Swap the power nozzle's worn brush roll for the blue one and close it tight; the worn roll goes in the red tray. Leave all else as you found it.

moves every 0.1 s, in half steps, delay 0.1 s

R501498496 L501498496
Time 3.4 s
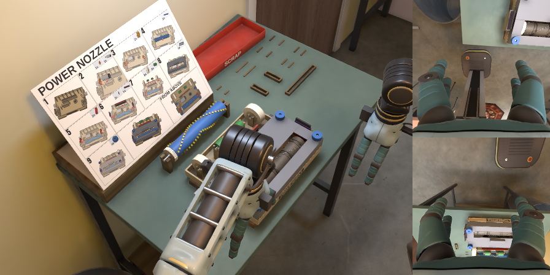C552 R576713398500600500439500421112t519434631i519566631m481566631r481434631e644642367 L503701354500600500561500579112t519566631i519434631m481434631r481566631e473656284

B501497500
B505490499
B510480497
L501502504 B515470496
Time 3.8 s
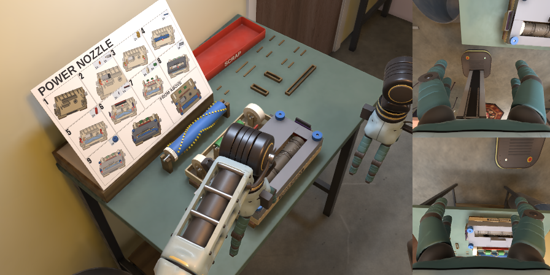C552 R577713399500600500439500421112t519434631i519566631m481566631r481434631e645642369 L503700356500600500561500579112t519566631i519434631m481434631r481566631e473656286

R502504507 B519460495
B523453495
B526447494
B528443493
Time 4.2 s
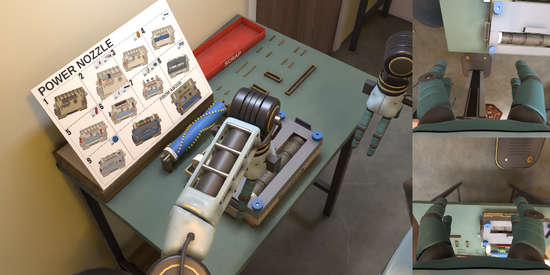C552 R583713422500600500438500422112t519434631i519566631m481566631r481434631e651642391 L509701380500600500562500578112t519566631i519434631m481434631r481566631e478657311

B529440492
B529440493
B528442493
B526445493
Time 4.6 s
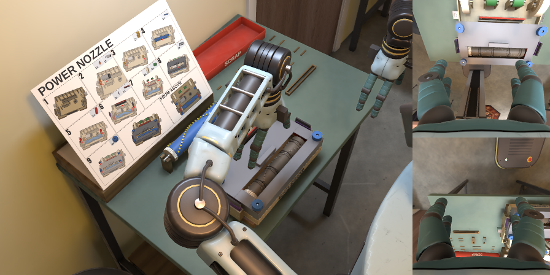C552 R591713446500600500436500423112t519434631i519566631m481566631r481434631e657642410 L516701406500600500564500577112t519566631i519434631m481434631r481566631e483656333

B524450494
B521456495
B517464496
B513474497
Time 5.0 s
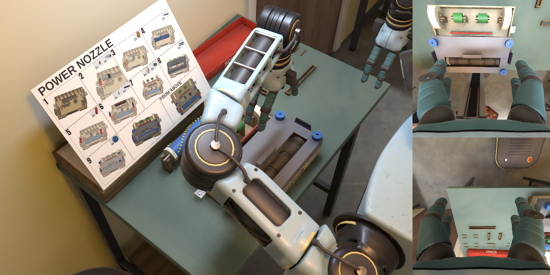C552 R599713468500600500435500424112t519434631i519566631m481566631r481434631e665641432 L523701429500600500565500576112t519566631i519434631m481434631r481566631e488656358

B508484498
hold
hold
hold
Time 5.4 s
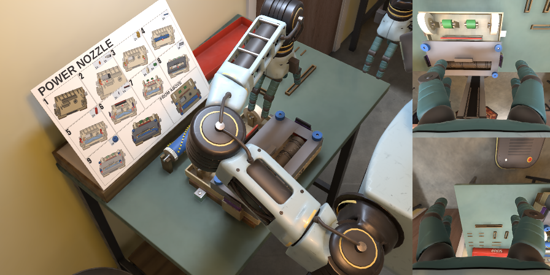C552 R601713474500600500435500424112t519434631i519566631m481566631r481434631e668641440 L525701435500600500565500576112t519566631i519434631m481434631r481566631e490656366

hold
hold
hold
hold
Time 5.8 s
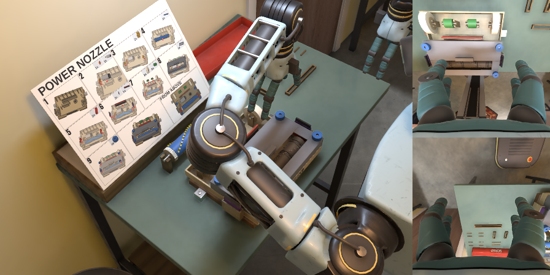C552 R601713474500600500435500424112t519434631i519566631m481566631r481434631e667642440 L525701435500600500565500576112t519566631i519434631m481434631r481566631e491656367

hold
hold
E510503
E535511
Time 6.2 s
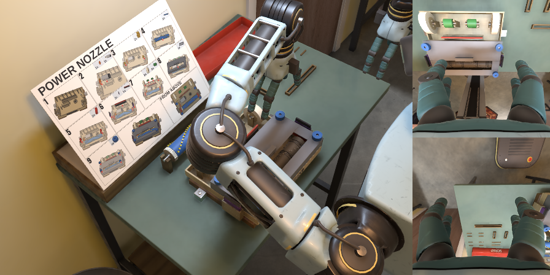C552 R601713474500600500435500424112t519434631i519566631m481566631r481434631e667642440 L525701434500600500565500576112t519566631i519434631m481434631r481566631e491656367

E568522
E594531
E603533
E589529
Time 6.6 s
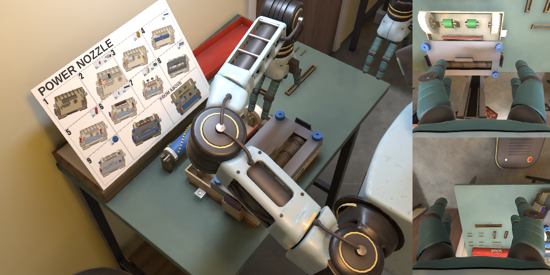C552 R601713474500600500435500424112t519434631i519566631m481566631r481434631e667642440 L525701435500600500565500576112t519566631i519434631m481434631r481566631e491656367

E558519
hold
hold
hold
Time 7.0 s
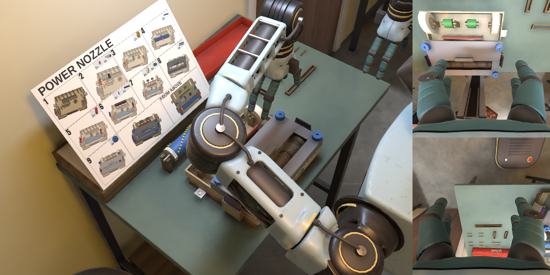C552 R601713474500600500435500424112t519434631i519566631m481566631r481434631e667642440 L525701435500600500565500576112t519566631i519434631m481434631r481566631e491656367

hold
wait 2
Rt500506500i500494500m500494500r500506500 L495508476500504500500t500494500i500506500m500506500r500494500
Rt500512500i500488500m500488500r500512500 L490518452500510500500t500488500i500512500m500512500r500488500
Rt500511500i500489500m500489500r500511500 L480534419500518500500t500488500i500512500m500512500r500488500
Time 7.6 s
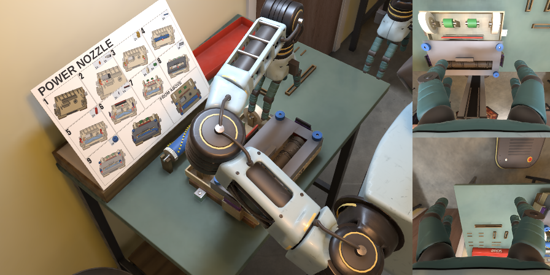C552 R601713474500600500435500424108t519438631i519563631m481563631r481437631e667642440 L525702433500600500566500575109t519562631i519437631m481437631r481563631e490657366

Rt500511500i500489500m500489500r500511500 L474544393500526500500t500489500i500511500m500511500r500489500
Rt500511500i500489500m500489500r500511500 L469552375500530500500t500489500i500511500m500511500r500489500
Rt500511500i500489500m500489500r500511500 L469556367500532500500t500489500i500511500m500511500r500489500
Rt500511500i500490500m500490500r500510500 L469558364499532499500t500489500i500511500m500511500r500489500
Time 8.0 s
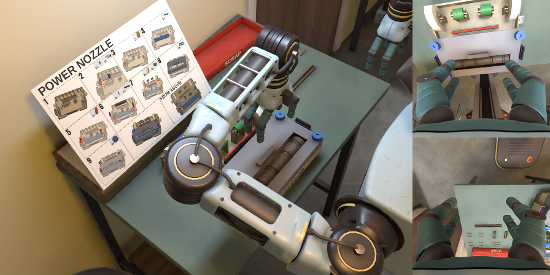C552 R601713474500600500435500424079t519453631i519548632m481548632r481452632e667642440 L520709417500600501576500565079t519547631i519451631m481451631r481549631e481660355

Rt500511500i500490500m500490500r500510500 L469558364497532500500t500489500i500511500m500511500r500489500
Rt500511500i500489500m500489500r500511500 L467556365497532500500t500489500i500511500m500511500r500489500
Rt500512499i500489499m500489499r500511499 L470554371497530500500t500488500i500511500m500511500r500489500
Rt500512499i500489499m500489499r500511499 L475546389497526500500t500488500i500512500m500512500r500488500
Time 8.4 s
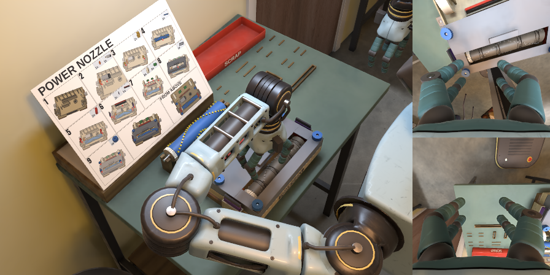C552 R601713474500600500435500424053t519467631i519536632m481536632r481464632e667642440 L515718396500600501586500551053t519533631i519464632m481464632r481536632e472666335

Rt500512500i500488500m500488500r500512500 L482536414497526500500t500487500i500512500m500512500r500488500
Rt500511500i500488500m500488500r500512500 L488520448497556500500t500487500i500513500m500513500r500487500e498508443
Rt500504500i500488500m500488500r500512500 L493510475497594500500t500494499i500513499m500513499r500487499
Rt500505500i500493500m500493500r500507500 L498502490500624500500t500496499i500506499m500506499r500494499
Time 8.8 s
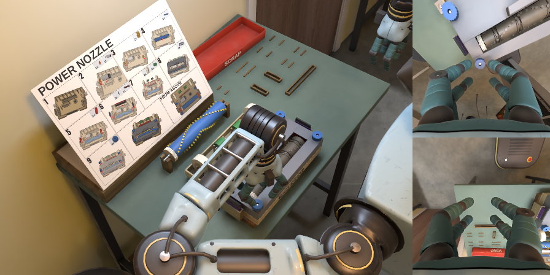C552 R601713474500600500435500424025t519481631i519523631m481523631r481477631e667642440 L512723383500600500595500530023t519517632i519478632m481478632r481522632e470671319

Ri500495500m500495500r500505500 L500500497500636500500
Rt500504499i500495498m500495498r500505498 L501500499500640500500t500492497i500510496m500510496r500490496
Rt500514494i500478491m500478491r500522491 L501500499500642500500t500499500i500503500m500503500r500497500
Rt500505499i500493498m500493498r500507498 L500500497500644500500t500493497i500514495m500514495r500487495e502502504
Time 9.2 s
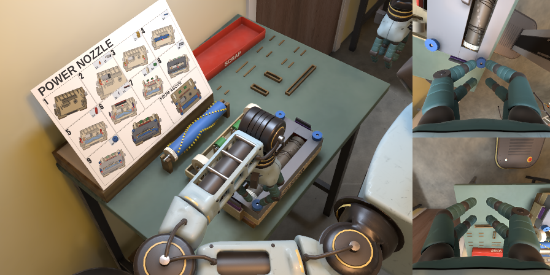C552 R601713474500600500435500424013t519486630i519515630m481515630r481485630e667642440 L512724382500600500590500457009t519512629i519487629m481487629r481513629e470672318

Rt500510496i500484493m500484493r500516493 L500500497500644500500t500503501i500497501m500497501r500503501
Rt500493503i500509504m500508504r500492504 L500500497500644500500t500494498i500509496m500509496r500490496
Ri500509504 L501500499500636500500t500504502i500494503m500494503r500506503
L501498499500598500500t500504502
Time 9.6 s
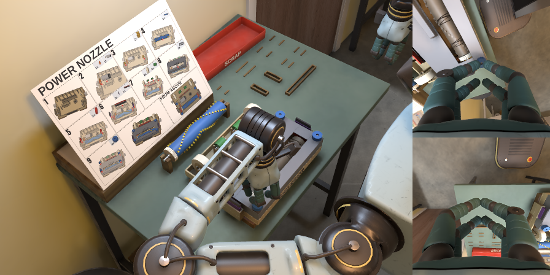C552 R601713474500600500435500424006t519488630i519510630m481510630r481490630e667641440 L512724382500600500523500403001t519510629i519492628m481492628r481508628e470673318

L501498499500556500500
hold
Rm500501500r500499500
hold
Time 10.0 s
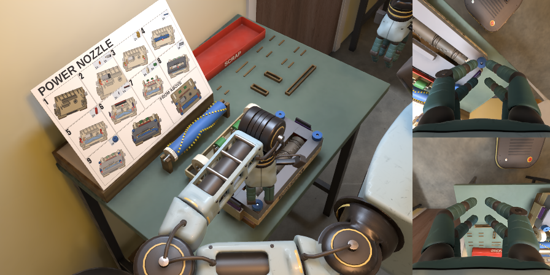C552 R601713474500600500435500424013t519485631i519514631m481514631r481486631e667641440 L512724382500600500499500400012t519515631i519486631m481486631r481514631e470674318

hold
hold
hold
R501498496 L501500496
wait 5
R498500496499506501500
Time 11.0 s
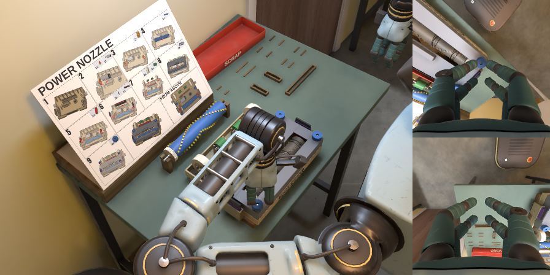C552 R601713473500600500435500424013t519485631i519514631m481515631r481485631e667641440 L512724382500600500499500400012t519515631i519486631m481486631r481514631e470674318

R496504493497514503500e503514508
R490508490495524506500e505524515
R483512486492534506500e509538525
R475516482488546507500e507546534
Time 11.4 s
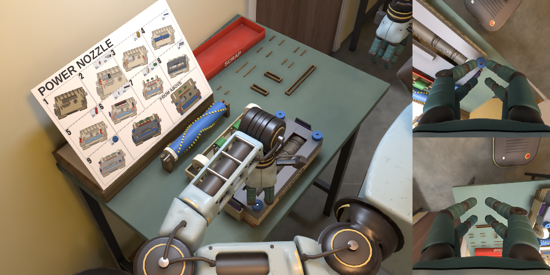C552 R600714473498600498428497430013t519485631i519514631m481515631r481485631e668643440 L512724382500600500499500400012t519515631i519486631m481486631r481514631e470674318

R468518478485556508500e504558542
R459522473482564508500e503566547
R454522468479572505500e498574552
R443522461476578502500e488580560
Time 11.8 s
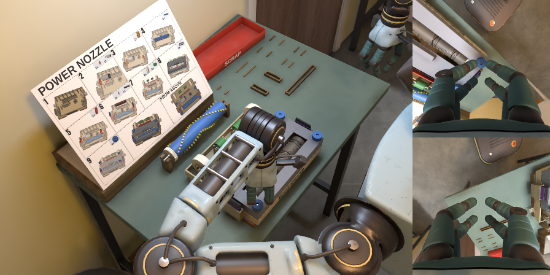C552 R593718469491599490409488461013t519485631i519514631m481515631r481485631e669654448 L512724382500600500499500400012t519515631i519486631m481486631r481514631e470674318

R438520455473582497500e477584566
R430516451474586492500e464586571
R427514446474586487500e451584572
R424510440475588482500e437576573
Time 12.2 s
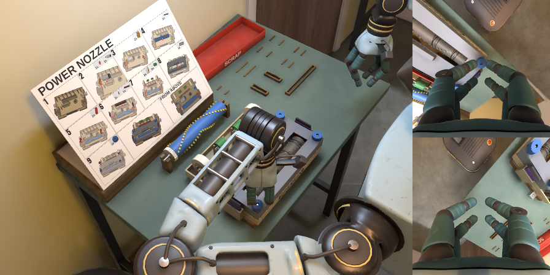C552 R584720462488597481401488502013t519485631i519514631m481515631r481485631e666665456 L512724382500600500499500400012t519515631i519486631m481486631r481514631e470674318

R423506436478588480500
R423500433482586475500
R427498432488584472500
R433494432493584472500e393538556
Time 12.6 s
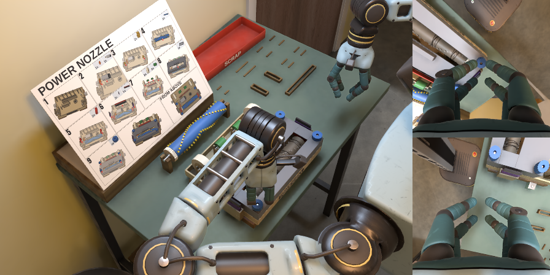C552 R571722452489596475413503549013t519485631i519514631m481515631r481485631e655677468 L512724382500600500499500400012t519515631i519486631m481486631r481514631e470674318

R440492433501582473500e391514546
R448490435506578473500e392496539
R455490439512574476500e394492532
R461490445515570478500e398490525
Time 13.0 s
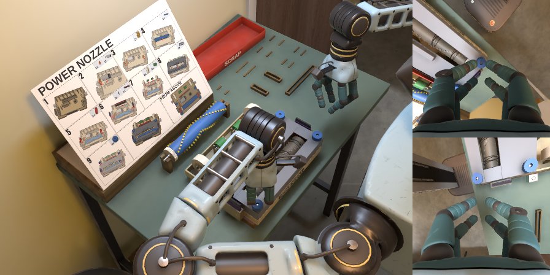C552 R561721442494598479444514582013t519485631i519514631m481515631r481485631e637682477 L512724382500600500499500400012t519515631i519486631m481486631r481514631e470674318

R466490452518566484500e403484516
R472492457518560487500e411482510
R478492463518552492500e422480504
R482494469517544494500e435482502
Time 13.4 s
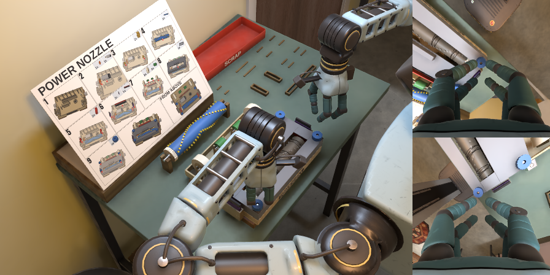C552 R556719434499600490478509597013t519485631i519514631m481515631r481485631e621680480 L512724382500600500499500400012t519515631i519486631m481486631r481514631e470674318

R486494476514536497500e449484499
R492496482513528498500e460488499
R497498489508518500500e473492497
R500498494506510500500e487494499
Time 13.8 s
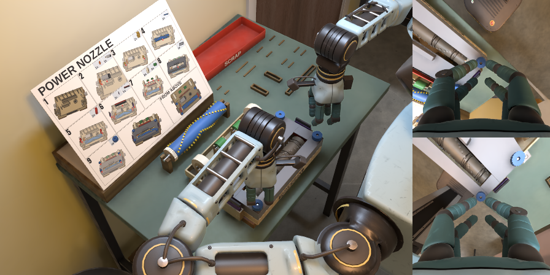C552 R553719431500600499499501600013t519485631i519514631m481515631r481485631e610677480 L512724382500600500499500400012t519515631i519486631m481486631r481514631e470674318

hold
hold
R501500499
hold
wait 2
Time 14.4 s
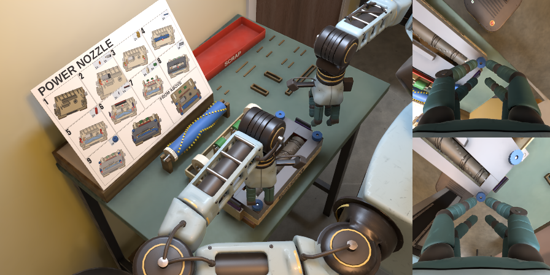C552 R553719431500600500501500600013t519485631i519514631m481515631r481485631e610676480 L512724382500600500499500400012t519515631i519486631m481486631r481514631e470674318

R501504499500514500500 L501506499500516500500
R501510499500530500500 L501512499500532500500
R501514499500542500500 L501518499501544501500
R501516499500546500500 L501522499501548501500
R501518499500546500500 L501528499501548501500
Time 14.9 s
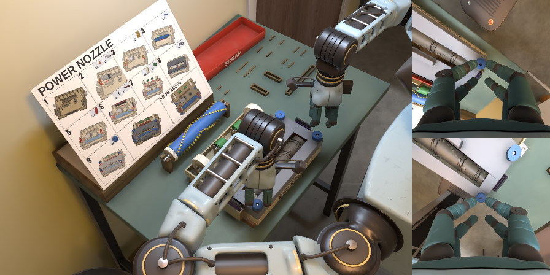C552 R553720431500600500513500599013t519485631i519514631m481515631r481485631e610677480 L512725382500600500486500401012t519515631i519486631m481486631r481514631e470675318

R503520497500546500500 L501536499500544500500e500510500
R503528497500540500500 L501542499500530500500
R501536499500532500500 L501546499500516500500
R501544499500520500500 L501534499
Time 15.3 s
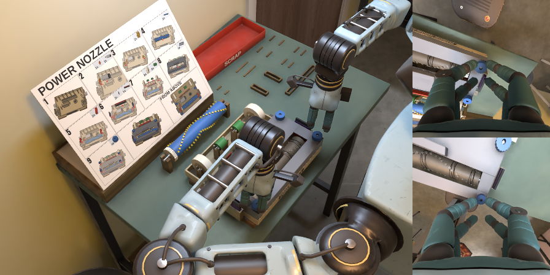C552 R553723430500600500538500592013t519485631i519514631m481515631r481485631e610678480 L512731382500600500462500408012t519515631i519486631m481486631r481514631e470677318

R501546499
R503548497
R501546499
R501534499 L503500500
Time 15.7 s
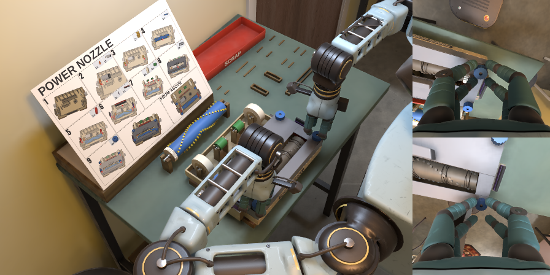C552 R553731430501600500546500589013t519485631i519514631m481515631r481485631e611681480 L512735382500600500459500409012t519515631i519486631m481486631r481514631e470678318

hold
hold
hold
hold
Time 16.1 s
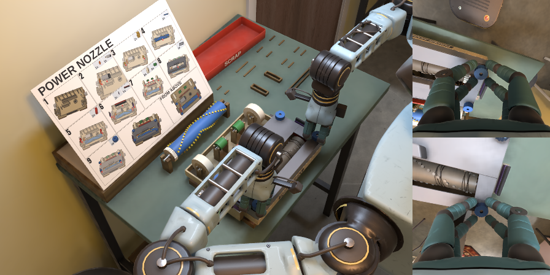C552 R553735430500600500546500589013t519485631i519514631m481515631r481485631e611683480 L512735382500600500460500409012t519515631i519486631m481486631r481514631e470679318

Rt500505500i500495500m500495500r500505500 Lt500495500i500505500m500505500r500495500
L501498499500498500500
R501498499500498500500t500505500i500495500m500495500r500505500 Lt500495500i500505500m500505500r500495500
Rt500505500i500495500m500495500r500505500 Lt500495500i500505500m500505500r500495500
R501498499500496500500t500505500i500495500m500495500r500505500 L501500499500498500500t500495500i500505500m500505500r500495500
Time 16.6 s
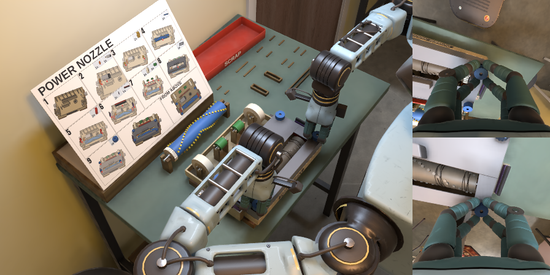C552 R553735430500600500546500589003t519491631i519509631m481510631r481490631e611683480 L512735382500600500460500408002t519509631i519491631m481491631r481510631e470678318

Rt500501500i500499500m500499500r500501500 L501500499500496500500t500496500m500505500r500495500
R501500499501496501500t500514493i500479489m500479489r500521489 L501500499500494500500t500489495i500517492m500516492r500484492
R501500499501494501500t500526483i500462471m500463471r500537471 L501500499500494500500t500482490i500527484m500527484r500473484
R501500499500488500500t500532475i500455456m500456457r500544457 L501500499500490500500t500479487i500531479m500531479r500470479
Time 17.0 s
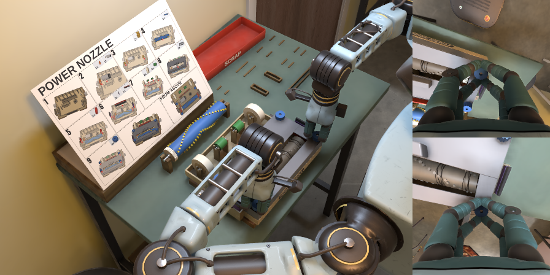C552 R553735430500600500544500590000t519496630i519504630m481504630r481496630e611683480 L512735382500600500462500407000t519505631i519494631m481494631r481506631e470679318

R501498499500478500500t500529477i500458458m500459459r500541459 L501498499500478500500t500477485i500535474m500534474r500466475
R501498499500442500500 L501498499500442500500t500476484i500536472m500536472r500465473
R501498499499404501500 L501498499500404500500
R501498499499374501500e504492501 L501498499500374500500
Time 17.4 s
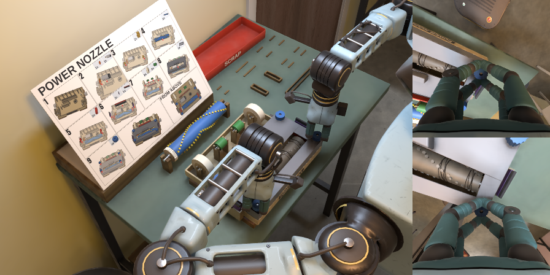C552 R553735430500600500526500597000t519497629i519504630m481504630r481497630e611683480 L512735382500600500480500402000t519504630i519495631m481495631r481505631e470679318

R501498499500362500500 L501498499500360500500t500474482i500539467m500539467r500462468
R501498499500358500500 L501498499500356500500t500471479i500542461m500542462r500459463
R501500499500356500500 L501498499500354500500t500469476i500545456m500544456r500457457
R501500499500354500500i500457456 L501498499500354500500e499496499
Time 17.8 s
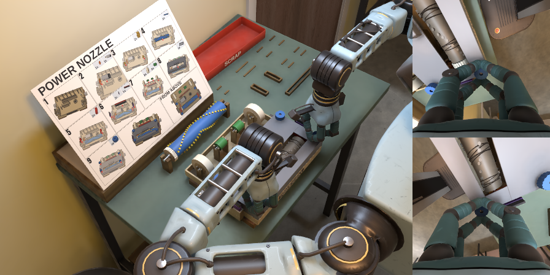C552 R553735430500600500453500588000t519497629i519505631m481504630r481497630e611682480 L512735382500600500553500415000t519504630i519495631m481495631r481504630e470679318

R501498499500354500500e503496503 L501498499500354500500
R501498499500354500500i500456456 L501498499500356500500i500544455
R501498499500356500500 L501498499500356500500
R501500499500356500500r500542458 L501500499501354501500
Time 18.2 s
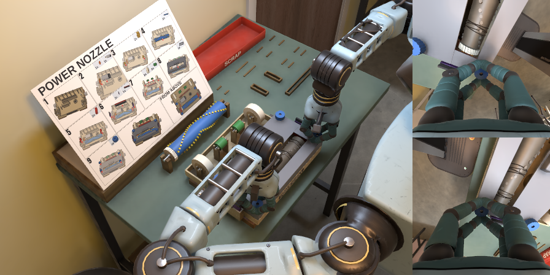C552 R553735430500600500403500526000t519497629i519506631m481504630r481496630e611682480 L512735382500600500598500481000t519504630i519495631m481495631r481504630e470679318

R501500499500356500500 L501498499501354501500
R501500499500356500500e497494500 L501498499500354500500
R501498499500354500500 L501498499500354500500e500506503
R501498499500354500500 L501498499500354500500
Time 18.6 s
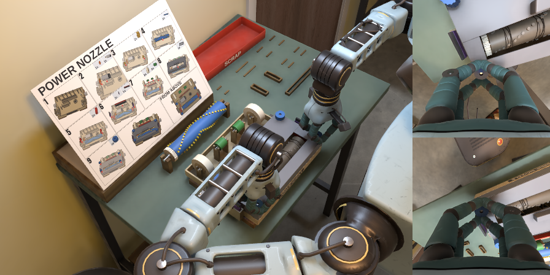C552 R553735431500600500414500448000t519497629i519506631m481503630r481496630e611682480 L512735382500600500581500558000t519504630i519495631m481495631r481504630e470680318

R501498499500354500500 L501498499500354500500
R501500499500356500500 L501500499500356500500
R501500499500356500500 L501500499500356500500
R501498499500356500500 L501498499500354500500e499496499
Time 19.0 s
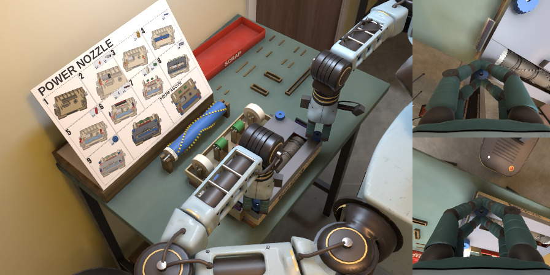C552 R553735431500600500479500402000t519497629i519506631m481503629r481496630e611681480 L512735382500600500514500599000t519504630i519495631m481495631r481504630e470680318

R501498499500356500500 L501498499500354500500
R501498499500354500500 L501498499500354500500
R501500499501354501500e501496501 L501498499500354500500
R501500499501354501500 L501498499500354500500
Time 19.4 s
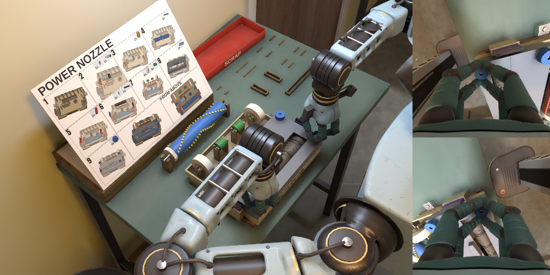C552 R553735430500600499556499417000t519497629i519506631m481503630r481495631e611681480 L512735382500600500438500578000t519504630i519495631m481495631r481504630e470680318

R501498499501356501500 L501498499500354500500
R501498499500356500500 L501500499500356500500
R503498500500356500500e500492500 L501500499500356500500
R503500500500356500500r500543457 L501498499501354499500e500502497
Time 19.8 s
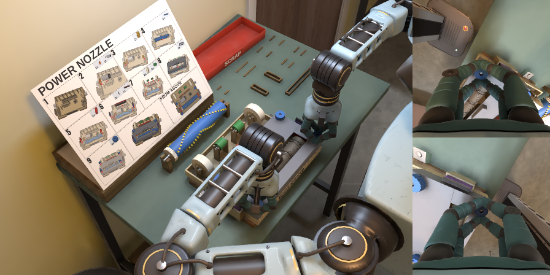C552 R553735430500600500599500483000t519497629i519506631m481502629r481495631e611681480 L512735382500600500400500508000t519504630i519495631m481495631r481504630e470681318

R501500499500362500500 L501498499501362499500
R501498499500400500500 L501498499500400500500
R501498499499444501500r500544456 L501498499500444500500
R501498499499478501500
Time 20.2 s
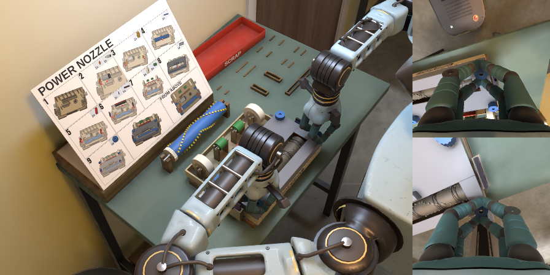C552 R553735430500600500587500550000t519497629i519506631m481501629r481494631e611680480 L512735382500600500418500443000t519504630i519495631m481495631r481504630e470681318

Rm500463463 Lt499473481i500541464m500540464r500461465
R501500499 L501500499500498500500t499477485i500536472m500535472r500466473
Rt499525483i500460465m500467472r500541464
Rt499521487i500465473m500472479r500536472 Lt500477485
Rr500537471
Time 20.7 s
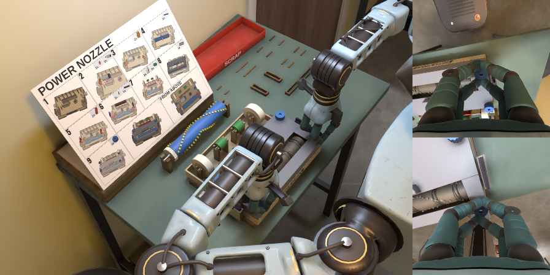C552 R553735431500600499584500555000t519499628i519505631m481500627r481492632e611680480 L512735382500600500421500438000t519504630i519495631m481495631r481505630e470681318

Rt500519487m500473479r500537471 Lm500535473r500466474
R501500499500504500500t500512492i500474482m500481487r500529480 L501498499500504500500t500484490i500527481m500526481r500474482
R501500499500514500500t500498500i500492494m500499499r500510493 L501498499500514500500t500499498i500508494m500507494r500493495
R501500499500552500500t500488502i500507499m500513503r500496498 L501498499500554500500t500509501i500493500m500492500r500508500
R501500499501594499500t500487504i500509501m500514504r500494499 L501500499500596500500t500510501i500491500m500491500r500510500
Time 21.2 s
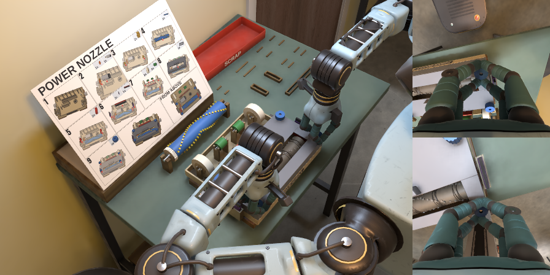C552 R553735430500600499586500551000t519497628i519505630m481501627r481491632e611680480 L512735382500600500419500442000t519506630i519494630m481494630r481505630e470681318

R501498499501628499500i500509502 L501498499500628500500i500492501r500508501
R501500499500642500500m500508502e497498500 L501500499500640500500e501494501
R501500499500646500500i500502500m500503501 L501500499501646501500
R501500499500648500500 L501500499501648501500
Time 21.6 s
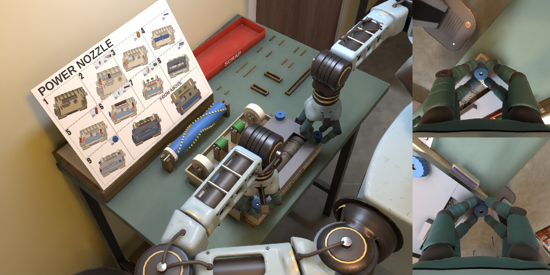C552 R553735430500600500599500486012t519486631i519514631m481514631r481485631e611680480 L512735382500600500400500506012t519515631i519486631m481486631r481514631e470682318

R501498499500648500500 L501498499501648501500
R501498499500648500500 L501498499500648500500
R501500499500648500500e499500499 L501498499499648501500e499492504
R501500499501648499500 L501500499499648501500
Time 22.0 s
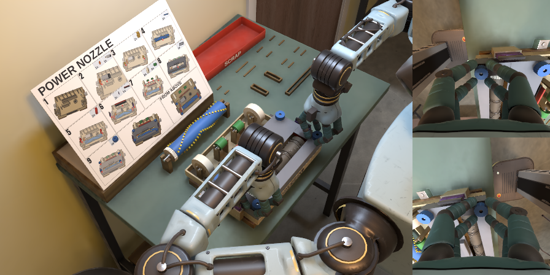C552 R553735430500600500556500417013t519485631i519514631m481515631r481485631e611681480 L512735382500600500437500577013t519515631i519486631m481486631r481514631e470681318

R501500499501648499500 L501500499501648501500
R501498499500648500500 L501500499500648500500
R501498499500648500500 L501500499500648500500
R501498499500648500500e501498501 L501498499500648500500
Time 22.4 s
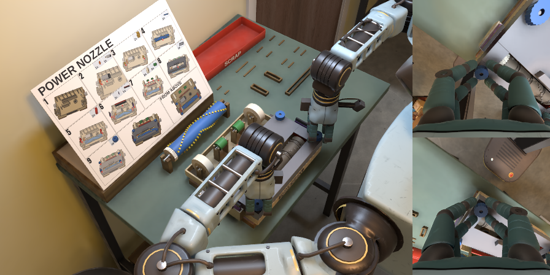C552 R553735430500600500477500403013t519485631i519514631m481515631r481485631e611681480 L512735382500600500514500599013t519515631i519486631m481485631r481514631e470680318

R503500500500648500500 L503498500500648500500e500494503
R501500499500648500500 L501498499500648500500
R501500499500648500500 L501500499500648500500
R501500499500648500500 L501500499500648500500
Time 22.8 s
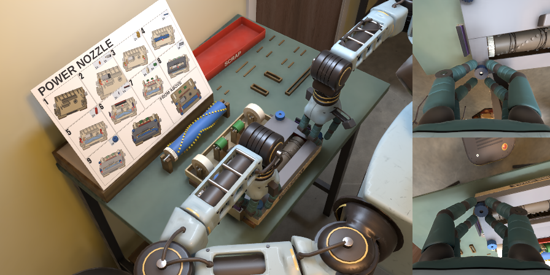C552 R553735430500600500408500460013t519485631i519514631m481515631r481485631e611681480 L512735382500600500588500547013t519515631i519486631m481485631r481514631e470680318

R501500499500648500500 L501500499500648500500
R501500499500648500500 L501500499500648500500
R501500499500648500500 L501500499500648500500e499492499
R501498499500648500500e500500500 L501498499500648500500
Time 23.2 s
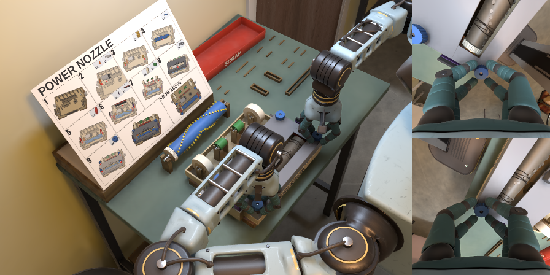C552 R553735430500600500405500531013t519485631i519514631m481515631r481485631e611682480 L512735382500600500597500477013t519515631i519486631m481485631r481514631e470680318

R501498499500648500500 L501498499500648500500
R501498499500648500500 L501498499500648500500
R501500499501648501500 L501500499500648500500
R501500499501648501500e500498500 L501500499500648500500
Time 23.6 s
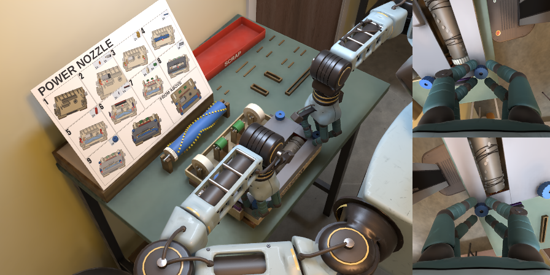C552 R553735430500600499459501591013t519485631i519514631m481515631r481485631e611682480 L512735382500600500549500413013t519515631i519486631m481485631r481514631e470679318

R501500499500648500500 L501500499500648500500
R503498500500640500500 L501500499500640500500
R501498499500602500500 L501500499500602500500
R501498499500558500500
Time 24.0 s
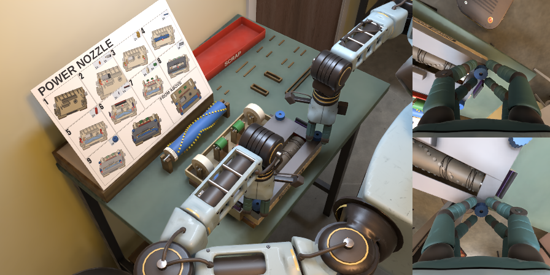C552 R553735430500600500537500593013t519485631i519514631m481515631r481485631e611682480 L512735382500600500471500404013t519515631i519486631m481485631r481514631e470679318

R501500499 L500498500500522500500
hold
hold
hold
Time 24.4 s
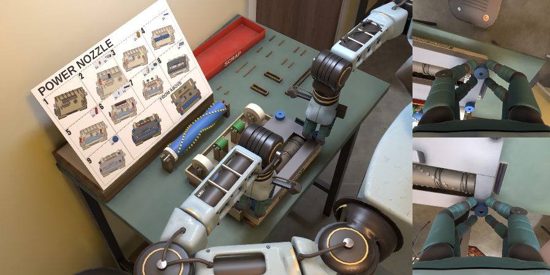C552 R553735430500600499552501585013t519485632i519514631m481515631r481485631e611683480 L512735382500600500456500410013t519515631i519486631m481485631r481514631e470679318

Rt500506500i500495500m500494500r500505500 Lt500496500i500505500m500504500r500496500
R501500499500498500500 L501500499500498500500
R501498499500496500500t500506500i500495500m500494500r500505500 Lt500496500i500505500r500495500
Rt500506500i500495500m500494500r500506500 L501500499500496500500t500496500i500505500m500504500r500495500
Ri500495500m500495500r500506500 Lt500496500i500505500m500504500r500495500
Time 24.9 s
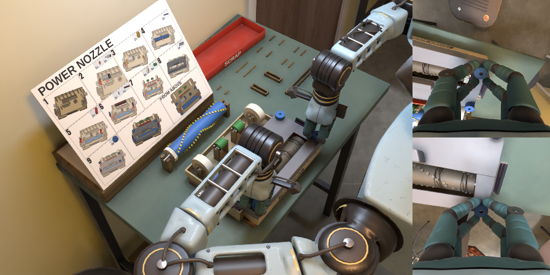C552 R553735430500600499551501586000t519492632i519509631m481508632r481491631e611683480 L512735382500600500457500410003t519510631i519491631m481490631r481509631e470679318

R501500499500496500500t499502499i500499499m500498499r500502499 Lt500496500i500505499m500504500r500495500
Rt499513493i500482491m500482490r500517491 L501500499500496500500t500496500i500504499m500504500
R501500499500494500500t500519489i500473484m500472483r500526484 L501500499500494500500t500498500i500502499m500502500r500499500
R501500499500490500500t500520489i500472483m500471482r500527483 L501500499500488500500t500490495i500518491m500516492r500483491
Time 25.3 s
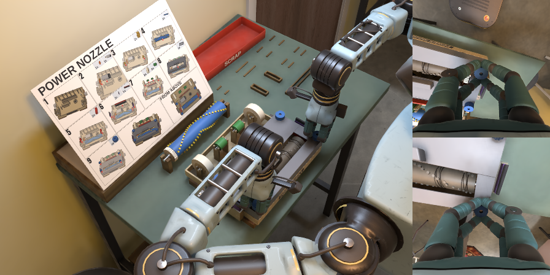C552 R553735430500600499549501587000t519495631i519506630m481505631r481494630e611683480 L512735382500600500458500409000t519507631i519492632m481492631r481506632e470679318

R501498499500478500500t500522487i500469479m500468478r500531479 L501498499500478500500t500481489i500531481m500528482r500471481
R501498499501442501500t500525484i500465474m500465473r500535474 L501498499500442500500t500477486i500536474m500533476r500466475e500496500
R501498499501402501500 L501498499500404500500t499477485i500536472m500534474r500465473
R501498499501372501500 L501498499500374500500
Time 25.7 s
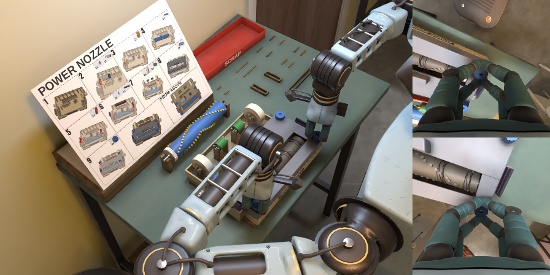C552 R553735430500600500524500597000t519496630i519506630m481504630r481494630e611683480 L512735382500600500484500401000t519505630i519495631m481494630r481504631e470679318

R501498499500360500500t499527481i500461468m500462467r500538468 L501498499500360500500t499474482i500539467m500537469r500462468
R501498499500356500500t499529478i500459463m500459462r500541463e499492501 L501498499500354500500t500472479i500542461m500540463r500460462e503498500
R501498499500354500500t499532474i500456457m500457456r500544457 L501498499500354500500t500470476i500544455m500543458r500457456
R501498499500354500500t500532475 L501498499500354500500i500544456r500457457
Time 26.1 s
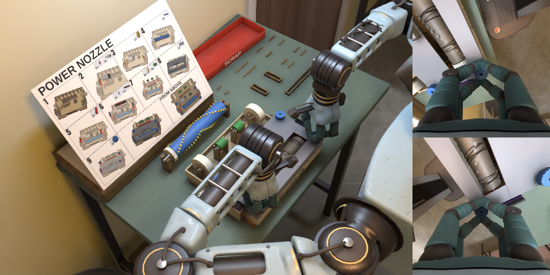C552 R553735430500600500457500590000t519497630i519506630m481504630r481494630e611683480 L512735382500600500551500414000t519504629i519495631m481495630r481504630e470679318

R501498499500354500500t500531475 L501498499500354500500
R501498499500354500500 L501498499500354500500
R501498499500354500500e501498501 L501498499500354500500
R501498499500352500500 L501498499500354500500
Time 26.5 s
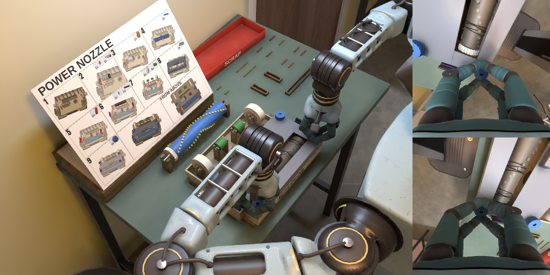C552 R553735430500600500405500531000t519497630i519506630m481504630r481495630e611682480 L512735382500600500597500478000t519504629i519495631m481495630r481504630e470680318

R501498499500352500500 L501498499500352500500
R501498499500354500500e500494500 L501498499500352500500e499498501
R501498499500354500500m500457457 L501498499500354500500
R501498499500354500500 L501498499500354500500
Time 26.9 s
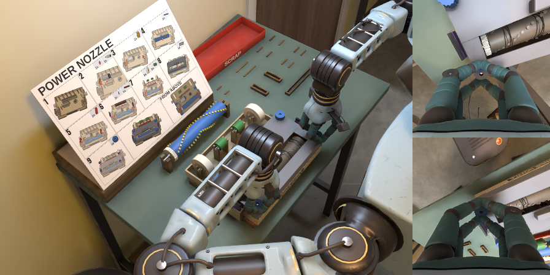C552 R553735430500600500418500443000t519497630i519506630m481504630r481495630e611681480 L512735382500600500576500564000t519504629i519495631m481495630r481503630e470680318

R501498499500354500500 L501498499500354500500t500471478
R501498499500354500500e501496501 L501498499500354500500
R501498499500354500500 L501498499500354500500
R501498499500354500500 L501498499500354500500
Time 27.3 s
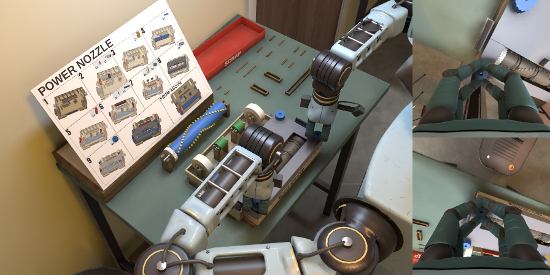C552 R553735430500600500476500403000t519497630i519506630m481504630r481495630e611681480 L512735382500600500516500599000t519504629i519495631m481495630r481503630e470680318

R501500499500352500500 L501498499500352500500
R501498499500352500500 L501498499500352500500e500500503
R501498499500354500500e499492501 L501498499500354500500
R501498499501354501500 L501498499500354500500
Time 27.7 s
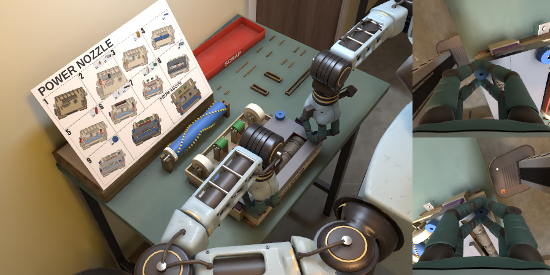C552 R553735430500600500555499416000t519497630i519506630m481504630r481495630e611681480 L512735382500600501438499579000t519504629i519495631m481495630r481503630e470681318

R501498499501354501500 L501498499500354500500
R503498500500354500500 L501498499500354500500e500502503
R503498500500354500500 L501498499500354500500
R501500499500354500500 L501498499501354499500
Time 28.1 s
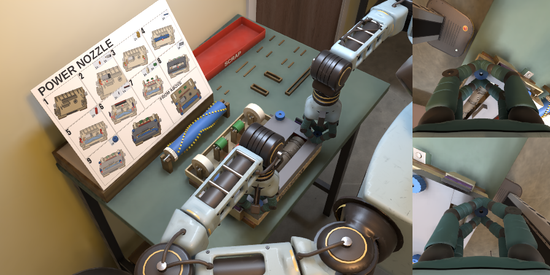C552 R553735430500600500598500482000t519497630i519506630m481504630r481495630e611680480 L512735382499600500400499509000t519504629i519495631m481495630r481503630e470681318

R501500499499360501500 L501498499501360499500e500500497
R501498499499398501500 L501498499501398499500
R501498499500442500500 L501498499500442500500
hold
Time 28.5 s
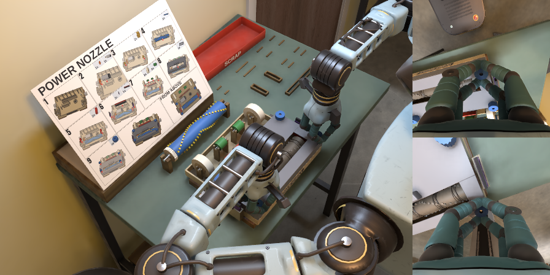C552 R553735430500600500587500550000t519497630i519506630m481504630r481495630e611680480 L512735382500600501418500443000t519504629i519495631m481495630r481503630e470681318

Rt500527481i500460466m500461465r500539466 Lt499474482i500541464m500539467r500461465
Rt500523485i500465474m500466473r500534474 Lt499479486i500536472m500534474r500466473
hold
R501500499500502500500t499521487i500468477m500469477r500532477 L501500499500502500500t500481489i500533476m500531478r500469477
R501500499500506500500t499509494i500482489m500484489r500517489 L501500499500506500500t500492495i500518489m500517490r500484489
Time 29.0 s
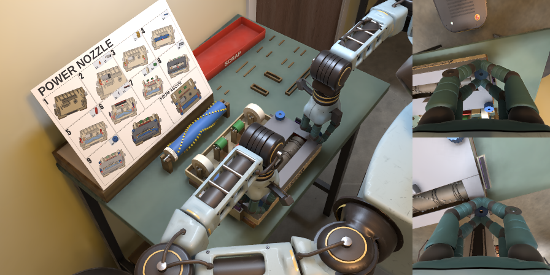C552 R553735430500600500584500555000t519497630i519506631m481504630r481494630e611680480 L512735382500600500421500438000t519504629i519495631m481494630r481504631e470681318

R501500499500532500500t500494500i500501499m500503499r500498499 L501498499500532500500t500505501i500498498m500498499r500503499
R501498499500574500500t500489501i500508501m500510501r500491501e501494501 L501498499500574500500t499510502i500490500m500491501r500510501
R501498499500614500500i500508501r500492501 L500498497500614500500r500509501
R501498499500636500500i500507501 L501498499500636500500t500505501r500508501
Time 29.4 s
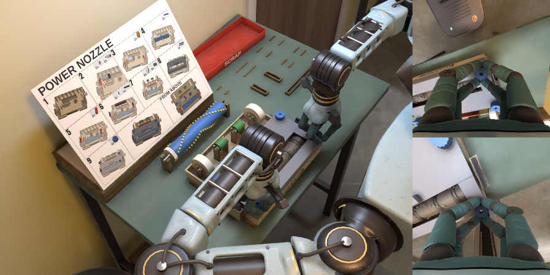C552 R553735430500600500594500534005t519489630i519510631m481509631r481490631e611680480 L512735382500600500409500458005t519511631i519490630m481490630r481509631e470681318

R501500499500644500500 L501500499500644500500r500504500e500496500
R501500499500648500500m500502500 L501500499500646500500
R503500500500648500500 L501500499501648501500
R501500499500648500500 L501500499501648501500
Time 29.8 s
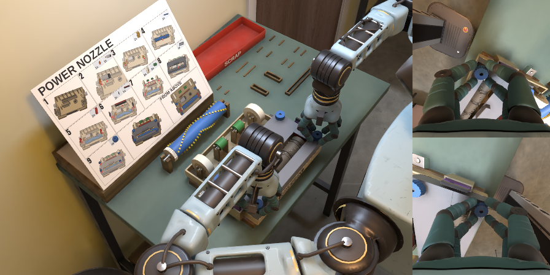C552 R553735430500600499590500456013t519485631i519515631m481514631r481486631e611680480 L512735382500600500407500536013t519514631i519485631m481486631r481515631e470681318

R501498499501648499500e499500499 L501500499501648501500e499492504
R501498499501648499500 L501498499499648501500
R501498499500648500500 L501498499499648501500
R501500499500648500500 L501498499500648500500
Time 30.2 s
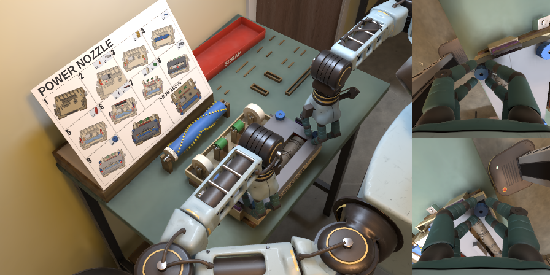C552 R553735430500600500529500404013t519485631i519515631m481515631r481486631e611681480 L512735382500600500463500593013t519514631i519485631m481485631r481515631e470680318

R501500499500648500500e500502500 L501500499500648500500
R501500499500648500500 L501500499500648500500
R501500499500648500500 L501500499501648501500
R501500499500648500500e501496501 L501500499501648501500
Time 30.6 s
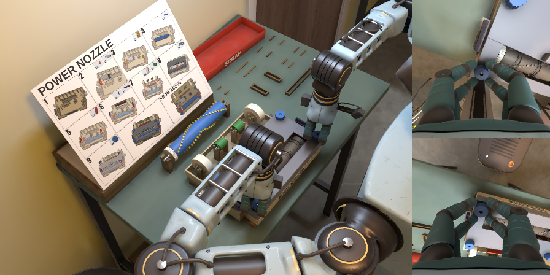C552 R553735430500600500449500414013t519485631i519515631m481515631r481486631e611681480 L512735382500600500544500590013t519514631i519485631m481485631r481515631e470680318

R501498499500648500500 L501498499500648500500
R501498499500648500500 L501498499500648500500e500494500
R501498499500648500500 L501498499500648500500
R501500499500648500500 L500500500500648500500
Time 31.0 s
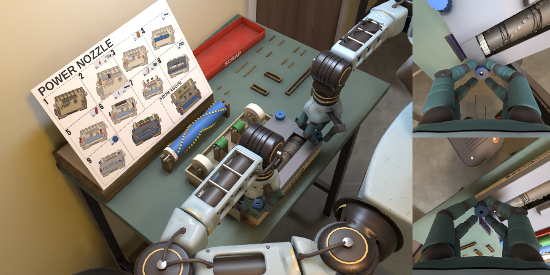C552 R553735430500600500402500480013t519485631i519515631m481515631r481486631e611681480 L512735382500600500596500529013t519514631i519485631m481485631r481515631e470680318

R501500499500648500500 L501500499500648500500
R501500499500648500500 L501500499500648500500
R501500499500648500500e501500501 L501500499500648500500e501494501
R501498499500648500500 L501498499500648500500
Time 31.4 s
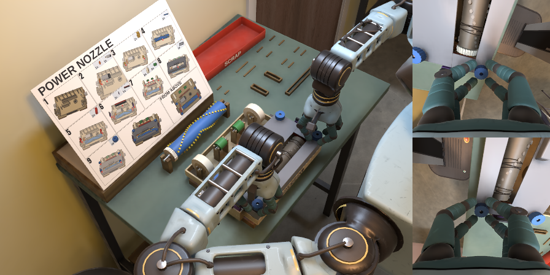C552 R553735430500600500419500559013t519485631i519515631m481515631r481486631e611682480 L512735382500600500586500449013t519514631i519485631m481485631r481515631e470680318

R503498500500648500500 L501498499500648500500
R503498500500648500500 L501500499500648500500
R501500499500648500500 L501500499500648500500
R501500499500648500500e499500499 L501500499500648500500
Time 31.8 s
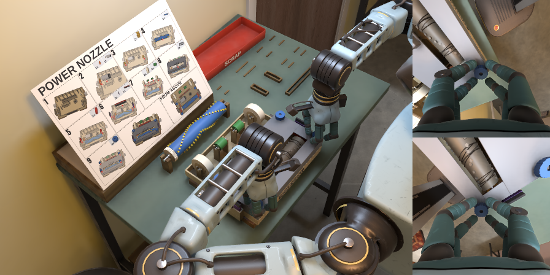C552 R553735430500600500488500599013t519485631i519515631m481515631r481486631e611682480 L512735382500600500520500402013t519514631i519485631m481485631r481515631e470679318

R501500499500624500500 L501498499500624500500
R501500499500580500500 L501498499500580500500
hold
hold
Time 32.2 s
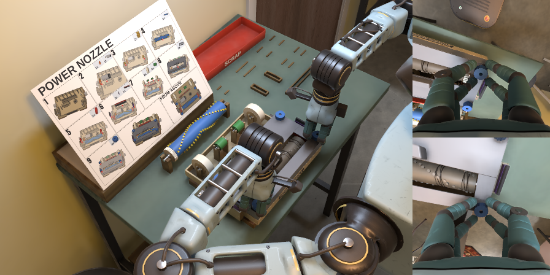C552 R553735430500600499549501587013t519485631i519515631m481515631r481486631e611682480 L512735382500600500458500409013t519514631i519485631m481485631r481515631e470679318

hold
hold
Rt500505500i500495500m500495500r500505500 Lt500495500i500505500m500505500r500495500
R501498499500498500500 L501500499501498501500
Rt500505500i500495500m500494500r500505500 Lt500495500m500505500r500495500
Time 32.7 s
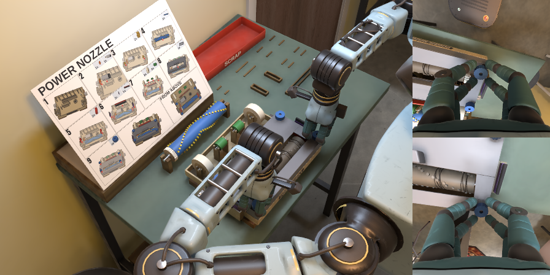C552 R553735430500600499552501585011t519486631i519514631m481514631r481486631e611682480 L512735382500600500456500410011t519513631i519486631m481486631r481514631e470679318

R501498499500496500500t500505500i500495500m500494500r500505500 L501500499500496500500t500495500i500505500m500505500r500495500
Rt500505500i500495500m500494500r500505500 Lt500495500i500505500m500505500r500495500
R501500499500496500500t500503500m500497500r500503500 L503500500500496500500t500496500i500505500m500505500r500495500
R501500499500496500500t500513494i500480490m500480490r500519490 L501500499500496500500t500494497i500509496m500509496r500491496
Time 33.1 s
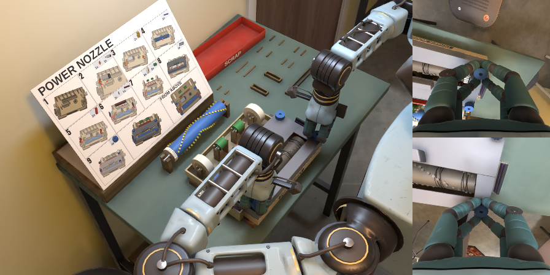C552 R553735430500600499550501586000t519493631i519508631m481507632r481493631e611682480 L512735382500600500457500410000t519507631i519491631m481492631r481508631e470679318

R501500499501494501500t500522487i500467478m500467477r500532478 L501500499500494500500t500480488i500529482m500529481r500471482
R501500499501490501500t500525483i500464472m500463471r500536472 L501500499500490500500t500469478i500542464m500542463r500458464
R501498499500478500500r500535473 L501498499500478500500t500468475i500544457m500544457r500456457
R501498499500442500500t499523485m500465472 L501498499500442500500e500492503
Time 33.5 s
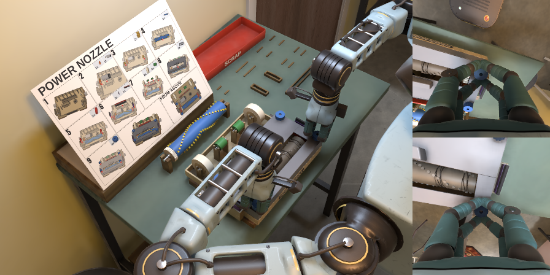C552 R553735430500600500548500588000t519496630i519505631m481505631r481495631e611682480 L512735382500600500460500408000t519504630i519494631m481495631r481505630e470679318

R501498499500402500500 L501498499500402500500
R501498499500372500500 L501498499500374500500
R501498499500360500500t500525482i500461467m500462467r500538468e497494500 L501498499500360500500
R501498499500356500500t500528479i500458461m500459461r500541462 L501498499500356500500
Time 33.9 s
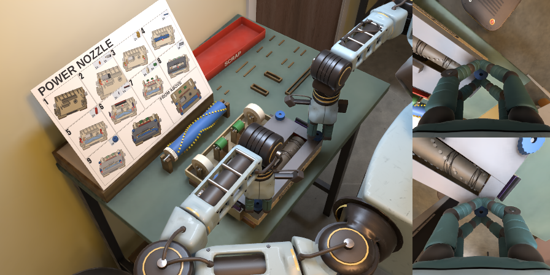C552 R553735430500600500506500600000t519496630i519506631m481504631r481495631e611683480 L512735382500600500503500400000t519503630i519494631m481495631r481504630e470679318

R501498499501354501500t500530476i500456456m500456456r500544457 L501498499500354500500
R501498499500354500500 L501498499500354500500
R501498499500354500500e500494500 L501498499500352500500e499498501
R501498499500354500500r500543457 L501498499500352500500
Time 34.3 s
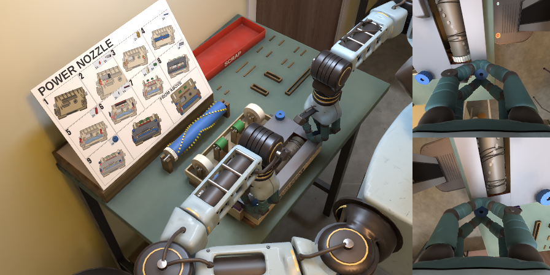C552 R553735430500600500432500573000t519497629i519506631m481504631r481495630e611682480 L512735382500600500574500433000t519503630i519494631m481495631r481504630e470680318

R501498499499352501500 L501498499501354501500
R501498499500352500500 L501498499501354501500
R501498499500354500500 L501498499500354500500
R501498499500354500500e500494500 L501498499500354500500e499502501
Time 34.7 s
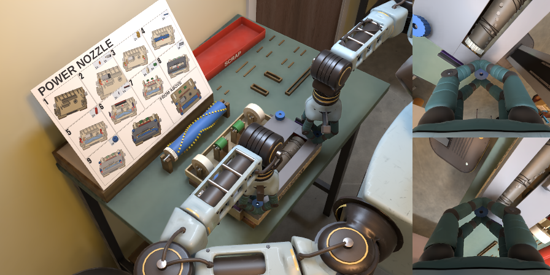C552 R553735430500600500400500500000t519497629i519506631m481504631r481495630e611682480 L512735382500600500600500508000t519503630i519494631m481495631r481504630e470680318

R501498499500354500500 L501498499500354500500
R501498499500354500500 L501498499500354500500
R501498499500354500500 L501498499500352500500
R501498499500354500500 L501498499500352500500e499496499
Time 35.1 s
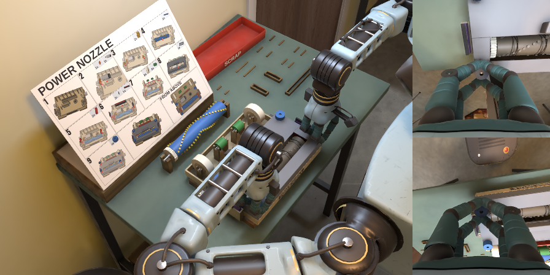C552 R553735430500600500431500427000t519497629i519506631m481504631r481495630e611681480 L512735382500600500562500578000t519503630i519494631m481495631r481504630e470680318

R501498499500354500500e497494500 L501498499500354500500
R501498499500352500500 L500498500500354500500
R501498499500352500500 L500498500500354500500
R501498499500354500500 L500498500500354500500
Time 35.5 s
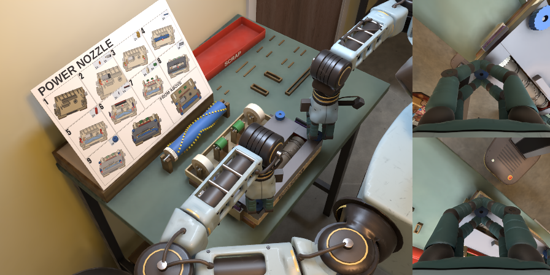C552 R553735430500600500506500400000t519497629i519506631m481504631r481495630e611681480 L512735382500600500485500599000t519503630i519494631m481495631r481504630e470680318

R501498499500354500500e503494503 L501498499500354500500
R501498499501354501500 L501498499500354500500
R503498500501354501500 L501500499500352500500
R503500500500354500500 L501500499500352500500
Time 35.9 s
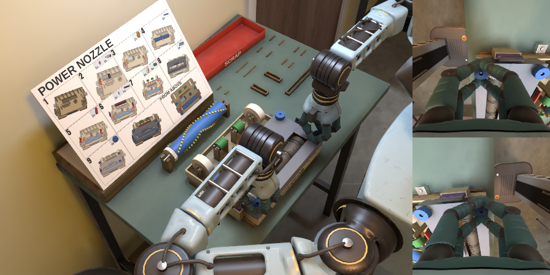C552 R553735430500600500577500437000t519497629i519506631m481504631r481495630e611680480 L512735382500600500418500557000t519503630i519494631m481495631r481504630e470680318

R503498500500354500500 L501498499500354500500
R501498499500354500500e500496500 L501498499500354500500e500500503
R501498499499360501500 L501498499500362500500t499471478
R501498499499398501500 L501500499500398500500
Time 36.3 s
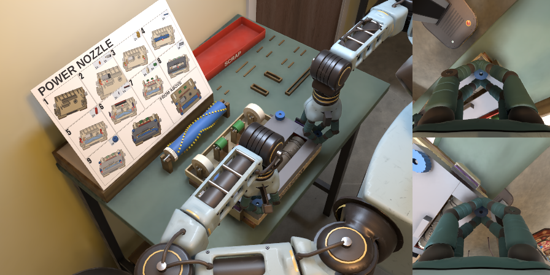C552 R553735430500600500599500513000t519497629i519506631m481504631r481495630e611680480 L512735382500600500402500478000t520501628i519494631m481495631r481504630e470681318

R501498499500442500500
Lt499474480
Rt499526482i500460465m500460465r500539466 Li500545456
Rt499522486i500465472m500465472r500535473
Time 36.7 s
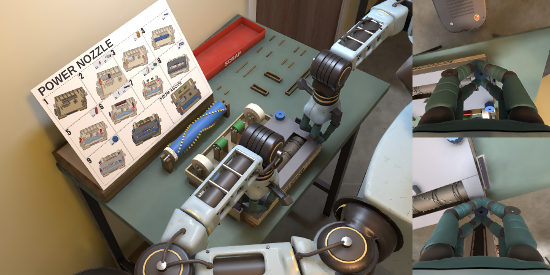C552 R553735430500600500584500554000t519497629i519506631m481504631r481495630e611680480 L512735382500600500421500439000t520499627i519493631m481495631r481504630e470681318

Lt499476482i500544459m500542461r500459462
R501500499499502501500t500519488i500468476m500468476r500532477 Lt499479485i500541464m500539466r500462467
R501500499500506500500t500508495i500482489m500483489r500517489 L501498499500506500500t499492494i500526482m500523484r500478484
R501498499500532500500t500494500i500501498m500502498r500498498 L501498499500532500500t499509502i500503496m500500498r500501498
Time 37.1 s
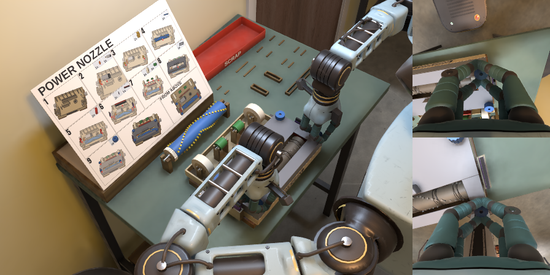C552 R553735430500600500584500555000t519497629i519506631m481504631r481495631e611680480 L512735382500600500421500438000t520499627i519492632m481495631r481504630e470681318

R501498499500574500500t500490501i500509500m500510500r500491500 L501498499500574500500t499515504i500494499m500491501r500510501
R501498499500614500500t500491502r500491501 L501500499500612500500m500491501
R501500499500636500500e501498501 L501500499500636500500t499509502e500494500
R501500499500644500500 L501500499500644500500
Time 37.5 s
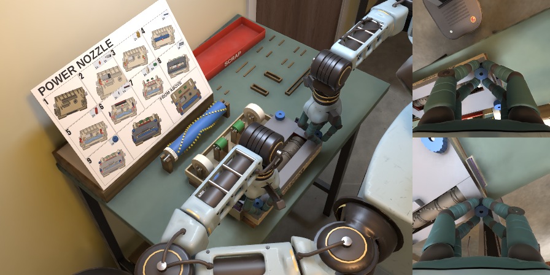C552 R553735430500600499599500516010t519487631i519513631m481513631r481487630e611680480 L512735382500600500403500475009t519513631i519487631m481488631r481512631e470681318

R501500499500646500500 L501498499500648500500t500501500
R501500499500648500500 L501498499500648500500
R501500499501648499500 L501498499501648501500
R501498499501648499500e497498500 L501500499501648501500e499492499
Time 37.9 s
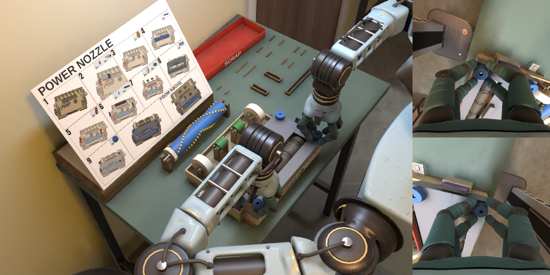C552 R553735430500600499585500447013t519485631i519515631m481515631r481485631e611680480 L512735382500600500411500545013t518515631i519486631m481486631r481514631e470681318

R501498499500648500500 L501500499501648501500
R501498499500648500500 L501500499500648500500
R503500500500648500500 L501500499500648500500
R503500500500648500500 L501498499500648500500
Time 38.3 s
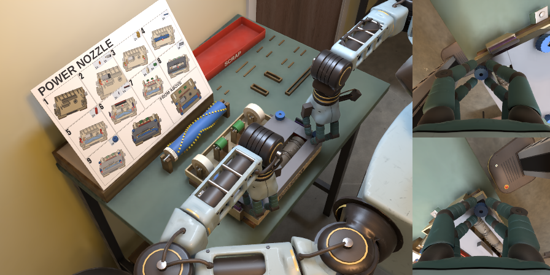C552 R553735430500600500519500402013t519485631i519515631m481515631r481485631e611681480 L512735382500600500473500596013t519515631i519486631m481486631r481514631e470680318

R501500499500648500500e500502500 L501498499500648500500
R501500499500648500500 L501498499501648501500
R501500499500648500500 L501500499501648501500
R501498499500648500500e501500501 L501500499501648501500
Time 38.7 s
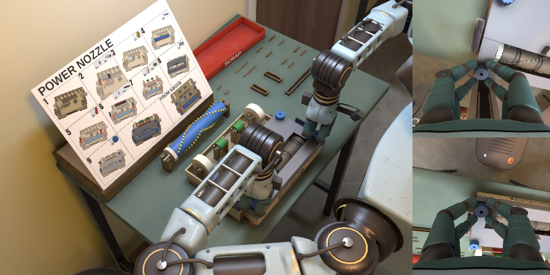C552 R553735430500600500440500420013t519485631i519515631m481515631r481485631e611681480 L512735382500600500553500585013t519515631i519486631m481486631r481514631e470680318

R501498499500648500500 L501500499500648500500
R501498499500648500500 L501500499500648500500e502492504
R501500499500648500500 L501500499500648500500
R501500499500648500500e501498501 L501498499500648500500
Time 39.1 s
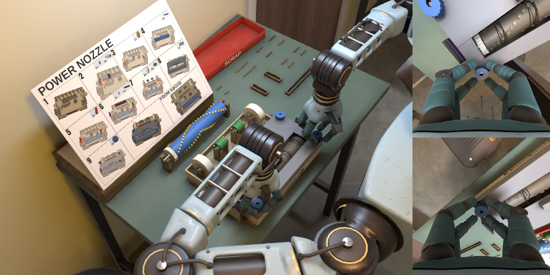C552 R553735430500600500401500490013t519485631i519515631m481515631r481485631e611681480 L512735382500600500598500519013t519515631i519486631m481486631r481514631e470680318

R501500499500648500500 L501498499501648501500
R501498499500648500500 L501498499501648501500
R501500499500648500500 L501500499500648500500
R501500499500648500500 L501500499499648501500
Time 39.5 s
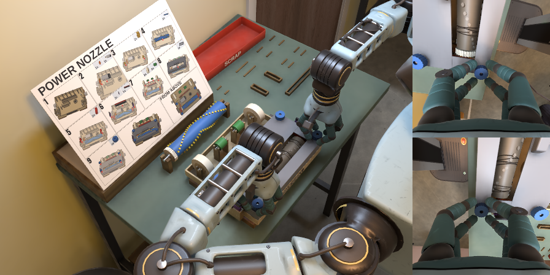C552 R553735430500600500425500566013t519485631i519515631m481515631r481485631e611682480 L512735382500600501580500440013t519515631i519486631m481485631r481514631e470679318

R501500499500648500500e500502500 L501500499499648501500e501492501
R501498499500648500500 L501498499500648500500
R501498499501648501500 L501498499500648500500
R501498499501624501500 L501500499500624500500
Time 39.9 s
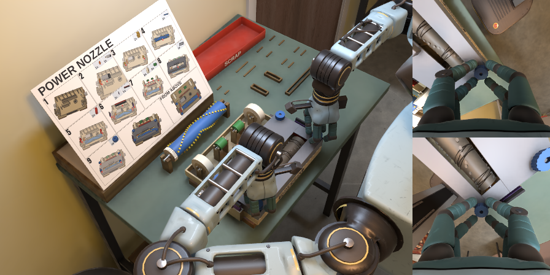C552 R553735430500600499509501600013t519485631i519515631m481515631r481485631e611682480 L512735382500600500500500400013t519515631i519486631m481485631r481514631e470678318

R501500499500580500500 L503500500500580500500
hold
hold
hold
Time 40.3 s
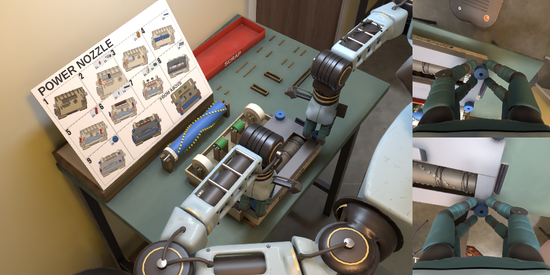C552 R553735430500600499551501586013t519485631i519515631m481515631r481485631e611683480 L512735382500600500457500410013t519515631i519486631m481486631r481514631e470679318

hold
Rt500506500i500495500m500495500r500505500 Lt500495500i500505500m500505500r500495500
R501498499500498500500 L501500499500498500500
Rt500506500i500495500r500505500 Lt500495500i500505500m500505500r500495500
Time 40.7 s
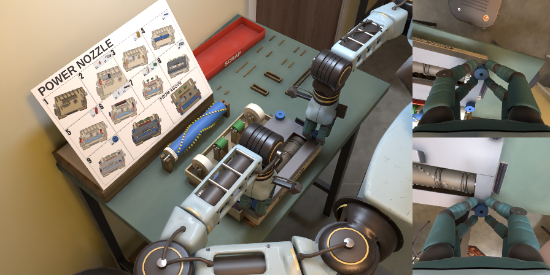C552 R553735430500600499552501586008t519488631i519513631m481513631r481487631e611683480 L512735382500600500456500410009t519512631i519488631m481488631r481512631e470679318

R501498499500496500500t500506500i500495500m500495500r500505500 L501498499500496500500t500495500i500506500m500505500r500495500
Ri500495500m500495500r500505500 Lt500495500i500506500m500505500r500495500
R501500499501496501500i500495500m500495500r500505500 L501498499501496501500t500497500i500503500m500503500r500497500
R503500500501496501500t500507497i500491497m500492497r500508497 L501500499501496501500t500487493i500520489m500520489r500480489
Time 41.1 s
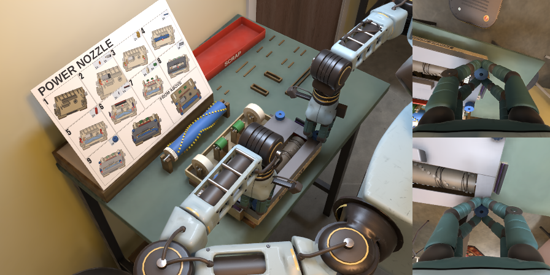C552 R553735430500600499550501586000t519494632i519508631m481508631r481493631e611683480 L512735382500600500457500410000t519507631i519493632m481492632r481507632e470679318

R503500500500494500500t500516491i500478487m500478488r500521488 L501500499500494500500t500475484i500536472m500536472r500464472
R501500499500490500500t500522486i500469479m500470479r500530479 L501500499500488500500t500467474i500545455m500545455r500455455
R501500499500478500500t499526483i500464472m500465473r500535473 L501498499500478500500t500470478i500542460m500542461r500458460
R501498499500442500500t499525483i500463471m500465472r500535472e496494499 L501498499500442500500t500473481i500540464m500540465r500460465
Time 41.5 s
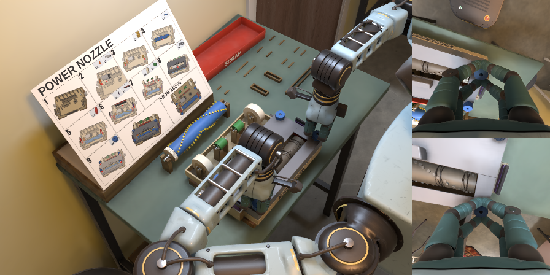C552 R553735430500600499547501588000t519496630i519506631m481505630r481495630e611683480 L512735382500600500462500408000t519504629i519495631m481496630r481505630e470679318

R501498499500402500500 L501498499500404500500t500473481i500541463m500540464r500460464
R501498499500374500500 L501498499500374500500i500541462r500460463
R501498499500360500500t500527480i500460466m500462467r500538467 L501498499500360500500t499472478i500543456m500542458r500458457e499496499
R501498499500356500500t500530477i500457460m500459462r500541461e499492501 L501498499500356500500
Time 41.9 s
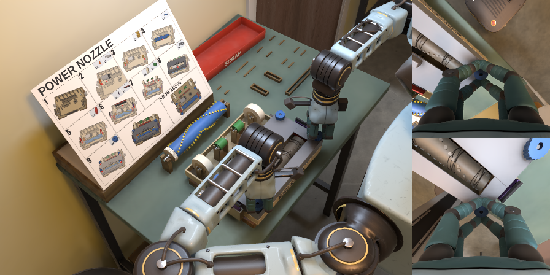C552 R553735430500600500496500600000t519497630i519506631m481505630r481495630e611682480 L512735382500600500512500401000t519503629i519495631m481497630r481503630e470679318

R501498499500354500500t500531475i500456456m500458458r500543457 L501498499500354500500r500458458
R501498499499354501500 L500498500500354500500t500474481
R501498499499354501500 L500498500500352500500
R501498499499354501500r500542458 L501498499500352500500
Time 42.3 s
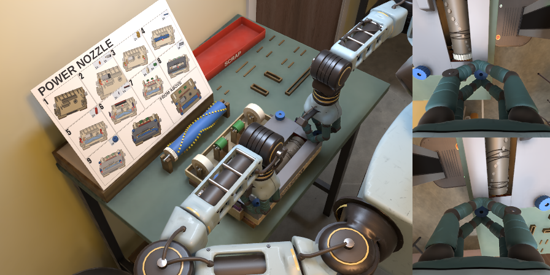C552 R553735430500600500425500566000t519497630i519506631m481505630r481496630e611682480 L512735382500600500581500441000t519500627i519495631m481497630r481504630e470679318

R501498499500352500500e497496500 L501498499500352500500r500457457
R501498499501352501500 L501498499501354501500m500541459
R501498499501354501500 L501498499501354501500e500498500
R501498499500354500500 L501498499501354501500i500545454
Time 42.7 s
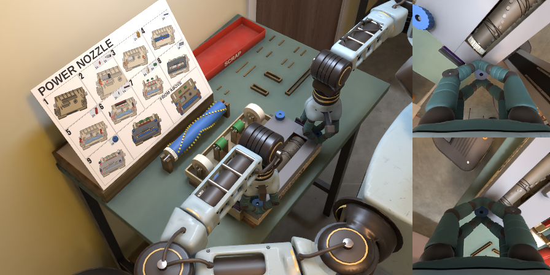C552 R553735430500600500401500490000t519497630i519506631m481504630r481496630e611681480 L512735382500600500598500519000t519500627i519494632m481497629r481504631e470680318

R501498499500354500500 L501498499500354500500r500457456
R501498499500354500500 L501498499500354500500
R501498499500354500500e501498501 L501498499500354500500m500540460
R501498499500354500500 L501498499500354500500
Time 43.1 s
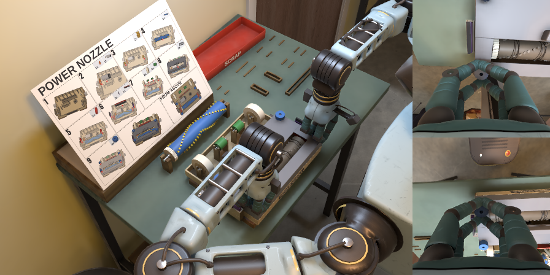C552 R553735431500600500448499415000t519497630i519506631m481504630r481496630e611681480 L512735382500600500545500589000t519500627i519493632m481498629r481505631e470680318

R501498499500352500500 L501500499500354500500
R501500499500352500500 L501500499500352500500
R501498499501354501500e499494501 L501498499500352500500e500500500
R501498499501354501500 L501498499500354500500
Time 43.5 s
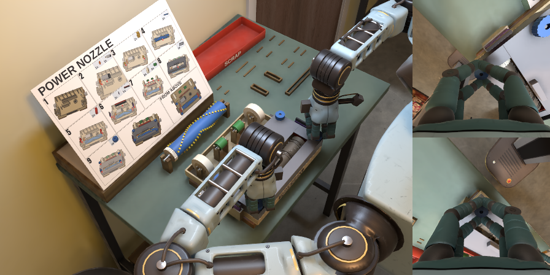C552 R553735431500600499517499401000t519497630i519506631m481504630r481496630e611681480 L512735382500600500475500597000t519500627i519493632m481498629r481506631e470680318

R503498497501354501500 L501498499500354500500r500455455
R501498499500354500500 L501498499500354500500
R501498499500354500500e501498501 L501500499500354500500
R503498500500354500500 L501500499500354500500
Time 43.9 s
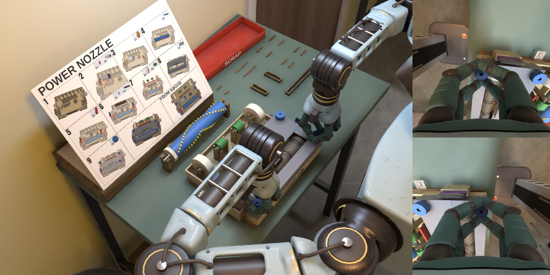C552 R553735430500600500588500453000t519497630i519506631m481504630r481496630e611681480 L512735382500600500408500539000t519500627i519493632m481498629r481506632e470681318

R503498500500354500500 L501498499500354500500
R503500500500352500500e500494500 L501498499500352500500e499496499
R501498499500360500500 L501498499500360500500
R501498499500398500500 L501500499500398500500
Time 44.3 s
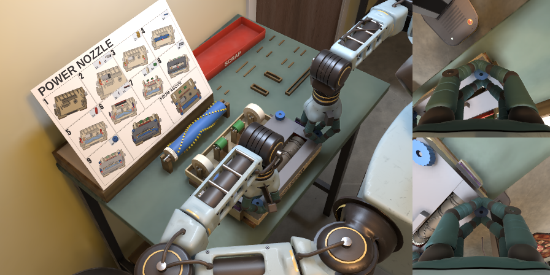C552 R553735430500600500597500523000t519497630i519506631m481504630r481495630e611680480 L512735382500600500405500469000t519500627i519493632m481498629r481506632e470681318

hold
R501498499499478501500
Rt499527481i500460465m500462467r500539466 Lt499478485i500542462m500536467r500458462
Rt499523485i500464473m500467474r500534474 Lt499482490i500537471m500531476r500463471
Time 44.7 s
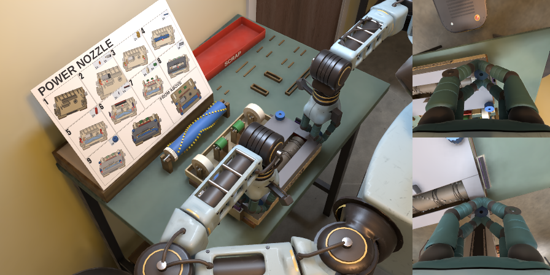C552 R553735430500600500584500555000t519497630i519506631m481504630r481495630e611680480 L512735382500600500421500439000t519500627i519493632m481498629r481506632e470681318

hold
Ri500465472r500534473 Lt499482489m500532475
Rt500518488i500468476m500470478r500531477 Lt500485491i500534474m500528479r500467475
Rt500503496i500485490m500487491r500513491 Lt500499498i500516488m500510492r500484489
Rt500484502i500508498m500510499r500490499 Lt500516503i500493498m500488501r500508498
Rt499478503i500517500m500518501r500482501 L501498499t499522504i500484499m500479502r500517499
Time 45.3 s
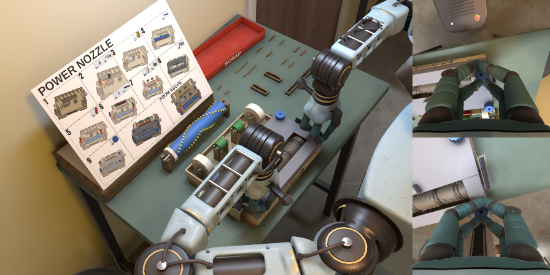C552 R553735430500600499584500555000t519498628i519506630m481505630r481494630e611680480 L512735382500600500421500438000t519502627i519492631m481497629r481507631e470681318

Rm500517502
R501500499 Lr500511501
hold
hold
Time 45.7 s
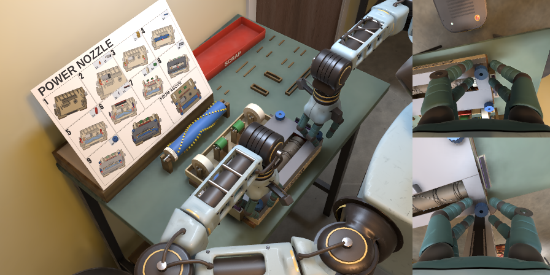C552 R553734430500600499584500555028t518477631i519522631m481522631r481478631e611680480 L512734382500600500421500438029t518523631i519478631m481478631r481522631e470681318

R503498500500524500500 L501498499500524500500
R501496499501568499500r500499500 L501498499500568500500
R501496499501608499500 L501498499500608500500
R501498499501632499500 L501498499500634500500
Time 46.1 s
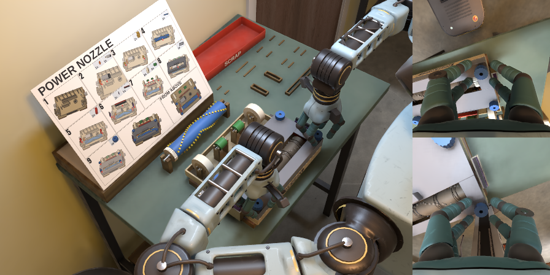C552 R553734430500600499593500537030t518477631i519523631m481523631r481477631e611680480 L512734382500600500411500455030t518523631i519477631m481476631r481523631e470681318

R501498499500642500500e499496499 L501498499501642501500
R501500499500644500500 L501498499501646501500
R501500499500646500500 L501498499501648501500e501494501
R501500499500646500500 L501500499500648500500
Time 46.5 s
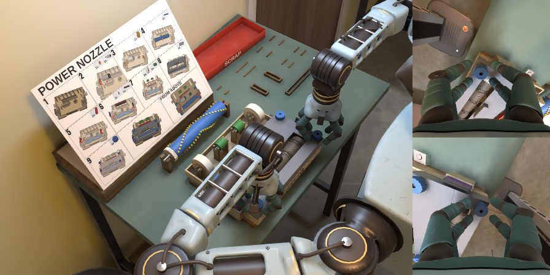C552 R553734430500600499588500452030t518477631i519523631m481523631r481477631e611680480 L512734382500600501409500542030t518523631i519477631m481476631r481523631e470681318

R501498499500646500500 L501500499499648501500
R501498499501644499500 L501500499499646501500
R503500500501644499500 L501498499501646501500
R501500499500644500500e500500500 L501498499500648500500e499494499
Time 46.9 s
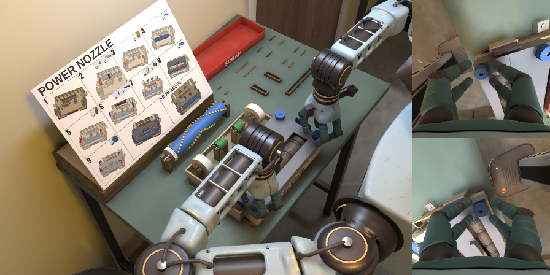C552 R553734430500600500535500406030t518477631i519523631m481523631r481477631e611680480 L512734382500600500459500591030t518523631i519477631m481476631r481523631e470680318

R501500499500646500500 L501498499500648500500
R501498499500646500500 L501500499500648500500
R501498499500646500500 L501500499500646500500
R501498499500646500500e501498501 L501500499500646500500
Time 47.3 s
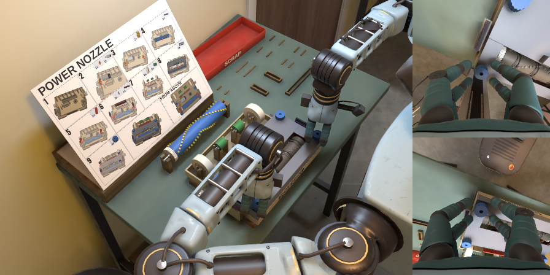C552 R553734430500600500456500410030t518477631i519523631m481523631r481477631e611681480 L512734382500600500540500592030t518523631i519477631m481476631r481523631e470680318

R501500499500644500500 L501500499500646500500
R501500499500644500500 L501500499500648500500e499492499
R501500499500644500500 L501498499500648500500
R501498499500646500500 L501498499500648500500
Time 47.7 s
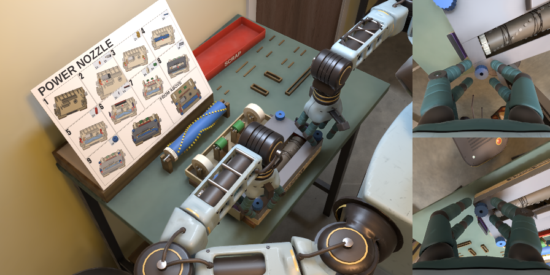C552 R553734430500600500405500470030t518477631i519523631m481523631r481477631e611681480 L512734382500600500594500534030t518523631i519477631m481476631r481523631e470680318

R501498499500646500500 L501498499500648500500
R501498499500646500500e500500500 L501500499500648500500
R501500499500646500500 L501500499500646500500
R501500499500646500500 L501500499500646500500
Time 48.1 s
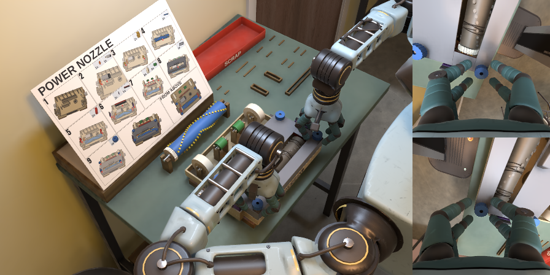C552 R553734430500600500413500549030t518477631i519523631m481523631r481477631e611681480 L512734382500600500588500453030t518523631i519477631m481476631r481523631e470679318

R501500499500646500500 L503500500500646500500
R503500500500644500500e503500500 L503498500500648500500
R507500498501626496500 L497498500500630503500
R514500497501594490500 L489500500500596511500
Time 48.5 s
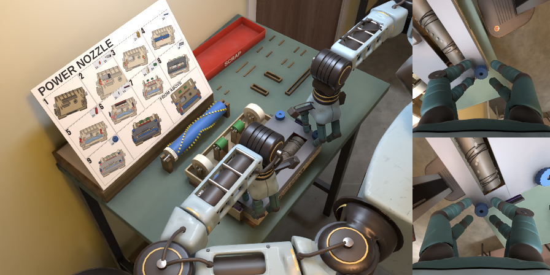C552 R553734430501600499484501599030t518477631i519523631m481523631r481477631e611682480 L512734382500600500518500402030t518523631i519477631m481476631r481523631e470679318

R520500494501564484500 L482502502501566517500
R525500493499546480500 L477502504501546520500
R521500495499534483500 L480500503501532517500
R515500495500520489500 L487500502500520511500
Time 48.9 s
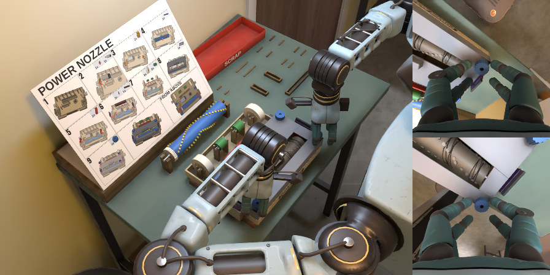C552 R557734430509600498517501599030t518477631i519523631m481523631r481477631e610682480 L508735383491600502485501401030t518523631i519477631m481476631r481523631e470679319

hold
hold
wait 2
R501500501500498500500t500505500i500495500m500495500r500505500 L501498499500498500500t500495500i500505500m500505500r500495500
R501500501500494500500 L503498497501492501500
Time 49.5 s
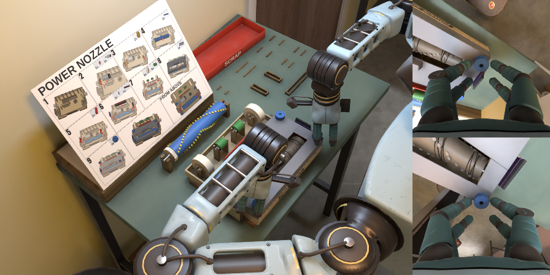C552 R558734429512599497520500598030t518477631i519523631m481523631r481477631e610682480 L507735383488599502481500402030t518523631i519477631m481476631r481523631e470678319

R502500504500480500500i500495500r500505500 L501498496501480501500i500505500m500505500r500495500
R502500504500466500500t500503499i500496499m500495499r500505499 L503500494500464500500t500497499i500504499m500505499r500495499
R503500506500454500500t500507497i500489496m500489496r500511496 L501500493500454500500t500492497i500511496m500511496r500489496e499494507
R502500507500450500500t500512495i500482493m500483493r500517493e493492499 L503500491500448500500t500488495i500518493m500516493r500484493
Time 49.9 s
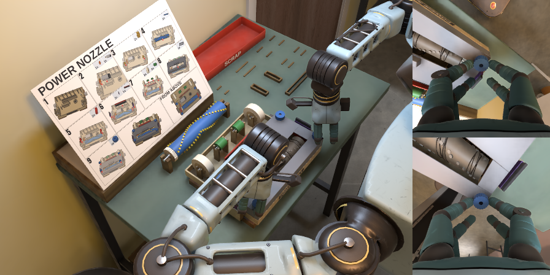C552 R558734430512599499509500600022t518481631i519519631m481517631r481483631e609682480 L507734383488599501493501400022t518519631i519481631m481483631r481517631e470678320

R502498507500448500500i500482493 L503498491500448500500
R499498507500448500500t500509497i500486495m500495498r500505498 L503498491500448500500t500488496m500508497r500492497
R499498507500446500500t500507499i500489497m500501501r500498501 L503498491500448500500t501490497i500515495m500503500r500497500
R499498507500446500500t500505499i500493498m500504502r500495502 L504498493500448500500i500514495m500502500r500498500
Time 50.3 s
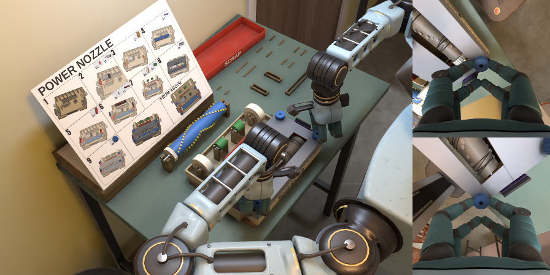C552 R558735431512599502483500599020t518482630i519518631m481506627r481494627e609681480 L507735381488599498519500402019t518518630i519482630m481493626r481506626e470678320

R497498506500448500500m500504502 L504498493500448500500t500491498i500513496m500501500r500499500
R497500506500448500500t500504499i500494498m500505502r500496502 L504498493500448500500t500493498i500510497m500498501r500502501
R497500506501448501500i500495498m500504501r500496501 L507498493500446500500t500495499i500507498m500496502r500504502
R497500506501448501500i500495499m500503501r500497501 L507498493500446500500t500496499i500505499m500494502r500506502
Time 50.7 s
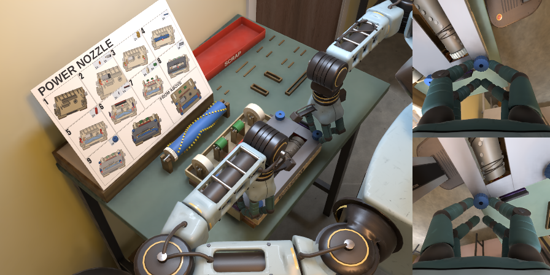C552 R557734433511599505455500589021t518481631i519519631m481510629r481489629e608681480 L508734380489599495546500411020t518518631i519482631m481492628r481507628e470679321

R497500506500448500500t500504499 L507500493500446500500t500497499i500504499m500494502r500506502
R496500504500448500500 L505500494500448500500i500504499m500495501r500505501
R496500504500448500500i500494498m500499500r500501500 L505500494500448500500t500498499i500503499m500496501r500504501
R496500504500448500500m500501500r500501500 L507500496500448500500
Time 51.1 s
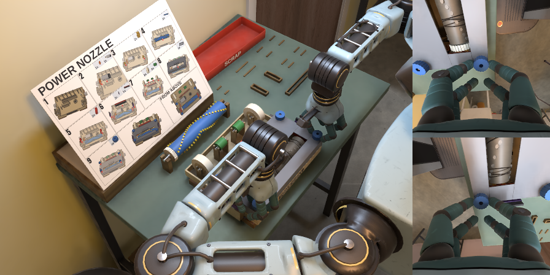C552 R556734434509599508431500572022t518481631i519519631m481513630r481487629e608681480 L509734379491599492571500429021t518518631i519481631m481486630r481513630e470679321

R494498503500448500500r500499500 L508500494500448500500t500496499i500506499m500501500r500499500
R494498503500448500500i500495498m500501500r500499500 L508498494500448500500t500492498i500510497m500507498r500493498
R494498503500448500500e503492500 L508498494500448500500t500489497i500515495m500511496r500489496e499498499
R496500502500446500500 L508498497500448500500t500491497i500513495m500508497r500492497e500496500
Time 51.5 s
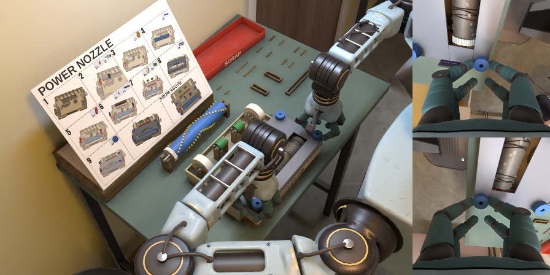C552 R555734434506599511413500549022t518481631i519519631m481513630r481486629e608681480 L510734378494599489588500453021t518518631i519481631m481486630r481513630e470680321

R494500500500448500500i500493498m500498500r500502500 L508500497500448500500t500494498i500510497m500501500r500499500e500496500
R494500500500448500500t500505499 L508500497500448500500t501495498i500507497m500496501r500504501
R494498500500448500500 L508500497500446500500t501496499i500505498m500494502r500506502
R494498500500448500500t500504499 L510498498500446500500t500497500i500504499m500494502r500506502
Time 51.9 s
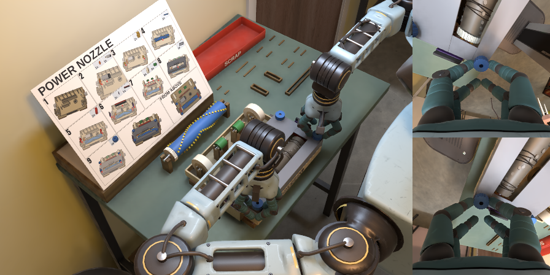C552 R554735435503599512402500521021t518482631i519519631m481512630r481487629e609680480 L511734378497599488598500480020t518518631i519482631m481491628r481508628e470679321

R493500499500448500500t500503499i500494499m500501500r500498500 L508498500500446500500t500498499i500504499m500495501r500505501
R493500499499448501500 L508500500500448500500i500503499m500496501r500504501
R494500497499448501500 L508500500501448501500t500498499
R494498497500446500500 L508500500501448501500t500496499i500506498m500501500r500499500
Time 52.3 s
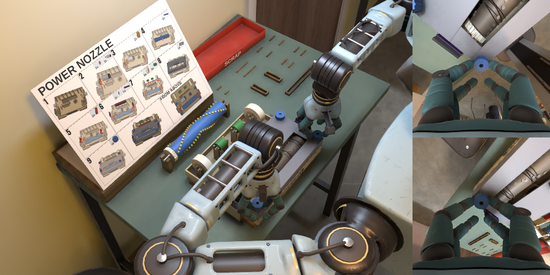C552 R553734435499599512400500492022t518481631i519519631m481512630r481487629e609680480 L512734378501599488599500510021t518519631i519481631m481485630r481514630e470680321

R494498497501446501500 L510498501500448500500t500492498i500511497m500507498r500493498
R494500495501446501500 L509498503501448499500t500488496i500518494m500514495r500486495
R494500495500448500500 L509498503501448499500t500487495i500518493m500513494r500487494
R494500495500448500500 L509500503500448500500t500491497i500514495m500505498r500495498
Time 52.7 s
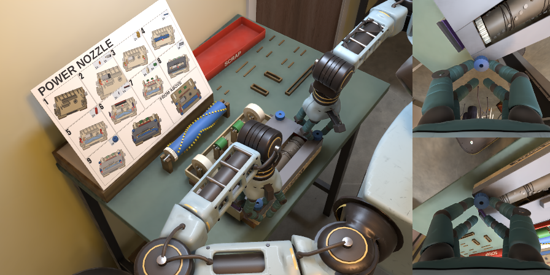C552 R551734435495599511407500462022t518482631i519519631m481513630r481486630e610680480 L514734378505599489592500539020t518518631i519482631m481491628r481509628e470680320

R494500495500448500500e504494501 L509500503500448500500t500493498i500510496m500498501r500502501
R496500493500448500500 L507498504500448500500t500495499i500508498m500495502r500505502e500492497
R496498493500448500500 L507498504500448500500t500496499i500506498m500494502r500506502e498492493
R497498494500448500500 L507498504500448500500t500497500i500505499m500494502r500506502
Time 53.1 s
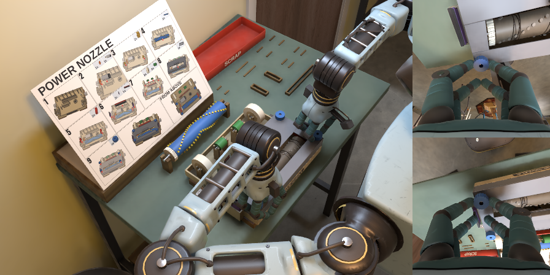C552 R550734434492599509422500437022t518481631i519519631m481513630r481486630e611679480 L515734379508599491577500564020t518518631i519482631m481492628r481508628e470681319

R497500494500448500500 L506500505500448500500t501498500i500504499m500495502r500505502
R498500493500448500500 L506500505500446500500i500503499m500496501r500504501
R497500492500448500500i501493498r500501500 L506500505500446500500
R497500492500448500500i501494498 L504500504500448500500t500498499i500503499m500498500r500502500
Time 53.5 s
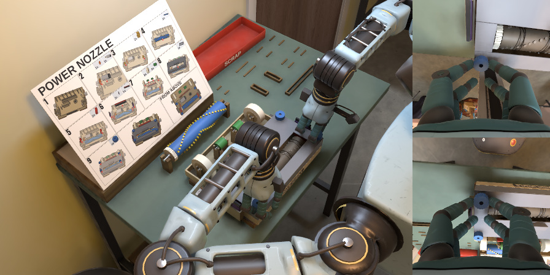C552 R549734433490599506447500415022t518481631i519519631m481513630r481486630e612679480 L516734380510599494551500586021t519518632i519481631m481485630r481515630e470680318

R498500493500448500500i501494498 L503500506500448500500t500499499
R500498492500448500500i501494498 L503500506501448501500
R500498492501448501500i501494498 L503500506501448501500t500496499i500507498m500503499r500497499
R500498492500448503500 L503498506500448500500t500492497i500512496m500508497r500492497
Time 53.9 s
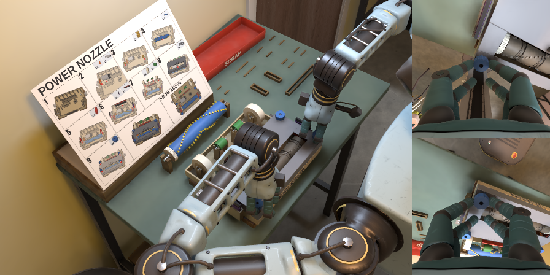C552 R549734432489599503470500404022t518481631i519519631m481513630r481487629e612679480 L516734381512599497528500596022t519519631i519481631m481484630r481516630e470680317

R501500490499448501500 L503498506500448500500t500488496i500518494m500514495r500486495
R501500490500446500500 L502498507500448500500t500488496i500518493m500513495r500487495
R503500491500448500500 L502500507500448500500t500489497i500516494m500506498r500494498
R503498491500448500500e504496501 L500500506500448500500t500492497i500512495m500500501r500501500
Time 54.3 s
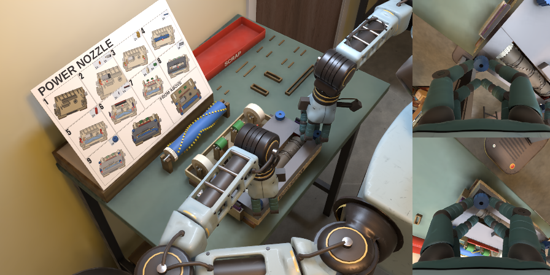C552 R549734431488599500500500400022t518481631i519519631m481513630r481487629e613680480 L516734382512599500498500600019t519518631i519482631m481493627r481506627e470681317

R503498491500448500500i501493498m500499500e500494500 L500500506500448500500t500494499i501509497m500497502r500503502
R503498491500448500500i501493498m500500499e501494501 L500498506500448500500t500496499i501507498m500495502r500505502e498494493
R505500491500448500500i501493498m500499500 L499498507500448500500t500497499i501505498m500494501r500506502
R505500491500448500500t500503499i501494498m500501500r500499500 L497498506500448500500t500497499i501504498m500494501
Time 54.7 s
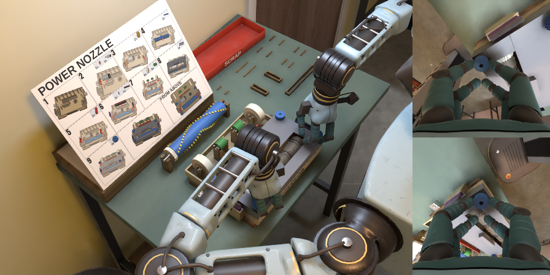C552 R549734429488599496529500404022t518481631i519519631m481512629r481487629e614679480 L516734384511599503469500595020t519518631i519482631m481491628r481509628e470681316

R505500491500448500500i501494498 L497500506500448500500t500498499i501503499m500495501r500505501
R504500493500450500500i501493498m500500499r500501500 L497500506501450501500t500497500i501505499m500498501r500502501
R504498496500464500500t500506499i501491497m500497499r500503499 L499500504501464501500t500494498i501509497m500504499r500497499
Ri501490497r500504499 Lt500491497i501515495m500510497r500491497
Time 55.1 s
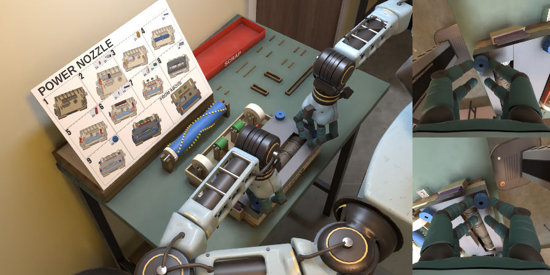C552 R549734428490599493555500417022t518481631i519519631m481513629r481486629e614679480 L515734385510599507443500582021t519518631i519481631m481485630r481514630e470680316

Rt500504499i501493497m500499500r500501500 L501498499500492500500i501514495m500508497
Rt500503499i501494498m500502501r500498501 Lt500494498i501511497m500502499r500497499
R501500499i501494498 Lt500496499i501508498m500497501r500503501
Ri501494498 L501500499t500497499i501506498m500495502r500505502
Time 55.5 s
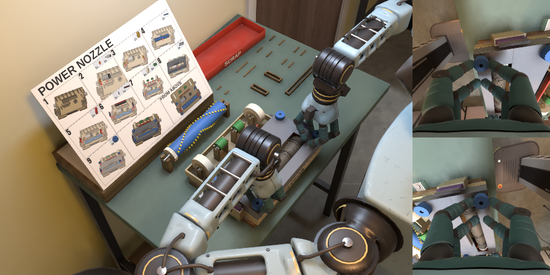C552 R550734428491599492562500422022t518481631i519519631m481511629r481489629e614679480 L515734385509599508436500577020t519518631i519482631m481492627r481507627e470680316

R503500497500490500500i501494498 L500500500500492500500t500494498i501510496m500499500r500501500
R504500496500474500500i501493498 L499500501500476500500t500491497i501513495m500504498r500496498
R507498496500460500500i501493498 L497500503500460500500i501513495
R508498494500452500500t500504499i501493498 L497500503500452500500i501514495m500504498r500496498
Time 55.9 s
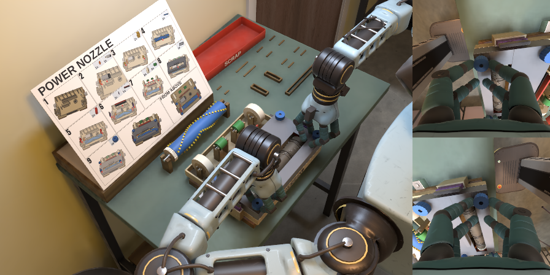C552 R550734428491599492566500425022t518481631i519519631m481513629r481487630e614679480 L515734385509599508433500574020t519518631i519482631m481490628r481509628e470680316

R508498494500448500500i501493498 L496498504500448500500t500491497i501514495
R508500494500448500500i501492498m500499500r500501500 L494498503500448500500i501514496m500502500r500498500
R507498496501456501500t500505498i501491497m500498499r500503499 L496496502501456501500i501514495
R506496497t500506498i501490497m500496499r500504498e501494501 L499494501i501514495
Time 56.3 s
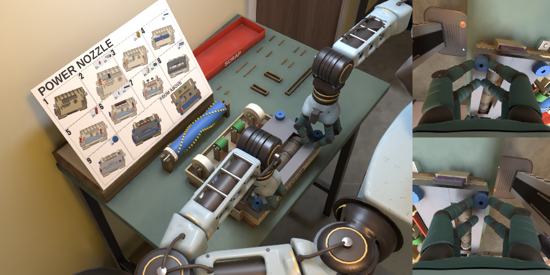C552 R551734427494599490584500446021t518481631i519519631m481513630r481487630e614680480 L514734386506599510415500552020t519518631i519482631m481493627r481507627e470680316

R504490498t500505498i501491497m500498499r500502499e501490501 L500490500i502514495
R503486500500496500500t500504499i501493498m500501500r500498500 L501486499500496500500i502514495
R501482499i501493498 L501484499i502514495
R501480499i501493498 L501480499i502514495
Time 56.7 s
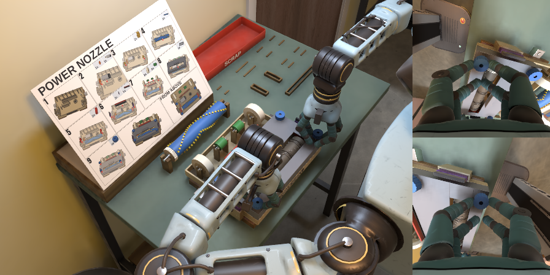C552 R551733426495599489590500456021t518481631i519519631m481510629r481489629e614679480 L514733386504599511409499542020t519518631i519482631m481493628r481507628e470680316

R501482499t500504499i501493498 L501482499i502514495r500498499
Ri501493498 Li502514495
Ri501493498 Li502514495
Ri501493498 Li502514495
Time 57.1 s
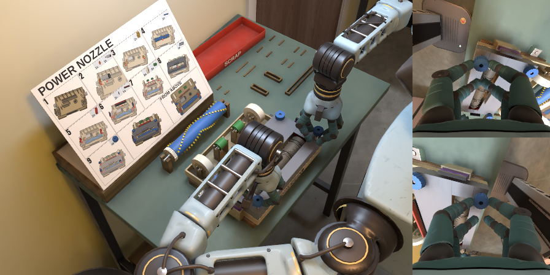C552 R551730427495599489590500457021t518481631i519519631m481512629r481487629e614678480 L514730386505599511409500542020t519518631i519482631m481493628r481507628e470679316

Ri501493498 Li502514495
Ri501493498 Li502514495
R501498501i501493498 L497498500500502500500i502514495
R501498523500506500500i502493498 L477498504500508500500i502514495
R499498551500514500500i502493498 L449496507499516499500i502514495
R497496588501524501500i502493498 L415496511499528499500i502514495
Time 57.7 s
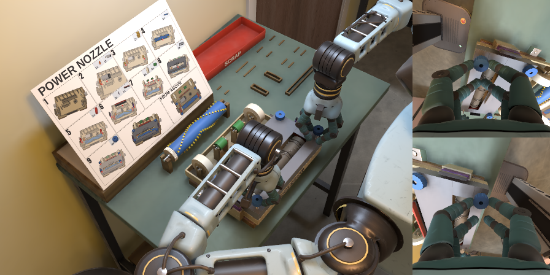C552 R551730427495599489590500456021t518481631i519519631m481512629r481487629e614677480 L513730386505599511410500543020t519518631i519482631m481493628r481507628e470679315

R495494616503530503500i502493498 L387494515497536500500i502514495e503494476
R495494635504534501500i502493498 L370494519497542500500i502514495e502492486
R495494643504536501500t500505499i502492498m500499500r500501500 L362492519497544500500i502514495
R495494646504538501500t500506498i502491497m500498499r500503499 L361494520499546499500i502514495
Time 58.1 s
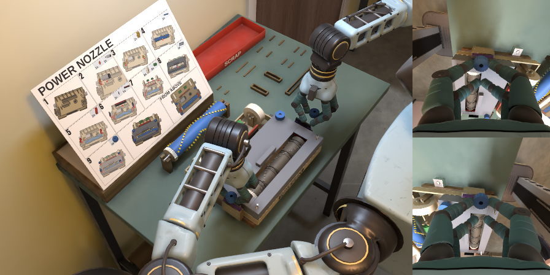C552 R550730444492599491583501444021t518481631i519519631m481512629r481487629e624678480 L497730389508599508419502558020t519518631i519482631m481493628r481507628e471678311

R495496646503538503500t500507498i502489497m500497499r500504499 L365498519499546499500i502514495
R495508637503542503500i502488496m500496499r500505499 L384516515500548500500i503514495
R494524623501544501500t500508497i502487495m500495498r500505498 L410536512501548501500i503514495
R497556591500548500500i502486495 L442564506503550503500i503514495
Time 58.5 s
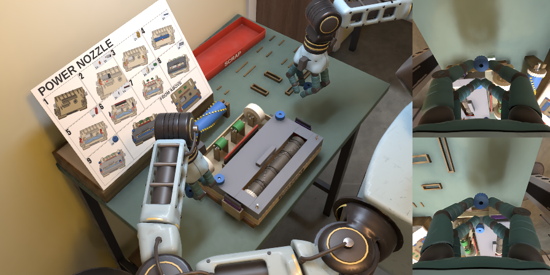C552 R549729467490599493569502427021t518482631i519518631m481509628r481491628e631678479 L475729392511599505436504577020t519518631i519482631m481493628r481507628e471679313

R499584557500548500500i502486495e497518500 L468586503503548503500i503514495
R501604528499548499500i502486495e494524500 L486600500506548503500i503514495
R502610510499546499500i502486495e492526500 L496602499506544503500i503514495
R501594501499534499500i502486495e487520502 L500586497506534503500i503514495
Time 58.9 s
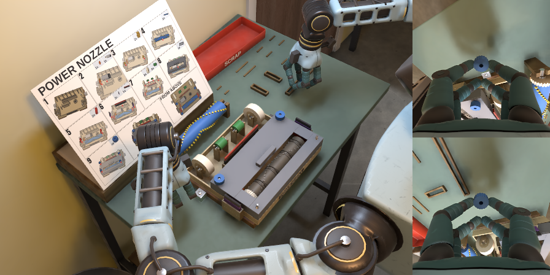C552 R548743480489599495544501410020t518482631i519518631m481507627r481493627e631682479 L467744393512599503463502593020t519518631i519482631m481493628r481507628e471684316

R503570497500520500500i502486495e492518500 L503564497i503514495
R501540496i502486495e494512500 L503536497i503514495
Ri502486495e494506500 Li503514495
Rt500505499i502490497m500502501r500497501 Li503514495
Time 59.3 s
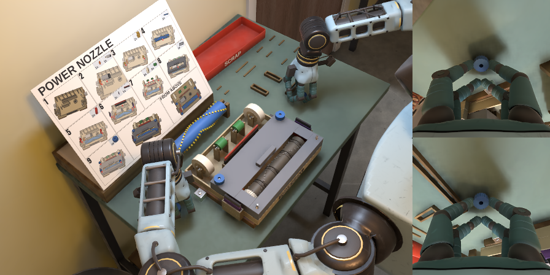C552 R548753480489599496534500406020t518482631i519518631m481507627r481493627e630684479 L467753393512599503473500596020t519518631i519482631m481493628r481507627e471687316

Rt500503499i502494498m500506502r500494502 Li503514495
Ri502494498 L501500499i503514495
Rt500504499i502494498 Li503514495
Rt500502500i501497499m500499500r500501500 Lt500496499i502507498m500501500r500499500
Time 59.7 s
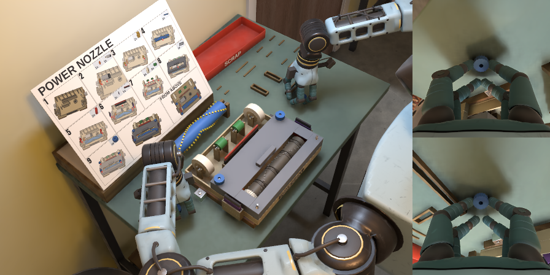C552 R548754480488599496533500406021t518481631i519518631m481511629r481489629e630684479 L467754393512599504473500596020t519518631i519482631m481493628r481507627e471687316

Rt500501500i500499500m500497499r500503499 Lt500499500i500499500m500499500r500499500
Rt500498500i500502500m500499499r500500499 Lt500502500i500498500m500498500r500502500
Rt500496500i500504500m500503500r500497500 Lt500504500i500496500m500496500r500504500
Rt500495500i500505500m500505500r500495500 Lt500507500i500495500m500490502r500511502
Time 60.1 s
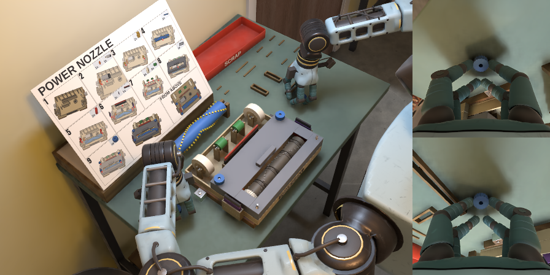C552 R548754480488599496533500406023t518480631i519520631m481510628r481489628e630684479 L467754393512599504473500596023t519519631i519480631m481492628r481507628e471687316

Rt500498500i500503500m500507501r500493501 Lt500505500m500488502r500513502
Rt500499500m500508502r500492502 Lt500502500i500498500m500489502r500511502
Rm500508502r500493502 Lm500493502r500508502
R501484499r500494502 L501484499m500496501
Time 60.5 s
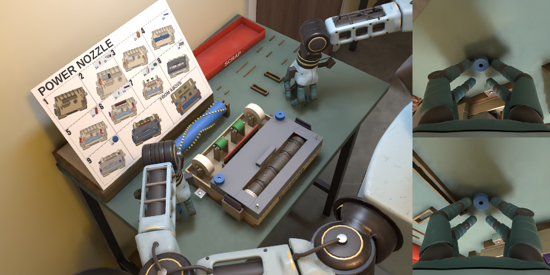C552 R548754480488599496533500406031t518476631i519524631m481517629r481483629e630684479 L467754393512599504473500596033t519525631i519475631m481481630r481519630e471687316

R501458499m500504501 L501460499m500497501r500503501
R501422499 L501426499
R501388499 L501394499
R495378487499506499500m500501500r500499500 L508382500499506501500
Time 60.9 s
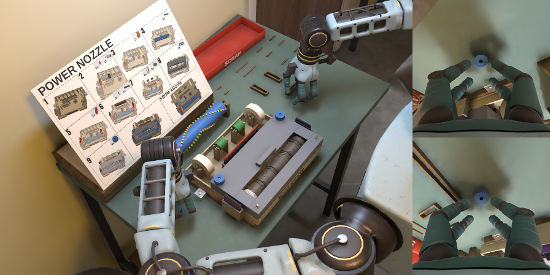C552 R548749480488599496533500406031t518476631i519524631m481523631r481477631e631682479 L467749393512599504473500596033t519524631i519475631m481477631r481523631e471686316

R483388465498514496500 L523386505500512503500
R468420435500526492500 L544414511500522506500
R452458408500536489500e421482511 L564452519500534508500e495474526
R441486390501542487500 L577484523500542511500e497482535
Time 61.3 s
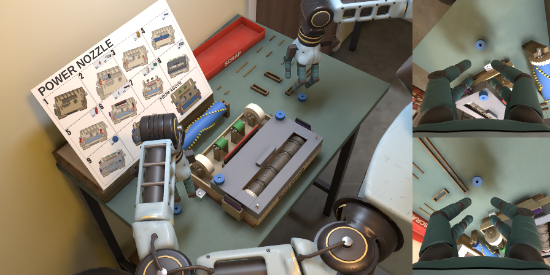C552 R546731476489599497527500404031t518476631i519524631m481523631r481476631e628678479 L470731394510599503478499598033t519524631i519475631m481476631r481523631e470680316

R437502380501546487500 L584502524499546513500e497490541
R442506386501544487500 L584506524499544513500e499496545
R450506401501540490500 L580506523498542511500e499500548
R465504429501552493500 L563504518497554509500
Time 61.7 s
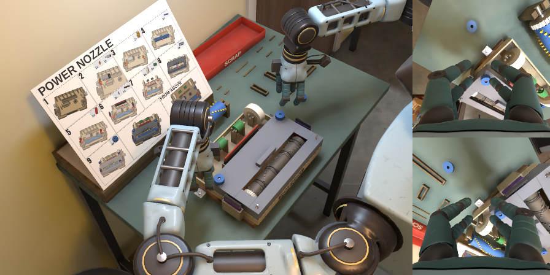C552 R535730456497600499500499400031t518476631i519524631m481524631r481476631e608676480 L484730399502600501505499600033t519524631i519475631m481476631r481523631e470677324

R480502460500580497500 L539502511500584506500
R492500482499610499500 L519502504500612503500
R500500494500628500500e491496497 L507500501500628500500
R503498497500634500500 L503500500500634500500
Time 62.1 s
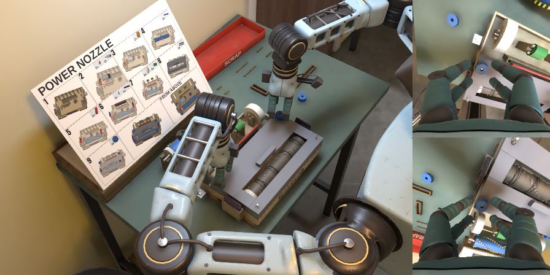C552 R532731449500600500464500407031t518476631i519524631m481524631r481476631e602676479 L490731401499600500542500591033t519524631i519475631m481476631r481523631e470678327

R501498499500636500500 L501498499500636500500
R501500499499636501500 L501498499500636500500
R501500499499638501500 L501498499500638500500
R501500499500638500500e500496500 L501500499500638500500
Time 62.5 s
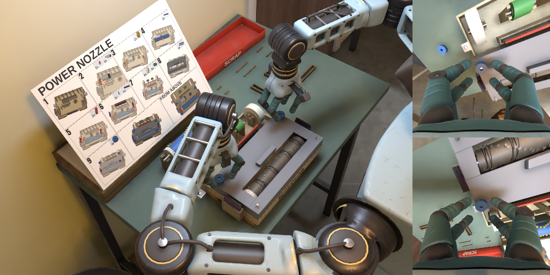C552 R532731449500600500410500456031t518476631i519524631m481524631r481476631e602676479 L490730401499600500593500537033t519524631i519475631m481476631r481523631e470678327

R501498499500638500500 L501500499500638500500
R501498499500636500500 L501500499500636500500e499494499
R501500499500636500500 L501500499500636500500
R503500500500636500500 L501500499499638501500
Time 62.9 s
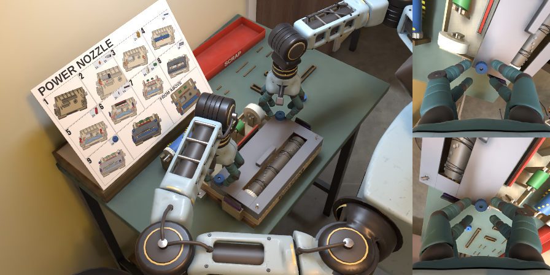C552 R532731449500600500405500531031t518476631i519524631m481524631r481476631e602676479 L490731401500600501592500462033t519524631i519475631m481476631r481523631e470678327

R503500500500638500500 L501498499499638501500
R501498499500638500500e500496500 L501498499499638501500
R501498499500636500500 L501498499500636500500
R501498499500636500500 L501504499500614500500
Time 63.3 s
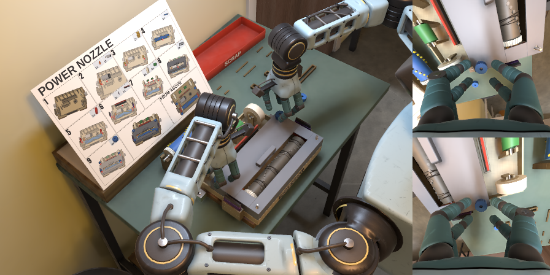C552 R532731449500600500453500589031t518476631i519524631m481524631r481476631e602676479 L490731401499600500540500408033t519524631i519475631m481476631r481523631e470678327

R501498499500636500500 L501512499500574500500
R501500499500638500500 L501520499
R501500499500638500500e500496500 L501524499
R501504499500614500500 L501520499
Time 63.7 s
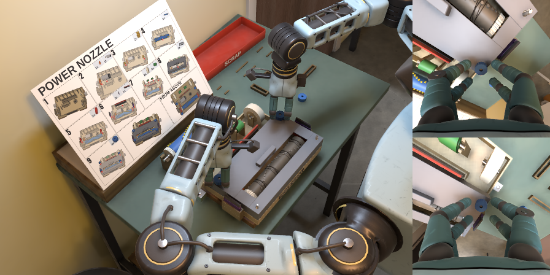C552 R532731449500600499537501593031t518476631i519524631m481524631r481476631e602676479 L490733401500600500490500401033t519524631i519475631m481476631r481523631e470679327

R503512497500572500500 L501512499
R503518497 L501506499
R501524499500512500500
R501522499
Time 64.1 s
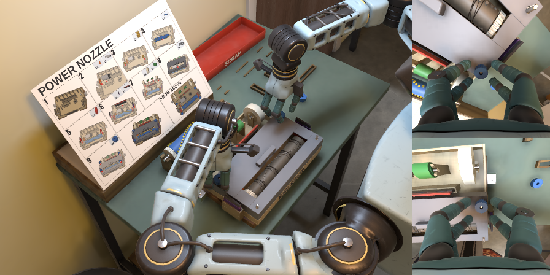C552 R532732449500600499570501571031t518476631i519524631m481524631r481476631e602676479 L490735401500600500489500401033t519524631i519475631m481476631r481523631e470680327

hold
hold
hold
hold
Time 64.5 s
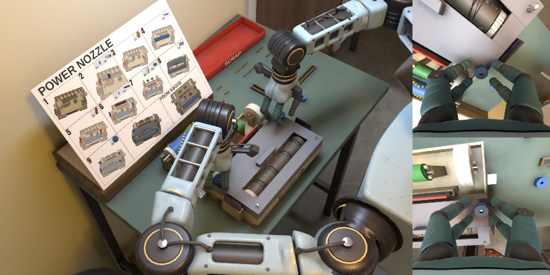C552 R532735449500600499572501570031t518476631i519524631m481524631r481476631e602677479 L490735401500600500489500401033t519524631i519475631m481476631r481523631e470680327

Rt500505500i500495500m500496500r500505500 Lt500495500i500505500m500505500r500495500
R503498500500498500500 L501498499500498500500
R503498500500496500500t500505500i500495500m500496500r500505500 Lt500495500i500505500m500505500r500495500
Rt500505500i500495500m500496500r500505500 L501498499500496500500t500495500i500505500m500505500r500495500
R501500499501496501500t500505500i500495500m500496500r500505500 Lt500495500i500505500m500505500r500495500
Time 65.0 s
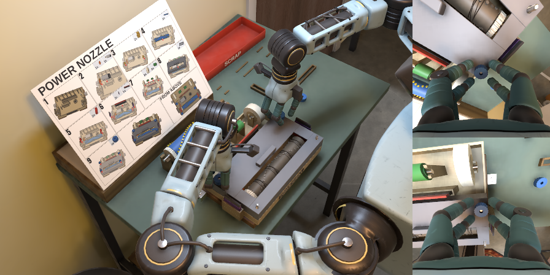C552 R532735449500600499571501571021t518481631i519519631m481520631r481481631e602677479 L490735401500600500490500400022t519519631i519480631m481481631r481519631e470680327

Rt500505500i500495500m500496500r500505500 L501500499500496500500t500495500i500505500m500505500r500495500
R501500499501496499500t500505500i500495500m500496500r500505500 Lt500495500i500505500m500505500r500495500
Rt500505500i500495500m500496500r500505500 L501500499500496500500t500495500i500505500m500505500r500495500
R501498499500496500500t500505500i500495500m500496500r500505500 Lt500495500i500505500m500505500r500495500
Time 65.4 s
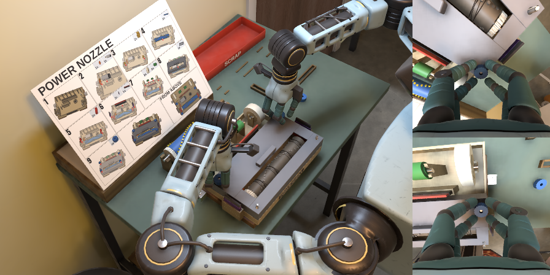C552 R532735449500600500570500572010t518487631i519514631m481516631r481486631e602677479 L490735401500600500492500400012t519513631i519485631m481486631r481514631e470680327

Rt500505500i500495500m500496500r500505500 Lt500495500i500505500m500505500r500495500
Rt500505500i500495500m500496501r500505500 L503498500500498500500t500495500i500505500m500505500r500495500
R501500499500498500500t500504500i500495500m500496501r500505500 L503498500500496500500t500495500i500505500m500505500r500495500
R501500499500496500500t500500499m500495500r500504500 Lt500498499i500502499m500502499r500498499
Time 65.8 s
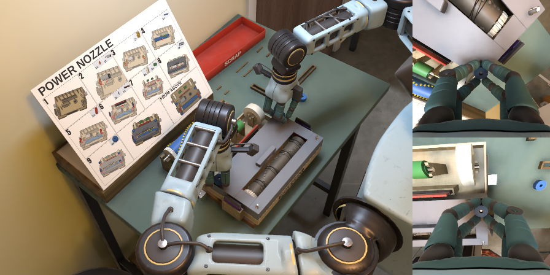C552 R532735449500600500568500573000t518493632i519508631m481511631r481492631e602677479 L490735401500600500493500400001t519508631i519491631m481492631r481508631e470680327

Rt500500499m500494500 L501500499500496500500t500488494i500518491m500518491r500482491
R503500500500496500500t500509496i500488494m500489495r500511495 L501500499500496500500t500482490i500527484m500527484r500474484
R503498500500494500500t500522489i500471481m500472482r500529481 L501498499500494500500t500481489i500528482m500528482r500473482
R501498499500490500500t500527483i500464471m500465472r500536471 L501498499500490500500t500479487i500531478m500531478r500469478
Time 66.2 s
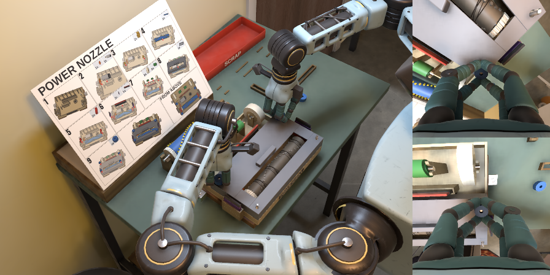C552 R532735449500600500567500574000t518493631i519506632m481507632r481494632e602677479 L490735401500600500495500400000t519505630i519494631m481495631r481505631e470680327

R501498499500478500500i500465472m500467474r500535472 L501498499500478500500t499476484i500535473m500535473r500465473
R501498499500442500500t500524484r500534473 L501498499500442500500
R501498499500404500500 L501498499500404500500
R501498499500376500500e500494497 L501498499501374501500t500479486i500534474m500533474r500467474e500498500
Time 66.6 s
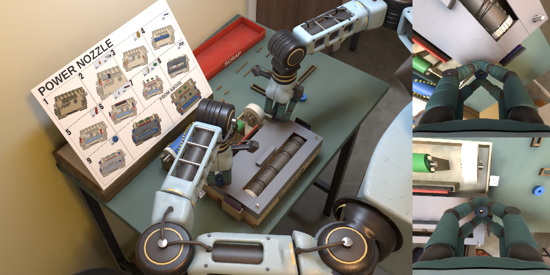C552 R532735449500600500557500582000t519496630i519505631m481505630r481496631e602677479 L490735401500600500508500400000t519502629i519495630m481496630r481503630e470680327

R501498499500362500500t500527482i500461467m500464470r500537468 L501498499501362501500t500478485i500536472m500535472r500466472
R501498499501358501500t500529478i500458461m500462465r500539463 L501498499501358501500t500475482i500539466m500538466r500462466
R501498499500356500500t500531475i500456456m500460460r500542458 L501498499500356500500t499472479i500542460m500541461r500459461
R501498499500356500500 L501498499501356499500t499471477i500544456m500542458r500459458
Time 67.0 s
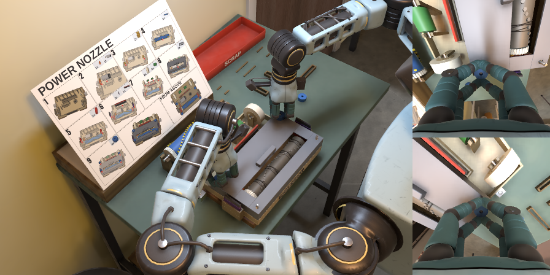C552 R532735449500600500489500599000t519496630i519505631m481504629r481497630e602677479 L490735401500600500572500431000t519502629i519494631m481497630r481503630e470680327

R501498499500356500500e499500501 L501498499501356499500
R501498499499356501500t499531476m500461461 L501498499500356500500
R501498499499354501500m500461462 L501498499500354500500
R501498499500354500500r500542457e500496500 L501500499500354500500e500500503
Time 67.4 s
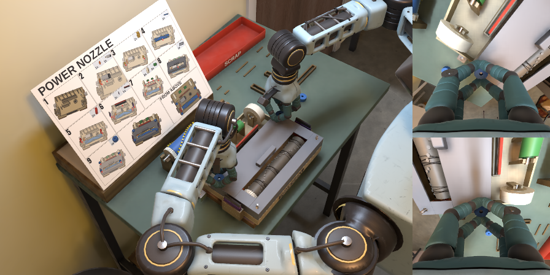C552 R532735449500600500421500561000t519497629i519506631m481503629r481496630e602677479 L490735401500600500600500504000t519502629i519494631m481497630r481503630e470681327

R501498499500356500500 L501498499500354500500r500459459
R501498499500356500500 L501498499500356500500
R501498499500356500500 L501498499500356500500
R503498500500356500500e497500500 L500498497500356500500
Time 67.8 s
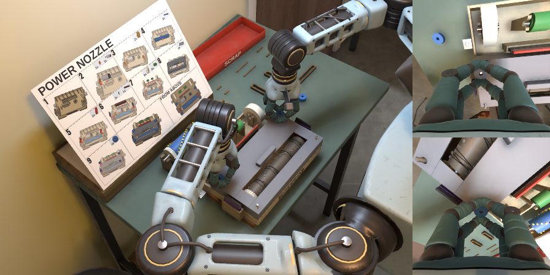C552 R532735449500600500401500484000t519497629i519506631m481502628r481496631e602677479 L490735401500600500566500575000t519502629i519494631m481496630r481503630e470681327

R503498500501356501500 L500498497500356500500
R501498499501356501500t500529477 L500500497500356500500
R501498499500356500500t500528478 L501500499500356500500
R501496499500356500500r500544455e497496500 L501498499500354500500m500543457e500498506
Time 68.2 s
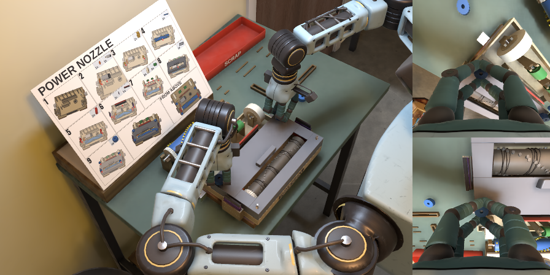C552 R532735449500600500443499418000t519499628i519506631m481502628r481495631e602677479 L490735401500600500492500600000t519502629i519494631m481496631r481503630e470682327

R501496499500356500500 L501498499500354500500
R501496499501354501500i500455455 L503498497500356500500
R501498499501354501500 L503498497500356500500m500543456
R501498499500356500500e497498500 L503500497500356500500
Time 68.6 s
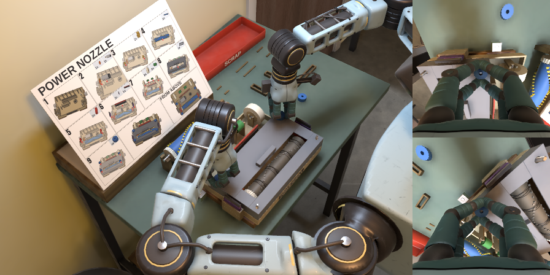C552 R532735449500600500530500405000t519499628i519507632m481502628r481494632e602677479 L490735401500600500416500554000t519502629i519494631m481495631r481502629e470682327

R503498497500356500500i500454454 L503498497500356500500
R503498497500356500500 L503498497501356499500
R504498498501356501500 L501498499501356499500
R503498500501356501500e499498501 L503498500500354500500
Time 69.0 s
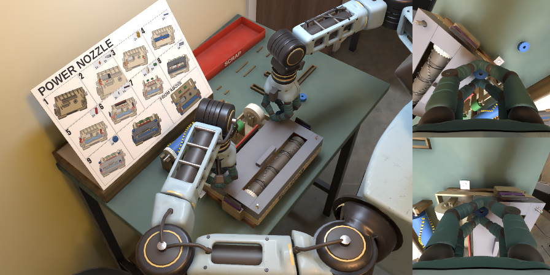C552 R532735449500600500585500447000t519499628i519507632m481502628r481494632e602677479 L490735401500600500401500487000t519502629i519494631m481494631r481502629e470682327

R503498500501362501500 L503500500500362500500r500463462
R503498500500400500500 L503500500500400500500r500463463
R503498500500444500500 L503500500500444500500m500545455
hold
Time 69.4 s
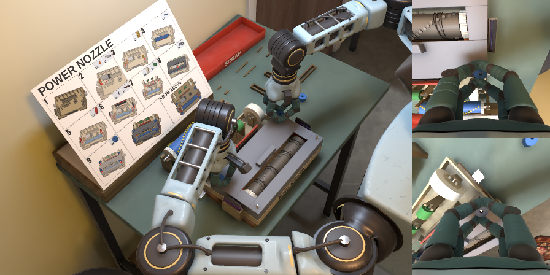C552 R532735449500600500597500523000t519499628i519507632m481502628r481494632e602677479 L490735400500600500440500420000t519502629i519494631m481493632r481499627e471683327

Rt500524483i500458463m500467471r500541463
Rt500520487i500463471m500472478r500536471 Lm500546454
hold
R503500500500502500500t499516491i500467475m500476483r500532475 L503498500500502500500t500474480i500542461m500544459r500466468
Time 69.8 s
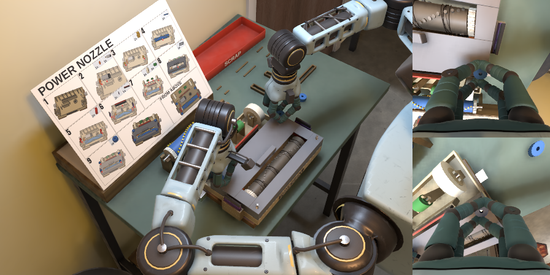C552 R532735449500600500596500528000t519501627i519507632m481500627r481494632e602677479 L490735400500600500444500417000t519502629i519494631m481492633r481499627e471683327

R501500499500506500500t499504498i500481488m500490494r500518488 L503498500500506500500t500488492i500526482m500528480r500482487
R501500499500532500500t499490503i500499497m500507502r500499497 L503498500500532500500t499506500i500502496m500503495r500505500
R501498499500574500500t499485504i500506499m500514504r500493499 L503498500500576500500t499512503i500492500m500494499r500515504
R503498500500612500500e499498501 L503498500500614500500t499510502m500494499
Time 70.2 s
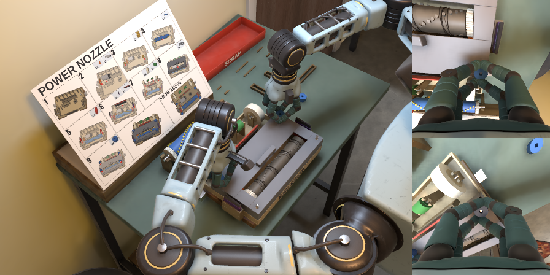C552 R532735449500600500598500519000t519496628i519509632m481503627r481490631e602677479 L490735401500600500437500422000t519506629i519493630m481491631r481503628e471683327

R501498499500636500500t500491502m500511503 L501500499500636500500t500507502r500511503
R501498499500644500500t500497500m500505501 L501500499501644501500e499490499
R501500499500648500500e503498500 L501500499501646501500r500502500
R501500499500648500500 L501498499500648500500
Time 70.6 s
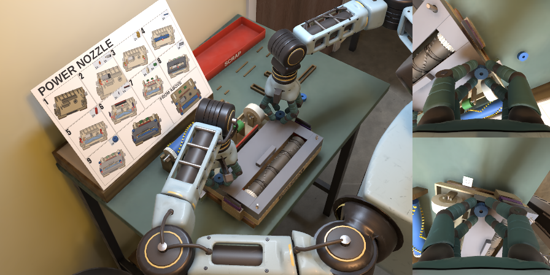C552 R532735449500600500580500440013t518485631i519514631m481515631r481486631e602677479 L490735401500600500400500495012t519515631i519486631m481486631r481515631e470682327

R501500499500648500500 L501498499500648500500
R501498499500648500500 L501498499499648501500
R501498499500648500500e497500500 L501500499500648500500
R501500499500648500500 L501500499500648500500
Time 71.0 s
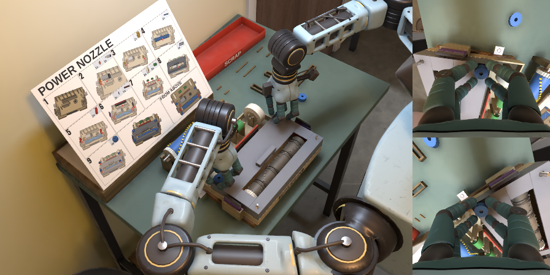C552 R532735449500600500520500402013t518485631i519514631m481515631r481486631e602677479 L490735401500600500422500562013t519515631i519486631m481485631r481515631e470682327

R501500499500648500500 L501500499500648500500
R501500499500648500500e499498501 L501500499501648501500
R501498499500648500500 L501498499501648501500
R501498499500648500500 L501498499501648501500
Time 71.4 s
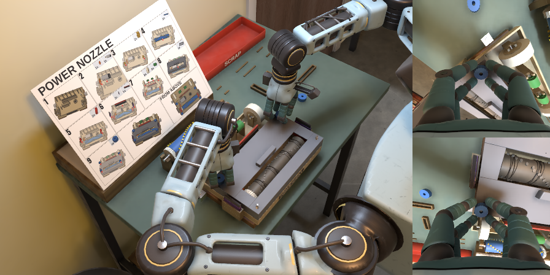C552 R532735449500600500441500419013t518485631i519514631m481515631r481486631e602677479 L490735401500600500493500600013t519515631i519486631m481485631r481515631e470681327

R501500499500648500500 L501498499500648500500
R503500500500648500500e499498501 L501500499499648501500
R501498499500648500500 L501500499499648501500
R501498499500648500500 L501500499500648500500
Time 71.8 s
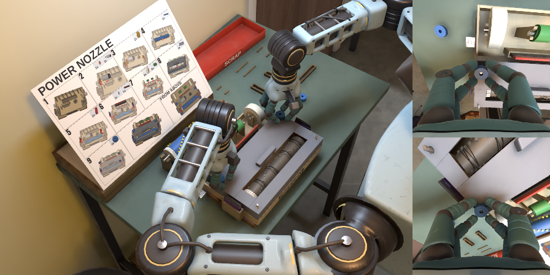C552 R532735449500600500401500489013t518485631i519514631m481515631r481486631e602677479 L490735401500600500569500572013t519515631i519486631m481485631r481515631e470681327

R501500499500648500500e500498500 L501498499500648500500e500502500
R501500499500648500500 L501498499500648500500e499492499
R501498499500648500500e500496500 L501498499500648500500
R503498500500648500500 L501500499500648500500
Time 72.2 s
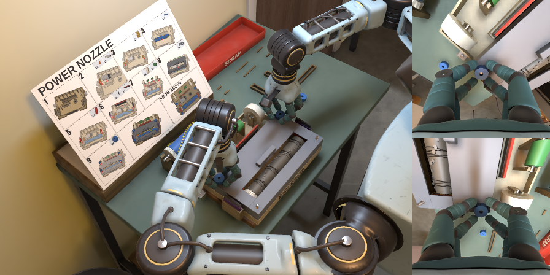C552 R532735449500600500425500566013t518485631i519514631m481515631r481486631e602677479 L490735401500600500600500498013t519515631i519486631m481485631r481515631e470681327

R503498500500648500500 L501498499500648500500
R501500499500648500500 L501500499500648500500
R501500499500648500500e497500500 L501498499500648500500
R501500499500648500500 L501498499500648500500
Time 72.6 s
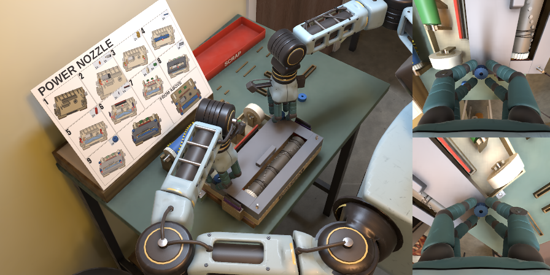C552 R532735449500600499497501600013t518485631i519514631m481515631r481486631e602677479 L490735401500600500566500425013t519515631i519486631m481485631r481515631e470680327

R501500499500648500500 L501498499500648500500
R501500499501624499500 L501500499500624500500
R501498499501580499500 L501500499500580500500
R501498499
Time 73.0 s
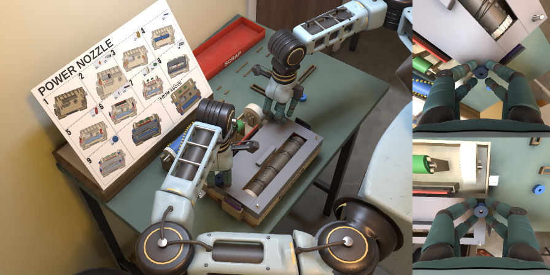C552 R532735449500600499568500574013t518485631i519514631m481515631r481486631e602677479 L490735401500600500496500400013t519515631i519486631m481485631r481515631e470679327

hold
hold
hold
Rt500504500i500494500m500496500r500505500 Lt500494500i500505500m500505500r500495500
R501498499501498501500 L501498499500498500500
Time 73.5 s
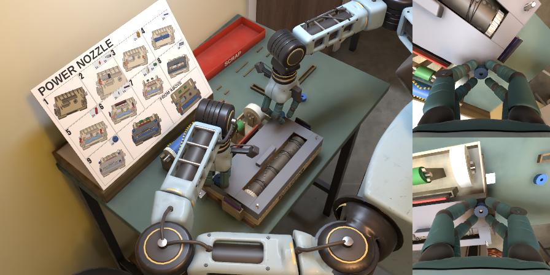C552 R532735449500600500575500566013t518485631i519514631m481515631r481486631e602678479 L490735401500600500486500401012t519515631i519486631m481485631r481515631e470679327

Rt500504500i500494500m500496500r500505500 Lt500494500i500505500m500505500
R501498499500496500500t500504500i500494500m500496500r500505500 L501498499500496500500t500494500i500505500m500505500r500495500
R501500499500496500500t500504500i500495500m500496500r500505500 Li500505500m500505500r500495500
Rt500505500m500496500r500505500 L501500499500496500500i500505500m500505500r500495500
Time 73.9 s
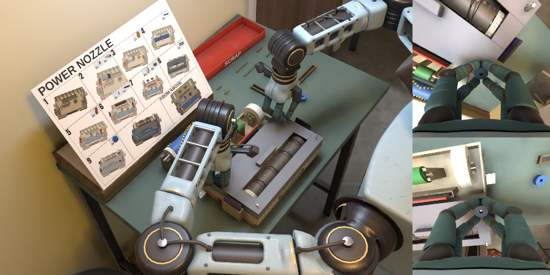C552 R532735449500600500574500567002t518490631i519508631m481511631r481491631e602678479 L490735401500600500487500401000t519508632i519491631m481491631r481510631e470679327

R501500499500496500500t500505500m500496500e499494501 L501500499500496500500t500493497i500509496m500508497r500492497
R501500499500494500500t500501499i500496498m500499499r500502499 L501500499500494500500t500483491i500524486m500523487r500478487
R501500499500488500500t500514493i500477487m500479489r500522488 L501500499501490501500t500476484i500534475m500533476r500467476
R503500500500478500500t500526483i500461469m500462472r500538470 L501500499501478501500t500474483i500536472m500535473r500465474
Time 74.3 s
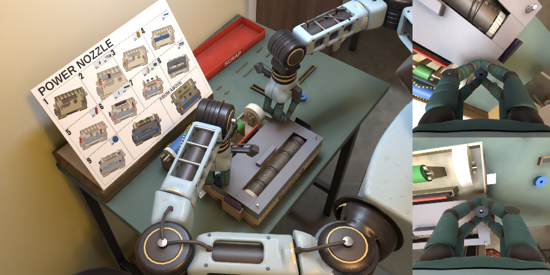C552 R532735449500600500572500569000t518493632i519506632m481508631r481494632e602677479 L490735401500600500489500401000t519505631i519494631m481494631r481506631e470679327

R503498500500442500500t500530479i500458462m500459465r500541463 L501498499500442500500r500466474
R503498500500404500500t500524484i500464471m500466474r500536472 L501498499500402500500t500476484
R501498499500374500500t500523485 L501498499500374500500
R501498499499360501500t500526483i500461466m500463470r500539467e499498501 L501498499500360500500t500473481i500539467m500538468r500463469
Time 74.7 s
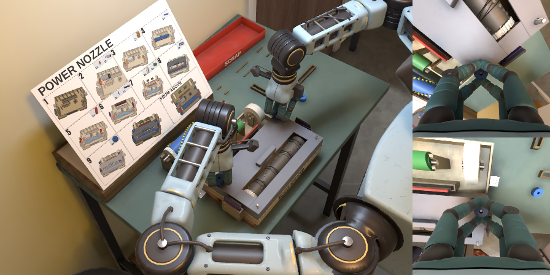C552 R532735449500600500552500586000t518495630i519504631m481505630r481496631e602677479 L490735401500600500515500401000t519504630i519494631m481495631r481505630e470680327

R501498499499354501500t500529479i500458460m500460464r500542461 L501498499500356500500t500470478i500542462m500541463r500460464
R501498499499354501500t500531476i500456454m500458458r500544455 L501498499500354500500t499468474i500544456m500543457r500458458
R501498499500354500500 L501498499500354500500t499468475e500498506
R501498499500354500500m500458459e499496499 L501498499500354500500
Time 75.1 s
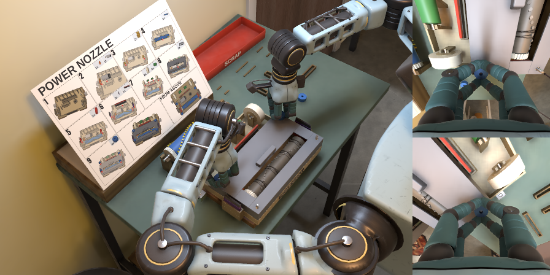C552 R532735449500600500475500597000t519496630i519504631m481505630r481496631e602677479 L490735401500600500581500441000t519503630i519494631m481495630r481504630e470681327

R501498499500354500500 L501498499501352501500
R501498499500354500500 L501498499501352501500
R501498499500352500500 L501498499501352501500
R501498499500352500500e499498499 L501498499501354499500
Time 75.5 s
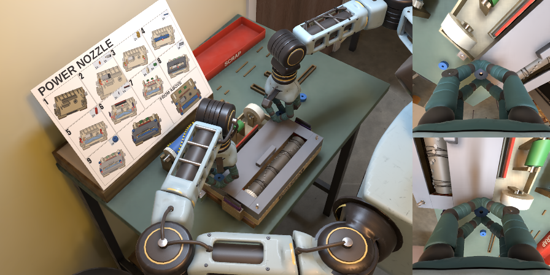C552 R532735449500600500413500549000t519496629i519504631m481505630r481496631e602677479 L490735401500600500598500519000t519503630i519494631m481495630r481504630e470680327

R501498499500354500500 L501498499501354499500
R501498499500354500500 L501498499501354499500
R501498499500354500500 L501498499500354500500
R501498499500354500500e499500501 L501498499500354500500
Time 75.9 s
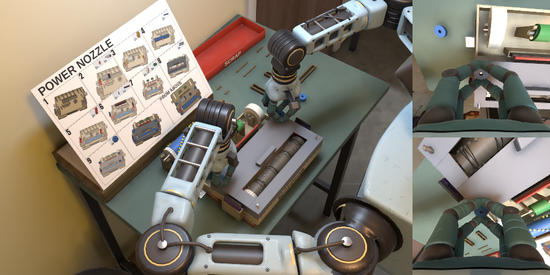C552 R532735449500600500409500460000t519496629i519504631m481505630r481496631e602677479 L490735401500600500544499590000t519503630i519494631m481495630r481504630e470681327

R501498499500354500500 L501498499500354500500
R501498499500354500500 L501498499500354500500
R501498499500352500500e499498501 L501498499500354500500
R501498499500352500500 L501498499500354500500
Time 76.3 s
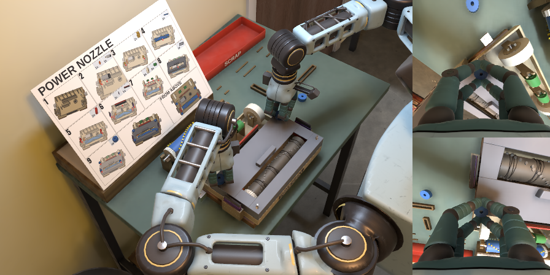C552 R532735449500600500467500406000t519496629i519504631m481505630r481496631e602677479 L490735401500600501465499594000t519503630i519494631m481495630r481504630e470682327

R501498499500354500500 L501498499500352500500
R501498499500354500500 L501498499500352500500e500502503
R501498499500354500500e499498501 L501498499500354500500
R501498499499354501500 L501498499500354500500
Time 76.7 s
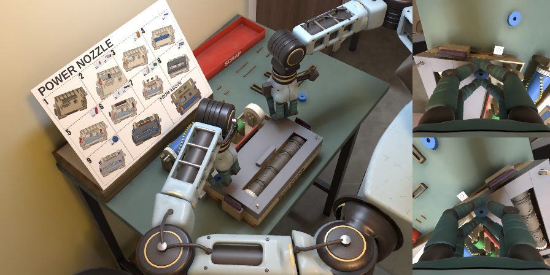C552 R532735449500600500537500407000t519496629i519504631m481505630r481496631e602677479 L490735401500600500412500547000t519503630i519494631m481495630r481504630e470682327

R501498499499354501500t500530477 L501498499500354500500
R501498499500354500500 L501498499501354499500
R501498499501354501500e499498501 L501498499501354499500
R501498499501360501500 L501498499501360499500
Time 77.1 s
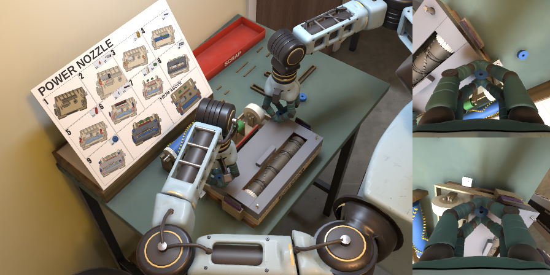C552 R532735449500600499593500463000t519496629i519504631m481505630r481496631e602677479 L490735401500600500405500468000t519503630i519494631m481495630r481504630e470682327

R501498499501398501500 L501498499500398500500
R503498500500442500500 L501498499500442500500e500496506
hold
Lt500472480i500541465m500539466r500462467
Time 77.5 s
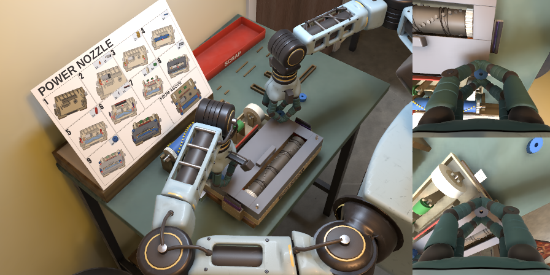C552 R532735449500600500597500525000t519496629i519504631m481505630r481496631e602677479 L490735401500600500442500419000t519503630i519494631m481495630r481504630e470683327

Rt500529479i500457458m500460462r500542459 Lt500476485i500536473m500534474r500467475
Rt500524484i500462468m500465472r500538469 Li500536472
R501498499500502500500t500522486i500465472m500468475r500535473 L501498499500502500500t500479487i500533476m500531477r500470478
R501498499500506500500t500510494i500480487m500482489r500519487 L501498499500506500500t500491494i500518489m500517489r500484490
R501498499500532500500t500495500i500501497m500502499r500498498e499492499 L501498499500532500500t500505499i500499498m500498498r500503499
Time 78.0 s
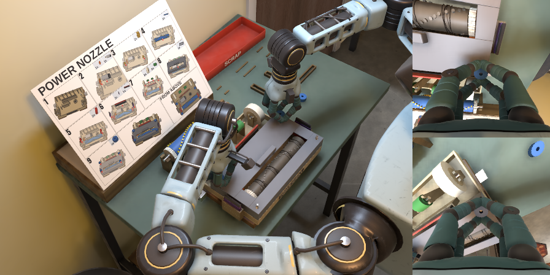C552 R532735449500600500596500528000t519496629i519505631m481505630r481496631e602678479 L490735401500600500444500417000t519504630i519494631m481495631r481505630e470682327

R501500499500574500500t500490502i500510500m500509501r500490500 L501500499500574500500t500511501i500491500m500491501r500510501
R501498499500614500500 L501498499500614500500m500491501
R501498499500636500500m500507501 L501500499500636500500
R501498499500644500500e500498500 L503498500500644500500
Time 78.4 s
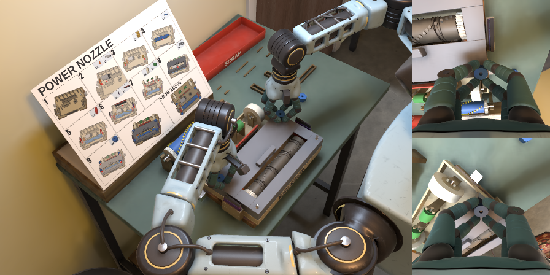C552 R532735449500600500600500496008t519487631i519511631m481511630r481489631e602677479 L490735401500600500421500439008t519513631i519488631m481489631r481512631e470683327

R501500499500646500500 L503500500501648501500i500499500
R501500499500648500500 L501500499501648501500
R501500499500648500500 L501500499500648503500
R501500499500648500500e497500500 L501498499499648501500
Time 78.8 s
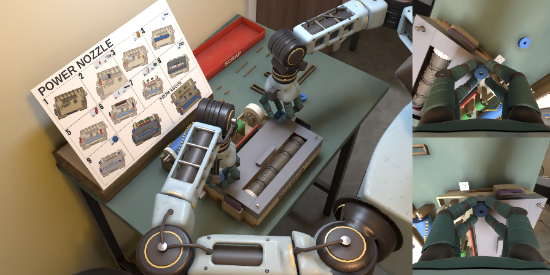C552 R532735449500600500566500425013t519485631i519515631m481515631r481486631e602677479 L490735401500600501401500516013t519515631i519485631m481485631r481515631e470682327

R503500500500648500500 L501498499499648501500
R503500500500648500500 L501498499500648500500
R503498500500648500500e497498500 L501500499500648500500
R501498499500648500500 L501500499500648500500
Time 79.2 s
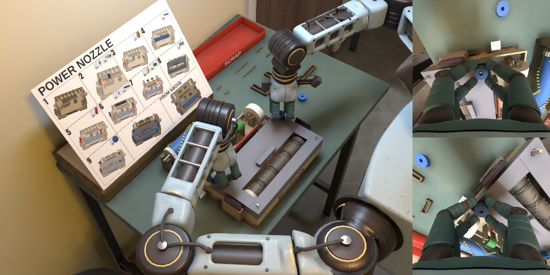C552 R532735449500600500489500401013t519485631i519515631m481515631r481485631e602677479 L490735401500600500445500583013t519515631i519485631m481485631r481515631e470682327

R501498499500648500500 L501498499500648500500
R501500499499648499500e497498500 L501498499501648501500e500498503
R501500499500648500500 L501498499501648501500
R501498499500648500500 L503500497500648500500
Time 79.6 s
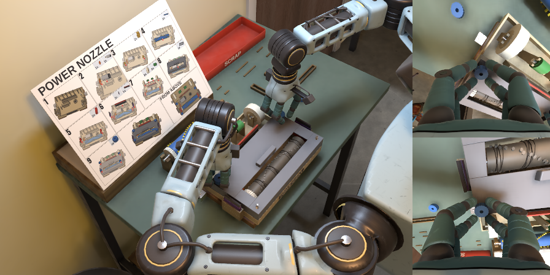C552 R532735449500600500419500441013t519485631i519515631m481515631r481485631e602677479 L490735401500600500524500597013t519515631i519485631m481485631r481515631e470681327

R501498499500648500500 L503500497500648500500e500492503
R501498499500648500500 L501500499500648500500
R501500499500648500500e503498500 L501498499500648500500
R501500499500648500500 L501498499500648500500
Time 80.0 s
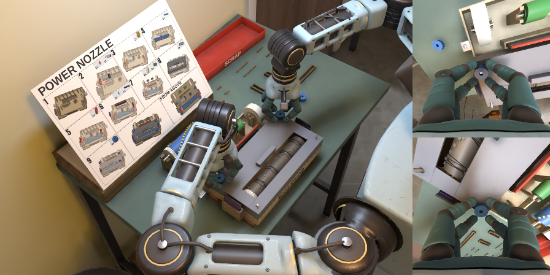C552 R532735449500600500404500530013t519485631i519515631m481515631r481485631e602677479 L490735401500600500592500538013t519515631i519485631m481485631r481515631e470680327

R501498499500648500500 L501498499500648500500
R501498499500648500500 L501500499500648500500
R501498499500648500500e499500501 L501500499500648500500
R501500499500648500500 L501500499500648500500
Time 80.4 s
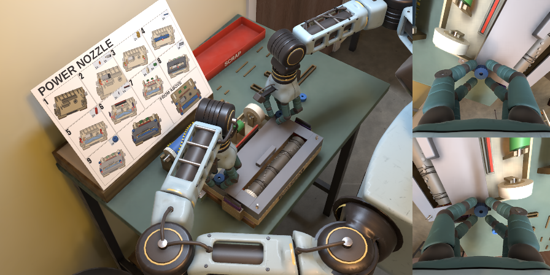C552 R532735449500600500457500590013t519485631i519515631m481515631r481485631e602677479 L490735401500600500591500458013t519515631i519485631m481485631r481515631e470680327

R501500499500648500500 L501498499500648500500
R501500499500648500500e499498501 L501500499500648500500
R501498499501648501500 L501498499500648500500
R501498499503624500500 L501500499500624500500
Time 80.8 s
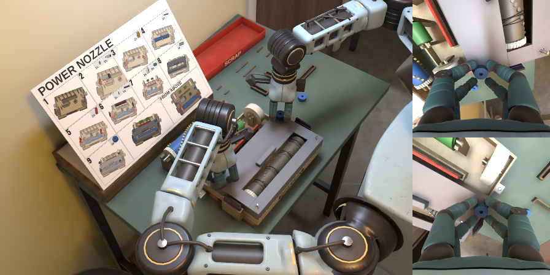C552 R532735449500600499538501593013t519485631i519515631m481515631r481485631e602677479 L490735401500600500530500405013t519515631i519485631m481485631r481515631e470680327

R503500497501580499500 L501498499500580500500
R501500499500538500500
hold
hold
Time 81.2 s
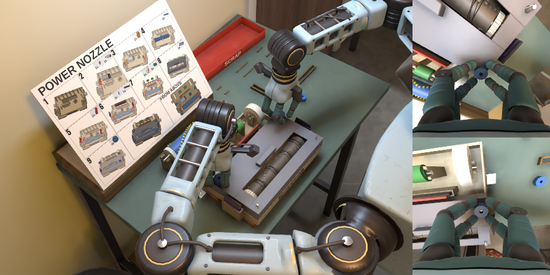C552 R532735449500600500574500568013t519485631i519515631m481515631r481485631e602677479 L490735401500600500487500401013t519515631i519485631m481485631r481515631e470680327

hold
Rt500506500i500495500m500496500r500505500 Lt500495500i500505500m500505500r500495500
R501498499500498500500 L501500499501498501500
Rt500506500i500494500m500496500r500505500 Lt500494500i500505500m500505500r500495500
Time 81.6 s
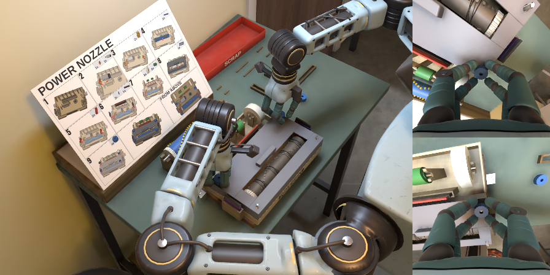C552 R532735449500600500575500567008t519488632i519513631m481513631r481487631e602677479 L490735401500600500485500401009t519512631i519487631m481487631r481513631e470680327

R501498499500496500500t500506500i500494500m500495500r500505500 L501500499500496500500t500494500i500505500m500505500r500495500
Ri500494500r500505500 L501500499500496500500t500494500i500505500m500505500r500495500
R503500500500496500500m500495500r500505500 L501498499500496500500i500505500m500505500r500495500
R503500500500496500500m500495500 L501498499500496500500t500493497i500510496m500510496r500490496
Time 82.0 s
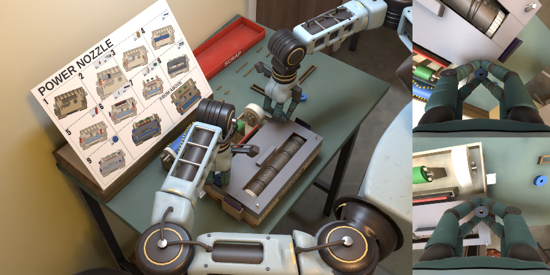C552 R532735449500600500573500568000t519494632i519507632m481509631r481493631e602677479 L490735401500600500487500401000t519506632i519492631m481493631r481507631e470680327

R501500499500494500500t500512494i500483491m500485493r500515492 L501498499500494500500t500483491i500524487m500524487r500477487
R501500499500490500500t500516492i500477487m500480489r500521488 L501500499500490500500t500482490i500527484m500526484r500474484
R501500499500478500500t500517490i500474484m500477486r500524485 L501500499500478500500t499478486i500533477m500532477r500468477
R501498499500442500500t500523485i500466476m500470478r500531477e499496501 L501498499500442500500t499476484i500536473m500535473r500465473
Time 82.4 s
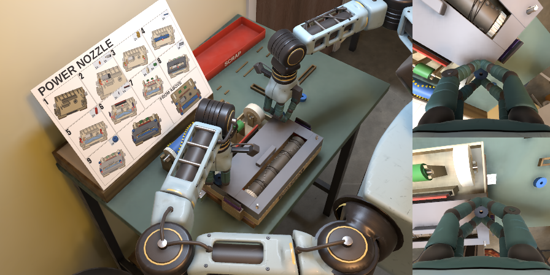C552 R532735449500600500569500572000t519496631i519506632m481505631r481495631e602677479 L490735401500600500493500400000t519504631i519494631m481495631r481505631e470680327

R501498499500402500500t500525483i500463471m500466474r500535473 L501498499500402500500t499475483i500536471m500536471r500465472
R501498499501372501500 L501498499500372500500t500475483i500537471r500464472
R501498499501360501500t499527481i500459466m500463469r500538468 L501498499500360500500t500473480i500540465m500539465r500461466e500500503
R501498499500356500500t499529478i500457460m500460464r500541463e499498501 L501498499500356500500t500470477i500543460m500542460r500458461
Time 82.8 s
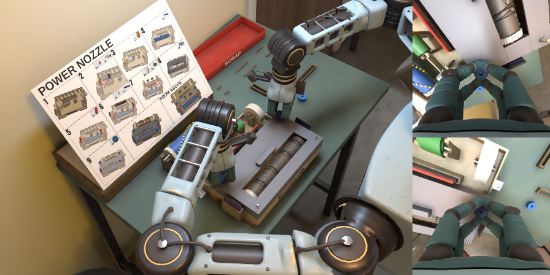C552 R532735449500600500526500597000t519497630i519506632m481505630r481495630e602677479 L490735401500600500542500409000t519503630i519494631m481495631r481504631e470680327

R501498499500354500500t499532474i500454454m500458458r500543457 L501498499500354500500t500468475i500545456m500544456r500457457
R501498499500354500500t500530476 L501498499501354501500
R501498499500354500500t500529477 L501498499501354501500t499469475
R501498499500354500500e499498501 L501498499501354501500
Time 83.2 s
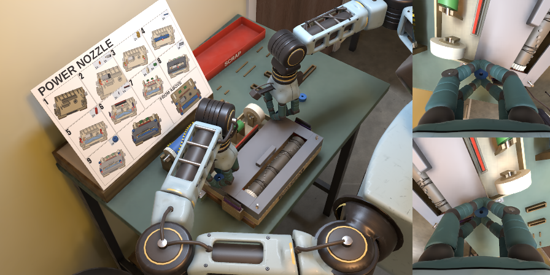C552 R532735449500600500439500579000t519499629i519506632m481504630r481496630e602677479 L490735401500600500598500478000t519503630i519494631m481495631r481504631e470680327

R501498499500354500500 L501498499501354499500
R501498499500352500500 L501498499501354499500e500496503
R501498499500352500500e499500499 L501498499500354500500
R501498499500354500500 L501498499500352500500
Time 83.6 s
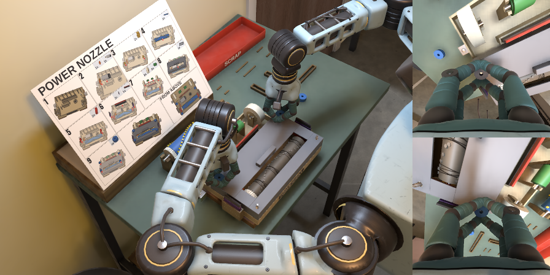C552 R532735449500600500402500520000t519499629i519507632m481504630r481496630e602677479 L490735401500600500588500548000t519503630i519494631m481496631r481503630e470681327

R501498499500354500500 L501498499500352500500
R501498499500354500500e499498501 L501498499500352500500
R501498499500354500500 L501498499500354500500
R501498499500354500500 L501498499500354500500
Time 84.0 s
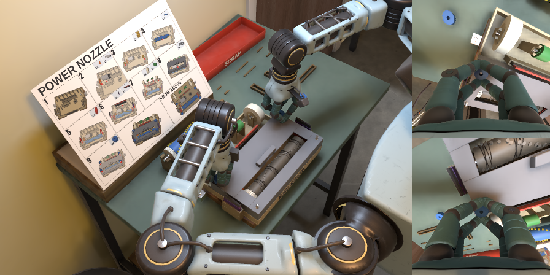C552 R532735449500600500425500434000t519499629i519507632m481504630r481496630e602677479 L490735401500600500515500599000t519503630i519494631m481495631r481504630e470680327

R501498499500354500500e497498500 L501498499500354500500
R501498499500352500500 L501498499500354500500
R501498499500352500500 L501498499500354500500
R501498499501354501500 L501500499500354500500
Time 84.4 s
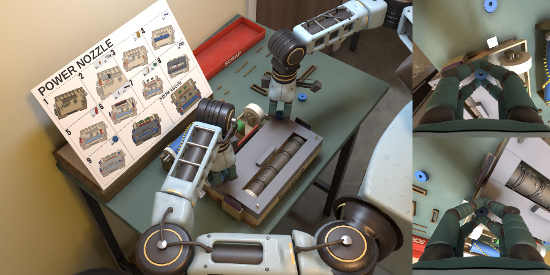C552 R532735449500600499487499401000t519499629i519507632m481504630r481496630e602677479 L490735401500600500446500584000t519503630i519494631m481495631r481504630e470681327

R501498499501354501500e499498501 L501500499500354500500
R501498499501354501500 L501498499500354500500
R501498499500354500500 L501498499500354500500
R501498499500354500500 L501498499500352500500
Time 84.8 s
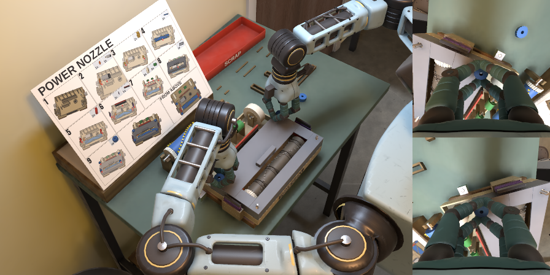C552 R532735449500600500571500430000t519499629i519507632m481504630r481496630e602677479 L490735401500600500400500509000t519503630i519494631m481495631r481504630e470682327

R503498500500354500500e500498500 L501498499500352500500e500502503
R503498500500354500500 L501498499500352500500
R503498500500360500500 L501498499500362500500
R503498500500398500500 L501498499500400500500
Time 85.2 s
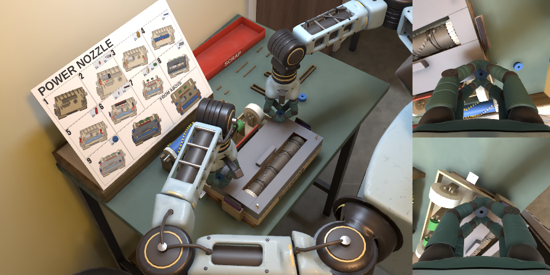C552 R532735449500600500600500503000t519499629i519507632m481504630r481496630e602677479 L490735401500600500425500433000t519503630i519494631m481495631r481504630e470683327

L501500499500444500500
hold
hold
hold
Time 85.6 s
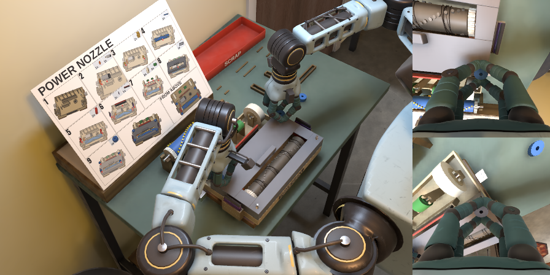C552 R532735449500600500596500527000t519499629i519507632m481504630r481495630e602677479 L490735401500600500444500417000t519503630i519494631m481495631r481504630e470683327

hold
R501498499500504500500t499526480i500456458m500461464r500540462 L501498499500504500500t500472479i500542462m500541462r500460463
R501498499500514500500t499512491i500472479m500477483r500524482 L501498499500514500500t500486490i500526481m500525481r500476482
R501498499500554500500t499494500i500497495m500500498r500500497e501492499 L501498499500552500500t500505499i500502497m500501497r500501498
R503498500500596500500t500486503i500509499m500510501r500490501 L501498499500594500500t499511501i500492500m500490500r500512501
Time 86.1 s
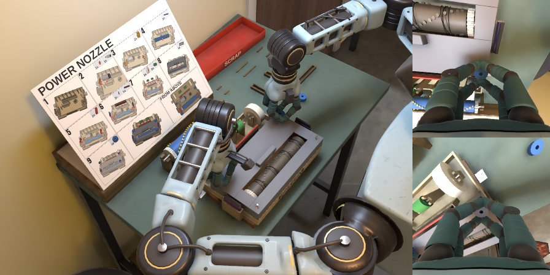C552 R532735449500600500597500524000t519499627i519506632m481505630r481495630e602677479 L490735401500600500440500420000t519504630i519494631m481496630r481503629e470683327

R501498499500628500500t500487504i500508500 L501498499500626500500
R501498499500642500500 L501498499500642500500t500507502i500493501m500489502r500510502
R501500499500646500500 L503500500500646500500m500495501r500504501e499490501
R501500499500648500500e500500500 L503500500500648500500
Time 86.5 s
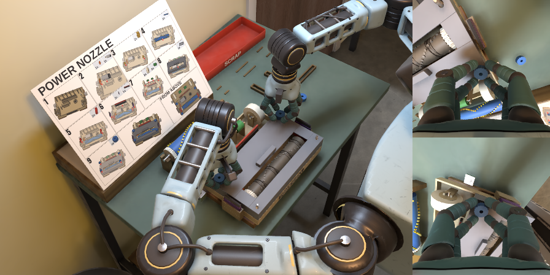C552 R532735449500600500590500457012t519486631i519514631m481514631r481486631e602677479 L490734401500600500403500475012t519514631i519486631m481486631r481514631e470683327

R501500499500648500500 L503500500501648501500
R501498499500648500500 L501498499501648501500
R501500499500648500500e497496500 L501498499501648501500e500502500
R501500499500648500500 L501498499499648501500
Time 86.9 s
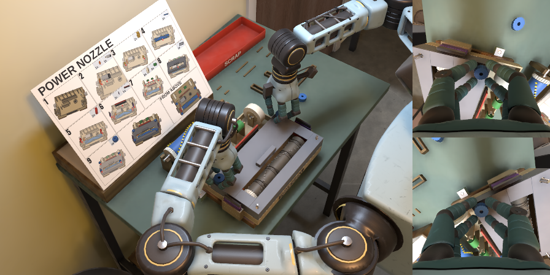C552 R532735449500600500519500402013t519485631i519514631m481514631r481486631e602677479 L490735401500600501422500562013t519515631i519485631m481485631r481515631e470681327

R501500499500648500500 L501498499499648501500
R503498500500648500500 L501500499499648501500
R503498500499648499500e497500500 L501500499500648500500
R501498499499648499500 L503500497500648500500
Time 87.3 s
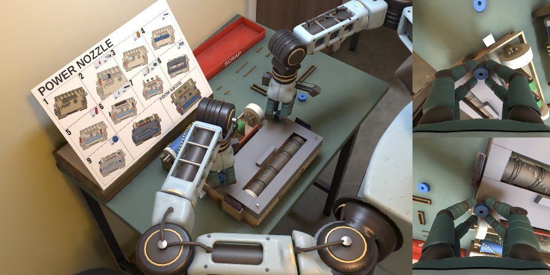C552 R532735449500600500441500419013t519485631i519514631m481514631r481486631e602677479 L490735401500600500493500600013t519515631i519485631m481485631r481515631e470681327

R501500499500648500500 L503500497500648500500
R501500499500648500500e499500501 L501500499500648500500
R501500499500648500500 L501498499500648500500
R501498499500648500500 L501498499500648500500
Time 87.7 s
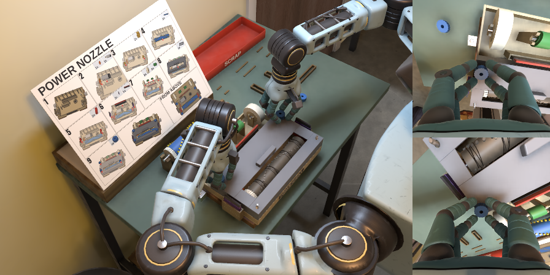C552 R532735449500600500401500489013t519485631i519514631m481514631r481486631e602677479 L490735401500600500569500572013t519515631i519485631m481485631r481515631e470681327

R501498499500648500500e499498499 L501498499500648500500e500502500
R501498499500648500500 L501498499500648500500
R501498499500648500500 L501500499500648500500e499492499
R501500499500648500500e499496499 L501500499500648500500
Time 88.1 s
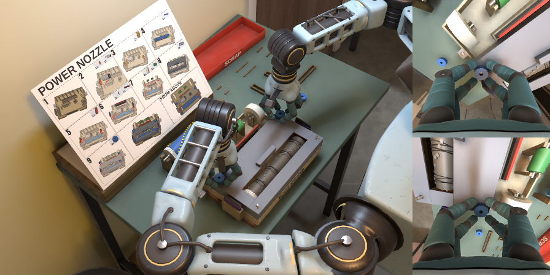C552 R532735449500600500418500558013t519485631i519514631m481514631r481486631e602677479 L490735401500600500600500508013t519515631i519485631m481485631r481515631e470681327

R503500500500648500500 L501500499500648500500
R501498499500648500500 L501498499500648500500
R501498499500648500500 L501498499500648500500
R501498499500648500500 L501498499500648500500
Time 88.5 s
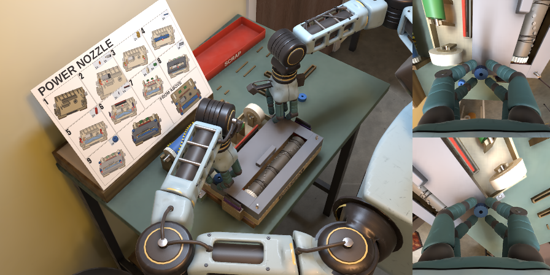C552 R532735449500600500487500599013t519485631i519514631m481514631r481486631e602677479 L490735401500600500574500432013t519515631i519485631m481485631r481515631e470680327

R501500499500648500500e499498499 L501498499500648500500
R501500499500640500500 L501500499500640500500
R503500497500602500500 L501500499500602500500
L501500499500558500500
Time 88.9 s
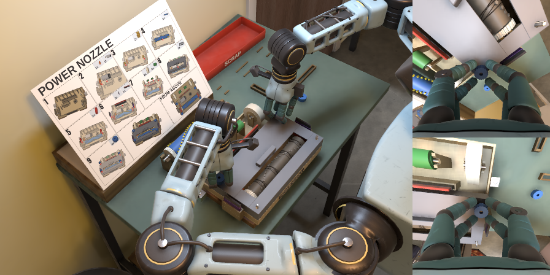C552 R532735449500600499563501578013t519485631i519514631m481514631r481486631e602677479 L490735401500600500502500400013t519515631i519485631m481485631r481515631e470680327

R501498499501522499500
hold
hold
hold
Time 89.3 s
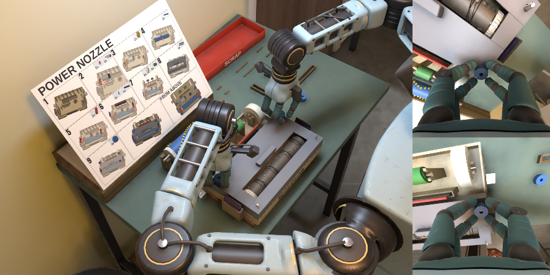C552 R532735449500600500575500567013t519485631i519514631m481514631r481486631e602677479 L490735401500600500485500401013t519515631i519485631m481485631r481515631e470680327

Rt500505500i500495500m500495500r500505500 Lt500494500i500505500m500504500r500495500
R501500499500498500500 L501498499500498500500
Rt500506500i500495500m500495500r500505500 Lt500494500i500505500m500505500r500495500
R501500499500496500500t500506500i500495500m500495500r500505500 L501498499500496500500t500494500i500505500m500505500r500495500
Rt500506500i500495500m500495500r500505500 Lt500495500i500505500m500504500r500495500
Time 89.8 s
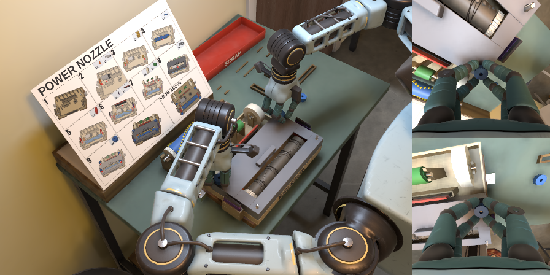C552 R532735449500600500574500567004t519490631i519510631m481510631r481490631e602677479 L490735401500600500486500401003t519509631i519489631m481489631r481510631e470680327

R503498500501496501500i500495500m500495500r500505500 L501500499501496501500i500505500m500505500r500495500
R503498500500496500500t500511494i500484492m500484492r500516492 L501500499501496501500i500503499m500503500r500498500
R501498499499494501500t500518490i500474485m500474485r500526485 L501500499500494500500t500487493i500519490m500517491r500482490
R501500499499490501500t500524485i500466475m500466476r500534475 L501500499500490500500t500481489i500528483m500526484r500473483
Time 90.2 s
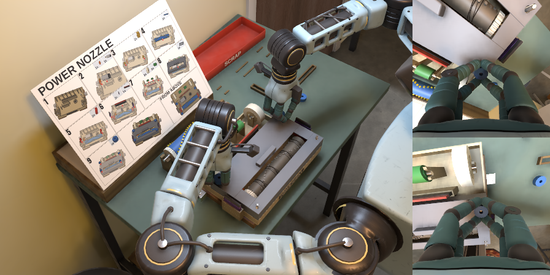C552 R532735449500600500573500569000t519495632i519507632m481506631r481494632e602677479 L490735401500600501488501401000t519506632i519492632m481493631r481507632e470680326

R501498499500478500500t500525483i500463471m500464472r500536471 L501498499500478500500t500481488i500529482m500527483r500473482
R501498499500442500500t500525482i500462470m500464471r500537470 L501498499500442500500t500478486i500533477m500530479r500469478
R501498499500402500500 L501498499500402500500t499476484i500536472m500534474r500466473
R501498499500374500500t499525483i500461469m500463470r500538469e501494499 L501498499500374500500t499475483i500537471m500535473r500465472
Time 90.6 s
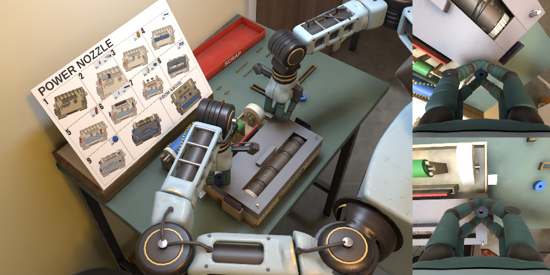C552 R532735449500600500564500577000t519497630i519506631m481505631r481495631e602677479 L490735401500600500501500400000t519503630i519494631m481495630r481505630e470680326

R501498499501360501500t499528480i500458463m500460465r500541464 L501498499500360500500t499473480i500540466m500538468r500462467
R501498499501356501500t499531476i500456457m500458459r500543458 L501498499500356500500t500470477i500543460m500541462r500459462
R501498499500354500500t500531475i500455455m500457457r500544456 L501498499500354500500t500469475i500545456m500542458r500457457
R501498499500354500500 L501498499500354500500e500498503
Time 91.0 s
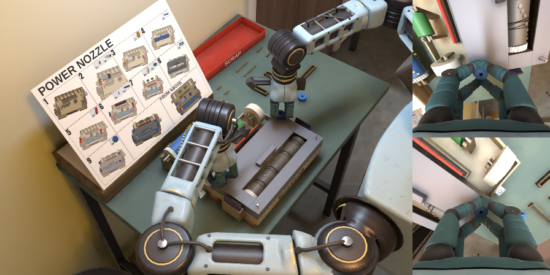C552 R532735449500600500486500599000t519497630i519506631m481504630r481495631e602677479 L490735401500600500574500433000t519503630i519494631m481495630r481504630e470681327

R501498499500354500500 L501498499501352501500
R501498499500352500500e500498500 L501498499501352501500e500500500
R501498499500352500500 L501498499501354501500
R501498499500354500500 L501498499501354499500
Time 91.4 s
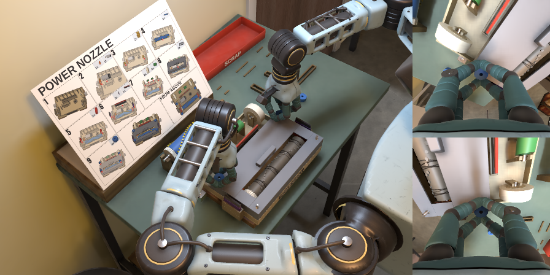C552 R532735449500600500418500557000t519497630i519506631m481504630r481495631e602677479 L490735401500600500600500509000t519503630i519494631m481495630r481504630e470681327

R501498499500354500500 L501498499501354499500e500496503
R501498499500354500500e497500500 L501498499500354500500
R501498499500354500500 L501498499500354500500
R501498499500354500500 L501498499500354500500
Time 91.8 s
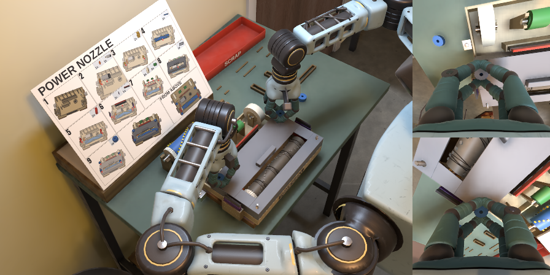C552 R532735449500600500401500489000t519497630i519506631m481504630r481495631e602677479 L490735401500600500569500572000t519503630i519494631m481495630r481504630e470680327

R501498499500354500500e499496499 L501498499500352500500e500502503
R503498500500352500500 L501498499500352500500
R503498500500352500500 L501498499500354500500
R503498500500354500500t499531476 L501498499500354500500
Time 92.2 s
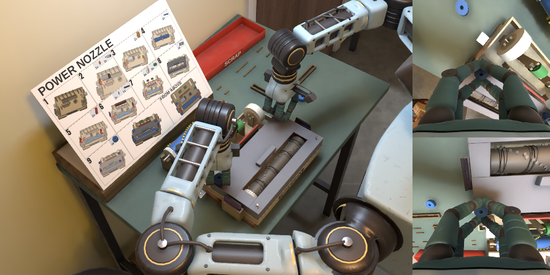C552 R532735449500600500440500420000t519497630i519506631m481504630r481495631e602677479 L490735401500600500494500600000t519502630i519494631m481495630r481504630e470680327

R501498499500354500500e499498499 L501498499500354500500
R501498499500354500500 L501498499500354500500
R501498499500354500500 L501498499500354500500
R501498499501354501500 L501498499500354500500
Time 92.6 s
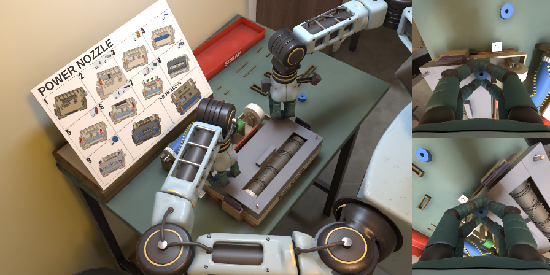C552 R532735449500600499518499402000t519497630i519506631m481504630r481495631e602677479 L490735401500600500423500564000t519502630i519494631m481495630r481504630e470681327

R501498499501354501500e497498500 L501498499500352500500
R501498499501354501500 L501498499500352500500
R501498499500352500500 L501498499500354500500
R503498500500352500500 L501498499501354499500
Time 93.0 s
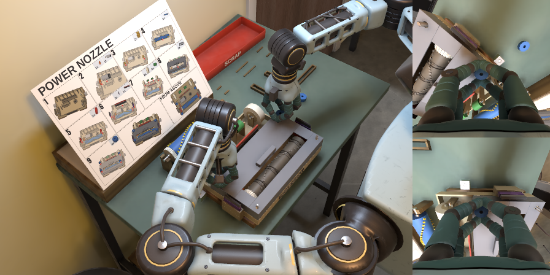C552 R532735449500600500589500454000t519497630i519506631m481504630r481495631e602677479 L490734401500600500403500478000t519502630i519494631m481495630r481504630e470681327

R501498499500360500500e499498501 L501498499501362499500
R501498499501400501500 L500498497500398500500
R501498499501444501500 L501498499500442500500r500458458
hold
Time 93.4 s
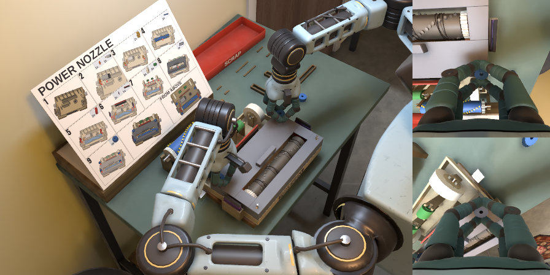C552 R532735449500600500598500518000t519497630i519506631m481504630r481495631e602677479 L490734401500600500436500423000t519502630i519494631m481495630r481504630e470682327

Rt500527480i500459463m500461465r500540464 Lt499471478i500543460m500541462r500459461
R501498499500498500500t500523485i500463472m500466473r500535472 Lt499475483i500538469m500536471r500464470
Lt499477485i500536472m500533474r500467474
hold
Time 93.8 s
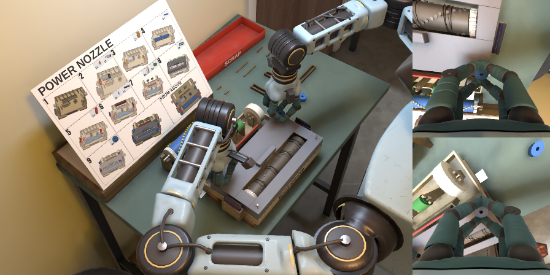C552 R532735449500600500596500528000t519497630i519506631m481504631r481495631e602677479 L490734401500600500444500417000t519503630i519494631m481495630r481504630e470682327

hold
Rt499520487i500467475m500469477r500532476 Lt500480487i500533476m500530478r500470477
Rt499505495i500485489m500487490r500514490 Lt500496495i500515490m500513491r500488491
Rt500486500i500508498m500510499r500490498 Lt500514500i500492498m500490499r500511499
Rt500480501i500517500m500519500r500482500 Lt500520501i500483500m500482501r500519501
Rm500517502
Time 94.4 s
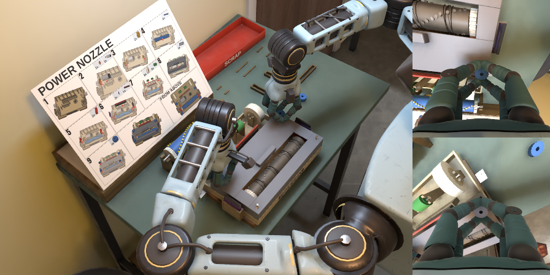C552 R532735449500600500596500528000t519493629i519507629m481506629r481494630e602677479 L490734401500600500444500417000t519507629i519494629m481493629r481506629e470682327

Li500488502r500512502
L501500499
Lr500502500
R501498499500524500500 L501500499500524500500i500499500
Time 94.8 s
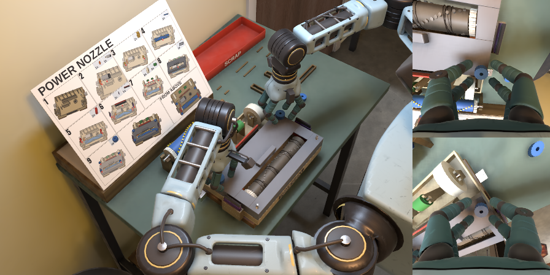C552 R532734449500600500596500528030t519476631i519522631m481522631r481478631e602677479 L490734401500600500444500417030t519524631i519478631m481477631r481523631e470682327

R501498499500566500500i500501500 L501498499500568500500
R501496499500606500500 L501496499500610500500
R501498499500630500500e500496500 L501496499501636501500e500498503
R501498499500638500500 L501498499501644501500
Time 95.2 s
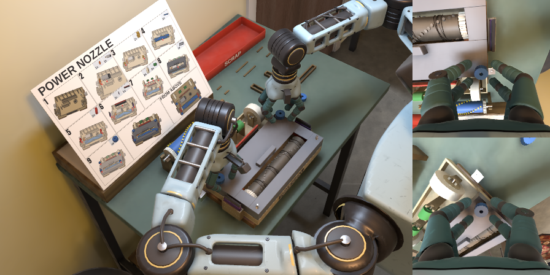C552 R532734449500600500600500500031t519476631i519523631m481523631r481477631e602677479 L490734401500600500423500436031t519524631i519477631m481477631r481523631e470682327

R501498499500640500500 L501498499500646500500
R501498499500640500500 L501498499499646501500
R503498500500642500500e500500500 L501498499499648501500
R503500500500642500500 L501500499501648501500
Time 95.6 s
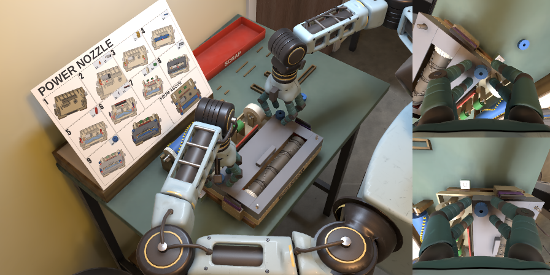C552 R532734449500600500565500424031t519476631i519523631m481523631r481477631e602677479 L490734401500600500402500522031t519524631i519477631m481477631r481523631e470682327

R501498499500642500500 L501500499500648500500
R501500499500642500500e500498500 L503500497500648500500
R501498499500642500500 L501498499500648500500
R501500499500642500500 L501498499500648500500
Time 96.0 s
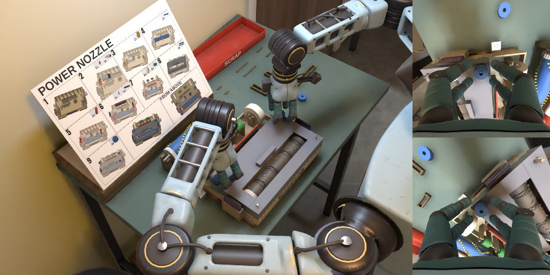C552 R532734449500600500500500400031t519476631i519523631m481523631r481477631e602677479 L490734401500600500441500581031t519524631i519477631m481477631r481523631e470682327

R501498499500640500500e497498500 L501498499501646501500e500498503
R501500499500640500500 L501498499501646501500
R501498499500640500500 L501498499501646501500
R501498499500642500500e499498499 L501498499500648500500e500490503
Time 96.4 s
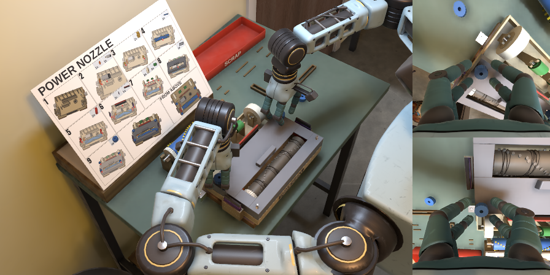C552 R532734449500600500429500429031t519476631i519523631m481523631r481477631e602677479 L490734401500600500520500598031t519524631i519477631m481477631r481523631e470681327

R501498499500642500500 L501500499499648501500
R501500499500642500500 L501500499500648500500
R501500499499642501500 L501500499500648500500
R501500499499642501500e503498500 L501498499500648500500
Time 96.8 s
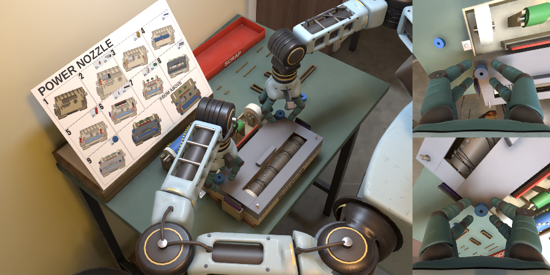C552 R532734449500600500401500511031t519476631i519523631m481523631r481477631e602677479 L490734401500600500590500543031t519524631i519477631m481477631r481523631e470680327

R501498499500642500500 L501498499500646500500
R503498500500642500500 L501498499500646500500
R501498499500640500500 L501500499500646500500
R506500500503624497500 L501500499500648500500
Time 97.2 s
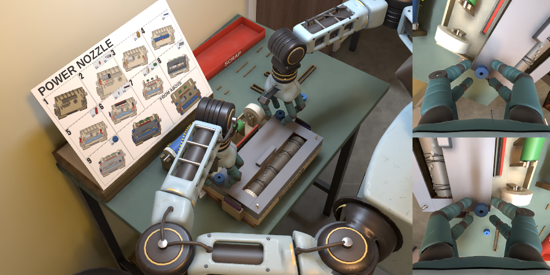C552 R532734449500600500431500572031t519476631i519523631m481523631r481477631e602676479 L490734401500600500596500473031t519524631i519477631m481477631r481523631e470680327

R514500500504592490500e491492497 L501500499500648500500e500496500
R523500499504564484500e489494498 L497498497499630504500
R525500499505546480500e484494496 L489500498496596510500
R523500499504534481500e489498498 L481500496496566516500
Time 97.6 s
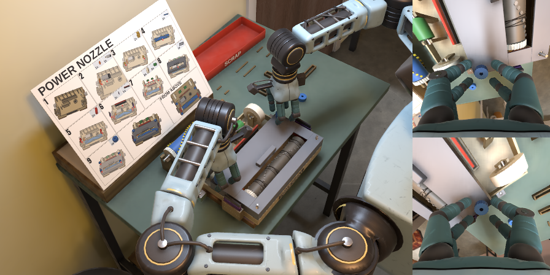C552 R533734449504600500482501598031t519476631i519523631m481523631r481477631e601676479 L490734401500600500547500411031t519524631i519477631m481477631r481523631e470680327

L479502496495546520500
L481500496495532517500
R504500498
L496498499497508506500
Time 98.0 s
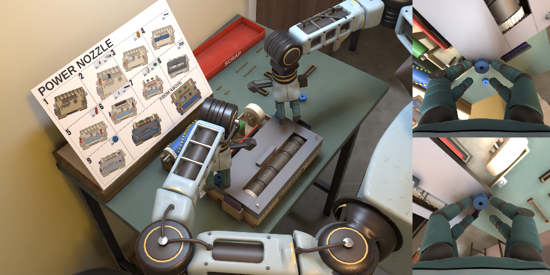C552 R536734449512599500497500600031t519476631i519523631m481523631r481477631e600676478 L487734400490600499516501401031t519524631i519477631m481477631r481523631e470679327

hold
hold
hold
R501498499500498500500t500504500i500496500m500495500r500504500 L501500499t500496500i500505500m500505500r500495500
R501498499500494500500 L501500496500494500500
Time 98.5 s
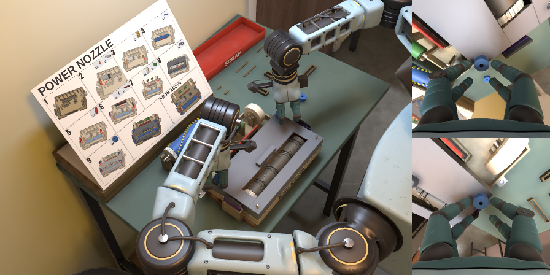C552 R536735449512599500497500600031t519476631i519523631m481523631r481477631e600676478 L486734400488599498512500401031t519524631i519477631m481477631r481523631e470679328

R501498501500480500500t500504500i500496500r500504500 L503500494500480500500t500496500i500505500m500505500r500495500
R500500503500466500500t499500500i500499500r500501500 L503500491500466500500t500499500i500502499m500502499r500498499
R500500506500454500500t500504499i500493498m500493497r500506498 L504500493501456501500t500495499i500509497m500508497r500492497
R500500506500450500500t500509497i500486495m500486494r500513495 L504500493501450501500t500491497i500517494m500515495r500485495
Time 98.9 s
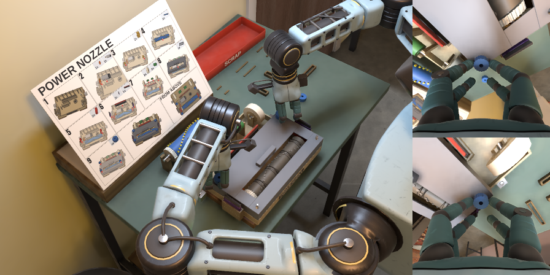C552 R536734450512599502485500599024t518480631i519520631m481518631r481481631e600676478 L486734400488599497523500403024t519520631i519480631m481482631r481518631e470679328

R500498506500450500500t500512496i500481493m500482492r500518493 L504500493500448500500t500489496i500520492m500517493r500483493
R499498504500448500500i500483493r500513495 L505498491501448499500m500512495r500488495
R499498504500448500500t500512496i500482493m500492497r500508497 L505498491500448500500t500487496i500520493m500508497r500493497
R499498504500448500500e500494500 L505498491500450500500t500488496i500518493m500506498r500494498
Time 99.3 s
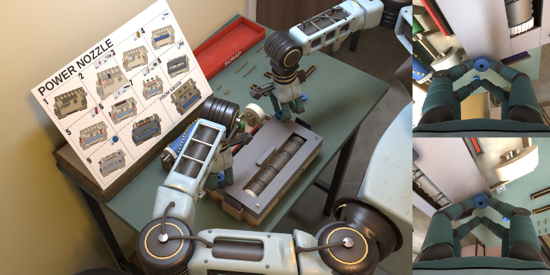C552 R536735451512599505461500592020t519482630i519517630m481505626r481493626e600676478 L486735399489599494547500412020t519518630i519483631m481494626r481506626e470679328

R499498504500448500500 L505498491500450500500t500489497i500518494m500505499r500495499
R496498504500448500500 L507498493500450500500t500491497i500516494m500503499r500497499
R496498504500448500500t500510497i500483494m500495498r500505498 L507498493500448500500t500493498i500513496m500501500r500499500
R496498504499450501500i500484495m500496499r500504499 L507498493500448500500t500495499i500510497m500498501r500502501
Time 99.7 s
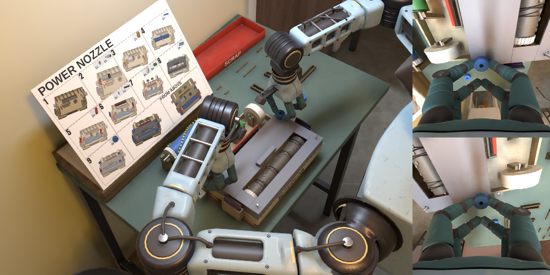C552 R535735452510599508436500577019t519482630i519518630m481505626r481493627e600675478 L487734398491599492570500428020t519518630i519482631m481494627r481506627e470680329

R494498503499450501500t500509497i500485495m500497499r500503499 L508498494500448500500t500496499i500508498m500496502r500504502e500498503
R494498503500450500500t500508497i500486495m500498499r500502499 L508500494500448500500t500497499i500506498m500495501r500505501e500498503
R496498502500448500500t500507498i500488496m500499500r500501500 L508500494500448500500t500497499i500505498m500495501r500505501e500494503
R496498502501448501500t500506498i500490496m500501500r500499500 L508500494500448500500t500498499m500495501r500505501
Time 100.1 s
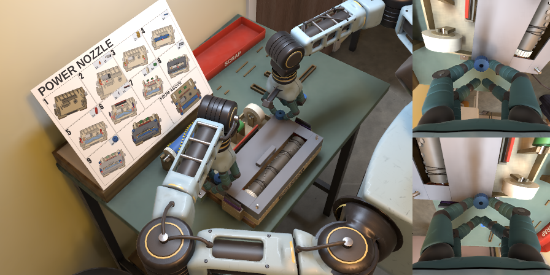C552 R534735453507599510417500556020t519482630i519518631m481506627r481492627e600675478 L488734397494599489588500452021t519519631i519482631m481490629r481510629e470680329

R494498500501448501500t500505499i500491497m500501501r500499501 L508498497500450500500t500497499i500506498m500498500r500501500
R494498500500448500500m500502501r500499501 L508498497500450500500t500493498i500511497m500504499r500496499
R494498500500448500500i501491497 L508498497500450500500t500490497i500516494m500511496r500489496
R494498500500450500500i501492497r500499500e504494501 L508500497500448500500t500487495i500520492m500514494r500486494
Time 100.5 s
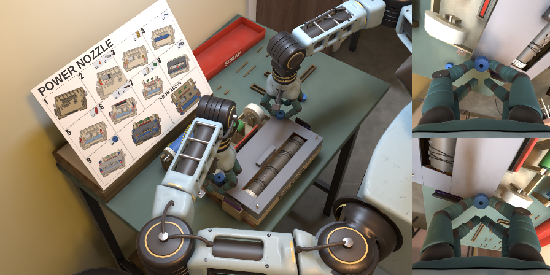C552 R533734453503599512404500529020t519482631i519518631m481507628r481491628e601675479 L489734396497599488598500479021t519519631i519482631m481488629r481512629e470679329

R496498499500450500500t499504499i501493498m500503501r500497501 L510498498500448500500t500489496i500518493m500508496r500492496
R494498497500448500500t499503499i501495498m500504501r500496501 L510498498500448500500t500491497i500514495m500502499r500498499
R494500497500448500500t500502499i501496498m500504501r500496501 L510498498501448501500t500493499i500511497m500499501r500501501
R494500497500448500500i501495499 L508500500501448501500t500495499i500509498m500497502r500503502
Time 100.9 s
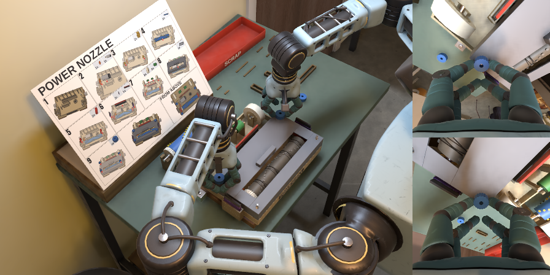C552 R532734453500599512400500501021t518482631i519519631m481509629r481489629e601675479 L491734396501599488600500508020t519518630i519482631m481494627r481506627e470680329

R494498497500450500500t500505498i501491497m500498499r500502499 L508500500500450500500t500495499i500508498m500497502r500503502
R494498497500448500500t500509497i501485495m500492497r500508497 L508500500500450500500t500496499i500507498m500496501r500504501
R493498496500448500500t500512496i501480492m500487494r500513494 L508500500500448500500t500497499i500506498m500496501r500504501
R494498495500448500500i501480492 L509500503500448500500i500505499m500496501r500504501
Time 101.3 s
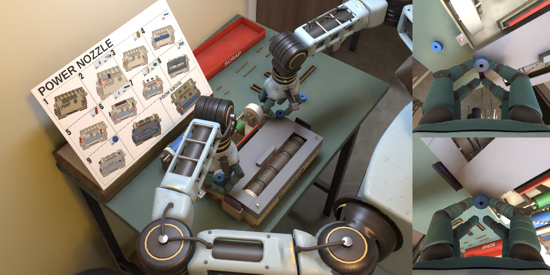C552 R530734453497599512404500472020t519482630i519518631m481509628r481489628e602675479 L492734396504599489593500536021t519519631i519482631m481490629r481509629e470680329

R494498495500448500500t500511497i501482494m500494498r500506498 L509500503500448500500t500498499i500504499m500496501r500504501
R496498493500450500500t500509497i501485494m500497499r500504499e504498501 L509500503501448499500
R496498493500450500500t500508498i501487496m500498500r500502500e504494501 L509498503500450500500
R496498493500450500500t500506498i501490496m500501500r500499500 L507498504500450500500t500495499i500508498m500503499r500497499
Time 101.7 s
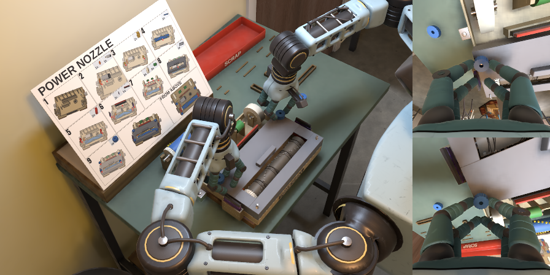C552 R529734453494599510416500446019t519482630i519518631m481505627r481493627e602675479 L493734397507599490579500562021t519519631i519481632m481486630r481514630e470681328

R497498494500448500500t499504499i501492497m500503501r500497501 L507500504500450500500t500492497i499513495m500508497r500492497
R498500493500448500500t499503499i501494498m500504501r500496501 L506500505500448500500t500491498i499515495m500510497r500491497
R498500493500448500500i501495499m500505502r500495502 L504500504500448500500t500493498i499513496m500505498r500495498
R498500493500448500500i501495499m500503502 L504498504500448500500t500494498i499511496m500500501r500500501
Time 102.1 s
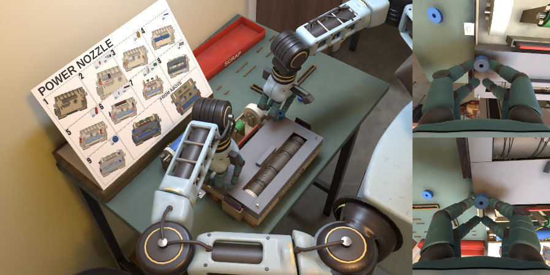C552 R528734452491599508435500424021t518482631i519518631m481508628r481490628e603675479 L494734398510599493558500581020t519518631i519482631m481492628r481508628e470681328

R498498493500448500500t500505499i501491497m500499500r500501500 L506498505500448500500t500495498i499508497m500497501r500503501
R497498492500448500500t500506499i501489497m500496499r500504499 L506500505500448500500t500496499i499506498m500495501r500504501
R498498490500450500500t500505499i501490497m500497499 L504500507501448499500t500497499i499505498m500495501r500505501
R500500492500450500500t500504499i501492498m500500499r500500499 L503498506501450499500i499505499
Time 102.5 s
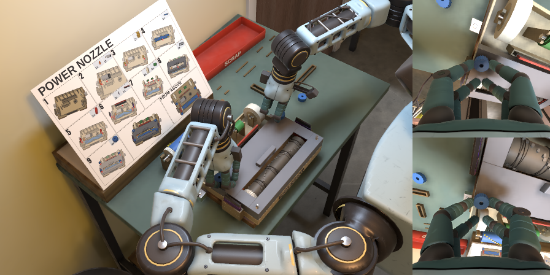C552 R528734451489599505460500408020t518482631i519519631m481509629r481489629e603675479 L495734399511599496532500595021t519519631i519482631m481491629r481510629e470682327

R500500492499450501500t500503499i501494498m500503501r500497501e503496500 L503498506500450500500t500496499i499506498m500499500r500501500
R500500492500448500500i501495498m500504501r500496501 L503498506500450500500t500493498i499511497m500504499r500496499e500496500
R501498490500448500500t500502500i501496499m500504502r500496502 L502500507501448501500t500491497i499514495m500508497r500492497
R503498491500448500500i501497499m500503501r500496501 L500500506501448501500i499515495
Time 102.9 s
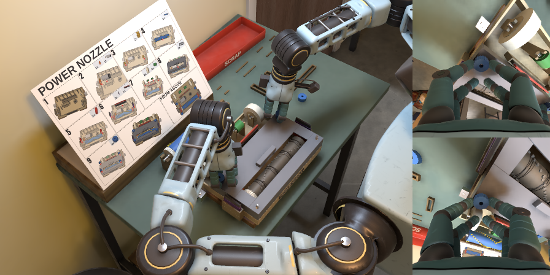C552 R527734449488599501487500401021t518481631i519518631m481510629r481488629e604675479 L495734400512599499504500600021t518518631i519482631m481488629r481512629e470682326

R503500491500448500500i501497499 L500500506500448500500t500493498i499512496m500503499r500497499
R503500491500448500500t500502499i501497499m500502500 L500498506500448500500t500495499i499510497m500498501r500502501
R503500491500450500500i501497499 L499498507500450500500t500496499i499508498m500496502r500504502
R503500491500450500500t500501499i501497499r500499500 L497498506500450500500t500497499i499506498m500495502r500505502
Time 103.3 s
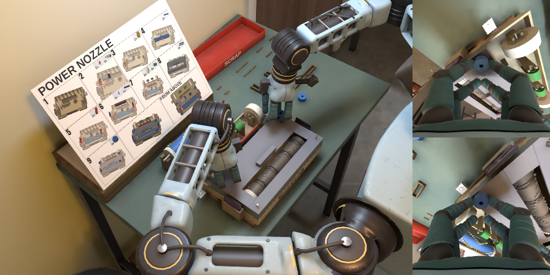C552 R527734448488599498517500401022t518481631i519519631m481513630r481485630e604675479 L495734402512599503475500597020t518518631i519482631m481493628r481507628e470681326

R504498493499450501500t500503499i501494498m500498499r500502499 L497500506500450500500i499505499m500495502r500505502
R505498491499448501500t500507498i501489497m500493498r500508498 L499500504500448500500t500498499i499504499m500496501r500504501
R505498491500448500500t500511496i501484494m500487495r500513495 L497500506500448500500t500498500i499504499
R507500493500452500500t500512496i501482493m500487495r500513495 L499498504500450500500t500496499i499506498m500500499r500500499
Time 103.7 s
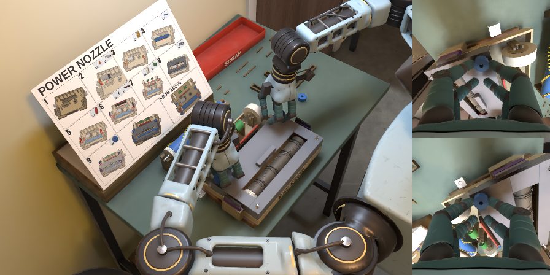C552 R528734447489599494544500410021t518481631i519518631m481512629r481487629e604676479 L494734403510599506448500586021t518519631i519482632m481487630r481513630e470682325

R504500496500466500500t500509497i501485495m500494498r500506498 L497498503500466500500t500493498i499511496m500505498r500495498
R503500497500480500500t500506498i501489496m500500501r500499500 Li499511496m500506498r500494498
Rt500504499i501492497m500503501r500497501 Lt500492498i499512497
Rt500503499i501494498m500504501r500496501 L501500499501498501500t500493498i498511496
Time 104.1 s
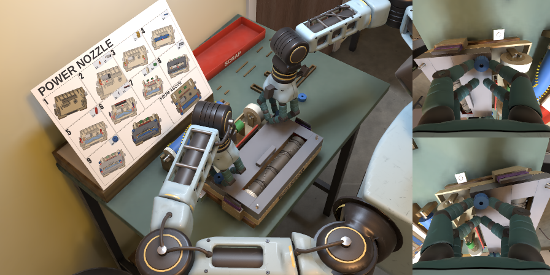C552 R528734446491599492563500422020t518482630i519518631m481506628r481492628e604676479 L494734404509599508431500572020t518519631i519482631m481490628r481510628e470682325

Rt500503500i501495499m500505502r500495502 Lt500494498i498509497m500499500r500501500
Rt500502500i501496499m500505502 Lt500496499i498508498m500497501r500503501
Rt500504499i501494498m500501500r500499500 L501500499500500500500t500497499i498506498m500496502r500504502
R503500497500492500500t500507498i501489496m500496498r500504498 L500498500500492500500t500494498i498510496m500501500r500499500
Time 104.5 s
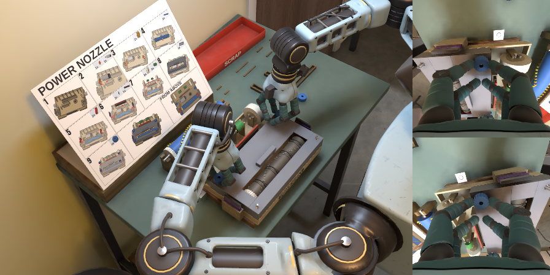C552 R528734446491599492564500423021t518481631i519519631m481511630r481488629e604676479 L493734404508599509430499571020t518518631i519482631m481491628r481509628e470682325

R504500496500476500500t500509497i501486495m500492497r500508497 L499498501500476500500t500491497i498515495m500506498r500494498
R505498494500462500500i501486495m500493497 L497498503500462500500i498515495
R505498494500454500500t500509497m500495498 L497500503500452500500i498515495
R508498494500450500500e500496500 L496500502500450500500i498515495
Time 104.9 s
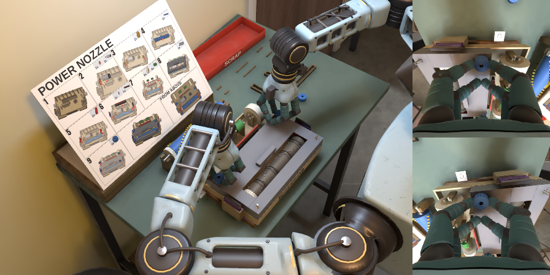C552 R529734446492599491571500430020t518482631i519518631m481506628r481492628e604677479 L493734404507599509423500564020t518518631i519482631m481493628r481507628e470682325

R508500494500448500500 L494500503500448500500i498515495e500494503
R507498496500456500500 L496496502500458500500i498514495
R504494496 L499494501500472500500i498514495
R504490498 L500490500i498514495
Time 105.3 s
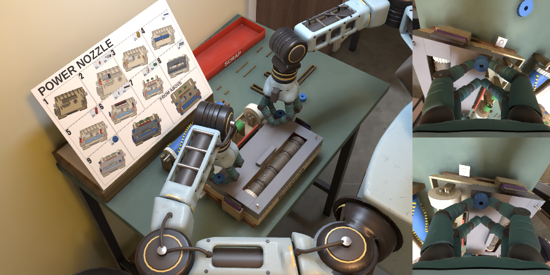C552 R530734445495599489588500452020t518482631i519518631m481506627r481492628e604676479 L492734405505599511409500540020t518518631i519482631m481493628r481507628e470681325

R501486499 L501486499i498514495
R501482499 L501482499i498514495
R501480499 L501480499i498514495
R501482499 L501482499i498514495
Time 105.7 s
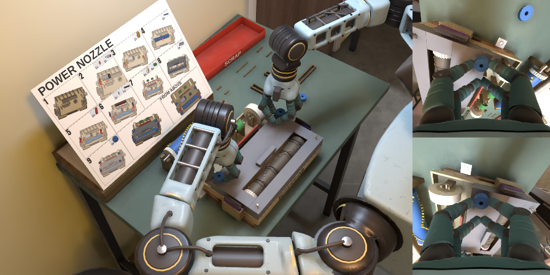C552 R530733445495599489590500457020t518482631i519518631m481506627r481492628e603675479 L492732405504599511406500535020t518518631i519482631m481493628r481507628e470680325

Li498514495
Li498514495
Li497514495
L501498499i497514495
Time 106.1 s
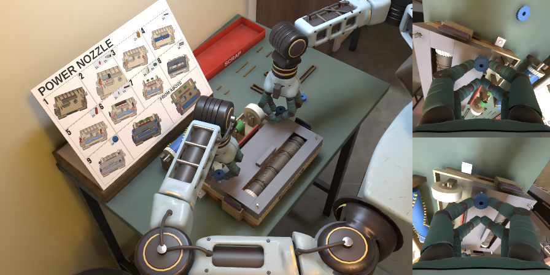C552 R530730445495599489590499456020t518482631i519518631m481506627r481492628e603675479 L492730405504599511406500535020t518518631i519482631m481493628r481507628e470679325

Li497514495
Li497514495
Li497514495
R506498508 L490498499i497514495
R511496524 L467498500i497514495
R520494546501502501500 L436496501500502500500i497514495
R529492568501504501500 L408494502500504500500i497514495
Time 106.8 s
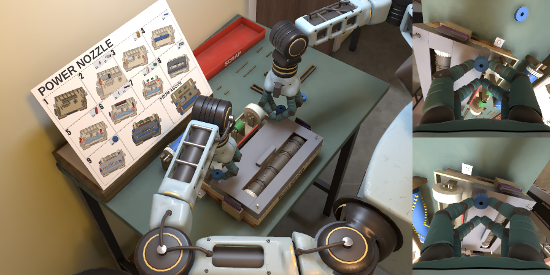C552 R530730446495599489590500456020t518482631i519518631m481506627r481492628e604675479 L490730405504599511406500535020t518518631i519482631m481493628r481507628e470679324

R535494585501506501500 L387492501500506500500i497514495
R539500594500508500500 L376492501501506501500i497514495
R537520586500508500500 L374500503501506501500i497514495
R531548570500506500500 L377516503501506501500i497514495
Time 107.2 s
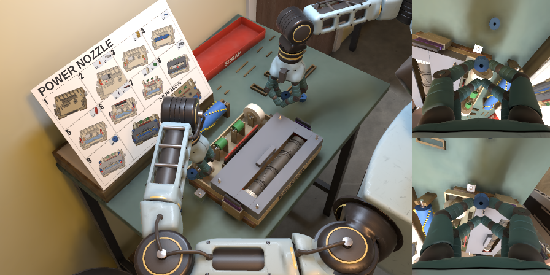C552 R536730460494599489588500453020t518482631i519518631m481506627r481492628e615676480 L471729406505599511408501538020t518518631i519482631m481493628r481507628e470679323

R521576547500506500500e524518501 L397544502501506501500i497514495
R511592524e506524500 L431578501501506501500i497514495e502516513
R506594508501504499500 L462602500500506503500i497514495e503534514
R503586500501504499500 L484610499i497514495
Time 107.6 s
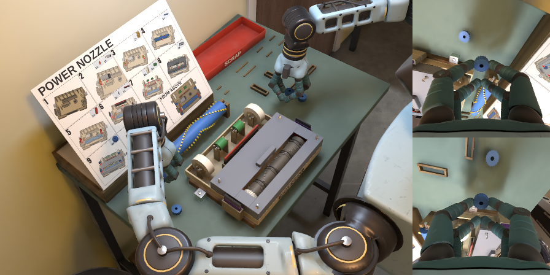C552 R539740468494599489587500451020t518482631i519518631m481506627r481492628e618678480 L456735406506599511409501541020t518518631i519482631m481493628r481507628e470681325

R504570498 L497598497500504503500i497514495
R501550499 L501574499i497514495
R503532497 L503548497i496514495
Li496514495
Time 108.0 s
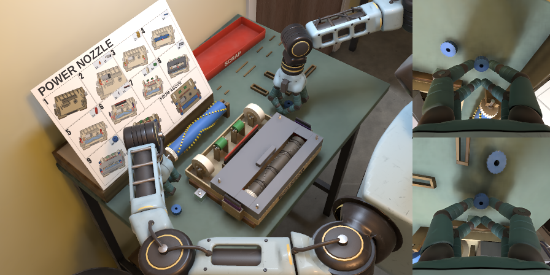C552 R539752469495599489586499449020t518482631i519518631m481506627r481492628e617682480 L454751406506599511410501543020t518518631i519482631m481493628r481507628e471687327

R501506499 Li496514495
Li496514495
Li496514495
Li496514495
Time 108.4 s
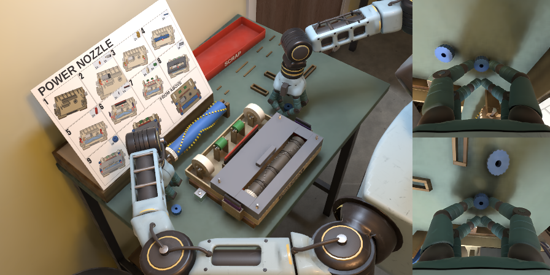C552 R539754468494599490586499449020t518482631i519518631m481506627r481492628e617683480 L454754406505599511410500543020t518518631i519482631m481493628r481507628e471688327

Li496514495
Li496514495
L503498500i496514495
Li496514495
Li496514495
Li496514495
Li496514495
Li496514495
Li496514495
Rt500507498i500489497m500498499r500502499 Lt500493498i497511496m500502499r500498499
Rt500502499i500496499m500499500r500501500 Lt500498500i499504499m500501500r500499500
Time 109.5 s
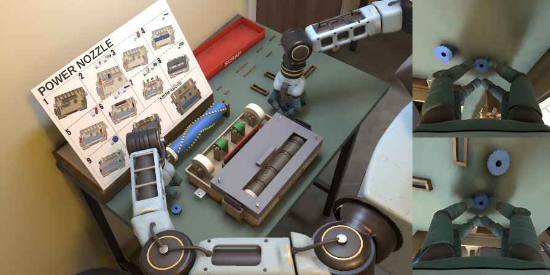C552 R539754468494599490586500449020t518482631i519518631m481506627r481492628e617683480 L454754406505599511410500543020t518518631i519482631m481493628r481507628e471688327

Rt500499500i500501500m500501500r500499500 Lt500501500i500499500m500499500r500501500
Rt500497500i500503500m500503500r500497500 Lt500503500i500497500m500497500r500503500
Rt500495500i500505500m500505500r500495500 Lt500505500i500495500m500495500r500505500
Rt500493500i500506500m500513502r500489502 Lt500507500i500494500m500488502r500512502
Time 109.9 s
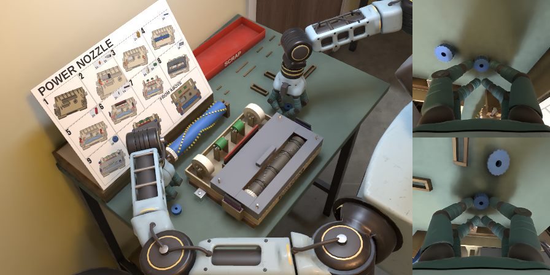C552 R539754468494599490586500449025t518480631i519521631m481508628r481491628e617683480 L454754406505599511410500543025t518521631i519480632m481491628r481509628e471688327

Rt500497500i500503500m500513503r500488503 Lt500503500i500496500m500487503r500512503
Rm500511502r500490502 Lr500510502
R501494499m500507501 L501494499t500498500i500500499m500494501r500507501
R501474499m500504501r500496501 L501474499t500499500m500496501
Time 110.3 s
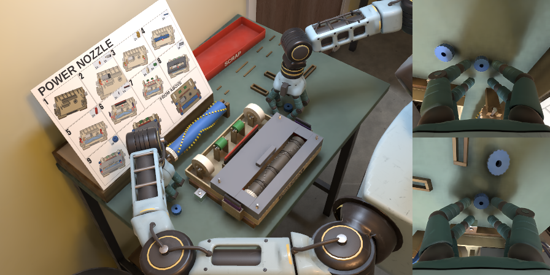C552 R539754468494599490586500449033t518475631i519525631m481521630r481479630e617683480 L454754406505599511410500543034t518525631i519475632m481479631r481521630e471688327

R501448499 L501446499
R501414499 L501412499
R501390496m500501500 L503388497m500499500
R497380483500502500500 L514380488
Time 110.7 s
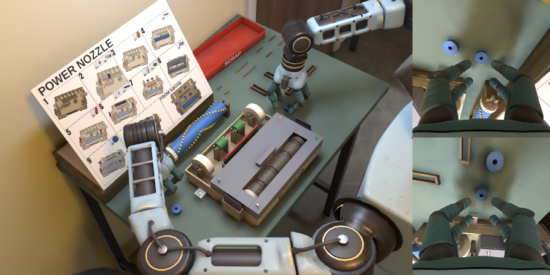C552 R539745468494599490586500449033t518476631i519525631m481523631r481476631e618681480 L454745406505599511410500543032t518524631i519476631m481476631r481524631e471686326

R490388466501504499500 L529390472499502501500
R478422433503506497500e458464499 L553422449494506503500
R467458403504510496500e435472497 L575458425492508503500
R458484381505510494500 L592484411490510505500
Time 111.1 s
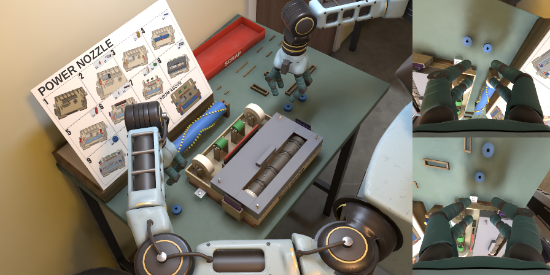C552 R537729462494599491585500447033t518476631i519525631m481524631r481476631e616676480 L459729402504599510411499545032t518524631i519476631m481476631r481524631e470680322

R455496373507512496500 L597496405490510505500e509490423
R453498371507512496500 L599500403489510503500
R455500370507512496500 L599502406489510503500
R455500370507512496500 L586502419490508502500
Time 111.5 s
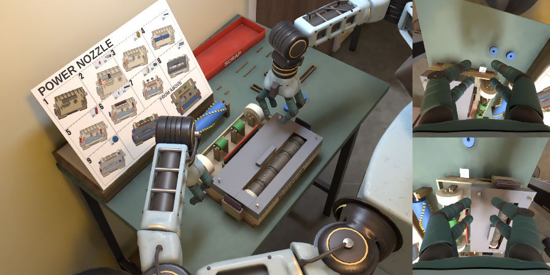C552 R529728442497600495581500442033t518476631i519525631m481524631r481476631e602672479 L474728387501600505413498549032t518524631i519476631m481476631r481524631e471678309

R455502373507512496500 L567502437490506502500
R459516388506512497500 L543502460
R467532409504510498500 L522502479496502499500
R481542441
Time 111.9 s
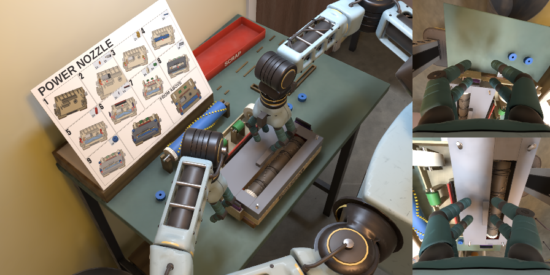C552 R522729423500600500577500436033t518476631i519525631m481524631r481476631e583671472 L484728377499600501415499552032t518524631i519476631m481476631r481524631e473678301

R492540471
R501528490
L504498501
hold
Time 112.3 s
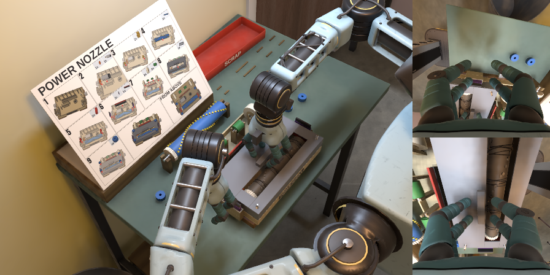C552 R520735417500600500576500435033t518476631i519525631m481524631r481476631e577674468 L485728376500600500415500552032t518524631i519476631m481476631r481524631e474678301

hold
R501500501
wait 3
R503500503 L504500501
hold
hold
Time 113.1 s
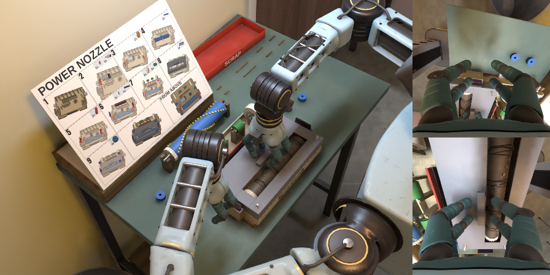C552 R520736417500600500576500435033t518476631i519525631m481524631r481476631e577675468 L485728376500600500415500552032t518524631i519476631m481476631r481524631e473678301

hold
L503498500
R503498500
hold
Rt500504500i500495500m500496500r500505500
hold
Rt500504500i500495500m500496500r500505500
Rt500504500i500495500m500496500r500505500
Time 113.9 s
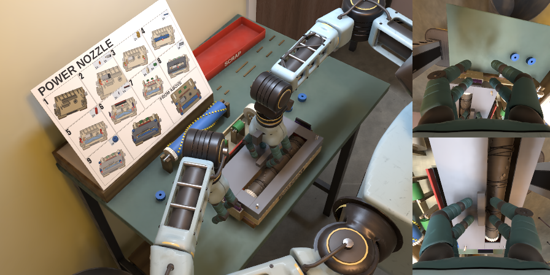C552 R520736418500600500576500435025t518479631i519521631m481521631r481480631e577675468 L485728377500600500415500552032t518524631i519476631m481476631r481524631e473678301

Rt500504500i500495500m500496500r500505500
Rt500504500i500495500m500496500r500505500
Rt500504500i500495500m500496500r500505500
Rt500504500i500495500m500496500r500505500
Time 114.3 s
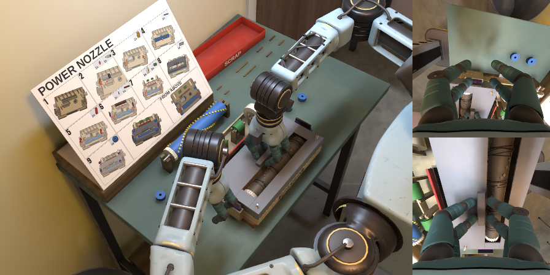C552 R520736418500600500576500435015t518484631i519515631m481517631r481485631e577675468 L485728377500600500415500552032t518524631i519476631m481476631r481524631e473678301

Rt500504500i500495500m500496500r500501500
Rt500504500i500500499m500496500
Rt500505498i500490496m500492497r500510496
Rt500518490i500470483m500473485r500530483
Rt500529481i500457467m500459469r500543467
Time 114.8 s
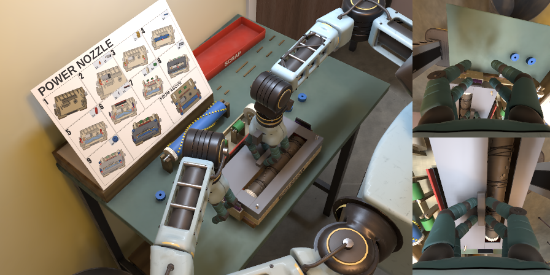C552 R520736418500600500576500435010t518487631i519514631m481514631r481487631e577675468 L485728377500600500415500552032t518524631i519476631m481476631r481524631e473678301

Rt501531478i500454460m500456462r500545460
Rt501530480r500544462
hold
R503488500e499490499
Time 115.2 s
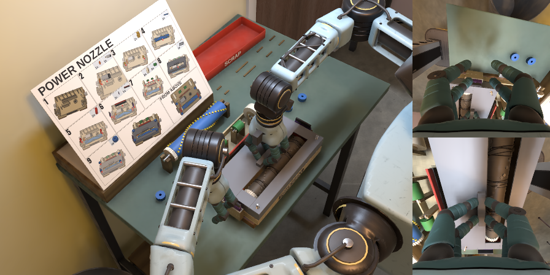C552 R520736418500600500576500435007t519489629i519512631m481512630r481489630e577675468 L485728377500600500415500552032t518524631i519476631m481476631r481524631e473678301

R503470500m500457463e501478499
R507442504
R516418512
R534414534
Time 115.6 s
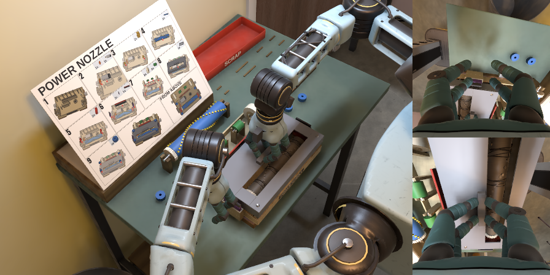C552 R520733418500600500576500435007t519489629i519512631m481512630r481489630e577672468 L485728377500600500415500552032t518524631i519476631m481476631r481524631e473678301

R560438562
R585466588
R598486600e626504552
R603496604e639506545
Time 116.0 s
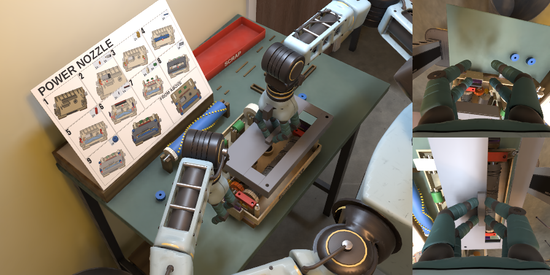C552 R527721426499600500576501435007t519489629i519512631m481512630r481489630e588668473 L485728376500600500415500552032t518524631i519476631m481476631r481524631e473678301

R604500603e643506532
R604500603
R604500603
R605500604
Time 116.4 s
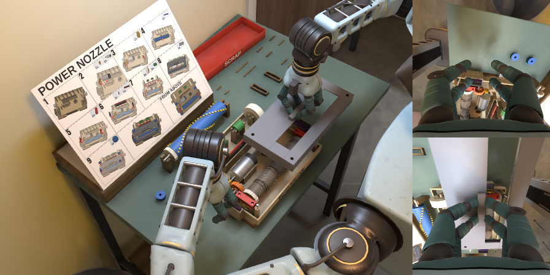C552 R543721442499600500576501435007t519489629i519512631m481512630r481489630e611669480 L485728377500600500415500552032t518524631i519476631m481476631r481524631e473678301

R604500605500500497500
R604500605
R603500604
R600510599
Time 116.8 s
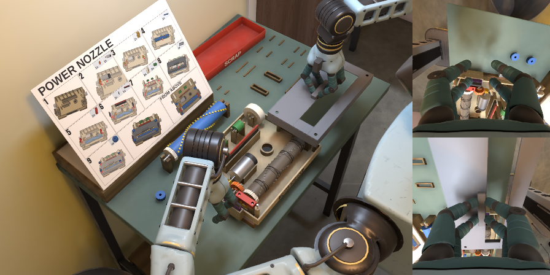C552 R559721460499600499576500435007t519489629i519512631m481512630r481489630e634673478 L485728377500600500415500552032t518524631i519476631m481476631r481524631e473678301

R594528593
R576558574
R550594546
R526612522
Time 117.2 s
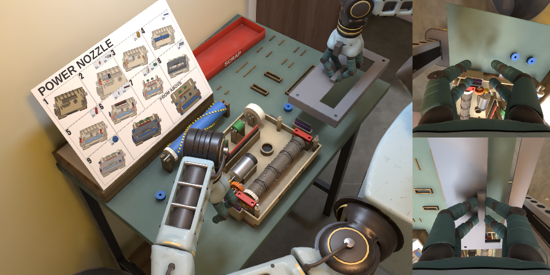C552 R575727476499600499576500435007t519489629i519512631m481512630r481489630e652677470 L485728377500600500415500552032t518524631i519476631m481476631r481524631e473678301

R510612507
R506590500
R503566497
R503540497
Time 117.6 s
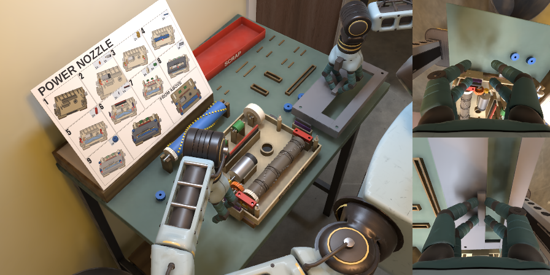C552 R577744478500600499576500435007t519489629i519512631m481512630r481489630e653679470 L485728377500600500415500552032t518524631i519476631m481476631r481524631e473678301

Rt499529481m500456462
hold
hold
hold
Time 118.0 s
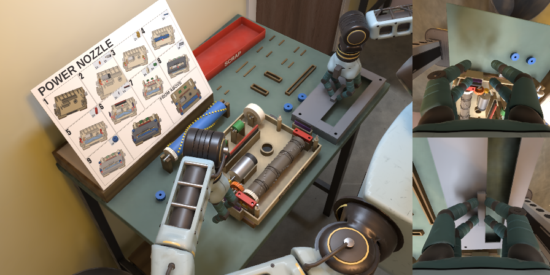C552 R577747478500600500576500435007t518489629i519512631m481512630r481489630e652679470 L485728377500600500415500552032t518524631i519476631m481476631r481524631e473678301

hold
hold
R501498496
R500498494
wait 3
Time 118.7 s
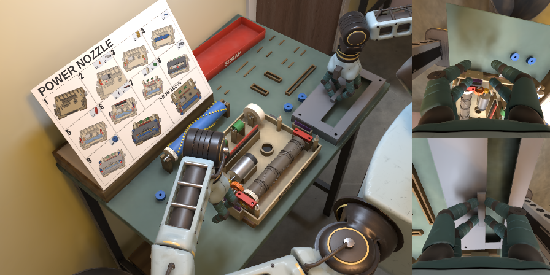C552 R577747478500600500576500435007t518489629i519512631m481512630r481489630e652679470 L485728377500600500415500552032t518524631i519476631m481476631r481524631e473678301

Rt501523487i500462473m500464474r500536475 Lt500506500i500494500m500494500r500507500
Rt500508497i500485494m500486494r500514494 Lt500512500i500488500m500488500r500512500
Rt500499500i500501500m500501500r500499500
Rt500497500i500503500m500503500r500497500
Rt500496500i500505500m500504500r500495500
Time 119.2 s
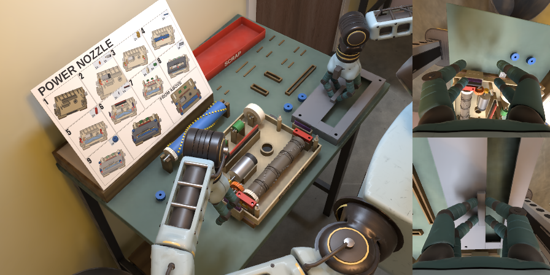C552 R577747478500600500576500435011t518487630i519514631m481514631r481487631e652679470 L485728377500600500415500552053t518535631i519466631m481466631r481534631e473678301

Rt500482500i500518499m500517499r500482499
Rt500478501i500522500m500521500r500478500
Rt500483501i500517500m500517500
Ri500508500r500491500
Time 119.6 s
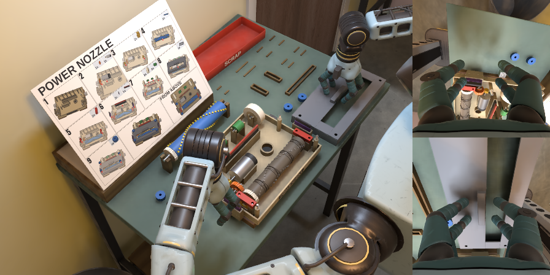C552 R577747477500600500576500435047t518468631i519531631m481530631r481470631e652679470 L485728377500600500415500552056t518536631i519464631m481464631r481535631e473678301

hold
R501496499 L504500501
R501472499 L523500513501500499500
R500444497 L543500530504500498500
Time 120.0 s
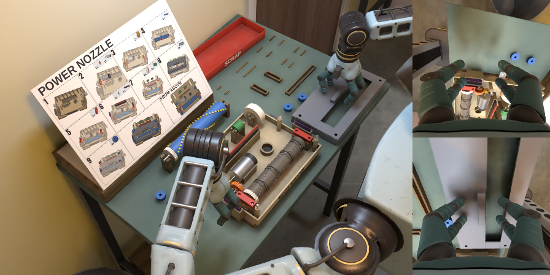C552 R577746477500600500576500435055t518464631i519535631m481536631r481465631e652679470 L486728377500600500415500552056t518536631i519464631m481464631r481535631e473678302

R498410496 L572498551506500497500
R493392488 L593498565507500496500e482496587
R470408459499504501500 L599498570507500496500
R447440428497506503500 L593500565507500496500
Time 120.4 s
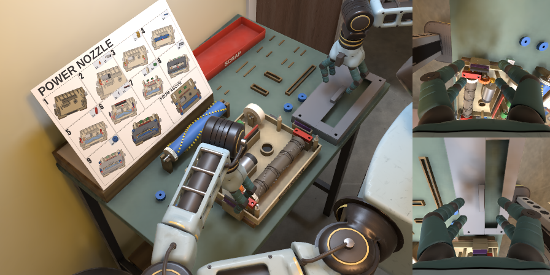C552 R576733477500600500576500435055t518464631i519536631m481536631r481465631e653678470 L497728385501600503415500552056t518536631i519464631m481464631r481535631e471678310

R426472403497510503500 L571506550
R416490391497510503500 L551516534506500497500
R414496387496510502500e394480540 L529530519e498508526
R414498384494510503500e384476534 L514538508e500518508
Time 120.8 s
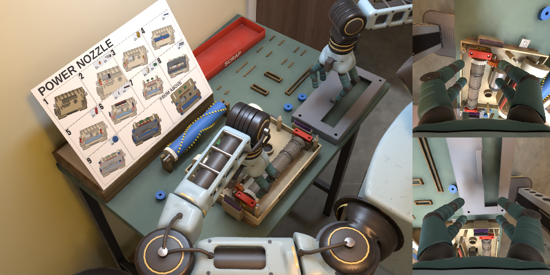C552 R565728462498600499572501431055t518464631i519536631m481536631r481465631e643677475 L508730394503600505415500552056t518536631i519464631m481464631r481535631e470678323

R415498385496512504500e375476525 L506530500
R417500387496512504500e373486518 L501518499
R421500394496510504500e373486507
R429502403496508504500 L501502499
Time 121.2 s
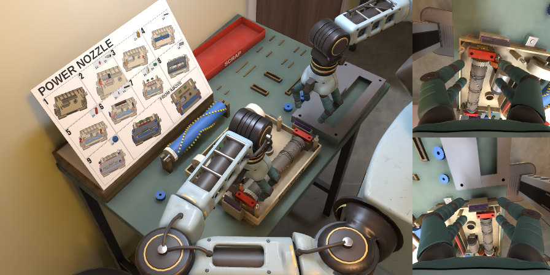C552 R551728444497600498568500427055t518464631i519536631m481536631r481465631e623674480 L509734394503600506415500552056t518536631i519464631m481464631r481535631e470680324

R444508425496506504500
R461516448496506504500
R479530470
R492538485
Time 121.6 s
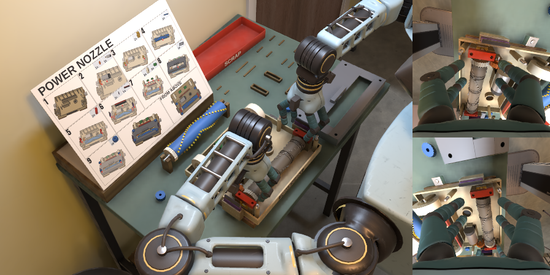C552 R542730433495600496565500424055t518464631i519536631m481536631r481465631e607673480 L509734394503600506415500552056t518536631i519464631m481464631r481535631e470681324

R498532493
hold
hold
hold
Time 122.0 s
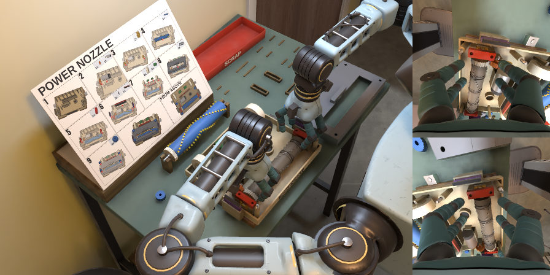C552 R541734432495600495565500424055t518464631i519536631m481536631r481465631e605675479 L509734394503600506415500552056t518536631i519464631m481464631r481535631e470681324

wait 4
L500500497
hold
hold
hold
R503508500 L500508497
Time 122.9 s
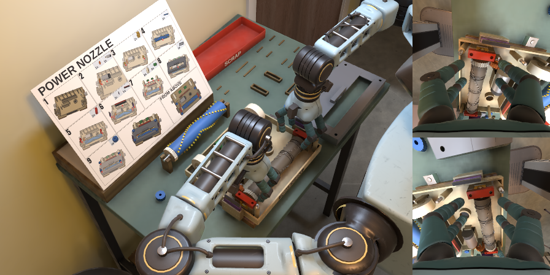C552 R541734432494600495565500424055t518464631i519536631m481536631r481465631e605675479 L509734394503600506415500552056t518536631i519464631m481464631r481535631e470681324

R503518503 L497518494
R503526503 L498524493
R503526503 L498526493
R504526501 L498524496
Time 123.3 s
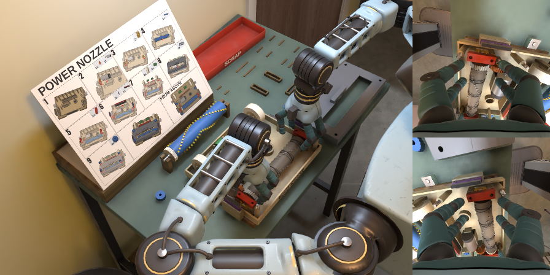C552 R541738432494600495565500424055t518464631i519536631m481536631r481465631e606677480 L508738394503600506415500552056t518536631i519464631m481464631r481535631e470682323

R504522501 L498522496
R503516500 L500514497
L500508497
Li500500501
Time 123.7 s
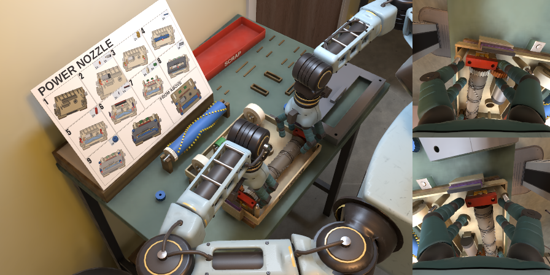C552 R541741432495600495565500424056t518464631i519536631m481536631r481465631e606678480 L508740393503600506415500552056t518536631i519464631m481464631r481535631e470683323

hold
hold
hold
Rt501512500i500488500m500488500r500512500 Lt500488500i500512500m500512500r500488501
hold
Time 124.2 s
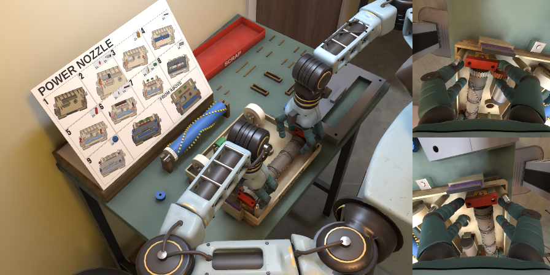C552 R541741432495600495564500424056t518464631i519536631m481536631r481465631e606678480 L508741393503600506415500552057t518536631i519463631m481464631r481535631e470683323

Rt500508500i500491500m500492500r500507500 Lt500496500i500512499m500511500r500490500
Rt500514496i500479494m500484495r500517495 Lt500490497i500516496m500512496r500489496
Rt500528489i500458482m500465484r500534483 Lt500475492i500537486m500531487r500470487
Rt500538482i500447468m500454472r500544471 Lt500462483i500551471m500545473r500458473
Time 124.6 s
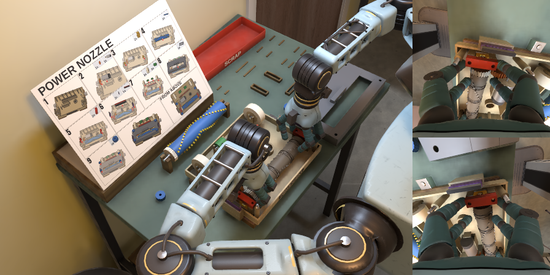C552 R541741432494600495565500424048t518468632i519532632m481527631r481477630e606678480 L508741393503600506415500552049t518532631i519468632m481474631r481523630e470683323

Rt500538482m500460476r500532479 Lt500461482i500551470r500466477
Rm500461477r500531480 Li500551469m500540476r500467478
Rt500536484i500449470m500468481r500517490 Lm500534478r500481487
Rm500473484r500511494 Lt500463484i500550470m500529482r500488494
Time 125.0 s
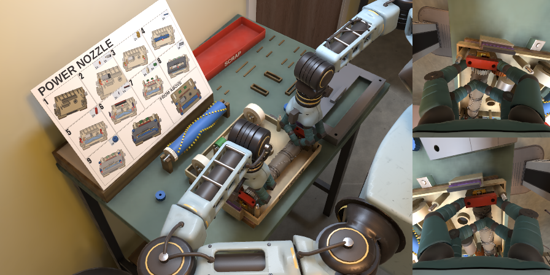C552 R542739432493600495565500424045t518469630i519530631m481510624r481502618e606678480 L509739393504600507415499553045t518531630i519470631m481489624r481498618e470683322

R500508503 L497508500
R500506503 L497506500
R500502503 L497502500
R500498503 L497498500r500487492
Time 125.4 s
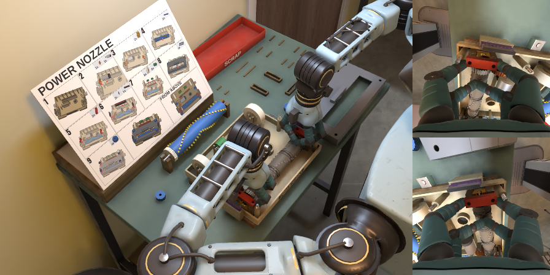C552 R542739432494600494565500424045t518469630i519530631m481510624r481501619e607678480 L509739393504600507415500553045t518531630i519470631m481489625r481498620e470683322

R500492503r500513492 L497492500
R500486503 L497486500
R500486500 L499486499
R503488497 L503488497
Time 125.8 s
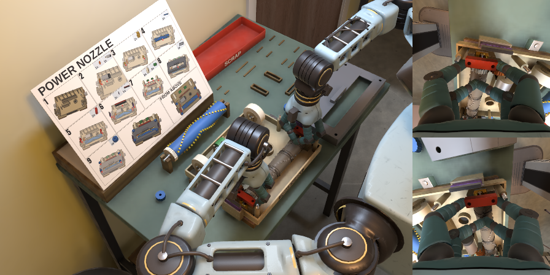C552 R541739433494600495565500424045t518470630i519531631m481509625r481500620e606677480 L508739393504600506415500553045t518530630i519469631m481491626r481499620e470683322

Rt500531489i500455477m500480487r500508496 Lt501469489i500546477m500522486r500491495
Rt500525492i500462484m500487493r500501500 Lt501474492i500538484m500515492r500498500
Rt500519495i500471490m500496498r500494504 Lt500481496i500530490m500506497r500506504
Rt500516496i500474492m500499499r500491505 Lt500483497i500526492m500503498r500508505
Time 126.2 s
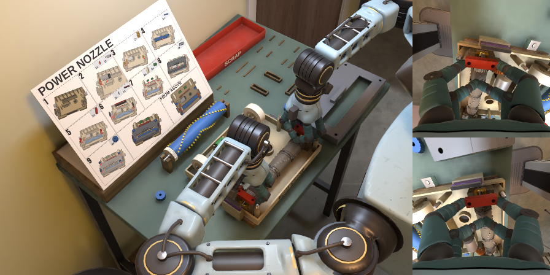C552 R542737432494600495565500424045t518470630i519531631m481509626r481499621e606677480 L508737393503600506415500552045t519530630i519469631m481491626r481500621e470682322

R501496499t500516497r500494504 L501496499t500483496r500506503
R500476497 L504476501
R498456496r500501500 L506456503r500499499
R499448499 L500448503
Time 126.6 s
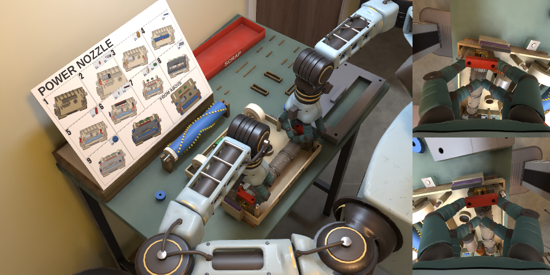C552 R542736432495600495565500424046t518469630i519532631m481508625r481492626e606676480 L508736393503600506415500552046t519531630i519468631m481493625r481508625e470682323

R502454507 L490454499
R512470525501500499500 L471470490
R523484546e545492504 L450484480499500499500
R536492575e575496505 L421494470
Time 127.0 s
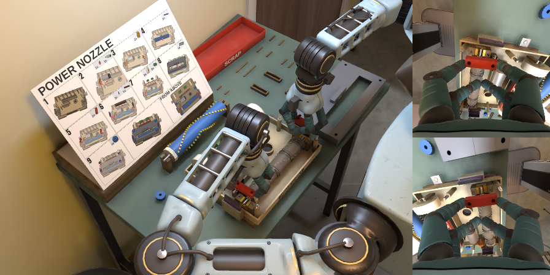C552 R542729433494600495565500424046t518469630i519532631m481508625r481492625e607674480 L507729393503600506415500553046t519531630i519468631m481493625r481507625e470679322

R547496599500500497500 L395500460
R555500617 L381508454
R559504621t500521495i500468489m500495498r500505497 L381522454t500479494i500532488m500506497r500494497
R555528614t500524492i500463485m500490495r500510494 L407560465497500500500t500475492i500537485m500510494r500489494
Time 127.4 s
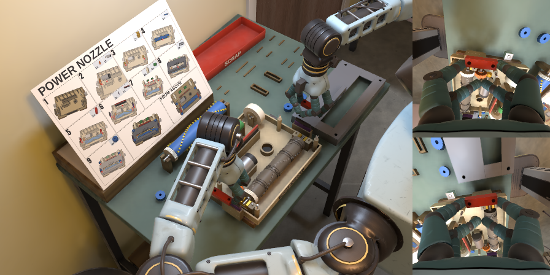C552 R548728448495600495565499424046t518469630i519532631m481508625r481493625e621674480 L492728388505600506415501553046t519531630i519468631m481493625r481507625e471679311

R547556596503500497500t500528490i500458481m500486492r500514491 L443598476t500471490i500542481m500514492r500485491
R532584565t500531488i500453476m500483489r500517489 L473620488499500501500t500468488i500547476m500518489r500482488
R518598533t500533486i500449471m500480486r500521485 L491620495t500465485i500551471m500521485r500479485e502530504
R509586511t501535485i500448469m500478485r500522484e501518501 L500596497t500464484i500552469m500523484r500477483e502526504
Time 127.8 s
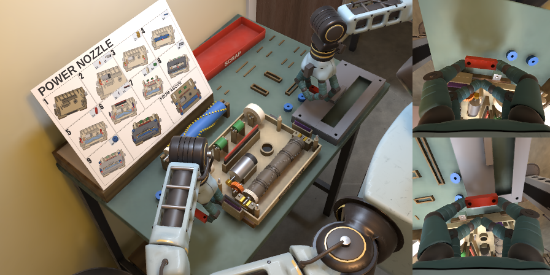C552 R556735464496600495565499424045t518470630i519532631m481505624r481495624e633677478 L480741384505600504415502552045t519530630i519469631m481495624r481505624e473683305

R504564498 L501568499e500516506
R503536497 L503538497t499465485
hold
Rt499529489i500453476m500485491r500516490 Lt499470489i501547476m500516490r500483489
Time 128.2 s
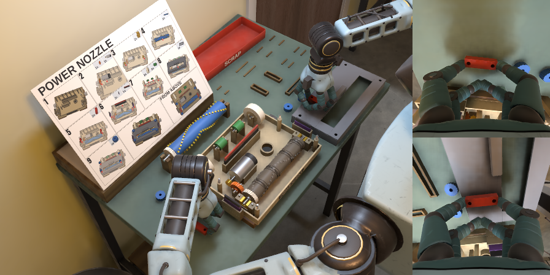C552 R557747466497600496565499424045t520471630i519532631m481505623r481495624e633680478 L479754384505600505415501553045t519530630i519468631m481495624r481505624e473686306

Rt499524493i500461484m500492496r500509496 Lt500476492i501539483m500509495r500490494
Rt499517496i500469490m500500501r500501500 Lt501482496i501531490m500501500r500498500
Rt500515497i500473492m500503502r500498501 Lt501484497i501527492m500498501r500501501
Rt500508499i500486497m500501500r500499500 Lt500492499i500514497m500499500
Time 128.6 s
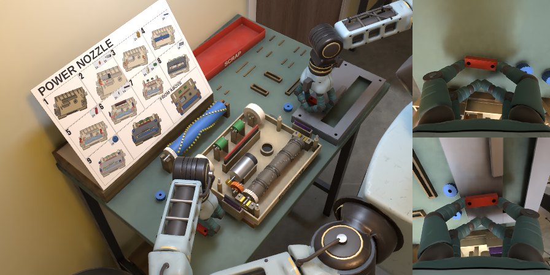C552 R557748466497600496565499424046t519470630i519532631m481506624r481494625e633680478 L479755383504600505415501553046t518530630i519468631m481494624r481506624e473686306

Rt500501500i500501500m500498499r500501499 Lt499499500i500501500m500502499r500499499
Rt500499499i500502500m500500499r500500499 Lt499501499i500498500m500500499r500501499
Rt500497500i500503500m500502500r500497500 Lt500503500i500497500m500498500r500503500
Rt500490500i500509500m500518503r500482503 Lt500510500i500491500m500483503r500518503
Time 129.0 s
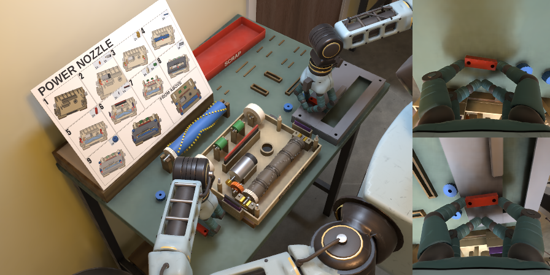C552 R557748466497600496565499424050t519468630i519535631m481507625r481493625e633680478 L479755383504600505415501553050t518532630i519466631m481493625r481507625e473686306

Rt500486501i500513500m500527506r500473506 Lt500514501i500487500m500473506r500527506
Rt500492501i500507500m500526505r500474505 Lt500508501i500493500m500474505r500525505
Rt500500501i500499500m500518503r500482503 Lt501500500i500501500m500481503r500518503
Rt500503500m500510501r500490501 Lr500510501
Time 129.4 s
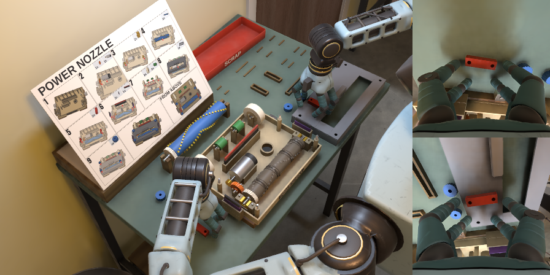C552 R557748466497600496565499424072t519456631i519544631m481529630r481470630e633680478 L479755383504600505415501553072t518544631i519456631m481471630r481530630e473686306

Lt500497500i500503500m500494501
R501486499m500503500r500497500 L501488499r500503500
R501460499 L501470499
R500426497 L501444499m500499500
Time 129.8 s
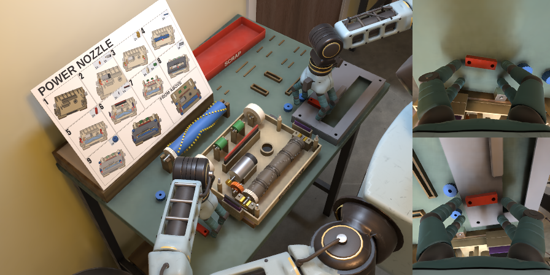C552 R557747466497600496565499424066t519459631i519541631m481539631r481461631e633680478 L479755383504600505415501553065t518541631i519459631m481461631r481539631e473686305

R498396496m500501500 L501418499r500501500
R486396474500498500500 L501400499
R468422440501494499500 L501390499
R449456408501490499500 L501396499
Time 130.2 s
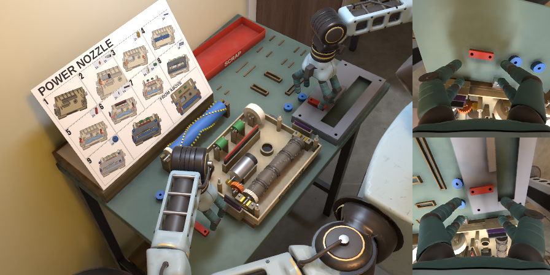C552 R556734465496600496565500424065t519459631i519541631m481540631r481460631e634676478 L479743384504600505415501552065t518540631i519459631m481460631r481540631e473683304

R437482389503490497500e392480514 L500410500
R432494379501490499500 L500434500
R434498378501490499500 L501462499
R434498378501490499500
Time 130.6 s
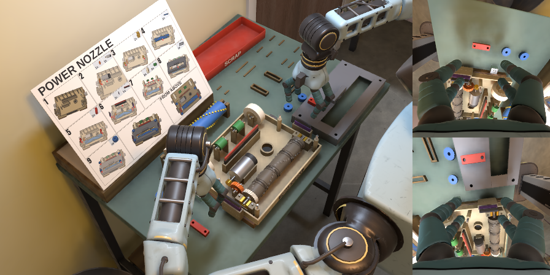C552 R547728449498600498568500427065t519459631i519541631m481540631r481460631e618673480 L479728384504600505415501553065t518540631i519459631m481460631r481540631e472679305

R434498378501490499500 L503494497
R432502376501488499500
R434506378501488499500e368490453
R441522393e385502450
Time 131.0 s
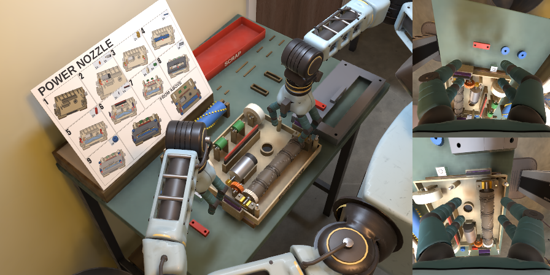C552 R536728430500600499573500431065t519459631i519541631m481540631r481460631e596672477 L479726383504600505415501553065t518540631i519459631m481460631r481540631e472678305

R456544418501494501500e414516458
R474564449e447528472
R489572473
R497562492499498501500
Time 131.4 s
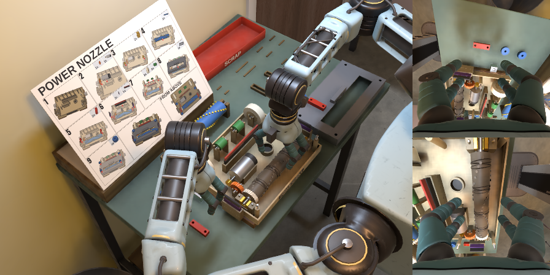C552 R527734415501600501576500434065t519459631i519541631m481540631r481460631e580673470 L479726383504600505415501553065t518540631i519459631m481460631r481540631e472678305

R501538499
hold
hold
hold
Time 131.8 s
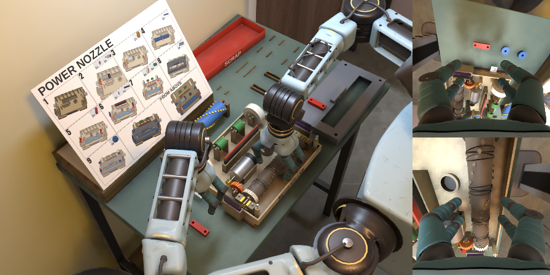C552 R527741414501600500576500435065t519459631i519541631m481540631r481460631e578677469 L479726383504600505415501553065t518540631i519459631m481460631r481540631e472678305

R503500500
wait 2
R504500501
L503498503
R503500503
hold
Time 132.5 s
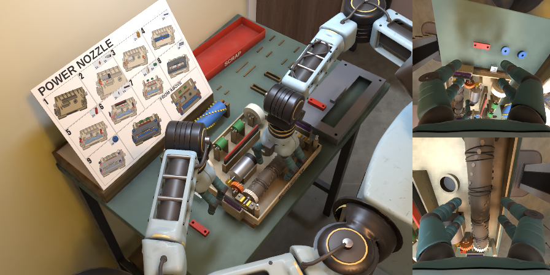C552 R527742414500600500576500435065t519459631i519541631m481540631r481460631e579677469 L479726383504600505415501553065t518540631i519459631m481460631r481540631e472678305

L503498500
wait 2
R503504500t500505500i500495500m500495500r500505500
R504508498
R504512498t500505500m500495500r500505500
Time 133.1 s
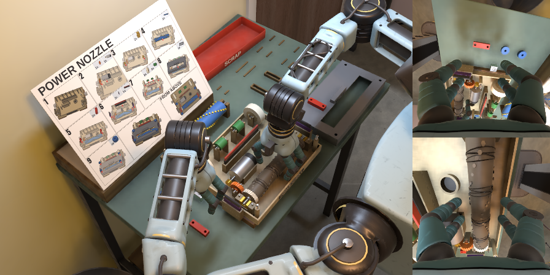C552 R527742414500600500576500435063t519460631i519540631m481539631r481461631e579677469 L479726384504600505415501553065t518540631i519459631m481460631r481540631e472678305

R501512499t500505500i500495500m500495500r500505500
R501510499t500505500i500495500m500495500r500505500
R503510500t500505500i500495500m500495500r500505500
R503508500t500505500i500495500m500495500r500505500
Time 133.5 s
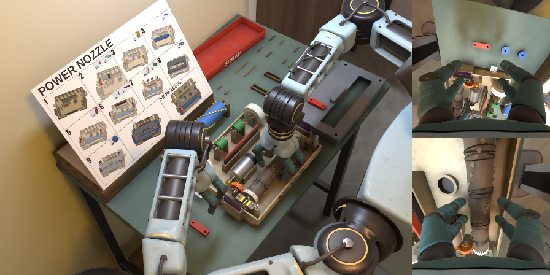C552 R527744414500600500576500435051t519467631i519534631m481533631r481467631e578678469 L479726384504600505415501553065t518540631i519459631m481460631r481540631e472678305

R503506500t500505500i500495500m500495500r500505500
R503504500t500502500i500495500m500495500r500505500
Rt500499500i500494500m500495500r500505500
Rt500501500i500499500m500499500r500501500
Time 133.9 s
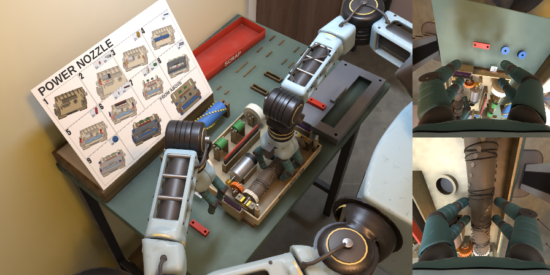C552 R527745414500600500576500435041t519472631i519528631m481528631r481472631e578679469 L479726384504600505415501553065t518540631i519459631m481460631r481540631e472678305

Rt500511497i500485496m500485496r500515496
Rt500521493i500470488m500470488r500530488
R503498500t500527489i500460480m500461480r500540481
R503484500t500526490
R503466500m500462481
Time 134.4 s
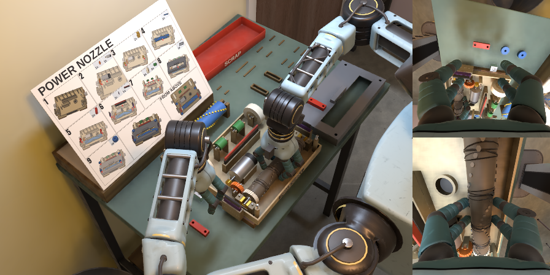C552 R527745414500600500576500435036t519474630i519526631m481526631r481474630e578679469 L479726384504600505415501553065t518540631i519459631m481460631r481540631e472678305

R503442500
R503424503
R508410521
R517408546e545454523
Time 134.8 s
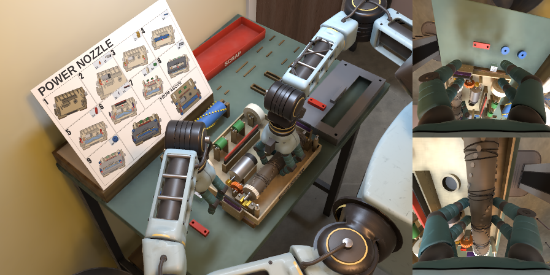C552 R527738414500600500576500435036t519474630i519526631m481526631r481474630e579676469 L479726384504600505415501553065t518540631i519459631m481460631r481540631e472678305

R528430578
R538460606
R544484623
R547494631
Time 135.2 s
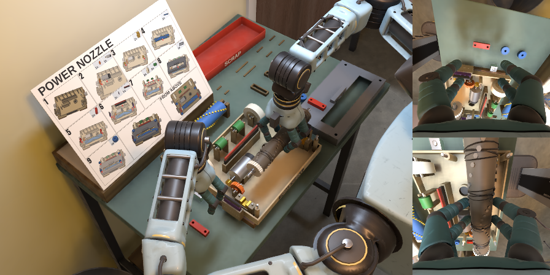C552 R531726427500600500576500435036t519474630i519526631m481526631r481474630e593671476 L479726383504600505415501553065t518540631i519459631m481460631r481540631e472678305

R548498633
R547498634
R541500634e592504512
R534500636503502500500
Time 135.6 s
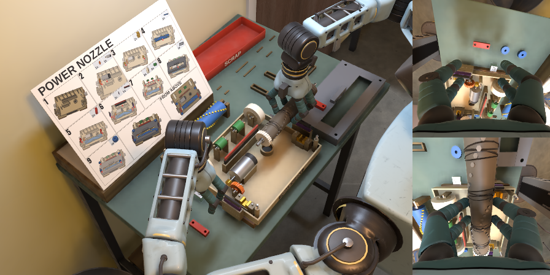C552 R537726445500600499576500435036t519474630i519526631m481526631r481474630e606672479 L479726384504600505415501553065t518540631i519459631m481460631r481540631e472678305

R514500637504502501500
R495500635506504503500
R466502630506504505500
R445504624507504507500
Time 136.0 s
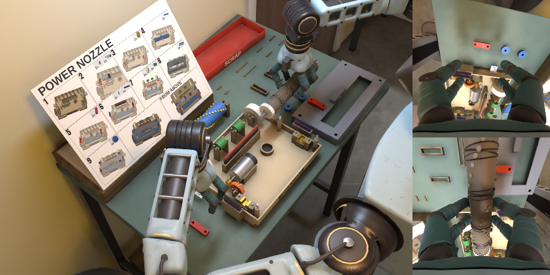C552 R540726467499600500576501434036t519474630i519526631m481526631r481474630e616673480 L479726384504600505415501553065t518540631i519459631m481460631r481540631e472678305

R426504614509504508500e440500496
R416504608512506508500e422500493
R409502604512506508500e412496486
R409502601510506510500
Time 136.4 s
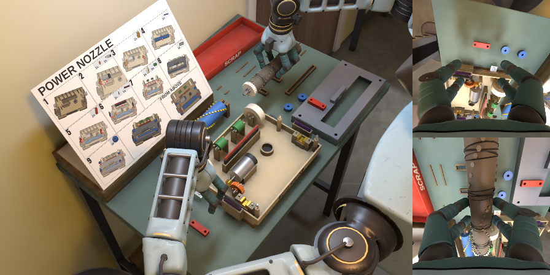C552 R530726487496600503574505433036t519474630i519526631m481526631r481474630e608673480 L479726384504600505415501553065t518540631i519459631m481460631r481540631e472678305

R406502601510506510500
R410502596510506510500
R422502583510504510500
R441502563509504508500
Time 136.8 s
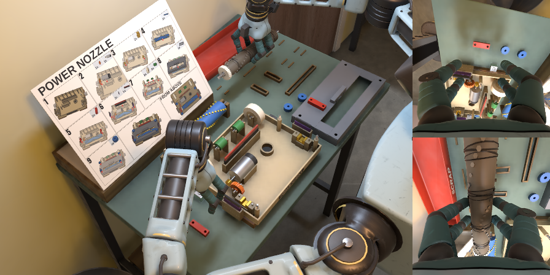C552 R513727505492599508571511430036t519474630i519526631m481526631r481474630e588674474 L479726384504600505415501553065t518540631i519459631m481460631r481540631e472678305

R464500538
hold
hold
hold
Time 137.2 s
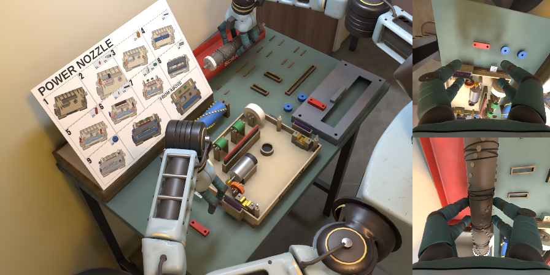C552 R506727512489599510570515430036t519474630i519526631m481526631r481474630e581675471 L479726384504600505415501553065t518540631i519459631m481460631r481540631e472678305

hold
hold
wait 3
R504496496
hold
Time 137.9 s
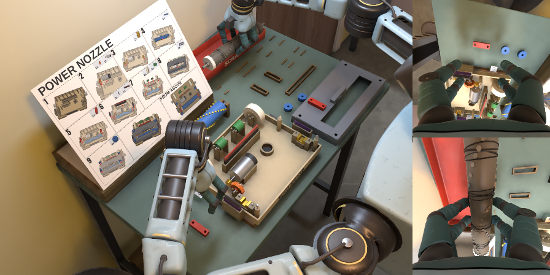C552 R506727512489599511569516430036t519474630i519526631m481526631r481474630e581675471 L479726384504600505415501553065t518540631i519459631m481460631r481540631e472678305

hold
hold
B501500500
B507498500
B519493500
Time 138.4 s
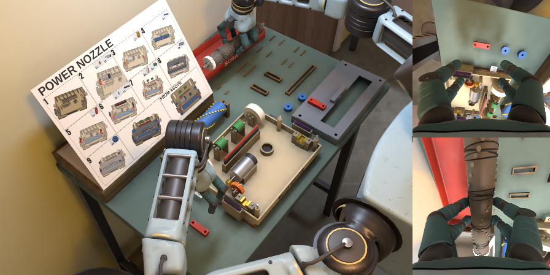C552 R506727512489599511569516430036t519474630i519526631m481526631r481474630e581675471 L479726384504600505415501553065t518540631i519459631m481460631r481540631e472678305

B532489501
B540486501
B543485501
B540486500
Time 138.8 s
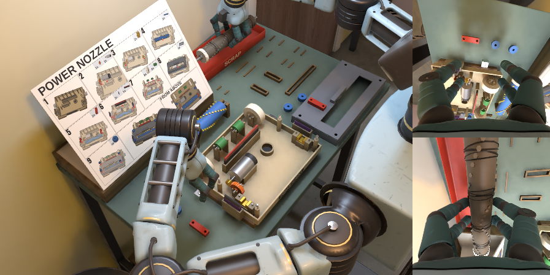C552 R500727522489599511570516430036t519474630i519526631m481526631r481474630e574675481 L473726394504600505415501552065t518540631i519459631m481460631r481540631e466678315

B531489500
B518494500
hold
hold
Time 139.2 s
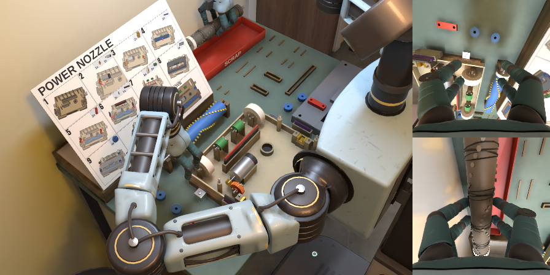C552 R492728535489599511570515430036t519474630i519526631m481526631r481474630e568675494 L466726407504600504415502552065t518540631i519459631m481460631r481540631e459678327

hold
hold
hold
hold
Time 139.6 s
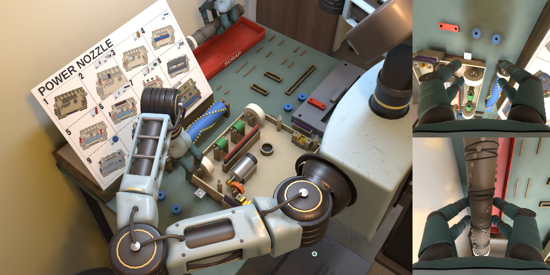C552 R493727534489599511570516430036t519474630i519526631m481526631r481474630e568675493 L466726405504600505415501552065t518540631i519459631m481460631r481540631e459678327

hold
hold
Rt500524492
hold
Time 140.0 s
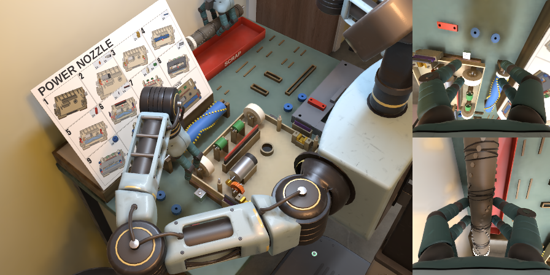C552 R493727534489599511570516430036t519474630i519526631m481526631r481474630e568675494 L466726406504600505415501552065t518540631i519459631m481460631r481540631e459678327

hold
R504522501 L505500518499502501500
R509550503 L508500538499504501500
R509584505 L513502567497508503500
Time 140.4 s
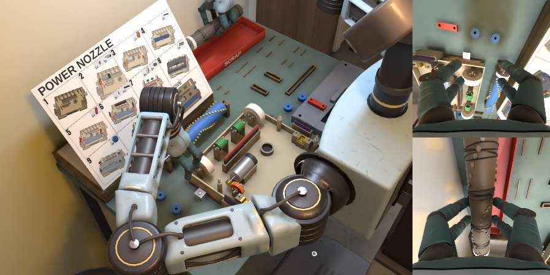C552 R493729534489599511570516430036t519474630i519526631m481526631r481474630e568676494 L466726407504600504415501553065t518540631i519459631m481460631r481540631e459678330

R509606505 L517502593497512503500
R506602503 L519504608497514506500
R504586498 L522504614497514506500
R504560496 L522504614497514506500
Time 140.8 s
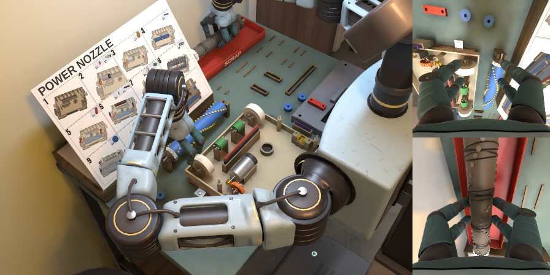C552 R493743535489599511570515430036t519474630i519526631m481526631r481474630e567682493 L468727420503600502418501557065t518540631i519459631m481460631r481540631e457678342

R504540496 L522502608497514506500
R503520497 L518502591499512504500
R503508497 L515502569500510503500
L510500542
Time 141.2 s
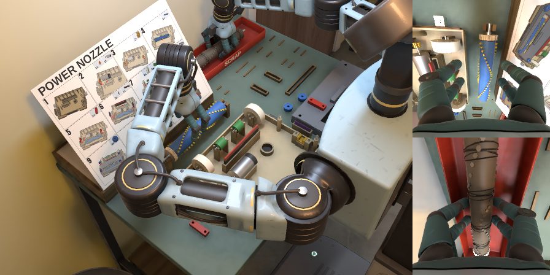C552 R494752535489599511570516430036t519474630i519526631m481526631r481474630e567686492 L471727438501600500423501563065t518540631i519459631m481460631r481540631e459678362

hold
hold
hold
hold
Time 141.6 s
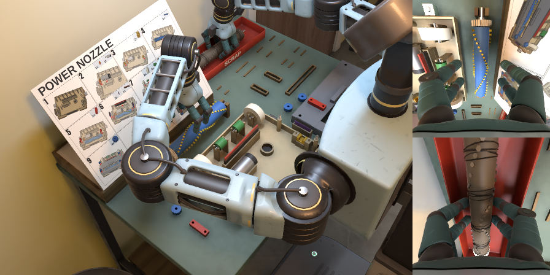C552 R494752535489599511570516430036t519474630i519526631m481526631r481474630e567687492 L472727443500600500424500565065t518540631i519459631m481460631r481540631e461678367

hold
R503498497
L500500497
L498500496
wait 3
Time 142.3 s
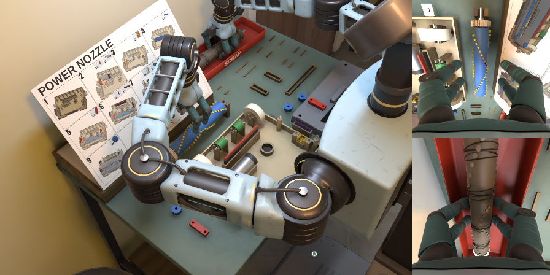C552 R494752535489599511570516430036t519474630i519526631m481526631r481474630e567687492 L472728443500600500424500565065t518540631i519459631m481460631r481540631e461678367

hold
Rt500513497i500479493m500479493r500521494 Lt500495500i500505500m500505500r500495500
Rt500501500i500499500m500499500r500500499
Rt500498500i500502500m500502500r500498500
R503500497t500497500i500503500m500503500r500497500 Lt500496500i500506500m500506500r500493500
Rr500499500 Lt500489498i500517497m500517497r500483497
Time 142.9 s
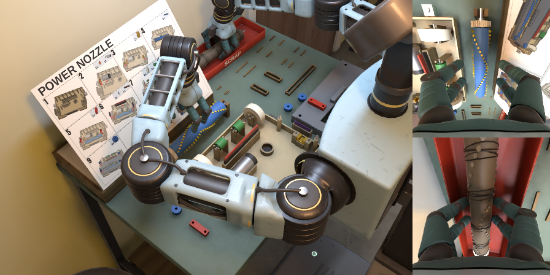C552 R494752535489599511570516430040t519472630i519528631m481528631r481471630e567687492 L472728443500600500424500565056t518536631i519464631m481464631r481536631e461678367

Lt501500500i500501500m500500499r500501500
R503484497 L507510504t500503500m500496500r500505500
R503460497t500501500 L519532515r500508501
R503426497i500501500m500501500 L525560520499500501500i500496500
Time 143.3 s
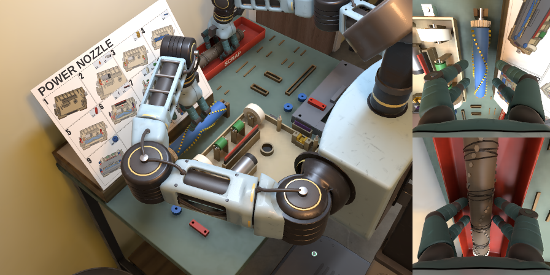C552 R494752535489599511570516430043t519470630i519530631m481529631r481470631e567687492 L472728443500600500424500565048t519533631i519469631m481469630r481531631e461678367

R503396497t500499500r500499500e502452507 L525584520
R515386487499502499500i500501500m500501500e523446516 L517586514
R536394465496502499500m500501500e550450528 L511574505
R562422443493504499500i500501500e588462538 L506548500
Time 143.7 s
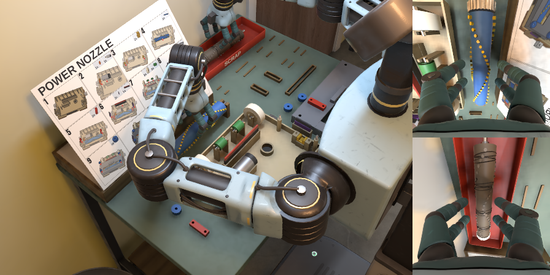C552 R494738535489599511569516430044t519470630i519530631m481530631r481470631e569680494 L475739446500600499424501565053t518534631i519465631m481466631r481535631e462683371

R583454424490506499500 L504526498
R598480413489508498500
R602494406487508499500
R603498405486508498500
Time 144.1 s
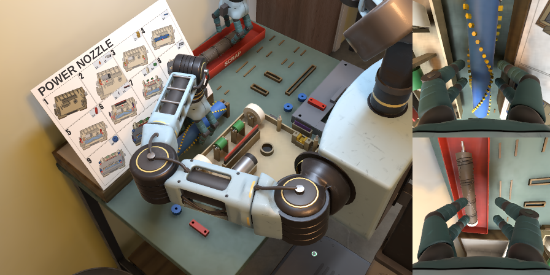C552 R507728523489599508567513427045t519470630i519531631m481530631r481470631e590675502 L476746447500600499424500565053t518534631i519465631m481466631r481535631e463686372

R602500403486508498500
R605500403486510498500e599500503 Le500500500
R605500403487510496500
R603500405487508496500
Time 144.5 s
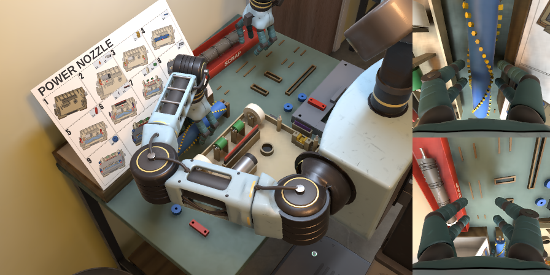C552 R523728508489599502563508423045t519470630i519531631m481530631r481470631e608676503 L476746447500600499424500565053t518534631i519465631m481466631r481535631e463686372

R600500405487508496500
R589500417487506496500
R571500433490506496500
R547500453491504497500
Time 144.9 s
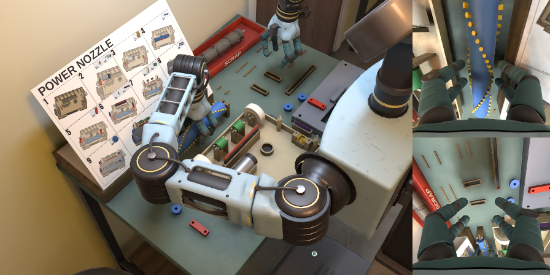C552 R539728494490599497560503420045t519470630i519531631m481530631r481470631e621677500 L476746447500600499424500565053t518534631i519465631m481466631r481535631e463686372

R526500472
hold
hold
hold
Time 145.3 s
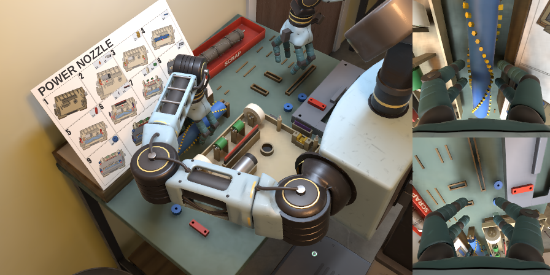C552 R543728490491599494559500419045t519470630i519531631m481530631r481470631e624677500 L476746447500600499424500565053t518534631i519465631m481466631r481535631e463686372

hold
hold
hold
R498500496
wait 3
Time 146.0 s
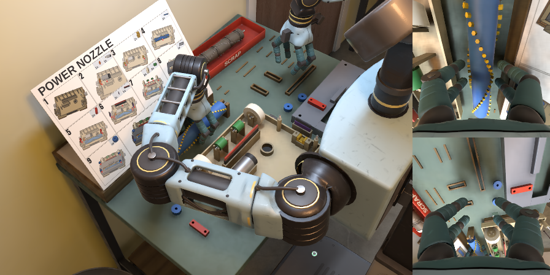C552 R543728489491599494559500419045t519470630i519531631m481530631r481470631e624677500 L476746447500600499424500565053t518534631i519465631m481466631r481535631e463686372

Lt500495500i500505500m500505500r500495500
hold
Li500505500m500505500r500495500
Lt500496500i500505500m500505500r500495500
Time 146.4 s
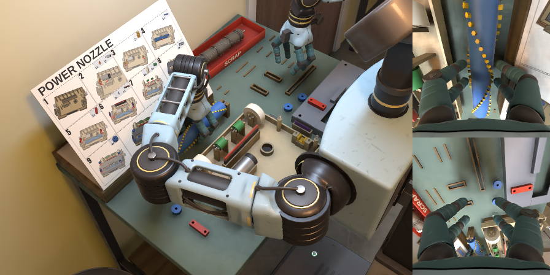C552 R543728489491599494559500419045t519470630i519531631m481530631r481470631e624677500 L476746447500600499424500565046t518530631i519469631m481469631r481531631e463686372

Lt500496500i500505500m500505500r500495500
Lt500496500i500505500m500505500r500495500
Lt500500501i500502500m500502500r500499500
Lt500490498i500517496m500516496r500484496
Lt500480493i500531488m500531488r500469488
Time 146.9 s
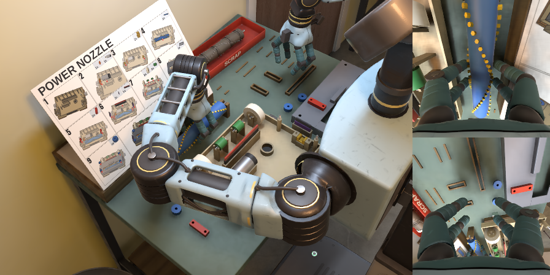C552 R543728489491599494559500419045t519470630i519531631m481530631r481470631e624677500 L476746447500600499424500565040t518528631i519472631m481472631r481528631e463686372

Lt500473489i500539481m500539481r500460481
hold
R500498497
L500494497t500476491m500539481
L500478497
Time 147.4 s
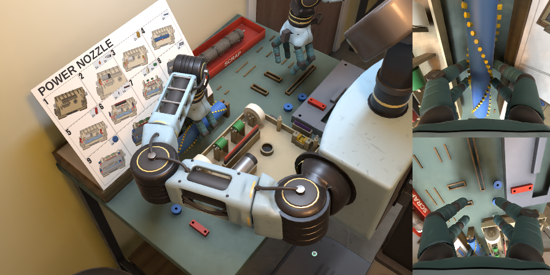C552 R543728489491599493559500419045t519470630i519531631m481530631r481470631e624677500 L476746447500600499424500565036t518526630i519474631m481474631r481526631e463686372

L500458497
L501434499
L506416497
L529408489
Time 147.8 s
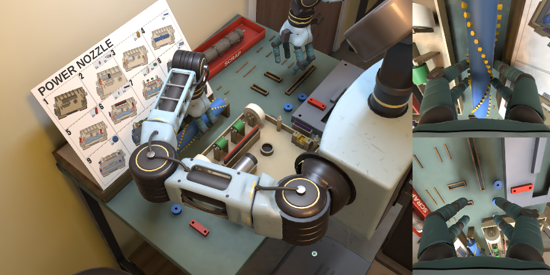C552 R543728489491599493559500419045t519470630i519531631m481530631r481470631e624677500 L476739447499600500424500565036t518526630i519474631m481474631r481526631e462682372

L556410481
L591436470
L618462462
L633486458
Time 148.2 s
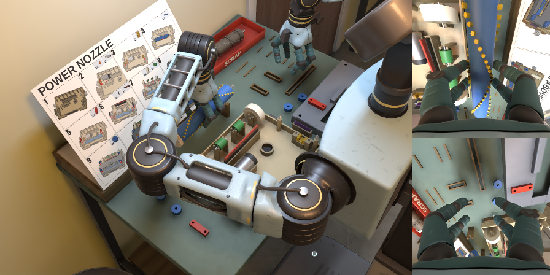C552 R543728489491599493559500419045t519470630i519531631m481530631r481470631e624677500 L483727445499600500424500565036t518526630i519474631m481474631r481526631e462678371

L637496456e511496524
L622500461e511496524
L598500469
L562500478
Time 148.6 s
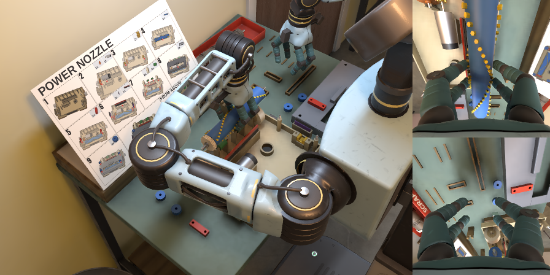C552 R543728489491599493559500419045t519470630i519531631m481530631r481470631e624677500 L504725439499600500424499565036t518526630i519474631m481474631r481526631e464677374

L532500486
hold
L504498496
hold
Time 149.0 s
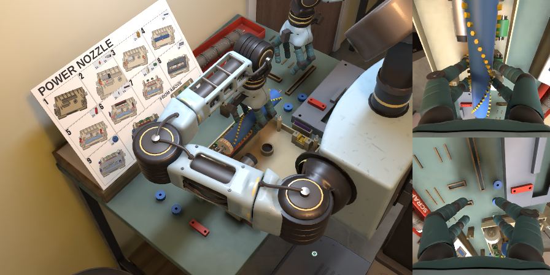C552 R543728489491599493559500419045t519470630i519531631m481530631r481470631e624677500 L512726436499600499424500565036t518526630i519474631m481474631r481526631e465677377

hold
B496501500
B484505500
B469510501
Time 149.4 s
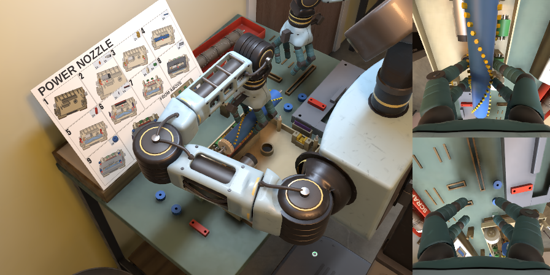C552 R544729488492599493559499419045t519470630i519531631m481530631r481470631e625677498 L512726435500600499424501565036t518526630i519474631m481474631r481526631e466677375

B457514501
L505494486503500500500 B452516501
B454515501
R497502503 B464511501
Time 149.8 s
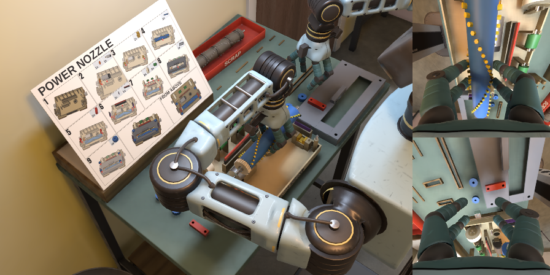C552 R555728469491599494559500419045t519470630i519531631m481530631r481470631e635677481 L524725416499600500424499565036t518526630i519474631m481474631r481526631e476677357

B480506501
hold
hold
hold
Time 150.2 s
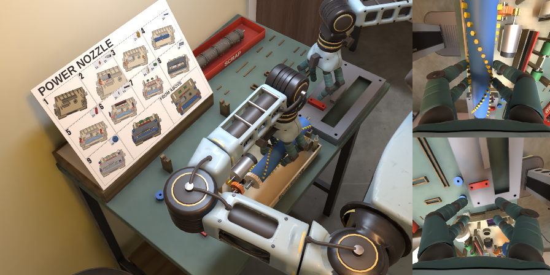C552 R557728465491599494559500419045t519470630i519531631m481530631r481470631e638677476 L526726412500600500424500565036t518526630i519474631m481474631r481526631e479677352

hold
hold
L504496493
hold
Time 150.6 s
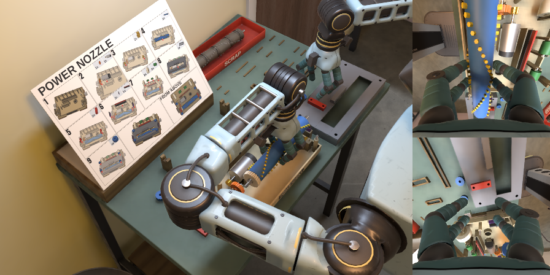C552 R557728466491599494559500419045t519470630i519531631m481530631r481470631e638677477 L526726412500600500424500565036t518526630i519474631m481474631r481526631e479677352

hold
hold
hold
L501500496
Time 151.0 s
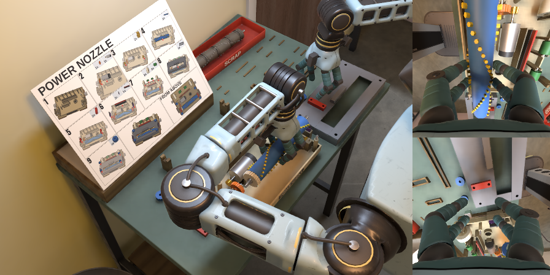C552 R557728466491599493559500419045t519470630i519531631m481530631r481470631e638677477 L526726413500600500424500565036t518526630i519474631m481474631r481526631e479677352

L500516494
L498534496
L498548496
L498548496
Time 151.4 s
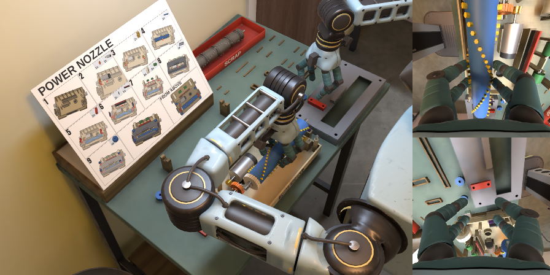C552 R557728466491599493559500419045t519470630i519531631m481530631r481470631e638677477 L526730412500600500424500565036t518526630i519474631m481474631r481526631e479679352

L501536496
hold
hold
hold
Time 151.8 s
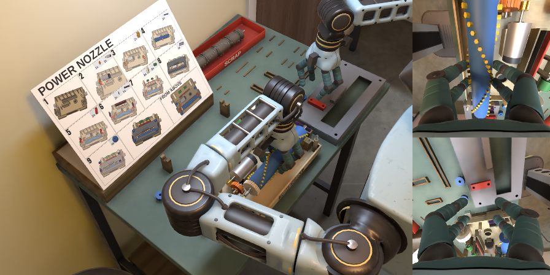C552 R557728466491599493559500419045t519470630i519531631m481530631r481470631e638677477 L526735412500600500424500565036t518526630i519474631m481474631r481526631e479681352

hold
L500508497
L500518497499502501500
L500526497
L500528497
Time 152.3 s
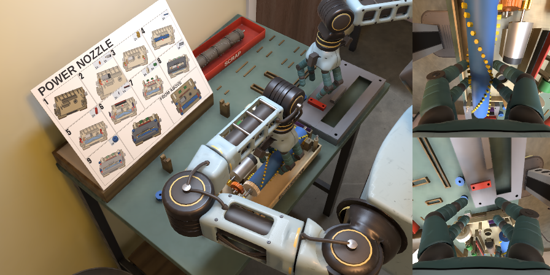C552 R557728466491599493559500419045t519470630i519531631m481530631r481470631e638677477 L526736412500600500424500565036t518526630i519474631m481474631r481526631e479682352

L500528497
L500528497
L500524497
L500520497
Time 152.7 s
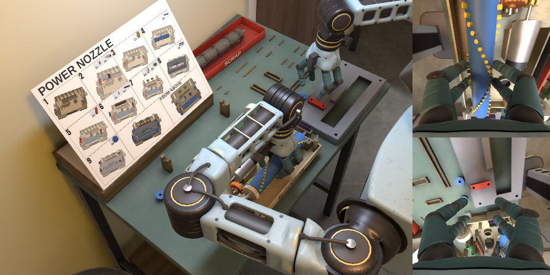C552 R557728466491599493559500419045t519470630i519531631m481530631r481470631e638677477 L525741412499600499424500565036t518526630i519474631m481474631r481526631e479684352

L500518497
L500516497
hold
L500504497
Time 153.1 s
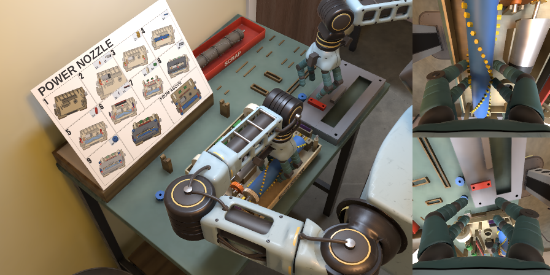C552 R557728466491599493559500419045t519470630i519531631m481530631r481470631e638677477 L525745412499600499424500565036t518526630i519474631m481474631r481526631e479686352

hold
hold
hold
Rt500492500i500507500m500508500r500492500 L501500499t500488497i500521493m500521493r500480493
Lt499500500i500501500m500499500r500501500
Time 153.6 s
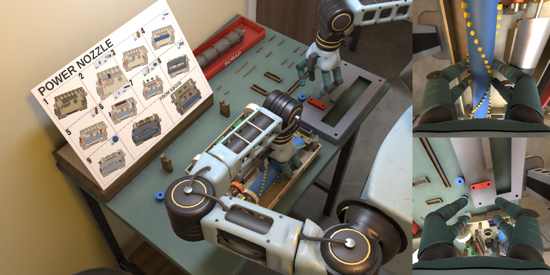C552 R557728466491599493559500419046t519469630i519531631m481531631r481469631e638677477 L525745412499600499424500565036t518526630i519474631m481474631r481526631e479686352

Rm500506500 Lt500502500i500498500m500498500r500502500
Lt500504500i500496500m500496500r500504500
L500500497i500496500m500496500
Lm500497500r500503500
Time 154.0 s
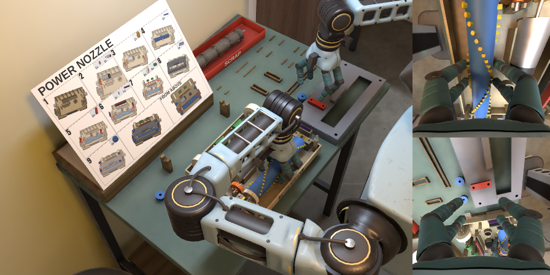C552 R557728466491599493559500419059t519462630i519537631m481537631r481462631e638677477 L526745412499600499424500565043t518529630i519470631m481470631r481529631e479686352

Lt500502500
Lr500502500
R500512497 L500482497
R500536494 L500456497t500501501
R500556494 L494424494500498500500
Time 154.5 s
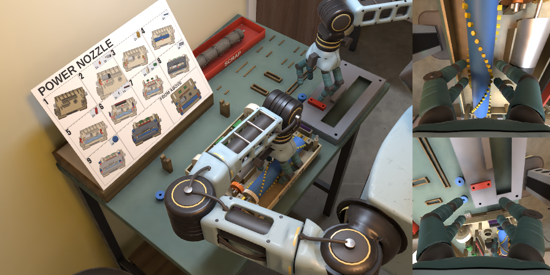C552 R557729466491599493559500419059t519462630i519537631m481538631r481462630e638677477 L525744412499600499424500565047t518532630i519468631m481468631r481532631e479686352

R500566494 L483400486
R501556496 L457406470503494500500
R501536496 L422438448506490497500
L396470429507486496500
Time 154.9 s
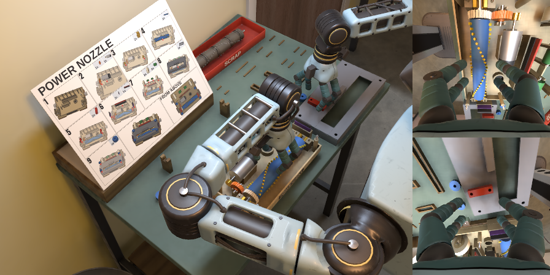C552 R557739466492599493559499419059t519462630i519537631m481538631r481462630e637679477 L522730410499600500423499564048t518532631i519468631m481468631r481532631e478680350

L380490420507484496500
L378498417507484496500
L376500418507484496500
L376504418506484494500
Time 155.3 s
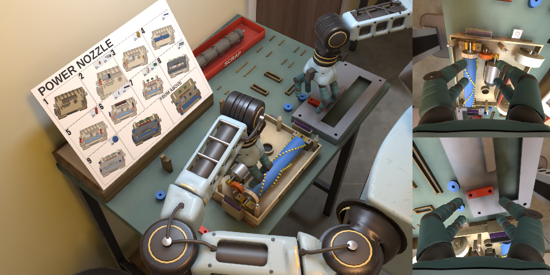C552 R557740465491599493559500419059t519462630i519537631m481538631r481462630e637680477 L503728398502600505418499557048t518532631i519468631m481468631r481532631e472679328

L376510418506484494500
L393536429504486496500
L421574447504488498500
L454600467
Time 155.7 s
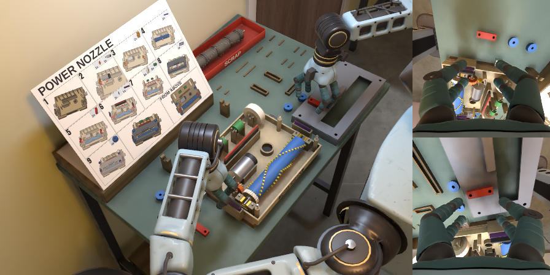C552 R557740465491599494559500419059t519462630i519537631m481538631r481462630e637680477 L482733385506599509413500549048t518532631i519468631m481468631r481532631e474682304

L478604485e507526484
L493582493e503520497
L500548497e500508503
hold
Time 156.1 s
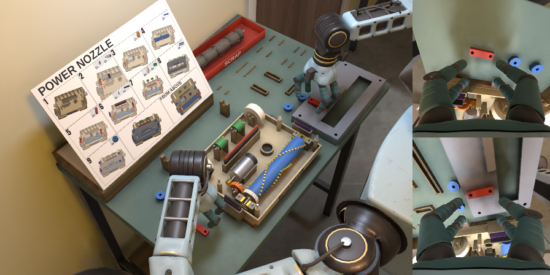C552 R557740465491599494559500419059t519462630i519537631m481538631r481462630e637680477 L479747383505599509412500548048t518532631i519468631m481468631r481532631e475685302

R501498499
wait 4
R500500500
hold
hold
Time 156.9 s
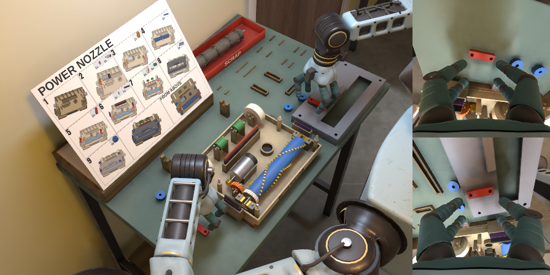C552 R557740465491599494559500419059t519462630i519537631m481538631r481462630e637680477 L479748383505599509412500548048t518532631i519468631m481468631r481532631e475685302

hold
R503508500503496500500 L501510499500502500500t500506500i500494500m500494500r500506500
R504518501503492500500 L503520500500504500500
R504526498 L503526500
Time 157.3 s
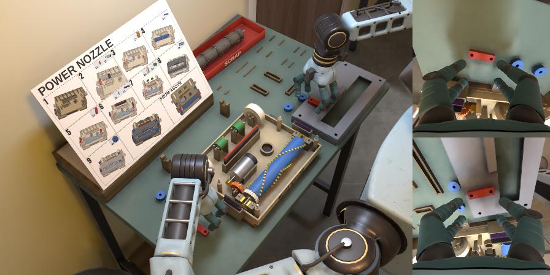C552 R557741466491599494560500420059t519462630i519537631m481538631r481462630e637680477 L479749383505599509413500548054t518535631i519466631m481466631r481534631e475685302

R503528500500494500500 L501528501500504500500
R501526499 L501526501
R501522499 L501524499500502500500
R501516499 L501516499
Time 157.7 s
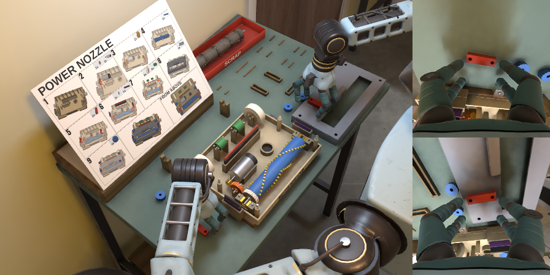C552 R557746466492599494563500422059t519462630i519537631m481538631r481462630e637681477 L480753384505599509413500550059t518538631i519462631m481463631r481538631e475687303

hold
L501502499
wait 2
Rt500505500i500495500m500495500r500505500 Lt500495500i500505500m500505500r500495500
hold
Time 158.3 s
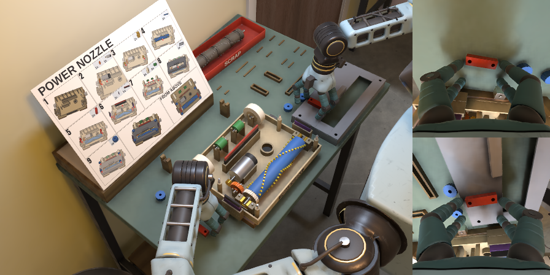C552 R557747466492599494563500422059t519462630i519537631m481538631r481462630e637682477 L480755384505599509414500550060t518538631i519462631m481462631r481538631e475688303

Rt500505500i500495500m500495500r500505500 Lt500495500i500505500m500505500r500495500
Ri500496500m500496500r500504500 Li500504500m500504500r500496500
Rt500506500i500491499m500492499r500508499 Lt500494499i500509499m500509499r500491499
Rt500509499i500486498m500487498r500513498 Lt500491498i500514497m500513497r500487497
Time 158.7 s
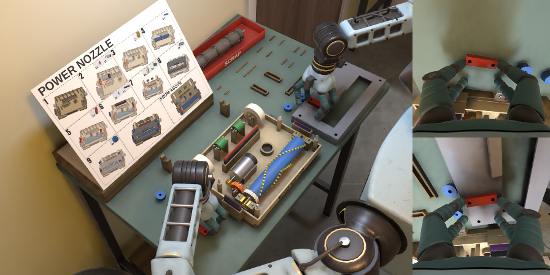C552 R557747466492599494563500422051t519467630i519534631m481532631r481467631e637682477 L480755384505599509414500550051t518534631i519467631m481468631r481533631e475688303

Li500514497m500512498r500488498
Rt500509499i500486498m500492499r500508499 Lt500491499i500513498m500507499r500493499
R501484499t500507499i500489498m500499500r500501500 L501484499t500493500i500510499m500500501r500500501
R501458499t500506500i500492499m500503501r500497501 L501458499t500495500i500508499m500496501r500504501
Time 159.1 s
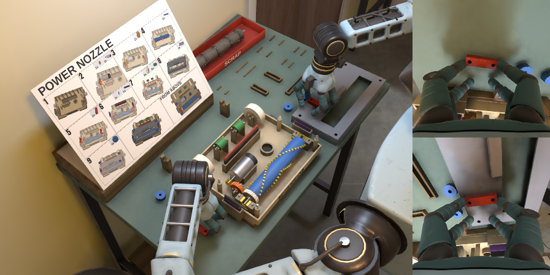C552 R557747466492599494563500422048t519468631i519532631m481521629r481479629e637682477 L480755384505599509414500550048t518532631i519468631m481480629r481520629e475688303

R498424493t500504500i500493499m500506501r500494501 L501424499t500496499i500506499m500494501r500506501
R495396485t500504500i500494499m500506501r500494501 L501392499t500497499i500506499m500495501r500505501
R483400459t500503500i500495500m500505501r500495501e473470508 L514378502i500505500m500496501r500504501e497478497
R468426426i500496500 L537382513t500497500m500497501r500503501e492466520
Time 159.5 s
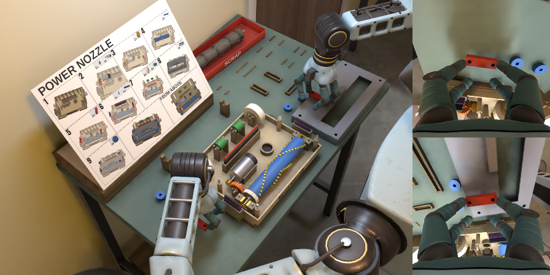C552 R556738465491599494562501422049t519468631i519533631m481525630r481475630e637680477 L480745384505599509414500550049t518532631i519467631m481475630r481525630e474685302

R453460395m500503501r500497501 L569410524t500498500i500504499m500497500r500503500e488468539
R446484380500498500500i500496499m500502500 L599446536
R444494378t500502499e389494510 L617476539
R447498384m500501500e393492506 L620492539m500499500r500501500
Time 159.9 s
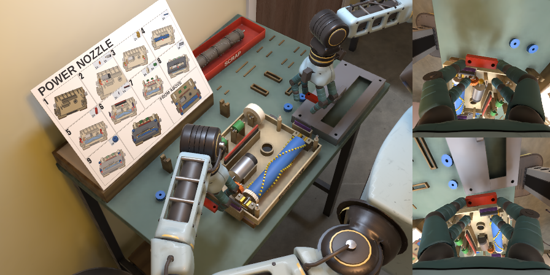C552 R550728451492600495563501422049t519468631i519533632m481528631r481471631e627677479 L488729387505599509414500550049t518533631i519467631m481472631r481528631e473680307

R458502402t500502500m500501500r500499500e405490498 L606500534
R470510424i500497500e425500495 L580508526501502499500
R480520451e452508496 L551520516m500499500
R489532473i500496500e474514498 L528534508i500503500
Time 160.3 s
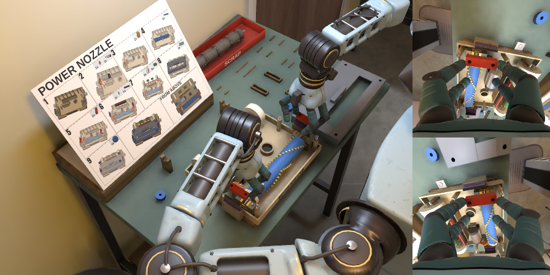C552 R542729435492600495563501422050t519467631i519533631m481529631r481471631e611676480 L505729393505600509414500550049t518533631i519467631m481471631r481529631e472680319

R497536489 L514536502
Li500504500
R501512499 Li500505500m500501500r500499500
R501502499500498500500 Lt500497500i500506499
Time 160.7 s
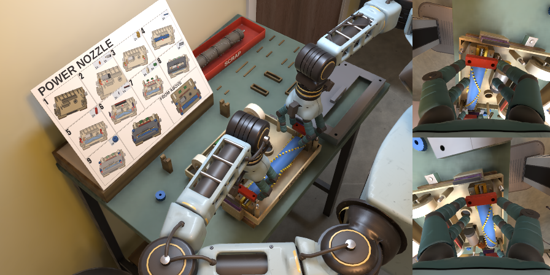C552 R541734432492599494563501422050t519467631i519533631m481529631r481470631e607678479 L509734394505599509414500551050t518533631i519467631m481471631r481529631e472682321

hold
Ri500497500 L501500499i500505499
R501500499500500500500 Lr500501500
Li500503500
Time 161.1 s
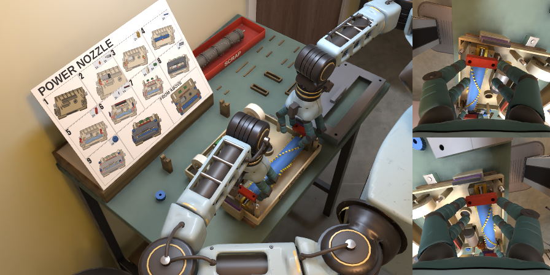C552 R541734432492599494564500423050t519467631i519534632m481529631r481470631e607678479 L509734394505599509414500551049t518533631i519467631m481471631r481528631e472682321

Lm500499500
hold
Lt500498499
hold
R501498499
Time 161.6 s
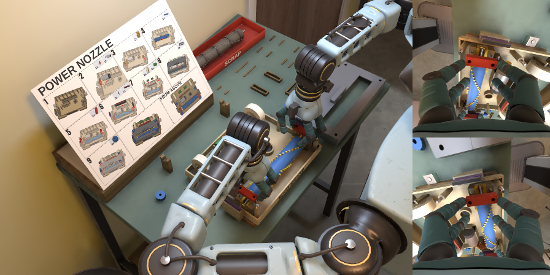C552 R541734432492599494564500423050t519468631i519534632m481529631r481470631e607678479 L509734394505599509414500551050t518532631i519467631m481471631r481529631e472682321

Li500505499m500501500
Lt500496500i500507499m500503500r500498500
R501500499 L501502499499500499500i500508499m500504500r500496500
R504508501500498500500 L498510496496504499500r500497500
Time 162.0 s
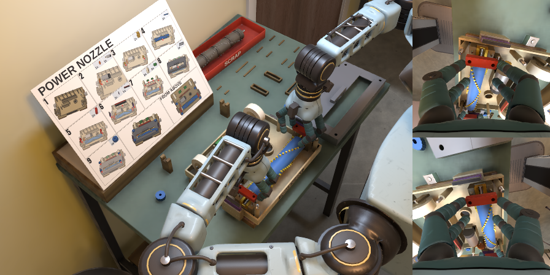C552 R541734432492599494564500423050t519468631i519534632m481529631r481470631e607678479 L509734394505599509414500551049t518533631i519467631m481472631r481529631e472682321

R507518504501496499500 L497518494494506497500i500506499m500501500r500499500
R507522507 L497522494494506497500i500505499m500499500r500501500
R504520504 L498522496t500497500m500498500r500502500
R503518500500498500500 L500520497i500504500
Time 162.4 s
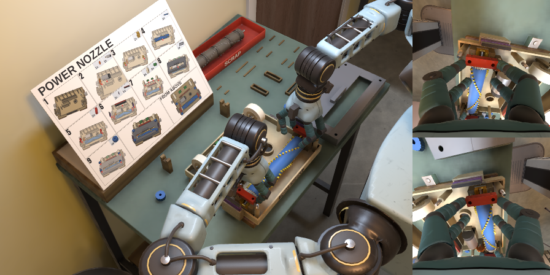C552 R541737432493600494565500424050t519468631i519534632m481529631r481470631e608679479 L508737394507600506415503553049t518532631i519467631m481474631r481527631e472683321

R501516499 L500516497m500498500r500502500
L501510499t500498500
R503506500 L501506499
Lm500499500r500501500
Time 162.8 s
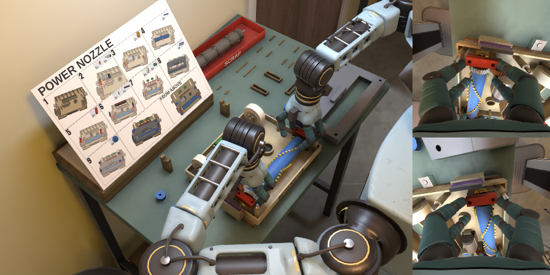C552 R541739432493600494565500424050t519468631i519533632m481529631r481470631e608680479 L508739394507600506416503553049t518533631i519467631m481472631r481528631e472684321

Li500504499
hold
Lm500499500
Rt500501500i500498500 Lt500499500i500502500
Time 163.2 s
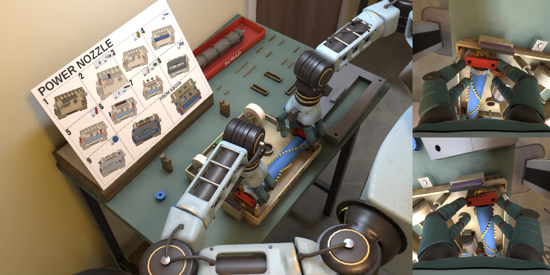C552 R541739432493600494565500424050t519468631i519533632m481529631r481470631e608680479 L508740394507600506415503553050t518533631i519467631m481471631r481529631e472684321

Rt500499500i500499500 Lt500501500i500500501m500501500
Rt500498500i500502500m500502500r500498500 Lt500502500i500498500m500498500r500502500
Rt500496500i500505500m500505500r500495500 Lt500504500i500496500m500496500r500505500
Rt500494500i500507500m500509500r500492500 Lt500506500i500493500m500491500r500509500
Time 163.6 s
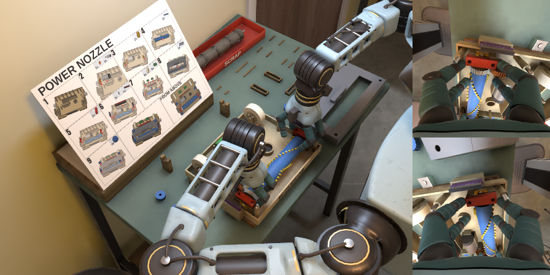C552 R541739432493600494565500424052t519466631i519534632m481530631r481469631e608680479 L508740394507600506415503553052t518534631i519466631m481470631r481530631e472684321

Rt500496500i500508500r500493500 Lt500504500i500492500
Ri500508499 Li500492500
Ri500508499 Lm500497500
R504490498i500508499 L503488497i500495499
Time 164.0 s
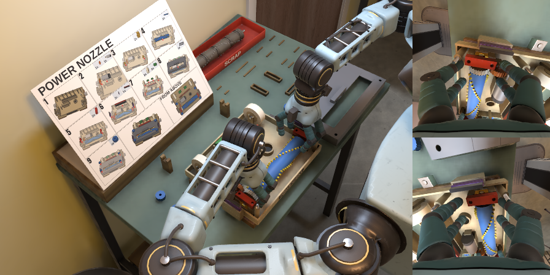C552 R541739433493600494565500424059t519461631i519537631m481537631r481463631e608680479 L508740394507600506415503553061t518539631i519461631m481463631r481537631e472684321

R504470498 L501470499
R506458497i500504500 L504458498
R507458493i500499500 L507458496i500503500
R514470483500502500500i500495500 L517470488501498501500i500504501
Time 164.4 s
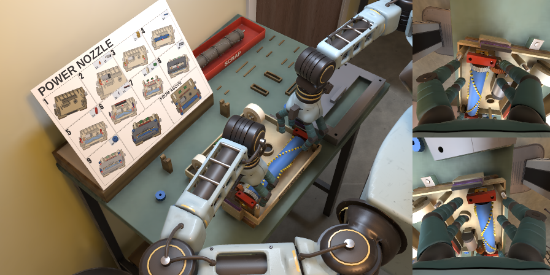C552 R542736433493600494565500424066t519461631i519544630m481538631r481462631e608679479 L508736393507600506416503553066t518539631i519457630m481462631r481538631e472683321

R523482473 L531482479504496501500i500504501
R532494464500504500500 L540492472
R533500462 L543498472504496501500
R529508470499502501500 L536508476
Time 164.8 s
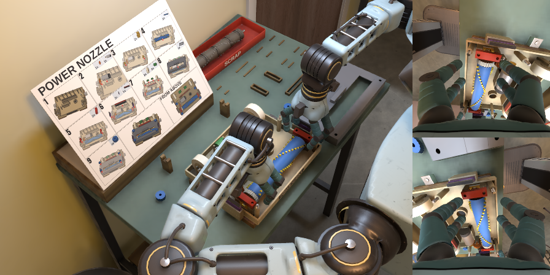C552 R545732428492600494564501423062t519461631i519540630m481538631r481462631e609678479 L513732390506599508415501552062t518539631i519461631m481462631r481538631e472682320

R519520480 L524520484501498501500
R511528488 L512528490
R506532494 L507532496
R503532497e500508500 L503532497
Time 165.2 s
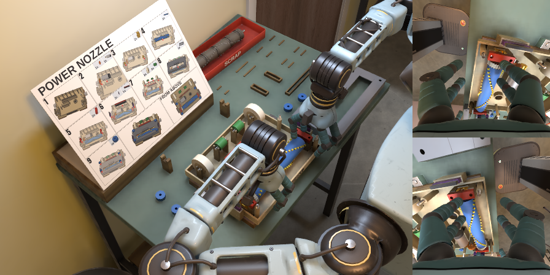C552 R548735425492599494564500423062t519461631i519539630m481538631r481462631e609679479 L516735388505599509414500551062t518539631i519461631m481462631r481538631e472683319

R501530499 L501530499
R501528499i500499501 L501528499
R500526500 L500526500
Lt501498501
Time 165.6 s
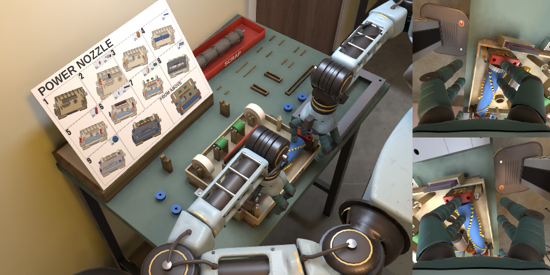C552 R549738425491599496564503423063t519460631i519539631m481538631r481462631e609679479 L517738388503599510414498551063t518540631i519461631m481462631r481538631e472684320

Rt500502501
Rt500503501 Lt501497501
hold
R499516501 L497518500t501497502
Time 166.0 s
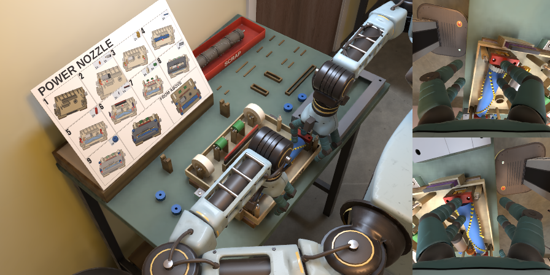C552 R549738425490599498564505423062t518460630i519539631m481538631r481462631e608679479 L517738388501599510414496551063t518540630i519461631m481462631r481538631e472684320

R499498501t501503502 L497498500
R494478506 L493478504
R479468522 L475468515t502497502
R466464536 L458464527t501498501
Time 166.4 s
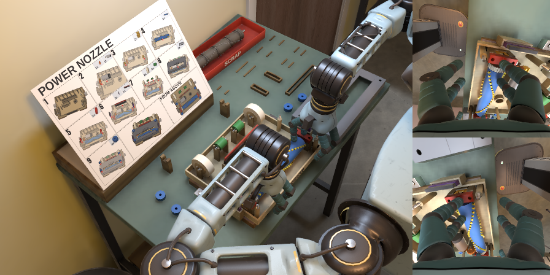C552 R547736426492600495564502423059t519463632i519539631m481538631r481462631e609679479 L515736389504600509414499551060t519537632i519461631m481462631r481538631e472684320

R466476536t500499500 L457476528t500501499
R470492532t500498499 L464494524
R481512520 L476512516t499502499
R489526512 L489526509
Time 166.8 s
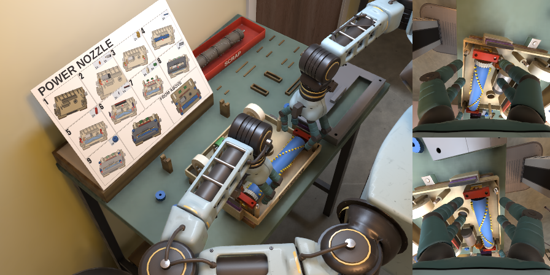C552 R542733431492599494564500423060t519462631i519539631m481538631r481462631e609678479 L509733393506599509414500551060t519538631i519461631m481462631r481538631e472682320

R497536503 L497536503
R500538500 L500538500
R501528499 L501528499
hold
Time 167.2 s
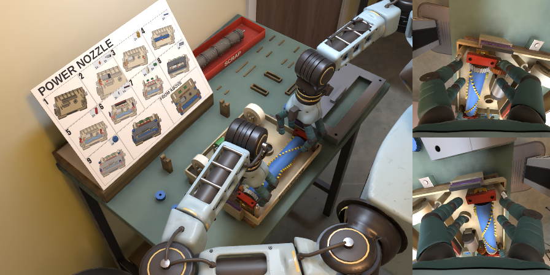C552 R541739432492599494564500423061t519461631i519539631m481538631r481462631e608681479 L508739394506599509414500551061t519538631i519461631m481462631r481538631e472685320

hold
hold
hold
Rt500505500i500495500m500495500r500505500 Lt500495500i500505500m500505501r500495501
hold
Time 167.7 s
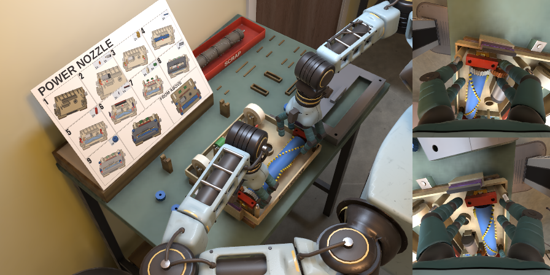C552 R541740432492599494564500423059t519462631i519538631m481538631r481463631e608681479 L508740394506599509414500551059t519537631i519462631m481463631r481537631e472685320

Rt500505500m500495500r500505500 Lt500495500m500505500r500495500
Rt500501500i500499500m500499500r500501500 Lt500499500i500501500m500501500r500499500
Rt500504499i500493499m500494499r500506499 Lt500496499i500506499m500506499r500494499
Rt500508499i500488498m500489498r500511498 Lt500492498i500512498m500511498r500489498
Rt500509499i500485498m500486498r500514498 Lt500491498i500514497m500513497r500487497
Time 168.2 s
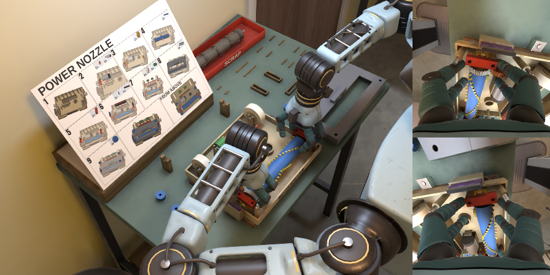C552 R541740432492599494564500423052t519467631i519535631m481533631r481467631e608681479 L508740394506599509414500551052t519533631i519466631m481467631r481532631e472685320

Ri500487498 Lt500492499m500509498r500491498
Rt500508499i500488498m500496500r500505500 Li500511499m500503500r500496500
Rt500507500i500491499m500502501r500499501 Lt500494500i500508499m500498501r500502501
Rt500506499i500493499m500504501r500495501 Lt500495499i500506499m500496501r500504501
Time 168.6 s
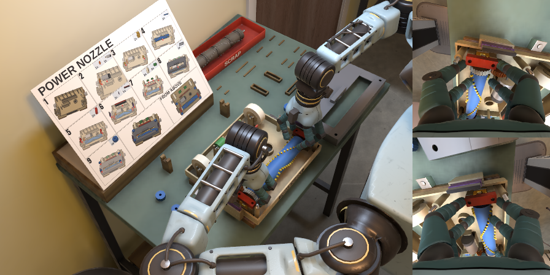C552 R541740432492599494564500423048t519468631i519532631m481523630r481480629e608681479 L508740394506599509414500551048t519532631i519468631m481476630r481521629e472685320

R503496500t500505499i500495499m500504501r500494501 L501496499t500496500i500505499m500496501r500505501
R503494500t500504499i500495499m500503500 L501494499i500504500m500496501r500505501
Rt500503500i500496500r500496501 Lt500497500i500504500m500498500r500504501
Rr500497500 Li500504500m500499500r500503501
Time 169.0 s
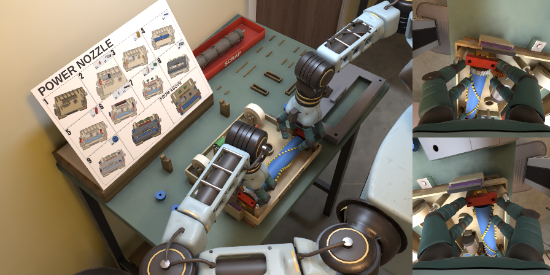C552 R541740432492599494564500423049t519468631i519533631m481527630r481475630e609681479 L508740394506599509414500551050t518532631i519466631m481472631r481526630e472685320

Rt500502500i500496499m500501500r500497500 Li500504499m500499500
Ri500496499 Li500503499r500502500
Rm500501500
Ri500497500 Lt500498500
Rt500501500i500498500 Lt500499500i500502500
Rt500501500i500499500m500499500 Lt500499500i500500501r500499500
Rt500498500i500502500m500502500r500498500 Lt500502500i500498500m500498500r500501500
Rt500496500i500505500m500504500r500496500 L501498499t500504500i500496500m500495500r500504500
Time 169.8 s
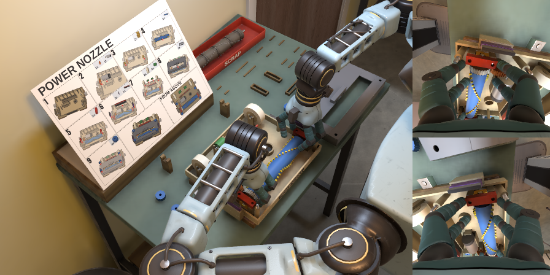C552 R541740432492599494564500423051t519467631i519534632m481529630r481471631e609681479 L508740394506599509414500551052t518533631i519465632m481471631r481529631e472685320

Rt500494499i500506499m500508500r500492500 Lt500506499i500494499m500492500r500508500
Rt500496500i500506500 Lt500503499
Rt500499500i500505500m500505501 Lt500501500i500497500r500505500
Li500502500
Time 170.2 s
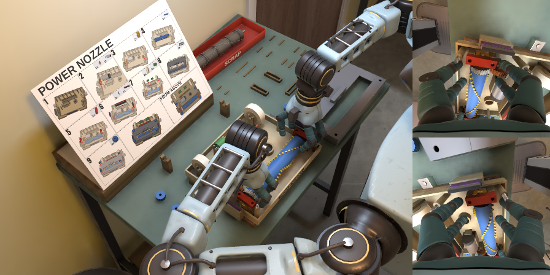C552 R541739432492599494564500423062t519462631i519540631m481536631r481464631e609681479 L508739394505599509414500551062t518538631i519460631m481464631r481536631e472685320

R501486499 L501486499
R501462499i500499500m500501500 L501460499i500502500
R512442511i500498500 L487440499500494500500
R529436533501496499500i500497500 L463436501500482500500
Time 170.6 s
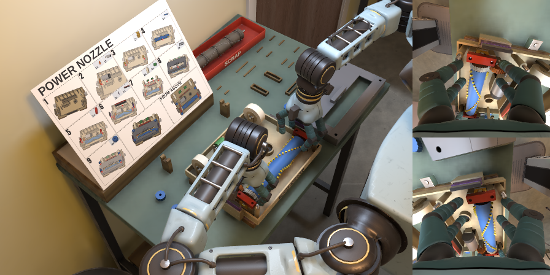C552 R542736432492599494564500423062t519462631i519541631m481537631r481463631e609680479 L508736394505599509414500551060t518538631i519462631m481463631r481537631e472684320

R548446560503494497500i500497500 L436448503499470499500
R566466582504490496500e596482497 L418468505500462497500
R576484594506488494500e609490493 L407486505500458497500e501488473
R582494600506488494500 L401496505501456499500
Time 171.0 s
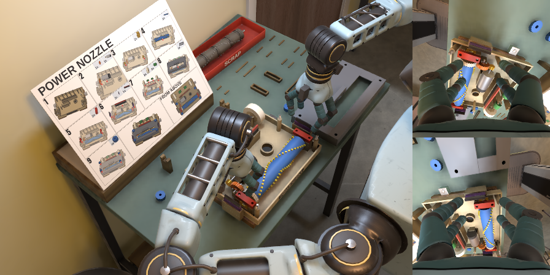C552 R549728442493600495566501425060t519462631i519538631m481538631r481463631e619676480 L498729394505599509407501537060t518538631i519462631m481463631r481537631e472681317

R583498601506488494500 L400498504500454500500
R585500602506488494500 L398498505500454500500
R585500602507488493500 L400500504499454499500
R583500604507488493500 L400500504501454499500
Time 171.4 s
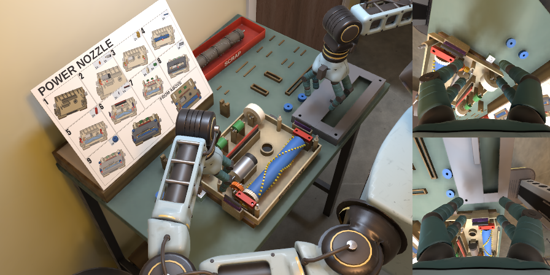C552 R562728459496600497571501430059t519462631i519538631m481538631r481463631e637676477 L482728396504599510401503512060t518538631i519462631m481463631r481537631e472680314

R579512597507488493500 L405500504501456499500
R572536587506490494500 L419500504501462499500
R555558566504492496500 L441500502500472500500
R535570542 L466500501
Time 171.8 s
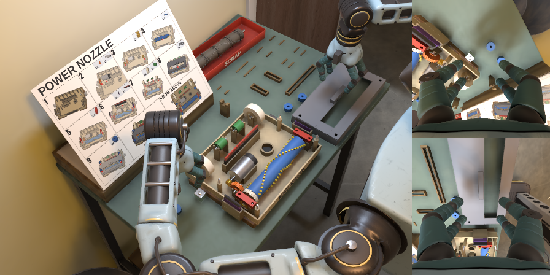C552 R574731474499600499576500435059t519462631i519538631m481538631r481463631e650678471 L467728396503599512401505489060t518538631i519462631m481463631r481537631e472680314

R519562518
R507538504
hold
R501504499
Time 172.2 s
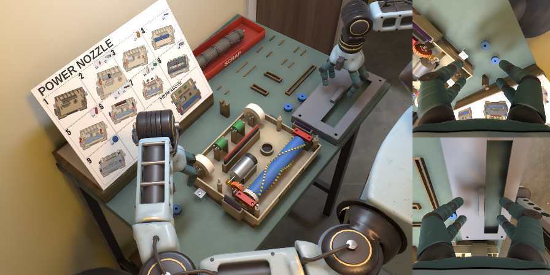C552 R578740478500600500577500436059t519462631i519538631m481538631r481463631e653679469 L464728397502599511401504484060t518538631i519462631m481463631r481537631e472680314

hold
hold
R500512497t500506500i500494500m500494500r500506501
R497522494t500512500i500488500m500488500r500512501
R497530494t500512500i500488500m500488500r500512500
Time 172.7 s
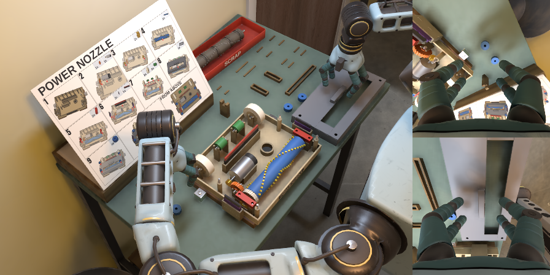C552 R578741478500600500577500436053t519466631i519535631m481535631r481466631e653679469 L464728397502599511401504484060t518538631i519462631m481463631r481537631e472680314

R498528496t500502499i500496499m500496499r500504499
R501526496t500506499i500490498m500491498r500509498
R503522497t500502500i500497500m500498500r500502500
R501516499t500505499i500493499m500494499r500506499
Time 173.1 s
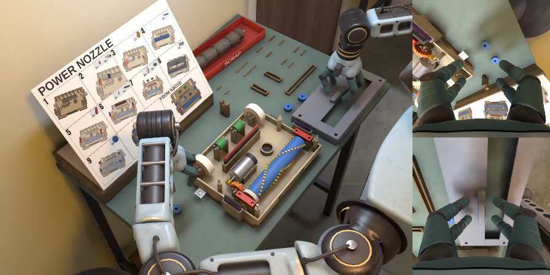C552 R577745477500600500577500436037t519473631i519526631m481526630r481475631e653680470 L464728397502599511401504484060t518538631i519462631m481463631r481537631e472680314

Rt500499501i500501501m500502501r500499501
Rt500500501m500501501
Rm500501501
Ri500501500
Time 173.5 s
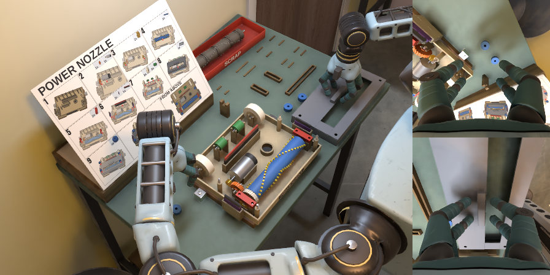C552 R577748477500600500577500436031t519476631i519523631m481524631r481477631e652680470 L464728397502599511401504484060t518538631i519462631m481463631r481537631e472680314

Rr500499500
Rt500506500i500494500m500495500r500505500
Ri500495500
Rt500506500i500495500m500495500r500505500
Rt500506500i500494500m500495500r500505500
Rt500506500m500495500r500505500
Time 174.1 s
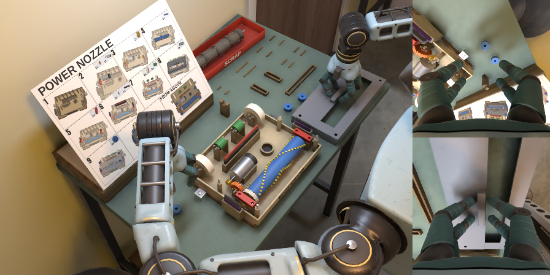C552 R577748477500600500577500436021t519482632i519519631m481520631r481481631e652680470 L464728397502599511401504484060t518538631i519462631m481463631r481537631e472680314

Rt500506500i500495500m500495500r500505500
Rt500506500i500494500m500495500r500505500
Rt500501499i500499500m500495500r500505500
Rm500500499r500505500
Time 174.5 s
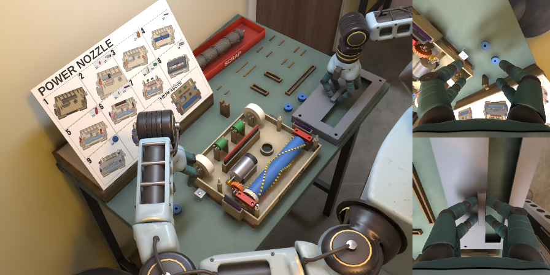C552 R577748477500600500577500436011t519488632i519515632m481515632r481487631e652680470 L464728397502599511401504484060t518538631i519462631m481463631r481537631e472680314

Rt499510496i500487495m500489496r500511496
Rt499523489i500468482m500470483r500529483
Rt500532479i500455464m500456466r500542465
Rt500534477i500453459m500454461r500544461
Rt500533477r500543462
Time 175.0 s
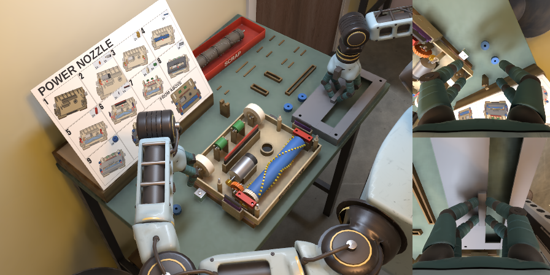C552 R577748477500600500577500436007t519490630i519513631m481513631r481490631e652680470 L464728397502599511401504484060t518538631i519462631m481463631r481537631e472680314

R501488496
R501470496
R500444497
R501416499
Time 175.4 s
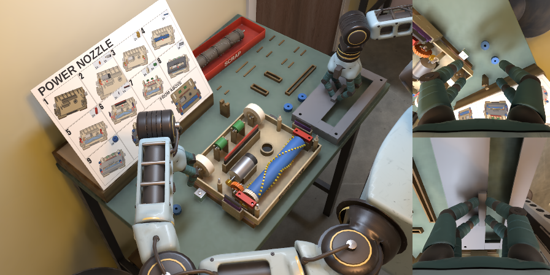C552 R577744477500600500577500436007t519491630i519513631m481513631r481490631e653679470 L464728397502599511401504484060t518538631i519462631m481463631r481537631e472680314

R497394494
R493378487
R475390471
R450420445e443482528
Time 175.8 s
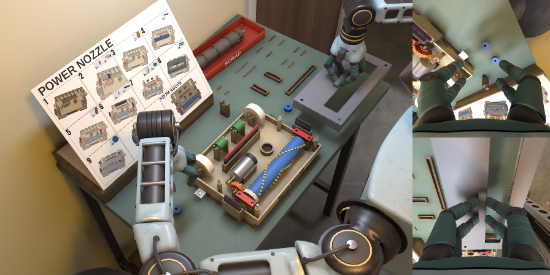C552 R576727476500600500577501436007t519491630i519513631m481513631r481490631e652677470 L464728397502599511401504484060t518538631i519462631m481463631r481537631e472680314

R427454423e419482539
R414480407e396482542
R410492401e384482538
R408496399500502500500
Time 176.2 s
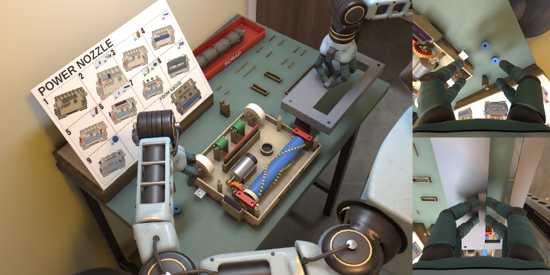C552 R565721465500600501577500436007t519491630i519513631m481513631r481490631e642675475 L464729397502599511401504484060t518538631i519462631m481463631r481537631e472680315

R408498396
R407500398t500532479i500453459m500455461
R407500398
R407500398
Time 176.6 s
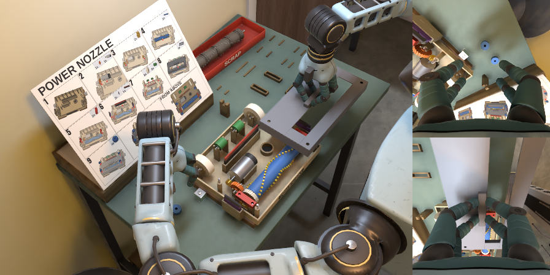C552 R550721449501600501576500435007t519491630i519513631m481513631r481490631e622673479 L464728397502599511401504484060t518538631i519462631m481463631r481537631e472680314

R407500398e364488481
R407500398e366488470
R407500398e367488457
R407498398e371494447
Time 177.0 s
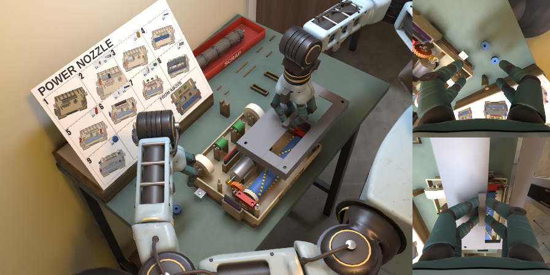C552 R535721433501600501576500435007t519491630i519513631m481513631r481490631e599671477 L463728397502599511401504484060t518538631i519462631m481463631r481537631e472680314

R418508409e391498446
R436528428
R459544453
R481552476
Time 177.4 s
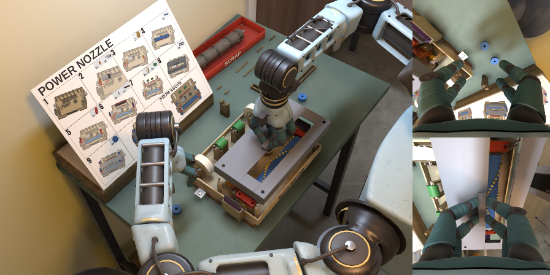C552 R522724419501600501576500435007t519491630i519513631m481513631r481490631e580670469 L463729396502599512401504484060t518538631i519462631m481463631r481537631e472680314

R494544492
R501528499
hold
hold
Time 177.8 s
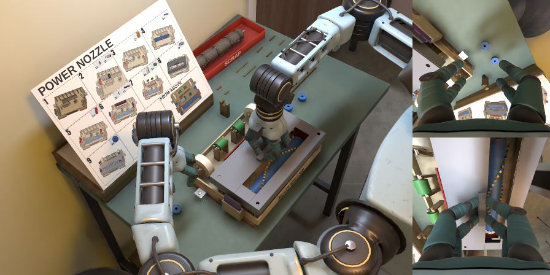C552 R520730417500600500576500435007t519491630i519513631m481513631r481490631e577674467 L463728397502599512401504484060t518538631i519462631m481463631r481537631e472680314

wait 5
R504498501
hold
hold
hold
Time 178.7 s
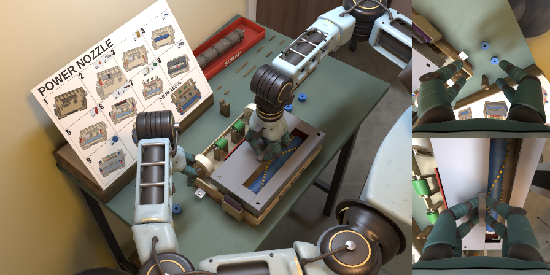C552 R520731417500600500576500435007t519491630i519513631m481513631r481490631e577674467 L463729396502599512401504484060t518538631i519462631m481463631r481537631e472680314

hold
R501502501499500499500t500531480i500453458m500455460r500543461
R500508503497498497500
R500512503496498496500
R500514503
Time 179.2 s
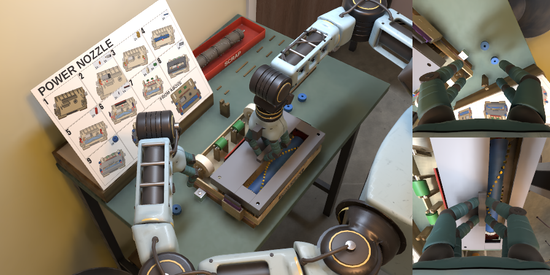C552 R520731417501600499576499435007t519490630i519513631m481513631r481490631e577674467 L463729396502599512401504484060t518538631i519462631m481463631r481537631e472680314

R501514501
R501516501
R503518500
R503518500
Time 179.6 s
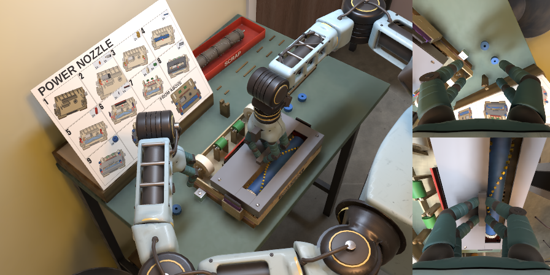C552 R519734418502600498577497436007t519490630i519513631m481513631r481490631e577676467 L463729397502599512401504484060t518538631i519462631m481463631r481537631e472680314

R503512500
hold
hold
hold
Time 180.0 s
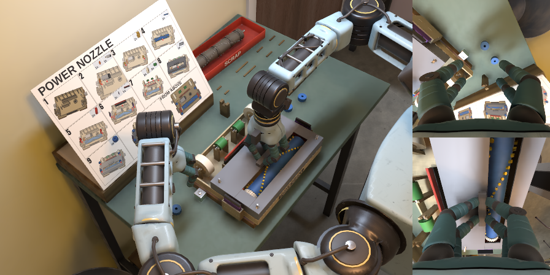C552 R519736418502600498577497436007t519491630i519513631m481513631r481490630e577677467 L463728396502599512401504484060t518538631i519462631m481463631r481537631e472680314

R503500500t500517492i500471484m500472484r500526484 Lt500488500i500512500m500512500r500488500
Rt500501500i500500501m500500501r500499500
Rt500498500i500502500m500502500r500498500 Lt500492500i500508500m500507500r500493500
Rt500496500i500504500m500504500r500496500 Lt500496499i500507499m500506499r500494499
Rt500489500i500509499m500510499r500490500 Lt500497500i500504500m500503500r500497500
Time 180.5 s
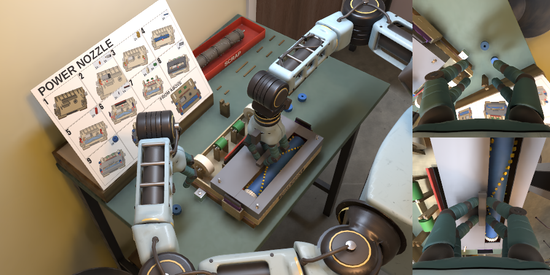C552 R520736418502600498577497436012t519488631i519516632m481515632r481487631e577677467 L463728396502599512401504484039t518527631i519472631m481472631r481527631e472680314

Rt500486500i500512499m500512500r500486500 Lt500497499i500504499m500504499r500496499
Rt500486500i500507499m500507500r500486500 Lt500500501i500500501m500499500r500501500
Rt500490500i500502500m500502500r500489500 Lt500500501i500500501m500500501r500500501
Rt500494500i500499500r500492500 Lt500500501m500500501r500500501
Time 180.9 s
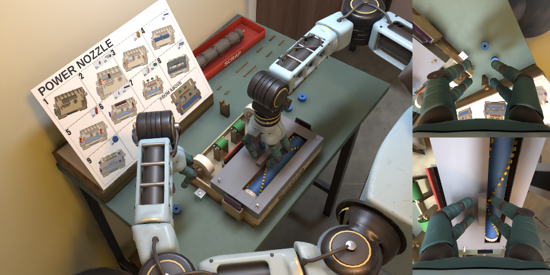C552 R520736418502600498577497436035t519474631i519526631m481525631r481475631e577677467 L463728396502599512401504484033t518525631i519475631m481475630r481525630e472680314

Rt500499499i500496499m500496499r500500499 Lt500500499
Rt500513497i500482494m500481494r500520495 Lt500500499
Rt500526491i500466483m500465483r500538484
Rt500533485i500458472m500457471r500546472
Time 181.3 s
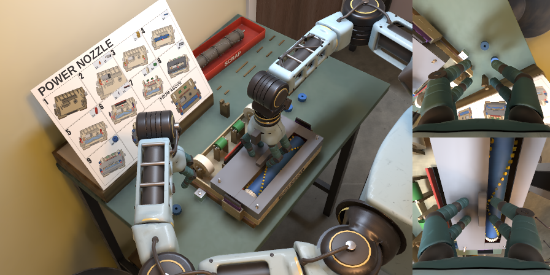C552 R519736418502600498577497436029t519474630i519520630m481520630r481476630e577677467 L463729397502599512401504484033t518525631i519475632m481475631r481524631e472680314

Rt500491504i500514504m500515504r500488504
Rt500486506i500518505m500518505r500485505
Rt500484506i500520505m500520505r500484505
Rt500493502i500510502m500509502r500491502
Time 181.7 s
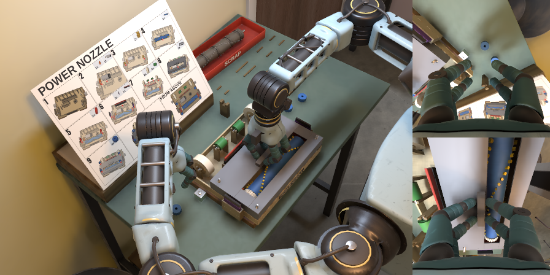C552 R519736418502600498577497436028t519478631i519522631m481522631r481478631e577677467 L463728396502599512401504484033t518525631i519475632m481475631r481524631e472680314

Ri500501500m500501500r500497501
R501488501i500496499m500497499 L503500500501508501500
R504464504499500501500t500499500r500501500 L503500500501520501500
R515450525 L503508500502532504500
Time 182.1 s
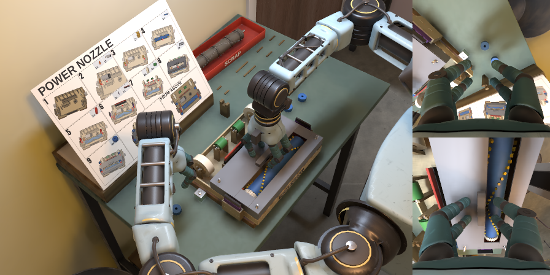C552 R520736418502600499577498436037t519474632i519527631m481527632r481473632e577677467 L463729396502599512401504485033t518525631i519475632m481475631r481524631e472680314

R533454559497504503500t500502499r500502499 L503522500502540504500
R549470591497506506500m500499500e586488546 L503548500500540506500
R560484612497506506500e609494551 L503578500500534506500
R563494620497506506500r500501500e617496545 L503592500502528504500
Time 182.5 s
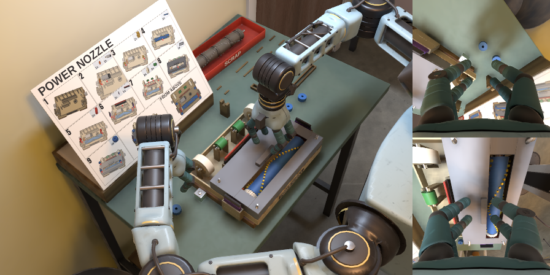C552 R524729427500600497575498434034t519475631i519525631m481525631r481475631e590674474 L463733396503599512400502507033t518525631i519475632m481475631r481524631e472682314

R563498620497506506500 L504588498500520503500
R563500620496508504500 L503566497501512501500
R563498620497508506500 L503538500
R564500621497508506500 L503516500
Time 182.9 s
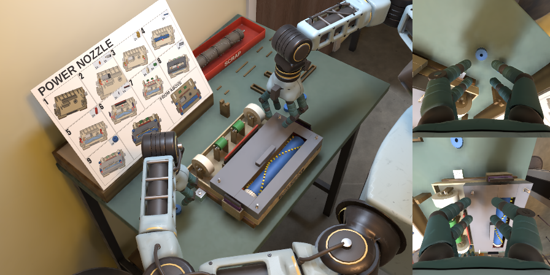C552 R533728445496600495573500432034t519475631i519525631m481525631r481475631e605675479 L463746397503599512402501517033t518525631i519475632m481475631r481524631e472686314

R563498623499506504500
R563506620499508504500
R560516617497508503500
R551544598497510503500
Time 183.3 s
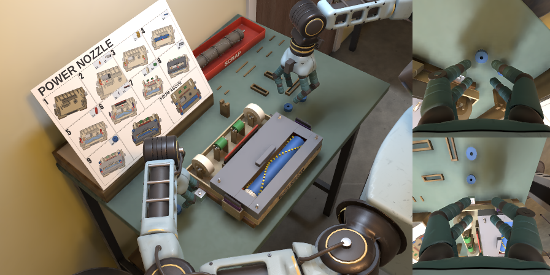C552 R544729467492599493570500429034t519475631i519525631m481525631r481476631e626677479 L464748397503599512402501518033t518525631i519475632m481475631r481524631e472687314

R536576570499510501500e538514495
R521596539499510501500
R510596515500508500500
R504574504501506501500
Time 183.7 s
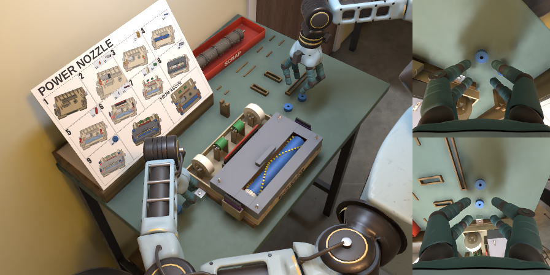C552 R549740478491599492566500425034t519475631i519525631m481525631r481476631e630680478 L464748397503599512402500518033t518525631i519475632m481475631r481524631e472687314

R503542500
hold
hold
hold
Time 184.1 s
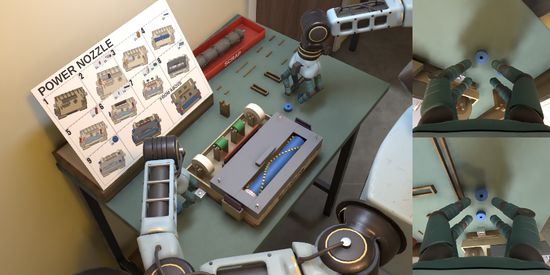C552 R549748479490599492564500424034t519475631i519525631m481525631r481476631e631682478 L464748397503599512402500518033t518525631i519475632m481475631r481524631e472687314

hold
hold
R500498497
R498498496
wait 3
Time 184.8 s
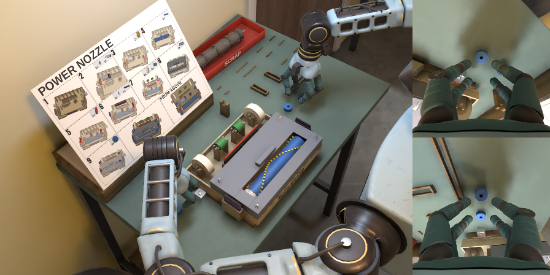C552 R549748479490599492564500423034t519475631i519525631m481525631r481476631e630682478 L464748397503599512402500518033t518525631i519475632m481475631r481524631e472687314

hold
R501514499 L500514497
R501528499 L500526494
R501536499 L500536494
R501534499 L501534496
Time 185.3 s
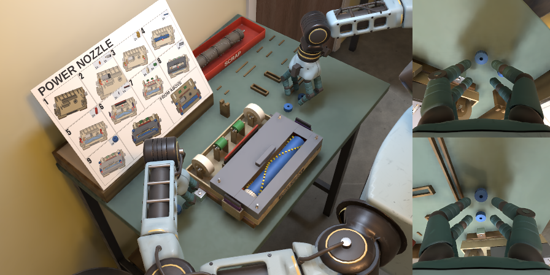C552 R549750479490599492564500424034t519475631i519525631m481525631r481476631e630682478 L464750397503599512402500518033t518525631i519475632m481475631r481524631e472688314

R501524499 L501524499
R501512499500500500500 L501512499
hold
hold
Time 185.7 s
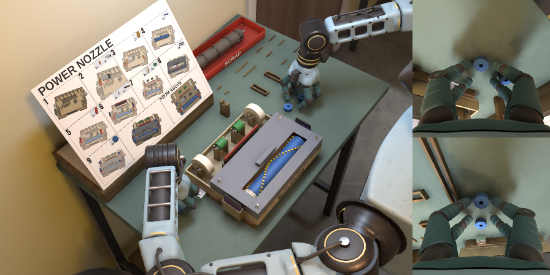C552 R549754479490599492564500424034t519475631i519525631m481525631r481476631e629684478 L463754396503599512402501518033t518525631i519475632m481475631r481524631e473689314

hold
Rt500505500i500495500m500495500r500505500 Lt500496500i500506499m500505500r500495500
hold
Rt500505500m500495500r500505500 Lt500496501i500506500m500505500r500495500
Rt500505500i500496500m500495500r500505500 Lt500496500i500505500m500505500r500495500
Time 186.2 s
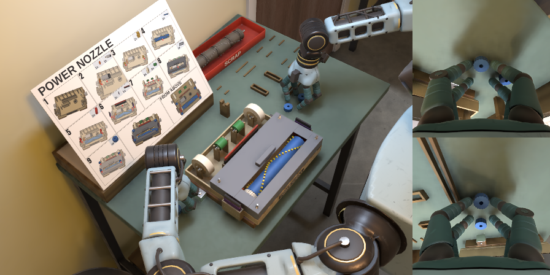C552 R549754479491599492564500423027t519479631i519522631m481521631r481479631e629684478 L463754396503599512402500518027t518522631i519479631m481479631r481521631e473689314

Rt500505500i500496500m500495500r500505500 Lt500495500i500505500m500505500r500495500
Rt500499500i500501500m500495500r500505500 Lt500499500i500501500m500505500r500495500
Rt500499500m500495500r500505500 Lm500505500r500495500
Rm500495500r500505500 Lm500505500r500495500
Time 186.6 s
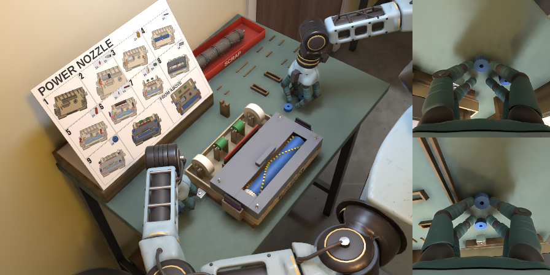C552 R549754479491599492564500423023t519482631i519521631m481516631r481484631e629684478 L463754396503599512402500518022t518519632i519481632m481484631r481516631e473689314

Ri500499500m500495500r500505500 Li500500499m500505500r500495500
Rm500495500r500505500 Lm500505500r500495500
Rm500495500r500505500 Lm500505500r500495500
Rm500495500r500505500 Lm500505500r500495500
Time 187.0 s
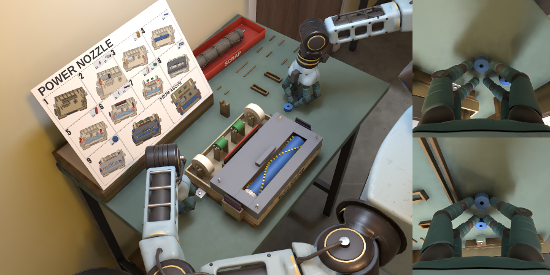C552 R549754479491599492564500423024t519481631i519521631m481510631r481491631e629684478 L463754396503599512402500518023t518520632i519480631m481490631r481509631e473689314

Rt500501500i500499500m500499500r500501500 Lt500497499i500502499m500502499r500498499
Rt500505498i500493498m500495497r500505497 Lt500494498i500508498m500505497r500494497
Rt500509497i500488496m500490495r500510495 Lt500491497i500512496m500510494r500490494
Rt500510497i500485495m500488494r500512494 Lt500491497i500514495m500511494r500489494
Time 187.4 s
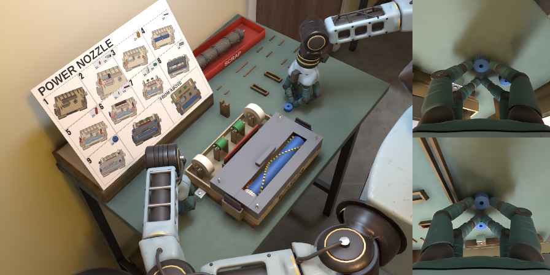C552 R549754479491599492564500423021t519482631i519520631m481507631r481494631e629684478 L463754396503599512402500518021t518518631i519481631m481493630r481506631e473689314

hold
Rt500508498
hold
hold
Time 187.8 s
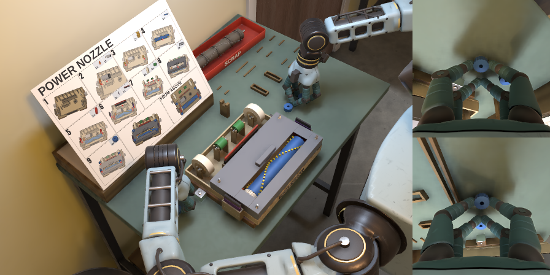C552 R549754479491599492564500423020t519483631i519519631m481506630r481494630e629684478 L463754396503599512402500518020t518518631i519482631m481494630r481506630e473689314

R501494499500498500500 L501494499
R501470499500492500500 L501474499500496500500
R501440499501484501500 L501446499500492500500e497476497
R501402496503472503500 L501412499500486500500e496464499
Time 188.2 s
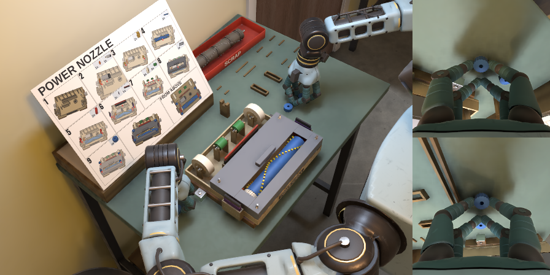C552 R549752479491599492566500425020t519483631i519519631m481506630r481494630e630683478 L463753396503599512401500517020t518518631i519482631m481494630r481506630e473688314

R503380491503464503500 L506388497499482499500
R503382470504456501500 L525382494499476499500
R506400445503452500500 L552392489499472499500
R507434408501450499500 L586424482499470499500
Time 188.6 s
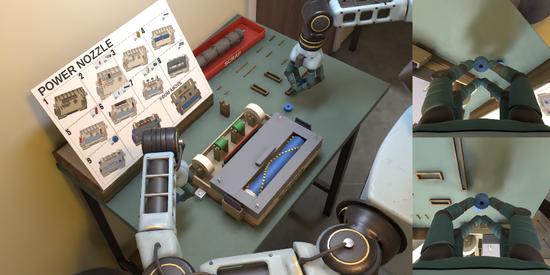C552 R549737477490599492578502437020t519483631i519519631m481506630r481494630e631679478 L464738396502599512400501508020t518518631i519482631m481494630r481506630e472683313

R510464380500450497500 L611456476500470500500
R511486361500450497500 L628482470500472500500
R512496354498450496500e463494507 L634494470500472500500
R512500351497450497500e449494507 L636500470499472499500
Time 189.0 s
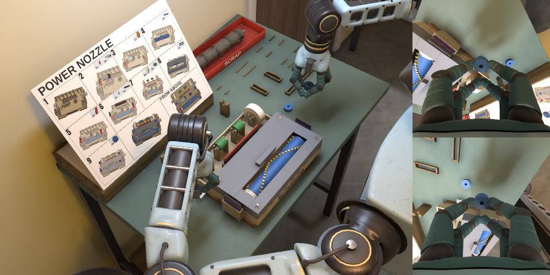C552 R550728461494599491592503461020t519483631i519519631m481506630r481494630e629677479 L480728393499599512400500492020t518518631i519482631m481494630r481506630e472680310

R512500354497452497500e436494506 L634502472499472499500
R511500367497456497500e434496506 L618502474500476500500
R510502385496462499500e435496502 L598502478500480500500
R509510415496472499500 L572510483500486500500e498498526
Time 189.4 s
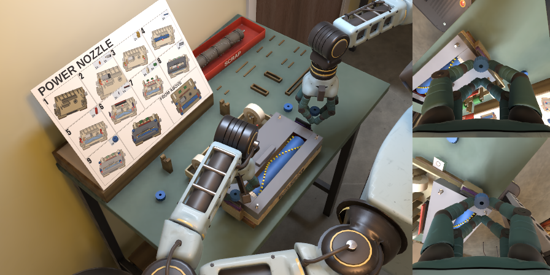C552 R552728436498599490599501489020t519483631i519519631m481506630r481494630e618676480 L502728388496599512403499475020t518518631i519482631m481494630r481506630e472680314

R506518442496482499500 L549516489500490497500
R503516467 L528516494
R502510483
hold
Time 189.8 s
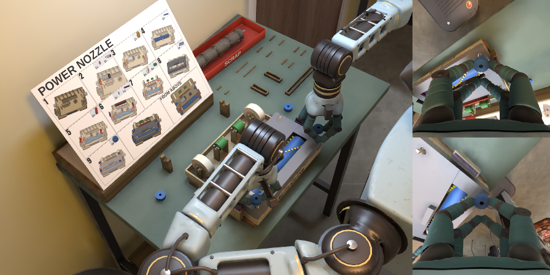C552 R553730427500599488600500499020t519483631i519519631m481506630r481494630e613676480 L510730387496599512405500470020t518518631i519482631m481494630r481506630e472680316

hold
hold
hold
R501506499 L501504499
R500512500 L501510499
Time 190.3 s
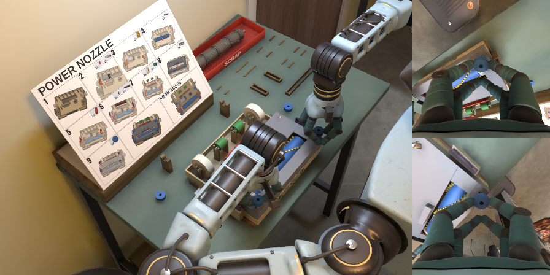C552 R553731426500599488600500500020t519483631i519519631m481506630r481494630e613676480 L510731386497599512405500469020t518518631i519482631m481494630r481506630e472680316

R500516500 L501514499
R501514499 L501516499
R501514499 L501516499
R501514499 L501514499
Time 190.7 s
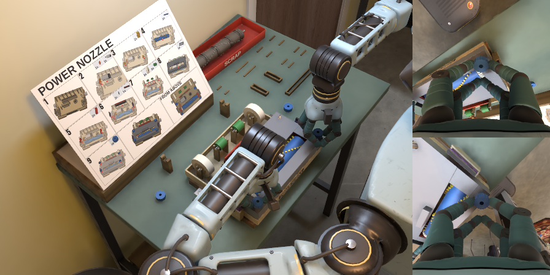C552 R553733426500599488600500500020t519483631i519519631m481506630r481494630e613677480 L510733386497599512405500469020t518518631i519482631m481494630r481506630e472681315

R499510499500508500500 L501510499500510500500
R499506499500520500500 L504506498500520500500
R496502499500534500500 L506502500500534500500
R494502500501544501500 L508500500499542501500
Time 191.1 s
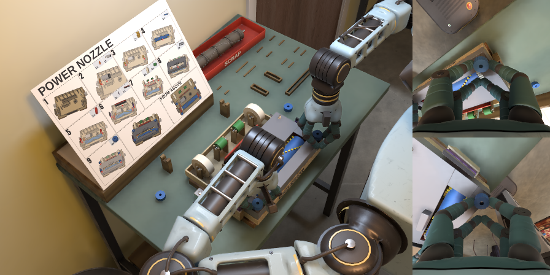C552 R553735426499599488600500494020t519483631i519519631m481506630r481494630e613678480 L511735386497599512403500475020t519518631i519482631m481494630r481506630e472682315

R494502500500550500500 L508500500500548500500
R494502500500552500500 L508500500501552501500
R494500503500552500500 L510500498501552501500
R494500503500552500500 L508500497500552500500
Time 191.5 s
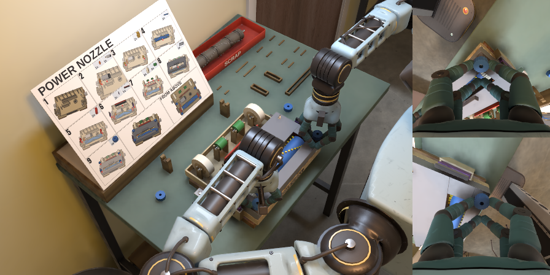C552 R551735426496599489595500467020t519483631i519519631m481506630r481494630e613678480 L512735387500599512400500502020t519518631i519482630m481494630r481506630e472682315

R494500503500554500500 L508500497500552500500
R494502503500554500500 L508500497500552500500
R496502504500554500500 L508500497500554500500
R496502504500554500500 L508500497500554500500
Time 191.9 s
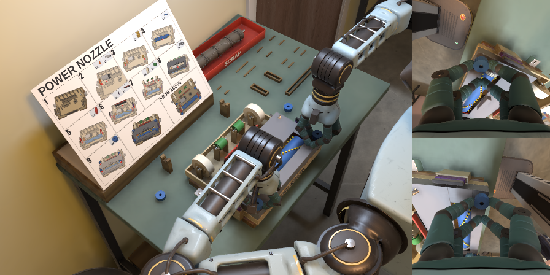C552 R550735427493599490581500441020t519483631i519519631m481506630r481494630e613679480 L513735386504599511405500531020t519518631i519482630m481494630r481506630e472683315

R496500504500554500500 L507500496500552500500
R497500506500554500500 L507500496500552500500e500494503
R497502506500552500500e503494503 L507500496500552500500
R497502506501552501500 L508500494500552500500
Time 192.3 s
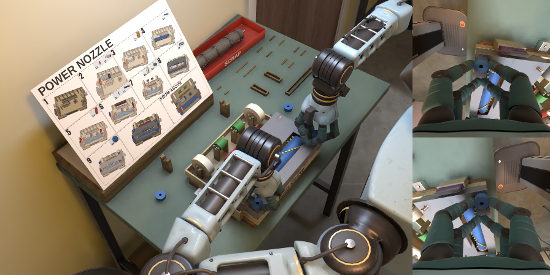C552 R549735428491599493560500420020t519483631i519519631m481506630r481494630e614679480 L514735386507599510418500558020t519517631i519482631m481494630r481506630e472683315

R497500506501552501500 L507500493500552500500
R499500507500554500500 L507500493500552500500
R499500507499554501500 L507500493500552500500
R499502507499552501500 L504500493500554500500
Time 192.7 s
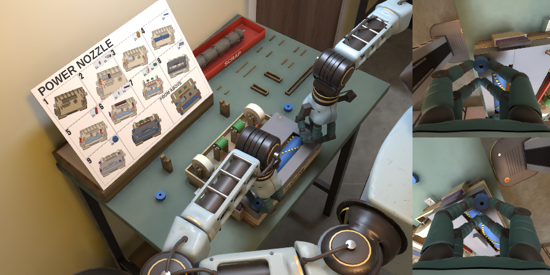C552 R549735429489599496534500406020t519483631i519519631m481506630r481494630e614678480 L515735385509599507439500579020t519518631i519482630m481494630r481506630e472682315

R500500506501552501500 L504500493500554500500
R502500507500550500500 L504500493500550500500
R502500504500536500500 L503500494500536500500
hold
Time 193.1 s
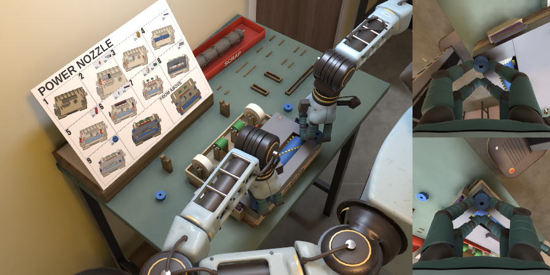C552 R549735430488599499506500400020t519483631i519519631m481506630r481494630e614678480 L516735384511599504464500593020t519517631i519482630m481494630r481506630e472682315

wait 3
Rt500506498i500490497m500492496r500508496 Lt500494499i500511497m500508497r500492497
Rt500502499i500497499m500497499r500503499 Lt500498500i500504499m500503499r500497499
Rt500499500i500501500m500501500r500499500 Lt500501500i500499500m500499500r500501500
Rt500497500i500503500m500503500r500497500 Lt500503500i500497500m500497500r500503500
Rt500495500i500505500m500505500r500495500 Lt500505500i500495500m500495500r500505500
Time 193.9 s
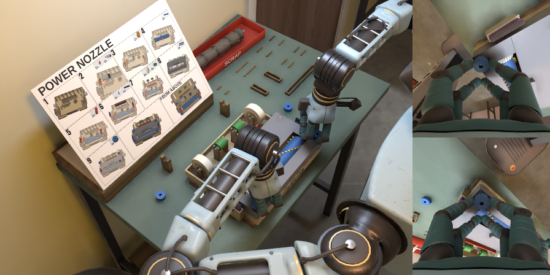C552 R549735431488599500500500400023t518482631i519520631m481507631r481493631e614678480 L516735384511599503469500595023t519519631i519480631m481493630r481507630e472682316

Rt500493500i500508500m500514500r500486500 Lt500507500i500493500m500487500r500514500
R501500499t500497500i500504500 Lt500502500i500496500m500487501
Rt500501500i500499500m500510500r500490500 Li500501500
Rt500502500i500496500 L501498499500498500500t500498500r500505500
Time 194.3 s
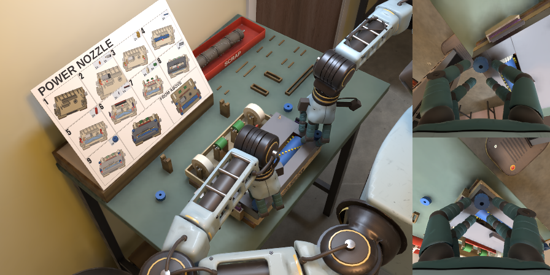C552 R549735431488599500500500400033t518476631i519526631m481520631r481480631e614679480 L516735384511599503469500595033t519524631i519475631m481480631r481520631e472682316

R510498498501490493500 L496498496497488506500
R518496498502478486500 L487496493495478511500
R524496498504468482500 L481496491492468517500m500499500
R525496497502458480500 L480496492492460520500
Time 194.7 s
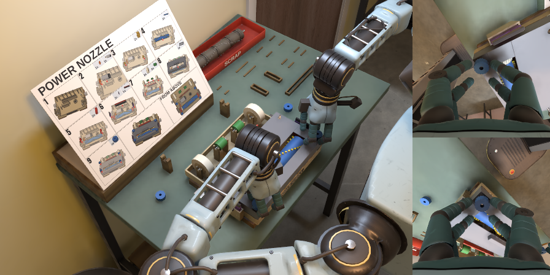C552 R550735431492600500507500400029t518478631i519523631m481522631r481478631e613678480 L514735383508600503462500593029t519523631i519477631m481478631r481522631e472682316

R520498497502432486500e490492499 L487498493493436513500
R511498500503402491500e493492499 L493498496496412507500
R506498500501380496500e497494500 L497498497497392503500
R501498499501370499500 L500498497499384501500e500498503
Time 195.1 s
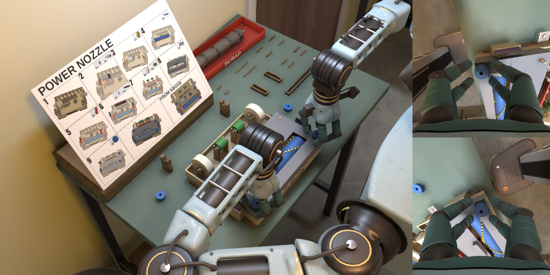C552 R553734431500600500546500411029t518478631i519522631m481522631r481478631e611677480 L512734382500600500431500573029t519522631i519477631m481478631r481522631e472681317

R501500499500366500500 L501500499500380500500
R501500499500364500500 L501500499501378501500
R501502499500364500500 L501502499500378500500
R501502499500364500500 L501502499500378500500e500500500
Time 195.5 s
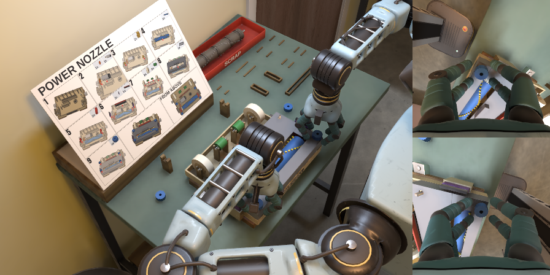C552 R553734431500600500597500475029t518478631i519522631m481522631r481478631e611677480 L512734382500600500400500505029t519522631i519477631m481478631r481522631e472681317

R501504499500364500500 L501504499500378500500
R501504499500370500500 L501504499500384500500
R501504499500406500500 L501504499500416500500
hold
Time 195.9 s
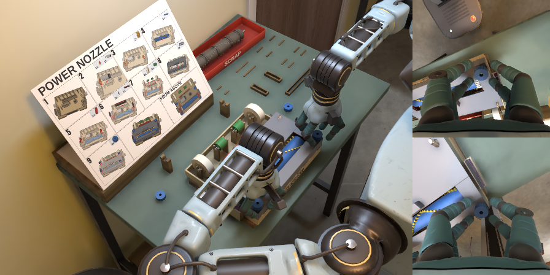C552 R553735431500600500592500539029t518478631i519522631m481522631r481478631e611678480 L512735382500600500413500450029t519522631i519477631m481478631r481522631e472681317

R501500499500480500500
hold
hold
hold
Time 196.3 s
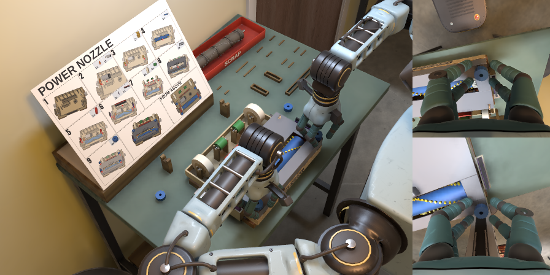C552 R553735430500600500585500552029t518478631i519522631m481522631r481478631e611678480 L512735382500600500421500439029t519522631i519477631m481478631r481522631e472682317

Rt500505500i500495500m500496500r500504500 Lt500495500i500504500m500505500r500496500
R501500499500502500500
Rt500505500i500495500r500504500 L501498499500502500500t500495500i500504500m500505500
R501500499500504500500t500505500i500495500m500496500r500504500 L501498499500504500500t500495500i500504500m500505500r500496500
Rt500505500i500495500m500496500r500504500 Lt500495500i500504500m500505500r500496500
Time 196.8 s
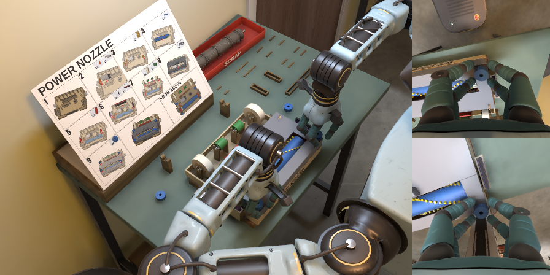C552 R553735430500600500586500551017t518484631i519517631m481518631r481482631e611678480 L512735382500600500420500440018t519516631i519482631m481483631r481518631e472682317

R503498500500504500500t500505500i500495500m500496500r500504500 L501500499501504501500t500495500i500504500m500505500
Rt500505500i500495500m500496500r500504500 Lt500495500i500504500m500505500r500496500
R501498499500504500500t500505500i500495500m500496500r500504500 L501500499500504500500t500495500i500504500m500505500r500496500
Rt500505500i500495500m500496500r500504500 Lt500495500i500504500m500505500
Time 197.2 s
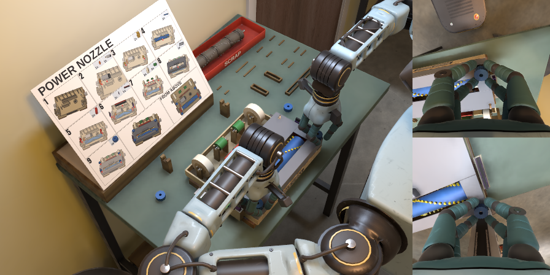C552 R553735431500600500587500550006t518489631i519512631m481514631r481486631e611678480 L512735382500600500419500441009t519511631i519486631m481488631r481514631e472682317

R501500499500504500500t500505500i500495500m500496500r500504500 L501498499500504500500t500495500i500504500m500505500r500496500
Rt500504500i500495500m500496500r500504500 Lt500496500i500504500m500505500r500496500
Ri500496500m500496501r500504501 Li500504501
R501498499500504500500m500496501r500504501 L503500500500502500500i500504501r500496501
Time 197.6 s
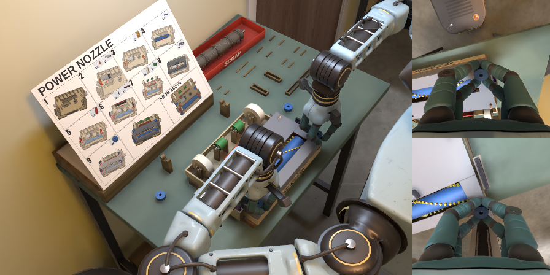C552 R553735431500600500588500548000t518494632i519507632m481509631r481491631e611678480 L512735382500600500418500443000t519506631i519490631m481493632r481510631e472682317

Rm500496500r500505500 L503500500500504500500i500505500r500496501
R501500499500504500500t500508497i500489495m500491496r500509496 Lr500495500
R501500499501506501500t500519490i500473484m500476485r500524485 L501500499500506500500t500491496i500513494m500513494r500489495
R501500499501510501500t500526483i500463472m500466474r500534473e500494500 L501500499500510500500t500481489i500527483m500528483r500474484e500502500
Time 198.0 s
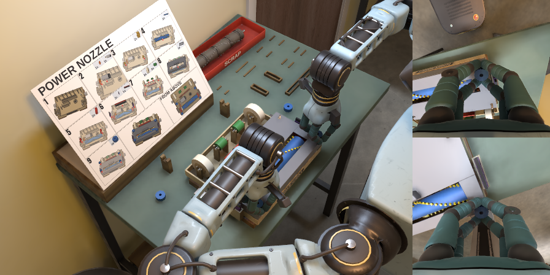C552 R553735430500600500589500546000t519495632i519506632m481506631r481494631e611678480 L512735382500600500417500444000t519506632i519493632m481494632r481507632e472682317

R503498500500522500500t500524484i500465474m500468476r500532476 L501500499500522500500t500473482i500538470m500538470r500464471e499494499
R503498500500558500500t500525483i500463471m500466474r500533474 L501498499500558500500t500469476i500543460m500543459r500459461
R501498499500596500500e499500501 L501498499500596500500t500472479i500540464m500539464r500463467
R501498499500626500500 L501498499500626500500t500478485i500534473m500534472r500469475
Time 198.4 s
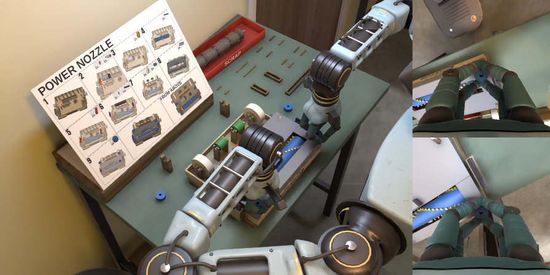C552 R553735430500600500596500529000t519498630i519505631m481505630r481495630e611678480 L512735382500600500408500461000t519502629i519495631m481497631r481503630e472681317

R501498499500638500500t500525482i500461466m500463469r500537469 L501498499500638500500t499475482i500538467m500537467r500465470
R501500499500642500500t500528479i500457461m500460464r500540464e499500501 L501498499500642500500t499473480i500542462m500540462r500462465
R501498499501644501500t499530476i500456455m500458458r500542458 L501498499500644500500t499471477i500544456m500543456r500459459
R501498499501644501500 L503498500500644500500
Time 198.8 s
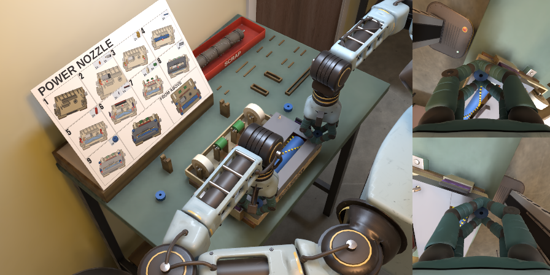C552 R553735430500600500589500455000t519500628i519505632m481505630r481496630e611678480 L512735382500600500406500535000t519500628i519494631m481497631r481505630e472681317

R503498500500644500500t499528478i500455454e499500501 L503498500501646501500
R503498500500646500500m500458459 L503498497501646501500t500473479
R501498499500646500500 L503498497501646501500m500543455r500458459
R503498497500646500500i500454453r500540459e499500501 L503498497500644500500e500496500
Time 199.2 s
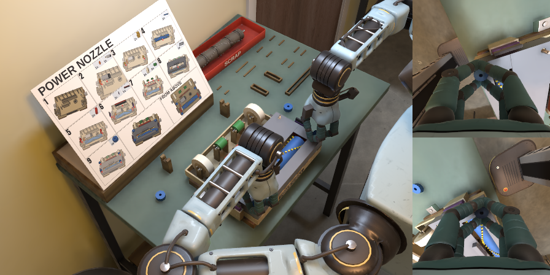C552 R553735431500600500529500404000t519500628i519506632m481504630r481497630e611678480 L512735382500600500461500592000t519500628i519493632m481498631r481504629e472681317

R503498497500644500500 L501498499500644500500i500546454
R501498499500644500500r500541459 L501498499500644500500
R501498499500644500500i500453452e499498501 L501498499500644500500
R501498499500644500500 L501498499500644500500t499473479
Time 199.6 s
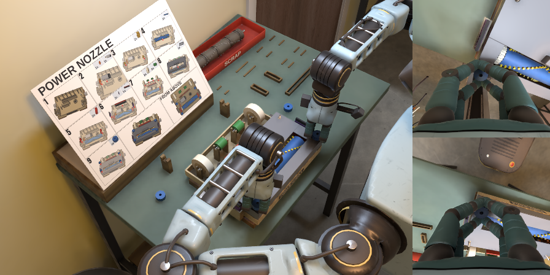C552 R553735431500600500451500413000t519500628i519507633m481504630r481496630e611678480 L512735382500600500539500592000t519500628i519492632m481497631r481504630e472680318

R501498499500644500500 L500500497500644500500e500492500
R501498499501644501500 L500500497500644500500
R501498499501646501500 L500498497500646500500
R501498499501646501500e501498501 L501498499500646500500
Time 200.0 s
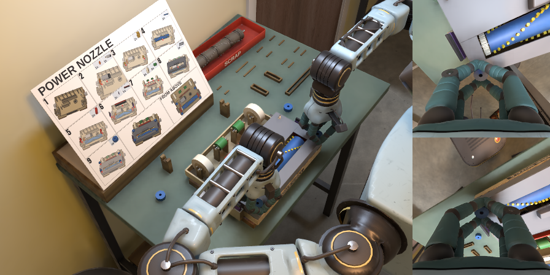C552 R553735431500600500403500475000t519500628i519507633m481504630r481496630e611678480 L512735382500600500593500536000t519500628i519492632m481496631r481505630e472680318

R501498499500644500500 L500498500500644500500
R501498499500644500500 L500500500500644500500
R501498499500644500500 L500500500500644500500
R501498499500646500500e501500501 L500498500500644500500
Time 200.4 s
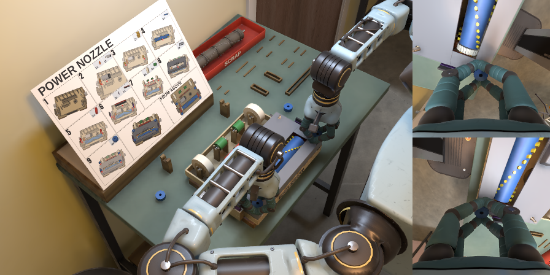C552 R553735430500600500421500561000t519500628i519507633m481504630r481497630e611679480 L512735382500600500585500448000t519500628i519492632m481496631r481505630e472680318

R500498500501646501500 L500498500500644500500
R500498500501644501500 L500498500500646500500e500494500
R501498499501644501500 L500498500500646500500
R501498499500644500500m500460460 L501498501500646500500
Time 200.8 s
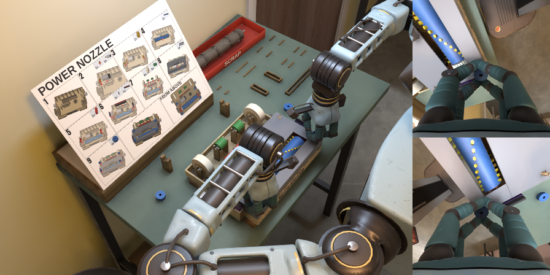C552 R553735430500600500480500598000t519500628i519507633m481503629r481497630e611679480 L512735382500600500531500405000t519500628i519492632m481496631r481505630e472680317

R501498499500638500500e501500501 L503498500500636500500
R503500500500600500500 L503498500500600500500
hold
R503498500501522501500
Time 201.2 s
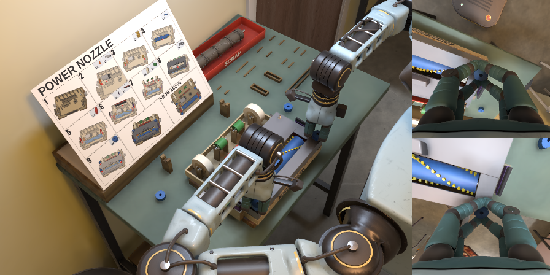C552 R553735430500600500547500588000t519500628i519507633m481503629r481496630e611679480 L512735382500600500463500407000t519500628i519492632m481496631r481505630e472679317

Rt499524483i500456461m500463468r500538466 Lt499475481i500545457m500542458r500460463
Rt499520487i500461469m500470476r500532474 Lt499479486i500540467m500538468r500465472
R501498499500500500500 Lt499478485i500541465m500539466r500464470
R501498499500498500500t499517490i500464473m500472480r500530478 L503498500500498500500t500481487i500538469m500536470r500467474
R501498499500494500500t499506496i500479486m500487491r500516490 L503498500500494500500t500493496i500523485m500520486r500482488
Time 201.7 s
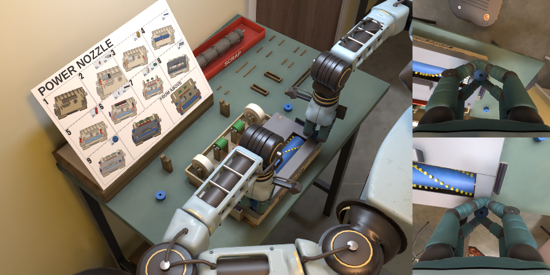C552 R553735430500600500552500586000t519500628i519507633m481502629r481496630e611679480 L512735382500600500458500409000t519500628i519492632m481496631r481505630e472679317

R503498500500468500500t500491502i500499496m500505500r500497499 L503498500500468500500t500509502i500502496m500498497r500502499
R503498500500426500500t500487503i500507498m500512502r500490501 L501498499500426500500t499514503i500494499m500490500r500509501
R501498499500386500500 L501500499500388500500
R501500499500364500500t499492501r500493501e501494501 L501500499500364500500m500493501r500507502e500498503
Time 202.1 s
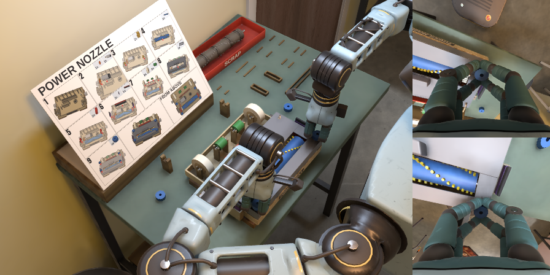C552 R553735431500600500538500592000t519493630i519509631m481507629r481492630e611679480 L512735382500600500473500404000t519507629i519491630m481492630r481508630e472679318

R501500499500356500500 L501500499500356500500
R501500499500354500500t500499500 L501498499500352500500
R501498499500352500500 L501498499500352500500i500499500
R501498499500352500500 L501498499500352500500
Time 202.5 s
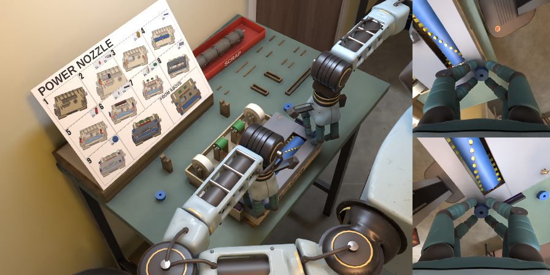C552 R553735430500600500463500593013t518485631i519514631m481514631r481486631e611679480 L512735382500600500548500412012t518514631i519486631m481486631r481514631e472679318

R501498499500352500500e500498500 L501500499500352500500
R501498499499352499500 L501500499501352501500
R501500499500352500500 L501500499501352501500e500496500
R500500500500352500500 L501498499501352501500
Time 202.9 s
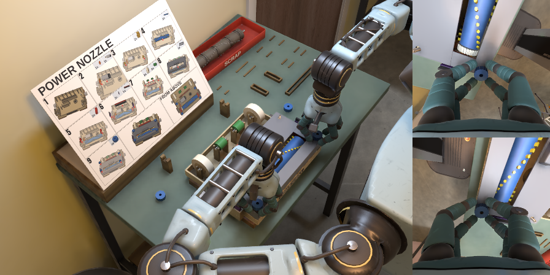C552 R553735430500600500403500525013t519485631i519515631m481514631r481485631e612679480 L512735382500600500599500486013t518514631i519485631m481485631r481515631e472680318

R501500499500352500500e497494500 L501498499500352500500
R501498499501352499500 L501498499500352500500
R501498499501352499500 L501500499500352500500
R501498499500352500500 L501500499500352500500
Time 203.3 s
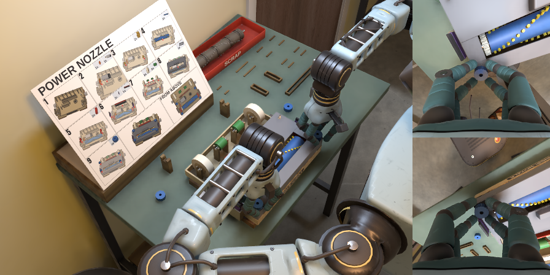C552 R553735430500600500411500455013t519485631i519515631m481514631r481485631e611678480 L512735382500600500583500555013t518514631i519485631m481485631r481515631e472680317

R501500499500352500500 L501500499500352500500
R501500499500352500500e500496500 L501498499500352500500e500500500
R501500499500352500500 L501498499500352500500
R501498499500352500500 L501498499500352500500
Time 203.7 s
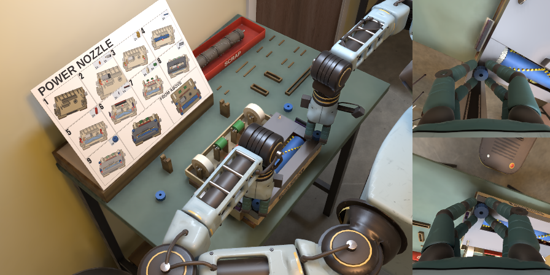C552 R553735430500600500473500404013t519485631i519515631m481514631r481485631e611678480 L512735382500600500516500599013t518514631i519485631m481485631r481515631e472681317

R501498499500352500500 L501500499500352500500
R501498499500352500500 L501500499500352500500
R501500499500352500500e497498500 L501500499499352501500e500498506
R501500499500352500500 L501498499499352501500
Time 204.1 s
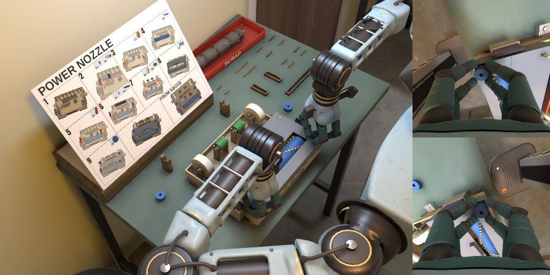C552 R553735430500600500561500421013t519485631i519515631m481514631r481485631e611678480 L512735382500600500430500571013t518514631i519485631m481485631r481515631e472681317

R501498499500352500500 L501498499500352500500
R501498499500352500500 L501498499500352500500
R501498499500352500500e499498501 L501500499500352500500
R501500499500352500500 L501500499500352500500
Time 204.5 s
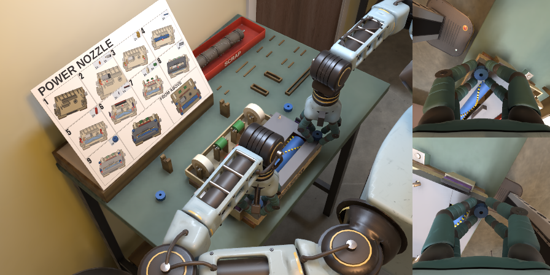C552 R553735430500600500598500482013t519485631i519515631m481514631r481485631e611678480 L512735382500600500400500507013t518514631i519485631m481485631r481515631e472681317

R501500499500376500500 L501500499500376500500
R503500500500420500500 L501498499500420500500
hold
hold
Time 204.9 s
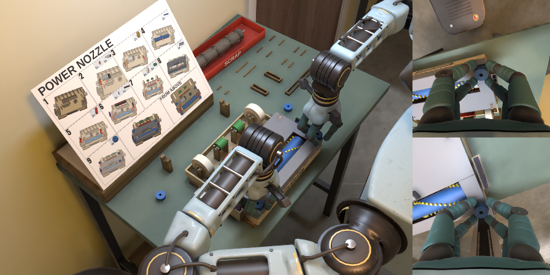C552 R553735430501600500587499550013t519485631i519515631m481514631r481485631e611678480 L512735382500600500420500440013t518514631i519485631m481485631r481515631e472682317

R501498499
hold
Rt500505500i500496500m500496500r500505500 Lt500496500i500505500m500505500r500494500
hold
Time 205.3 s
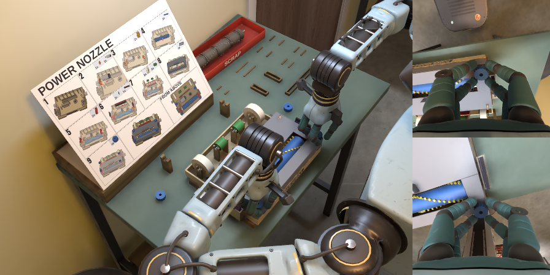C552 R553735431501600500584499555013t519485631i519515631m481514631r481485631e611678480 L512735382500600500423500436012t518514631i519486631m481486631r481514631e472682317

R501500499500502500500t500505500i500496500m500496500r500505500 L503500500501502501500t500495500i500505500m500505500r500494500
Rt500505500i500496500m500496500r500505500 Lt500495500i500506500m500505500r500494500
R501500499500504500500t500505500i500496500m500496500r500505500 L501500499500504500500t500495500i500505500m500505500r500495500
Rt500505500i500496500m500496500r500505500 L501500499500504500500t500500499i500501499m500501499r500498499
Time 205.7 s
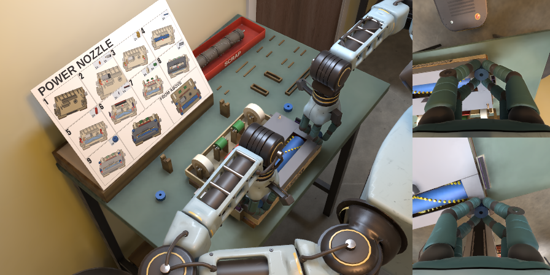C552 R553735430501600500584499554001t519492631i519510631m481509631r481492631e611678480 L512735382500600500423500437000t518508631i519492631m481492631r481507632e472682317

R501500499501504501500t500503500i500496500m500496500 L501500499500504500500t500489494i500517491m500517491r500482490
R503500500501504501500t500507497i500491496m500491496r500510495 L501500499500504500500t500480489i500530481m500530481r500469480
R503500500500506500500t500521488i500471482m500471482r500530481 L501498499500506500500t500475485i500535473m500536473r500464472
R501498499500510500500t500530479i500460466m500460466r500541465 L501498499500510500500t500477486i500534474m500535474r500465473
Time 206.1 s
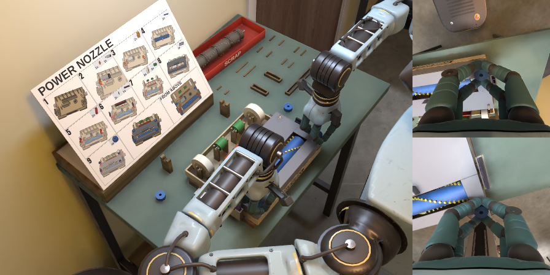C552 R553735430500600501585500552000t519495631i519507631m481507631r481495631e611678480 L512735382500600500421500438000t518505629i519495630m481494630r481504630e472682317

R501498499500522500500t500526482i500463470m500462469r500539468 L503498500500522500500
R501498499500558500500t499523484i500467474m500466473r500535472e500494500 L503498500500558500500e499490501
R501498499500598500500i500466473m500465473r500536471 L503498500500598500500
R503498500500626500500t499524483i500465472m500466473r500535471 L501498499500628500500
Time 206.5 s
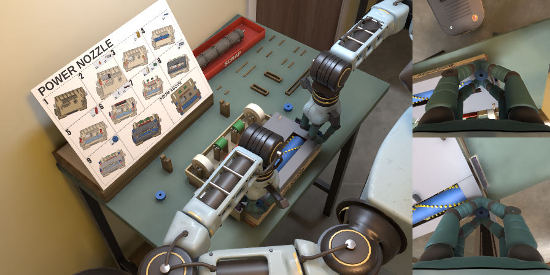C552 R553735430501600500596499528000t519497630i519505630m481504630r481497630e611678480 L512735382500600500408500461000t519505629i519495630m481495630r481504630e472681317

R503498500501640501500t500527480i500462467m500463468r500538466 L501498499500640500500t500475483i500537469m500537469r500462467
R503498500501644501500t500530476i500459461m500460462r500541460e500500500 L501498499500644500500t500472480i500540463m500540463r500459462
R501498499501646501500t500532474i500458458m500459459r500542457 L503498500500646500500t500470477i500543458m500543458r500456456
R501500499500646500500 L503498500500646500500
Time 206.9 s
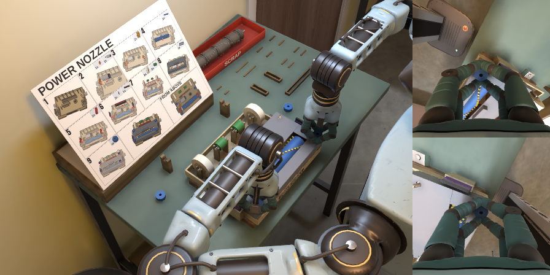C552 R553735430500600500592500461000t519496630i519505630m481504630r481497630e611678480 L512735382500600500404500529000t519504629i519495630m481495630r481504630e472681317

R501500499500646500500t499530476i500459459e499500501 L501498499501646501500
R503498500500648500500 L501498499501646501500
R503498500500648500500i500458459m500460460 L501498499500646500500t500471478e499494499
R503498500500646500500 L501498499500648500500
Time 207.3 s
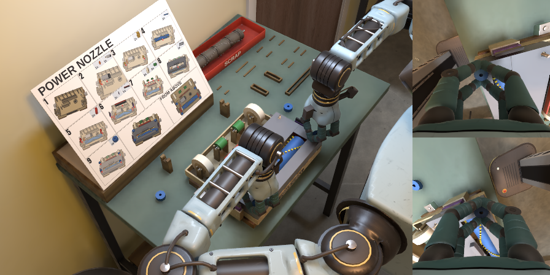C552 R553735430500600500534500406000t519497630i519505630m481503629r481497630e611678480 L512735382500600500456500590000t519504629i519495630m481495630r481504630e472681317

R501498499500646500500e499498501 L501498499500646500500
R501498499500646500500 L501498499500646500500
R501500499501646501500 L501498499500646500500
R503500500501646501500r500543456 L501498499500648500500
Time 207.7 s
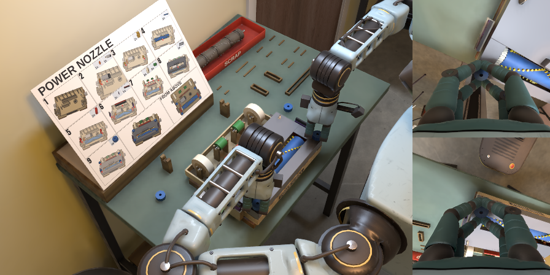C552 R553735430500600500446500416000t519497630i519505630m481504629r481496631e611678480 L512735382500600500544500590000t519504629i519495630m481495630r481504630e472680318

R503500500500646500500i500457458e500498500 L501498499500648500500e499492499
R501498499500648500500 L501498499500646500500
R501498499500648500500 L501498499500646500500
R501500499501646501500 L501498499500646500500
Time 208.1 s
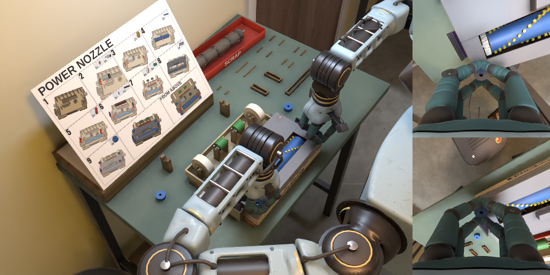C552 R553735430500600500404500473000t519497630i519505630m481504629r481496631e611678480 L512735382500600500592500538000t519504629i519495630m481495630r481504630e472680318

R501500499501646501500 L501498499500646500500
R501498499501646501500e501502501 L501498499500646500500
R501498499499646501500 L501498499500646500500
R501498499499646501500 L501498499500646500500
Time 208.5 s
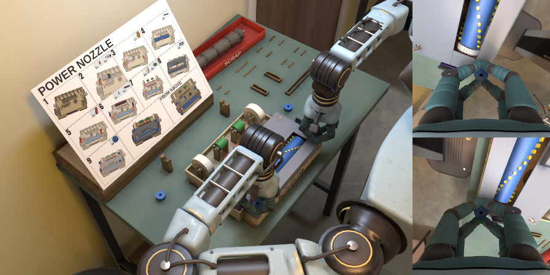C552 R553735430500600500414500551000t519497630i519505630m481503629r481496631e611679480 L512735382500600500591500459000t519504629i519495630m481495630r481504630e472680318

R501500499500646500500r500544455e501498501 L501498499500646500500e500494500
R501500499500646500500 L501498499500648500500
R501500499500646500500 L501498499500648500500
R501498499501648501500 L501498499500646500500
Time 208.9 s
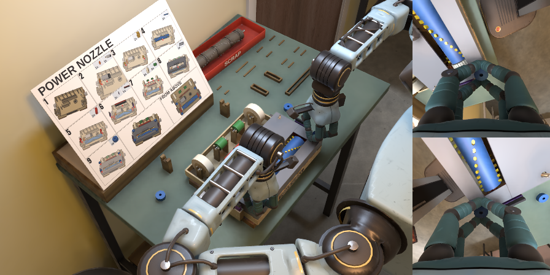C552 R553735431500600500479500598000t519497630i519505630m481503629r481495632e611679480 L512735382500600500532500405000t519504629i519495630m481495630r481504630e472679317

R501498499501640501500e496496499 L501498499500638500500
R501500499501602499500 L501498499500600500500
L501498499499558501500
R501498499500522500500
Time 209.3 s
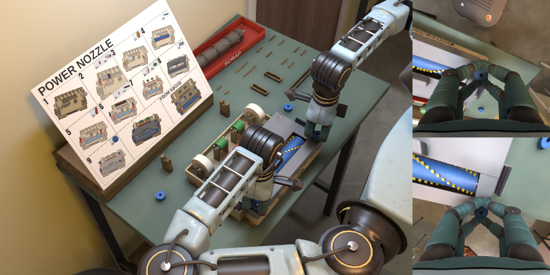C552 R553735431500600500547500588000t519497630i519505630m481503629r481495632e611679480 L512735382500600500464500407000t519504629i519495630m481495630r481504630e472680317

Lt500474483i500539466m500538467r500460465
Lt500479487i500534474m500533475r500465473
hold
R501500499500498500500t499528479i500460464m500463466r500542460 L501498499500498500500t500481489i500531478m500531478r500468477
R501500499500494500500t499514491i500475483m500478485r500526481 L501498499500494500500t500492496i500517490m500516490r500483489
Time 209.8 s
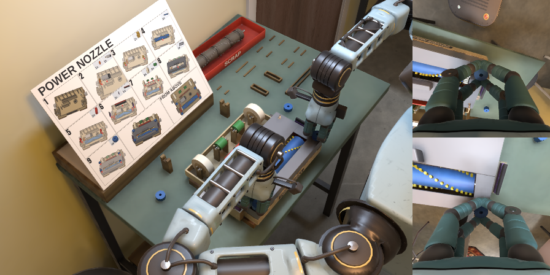C552 R553735431500600500552500586000t519497630i519505630m481503629r481495632e611678480 L512735382499600500458500409000t519504629i519495630m481495630r481505631e472679318

R501498499500468500500t499496499i500499497m500502499r500501496 L501498499500468500500t500505501i500498499m500498499r500502498
R501498499500426500500t500489501i500509501m500511502r500491499 L501498499500426500500t500510502i500491501m500491501r500510500e499496499
R501498499500388500500i500511502 L501498499501386499500i500491501r500509501
R501498499500364500500t500490502i500512503m500512503r500490502 L501500499501364499500i500492501
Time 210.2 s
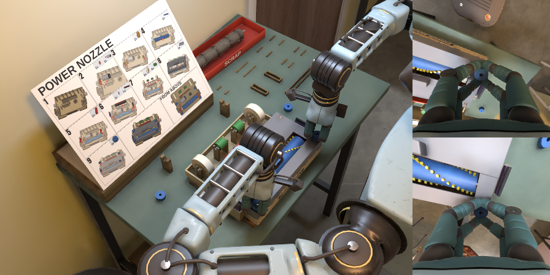C552 R553736431500600500538500593000t519493629i519505629m481505628r481494630e611679480 L512735382499600500472500404001t519509630i519492630m481492630r481508630e472679318

R501500499500356500500t500497501i500505501m500506502r500495501 L501500499500356500500
R501500499500352500500m500502500r500498500 L501500499500352500500i500499500e502500504
R501498499500352500500t500501500 L501498499500352500500m500499500
R501498499500352500500i500499500r500501500e499492501 L501498499501352501500
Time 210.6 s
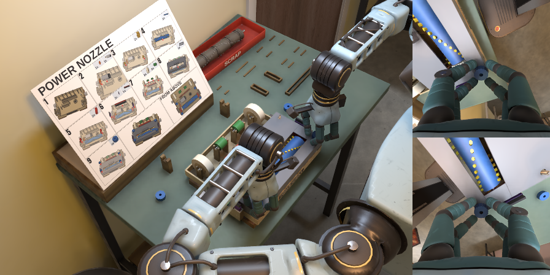C552 R553735430500600500462500593015t519484631i519515631m481515631r481485631e611679480 L512735382500600500548500412013t519515631i519485631m481486631r481514631e472680318

R501498499500352500500 L501498499501352501500
R501498499500352500500 L501500499501352501500
R501500499500352500500 L501500499500352500500
R501500499500352500500 L503500500500352500500e499496501
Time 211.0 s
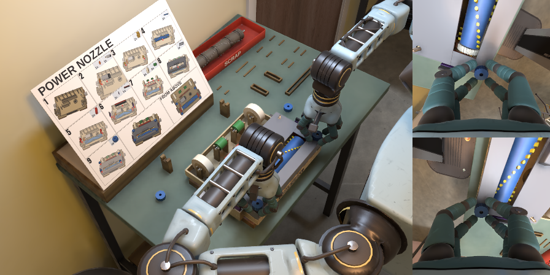C552 R553735430500600500406500535013t519485631i519514631m481515631r481486631e611678480 L512735382500600500597500476013t519515631i519485631m481486631r481514631e472680317

R501500499500352500500e501498501 L503498500500352500500
R501498499500352500500 L503498500501352501500
R501498499500352500500 L501498499500352500500
R501500499501352499500 L501500499500352500500
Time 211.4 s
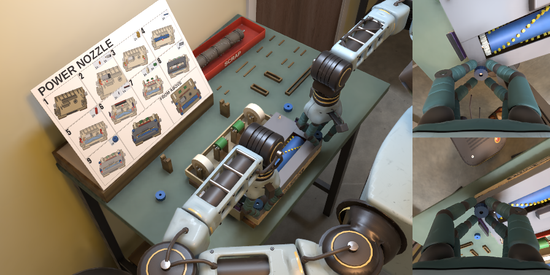C552 R553735430500600500411500454013t519485631i519514631m481515631r481486631e612678480 L512735382500600500583500555013t519515631i519485631m481486631r481514631e472679318

R501500499501352499500e496498502 L501500499500352500500
R501498499500352500500 L501500499500352500500
R501498499500352500500 L501498499501352501500
R501498499500352500500e499498501 L501498499501352501500
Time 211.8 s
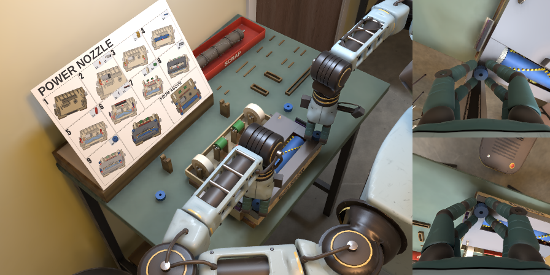C552 R553735430500600500473500404013t519485631i519514631m481515631r481486631e611678480 L512735382500600500516500599013t519515631i519485631m481486631r481514631e472680318

R501500499500352500500 L501498499500352500500
R501500499500352500500 L501500499500352500500
R501500499500352500500e500496500 L501500499500352500500e500500503
R503498500500352500500 L501500499500352500500
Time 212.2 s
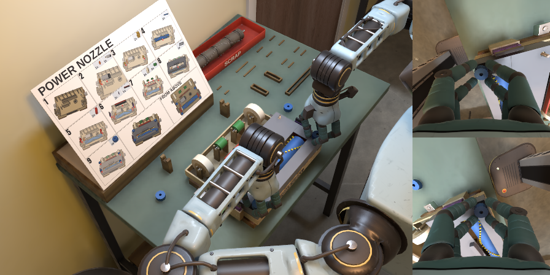C552 R553735430500600500562500421013t519485631i519514631m481515631r481486631e611678480 L512735382500600500430500571013t519515631i519485631m481486631r481514631e472681317

R503498500500352500500 L501498499500352500500
R501498499500352500500 L501498499500352500500
R501500499500352500500e499496499 L501498499500352500500
R501500499500352500500 L501500499500352500500
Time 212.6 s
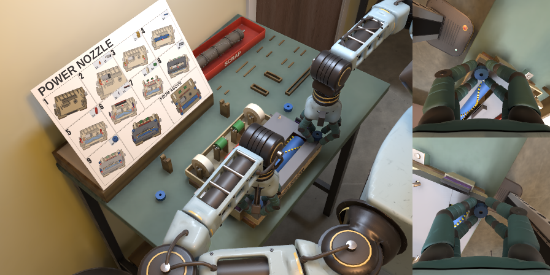C552 R553735430500600500598500482013t519485631i519514631m481515631r481486631e611678480 L512735382500600500400500507013t519515631i519485631m481486631r481514631e472681317

R501500499500376500500 L501500499500376500500
R501498499500420500500 L501500499500420500500
Le499492499
hold
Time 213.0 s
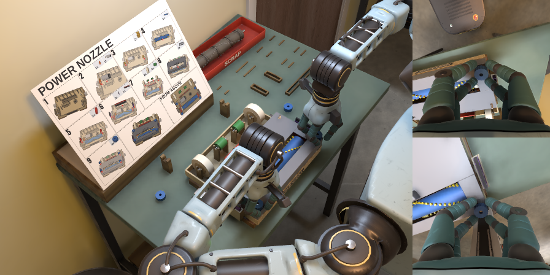C552 R553735430501600500585499553013t519485631i519514631m481515631r481486631e611678480 L512735382500600500421500438013t519515631i519485631m481486631r481514631e472682318

hold
hold
hold
Rt500505500i500495500m500496500r500505500 Lt500495500i500505500m500505500r500495500
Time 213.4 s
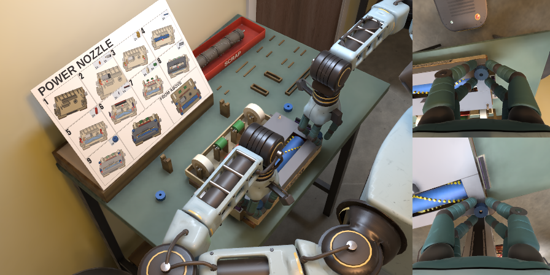C552 R553735430501600500584499555013t519485631i519514631m481515631r481486631e611678480 L512735382500600500423500436013t519515631i519485631m481486631r481514631e472681318

R501500499500502500500 L501498499500502500500
Rt500505500i500495500r500505500 Lt500495500i500505500m500505500r500495500
R501500499501504501500t500505500i500495500m500496501r500505500 L501498499500504500500t500495500i500505500m500505500r500495500
Rt500505500i500495500m500496501r500505500 Lt500495500i500505500m500505500r500495500
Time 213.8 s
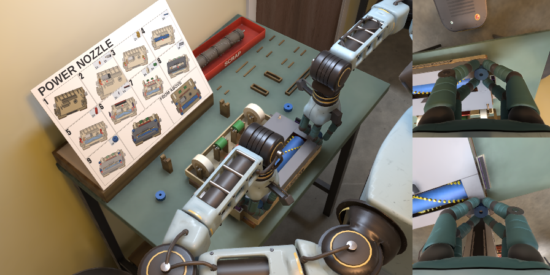C552 R553735430501600500584499554003t519490631i519509631m481511631r481491631e611678480 L512735382500600500423500437003t519509631i519490631m481490631r481510631e472681318

R501498499500504500500t500505500i500495500m500496500r500505500 L501500499500504500500t500496500i500505500m500505500r500495500
R501498499500504500500t500502500i500498500m500497500r500502500 L501500499500504500500t500489494i500515492m500516492r500484492
R501498499500506500500t500512494i500482490m500483491r500517491 L501500499500506500500t500482490i500526484m500526484r500474484
R501500499500510500500t500520488i500470480m500471482r500529481 L503500500500510500500t500479487i500531479m500531479r500469479
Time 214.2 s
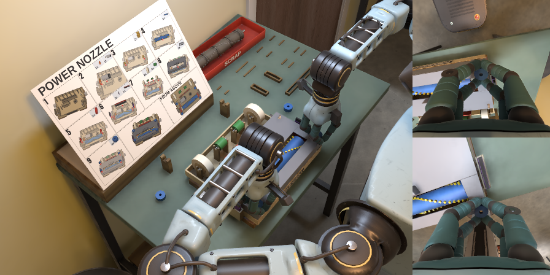C552 R553735430500600500585499552000t519494632i519507632m481508631r481494632e611678480 L512735382500600500421500438000t519505631i519494631m481494631r481505631e472681317

R501500499500522500500 L503498500500522500500t500477485i500534475m500534475r500466475
R501500499500558500500t500522487i500467477m500469479r500532478 L501498499500558500500t499476485i500536473m500535473r500465473
R501498499500598500500t500524484i500464472m500467475r500534474e500496500 L501498499500598500500
R503498500501628501500t499525484i500463471m500466474r500534473 L501500499500628500500
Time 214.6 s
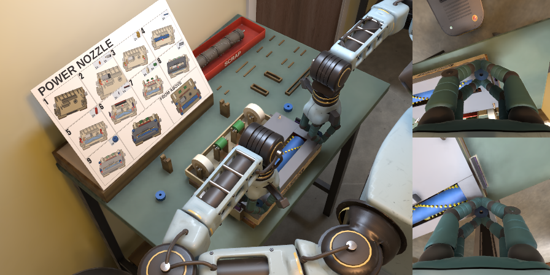C552 R553735430500600500593499536000t519496630i519505631m481504630r481497630e611678480 L512735382500600500411500454000t519502629i519495630m481495630r481505631e472681318

R501498499501640501500t499527481i500460466m500463468r500538467 L501500499500640500500t500475482i500538468m500538468r500461467
R501500499501644501500t499530477i500457460m500460463r500540461 L501500499500644500500t500472479i500541462m500541462r500459461
R501500499500646500500t500532475i500455456m500458459r500542457e499502501 L501498499500646500500t500470476i500544456m500543457r500456456
R501500499500646500500 L501498499500646500500
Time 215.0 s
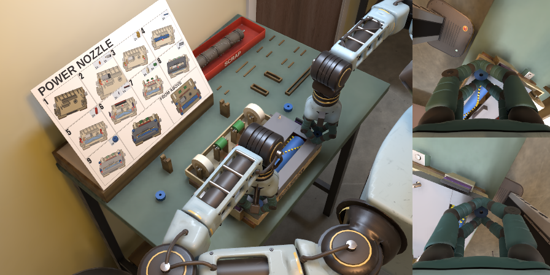C552 R553735430500600500592500461000t519496630i519505631m481504630r481497630e611678480 L512735382500600500404500529000t519502629i519494631m481496630r481505631e472681318

R501498499500646500500 L501498499500646500500
R501498499500646500500m500458458e500498500 L501500499500646500500e499496499
R503498500500646500500 L501500499500646500500
R503500500500648500500 L501500499500646500500
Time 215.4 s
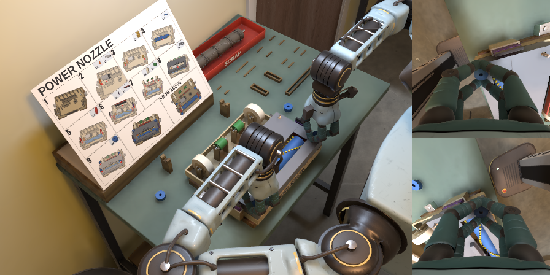C552 R553735430500600500534500406000t519496630i519505631m481504630r481496631e611678480 L512735382500600499456500590000t519502629i519494631m481496630r481505631e472681318

R501500499500648500500 L501498499500646500500
R501500499500648500500e499500501 L501498499500648500500
R501498499500646500500 L501498499500648500500
R503498500500646500500 L501500499501648499500e501496499
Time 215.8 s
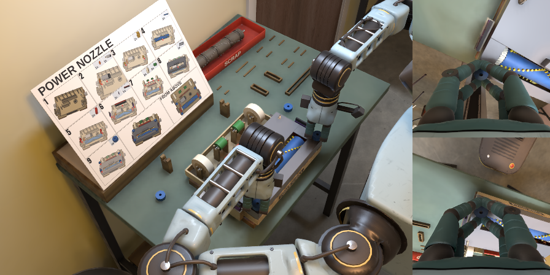C552 R553735430500600500445500416000t519496630i519505631m481504630r481497631e611678480 L512735382500600499545501589000t519502629i519494631m481496630r481505631e472681318

R503500500500646500500 L501500499501646499500
R501500499500646500500r500543456 L501500499500646500500
R501500499500646500500 L501498499500646500500
R501498499500646500500e497498500 L501498499500646500500
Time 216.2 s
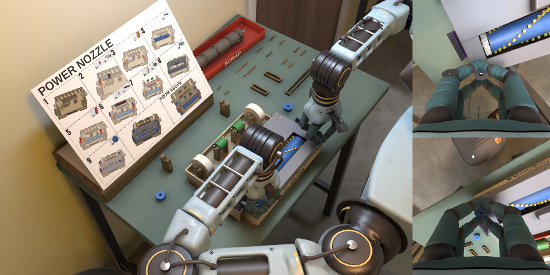C552 R553735430500600500402500482000t519496630i519505631m481504630r481497630e611679480 L512735382500600500596500528000t519502629i519494631m481496630r481505631e472680318

R501498499500646500500m500459459 L501498499500646500500e500494500
R501498499501646501500 L501500499500646500500
R501498499501646501500 L501500499500646500500
R501500499501648501500 L501500499500646500500
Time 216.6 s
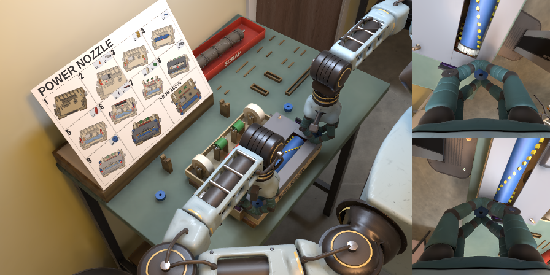C552 R553735430500600500414500551000t519496630i519505631m481504630r481496631e611678480 L512735382500600500591500459000t519502629i519494631m481496630r481505631e472680318

R501500499500648500500e499498501 L501498499500646500500
R501500499500646500500 L501498499500648500500
R501498499500646500500 L501498499500648500500e500494500
R501498499500646500500 L503500500499648501500
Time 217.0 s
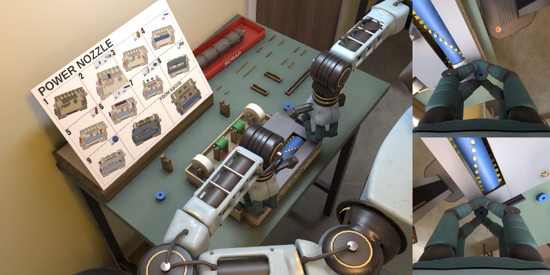C552 R553735430500600500489500599000t519496630i519505631m481504630r481497631e611678480 L512735382500600500522500402000t519502629i519494631m481496630r481505631e472680317

R501498499501640501500 L503500500499638501500
R501500499501602501500 L503500500499600501500
L501498499500556500500
R501498499500522500500
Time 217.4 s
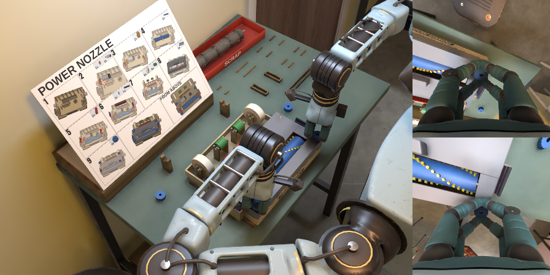C552 R553735430500600500547500588000t519497630i519505631m481504630r481496631e611679480 L512735382499600500463500407000t519502629i519494631m481496630r481505631e472679318

Rt499527480i500459464m500462467r500540464
Rt499523485i500464472m500467475r500535472 L501500499500502500500
hold
hold
hold
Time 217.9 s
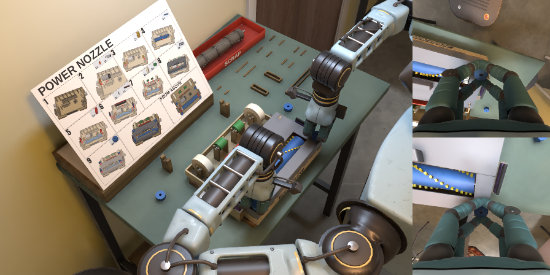C552 R553735430500600500552500586000t519496630i519505631m481504630r481496631e611679480 L512735382500600500458500409000t519502629i519494631m481496630r481505631e472679317

R501500499500496500500t500521487i500467476m500471479r500532476 L503498500500496500500t499473480i500542461m500540463r500459462
R501500499500486500500t500509494i500482488m500485490r500517488 L503498500500486500500t500487491i500526481m500524482r500475482
R501500499500448500500t500495500i500501498m500503499r500498498 L501498499500448500500t500505500i500502496m500500497r500500497
R501498499500406500500t500490501i500509500m500511502r500490500 L501498499500404500500t500514503i500491500m500490501r500510500
R501498499500372500500r500489501e500494500 L501498499500372500500r500509501e499494501
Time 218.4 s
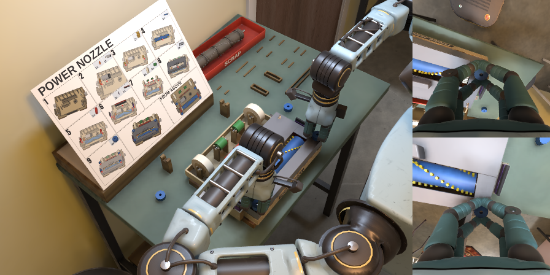C552 R553735430500600500544500590000t519494630i519506630m481503629r481496630e611679480 L512735382500600500466500406000t519502628i519495630m481494630r481505630e472679318

R501498499500358500500t500494501m500511502r500491501 L501498499500358500500t499509502i500489502
R501500499500354500500m500505501r500496501 L501500499500354500500t500503501i500495501
R501498499500352500500m500502500 L501500499500352500500
R501498499500352500500e501496501 L501500499501352501500i500501500
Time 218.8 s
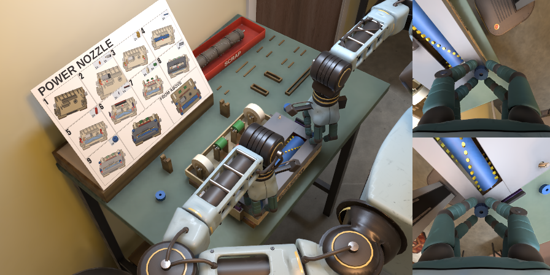C552 R553735430500600500472500596012t519486631i519514631m481515631r481485631e611679480 L512735382500600500538500408014t519515631i519485631m481486631r481514631e472679318

R501498499500352500500m500499500 L501498499501352501500i500501500
R501500499500352500500 L501498499501352501500
R501500499499352499500 L501498499500352500500
R503500500499352499500e500498500 L501500499500352500500
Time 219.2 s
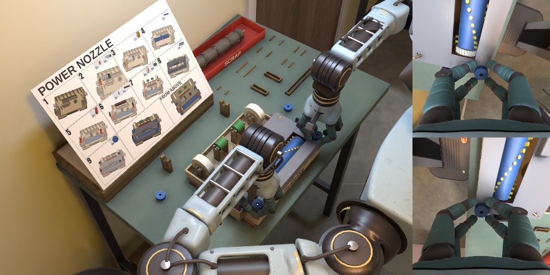C552 R553735430500600500410500544013t519485631i519515631m481515631r481485631e611678480 L512735382500600500594500466013t519515631i519486631m481486631r481514631e472680318

R501498501500352500500 L501500499500352500500e500500500
R501498499500352500500 L501500499501352501500
R501498499500352500500 L501498499501352501500
R501500499500352500500 L501498499501352501500
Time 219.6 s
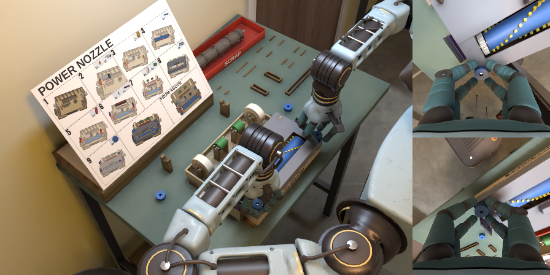C552 R553735431500600500407500464013t519485631i519515631m481514631r481485631e612678480 L512735382500600500589500546013t519515631i519486631m481486631r481514631e472680318

R501500499500352500500 L501498499500352500500e499498499
R501500499500352500500e497498500 L503500500500352500500
R501498499500352500500 L503500500500352500500
R501498499500352500500 L501498499500352500500
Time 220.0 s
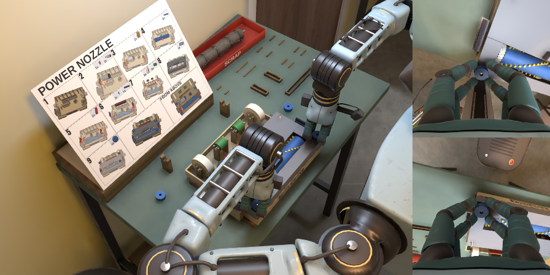C552 R553735430500600500464500407013t519485631i519515631m481514631r481485631e612678480 L512735382500600500526500597013t519515631i519486631m481486631r481514631e472680317

R501500499500352500500 L501498499500352500500
R501500499500352500500e496498502 L501498499500352500500
R501498499500352500500 L501500499500352500500
R501498499500352500500 L501500499500352500500
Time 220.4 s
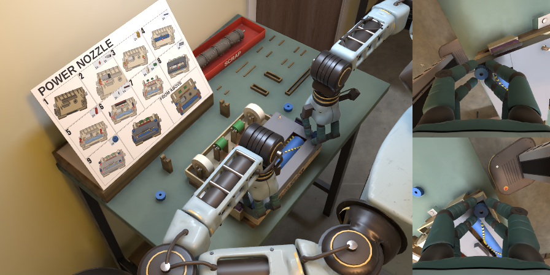C552 R553735430500600500544500410013t519485631i519515631m481514631r481485631e611678480 L512735382500600500446500584013t519515631i519486631m481486631r481514631e472680317

R501498499500352500500 L501500499500352500500
R501500499500352500500e500496500 L501498499500352500500e502498504
R501500499500352500500 L501498499500352500500
R501500499500352500500 L501498499500352500500
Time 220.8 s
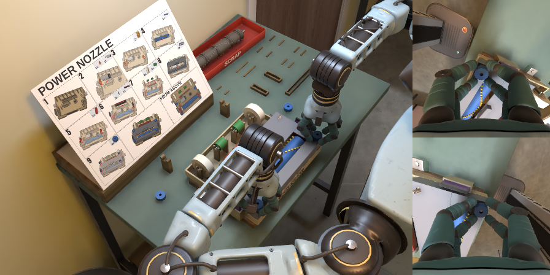C552 R553735430500600500596499472013t519485631i519515631m481514631r481485631e611678480 L512735382500600500402500517013t519515631i519486631m481486631r481514631e472681317

R501498499500360500500 L501500499500360500500
R501498499499398501500 L501500499500398500500
R501498499499442501500 L500500500500442500500
hold
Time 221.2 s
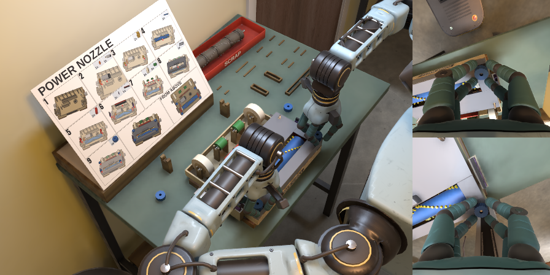C552 R553735430500600500587500550013t519485631i519515631m481514631r481485631e611678480 L512735382500600500420500441013t519515631i519486631m481486631r481514631e472682317

hold
hold
hold
Rt500505500i500495500m500495500r500506500 Lt500494500i500505500m500505500r500495500
R501500499501502501500 L501498499500502500500
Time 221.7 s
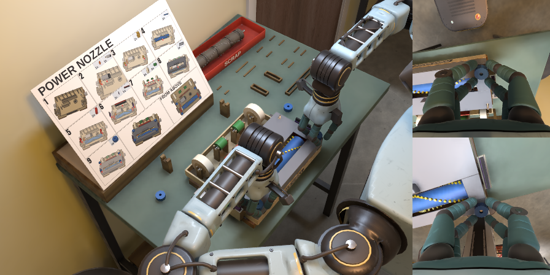C552 R553735430500600500584500555013t519485631i519515631m481514631r481485631e611678480 L512735382500600500423500436013t519515631i519486631m481486631r481514631e472682317

Rt500505500i500495500m500495500r500506500 Lt500494500i500505500m500506500r500495500
R501500499500504500500t500505500i500495500m500495500r500506500 L501498499500504500500t500494500i500505500m500506500r500495500
Rt500505500i500495500m500495500r500506500 Lt500495500i500505500m500506500r500495500
R503500500500504500500t500504500i500495500m500495500 L501500499500504500500t500498500i500503500m500502500r500497500
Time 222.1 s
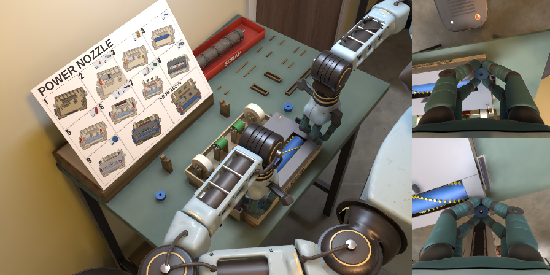C552 R553735430500600500584500554001t519492631i519509631m481509631r481491632e611678480 L512735382500600500423500437001t519508632i519491631m481492631r481509631e472682317

R503500500500504500500t500513494i500480490m500480490r500521489 L501500499500504500500t500488494i500517492m500517491r500483492
R501500499500506500500t500525484i500464473m500464473r500537472 L501500499500506500500t500481489i500526484m500527483r500474484
R501498499500510500500t500529479i500459464m500459464r500542463 L501500499501510501500t500480488i500528482m500529481r500472482
R501498499500522500500t500529478i500458462m500460463r500541462e497494500 L501500499501522501500t499478486i500532477m500532477r500469477
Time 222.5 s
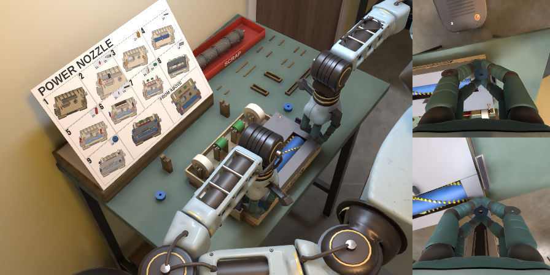C552 R553735430500600500585500552000t519495631i519505631m481504630r481497631e612678480 L512735382500600500421500439000t519505631i519494631m481495631r481505631e472682317

R501498499500558500500r500541461 L501500499500558500500t499475484i500535473m500536472r500465473
R501498499500598500500t499529479 L501498499500598500500i500536472r500464472
R501498499500628500500i500458461m500459462r500542460 L501498499500628500500t500475483i500537471m500537470r500464471
R501498499501640499500t499531476i500456456m500457457r500544455e497498500 L501498499500640500500t500472480i500540466m500540465r500461466e500494503
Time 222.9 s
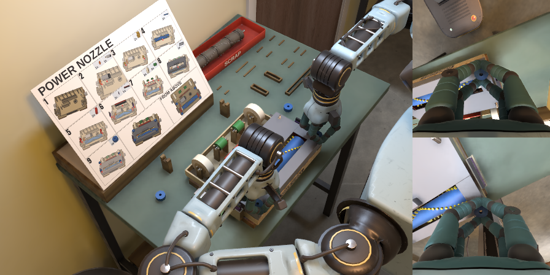C552 R553735430500600500598500519000t519496630i519505631m481504630r481496631e612678480 L512735382500600500405500470000t519504630i519494631m481495631r481505631e472682317

R501498499501644499500 L501500499499644501500t500470477i500543460m500542460r500458460
R501498499501646499500 L501500499499646501500t499468475i500544457m500544456r500457457
R501498499501646501500 L501498499500646500500
R501498499501646501500e500498500 L501498499500646500500
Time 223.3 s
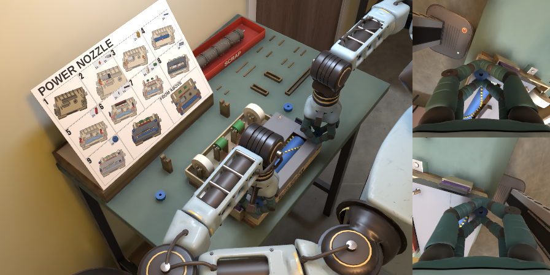C552 R553735430500600500587500451000t519497630i519505631m481503630r481497631e611678480 L512735382500600500408500539000t519503630i519494631m481496631r481505631e472681318

R501498499501646501500 L501498499500646500500
R500498500500648500500 L501500499500646500500
R501500499500648500500 L501500499500648500500e499492499
R503498500500646500500e499500501 L501498499500648500500
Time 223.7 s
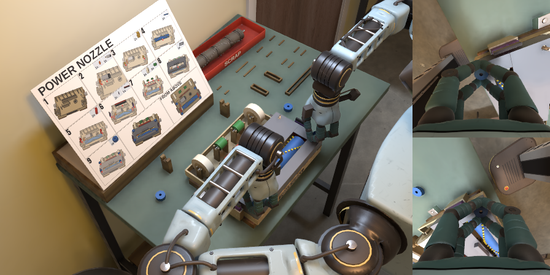C552 R553735430500600500524500403000t519497630i519505631m481504630r481496631e611678480 L512735382500600500465500594000t519503630i519494631m481496631r481505631e472681318

R503498500500646500500 L501498499500646500500
R503498500500646500500 L501498499500646500500
R501500499500646500500e499498501 L501500499500646500500
R501500499500646500500 L501498499500646500500
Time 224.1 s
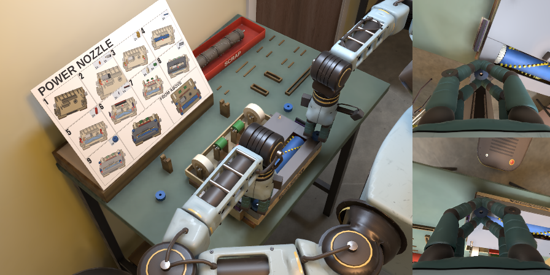C552 R553735430500600500446500416000t519497630i519505631m481504631r481496632e611678480 L512735382500600500545500590000t519503630i519494631m481496631r481505631e472680318

R501498499500646500500 L501498499500646500500
R503498500500646500500 L501498499500646500500
R503498500500648500500e501498501 L501500499500648500500
R503498500501648501500 L501500499500648500500
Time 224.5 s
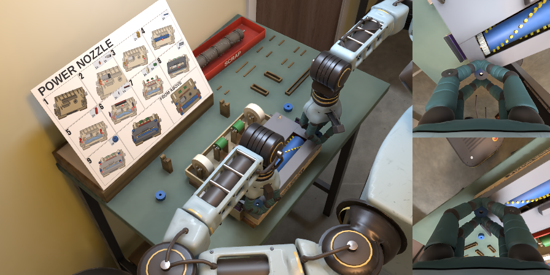C552 R553735430500600500402500482000t519497630i519505631m481504631r481496632e611678480 L512735382500600500596501529000t519503630i519494631m481496631r481505631e472680318

R501498499501648501500 L501498499500646500500
R501500499501646501500 L501498499500646500500e501496501
R501500499500646500500 L501498499500646500500
R501498499500646500500 L501500499499646499500
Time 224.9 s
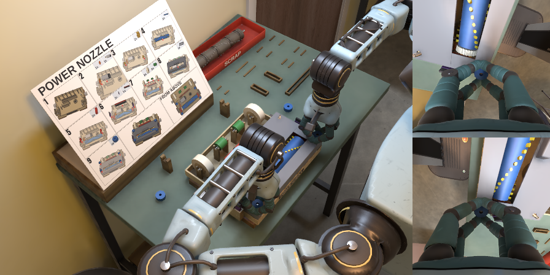C552 R553735430500600500420500560000t519497630i519505631m481504631r481495632e611678480 L512735382499600500586500449000t519503630i519494631m481496631r481505631e472680318

R501498499501646501500 L501500499499646499500
R501498499501646501500e503498500 L501500499499646499500e499492504
R501500499501646501500 L501498499500648500500
R501498499501640501500 L501498499500640500500
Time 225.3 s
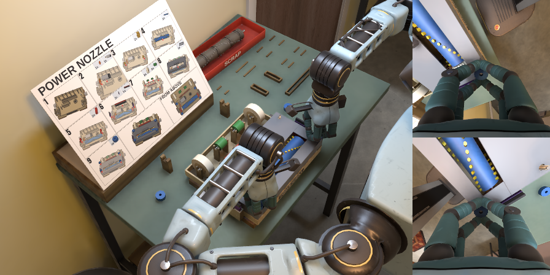C552 R553735431500600500489500599000t519497630i519505631m481503630r481496631e611679480 L512735382500600500522500403000t519503630i519494631m481496631r481505631e472680317

R501498499500602500500 L501498499500602500500
hold
L503498500500522500500
Rt500527480i500460464m500461465r500541462 Lt500473480i500540465m500539465r500460465
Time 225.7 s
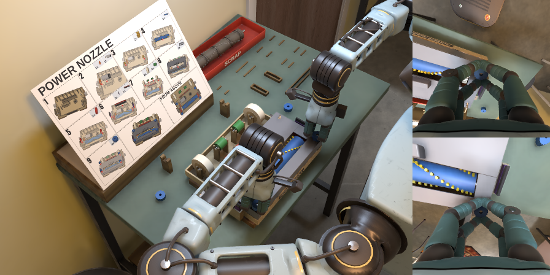C552 R553735431500600500549500587000t519497630i519505631m481503630r481496632e611679480 L512735382500600500461500408000t519503630i519494631m481496631r481505631e472679317

Rt500523485i500465473m500466473r500536471 Lt500477485i500535473m500534473r500465473
L501500499
hold
Rt499520488i500468477m500470477r500533475 Lt500482488i500532477m500531477r500469477
Rt499505496i500486490m500487491r500515489 Lt500498497i500514490m500513490r500486490
Rt500487500i500509499m500510499r500491498 Lt500516502i500491499m500490499r500509499
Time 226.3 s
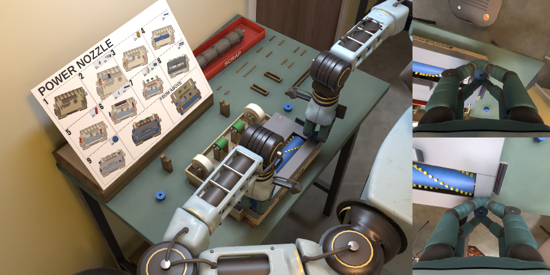C552 R553735431500600500551500586000t519495630i519506631m481503630r481496631e611679480 L512735382500600500458500409000t519502628i519494631m481495630r481506631e472679318

Rt500481501i500518500m500520501r500481500 Lt499522503i500483500m500481501r500518501
Rm500521503r500480502 L501498499
Rm500514501r500485501 Li500488501m500488501r500512501
Rm500506500r500494500 Lt500503500
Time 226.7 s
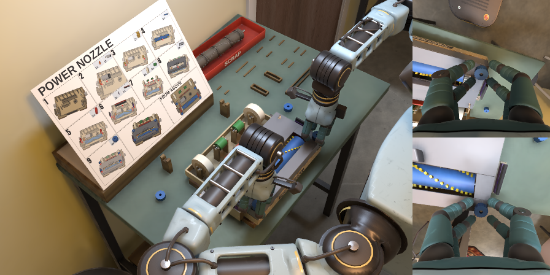C552 R553735431500600500551500586028t519477631i519522631m481522631r481478631e611679480 L512735382500600500458500409028t518523631i519479631m481479631r481521631e472679318

hold
R501498499500478500500 L501498499500478500500
R501498499500436500500 L501496499500438500500
R501496499500396500500e499492501 L501494499500400500500
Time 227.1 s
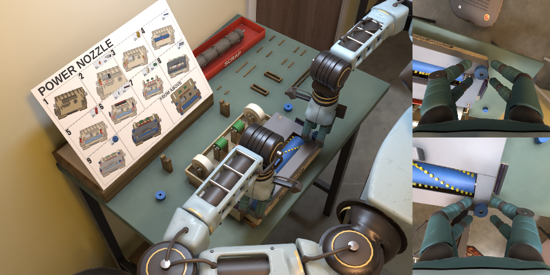C552 R553735431500600500546500589031t519477631i519523631m481524631r481476631e611679480 L512735382500600500463500407031t518524631i519476631m481477631r481524631e472679318

R501494499500374500500 L501494499500378500500
R501494499500366500500 L501494499500370500500
R501494499500362500500 L501496499501366501500e500498500
R501496499500362500500 L501496499501366501500
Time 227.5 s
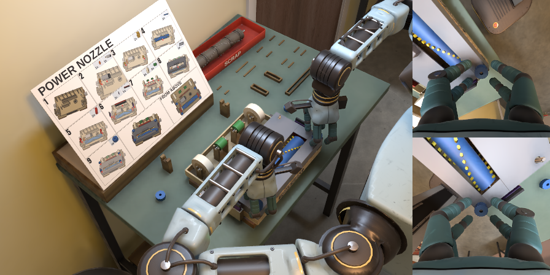C552 R553735430500600500480500598031t519477631i519524631m481524631r481476631e611678480 L512734382500600500528500404031t518524631i519476631m481477631r481524631e472679318

R501498499500360500500 L501498499501366501500
R501498499500362500500 L501498499500366500500
R501498499500360500500e503496500 L501498499500366500500e499496501
R503498500499362499500 L501498499500366500500
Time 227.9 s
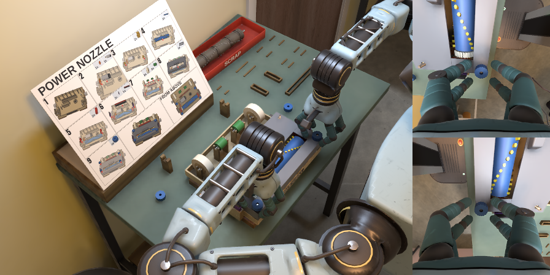C552 R553734430500600501417500556031t519477631i519524631m481524631r481476631e611678480 L512734382500600500586500449031t518524631i519476631m481477631r481524631e472679318

R503500500499362499500 L501500499501366501500
R501500499499362499500 L501500499501366501500
R501500499500360500500 L501500499501366501500
R501500499500360500500e499498501 L501498499500366500500
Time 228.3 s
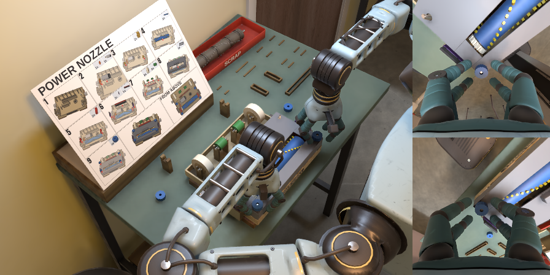C552 R553734430500600500402500482031t519477631i519524631m481524631r481476631e611678480 L512734382499600500598501522031t518524631i519476631m481477631r481524631e472679318

R501498499500360500500 L501498499500366500500
R497500500503378503500 L507500498498382496500
R489502503506408508500 L514502494496410493500e500502500
R483504506509438514500 L521504492493438487500e500504500
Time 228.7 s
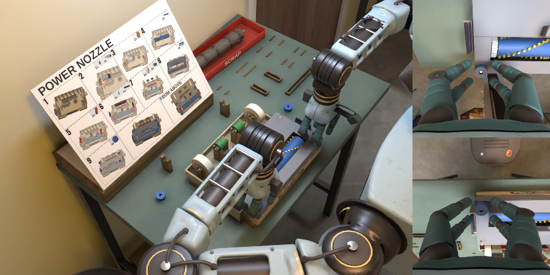C552 R553734431499600501440500420031t519477631i519524631m481524631r481476631e611678480 L512734382501600499560500580031t518524631i519476631m481477631r481524631e472680318

R479504508509454517500 L524506489491454483500e501506499
R483504506507468515500 L521504492491466483500e500506497
R489502503506480511500 L514502494
hold
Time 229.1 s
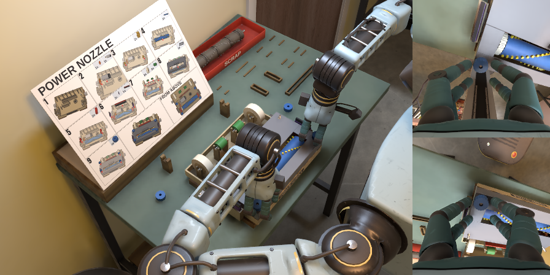C552 R549735432490599504462500407031t519477631i519524631m481524631r481476631e612678480 L516735381510599496537500593031t518524631i519476631m481477631r481524631e472680317

hold
hold
L501500499
Rt500506500i500495500m500495500r500506500 Lt500494500i500506500m500506500r500494500
R501498499500502500500t500511500i500489500m500489500r500512500 L501500499500502500500t500495499i500505499m500505499r500495499
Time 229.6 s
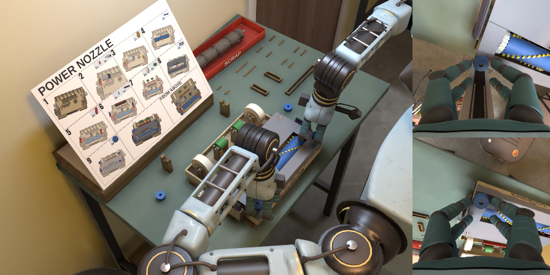C552 R549735432489599505465500406029t519478631i519523631m481523631r481477631e613679480 L516735381511599496535500594029t518522631i519477631m481478631r481523631e472681317

R503500500500506500500m500489500 L501500499500506500500t500485495i500522492m500522492r500478492
R504500501500520500500t500508496i500486495m500487495r500513495 L501500496500520500500t500498500i500499500m500504500r500496500
R503500503500534500500t500521488i500467481m500472483r500528483 L500500494500534500500t500502501i500498501m500501502r500499502
R504500504500546500500t500532479i500454464m500461468r500538468 L498498493500544500500m500498504r500502504
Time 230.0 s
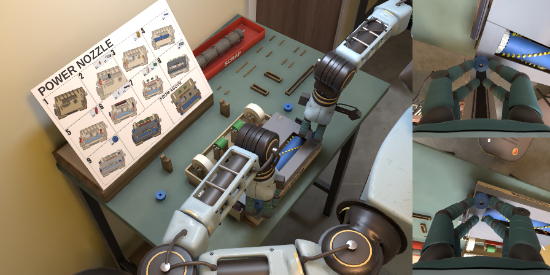C552 R549735432489599505459500409020t519483631i519519631m481510628r481491629e613679480 L516735381511599495540500592022t518519631i519480631m481489629r481511629e472681317

R506498506500550500500i500454464m500468473r500532473 L498500493500548500500t500489496i500517494m500512495r500488495
R506498506500552500500t500534479i500453462m500467473r500532472e494494500 L497500492500548500500t500475488i500537480m500532479r500467479
R507498504500552500500t500533480r500532473 L496500493500548500500t500466479i500548463m500542463r500458463
R507498504500552500500 L496498493500548500500m500536468r500464468
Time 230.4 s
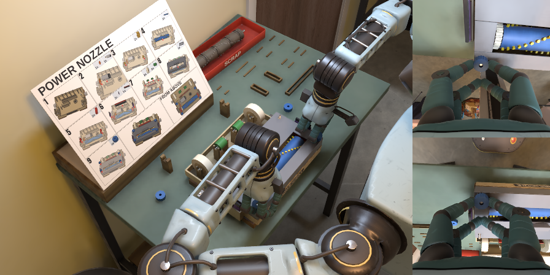C552 R550735433491599508436500423017t519484630i519517631m481505625r481496626e612679480 L515735379510599492563500578018t518517630i519482630m481495627r481505627e472681318

R507498504500552500500m500468473 L496498493500550500500
R507498504500552500500 L496498493501550501500
R509498503501552499500 L494498494501550501500
R507498501501550499500 L494498494500548500500
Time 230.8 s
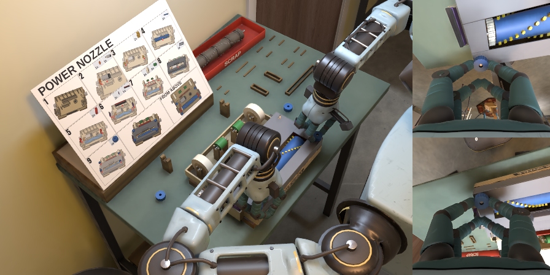C552 R551735434493599510416500445017t519484630i519518631m481505626r481496626e612679480 L514735379507599490582500558017t518516629i519483630m481496627r481505627e472681319

R507498501500550500500 L494498494500548500500
R507498501500550500500 L493498496500548500500
R508498500500552500500 L494498497500550500500e499490504
R508498500500552500500 L494498497500550500500
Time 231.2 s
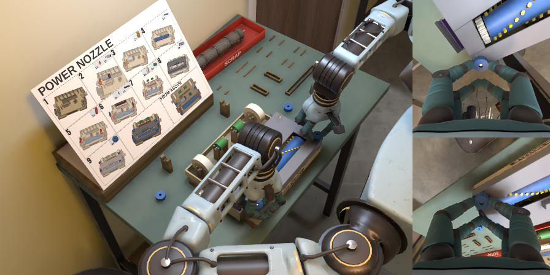C552 R552735435496599511404500471017t519484630i519517631m481505626r481496626e611679480 L513735378504599488594500533017t518516629i519483630m481496627r481505627e472681319

R508498500500552500500 L494498497500550500500
R508498500500552500500e493494499 L493498499501548499500
R508498500500552500500 L493498499501548499500
R510498498500552500500 L493498499500548500500
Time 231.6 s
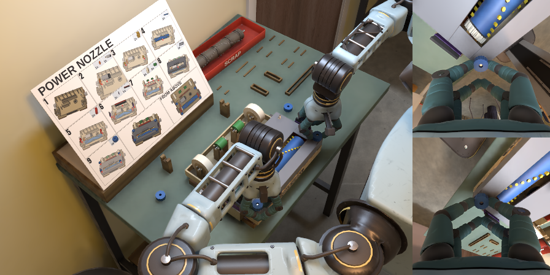C552 R553735435500599512400500500017t519484630i519517631m481505626r481496626e610679479 L512735378501599487600500506017t518516629i519482630m481496627r481505627e471680320

R508498497500552500500 L493498499500550500500
R508498497499550499500 L494498500500550500500
R508498497499550499500 L493498502500550500500
R508498497500552500500 L493498502500548500500
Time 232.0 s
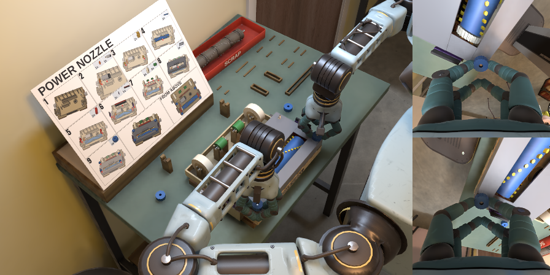C552 R555735435503599511404500529017t519484630i519517631m481505626r481496626e609679479 L511735378497599488598500478017t518516629i519483630m481496627r481505627e471680320

R508498497500552500500 L494498503500548500500
R507498496500552500500 L494498503500548500500
R507498496499552499500 L494498503500550500500
R507498496500552500500 L494498503500550500500
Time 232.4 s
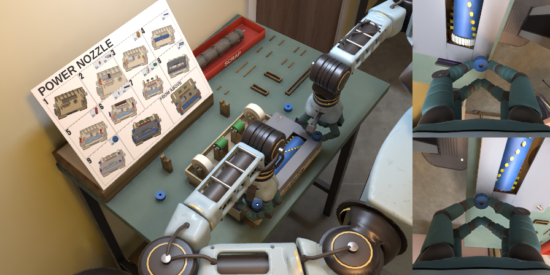C552 R556735434506599510416500555017t519484630i519517631m481505626r481496626e609680479 L510735378494599489588500452017t518516630i519483630m481496627r481505627e471680320

R507498496500552500500 L496498504501550499500
R506498494500552500500 L496498504501548499500e500490497
R506498494500552500500 L496498504500548500500
R506498494500552500500 L497498506500550500500
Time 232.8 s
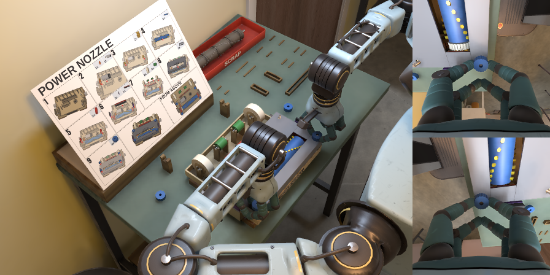C552 R557735433509599508435500576018t519484630i519517631m481505626r481496626e609680479 L509735379492599491572500430017t519516629i519483630m481496627r481505627e471680320

R506498494500552500500t500533481i500453461 L497498506500550500500
R506498494500552500500e499494499 L497498506500550500500
R506498494500550500500 L497498506500548500500
R504498496500536500500 L499498504500534500500
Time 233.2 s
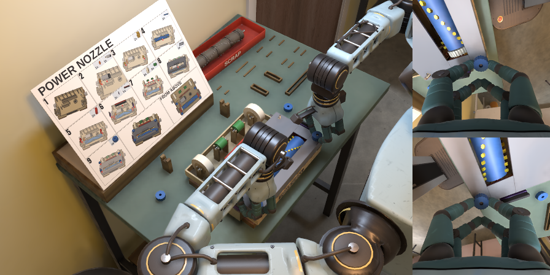C552 R557735432511599505460500591018t518483630i519517631m481505626r481496626e609681479 L508735380489599494550500413017t519516629i519483630m481496627r481505627e471679320

R503498497500522500500
L501498501
hold
hold
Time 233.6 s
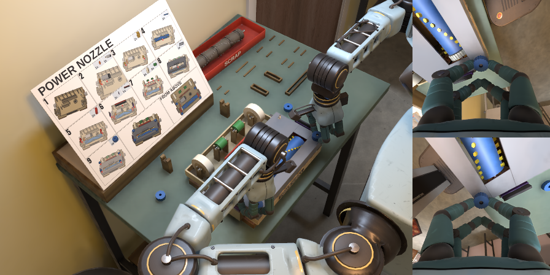C552 R558735432512599504472500596017t517483630i519517630m481505626r481496626e609680479 L508735380488599495540500408018t519516630i519483630m481496627r481505627e471679320

hold
Rt501518492i500471485m500482488r500518488 Lt500482493i500528486m500520487r500479487
Rt501500500i500501500m500499500r500499500 Lt500499500i500499500m500501500r500501500
Rt500498500i500502500m500502500r500498500 Lt500502500i500498500m500498500r500502500
Rt500497500i500504500m500504500r500497500 Lt500504500i500496500m500496500r500504500
Rt500495500i500505500m500510502r500491502 Lt500506500i500494500m500488501r500511501
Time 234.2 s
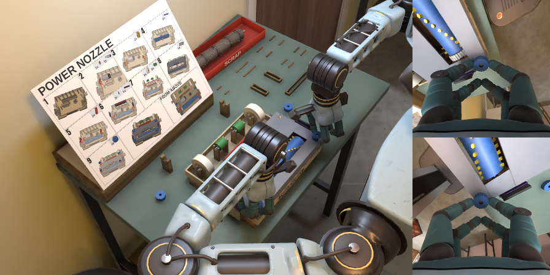C552 R558735432512599504472500596023t518480630i519520631m481507626r481493626e609680479 L508735380489599495539500408023t519519630i519480631m481493628r481508628e471679320

Rt501494500i500505500m500512503r500488503 Lt499507500i500494500m500486502r500513502
Ri500503500m500512504r500487504 Lt499504501i500498501m500487503r500512503
Rt501499501m500509503r500491503 Lt499500501r500508502
R501484501500498500500m500506502r500494502 L497484500i500501500m500495501r500505501
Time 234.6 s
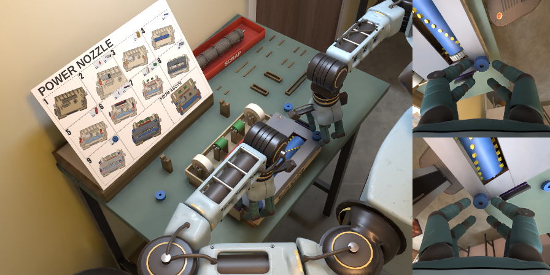C552 R557735432512599504472500596034t518474630i519524631m481519629r481481630e609680479 L508735381489599495539500408034t519526631i519475631m481480630r481520630e471679320

R497460511500494500500m500504501r500496501 L486460503500496500500t500499500m500496501
R490450534499484501500 L459450511501486499500
R480460564500472503500 L423460523501472499500
R474478588500460503500 L389478533500460497500r500501500
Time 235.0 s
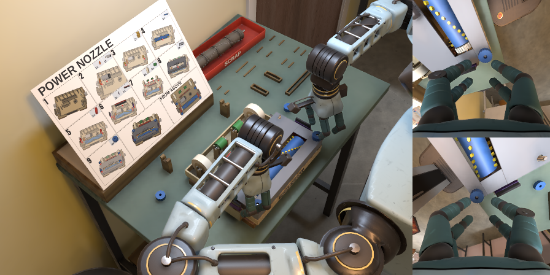C552 R556730435511599504467500594033t519475631i519524631m481523631r481476631e610678480 L504730382489599495543500410032t518524631i519476631m481476631r481524631e471677319

R467492604501454501500 L369492539499454499500i500499500
R465498610503452503500m500501500 L361498542499452499500e499496504
R465500610503450503500 L360500540499452499500
R468500610503450503500 L360500540500452500500
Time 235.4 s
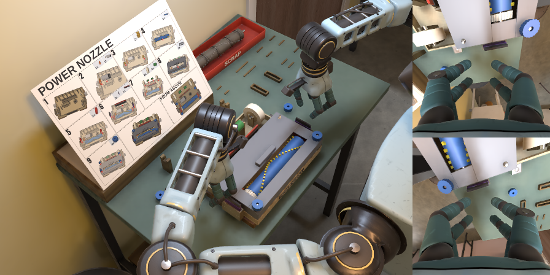C552 R551728452509599506445499583033t519475631i519524631m481524631r481476631e615678480 L483728388493599492564498423033t518524631i519475631m481476631r481524631e472677317

R469502608504450501500 L360500540499452501500
R470510601504450501500 L369508539499450501500
R473524587504450501500 L385522534499450504500
R478548567503450500500 L413546525499450504500
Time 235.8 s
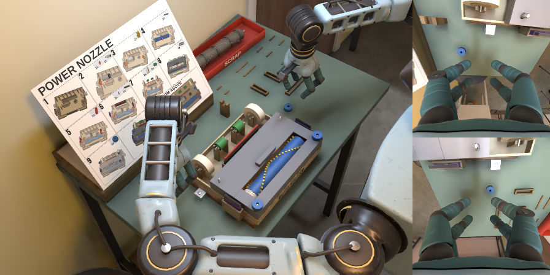C552 R545730471505599509422498562033t519475631i519524631m481525631r481476631e617678480 L459729396497599489584496447033t518524631i519475631m481476631r481524631e472677326

R487572543501450499500 L444574516500450506500
R492588523501454499500 L470590508502452507500
R497590509500458497500 L486594503502458507500
R501574501500468497500 L496576499502468507500
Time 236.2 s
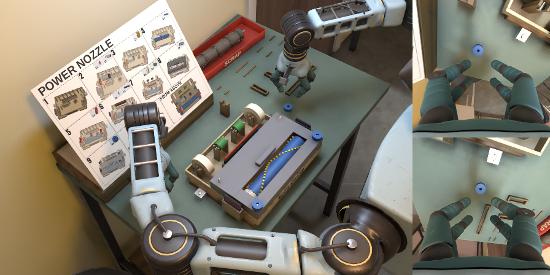C552 R543740476504599511409499542033t519475631i519524631m481525631r481476631e617681480 L452740398498599488595498468033t518524631i519475631m481476631r481524631e472680330

R501544499501480499500 L500546497
L501520499
hold
hold
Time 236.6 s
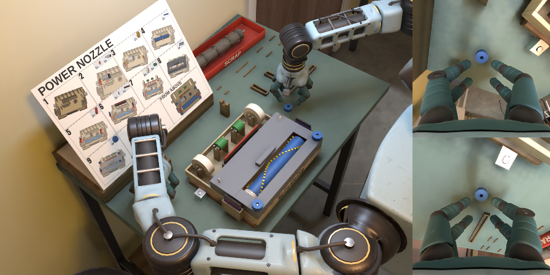C552 R543748477504599512405500532033t519475631i519524631m481525631r481476631e616684480 L451748398497599488598500479033t518524631i519475631m481476631r481524631e472684331

hold
R501514499 L503514500
R500528497 L504528501
R500536497 L506536500
R500534497 L503534500
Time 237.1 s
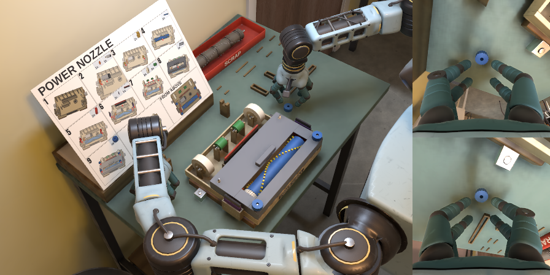C552 R543750477504599512405500532033t519475631i519524631m481525631r481476631e616685479 L451750398497599488598500479033t518524631i519475631m481476631r481524631e473685331

R501524499 L501524499
hold
hold
hold
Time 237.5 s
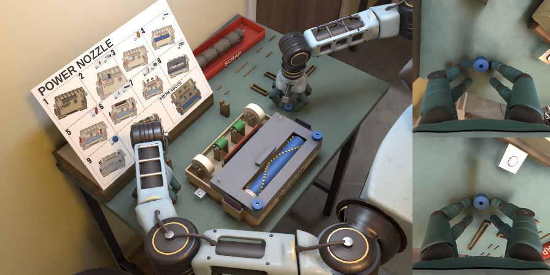C552 R543754477504599512405500532033t519475631i519524631m481525631r481476631e616686479 L451754398497599488598500479033t518524631i519475631m481476631r481524631e473687332

hold
Rt500506500i500495500m500496500r500505500 Lt500495500i500505500m500505500r500496500
hold
Rt500506500m500496500r500505500 Lt500495500i500505500
Rt500506500i500496500m500496500r500505500 Lt500495500i500505500m500505500r500496500
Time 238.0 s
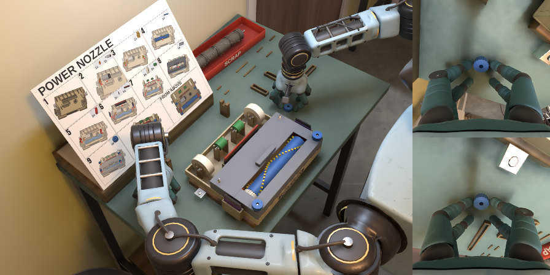C552 R543754477504599512405500532026t519479631i519521631m481522631r481479631e616686479 L451754398497599488598500479026t518521631i519478631m481479631r481522631e473687332

Rt500501499i500500501m500496500r500505500 Lt500495500i500505500r500496500
Rm500496500r500505500 Lt500501500i500500499m500504500
Ri500500499m500496500r500505500 Li500500499m500505500r500496500
Rm500496500r500505500
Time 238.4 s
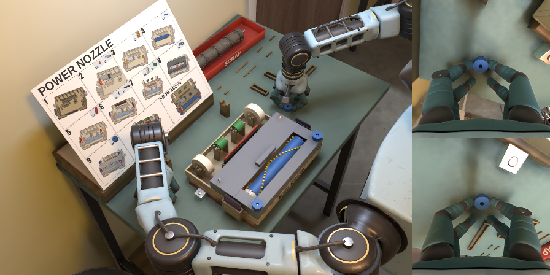C552 R543754477504599512405500532023t519481631i519521632m481518631r481484631e616686479 L451754398497599488598500479022t518518632i519480632m481483631r481518631e473687332

Rt500499500m500496500r500505500 Lm500504500r500496500
Rm500496500r500505500 Lm500505500r500496500
Rm500496500r500505500
Ri500501500m500496500r500505500 Lm500505500r500496500
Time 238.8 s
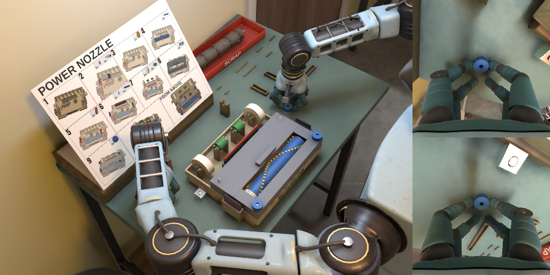C552 R543755477504599512405500532024t519480631i519521631m481513631r481490631e616686479 L451754398497599488598500479024t518520631i519480631m481488631r481514631e473687332

Rm500496500r500504500 Lm500505500
Rm500496500 Lm500505500r500496500
Rm500496500 Lr500496500
Rm500495500
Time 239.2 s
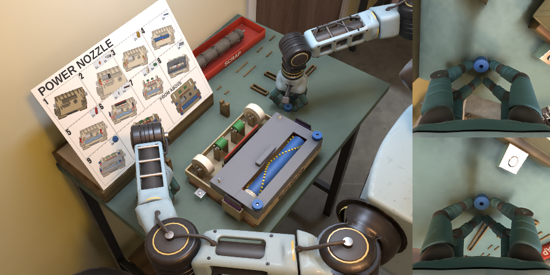C552 R543755477504599512405500532025t519480631i519522631m481509631r481494631e616686479 L451754398497599488598500479024t518520631i519480631m481494631r481510631e473687332

Rt500502500i500497500m500497499r500504499 Lt500499500r500496500
Rt500505499i500492498m500492496r500510496 Lt500498499i500501500m500503499r500498499
Rt500504500i500496500m500497499r500502499 Lt500495498i500507498m500508496r500494497
Rt500501500i500499500m500496499r500504499 Lt500492498i500512497m500513494r500489495
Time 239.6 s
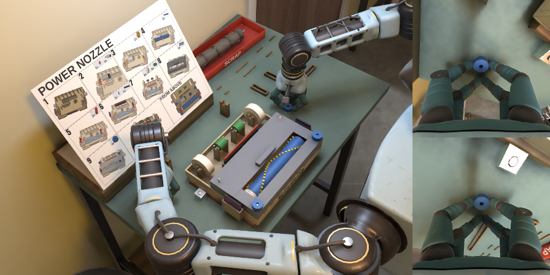C552 R543755477504599512405500532022t519482631i519520631m481507631r481495631e616686479 L451754398497599488598500479022t518519631i519480631m481495631r481508631e473687332

Rt500504498i500494498m500491496r500508496 Lt500492498i500513496m500514493r500487494
Rt500507497i500488496m500486493r500514493 Lr500488494
Ri500487495m500486493 Lt500492497i500512496
Ri500487496r500514493
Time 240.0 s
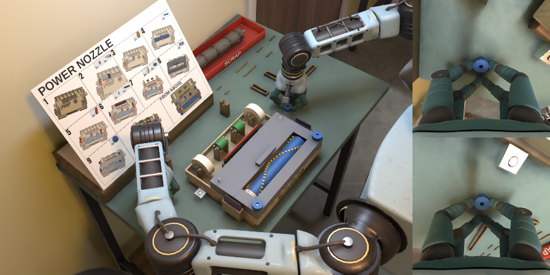C552 R543755477504599512405500532020t519483630i519520631m481507631r481495631e616686479 L451754398497599488598500479020t518518631i519481631m481496631r481507631e473687332

Ri500488496
hold
R501484499500496500500t500507498e496490502 L501484499500494500500
R501460499499490499500e500480503 L501456499501488501500
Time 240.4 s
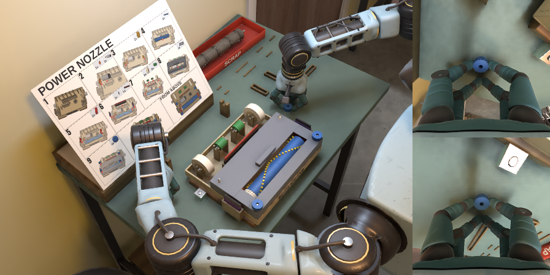C552 R543754477504599512405500532020t519483630i519519630m481507631r481495631e616686479 L451754398497599488598500479020t518517630i519481631m481496631r481507630e473687332

R501426499499480499500e500470503 L501422499500478503500
R501396499498470496500e500462503 L503390497502468504500
R498384493498462496500 L516380498502460504500
R494392483498458496500 L531388496502456504500e496454493
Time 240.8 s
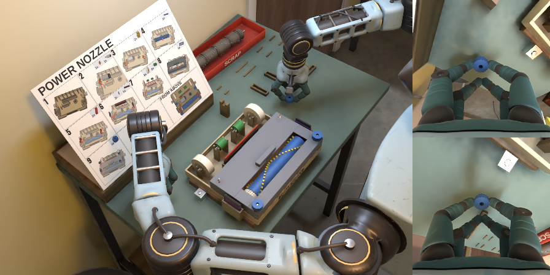C552 R543743477504599511402501520020t519483630i519519630m481507631r481495631e617682480 L451742398497599488600502492020t518517630i519481631m481496631r481507630e472683330

R485416469499456499500e489478500 L556416496501454501500e498464493
R478442457499454499500e476482499 L579448495501452499500
R472466448499452501500e469488498 L598474496500452497500
R470482441499452501500 L609490496501450496500
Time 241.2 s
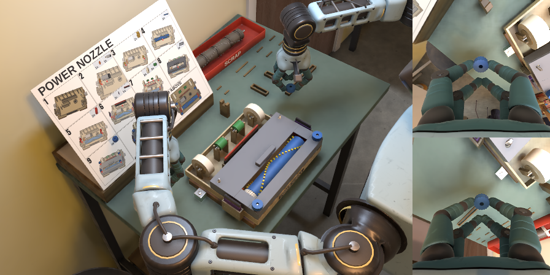C552 R540729472502599511400502495020t519483630i519519630m481507631r481495631e615677480 L461729398499599489598503517020t518517630i519481631m481496631r481507630e472677328

R467494439499454501500 L614496496501450496500
R467498436500454503500 L617498496500450494500
R467498436500454503500 L612500496498454496500
R469500440500456503500 L603502496498458496500
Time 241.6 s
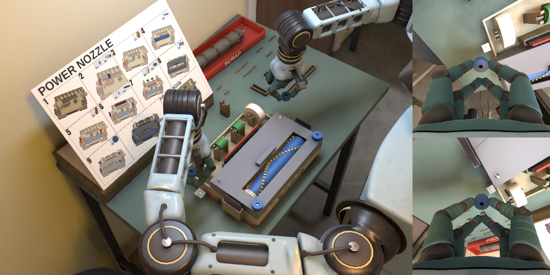C552 R535728462498599511405501469020t519483630i519519630m481507631r481495631e609676479 L478728397503599490590501544020t518517630i519481631m481496631r481507630e472677326

R473504447500462503500 L586506496498466496500
R479514458500470503500 L564516497500474497500
R488516472500480503500 L540518499500484497500
R494512483
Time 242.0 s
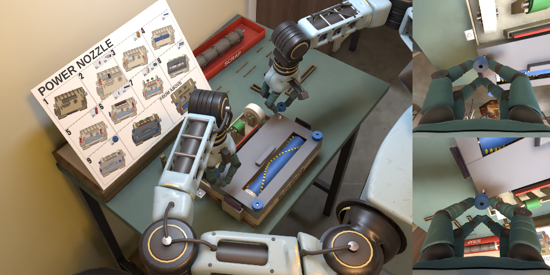C552 R530730453494599510414500449020t519483630i519519630m481507631r481495631e603677478 L492730397506599491580501561020t518517630i519481631m481496631r481507630e472678328

L510506498t500493498i500513495
hold
hold
hold
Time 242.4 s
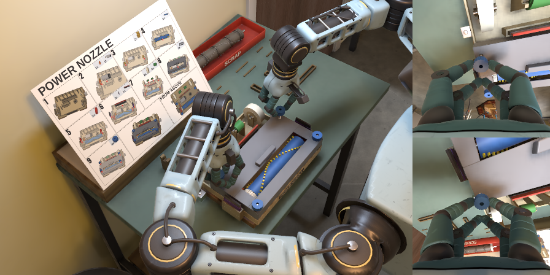C552 R529731453493599510415500448020t519483630i519519630m481507631r481495631e603678478 L493731397507599491579500562020t518518631i519482630m481496631r481507630e472679328

R503504500 L500504500
R503510500 L500510503
R503514500 L500514503
R503516500 L501516501
R503516500 L501514499
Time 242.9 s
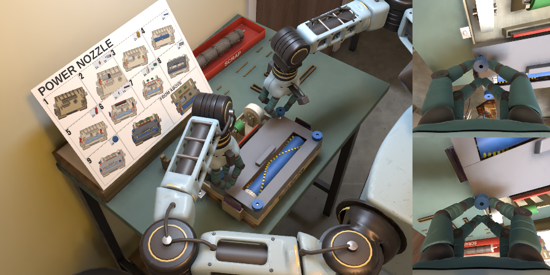C552 R529732453493599510415500448020t519483630i519519630m481507631r481495631e603678478 L493732398507599490579500561020t518518631i519482630m481496631r481507630e472680328

R501514499500502500500 L501514499
R504510498500510500500 L500510497500510500500
R504506498500520500500 L500506497500520500500
R506502500500532500500 L497502497500534500500
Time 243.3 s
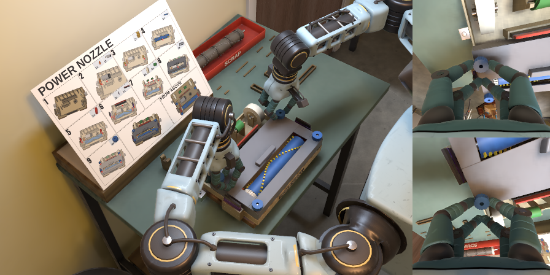C552 R530734453494599510414500449020t519483630i519519630m481507631r481495631e603679478 L493734397507599490579500561020t518518631i519481630m481496631r481507630e472681328

R507500501500542500500e493494499 L497500497500542500500
R508500500500550500500 L496500496500550500500
R508500500500552500500 L496500496500552500500e500494503
R508500500500552500500 L494500497500554500500
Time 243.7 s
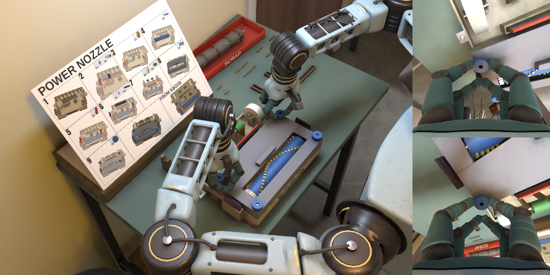C552 R530735453496599511405500468020t519483630i519519630m481507631r481495631e602679478 L492735397505599489590500543020t518517631i519481630m481496631r481507630e472681329

R508500500500552500500 L494500497500554500500
R510500498500552500500 L494500497500554500500
R510500498500554500500 L496500499500552500500
R508500497500554500500 L494500500500552500500
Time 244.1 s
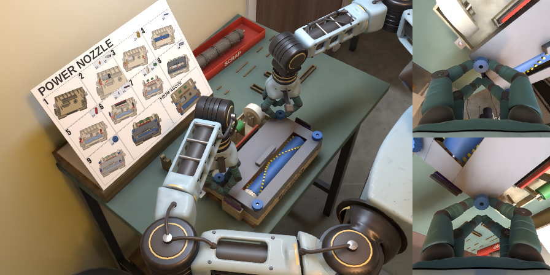C552 R532735453499599512400500497020t519483630i519519630m481507631r481495631e602679478 L491735396502599488599500514020t518517631i519481630m481496631r481507630e472680329

R508500497500552500500 L494500500500552500500
R508498497500552500500 L494500500500552500500
R508498497500552500500 L494500500500552500500
R507498496501552499500 L494500500501552501500
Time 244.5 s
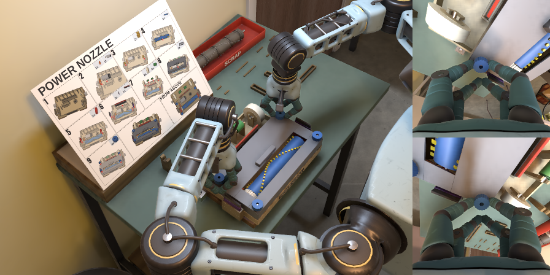C552 R533735453503599511404500526020t519483630i519519630m481507631r481495631e601680478 L490735396498599488599500485020t518517631i519481630m481496631r481507630e472680329

R508500494501552499500 L496498502501554501500
R508500494500552500500 L496498502500554500500
R508500494500552500500 L494500503500552500500
R507500493500552500500 L496500504500552500500
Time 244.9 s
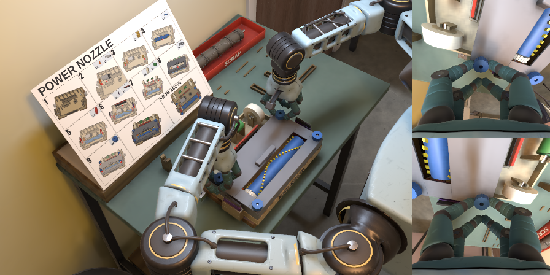C552 R534735452507599510415500553020t519483630i519519630m481507631r481495631e600680478 L489735397495599489590500456020t518517631i519481630m481496631r481507630e472679329

R507498493500552500500 L497500503500552500500
R506500494500552500500e497496500 L497500503500552500500
R506500494500550500500 L497500503500550500500e500496500
R504498496500536500500 L497500503500536500500
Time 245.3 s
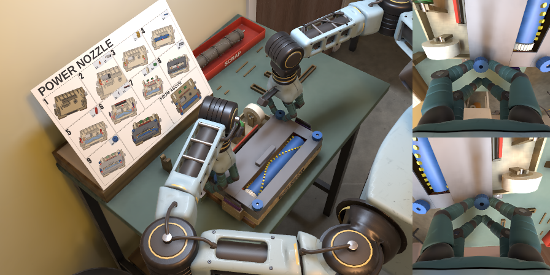C552 R535735451510599507437500578020t519483630i519519630m481507631r481495631e600680478 L487735398492599492571500429020t518517631i519482630m481496631r481507630e472679328

R503498497
hold
R501500499 L503498500
hold
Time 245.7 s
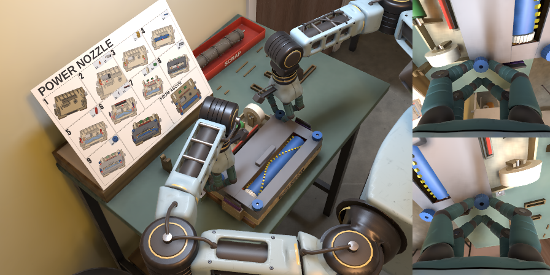C552 R536735451510599506447500585020t519483630i519519630m481507631r481495631e600680478 L487735398491599493562500421020t518518631i519482630m481496631r481507630e472679328

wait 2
Rt500505498i500491497m500490495r500511495 Lt500495499i500510497m500510496r500491496
Rt500502499i500497499m500496498r500504498 L501500499t500498500i500503499m500503499r500497499
Rt500499500i500501500m500501500r500499500 Lt500501500i500499500m500499500r500501500
Rt500497500i500503500m500503500r500497500 Lt500503500i500497500m500497500r500503500
Rt500495500i500505500m500505500r500495500 Lt500505500i500495500m500495500r500505500
Rt500492501i500508501m500514500r500484500 Lt500507500i500492500m500484500r500513500
Rt500497501i500504501 Lt500503500i500496500m500485500
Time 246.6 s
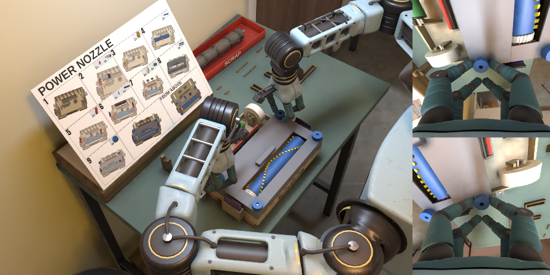C552 R536735451510599506447500585026t519479630i519522630m481510631r481492631e600680478 L487735398491599493562500421027t518521631i519478631m481493631r481510631e472679328

Rt500501500i500499500 Lt500499500i500501501
R500498497i500496500 L503498500
R494498494497490506500 L507498504506490497500i500503500
R488496492492478512500i500498500 L513496510511478491500m500499500
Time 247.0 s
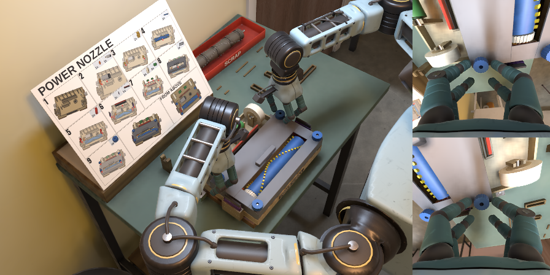C552 R535735451510599506447500585030t519477631i519524631m481522631r481478632e600680478 L487735398491599493562500422030t518523631i519476631m481478631r481522631e472679328

R483496489489468514500 L517496511512468487500
R481496488488460516500 L519496512514458485500
R487496490489432512500 L514496508511430491500
R494498494493402507500 L509498505507398496500
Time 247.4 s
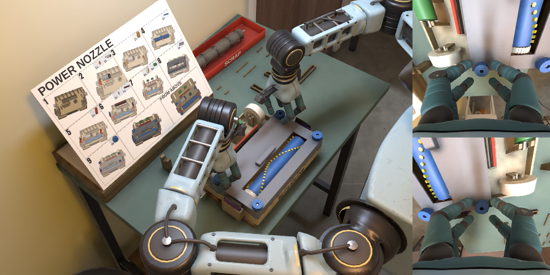C552 R533734450503600502435501576029t519478631i519523631m481523631r481478632e601680478 L489734400497600497573500432029t518522631i519477631m481478631r481522631e472680327

R500498497497380503500 L504498501504374498500
R501500499499370501500 L503498500501362499500e500498503
R501498499500366500500 L501498499501358499500
R501498499500364500500e496498499 L501500499500358500500
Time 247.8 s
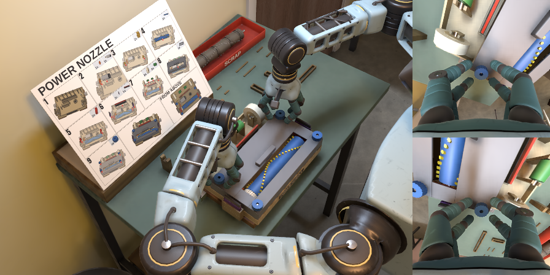C552 R532734449500600500404500527029t519478631i519523631m481523631r481478632e602681478 L490734401500600500599500487029t518522631i519477631m481478631r481522631e472680327

R501498499500364500500 L501498499500358500500
R501500499500364500500 L501500499500358500500
R501500499500364500500 L501500499500356500500
R500498500500364500500e497494500 L501500499500356500500
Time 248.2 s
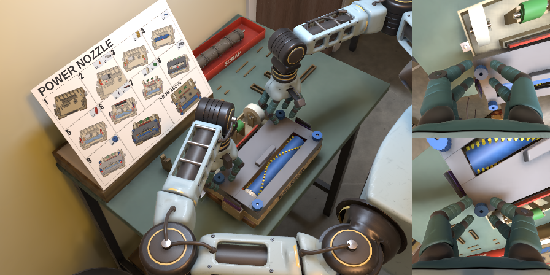C552 R532734449500600500416500445029t519478631i519523631m481523631r481478632e602681478 L490734401500600500572500569029t518522631i519477631m481478631r481522631e472680326

R501498499500364500500 L501498499500356500500
R501498499500364500500 L501498499500358500500
R501500499500364500500 L501498499500358500500
R501500499500366500500 L501500499500358500500
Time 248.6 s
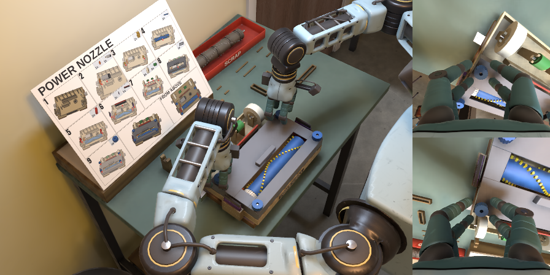C552 R532734449500600500468500405029t519478631i519523631m481523631r481478632e602681478 L490734401500600500510500600029t518522631i519477631m481478631r481522631e472681326

R501500499500366500500e497494500 L501500499500358500500
R501500499500364500500 L501500499500356500500e500496503
R501498499500364500500 L501498499500356500500
R501498499500364500500 L501498499500356500500
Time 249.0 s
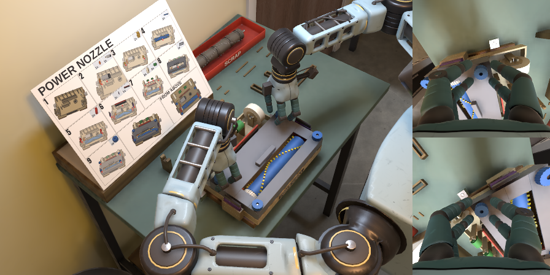C552 R532734449500600500542500409029t519478631i519523631m481523631r481478632e602680478 L490734401500600500436500577029t518522631i519477631m481478631r481522631e472682326

R501502499500364500500 L501500499500358500500
R501504499499364501500 L501500499499358499500
R501504499499364501500 L501502499499358499500
R501502499499372501500 L501502499500356500500
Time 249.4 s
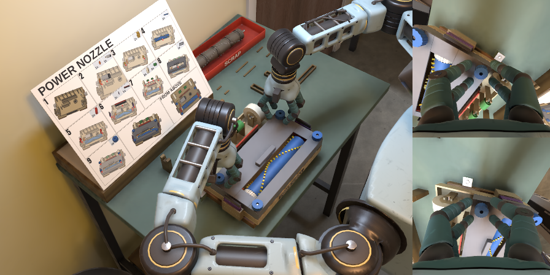C552 R532735449501600500593499463029t519478631i519523631m481523631r481478632e602680478 L490734401500600500400500507029t518522631i519477631m481478631r481522631e472681326

R503502497501406501500e500498500 L501504499500356500500
L501504499500364500500
L501502499500402500500
hold
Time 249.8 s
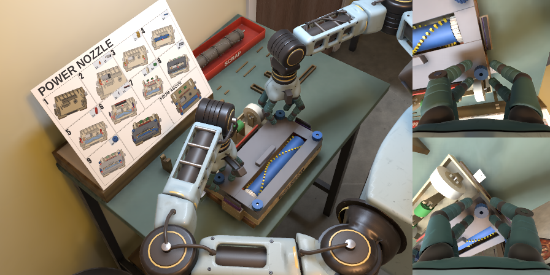C552 R532735449500600500598500520029t519478631i519523631m481523631r481478632e602680478 L490735401500600500425500434029t518522631i519477631m481478631r481522631e472682326

L503500500500478500500
hold
hold
L501498499
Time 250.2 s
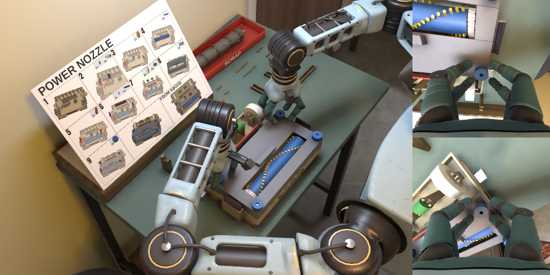C552 R532735449500600500597500523029t519478631i519523631m481523631r481478632e602680478 L490735401500600500443500418029t518522631i519477631m481478631r481522631e472682327

Rt500504501i500495500m500494500r500506500 Lt500495500i500504500m500506500r500495500
L501498499500502500500
R501498499500502500500t500504500i500495500r500506499 L501498499500504500500t500495500i500504500m500506500r500495500
Rt500506500i500495500m500494500r500506500 Lt500495500i500504500m500506500r500495500
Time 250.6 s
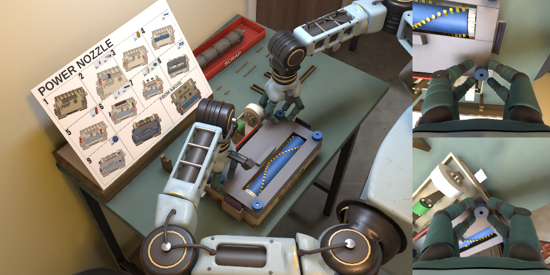C552 R532735449500600500597500522022t519481631i519519631m481518631r481482632e602680478 L490735401500600500443500418022t518518631i519480631m481482631r481518631e472682327

R501498499500504500500t500506500i500495500m500494500r500506500 L501500499500504500500t500495500i500504500m500506500r500495500
Rt500505500i500495500m500494500r500505500 Lt500495500i500504500m500506500r500495500
R501500499500504500500t500506500i500495500m500494500r500506500 L501500499501504501500t500495500i500504500m500506500r500495500
Rt500506500i500495500m500494500r500506500 Lt500495500i500504500m500506500r500495500
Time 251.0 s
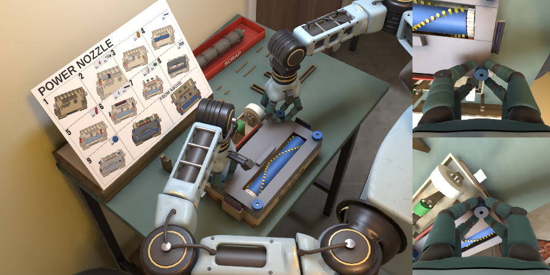C552 R532735449500600500598500521010t519487631i519513631m481512631r481488631e602680478 L490735401500600500441500419011t518512631i519485631m481489631r481513631e472682327

R503500500500504500500t500506500i500495500m500494500r500506500 Lt500495500i500504500m500506500r500495500
Rt500505500i500495500m500495500r500505500 L501498499500502500500t500495500i500504500r500495500
Ri500495500 L501498499500504500500t500495500i500504500r500495500
R501498499500502500500t500507497i500491496m500489495r500511495 Li500504501
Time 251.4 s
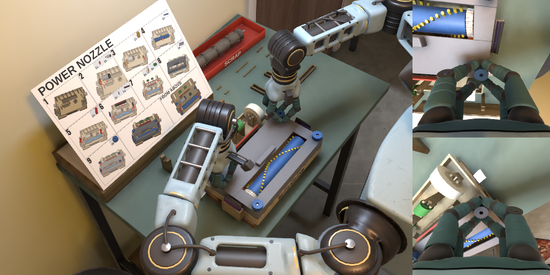C552 R532735449500600500598500519000t519494632i519508631m481507632r481493632e602680478 L490735401500600500440500420000t518507632i519490631m481494632r481508632e472682326

R501500499500504500500t500519490i500474485m500472483r500528483 L501500499500504500500i500504500
Rt500526483i500464473m500462471r500538471 Li500505500
R501498499500504500500t500532476i500458461m500456458r500544458 L501500499500504500500t500489494i500515492m500517491r500483491
R501498499500504500500t500529478i500460464m500458461r500542461 L503500500500504500500t500481489i500526484m500528482r500472483
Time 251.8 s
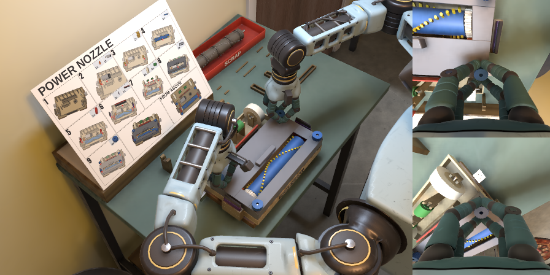C552 R532735449500600500599500517000t519496631i519506631m481505631r481495631e602680478 L490735401500600500439500421000t518506632i519492632m481494632r481507632e472682326

R501498499500508500500t500530476i500458461m500457458r500543458 L503498500500508500500t500473482i500536472m500538469r500462470
R501498499500514500500t500531475i500457458m500457456r500543456 L503498500500514500500t500471479i500539467m500541464r500459465
R501498499500538500500t500528480i500461466m500460464r500540464 L501498499500538500500t500476483i500534474m500535472r500466473
R503498500500578500500t499523485i500466474m500465472r500535472 L501498499500578500500t500476484
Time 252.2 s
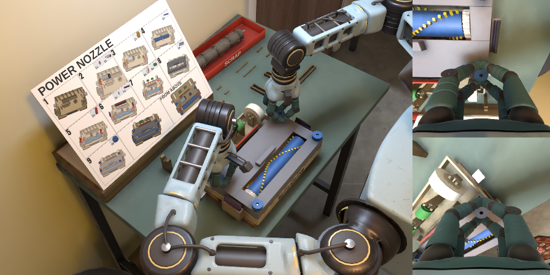C552 R532735449500600500600500509000t519497630i519506631m481504631r481496631e602681478 L490735401500600500432500427000t519502630i519495630m481496631r481504630e472682327

R503498500500612500500e500500500 L501498499500612500500
R503498500500634500500t500524484i500465473m500463471r500536471 L501498499500634500500t499477484i500535472m500537469r500464470
R501498499500640500500t500527480i500461467m500461465r500539465 L503498500500640500500t499474481i500538467m500539464r500461465
R501498499500644500500t500530478i500458462m500458460r500541460 L503498500500644500500t499472478i500541461m500542458r500458459
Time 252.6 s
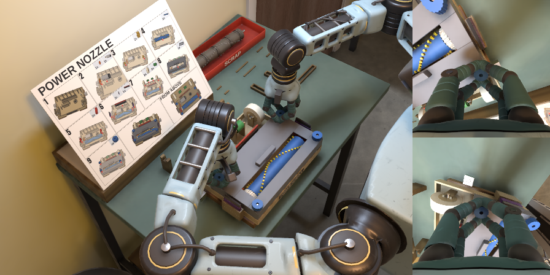C552 R532735449500600500589500454000t519497630i519506631m481504631r481497631e602681478 L490735401500600500403500475000t519501629i519494630m481497631r481504631e472682326

R501498499500644500500t500531475i500457457m500456455r500543455e497500500 L503498500500644500500t500471476i500543458m500543455r500457456e500494503
R501498499501644499500 L501498499500646500500
R501498499501644499500 L501498499501644501500t499472478
R501498499500644500500t499531475 L501498499501644501500t499474480
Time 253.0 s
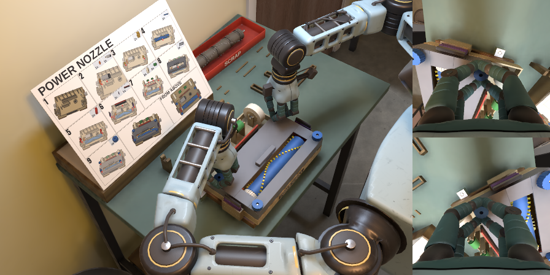C552 R532735449500600500519500402000t519497630i519506631m481505631r481496631e602681478 L490735401500600500421500561000t519499627i519493631m481496631r481504631e472682327

R501498499500644500500e500502500 L501498499501644501500
R501498499500644500500 L503498497500646500500i500544457
R501498499500644500500r500542456 L503498497500646500500m500543456
R501498499500644500500e496500499 L501498499500646500500
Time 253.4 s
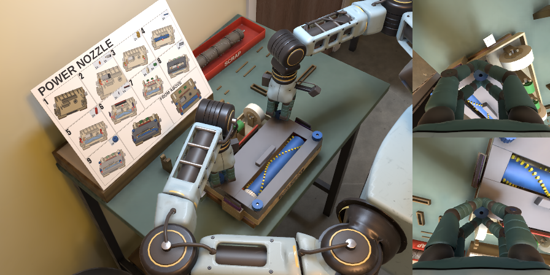C552 R532735449500600500450500413000t519497630i519506631m481504631r481497630e602682478 L490735401500600500479500598000t519499627i519492632m481497631r481504631e472681326

R501498499500644500500r500543456 L501498499500644500500i500545456e500494506
R501498499500646500500 L500498497500644500500
R501498499500646500500 L500498497501644501500
R501498499500644500500e500500500 L500498497501644501500
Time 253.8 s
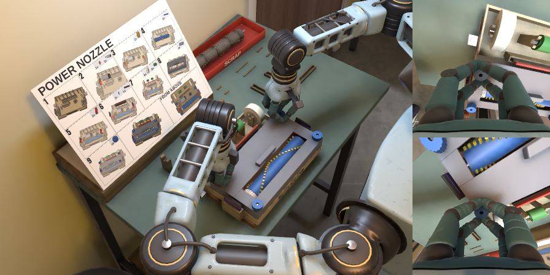C552 R532735449500600500403500476000t519497630i519506631m481505631r481497631e602682478 L490735401500600500556500583000t519499627i519492632m481496631r481504631e472681327

R501498499500644500500m500455454 L500498497500644500500
R500498500500644500500 L500498500500644500500
R500498500500644500500 L500500500500646500500
R500498500500644500500e496500499 L500500500500646500500
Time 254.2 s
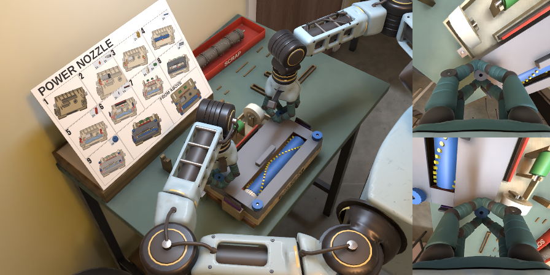C552 R532735449500600500415500553000t519497630i519506630m481505631r481498630e602682478 L490735401500600500599500516000t519499627i519492632m481496631r481505631e472680327

R501498499500644500500 L500500500500646500500
R501500499500644500500 L500498500500644500500
R501500499500644500500r500541457 L500498500500644500500e500494503
R500498500501644499500 L500498500500644500500
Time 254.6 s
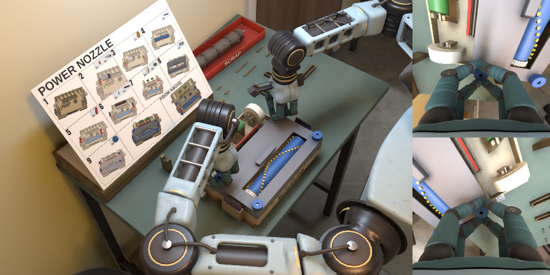C552 R532735449500600500480500598000t519497630i519506630m481505631r481498630e602683478 L490735401500600500580500440000t519499627i519492632m481496631r481505631e472681327

R500498500501646499500e497498500 L500500500500644500500
R501498499501646499500 L500498500500644500500
R503498500501620501500r500540458 L501498501500620500500
R503498500500576500500r500540459 L503498500500578500500
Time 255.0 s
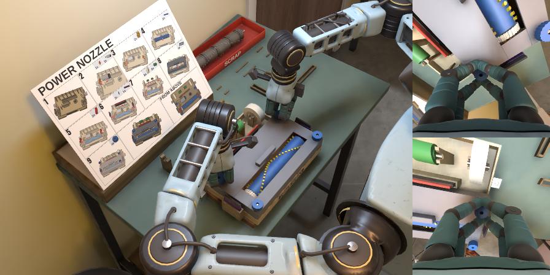C552 R532735449500600500557500582000t519497630i519506631m481505632r481500629e602683478 L490735401500600500512500401000t519499627i519492632m481496631r481505631e472680327

R503498500500536500500
hold
Rm500454453 Lt499478485i500542464m500540464r500460464
Rt500529477i500458461m500455456r500539462 Lt499482489i500537472m500535472r500464472
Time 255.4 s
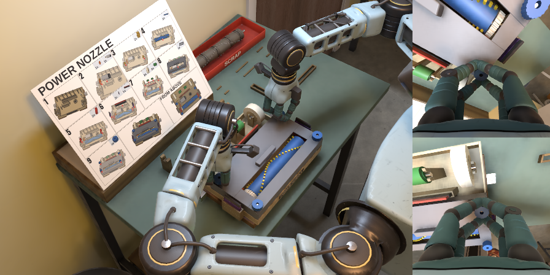C552 R532735449500600500575500566000t519497630i519506630m481506632r481499629e602683478 L490735401500600500488500401000t519499627i519492632m481496631r481505631e472680327

Rt500528479i500460464m500456459r500537465 Li500536472r500465473
R503498500500496500500t500520486i500468476m500464472r500529477 L501498499500496500500t499489494i500528481m500526482r500473482
R503498500500486500500t500503496i500489492m500486490r500507494 L501500499500486500500t499503500i500510493m500507494r500492494
R503498500500448500500t500490501i500506500m500505498r500489501 L501500499500448500500t499514503i500496498m500491499r500507499
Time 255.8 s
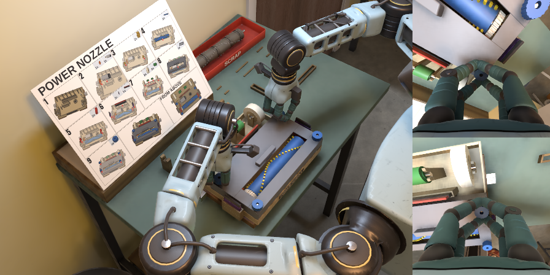C552 R532735449500600500574500567000t519496630i519506630m481508633r481499629e602683478 L490735401500600500489500401000t519500628i519491632m481496631r481505631e472680327

R501498499500406500500t500490502i500509501m500507499r500487502 L501500499500406500500t500514503i500495499m500490500r500509500
R501498499500372500500t500492502e500494500 L501498499500374500500t500511503m500492501e499494504
R500498497500358500500m500504500r500493501 L501498499500358500500
R501500499499354501500 L501498499501354501500
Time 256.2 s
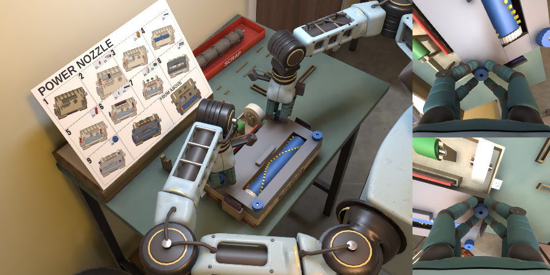C552 R532735449500600500532500595011t519486631i519513631m481514631r481487631e602683478 L490735401500600500538500407011t519514631i519487631m481487631r481513631e472680327

R501500499499352501500r500499500 L501498499501352501500
R501500499499352501500e500498500 L501498499501352501500
R501498499500352500500 L501498499500352500500
R501498499500352500500 L501500499501352499500
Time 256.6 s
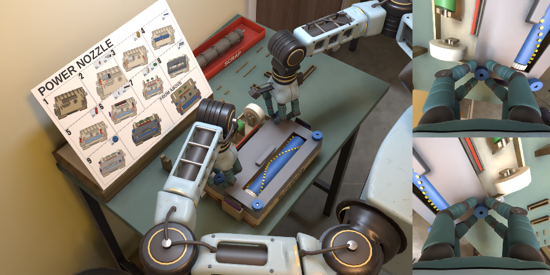C552 R532735449500600500443500582013t519485631i519514631m481514631r481485631e602682478 L490735401500600500597500475012t519514631i519486631m481486631r481514631e472680327

R501498499500352500500 L501500499500352500500
R501498499500352500500e497492500 L501500499500352500500
R501498499500352500500 L501498499500352500500e500498503
R501498499500352500500 L501498499500352500500
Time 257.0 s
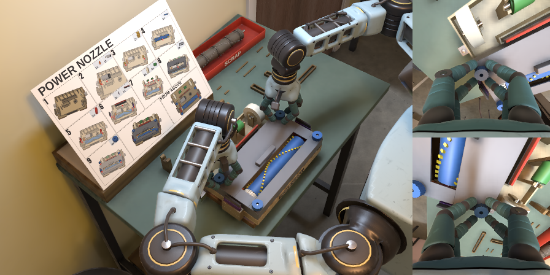C552 R532735449500600500403500524013t519485631i519514631m481514631r481485631e602682478 L490735401500600500589500546013t519514631i519486631m481486631r481514631e472681327

R500498500500352500500 L501498499501352501500
R503500500500352500500 L501498499500352500500
R501500499500352500500 L501500499500352500500
R501500499500352500500e496496499 L501500499500352500500
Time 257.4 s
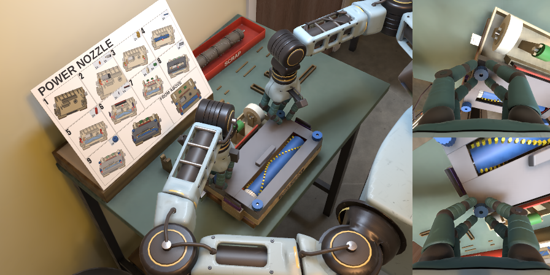C552 R532735449500600500417500445013t519485631i519514631m481514631r481485631e602682478 L490735401500600500527500596013t519515631i519486631m481486631r481514631e472681326

R501498499500352500500 L501500499500352500500
R501498499500352500500 L503498500500352500500
R501498499500352500500 L503498500500352500500
R501500499500352500500e497494500 L501498499500352500500
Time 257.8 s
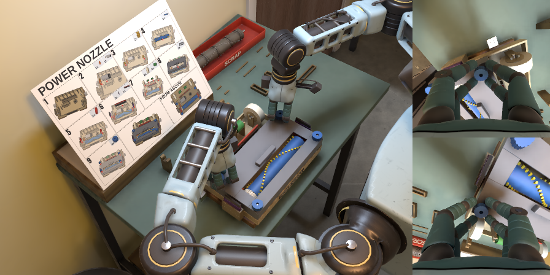C552 R532735449500600500484500401013t519485631i519514631m481514631r481485631e602681478 L490735401500600500447500585013t519514631i519486631m481486631r481514631e472681326

R501500499500352500500 L501498499500352500500e500498503
R501498499500352500500 L501500499500352500500
R501498499500352500500 L501498499500352500500
R501498499500352500500 L501500499500352500500
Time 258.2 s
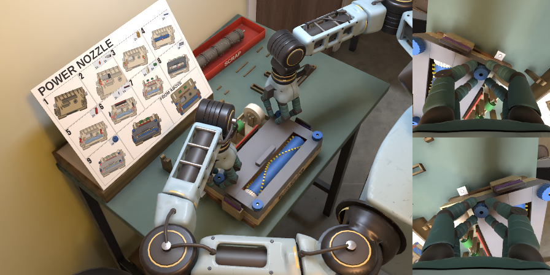C552 R532735449500600500562500422013t519485631i519514631m481514631r481485631e602680478 L490735401500600500402500518013t519515631i519486631m481486631r481514631e472681326

R501500499500352500500 L501498499500352500500
R501498499499352501500 L501498499500352500500
R501498499499360501500e500496500 L501498499500360500500
R503498500499398501500 L501500499500398500500
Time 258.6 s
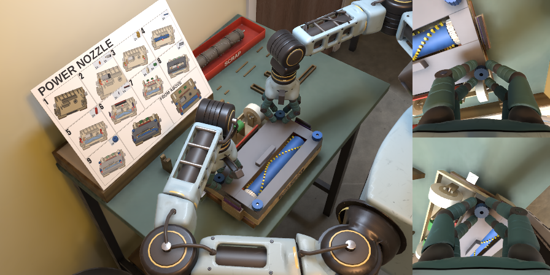C552 R531735449500600500600500493013t519485631i519514631m481514631r481485631e602681478 L490735401500600500420500440013t519515631i519486631m481486631r481514631e472682327

R503498500501442501500 L501500499500442500500
hold
R501500499
hold
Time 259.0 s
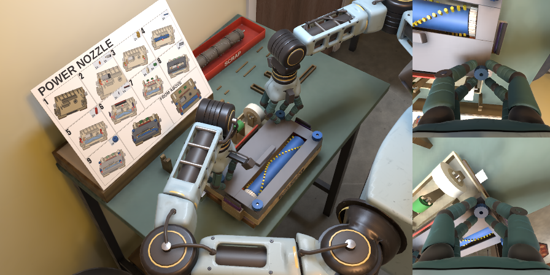C552 R532735449500600500596500528013t519485631i519514631m481514631r481485631e602680478 L490735401500600500446500416013t519515631i519486631m481486631r481514631e472682327

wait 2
R501498499500502500500t500506499i500495500m500495500r500504500 Lt500495500i500504500m500505500r500495500
L501498499500502500500
R501498499500502500500t500505500i500495500r500504500 Lt500495500i500504500m500505500
R501498499500502500500t500504500i500495500m500495500r500505500 L501498499500504500500t500495500i500504500m500505500r500495500
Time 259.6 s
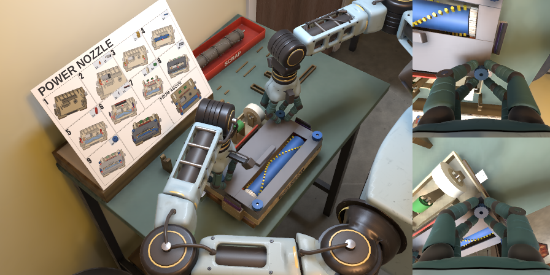C552 R532735449500600500596500527006t519490631i519511631m481511631r481488631e602680478 L490735401500600500446500416007t519511631i519488631m481489631r481511631e472682327

R501500499500504500500t500504500i500495500m500495500 Lt500495500i500504500m500505500r500495500
Rt500504500i500495500m500495500r500505500 L501500499500504500500t500499500i500504500m500505500r500495500
R501500499500504500500r500505500 L501500499500504500500t500501500i500505500
R501500499500506500500t499509496i500486493m500486493r500513494 L501500499500506500500t500489495i500515493m500516492r500485492
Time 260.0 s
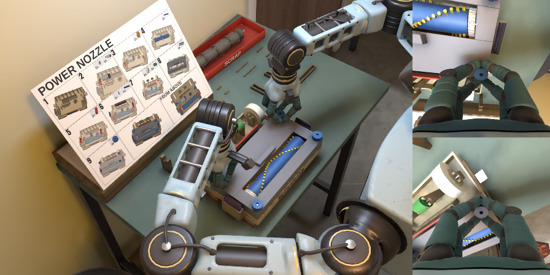C552 R532735449500600500597500526000t519493631i519507632m481507631r481492631e602680478 L490735401500600500444500417000t519507632i519492631m481493632r481507631e472682327

R501500499500512500500t499520489i500470481m500471482r500528482 L501500499500510500500t500481490i500524485m500526484r500475484
R501498499500522500500t500526483i500462471m500463472r500536472 L501500499500522500500t500480489i500526483m500528481r500473482
R501498499500558500500r500535473 L501498499500558500500t500479487i500530479m500531477r500469478
R501498499500596500500i500464472 L501498499500598500500t500476484i500533474m500535472r500466473
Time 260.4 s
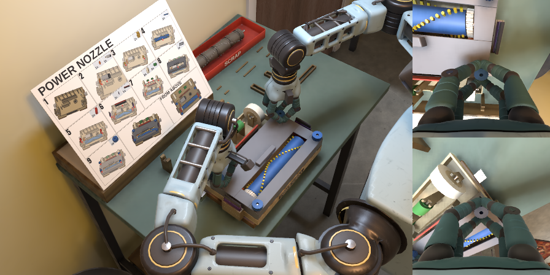C552 R532735449500600500599500517000t519496630i519505631m481504631r481495630e602680478 L490735401500600500437500422000t519505630i519495630m481495631r481505631e472682327

R501498499500626500500m500465473 L501498499500626500500
R501498499500640500500t499527481i500461466m500462467r500538468e496498499 L501498499500640500500t499474482i500537469m500538468r500462468
R501498499500646500500t499529478i500458461m500459462r500541463 L501498499500644500500t499471479i500540464m500541462r500459463
R501498499500646500500t500532475i500455455m500457456r500543457 L501498499500646500500t499469476i500542458m500543456r500457457
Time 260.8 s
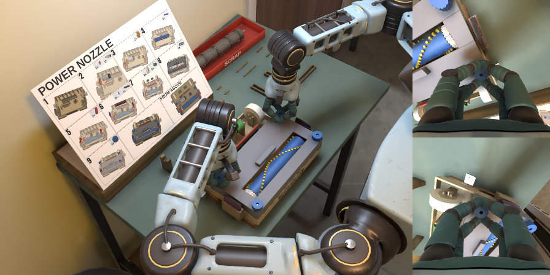C552 R532735449500600500592500461000t519496630i519505631m481504631r481495630e602681478 L490735401500600500405500469000t519504630i519495630m481496631r481505630e472682327

R501498499500646500500 L501498499500646500500
R501498499500646500500e497500500 L501498499500646500500e500494500
R501498499501646499500 L501498499500648500500
R501498499501648499500 L501498499500648500500
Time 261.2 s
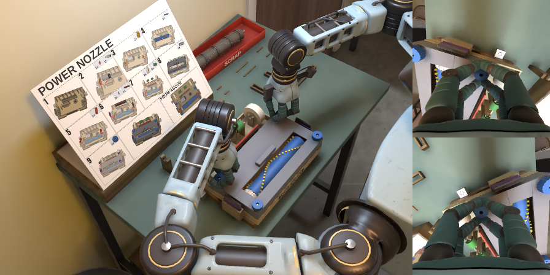C552 R532735449500600500535500406000t519496630i519505631m481504631r481495630e603681478 L490735401500600500412500548000t519504629i519495630m481496631r481505630e472682327

R501498499500648500500 L501498499500646500500
R501498499500646500500e500502500 L501498499501646501500
R501498499500646500500 L501498499501646501500
R501498499500646500500 L501498499500646500500
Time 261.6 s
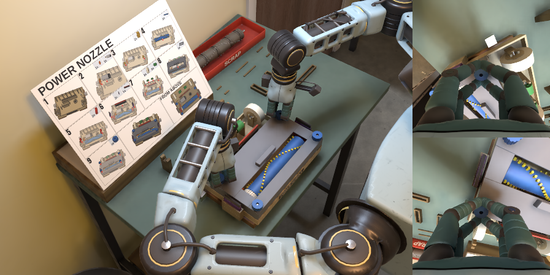C552 R532735449500600500455500411000t519496630i519505631m481504631r481495630e602682478 L490735401500600500475500597000t519504629i519495630m481496631r481505630e472681327

R501498499500646500500 L501498499500646500500
R501498499500646500500e500502500 L501498499500646500500
R501498499500646500500 L501498499500648500500
R501498499500646500500 L501498499500648500500
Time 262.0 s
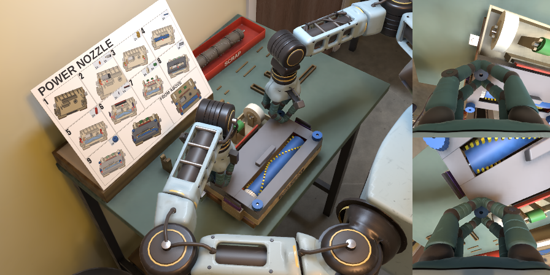C552 R532735449500600500402500482000t519496630i519505631m481504631r481495630e602682478 L490735401500600500562500578000t519504629i519495630m481496631r481505630e472681327

R501498499500648500500e501496501 L501498499500646500500
R501498499500648500500 L501498499500646500500e499490499
R501498499501648501500 L501498499500646500500m500543457
R501498499501646501500 L501498499500646500500
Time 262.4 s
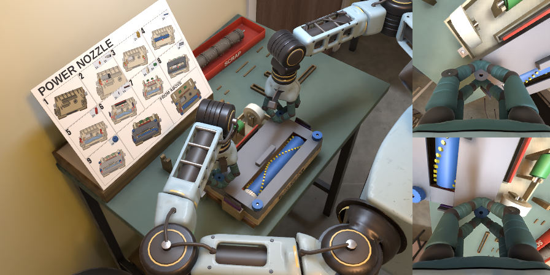C552 R532735449500600500414500551000t519496630i519505631m481504631r481495630e602682478 L490735401500600500598500518000t519504629i519495630m481496631r481505630e472681327

R501498499500646500500 L501498499500646500500
R501498499500646500500 L501498499500646500500
R501498499500646500500e500502500 L501498499500648500500
R501498499500646500500 L501498499500648500500
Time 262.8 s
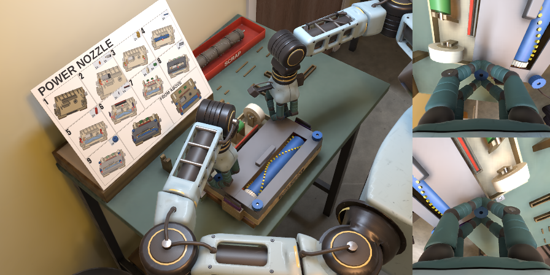C552 R532735449500600500479500598000t519496630i519505631m481504631r481495630e602683478 L490735401500600500581500441000t519504629i519495630m481496631r481505630e472680326

R501498499500646500500 L501498499500646500500
R501498499500640500500 L501498499500638500500
R501498499501602499500 L501498499500600500500
L501498499500558500500
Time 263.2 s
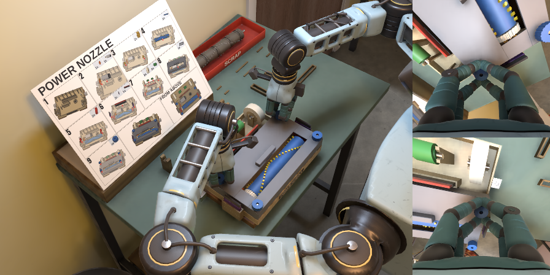C552 R532735449500600500556500583000t519496630i519505631m481504631r481495630e603683478 L490735401500600500512500401000t519504629i519495630m481496631r481505630e472680326

R501498499500522500500
Rt499527480i500459464m500461465r500539466 Lt500473481i500538466m500539465r500461466
Rt499523485i500464472m500465473r500534474 Lt500477486i500533474m500534473r500466474
hold
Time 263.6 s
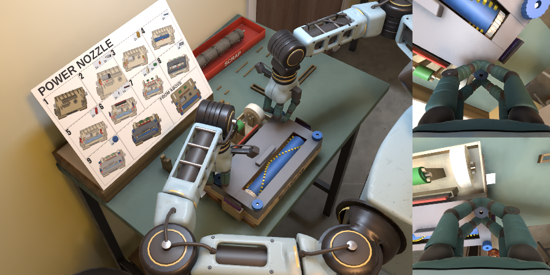C552 R532735449500600500575500566000t519496630i519505631m481504631r481495630e602684478 L490735401500600501487501401000t519504629i519495630m481496631r481505630e472680326

R501498499500498500500t500521487i500467475m500468476r500531477 L501498499500498500500t500480487i500530477m500531476r500469477
R501498499500494500500t500509494i500482488m500483489r500517489 L501498499500494500500t500491494i500516489m500517489r500483489
R501498499500468500500t500495500i500501498m500502499r500498499e497490500 L501498499500468500500t500505500i500498498m500498498r500502498
R501498499500426500500t500490501i500509500m500510500r500491500 L501498499500426500500t499510502i500491501m500490501r500509501
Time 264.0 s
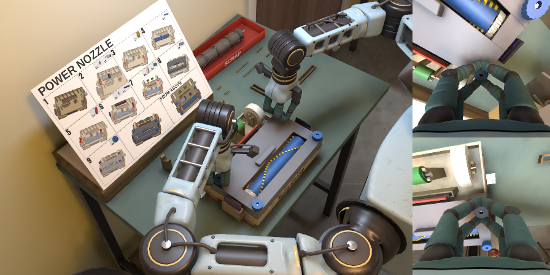C552 R532735449500600500572500570000t519494630i519506630m481505630r481494630e602684478 L490735401500600500492500400000t519505629i519494630m481494630r481506630e472680326

R501498499500388500500r500492501 L501498499500386500500m500491501
R501498499500364500500i500507501 L501498499500364500500t500506501e500496503
R501500499500356500500 L501500499500356500500
R501500499500352500500 L501500499500352500500
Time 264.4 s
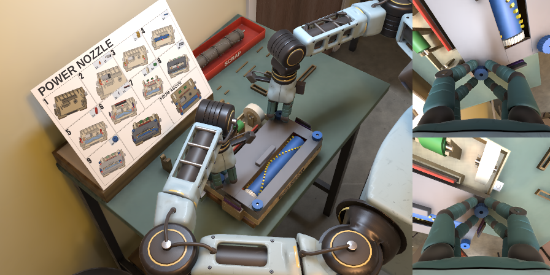C552 R532735449500600500523500597012t519486631i519514631m481514631r481487631e602683478 L490735401500600500547500412012t519514631i519486631m481486631r481513631e472680326

R501500499500352500500r500499500 L501498499500352500500r500501500
R501498499500352500500e501494501 L501498499500352500500
R501498499500352500500 L501498499500352500500
R503498500500352500500 L503500500500352500500
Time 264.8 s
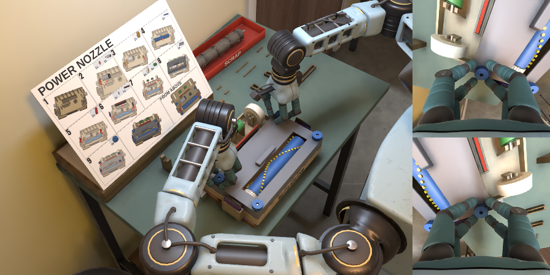C552 R532735449500600500435500576013t519486631i519515631m481515631r481486631e602682478 L490735401500600500599500485013t519515631i519485631m481485631r481514631e472680326

R501498499499352501500 L503500500500352500500
R501498499499352501500e500496500 L501500499500352500500e500498503
R501500499500352500500 L501498499501352501500
R501500499500352500500 L501498499501352501500
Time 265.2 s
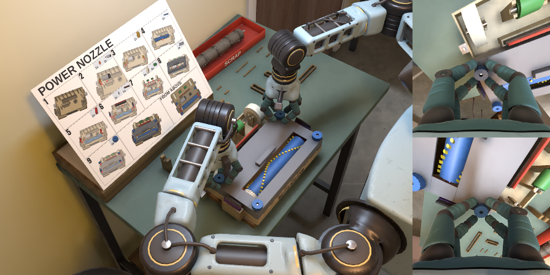C552 R532735449500600500401500514013t519486631i519515631m481515631r481486631e602682478 L490735401500600500584500555013t519515631i519485631m481485631r481514631e472681327

R501498499500352500500 L501498499500352500500
R501498499500352500500e496498499 L501498499500352500500
R501498499500352500500 L501498499500352500500
R501500499500352500500 L501498499500352500500
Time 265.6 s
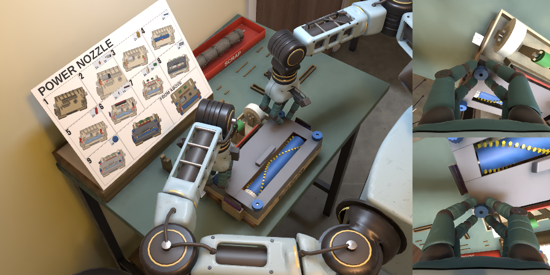C552 R532735449500600500430500429013t519486631i519515631m481515631r481486631e602682478 L490735401500600500506500600013t519515631i519485631m481485631r481514631e472681326

R501500499500352500500e497492500 L501500499500352500500
R501498499500352500500 L501500499500352500500
R501498499500352500500 L501500499500352500500e500498503
R501498499500352500500 L501498499500352500500
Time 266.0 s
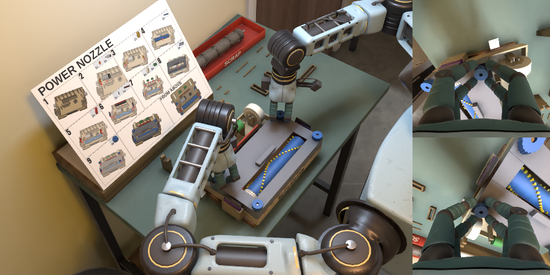C552 R532735449500600500494500400013t519486631i519515631m481515631r481486631e602681478 L490735401500600500438500579013t519515631i519485631m481485631r481514631e472682326

R501498499500352500500 L501498499500352500500
R503498500500352500500 L501498499500352500500
R501498499500352500500 L501498499500352500500
R501500499500352500500e501494501 L501498499500352500500
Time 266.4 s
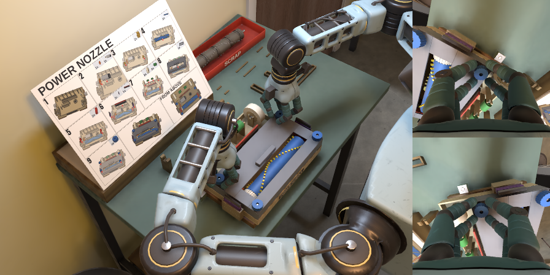C552 R532735449501600500577499436013t519486631i519515631m481515631r481486631e602681478 L490735401500600500400500497013t519515631i519485631m481485631r481514631e472681326

R501500499499352501500 L501500499500352500500
R501500499499352501500 L501500499500352500500
R501498499499376501500 L501500499500376500500
R501498499501420501500 L503498500500420500500
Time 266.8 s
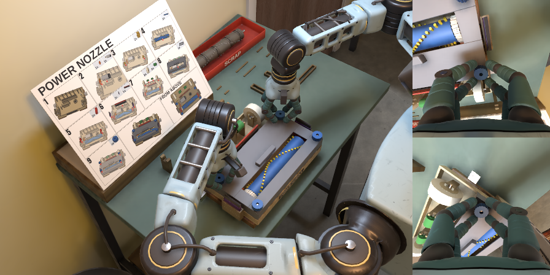C552 R532735449500600499600500503013t519486631i519515631m481515631r481486631e602680478 L490735401500600500427500432013t519515631i519485631m481485631r481514631e472682327

hold
hold
hold
hold
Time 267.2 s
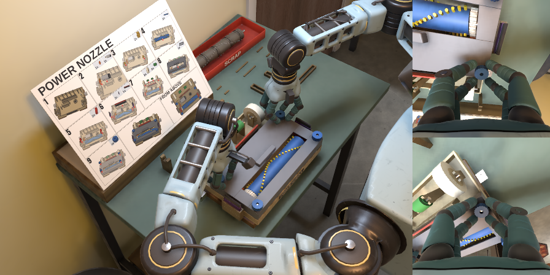C552 R532735449500600500596500528013t519486631i519515631m481515631r481486631e602681478 L490735401500600500446500416013t519515631i519485631m481485631r481514631e472683327

Rt500505500i500495500m500496500r500505500 Lt500495500i500505500m500506500r500495500
R501500499500502500500 L501500499500502500500
Rt500505500i500495500m500496500r500505500 Lt500495500i500505500m500506500r500495500
R501500499500504500500t500505500i500495500m500496500r500505500 L501500499500504500500t500495500i500505500m500506500r500494500
Rt500505500i500495500m500496500r500505500 Lt500495500i500505500m500505500r500495500
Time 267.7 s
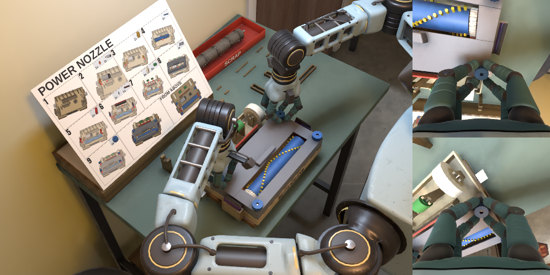C552 R532735449500600500596500527004t519490631i519510631m481511631r481490631e602681478 L490735401500600500445500416004t519510631i519490631m481491631r481510631e472683327

R503498500500504500500t500504500i500495500m500496500r500505500 L501498499500504500500t500495500i500505500r500495500
R503498500500504500500m500496500 L501498499500504500500t500489495i500516492m500517491r500483492
R503498500500506500500t500507497i500489495m500491496r500510495 L501498499500506500500t500482490i500527484m500528483r500473483
R501500499500510500500t500518490i500473483m500475485r500526484 L501500499500510500500t500480488i500530481m500531480r500470480
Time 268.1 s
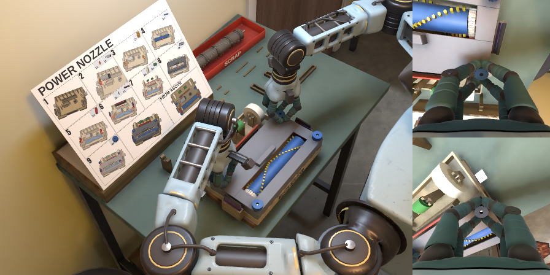C552 R532735449500600500597500525000t519494632i519507632m481508631r481493632e602681478 L490735401500600500443500418000t519505631i519494631m481494631r481506631e472683327

R501500499500522500500t500520489i500471482m500473484r500528482 L501498499500522500500t499477485i500534475m500535474r500465474
R501498499500558500500t500521487i500469479m500472481r500530480 L501498499500558500500t499476484i500536472m500536471r500464471e500492503
R501498499500598500500t500523485i500465474m500468477r500533475 L501498499500598500500
R501498499500628500500t500525484i500464472m500466475r500535473e496496499 L501498499500628500500m500536472r500464472
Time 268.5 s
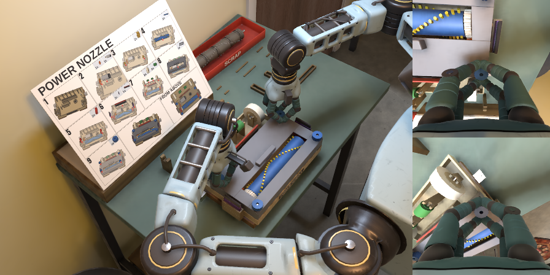C552 R532735449500600500599500513000t519496631i519506631m481506630r481496631e602681478 L490735401500600500434500425000t519504630i519494631m481496631r481505631e472682327

R501498499500640500500t499527481i500460466m500463469r500538467 L501498499500640500500t500474482i500539467m500539467r500461467
R501498499500644500500t499530478i500458461m500460464r500541462 L501498499500644500500t500471479i500542462m500542461r500458461
R501498499500646500500t499532474i500455455m500457458r500543456 L501498499500646500500t500469476i500544456m500544455r500455455
R501498499500646500500t500532475r500543457e496500499 L501498499500646500500
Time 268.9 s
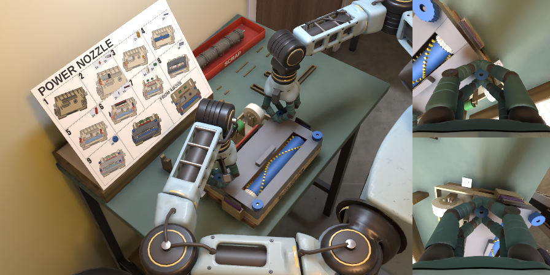C552 R532735449500600500576500435000t519497630i519505631m481505630r481496630e602681478 L490735401500600500400500499000t519503630i519494631m481496631r481505631e472681327

R501498499500646500500 L501498499500646500500
R501498499500646500500 L501498499500646500500
R501498499500646500500 L501498499500646500500
R501498499500646500500e496502499 L501498499500648500500
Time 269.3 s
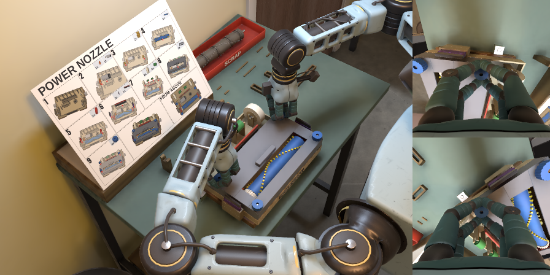C552 R532735449500600500515500401000t519497630i519506631m481505630r481496630e602681478 L490735401500600500424500565000t519503630i519494631m481496631r481505631e472681327

R501498499501646499500 L501498499500648500500e500494503
R501498499500648500500 L501498499500646500500
R501498499500648500500 L501498499501646499500
R501498499500648500500 L501498499501646499500
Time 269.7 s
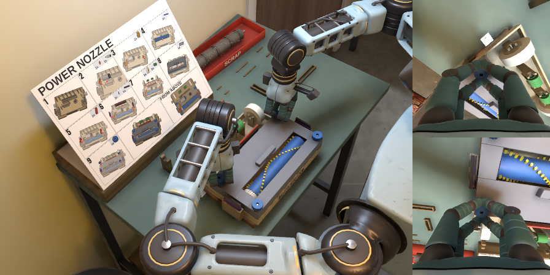C552 R532735449500600500430500429000t519497630i519505631m481505630r481496630e602681478 L490735401500600499506501600000t519503630i519494631m481496631r481505631e472681327

R501498499500646500500e496504499 L501498499501646499500
R501498499500646500500 L501498499501646501500
R501498499500646500500 L501498499501646501500e500492503
R501498499500646500500 L500498500501646501500
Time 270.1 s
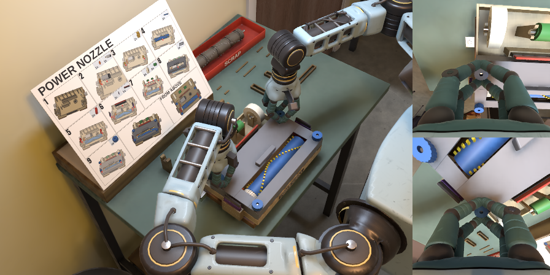C552 R532735449500600500400500502000t519497630i519505631m481505630r481496630e602682478 L490735401500600500577500564000t519503630i519494631m481496631r481505631e472681326

R501498499500646500500e496498499 L501498499500648500500
R501498499500646500500 L501498499500648500500
R501498499500646500500 L501498499500646500500
R501498499501646501500 L501500499500646500500
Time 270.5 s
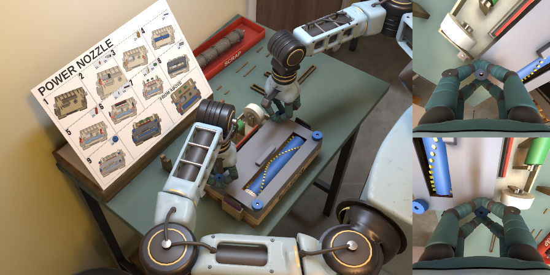C552 R532735449500600500426500567000t519497630i519506631m481505630r481496630e602682478 L490735401500600500600500498000t519503630i519494631m481496631r481505631e472680326

R501498499501646501500e500502500 L501498499500646500500
R501498499500648500500 L501498499500646500500
R501498499500648500500 L501498499500646500500
R501498499500648500500 L501498499500646500500
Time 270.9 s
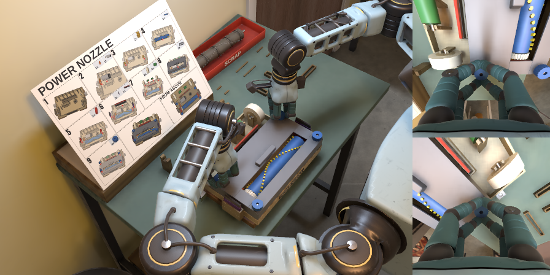C552 R532735449500600500499500600000t519497630i519506631m481505630r481496630e602683478 L490735401500600500567500426000t519503630i519494631m481496631r481505631e472680326

R501498499501638499500e497498500 L501498499500640500500
R501498499500600500500 L501500499500602500500
R501498499500556500500
hold
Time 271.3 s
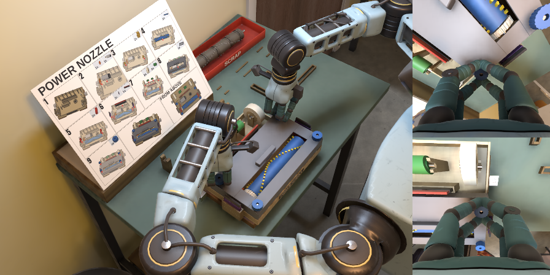C552 R532735449500600500568500573000t519497630i519506631m481505630r481496630e602683478 L490735401500600500497500400000t519503630i519494631m481496631r481505631e472680326

Rt499528480i500459464m500462467r500539465 Lt499473481i500541464m500540464r500459464
Rt499523485i500464472m500467475r500534473 L501498499500502500500t499477485i500536472m500536472r500464472
hold
hold
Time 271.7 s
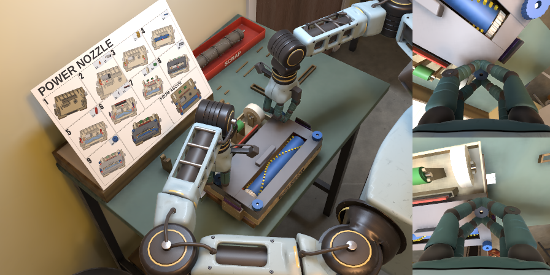C552 R532735449500600500575500566000t519497630i519506631m481505630r481496631e602683478 L490735401500600500488500401000t519503630i519494631m481496631r481505631e472680326

hold
Lm500537471r500463471
Li500537470m500537470r500463470
Lt500477485i500538469m500538469r500462469
L501496499t500478485i500538468m500539468r500461468
Lt500477484i500539467m500539467r500461467
Li500540466m500539466r500460466
hold
Lt499480487i500537471m500536472r500464472
hold
Rt500521487i500467476m500469478r500531477 L501498499499498501500t500484490i500534475m500533476r500467476
R501498499500496500500t500509494i500481488m500483490r500516489 L501498499499494501500t500495496i500519487m500518488r500482488
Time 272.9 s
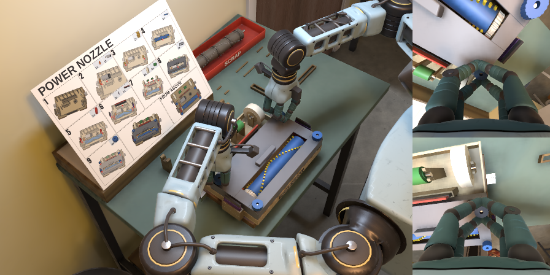C552 R532735449500600500575500567000t519497630i519506631m481506630r481496631e602683478 L490735401500600500487500401000t519500628i519494632m481496631r481505631e472680326

R501498499500468500500t500494500i500501498m500502499r500497499 L501498499500468500500t500509502i500500497m500498498r500502498e500492503
R501498499500426500500t500490501i500509500m500509501r500490501 L501498499500426500500t499514504i500493499m500490500r500509500
R501498499500386500500t500491501r500491501 L501498499500388500500
R501500499500364500500r500493501 L501498499500364500500t500508502
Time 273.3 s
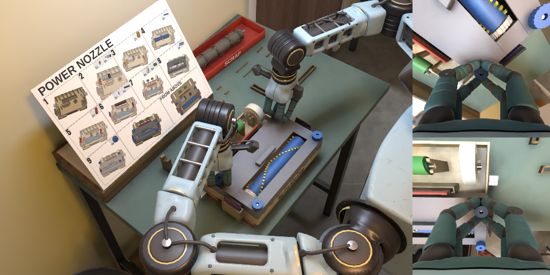C552 R532735449500600500550500587008t519487631i519512631m481512631r481489631e602683478 L490735401500600500519500402008t519512631i519488631m481489631r481511631e472679326

R501500499500356500500 L501500499501356501500t500503500
R503500500500354500500e501494501 L501500499501352501500
R503498500500352500500 L501498499500352500500
R501498499500352500500 L501498499500352500500
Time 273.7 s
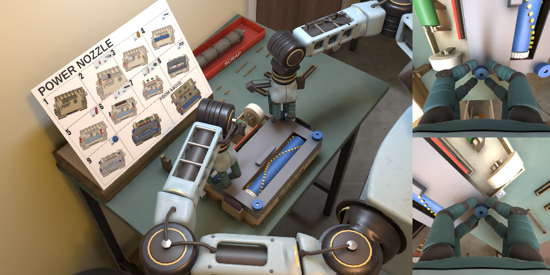C552 R532735449500600500482500598013t519485631i519515631m481514631r481485631e602683478 L490735401500600500579500438013t519515631i519486631m481486631r481514631e472680326

R501498499499352501500 L501498499500352500500e500496503
R501498499499352501500 L501500499500352500500
R501498499499352501500 L501498499501352501500
R501498499500352500500e496496499 L501498499501352501500
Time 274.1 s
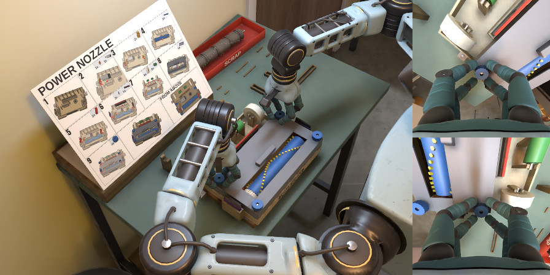C552 R532735449500600500415500553013t519485631i519515631m481514631r481485631e602682478 L490735401500600500599500516013t519515631i519486631m481485631r481514631e472680327

R501498499500352500500 L501498499500352500500
R501500499500352500500 L501500499500352500500
R501500499500352500500 L501500499500352500500
R501500499500352500500e497494500 L501500499500352500500
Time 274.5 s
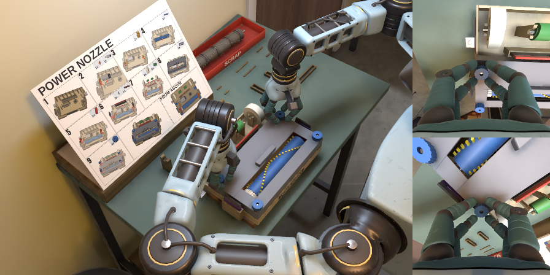C552 R532735449500600500407500463013t519485631i519515631m481514631r481485631e602682478 L490735401500600500546500589013t519515631i519486631m481485631r481514631e472680326

R501498499500352500500 L503498500500352500500
R501498499500352500500 L501498499500352500500
R501498499500352500500 L501498499500352500500e500496503
R501498499500352500500 L501498499500352500500
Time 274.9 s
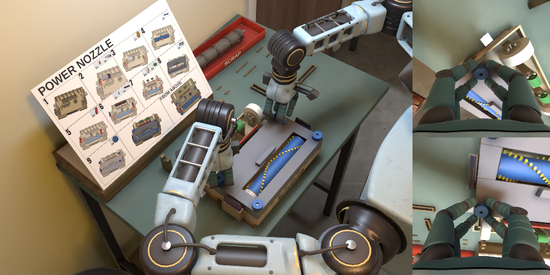C552 R532735449500600500455500411013t519485631i519515631m481514631r481485631e602681478 L490735401500600500475500597013t519515631i519486631m481485631r481514631e472681326

R501498499500352500500 L501498499500352500500
R501498499500352500500e497492500 L501498499500352500500
R501500499500352500500 L501500499500352500500
R501500499500352500500 L501500499500352500500
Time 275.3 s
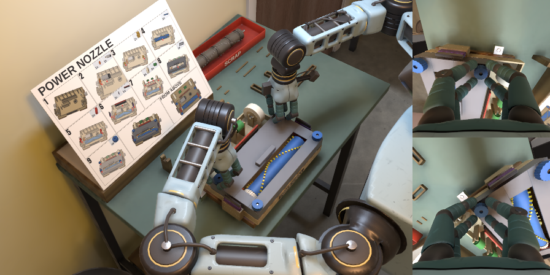C552 R532735449500600500535500406013t519485631i519515631m481514631r481485631e602681478 L490735401500600500412500547013t519515631i519486631m481485631r481514631e472681326

R501498499500352500500 L501500499500352500500
R501498499499352501500 L501498499500352500500
R501498499499352501500e500498500 L501498499500352500500
R503498500499352501500 L501498499500352500500
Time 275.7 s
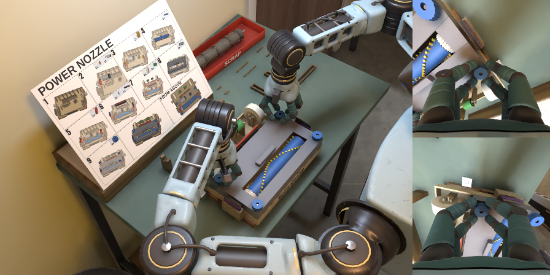C552 R532735449500600500593499463013t519485631i519515631m481514631r481485631e602681478 L490735401500600500406500467013t519515631i519486631m481485631r481514631e472682326

R503498500501376501500 L501498499500376500500
R501500499501420501500 L501500499500420500500
R501500499
hold
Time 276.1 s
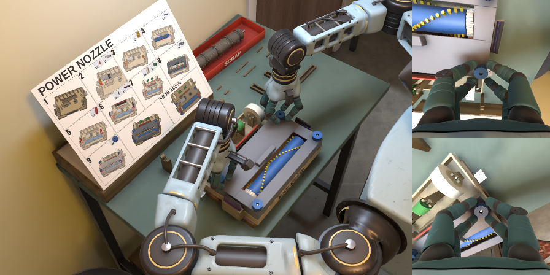C552 R532735449500600500597500525013t519485631i519515631m481514631r481485631e602681478 L490735401500600500444500417013t519515631i519486631m481485631r481514631e472682326

hold
hold
Rt500505500i500495500m500495500r500506500 Lt500495500i500506500m500505500r500495500
R501498499500502500500 L503498500500502500500
Rt500505500i500495500m500495500r500506500 Lt500495500i500506500m500505500r500495500
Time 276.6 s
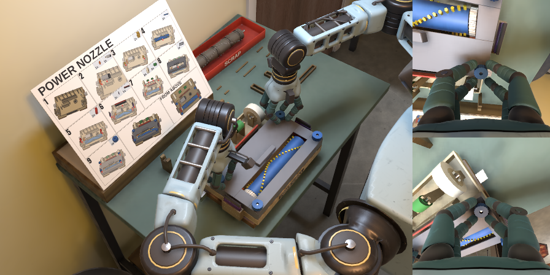C552 R532735449500600500596500527011t519486631i519514631m481514631r481486631e602681478 L490735401500600500446500416011t519514631i519487631m481486631r481513631e472682326

R501498499500504500500t500505500i500495500m500495500r500506500 L501498499500504500500t500495500i500506500m500505500r500495500
Rt500505500i500495500m500495500r500505500 Lt500495500m500505500r500495500
R501500499500504500500t500505500i500495500m500495500 L501500499500504500500t500500499m500505500r500495500
R501500499500504500500t500508496i500486493m500486493r500515492 L501500499500504500500t500489495i500518491m500516492r500484492
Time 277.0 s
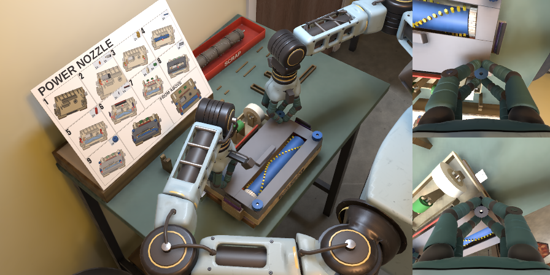C552 R532735449500600500597500526000t519493631i519508631m481508631r481493632e602681478 L490735401500600500445500417000t519508631i519493632m481492631r481507631e472682327

R501500499500506500500t500519489i500470481m500471481r500531480 L501500499500506500500t500482490i500528483m500526484r500474484
R501500499500510500500t500525483i500463471m500463471r500538470 L501500499500510500500t500481490i500529481m500527482r500472482
R501498499500522500500i500463472 L501498499500522500500t500479488i500532477m500531478r500469478
R501498499500558500500r500537471e496498499 L501498499500558500500t500477485i500536471m500534473r500465472
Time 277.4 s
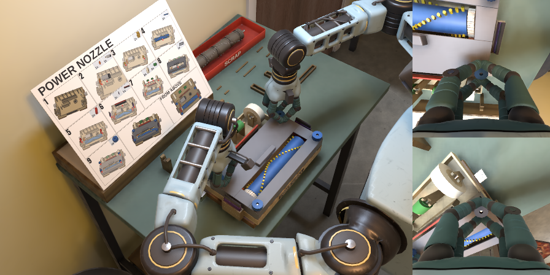C552 R532735449500600500597500523000t519496630i519506631m481505631r481495631e602681478 L490735401500600500442500419000t519505630i519495631m481495631r481505631e472682327

R501498499500598500500i500463471r500537470 L501498499500598500500r500465473
R501498499500628500500m500463471 L501498499500628500500
R501498499500640500500t499526482i500460466m500460466r500540465e499498499 L501498499500640500500t500475483i500539466m500537469r500462468e499492501
R501498499500644500500t499529478i500457460m500457460r500543459 L501498499500644500500t500472480i500542460m500540463r500459462
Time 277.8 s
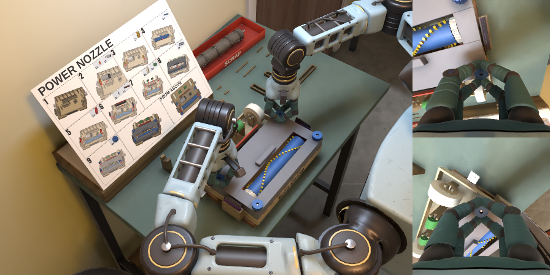C552 R532735449500600500595500470000t519496630i519505631m481505631r481496631e602681478 L490735401500600500408500460000t519504629i519495631m481495630r481505631e472682327

R501498499500646500500t499531476i500456456m500456456r500544455 L501498499500646500500t499470478i500545455m500543458r500457457
R501498499500646500500 L501498499500646500500
R501498499500646500500e496500499 L501498499500646500500m500542458
R501498499501646499500 L501498499501646501500
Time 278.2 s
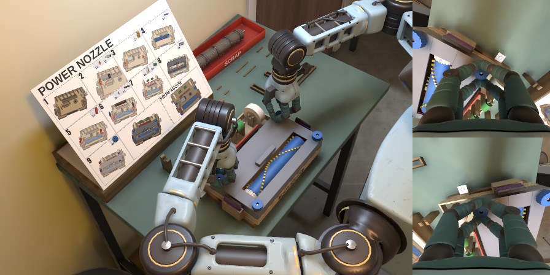C552 R532735449500600500553500415000t519497629i519505631m481505631r481496631e603681478 L490735401500600500404500529000t519504629i519495631m481496630r481505631e472681327

R501498499500646500500 L501498499501648501500
R501498499500648500500 L501498499500648500500
R501498499500648500500e496500499 L501498499500646500500
R501498499500646500500 L501498499500646500500
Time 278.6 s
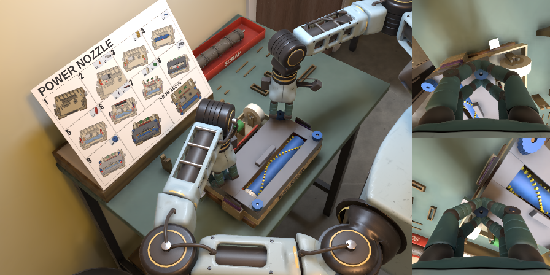C552 R532735449500600500474500403000t519496629i519505631m481505631r481496631e602681478 L490735401500600500456500590000t518504629i519495631m481496630r481505631e472681326

R501498499500646500500 L501498499500646500500e500492503
R501498499500646500500 L501498499500646500500
R501498499500646500500 L501498499500646500500
R501498499500646500500 L501500499500646500500
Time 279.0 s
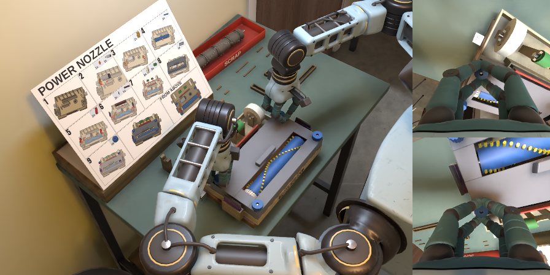C552 R532735449500600500407500462000t519497629i519505631m481505631r481496631e602682478 L490735401500600500545500589000t518504629i519495631m481496630r481505631e472680327

R501498499500646500500e496502499 L501498499500648500500
R501498499500648500500 L501498499500648500500
R501498499500648500500 L501498499500646500500
R501498499500646500500e500502500 L501498499501646499500
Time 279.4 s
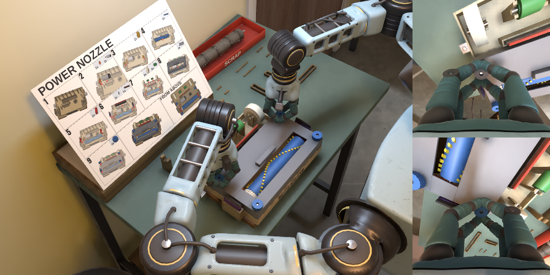C552 R532735449500600500409500542000t519496629i519505631m481505631r481496631e602682478 L490735401500600500596500528000t518504629i519495631m481496630r481505631e472681327

R501498499500646500500 L501498499500646500500
R501498499500646500500 L501498499500646500500
R501498499501646501500e499500499 L501500499500646500500e497494503
R501498499501646501500 L501498499500646500500
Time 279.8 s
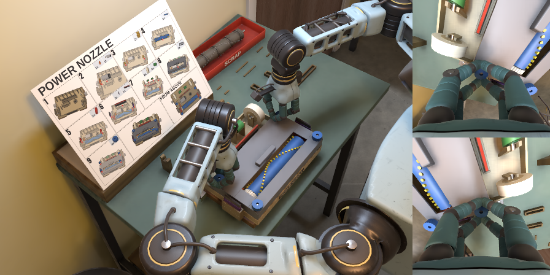C552 R532735449500600500459501591000t519497629i519505631m481505631r481496631e602683478 L490735401500600500591500458000t518504629i519495631m481496630r481505631e472680326

R501498499500646500500 L501498499500646500500
R501498499500648500500 L501498499500648500500
R501498499500640500500e496500499 L501498499500640500500
R501498499501602499500 L501498499500602500500t500473479i500544455
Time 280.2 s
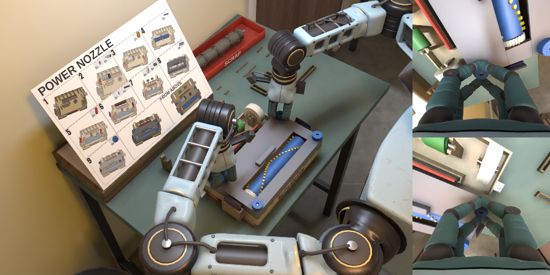C552 R532735449500600500539500592000t518497629i519505631m481505631r481496631e602683478 L490735401500600500532500405000t518502628i519496631m481496630r481505631e472680326

hold
R501498499500522500500 L501498499500522500500
Lt500478484i500541462m500538466r500461465
Lt500482489i500537470m500533474r500466473
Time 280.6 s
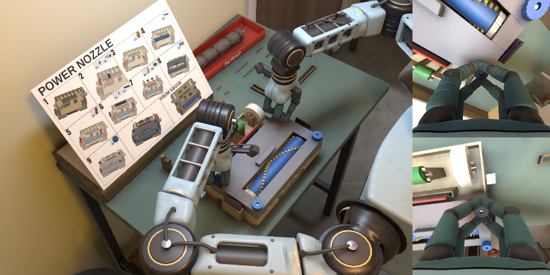C552 R532735449500600500575500566000t518497629i519505631m481505631r481496631e602683478 L490735401500600500488500401000t518501627i519494632m481496630r481505631e472680326

hold
Rt500527480i500459462m500459462r500541461 Lt500485491i500534474m500530478r500469477
Rt500510493i500478484m500478484r500522484 Lt500499498i500516488m500513491r500487490
Rt500488500i500506498m500507498r500493498 Lt500517503i500491498m500490499r500510499
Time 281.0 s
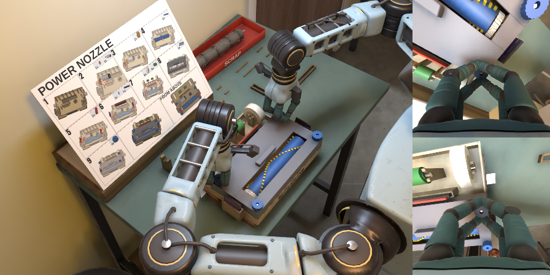C552 R532735449500600500575500566000t519496629i519505631m481505631r481496631e602683478 L490735401500600500487500401000t519501627i519495632m481495630r481505631e472680326

Rt500481501i500518500m500518500r500481500 Lt500522504i500482499m500481501r500518500
Rt500483502 Lt500519504
Ri500515502m500513502r500486502
Ri500506501 Lr500505501
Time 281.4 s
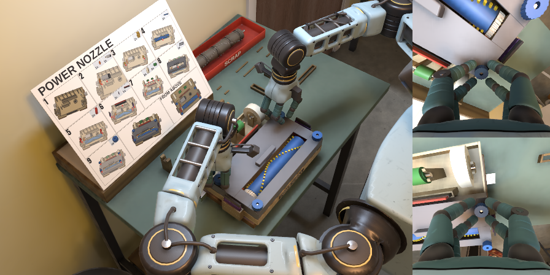C552 R532735449500600500575500566021t519480630i519517630m481518630r481483630e602683478 L490735401500600500487500401023t519520631i519482630m481481631r481518630e472680326

Lm500498500
R503498500500476500500r500499500 L501498499500478500500
R501496499500436500500 L501498499500438500500
R501496499500396500500 L501496499500400500500
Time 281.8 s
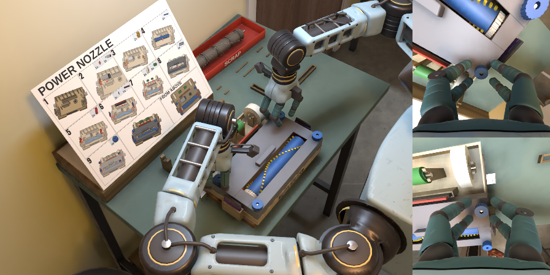C552 R532735449500600500573500568030t519477631i519523631m481523631r481477631e602683478 L490735401500600500489500401031t519523631i519476631m481477631r481523631e472680326

R501494499500372500500 L501494499500376500500
R501494499500364500500e499492501 L501494499500368500500e503494503
R501494499500360500500 L501494499500366500500
R501496499500360500500 L501496499500364500500
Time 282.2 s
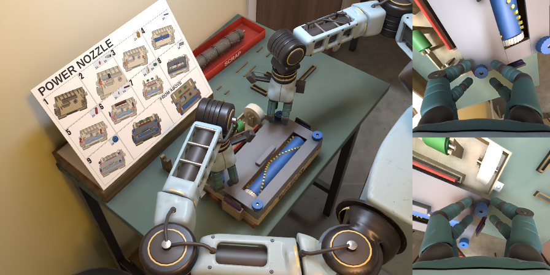C552 R532735449500600500519500598031t519477631i519523631m481523631r481476631e602683478 L490734401500600500548500412031t519523631i519476631m481476631r481524631e472680326

R503498500500360500500 L501498499500364500500
R503498500500360500500 L501498499500364500500
R501498499500360500500e501494501 L501498499500366500500
R501500499500360500500 L501498499500366500500
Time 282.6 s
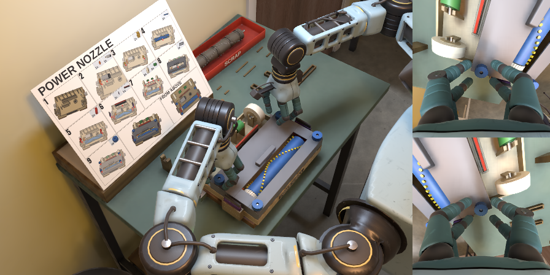C552 R532734449500600500444500583031t519477631i519523631m481523631r481476631e602682478 L490734401500600500595500470031t519523631i519476631m481476631r481524631e472680326

R501500499500360500500 L501498499500364500500e500496503
R501498499500360500500 L501498499501364501500
R501498499500360500500 L501500499501364501500
R501498499500360500500 L506500497499382499500
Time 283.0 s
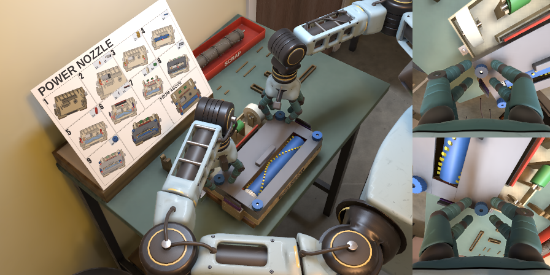C552 R532734449500600500402500519031t519477631i519523631m481523631r481476631e602681478 L490734401500600500590500543031t519523631i519476631m481476631r481524631e472679326

R501498499500360500500e496498499 L514502494494410492500
R497500503501378501500 L520504491491438486500
R490502507507408507500 L524506489490454482500
R485504510512436511500 L521504490490468485500
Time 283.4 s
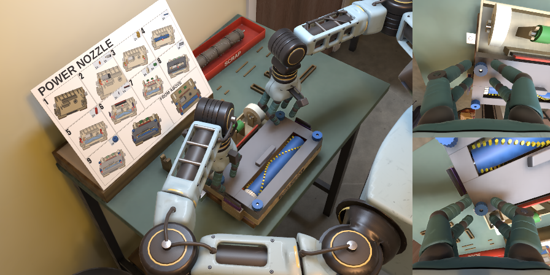C552 R531734449499600500420500440031t519477631i519523631m481523631r481476631e602681478 L492734400505600498550499587031t519523631i519476631m481476631r481524631e472681327

R483504512515454514500 L514502494493480490500
R486504512513468512500
R490502507509480508500
hold
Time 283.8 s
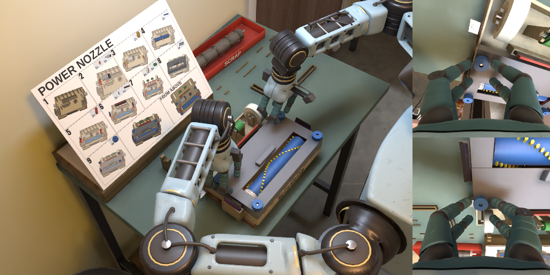C552 R529735451492600506437500422031t519477631i519523631m481523631r481476631e603682478 L494735399511599495539500592031t519523631i519476631m481476631r481524631e472681327

hold
hold
hold
R503498497500504500500t500511500i500489500m500489500r500512500 L503500497500502500500t500489500i500511501m500512500r500489500
R504498498499508501500t500508498i500486496m500486496r500514496 L501500496501506499500
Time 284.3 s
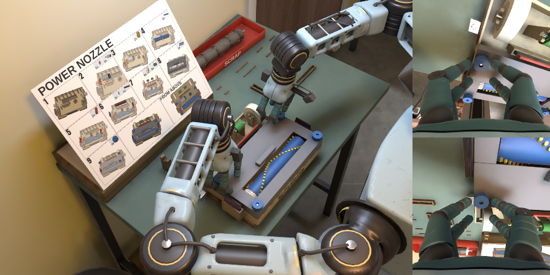C552 R528735452491599507441500420031t519477631i519523631m481523631r481476631e603682478 L494735399511599495539500592031t519523631i519476631m481476631r481524631e472681327

R504500501499520501500t500503500i500496500m500496500r500504500 L501500496501518499500t500496499i500505499m500505499r500494498
R506500503500534500500t500503499i500494498m500497499r500503499 L500500494500528500500t500485492i500524488m500521489r500478488
R506498503500546500500t500518493i500473488m500479490r500521490e493492499 L498500493500536500500t500472484i500540473m500535475r500464475
R507498504500550500500t500530484i500457472m500462474r500539474 L498498493501540501500t500467479i500546464m500538468r500461468
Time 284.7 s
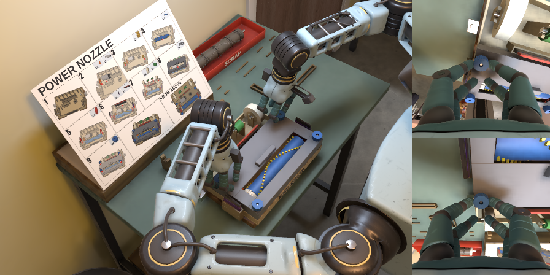C552 R528735452491599508433500425022t519481631i519519631m481514630r481486630e603682478 L494735399511599494546500589020t519518631i519482631m481489629r481511629e472681327

R509498503500552500500t500535478i500451461m500460466r500540466 L498498493501542501500m500532473r500468473
R510498501500552500500t500534479i500452461m500465469r500535469 L498498493501542501500t500466479i500547463m500533472r500467472
R510498498501552499500 L496498493500542500500
R510498498501552499500 L496496493500542500500
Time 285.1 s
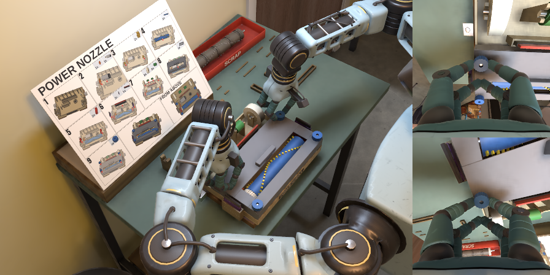C552 R529735453494599510413499450017t518484630i519517631m481505627r481496627e603681478 L494735398509599492567500574017t519516630i519483631m481495626r481504626e472681327

R510498498500552500500 L496496493500542500500
R508498497500552500500 L496498493500542500500
R508498497500552500500 L497498494500542500500
R508498497500552500500 L496498496501542501500
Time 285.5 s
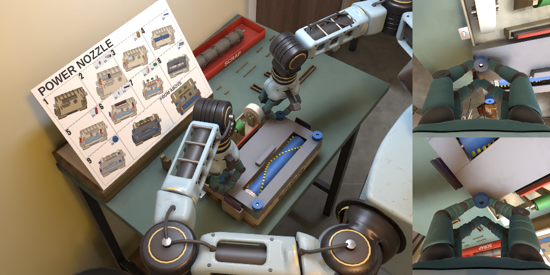C552 R531735454496599512403499474017t518484630i519517631m481505627r481496627e602681478 L493735397507599490581500558017t519516630i519483631m481495626r481504626e472681328

R510498495500552500500 L494498494501542501500
R508498494500552500500 L494498494500542500500
R508498494499552499500 L496496496500540500500
R508498494499552499500 L494496497501540499500
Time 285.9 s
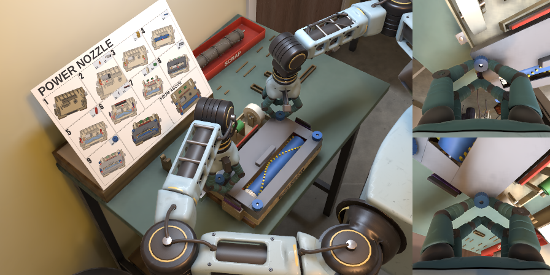C552 R532735454500599512400499503017t518484630i519517631m481505627r481496627e602682478 L492735397504599489593501537017t519516630i519483631m481495626r481504626e472681328

R508498494499552499500e491500497 L494498497501542499500
R507496493500552500500e493494499 L494498497501542499500
R507496493500552500500 L494498497500542500500
R507498493500552500500 L494498497501542501500
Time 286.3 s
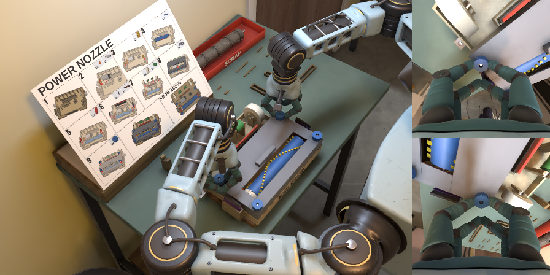C552 R533735454504599511405500532017t518484630i519517631m481505627r481496627e601682478 L491735396502599488599500515017t519516630i519483631m481495626r481504626e472681328

R507498493500552500500 L494498497501542501500t499467480i500547462
R505498491500552500500 L494498497500542500500
R505498491500552500500 L494498500500542500500
R505498491499554499500 L494496500500542500500e500492503
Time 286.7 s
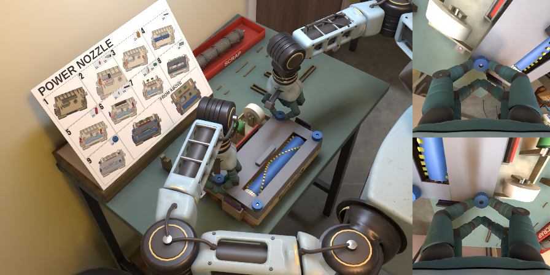C552 R535735453507599510418500558017t518484630i519517631m481505627r481496627e601682478 L490735396499599488600500491017t518516630i519483631m481495626r481504626e472681328

R504496490499554499500 L494496500500542500500
R504496490500554500500t501533480i499452460 L494498500501542499500
R503498491500552500500 L494498500501542499500
R503498491500552500500 L494496500501540499500
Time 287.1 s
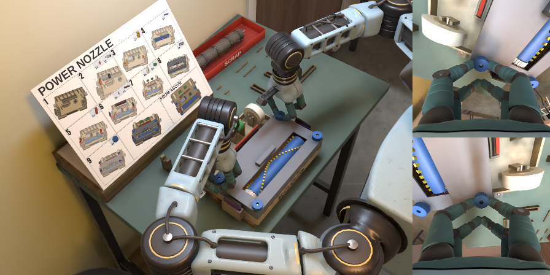C552 R536735452510599507442500581017t518484630i519517631m481505627r481496627e600683478 L489735397496599488594500465017t518516630i519483631m481495626r481504626e472680329

R501498490500552500500 L494496500500540500500
R501498490500554500500 L496498502500542500500
R501498490499554501500 L496498502500542500500
R500498492499554501500 L496498502500542500500
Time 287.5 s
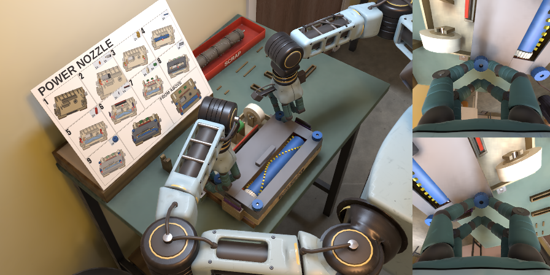C552 R536735451512599505464500593017t518484630i519517631m481505627r481496627e600684478 L488735397493599490585500447018t518516630i519483631m481495626r481504626e472680329

R498498490499554501500 L496496502500542500500
R498496490500552500500 L496496502500540500500
R498496493500538500500 L496498502500530500500
hold
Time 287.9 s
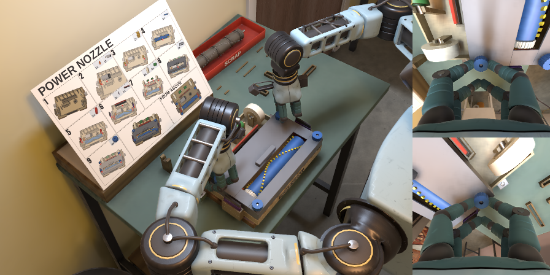C552 R536735449512599501492500600017t518483630i519517631m481505627r481496627e600685477 L487735397491599491571500429018t518516630i519483631m481495626r481504626e472679328

hold
hold
Ri499452460
Ri499452460
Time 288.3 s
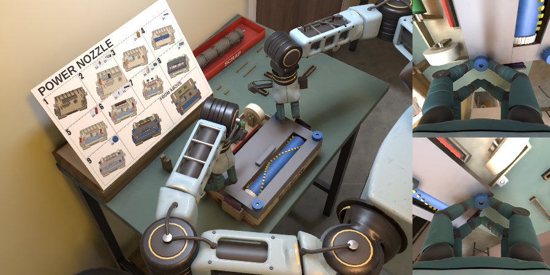C552 R536735449512599500500500600017t518483630i519517631m481505627r481496627e600685477 L487735398490599492565500424018t519517630i519483631m481495626r481504626e472679328

Ri499452460
Ri499452460
Ri498452460
Ri498452460
Ri498452460
Rt501533481i498452460 Lt500467481i500547461
Ri498452460
Ri498452460
Ri498452460 L501498499
Rt501518492i499471485m500480487r500520487 Lt500482492i500529485m500519488r500481488
Rt501500500i500501500m500501500r500501500 Lt499500500i500501500m500499500r500499500
Rt500498500i500502500m500502500r500498500 Lt500502500i500498500m500498500r500502500
Rt500496500i500504500m500503500r500496500 L501498499t500503500i500496500m500497500r500504500
Rt500492500i500507500m500512502r500487502 Lt500507500i500493500m500490502r500512502
R501498499t500491501i500507500m500514503r500485503 Lt500509500i500493500m500487503r500515503
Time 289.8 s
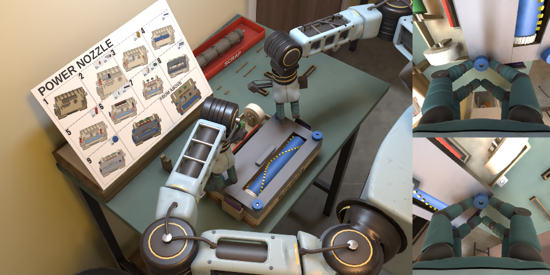C552 R536735449512599500501500600024t518480630i519520631m481508627r481493627e600685477 L487735398490599492565500424024t519520630i519480631m481492627r481507626e472679328

Rt501496501i500504500m500514503r500486503 Lt499505501i500496500m500487504r500514504
Rm500509502r500491502 Lt500501501m500490503r500510503
R501484499m500506501r500494501 L501484499t500499500r500506502
R503458500e494480500 L503458497t500499500r500504501
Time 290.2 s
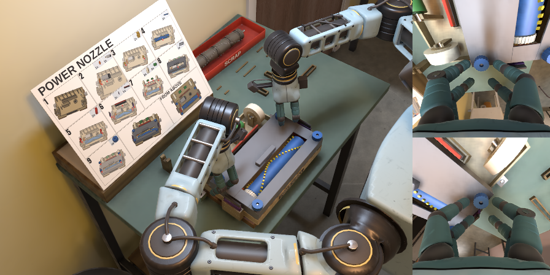C552 R536735449512599500501500600036t518473631i519526631m481522630r481478631e600685477 L487735398490599492565500424037t519527631i519474631m481478631r481522630e472679328

R510436504500492500500e504466504 L501436490503492500500m500498500
R523428511497480500500e517466505 L499428475504478501500e499468475
R534436516497466500500 L498436459503466503500
R543450522494458500500 L499448449503458503500m500499500
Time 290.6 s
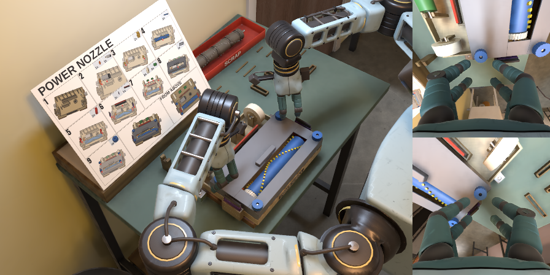C552 R537727450512599500498501600036t519474631i519526631m481525631r481475631e601681478 L487727397491599493568501427036t519526631i519474631m481475631r481525631e472676327

R544462523494454500500 L499462446503454503500
R546468524493454499500 L497468445503452503500
R546472524494454500500e547474503 L496472446503452503500
R544472523496454499500e547470503 L496472446503454503500
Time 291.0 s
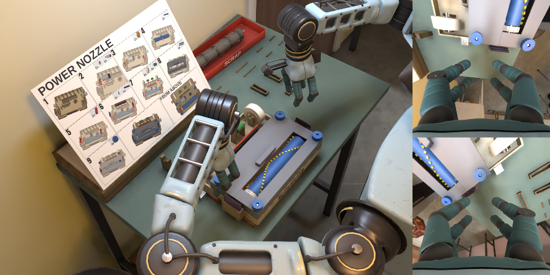C552 R545719454512599499470504595036t519474631i519526631m481525631r481475631e611678480 L486719387491599493586504448036t519526631i519474631m481474631r481525631e472673317

R537478519496462499500e537480502 L499478458503462503500
Re521492501 L499486472
hold
R504498501
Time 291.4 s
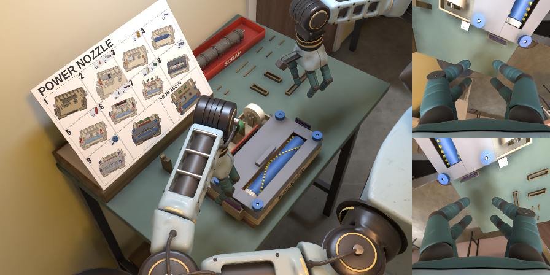C552 R550716457512599500453506588036t519474631i519526631m481525631r481475631e615675480 L486716381491599493594506466036t519526631i519474631m481474631r481525631e472672312

hold
hold
hold
hold
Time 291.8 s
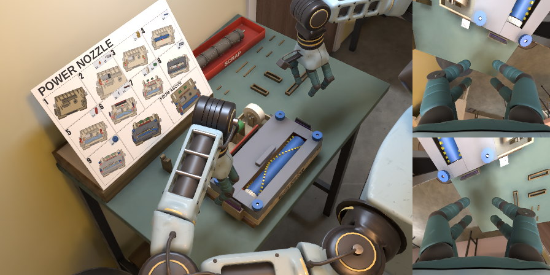C552 R551716457512599499452506588036t519474631i519526631m481525631r481475631e616675480 L485716381491599492594506467036t519526631i519474631m481474631r481525631e472672311

R501500499
hold
hold
hold
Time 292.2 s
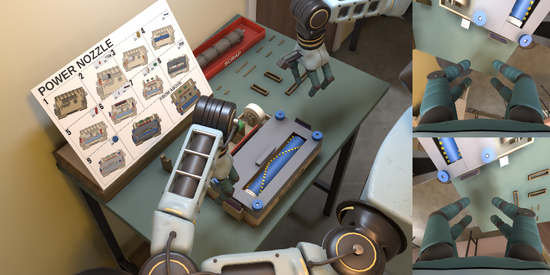C552 R551716457512599499452506588036t519474631i519526631m481525631r481475631e616675480 L485716381491599492594506467036t519526631i519474631m481474631r481525631e472672311

hold
hold
hold
hold
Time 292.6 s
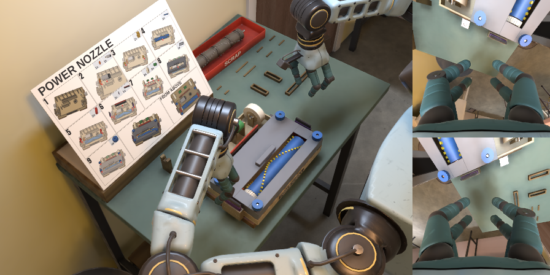C552 R551716457512599499452506588036t519474631i519526631m481525631r481475631e616675480 L485716381491599492594506467036t519526631i519474631m481474631r481525631e472672311

done
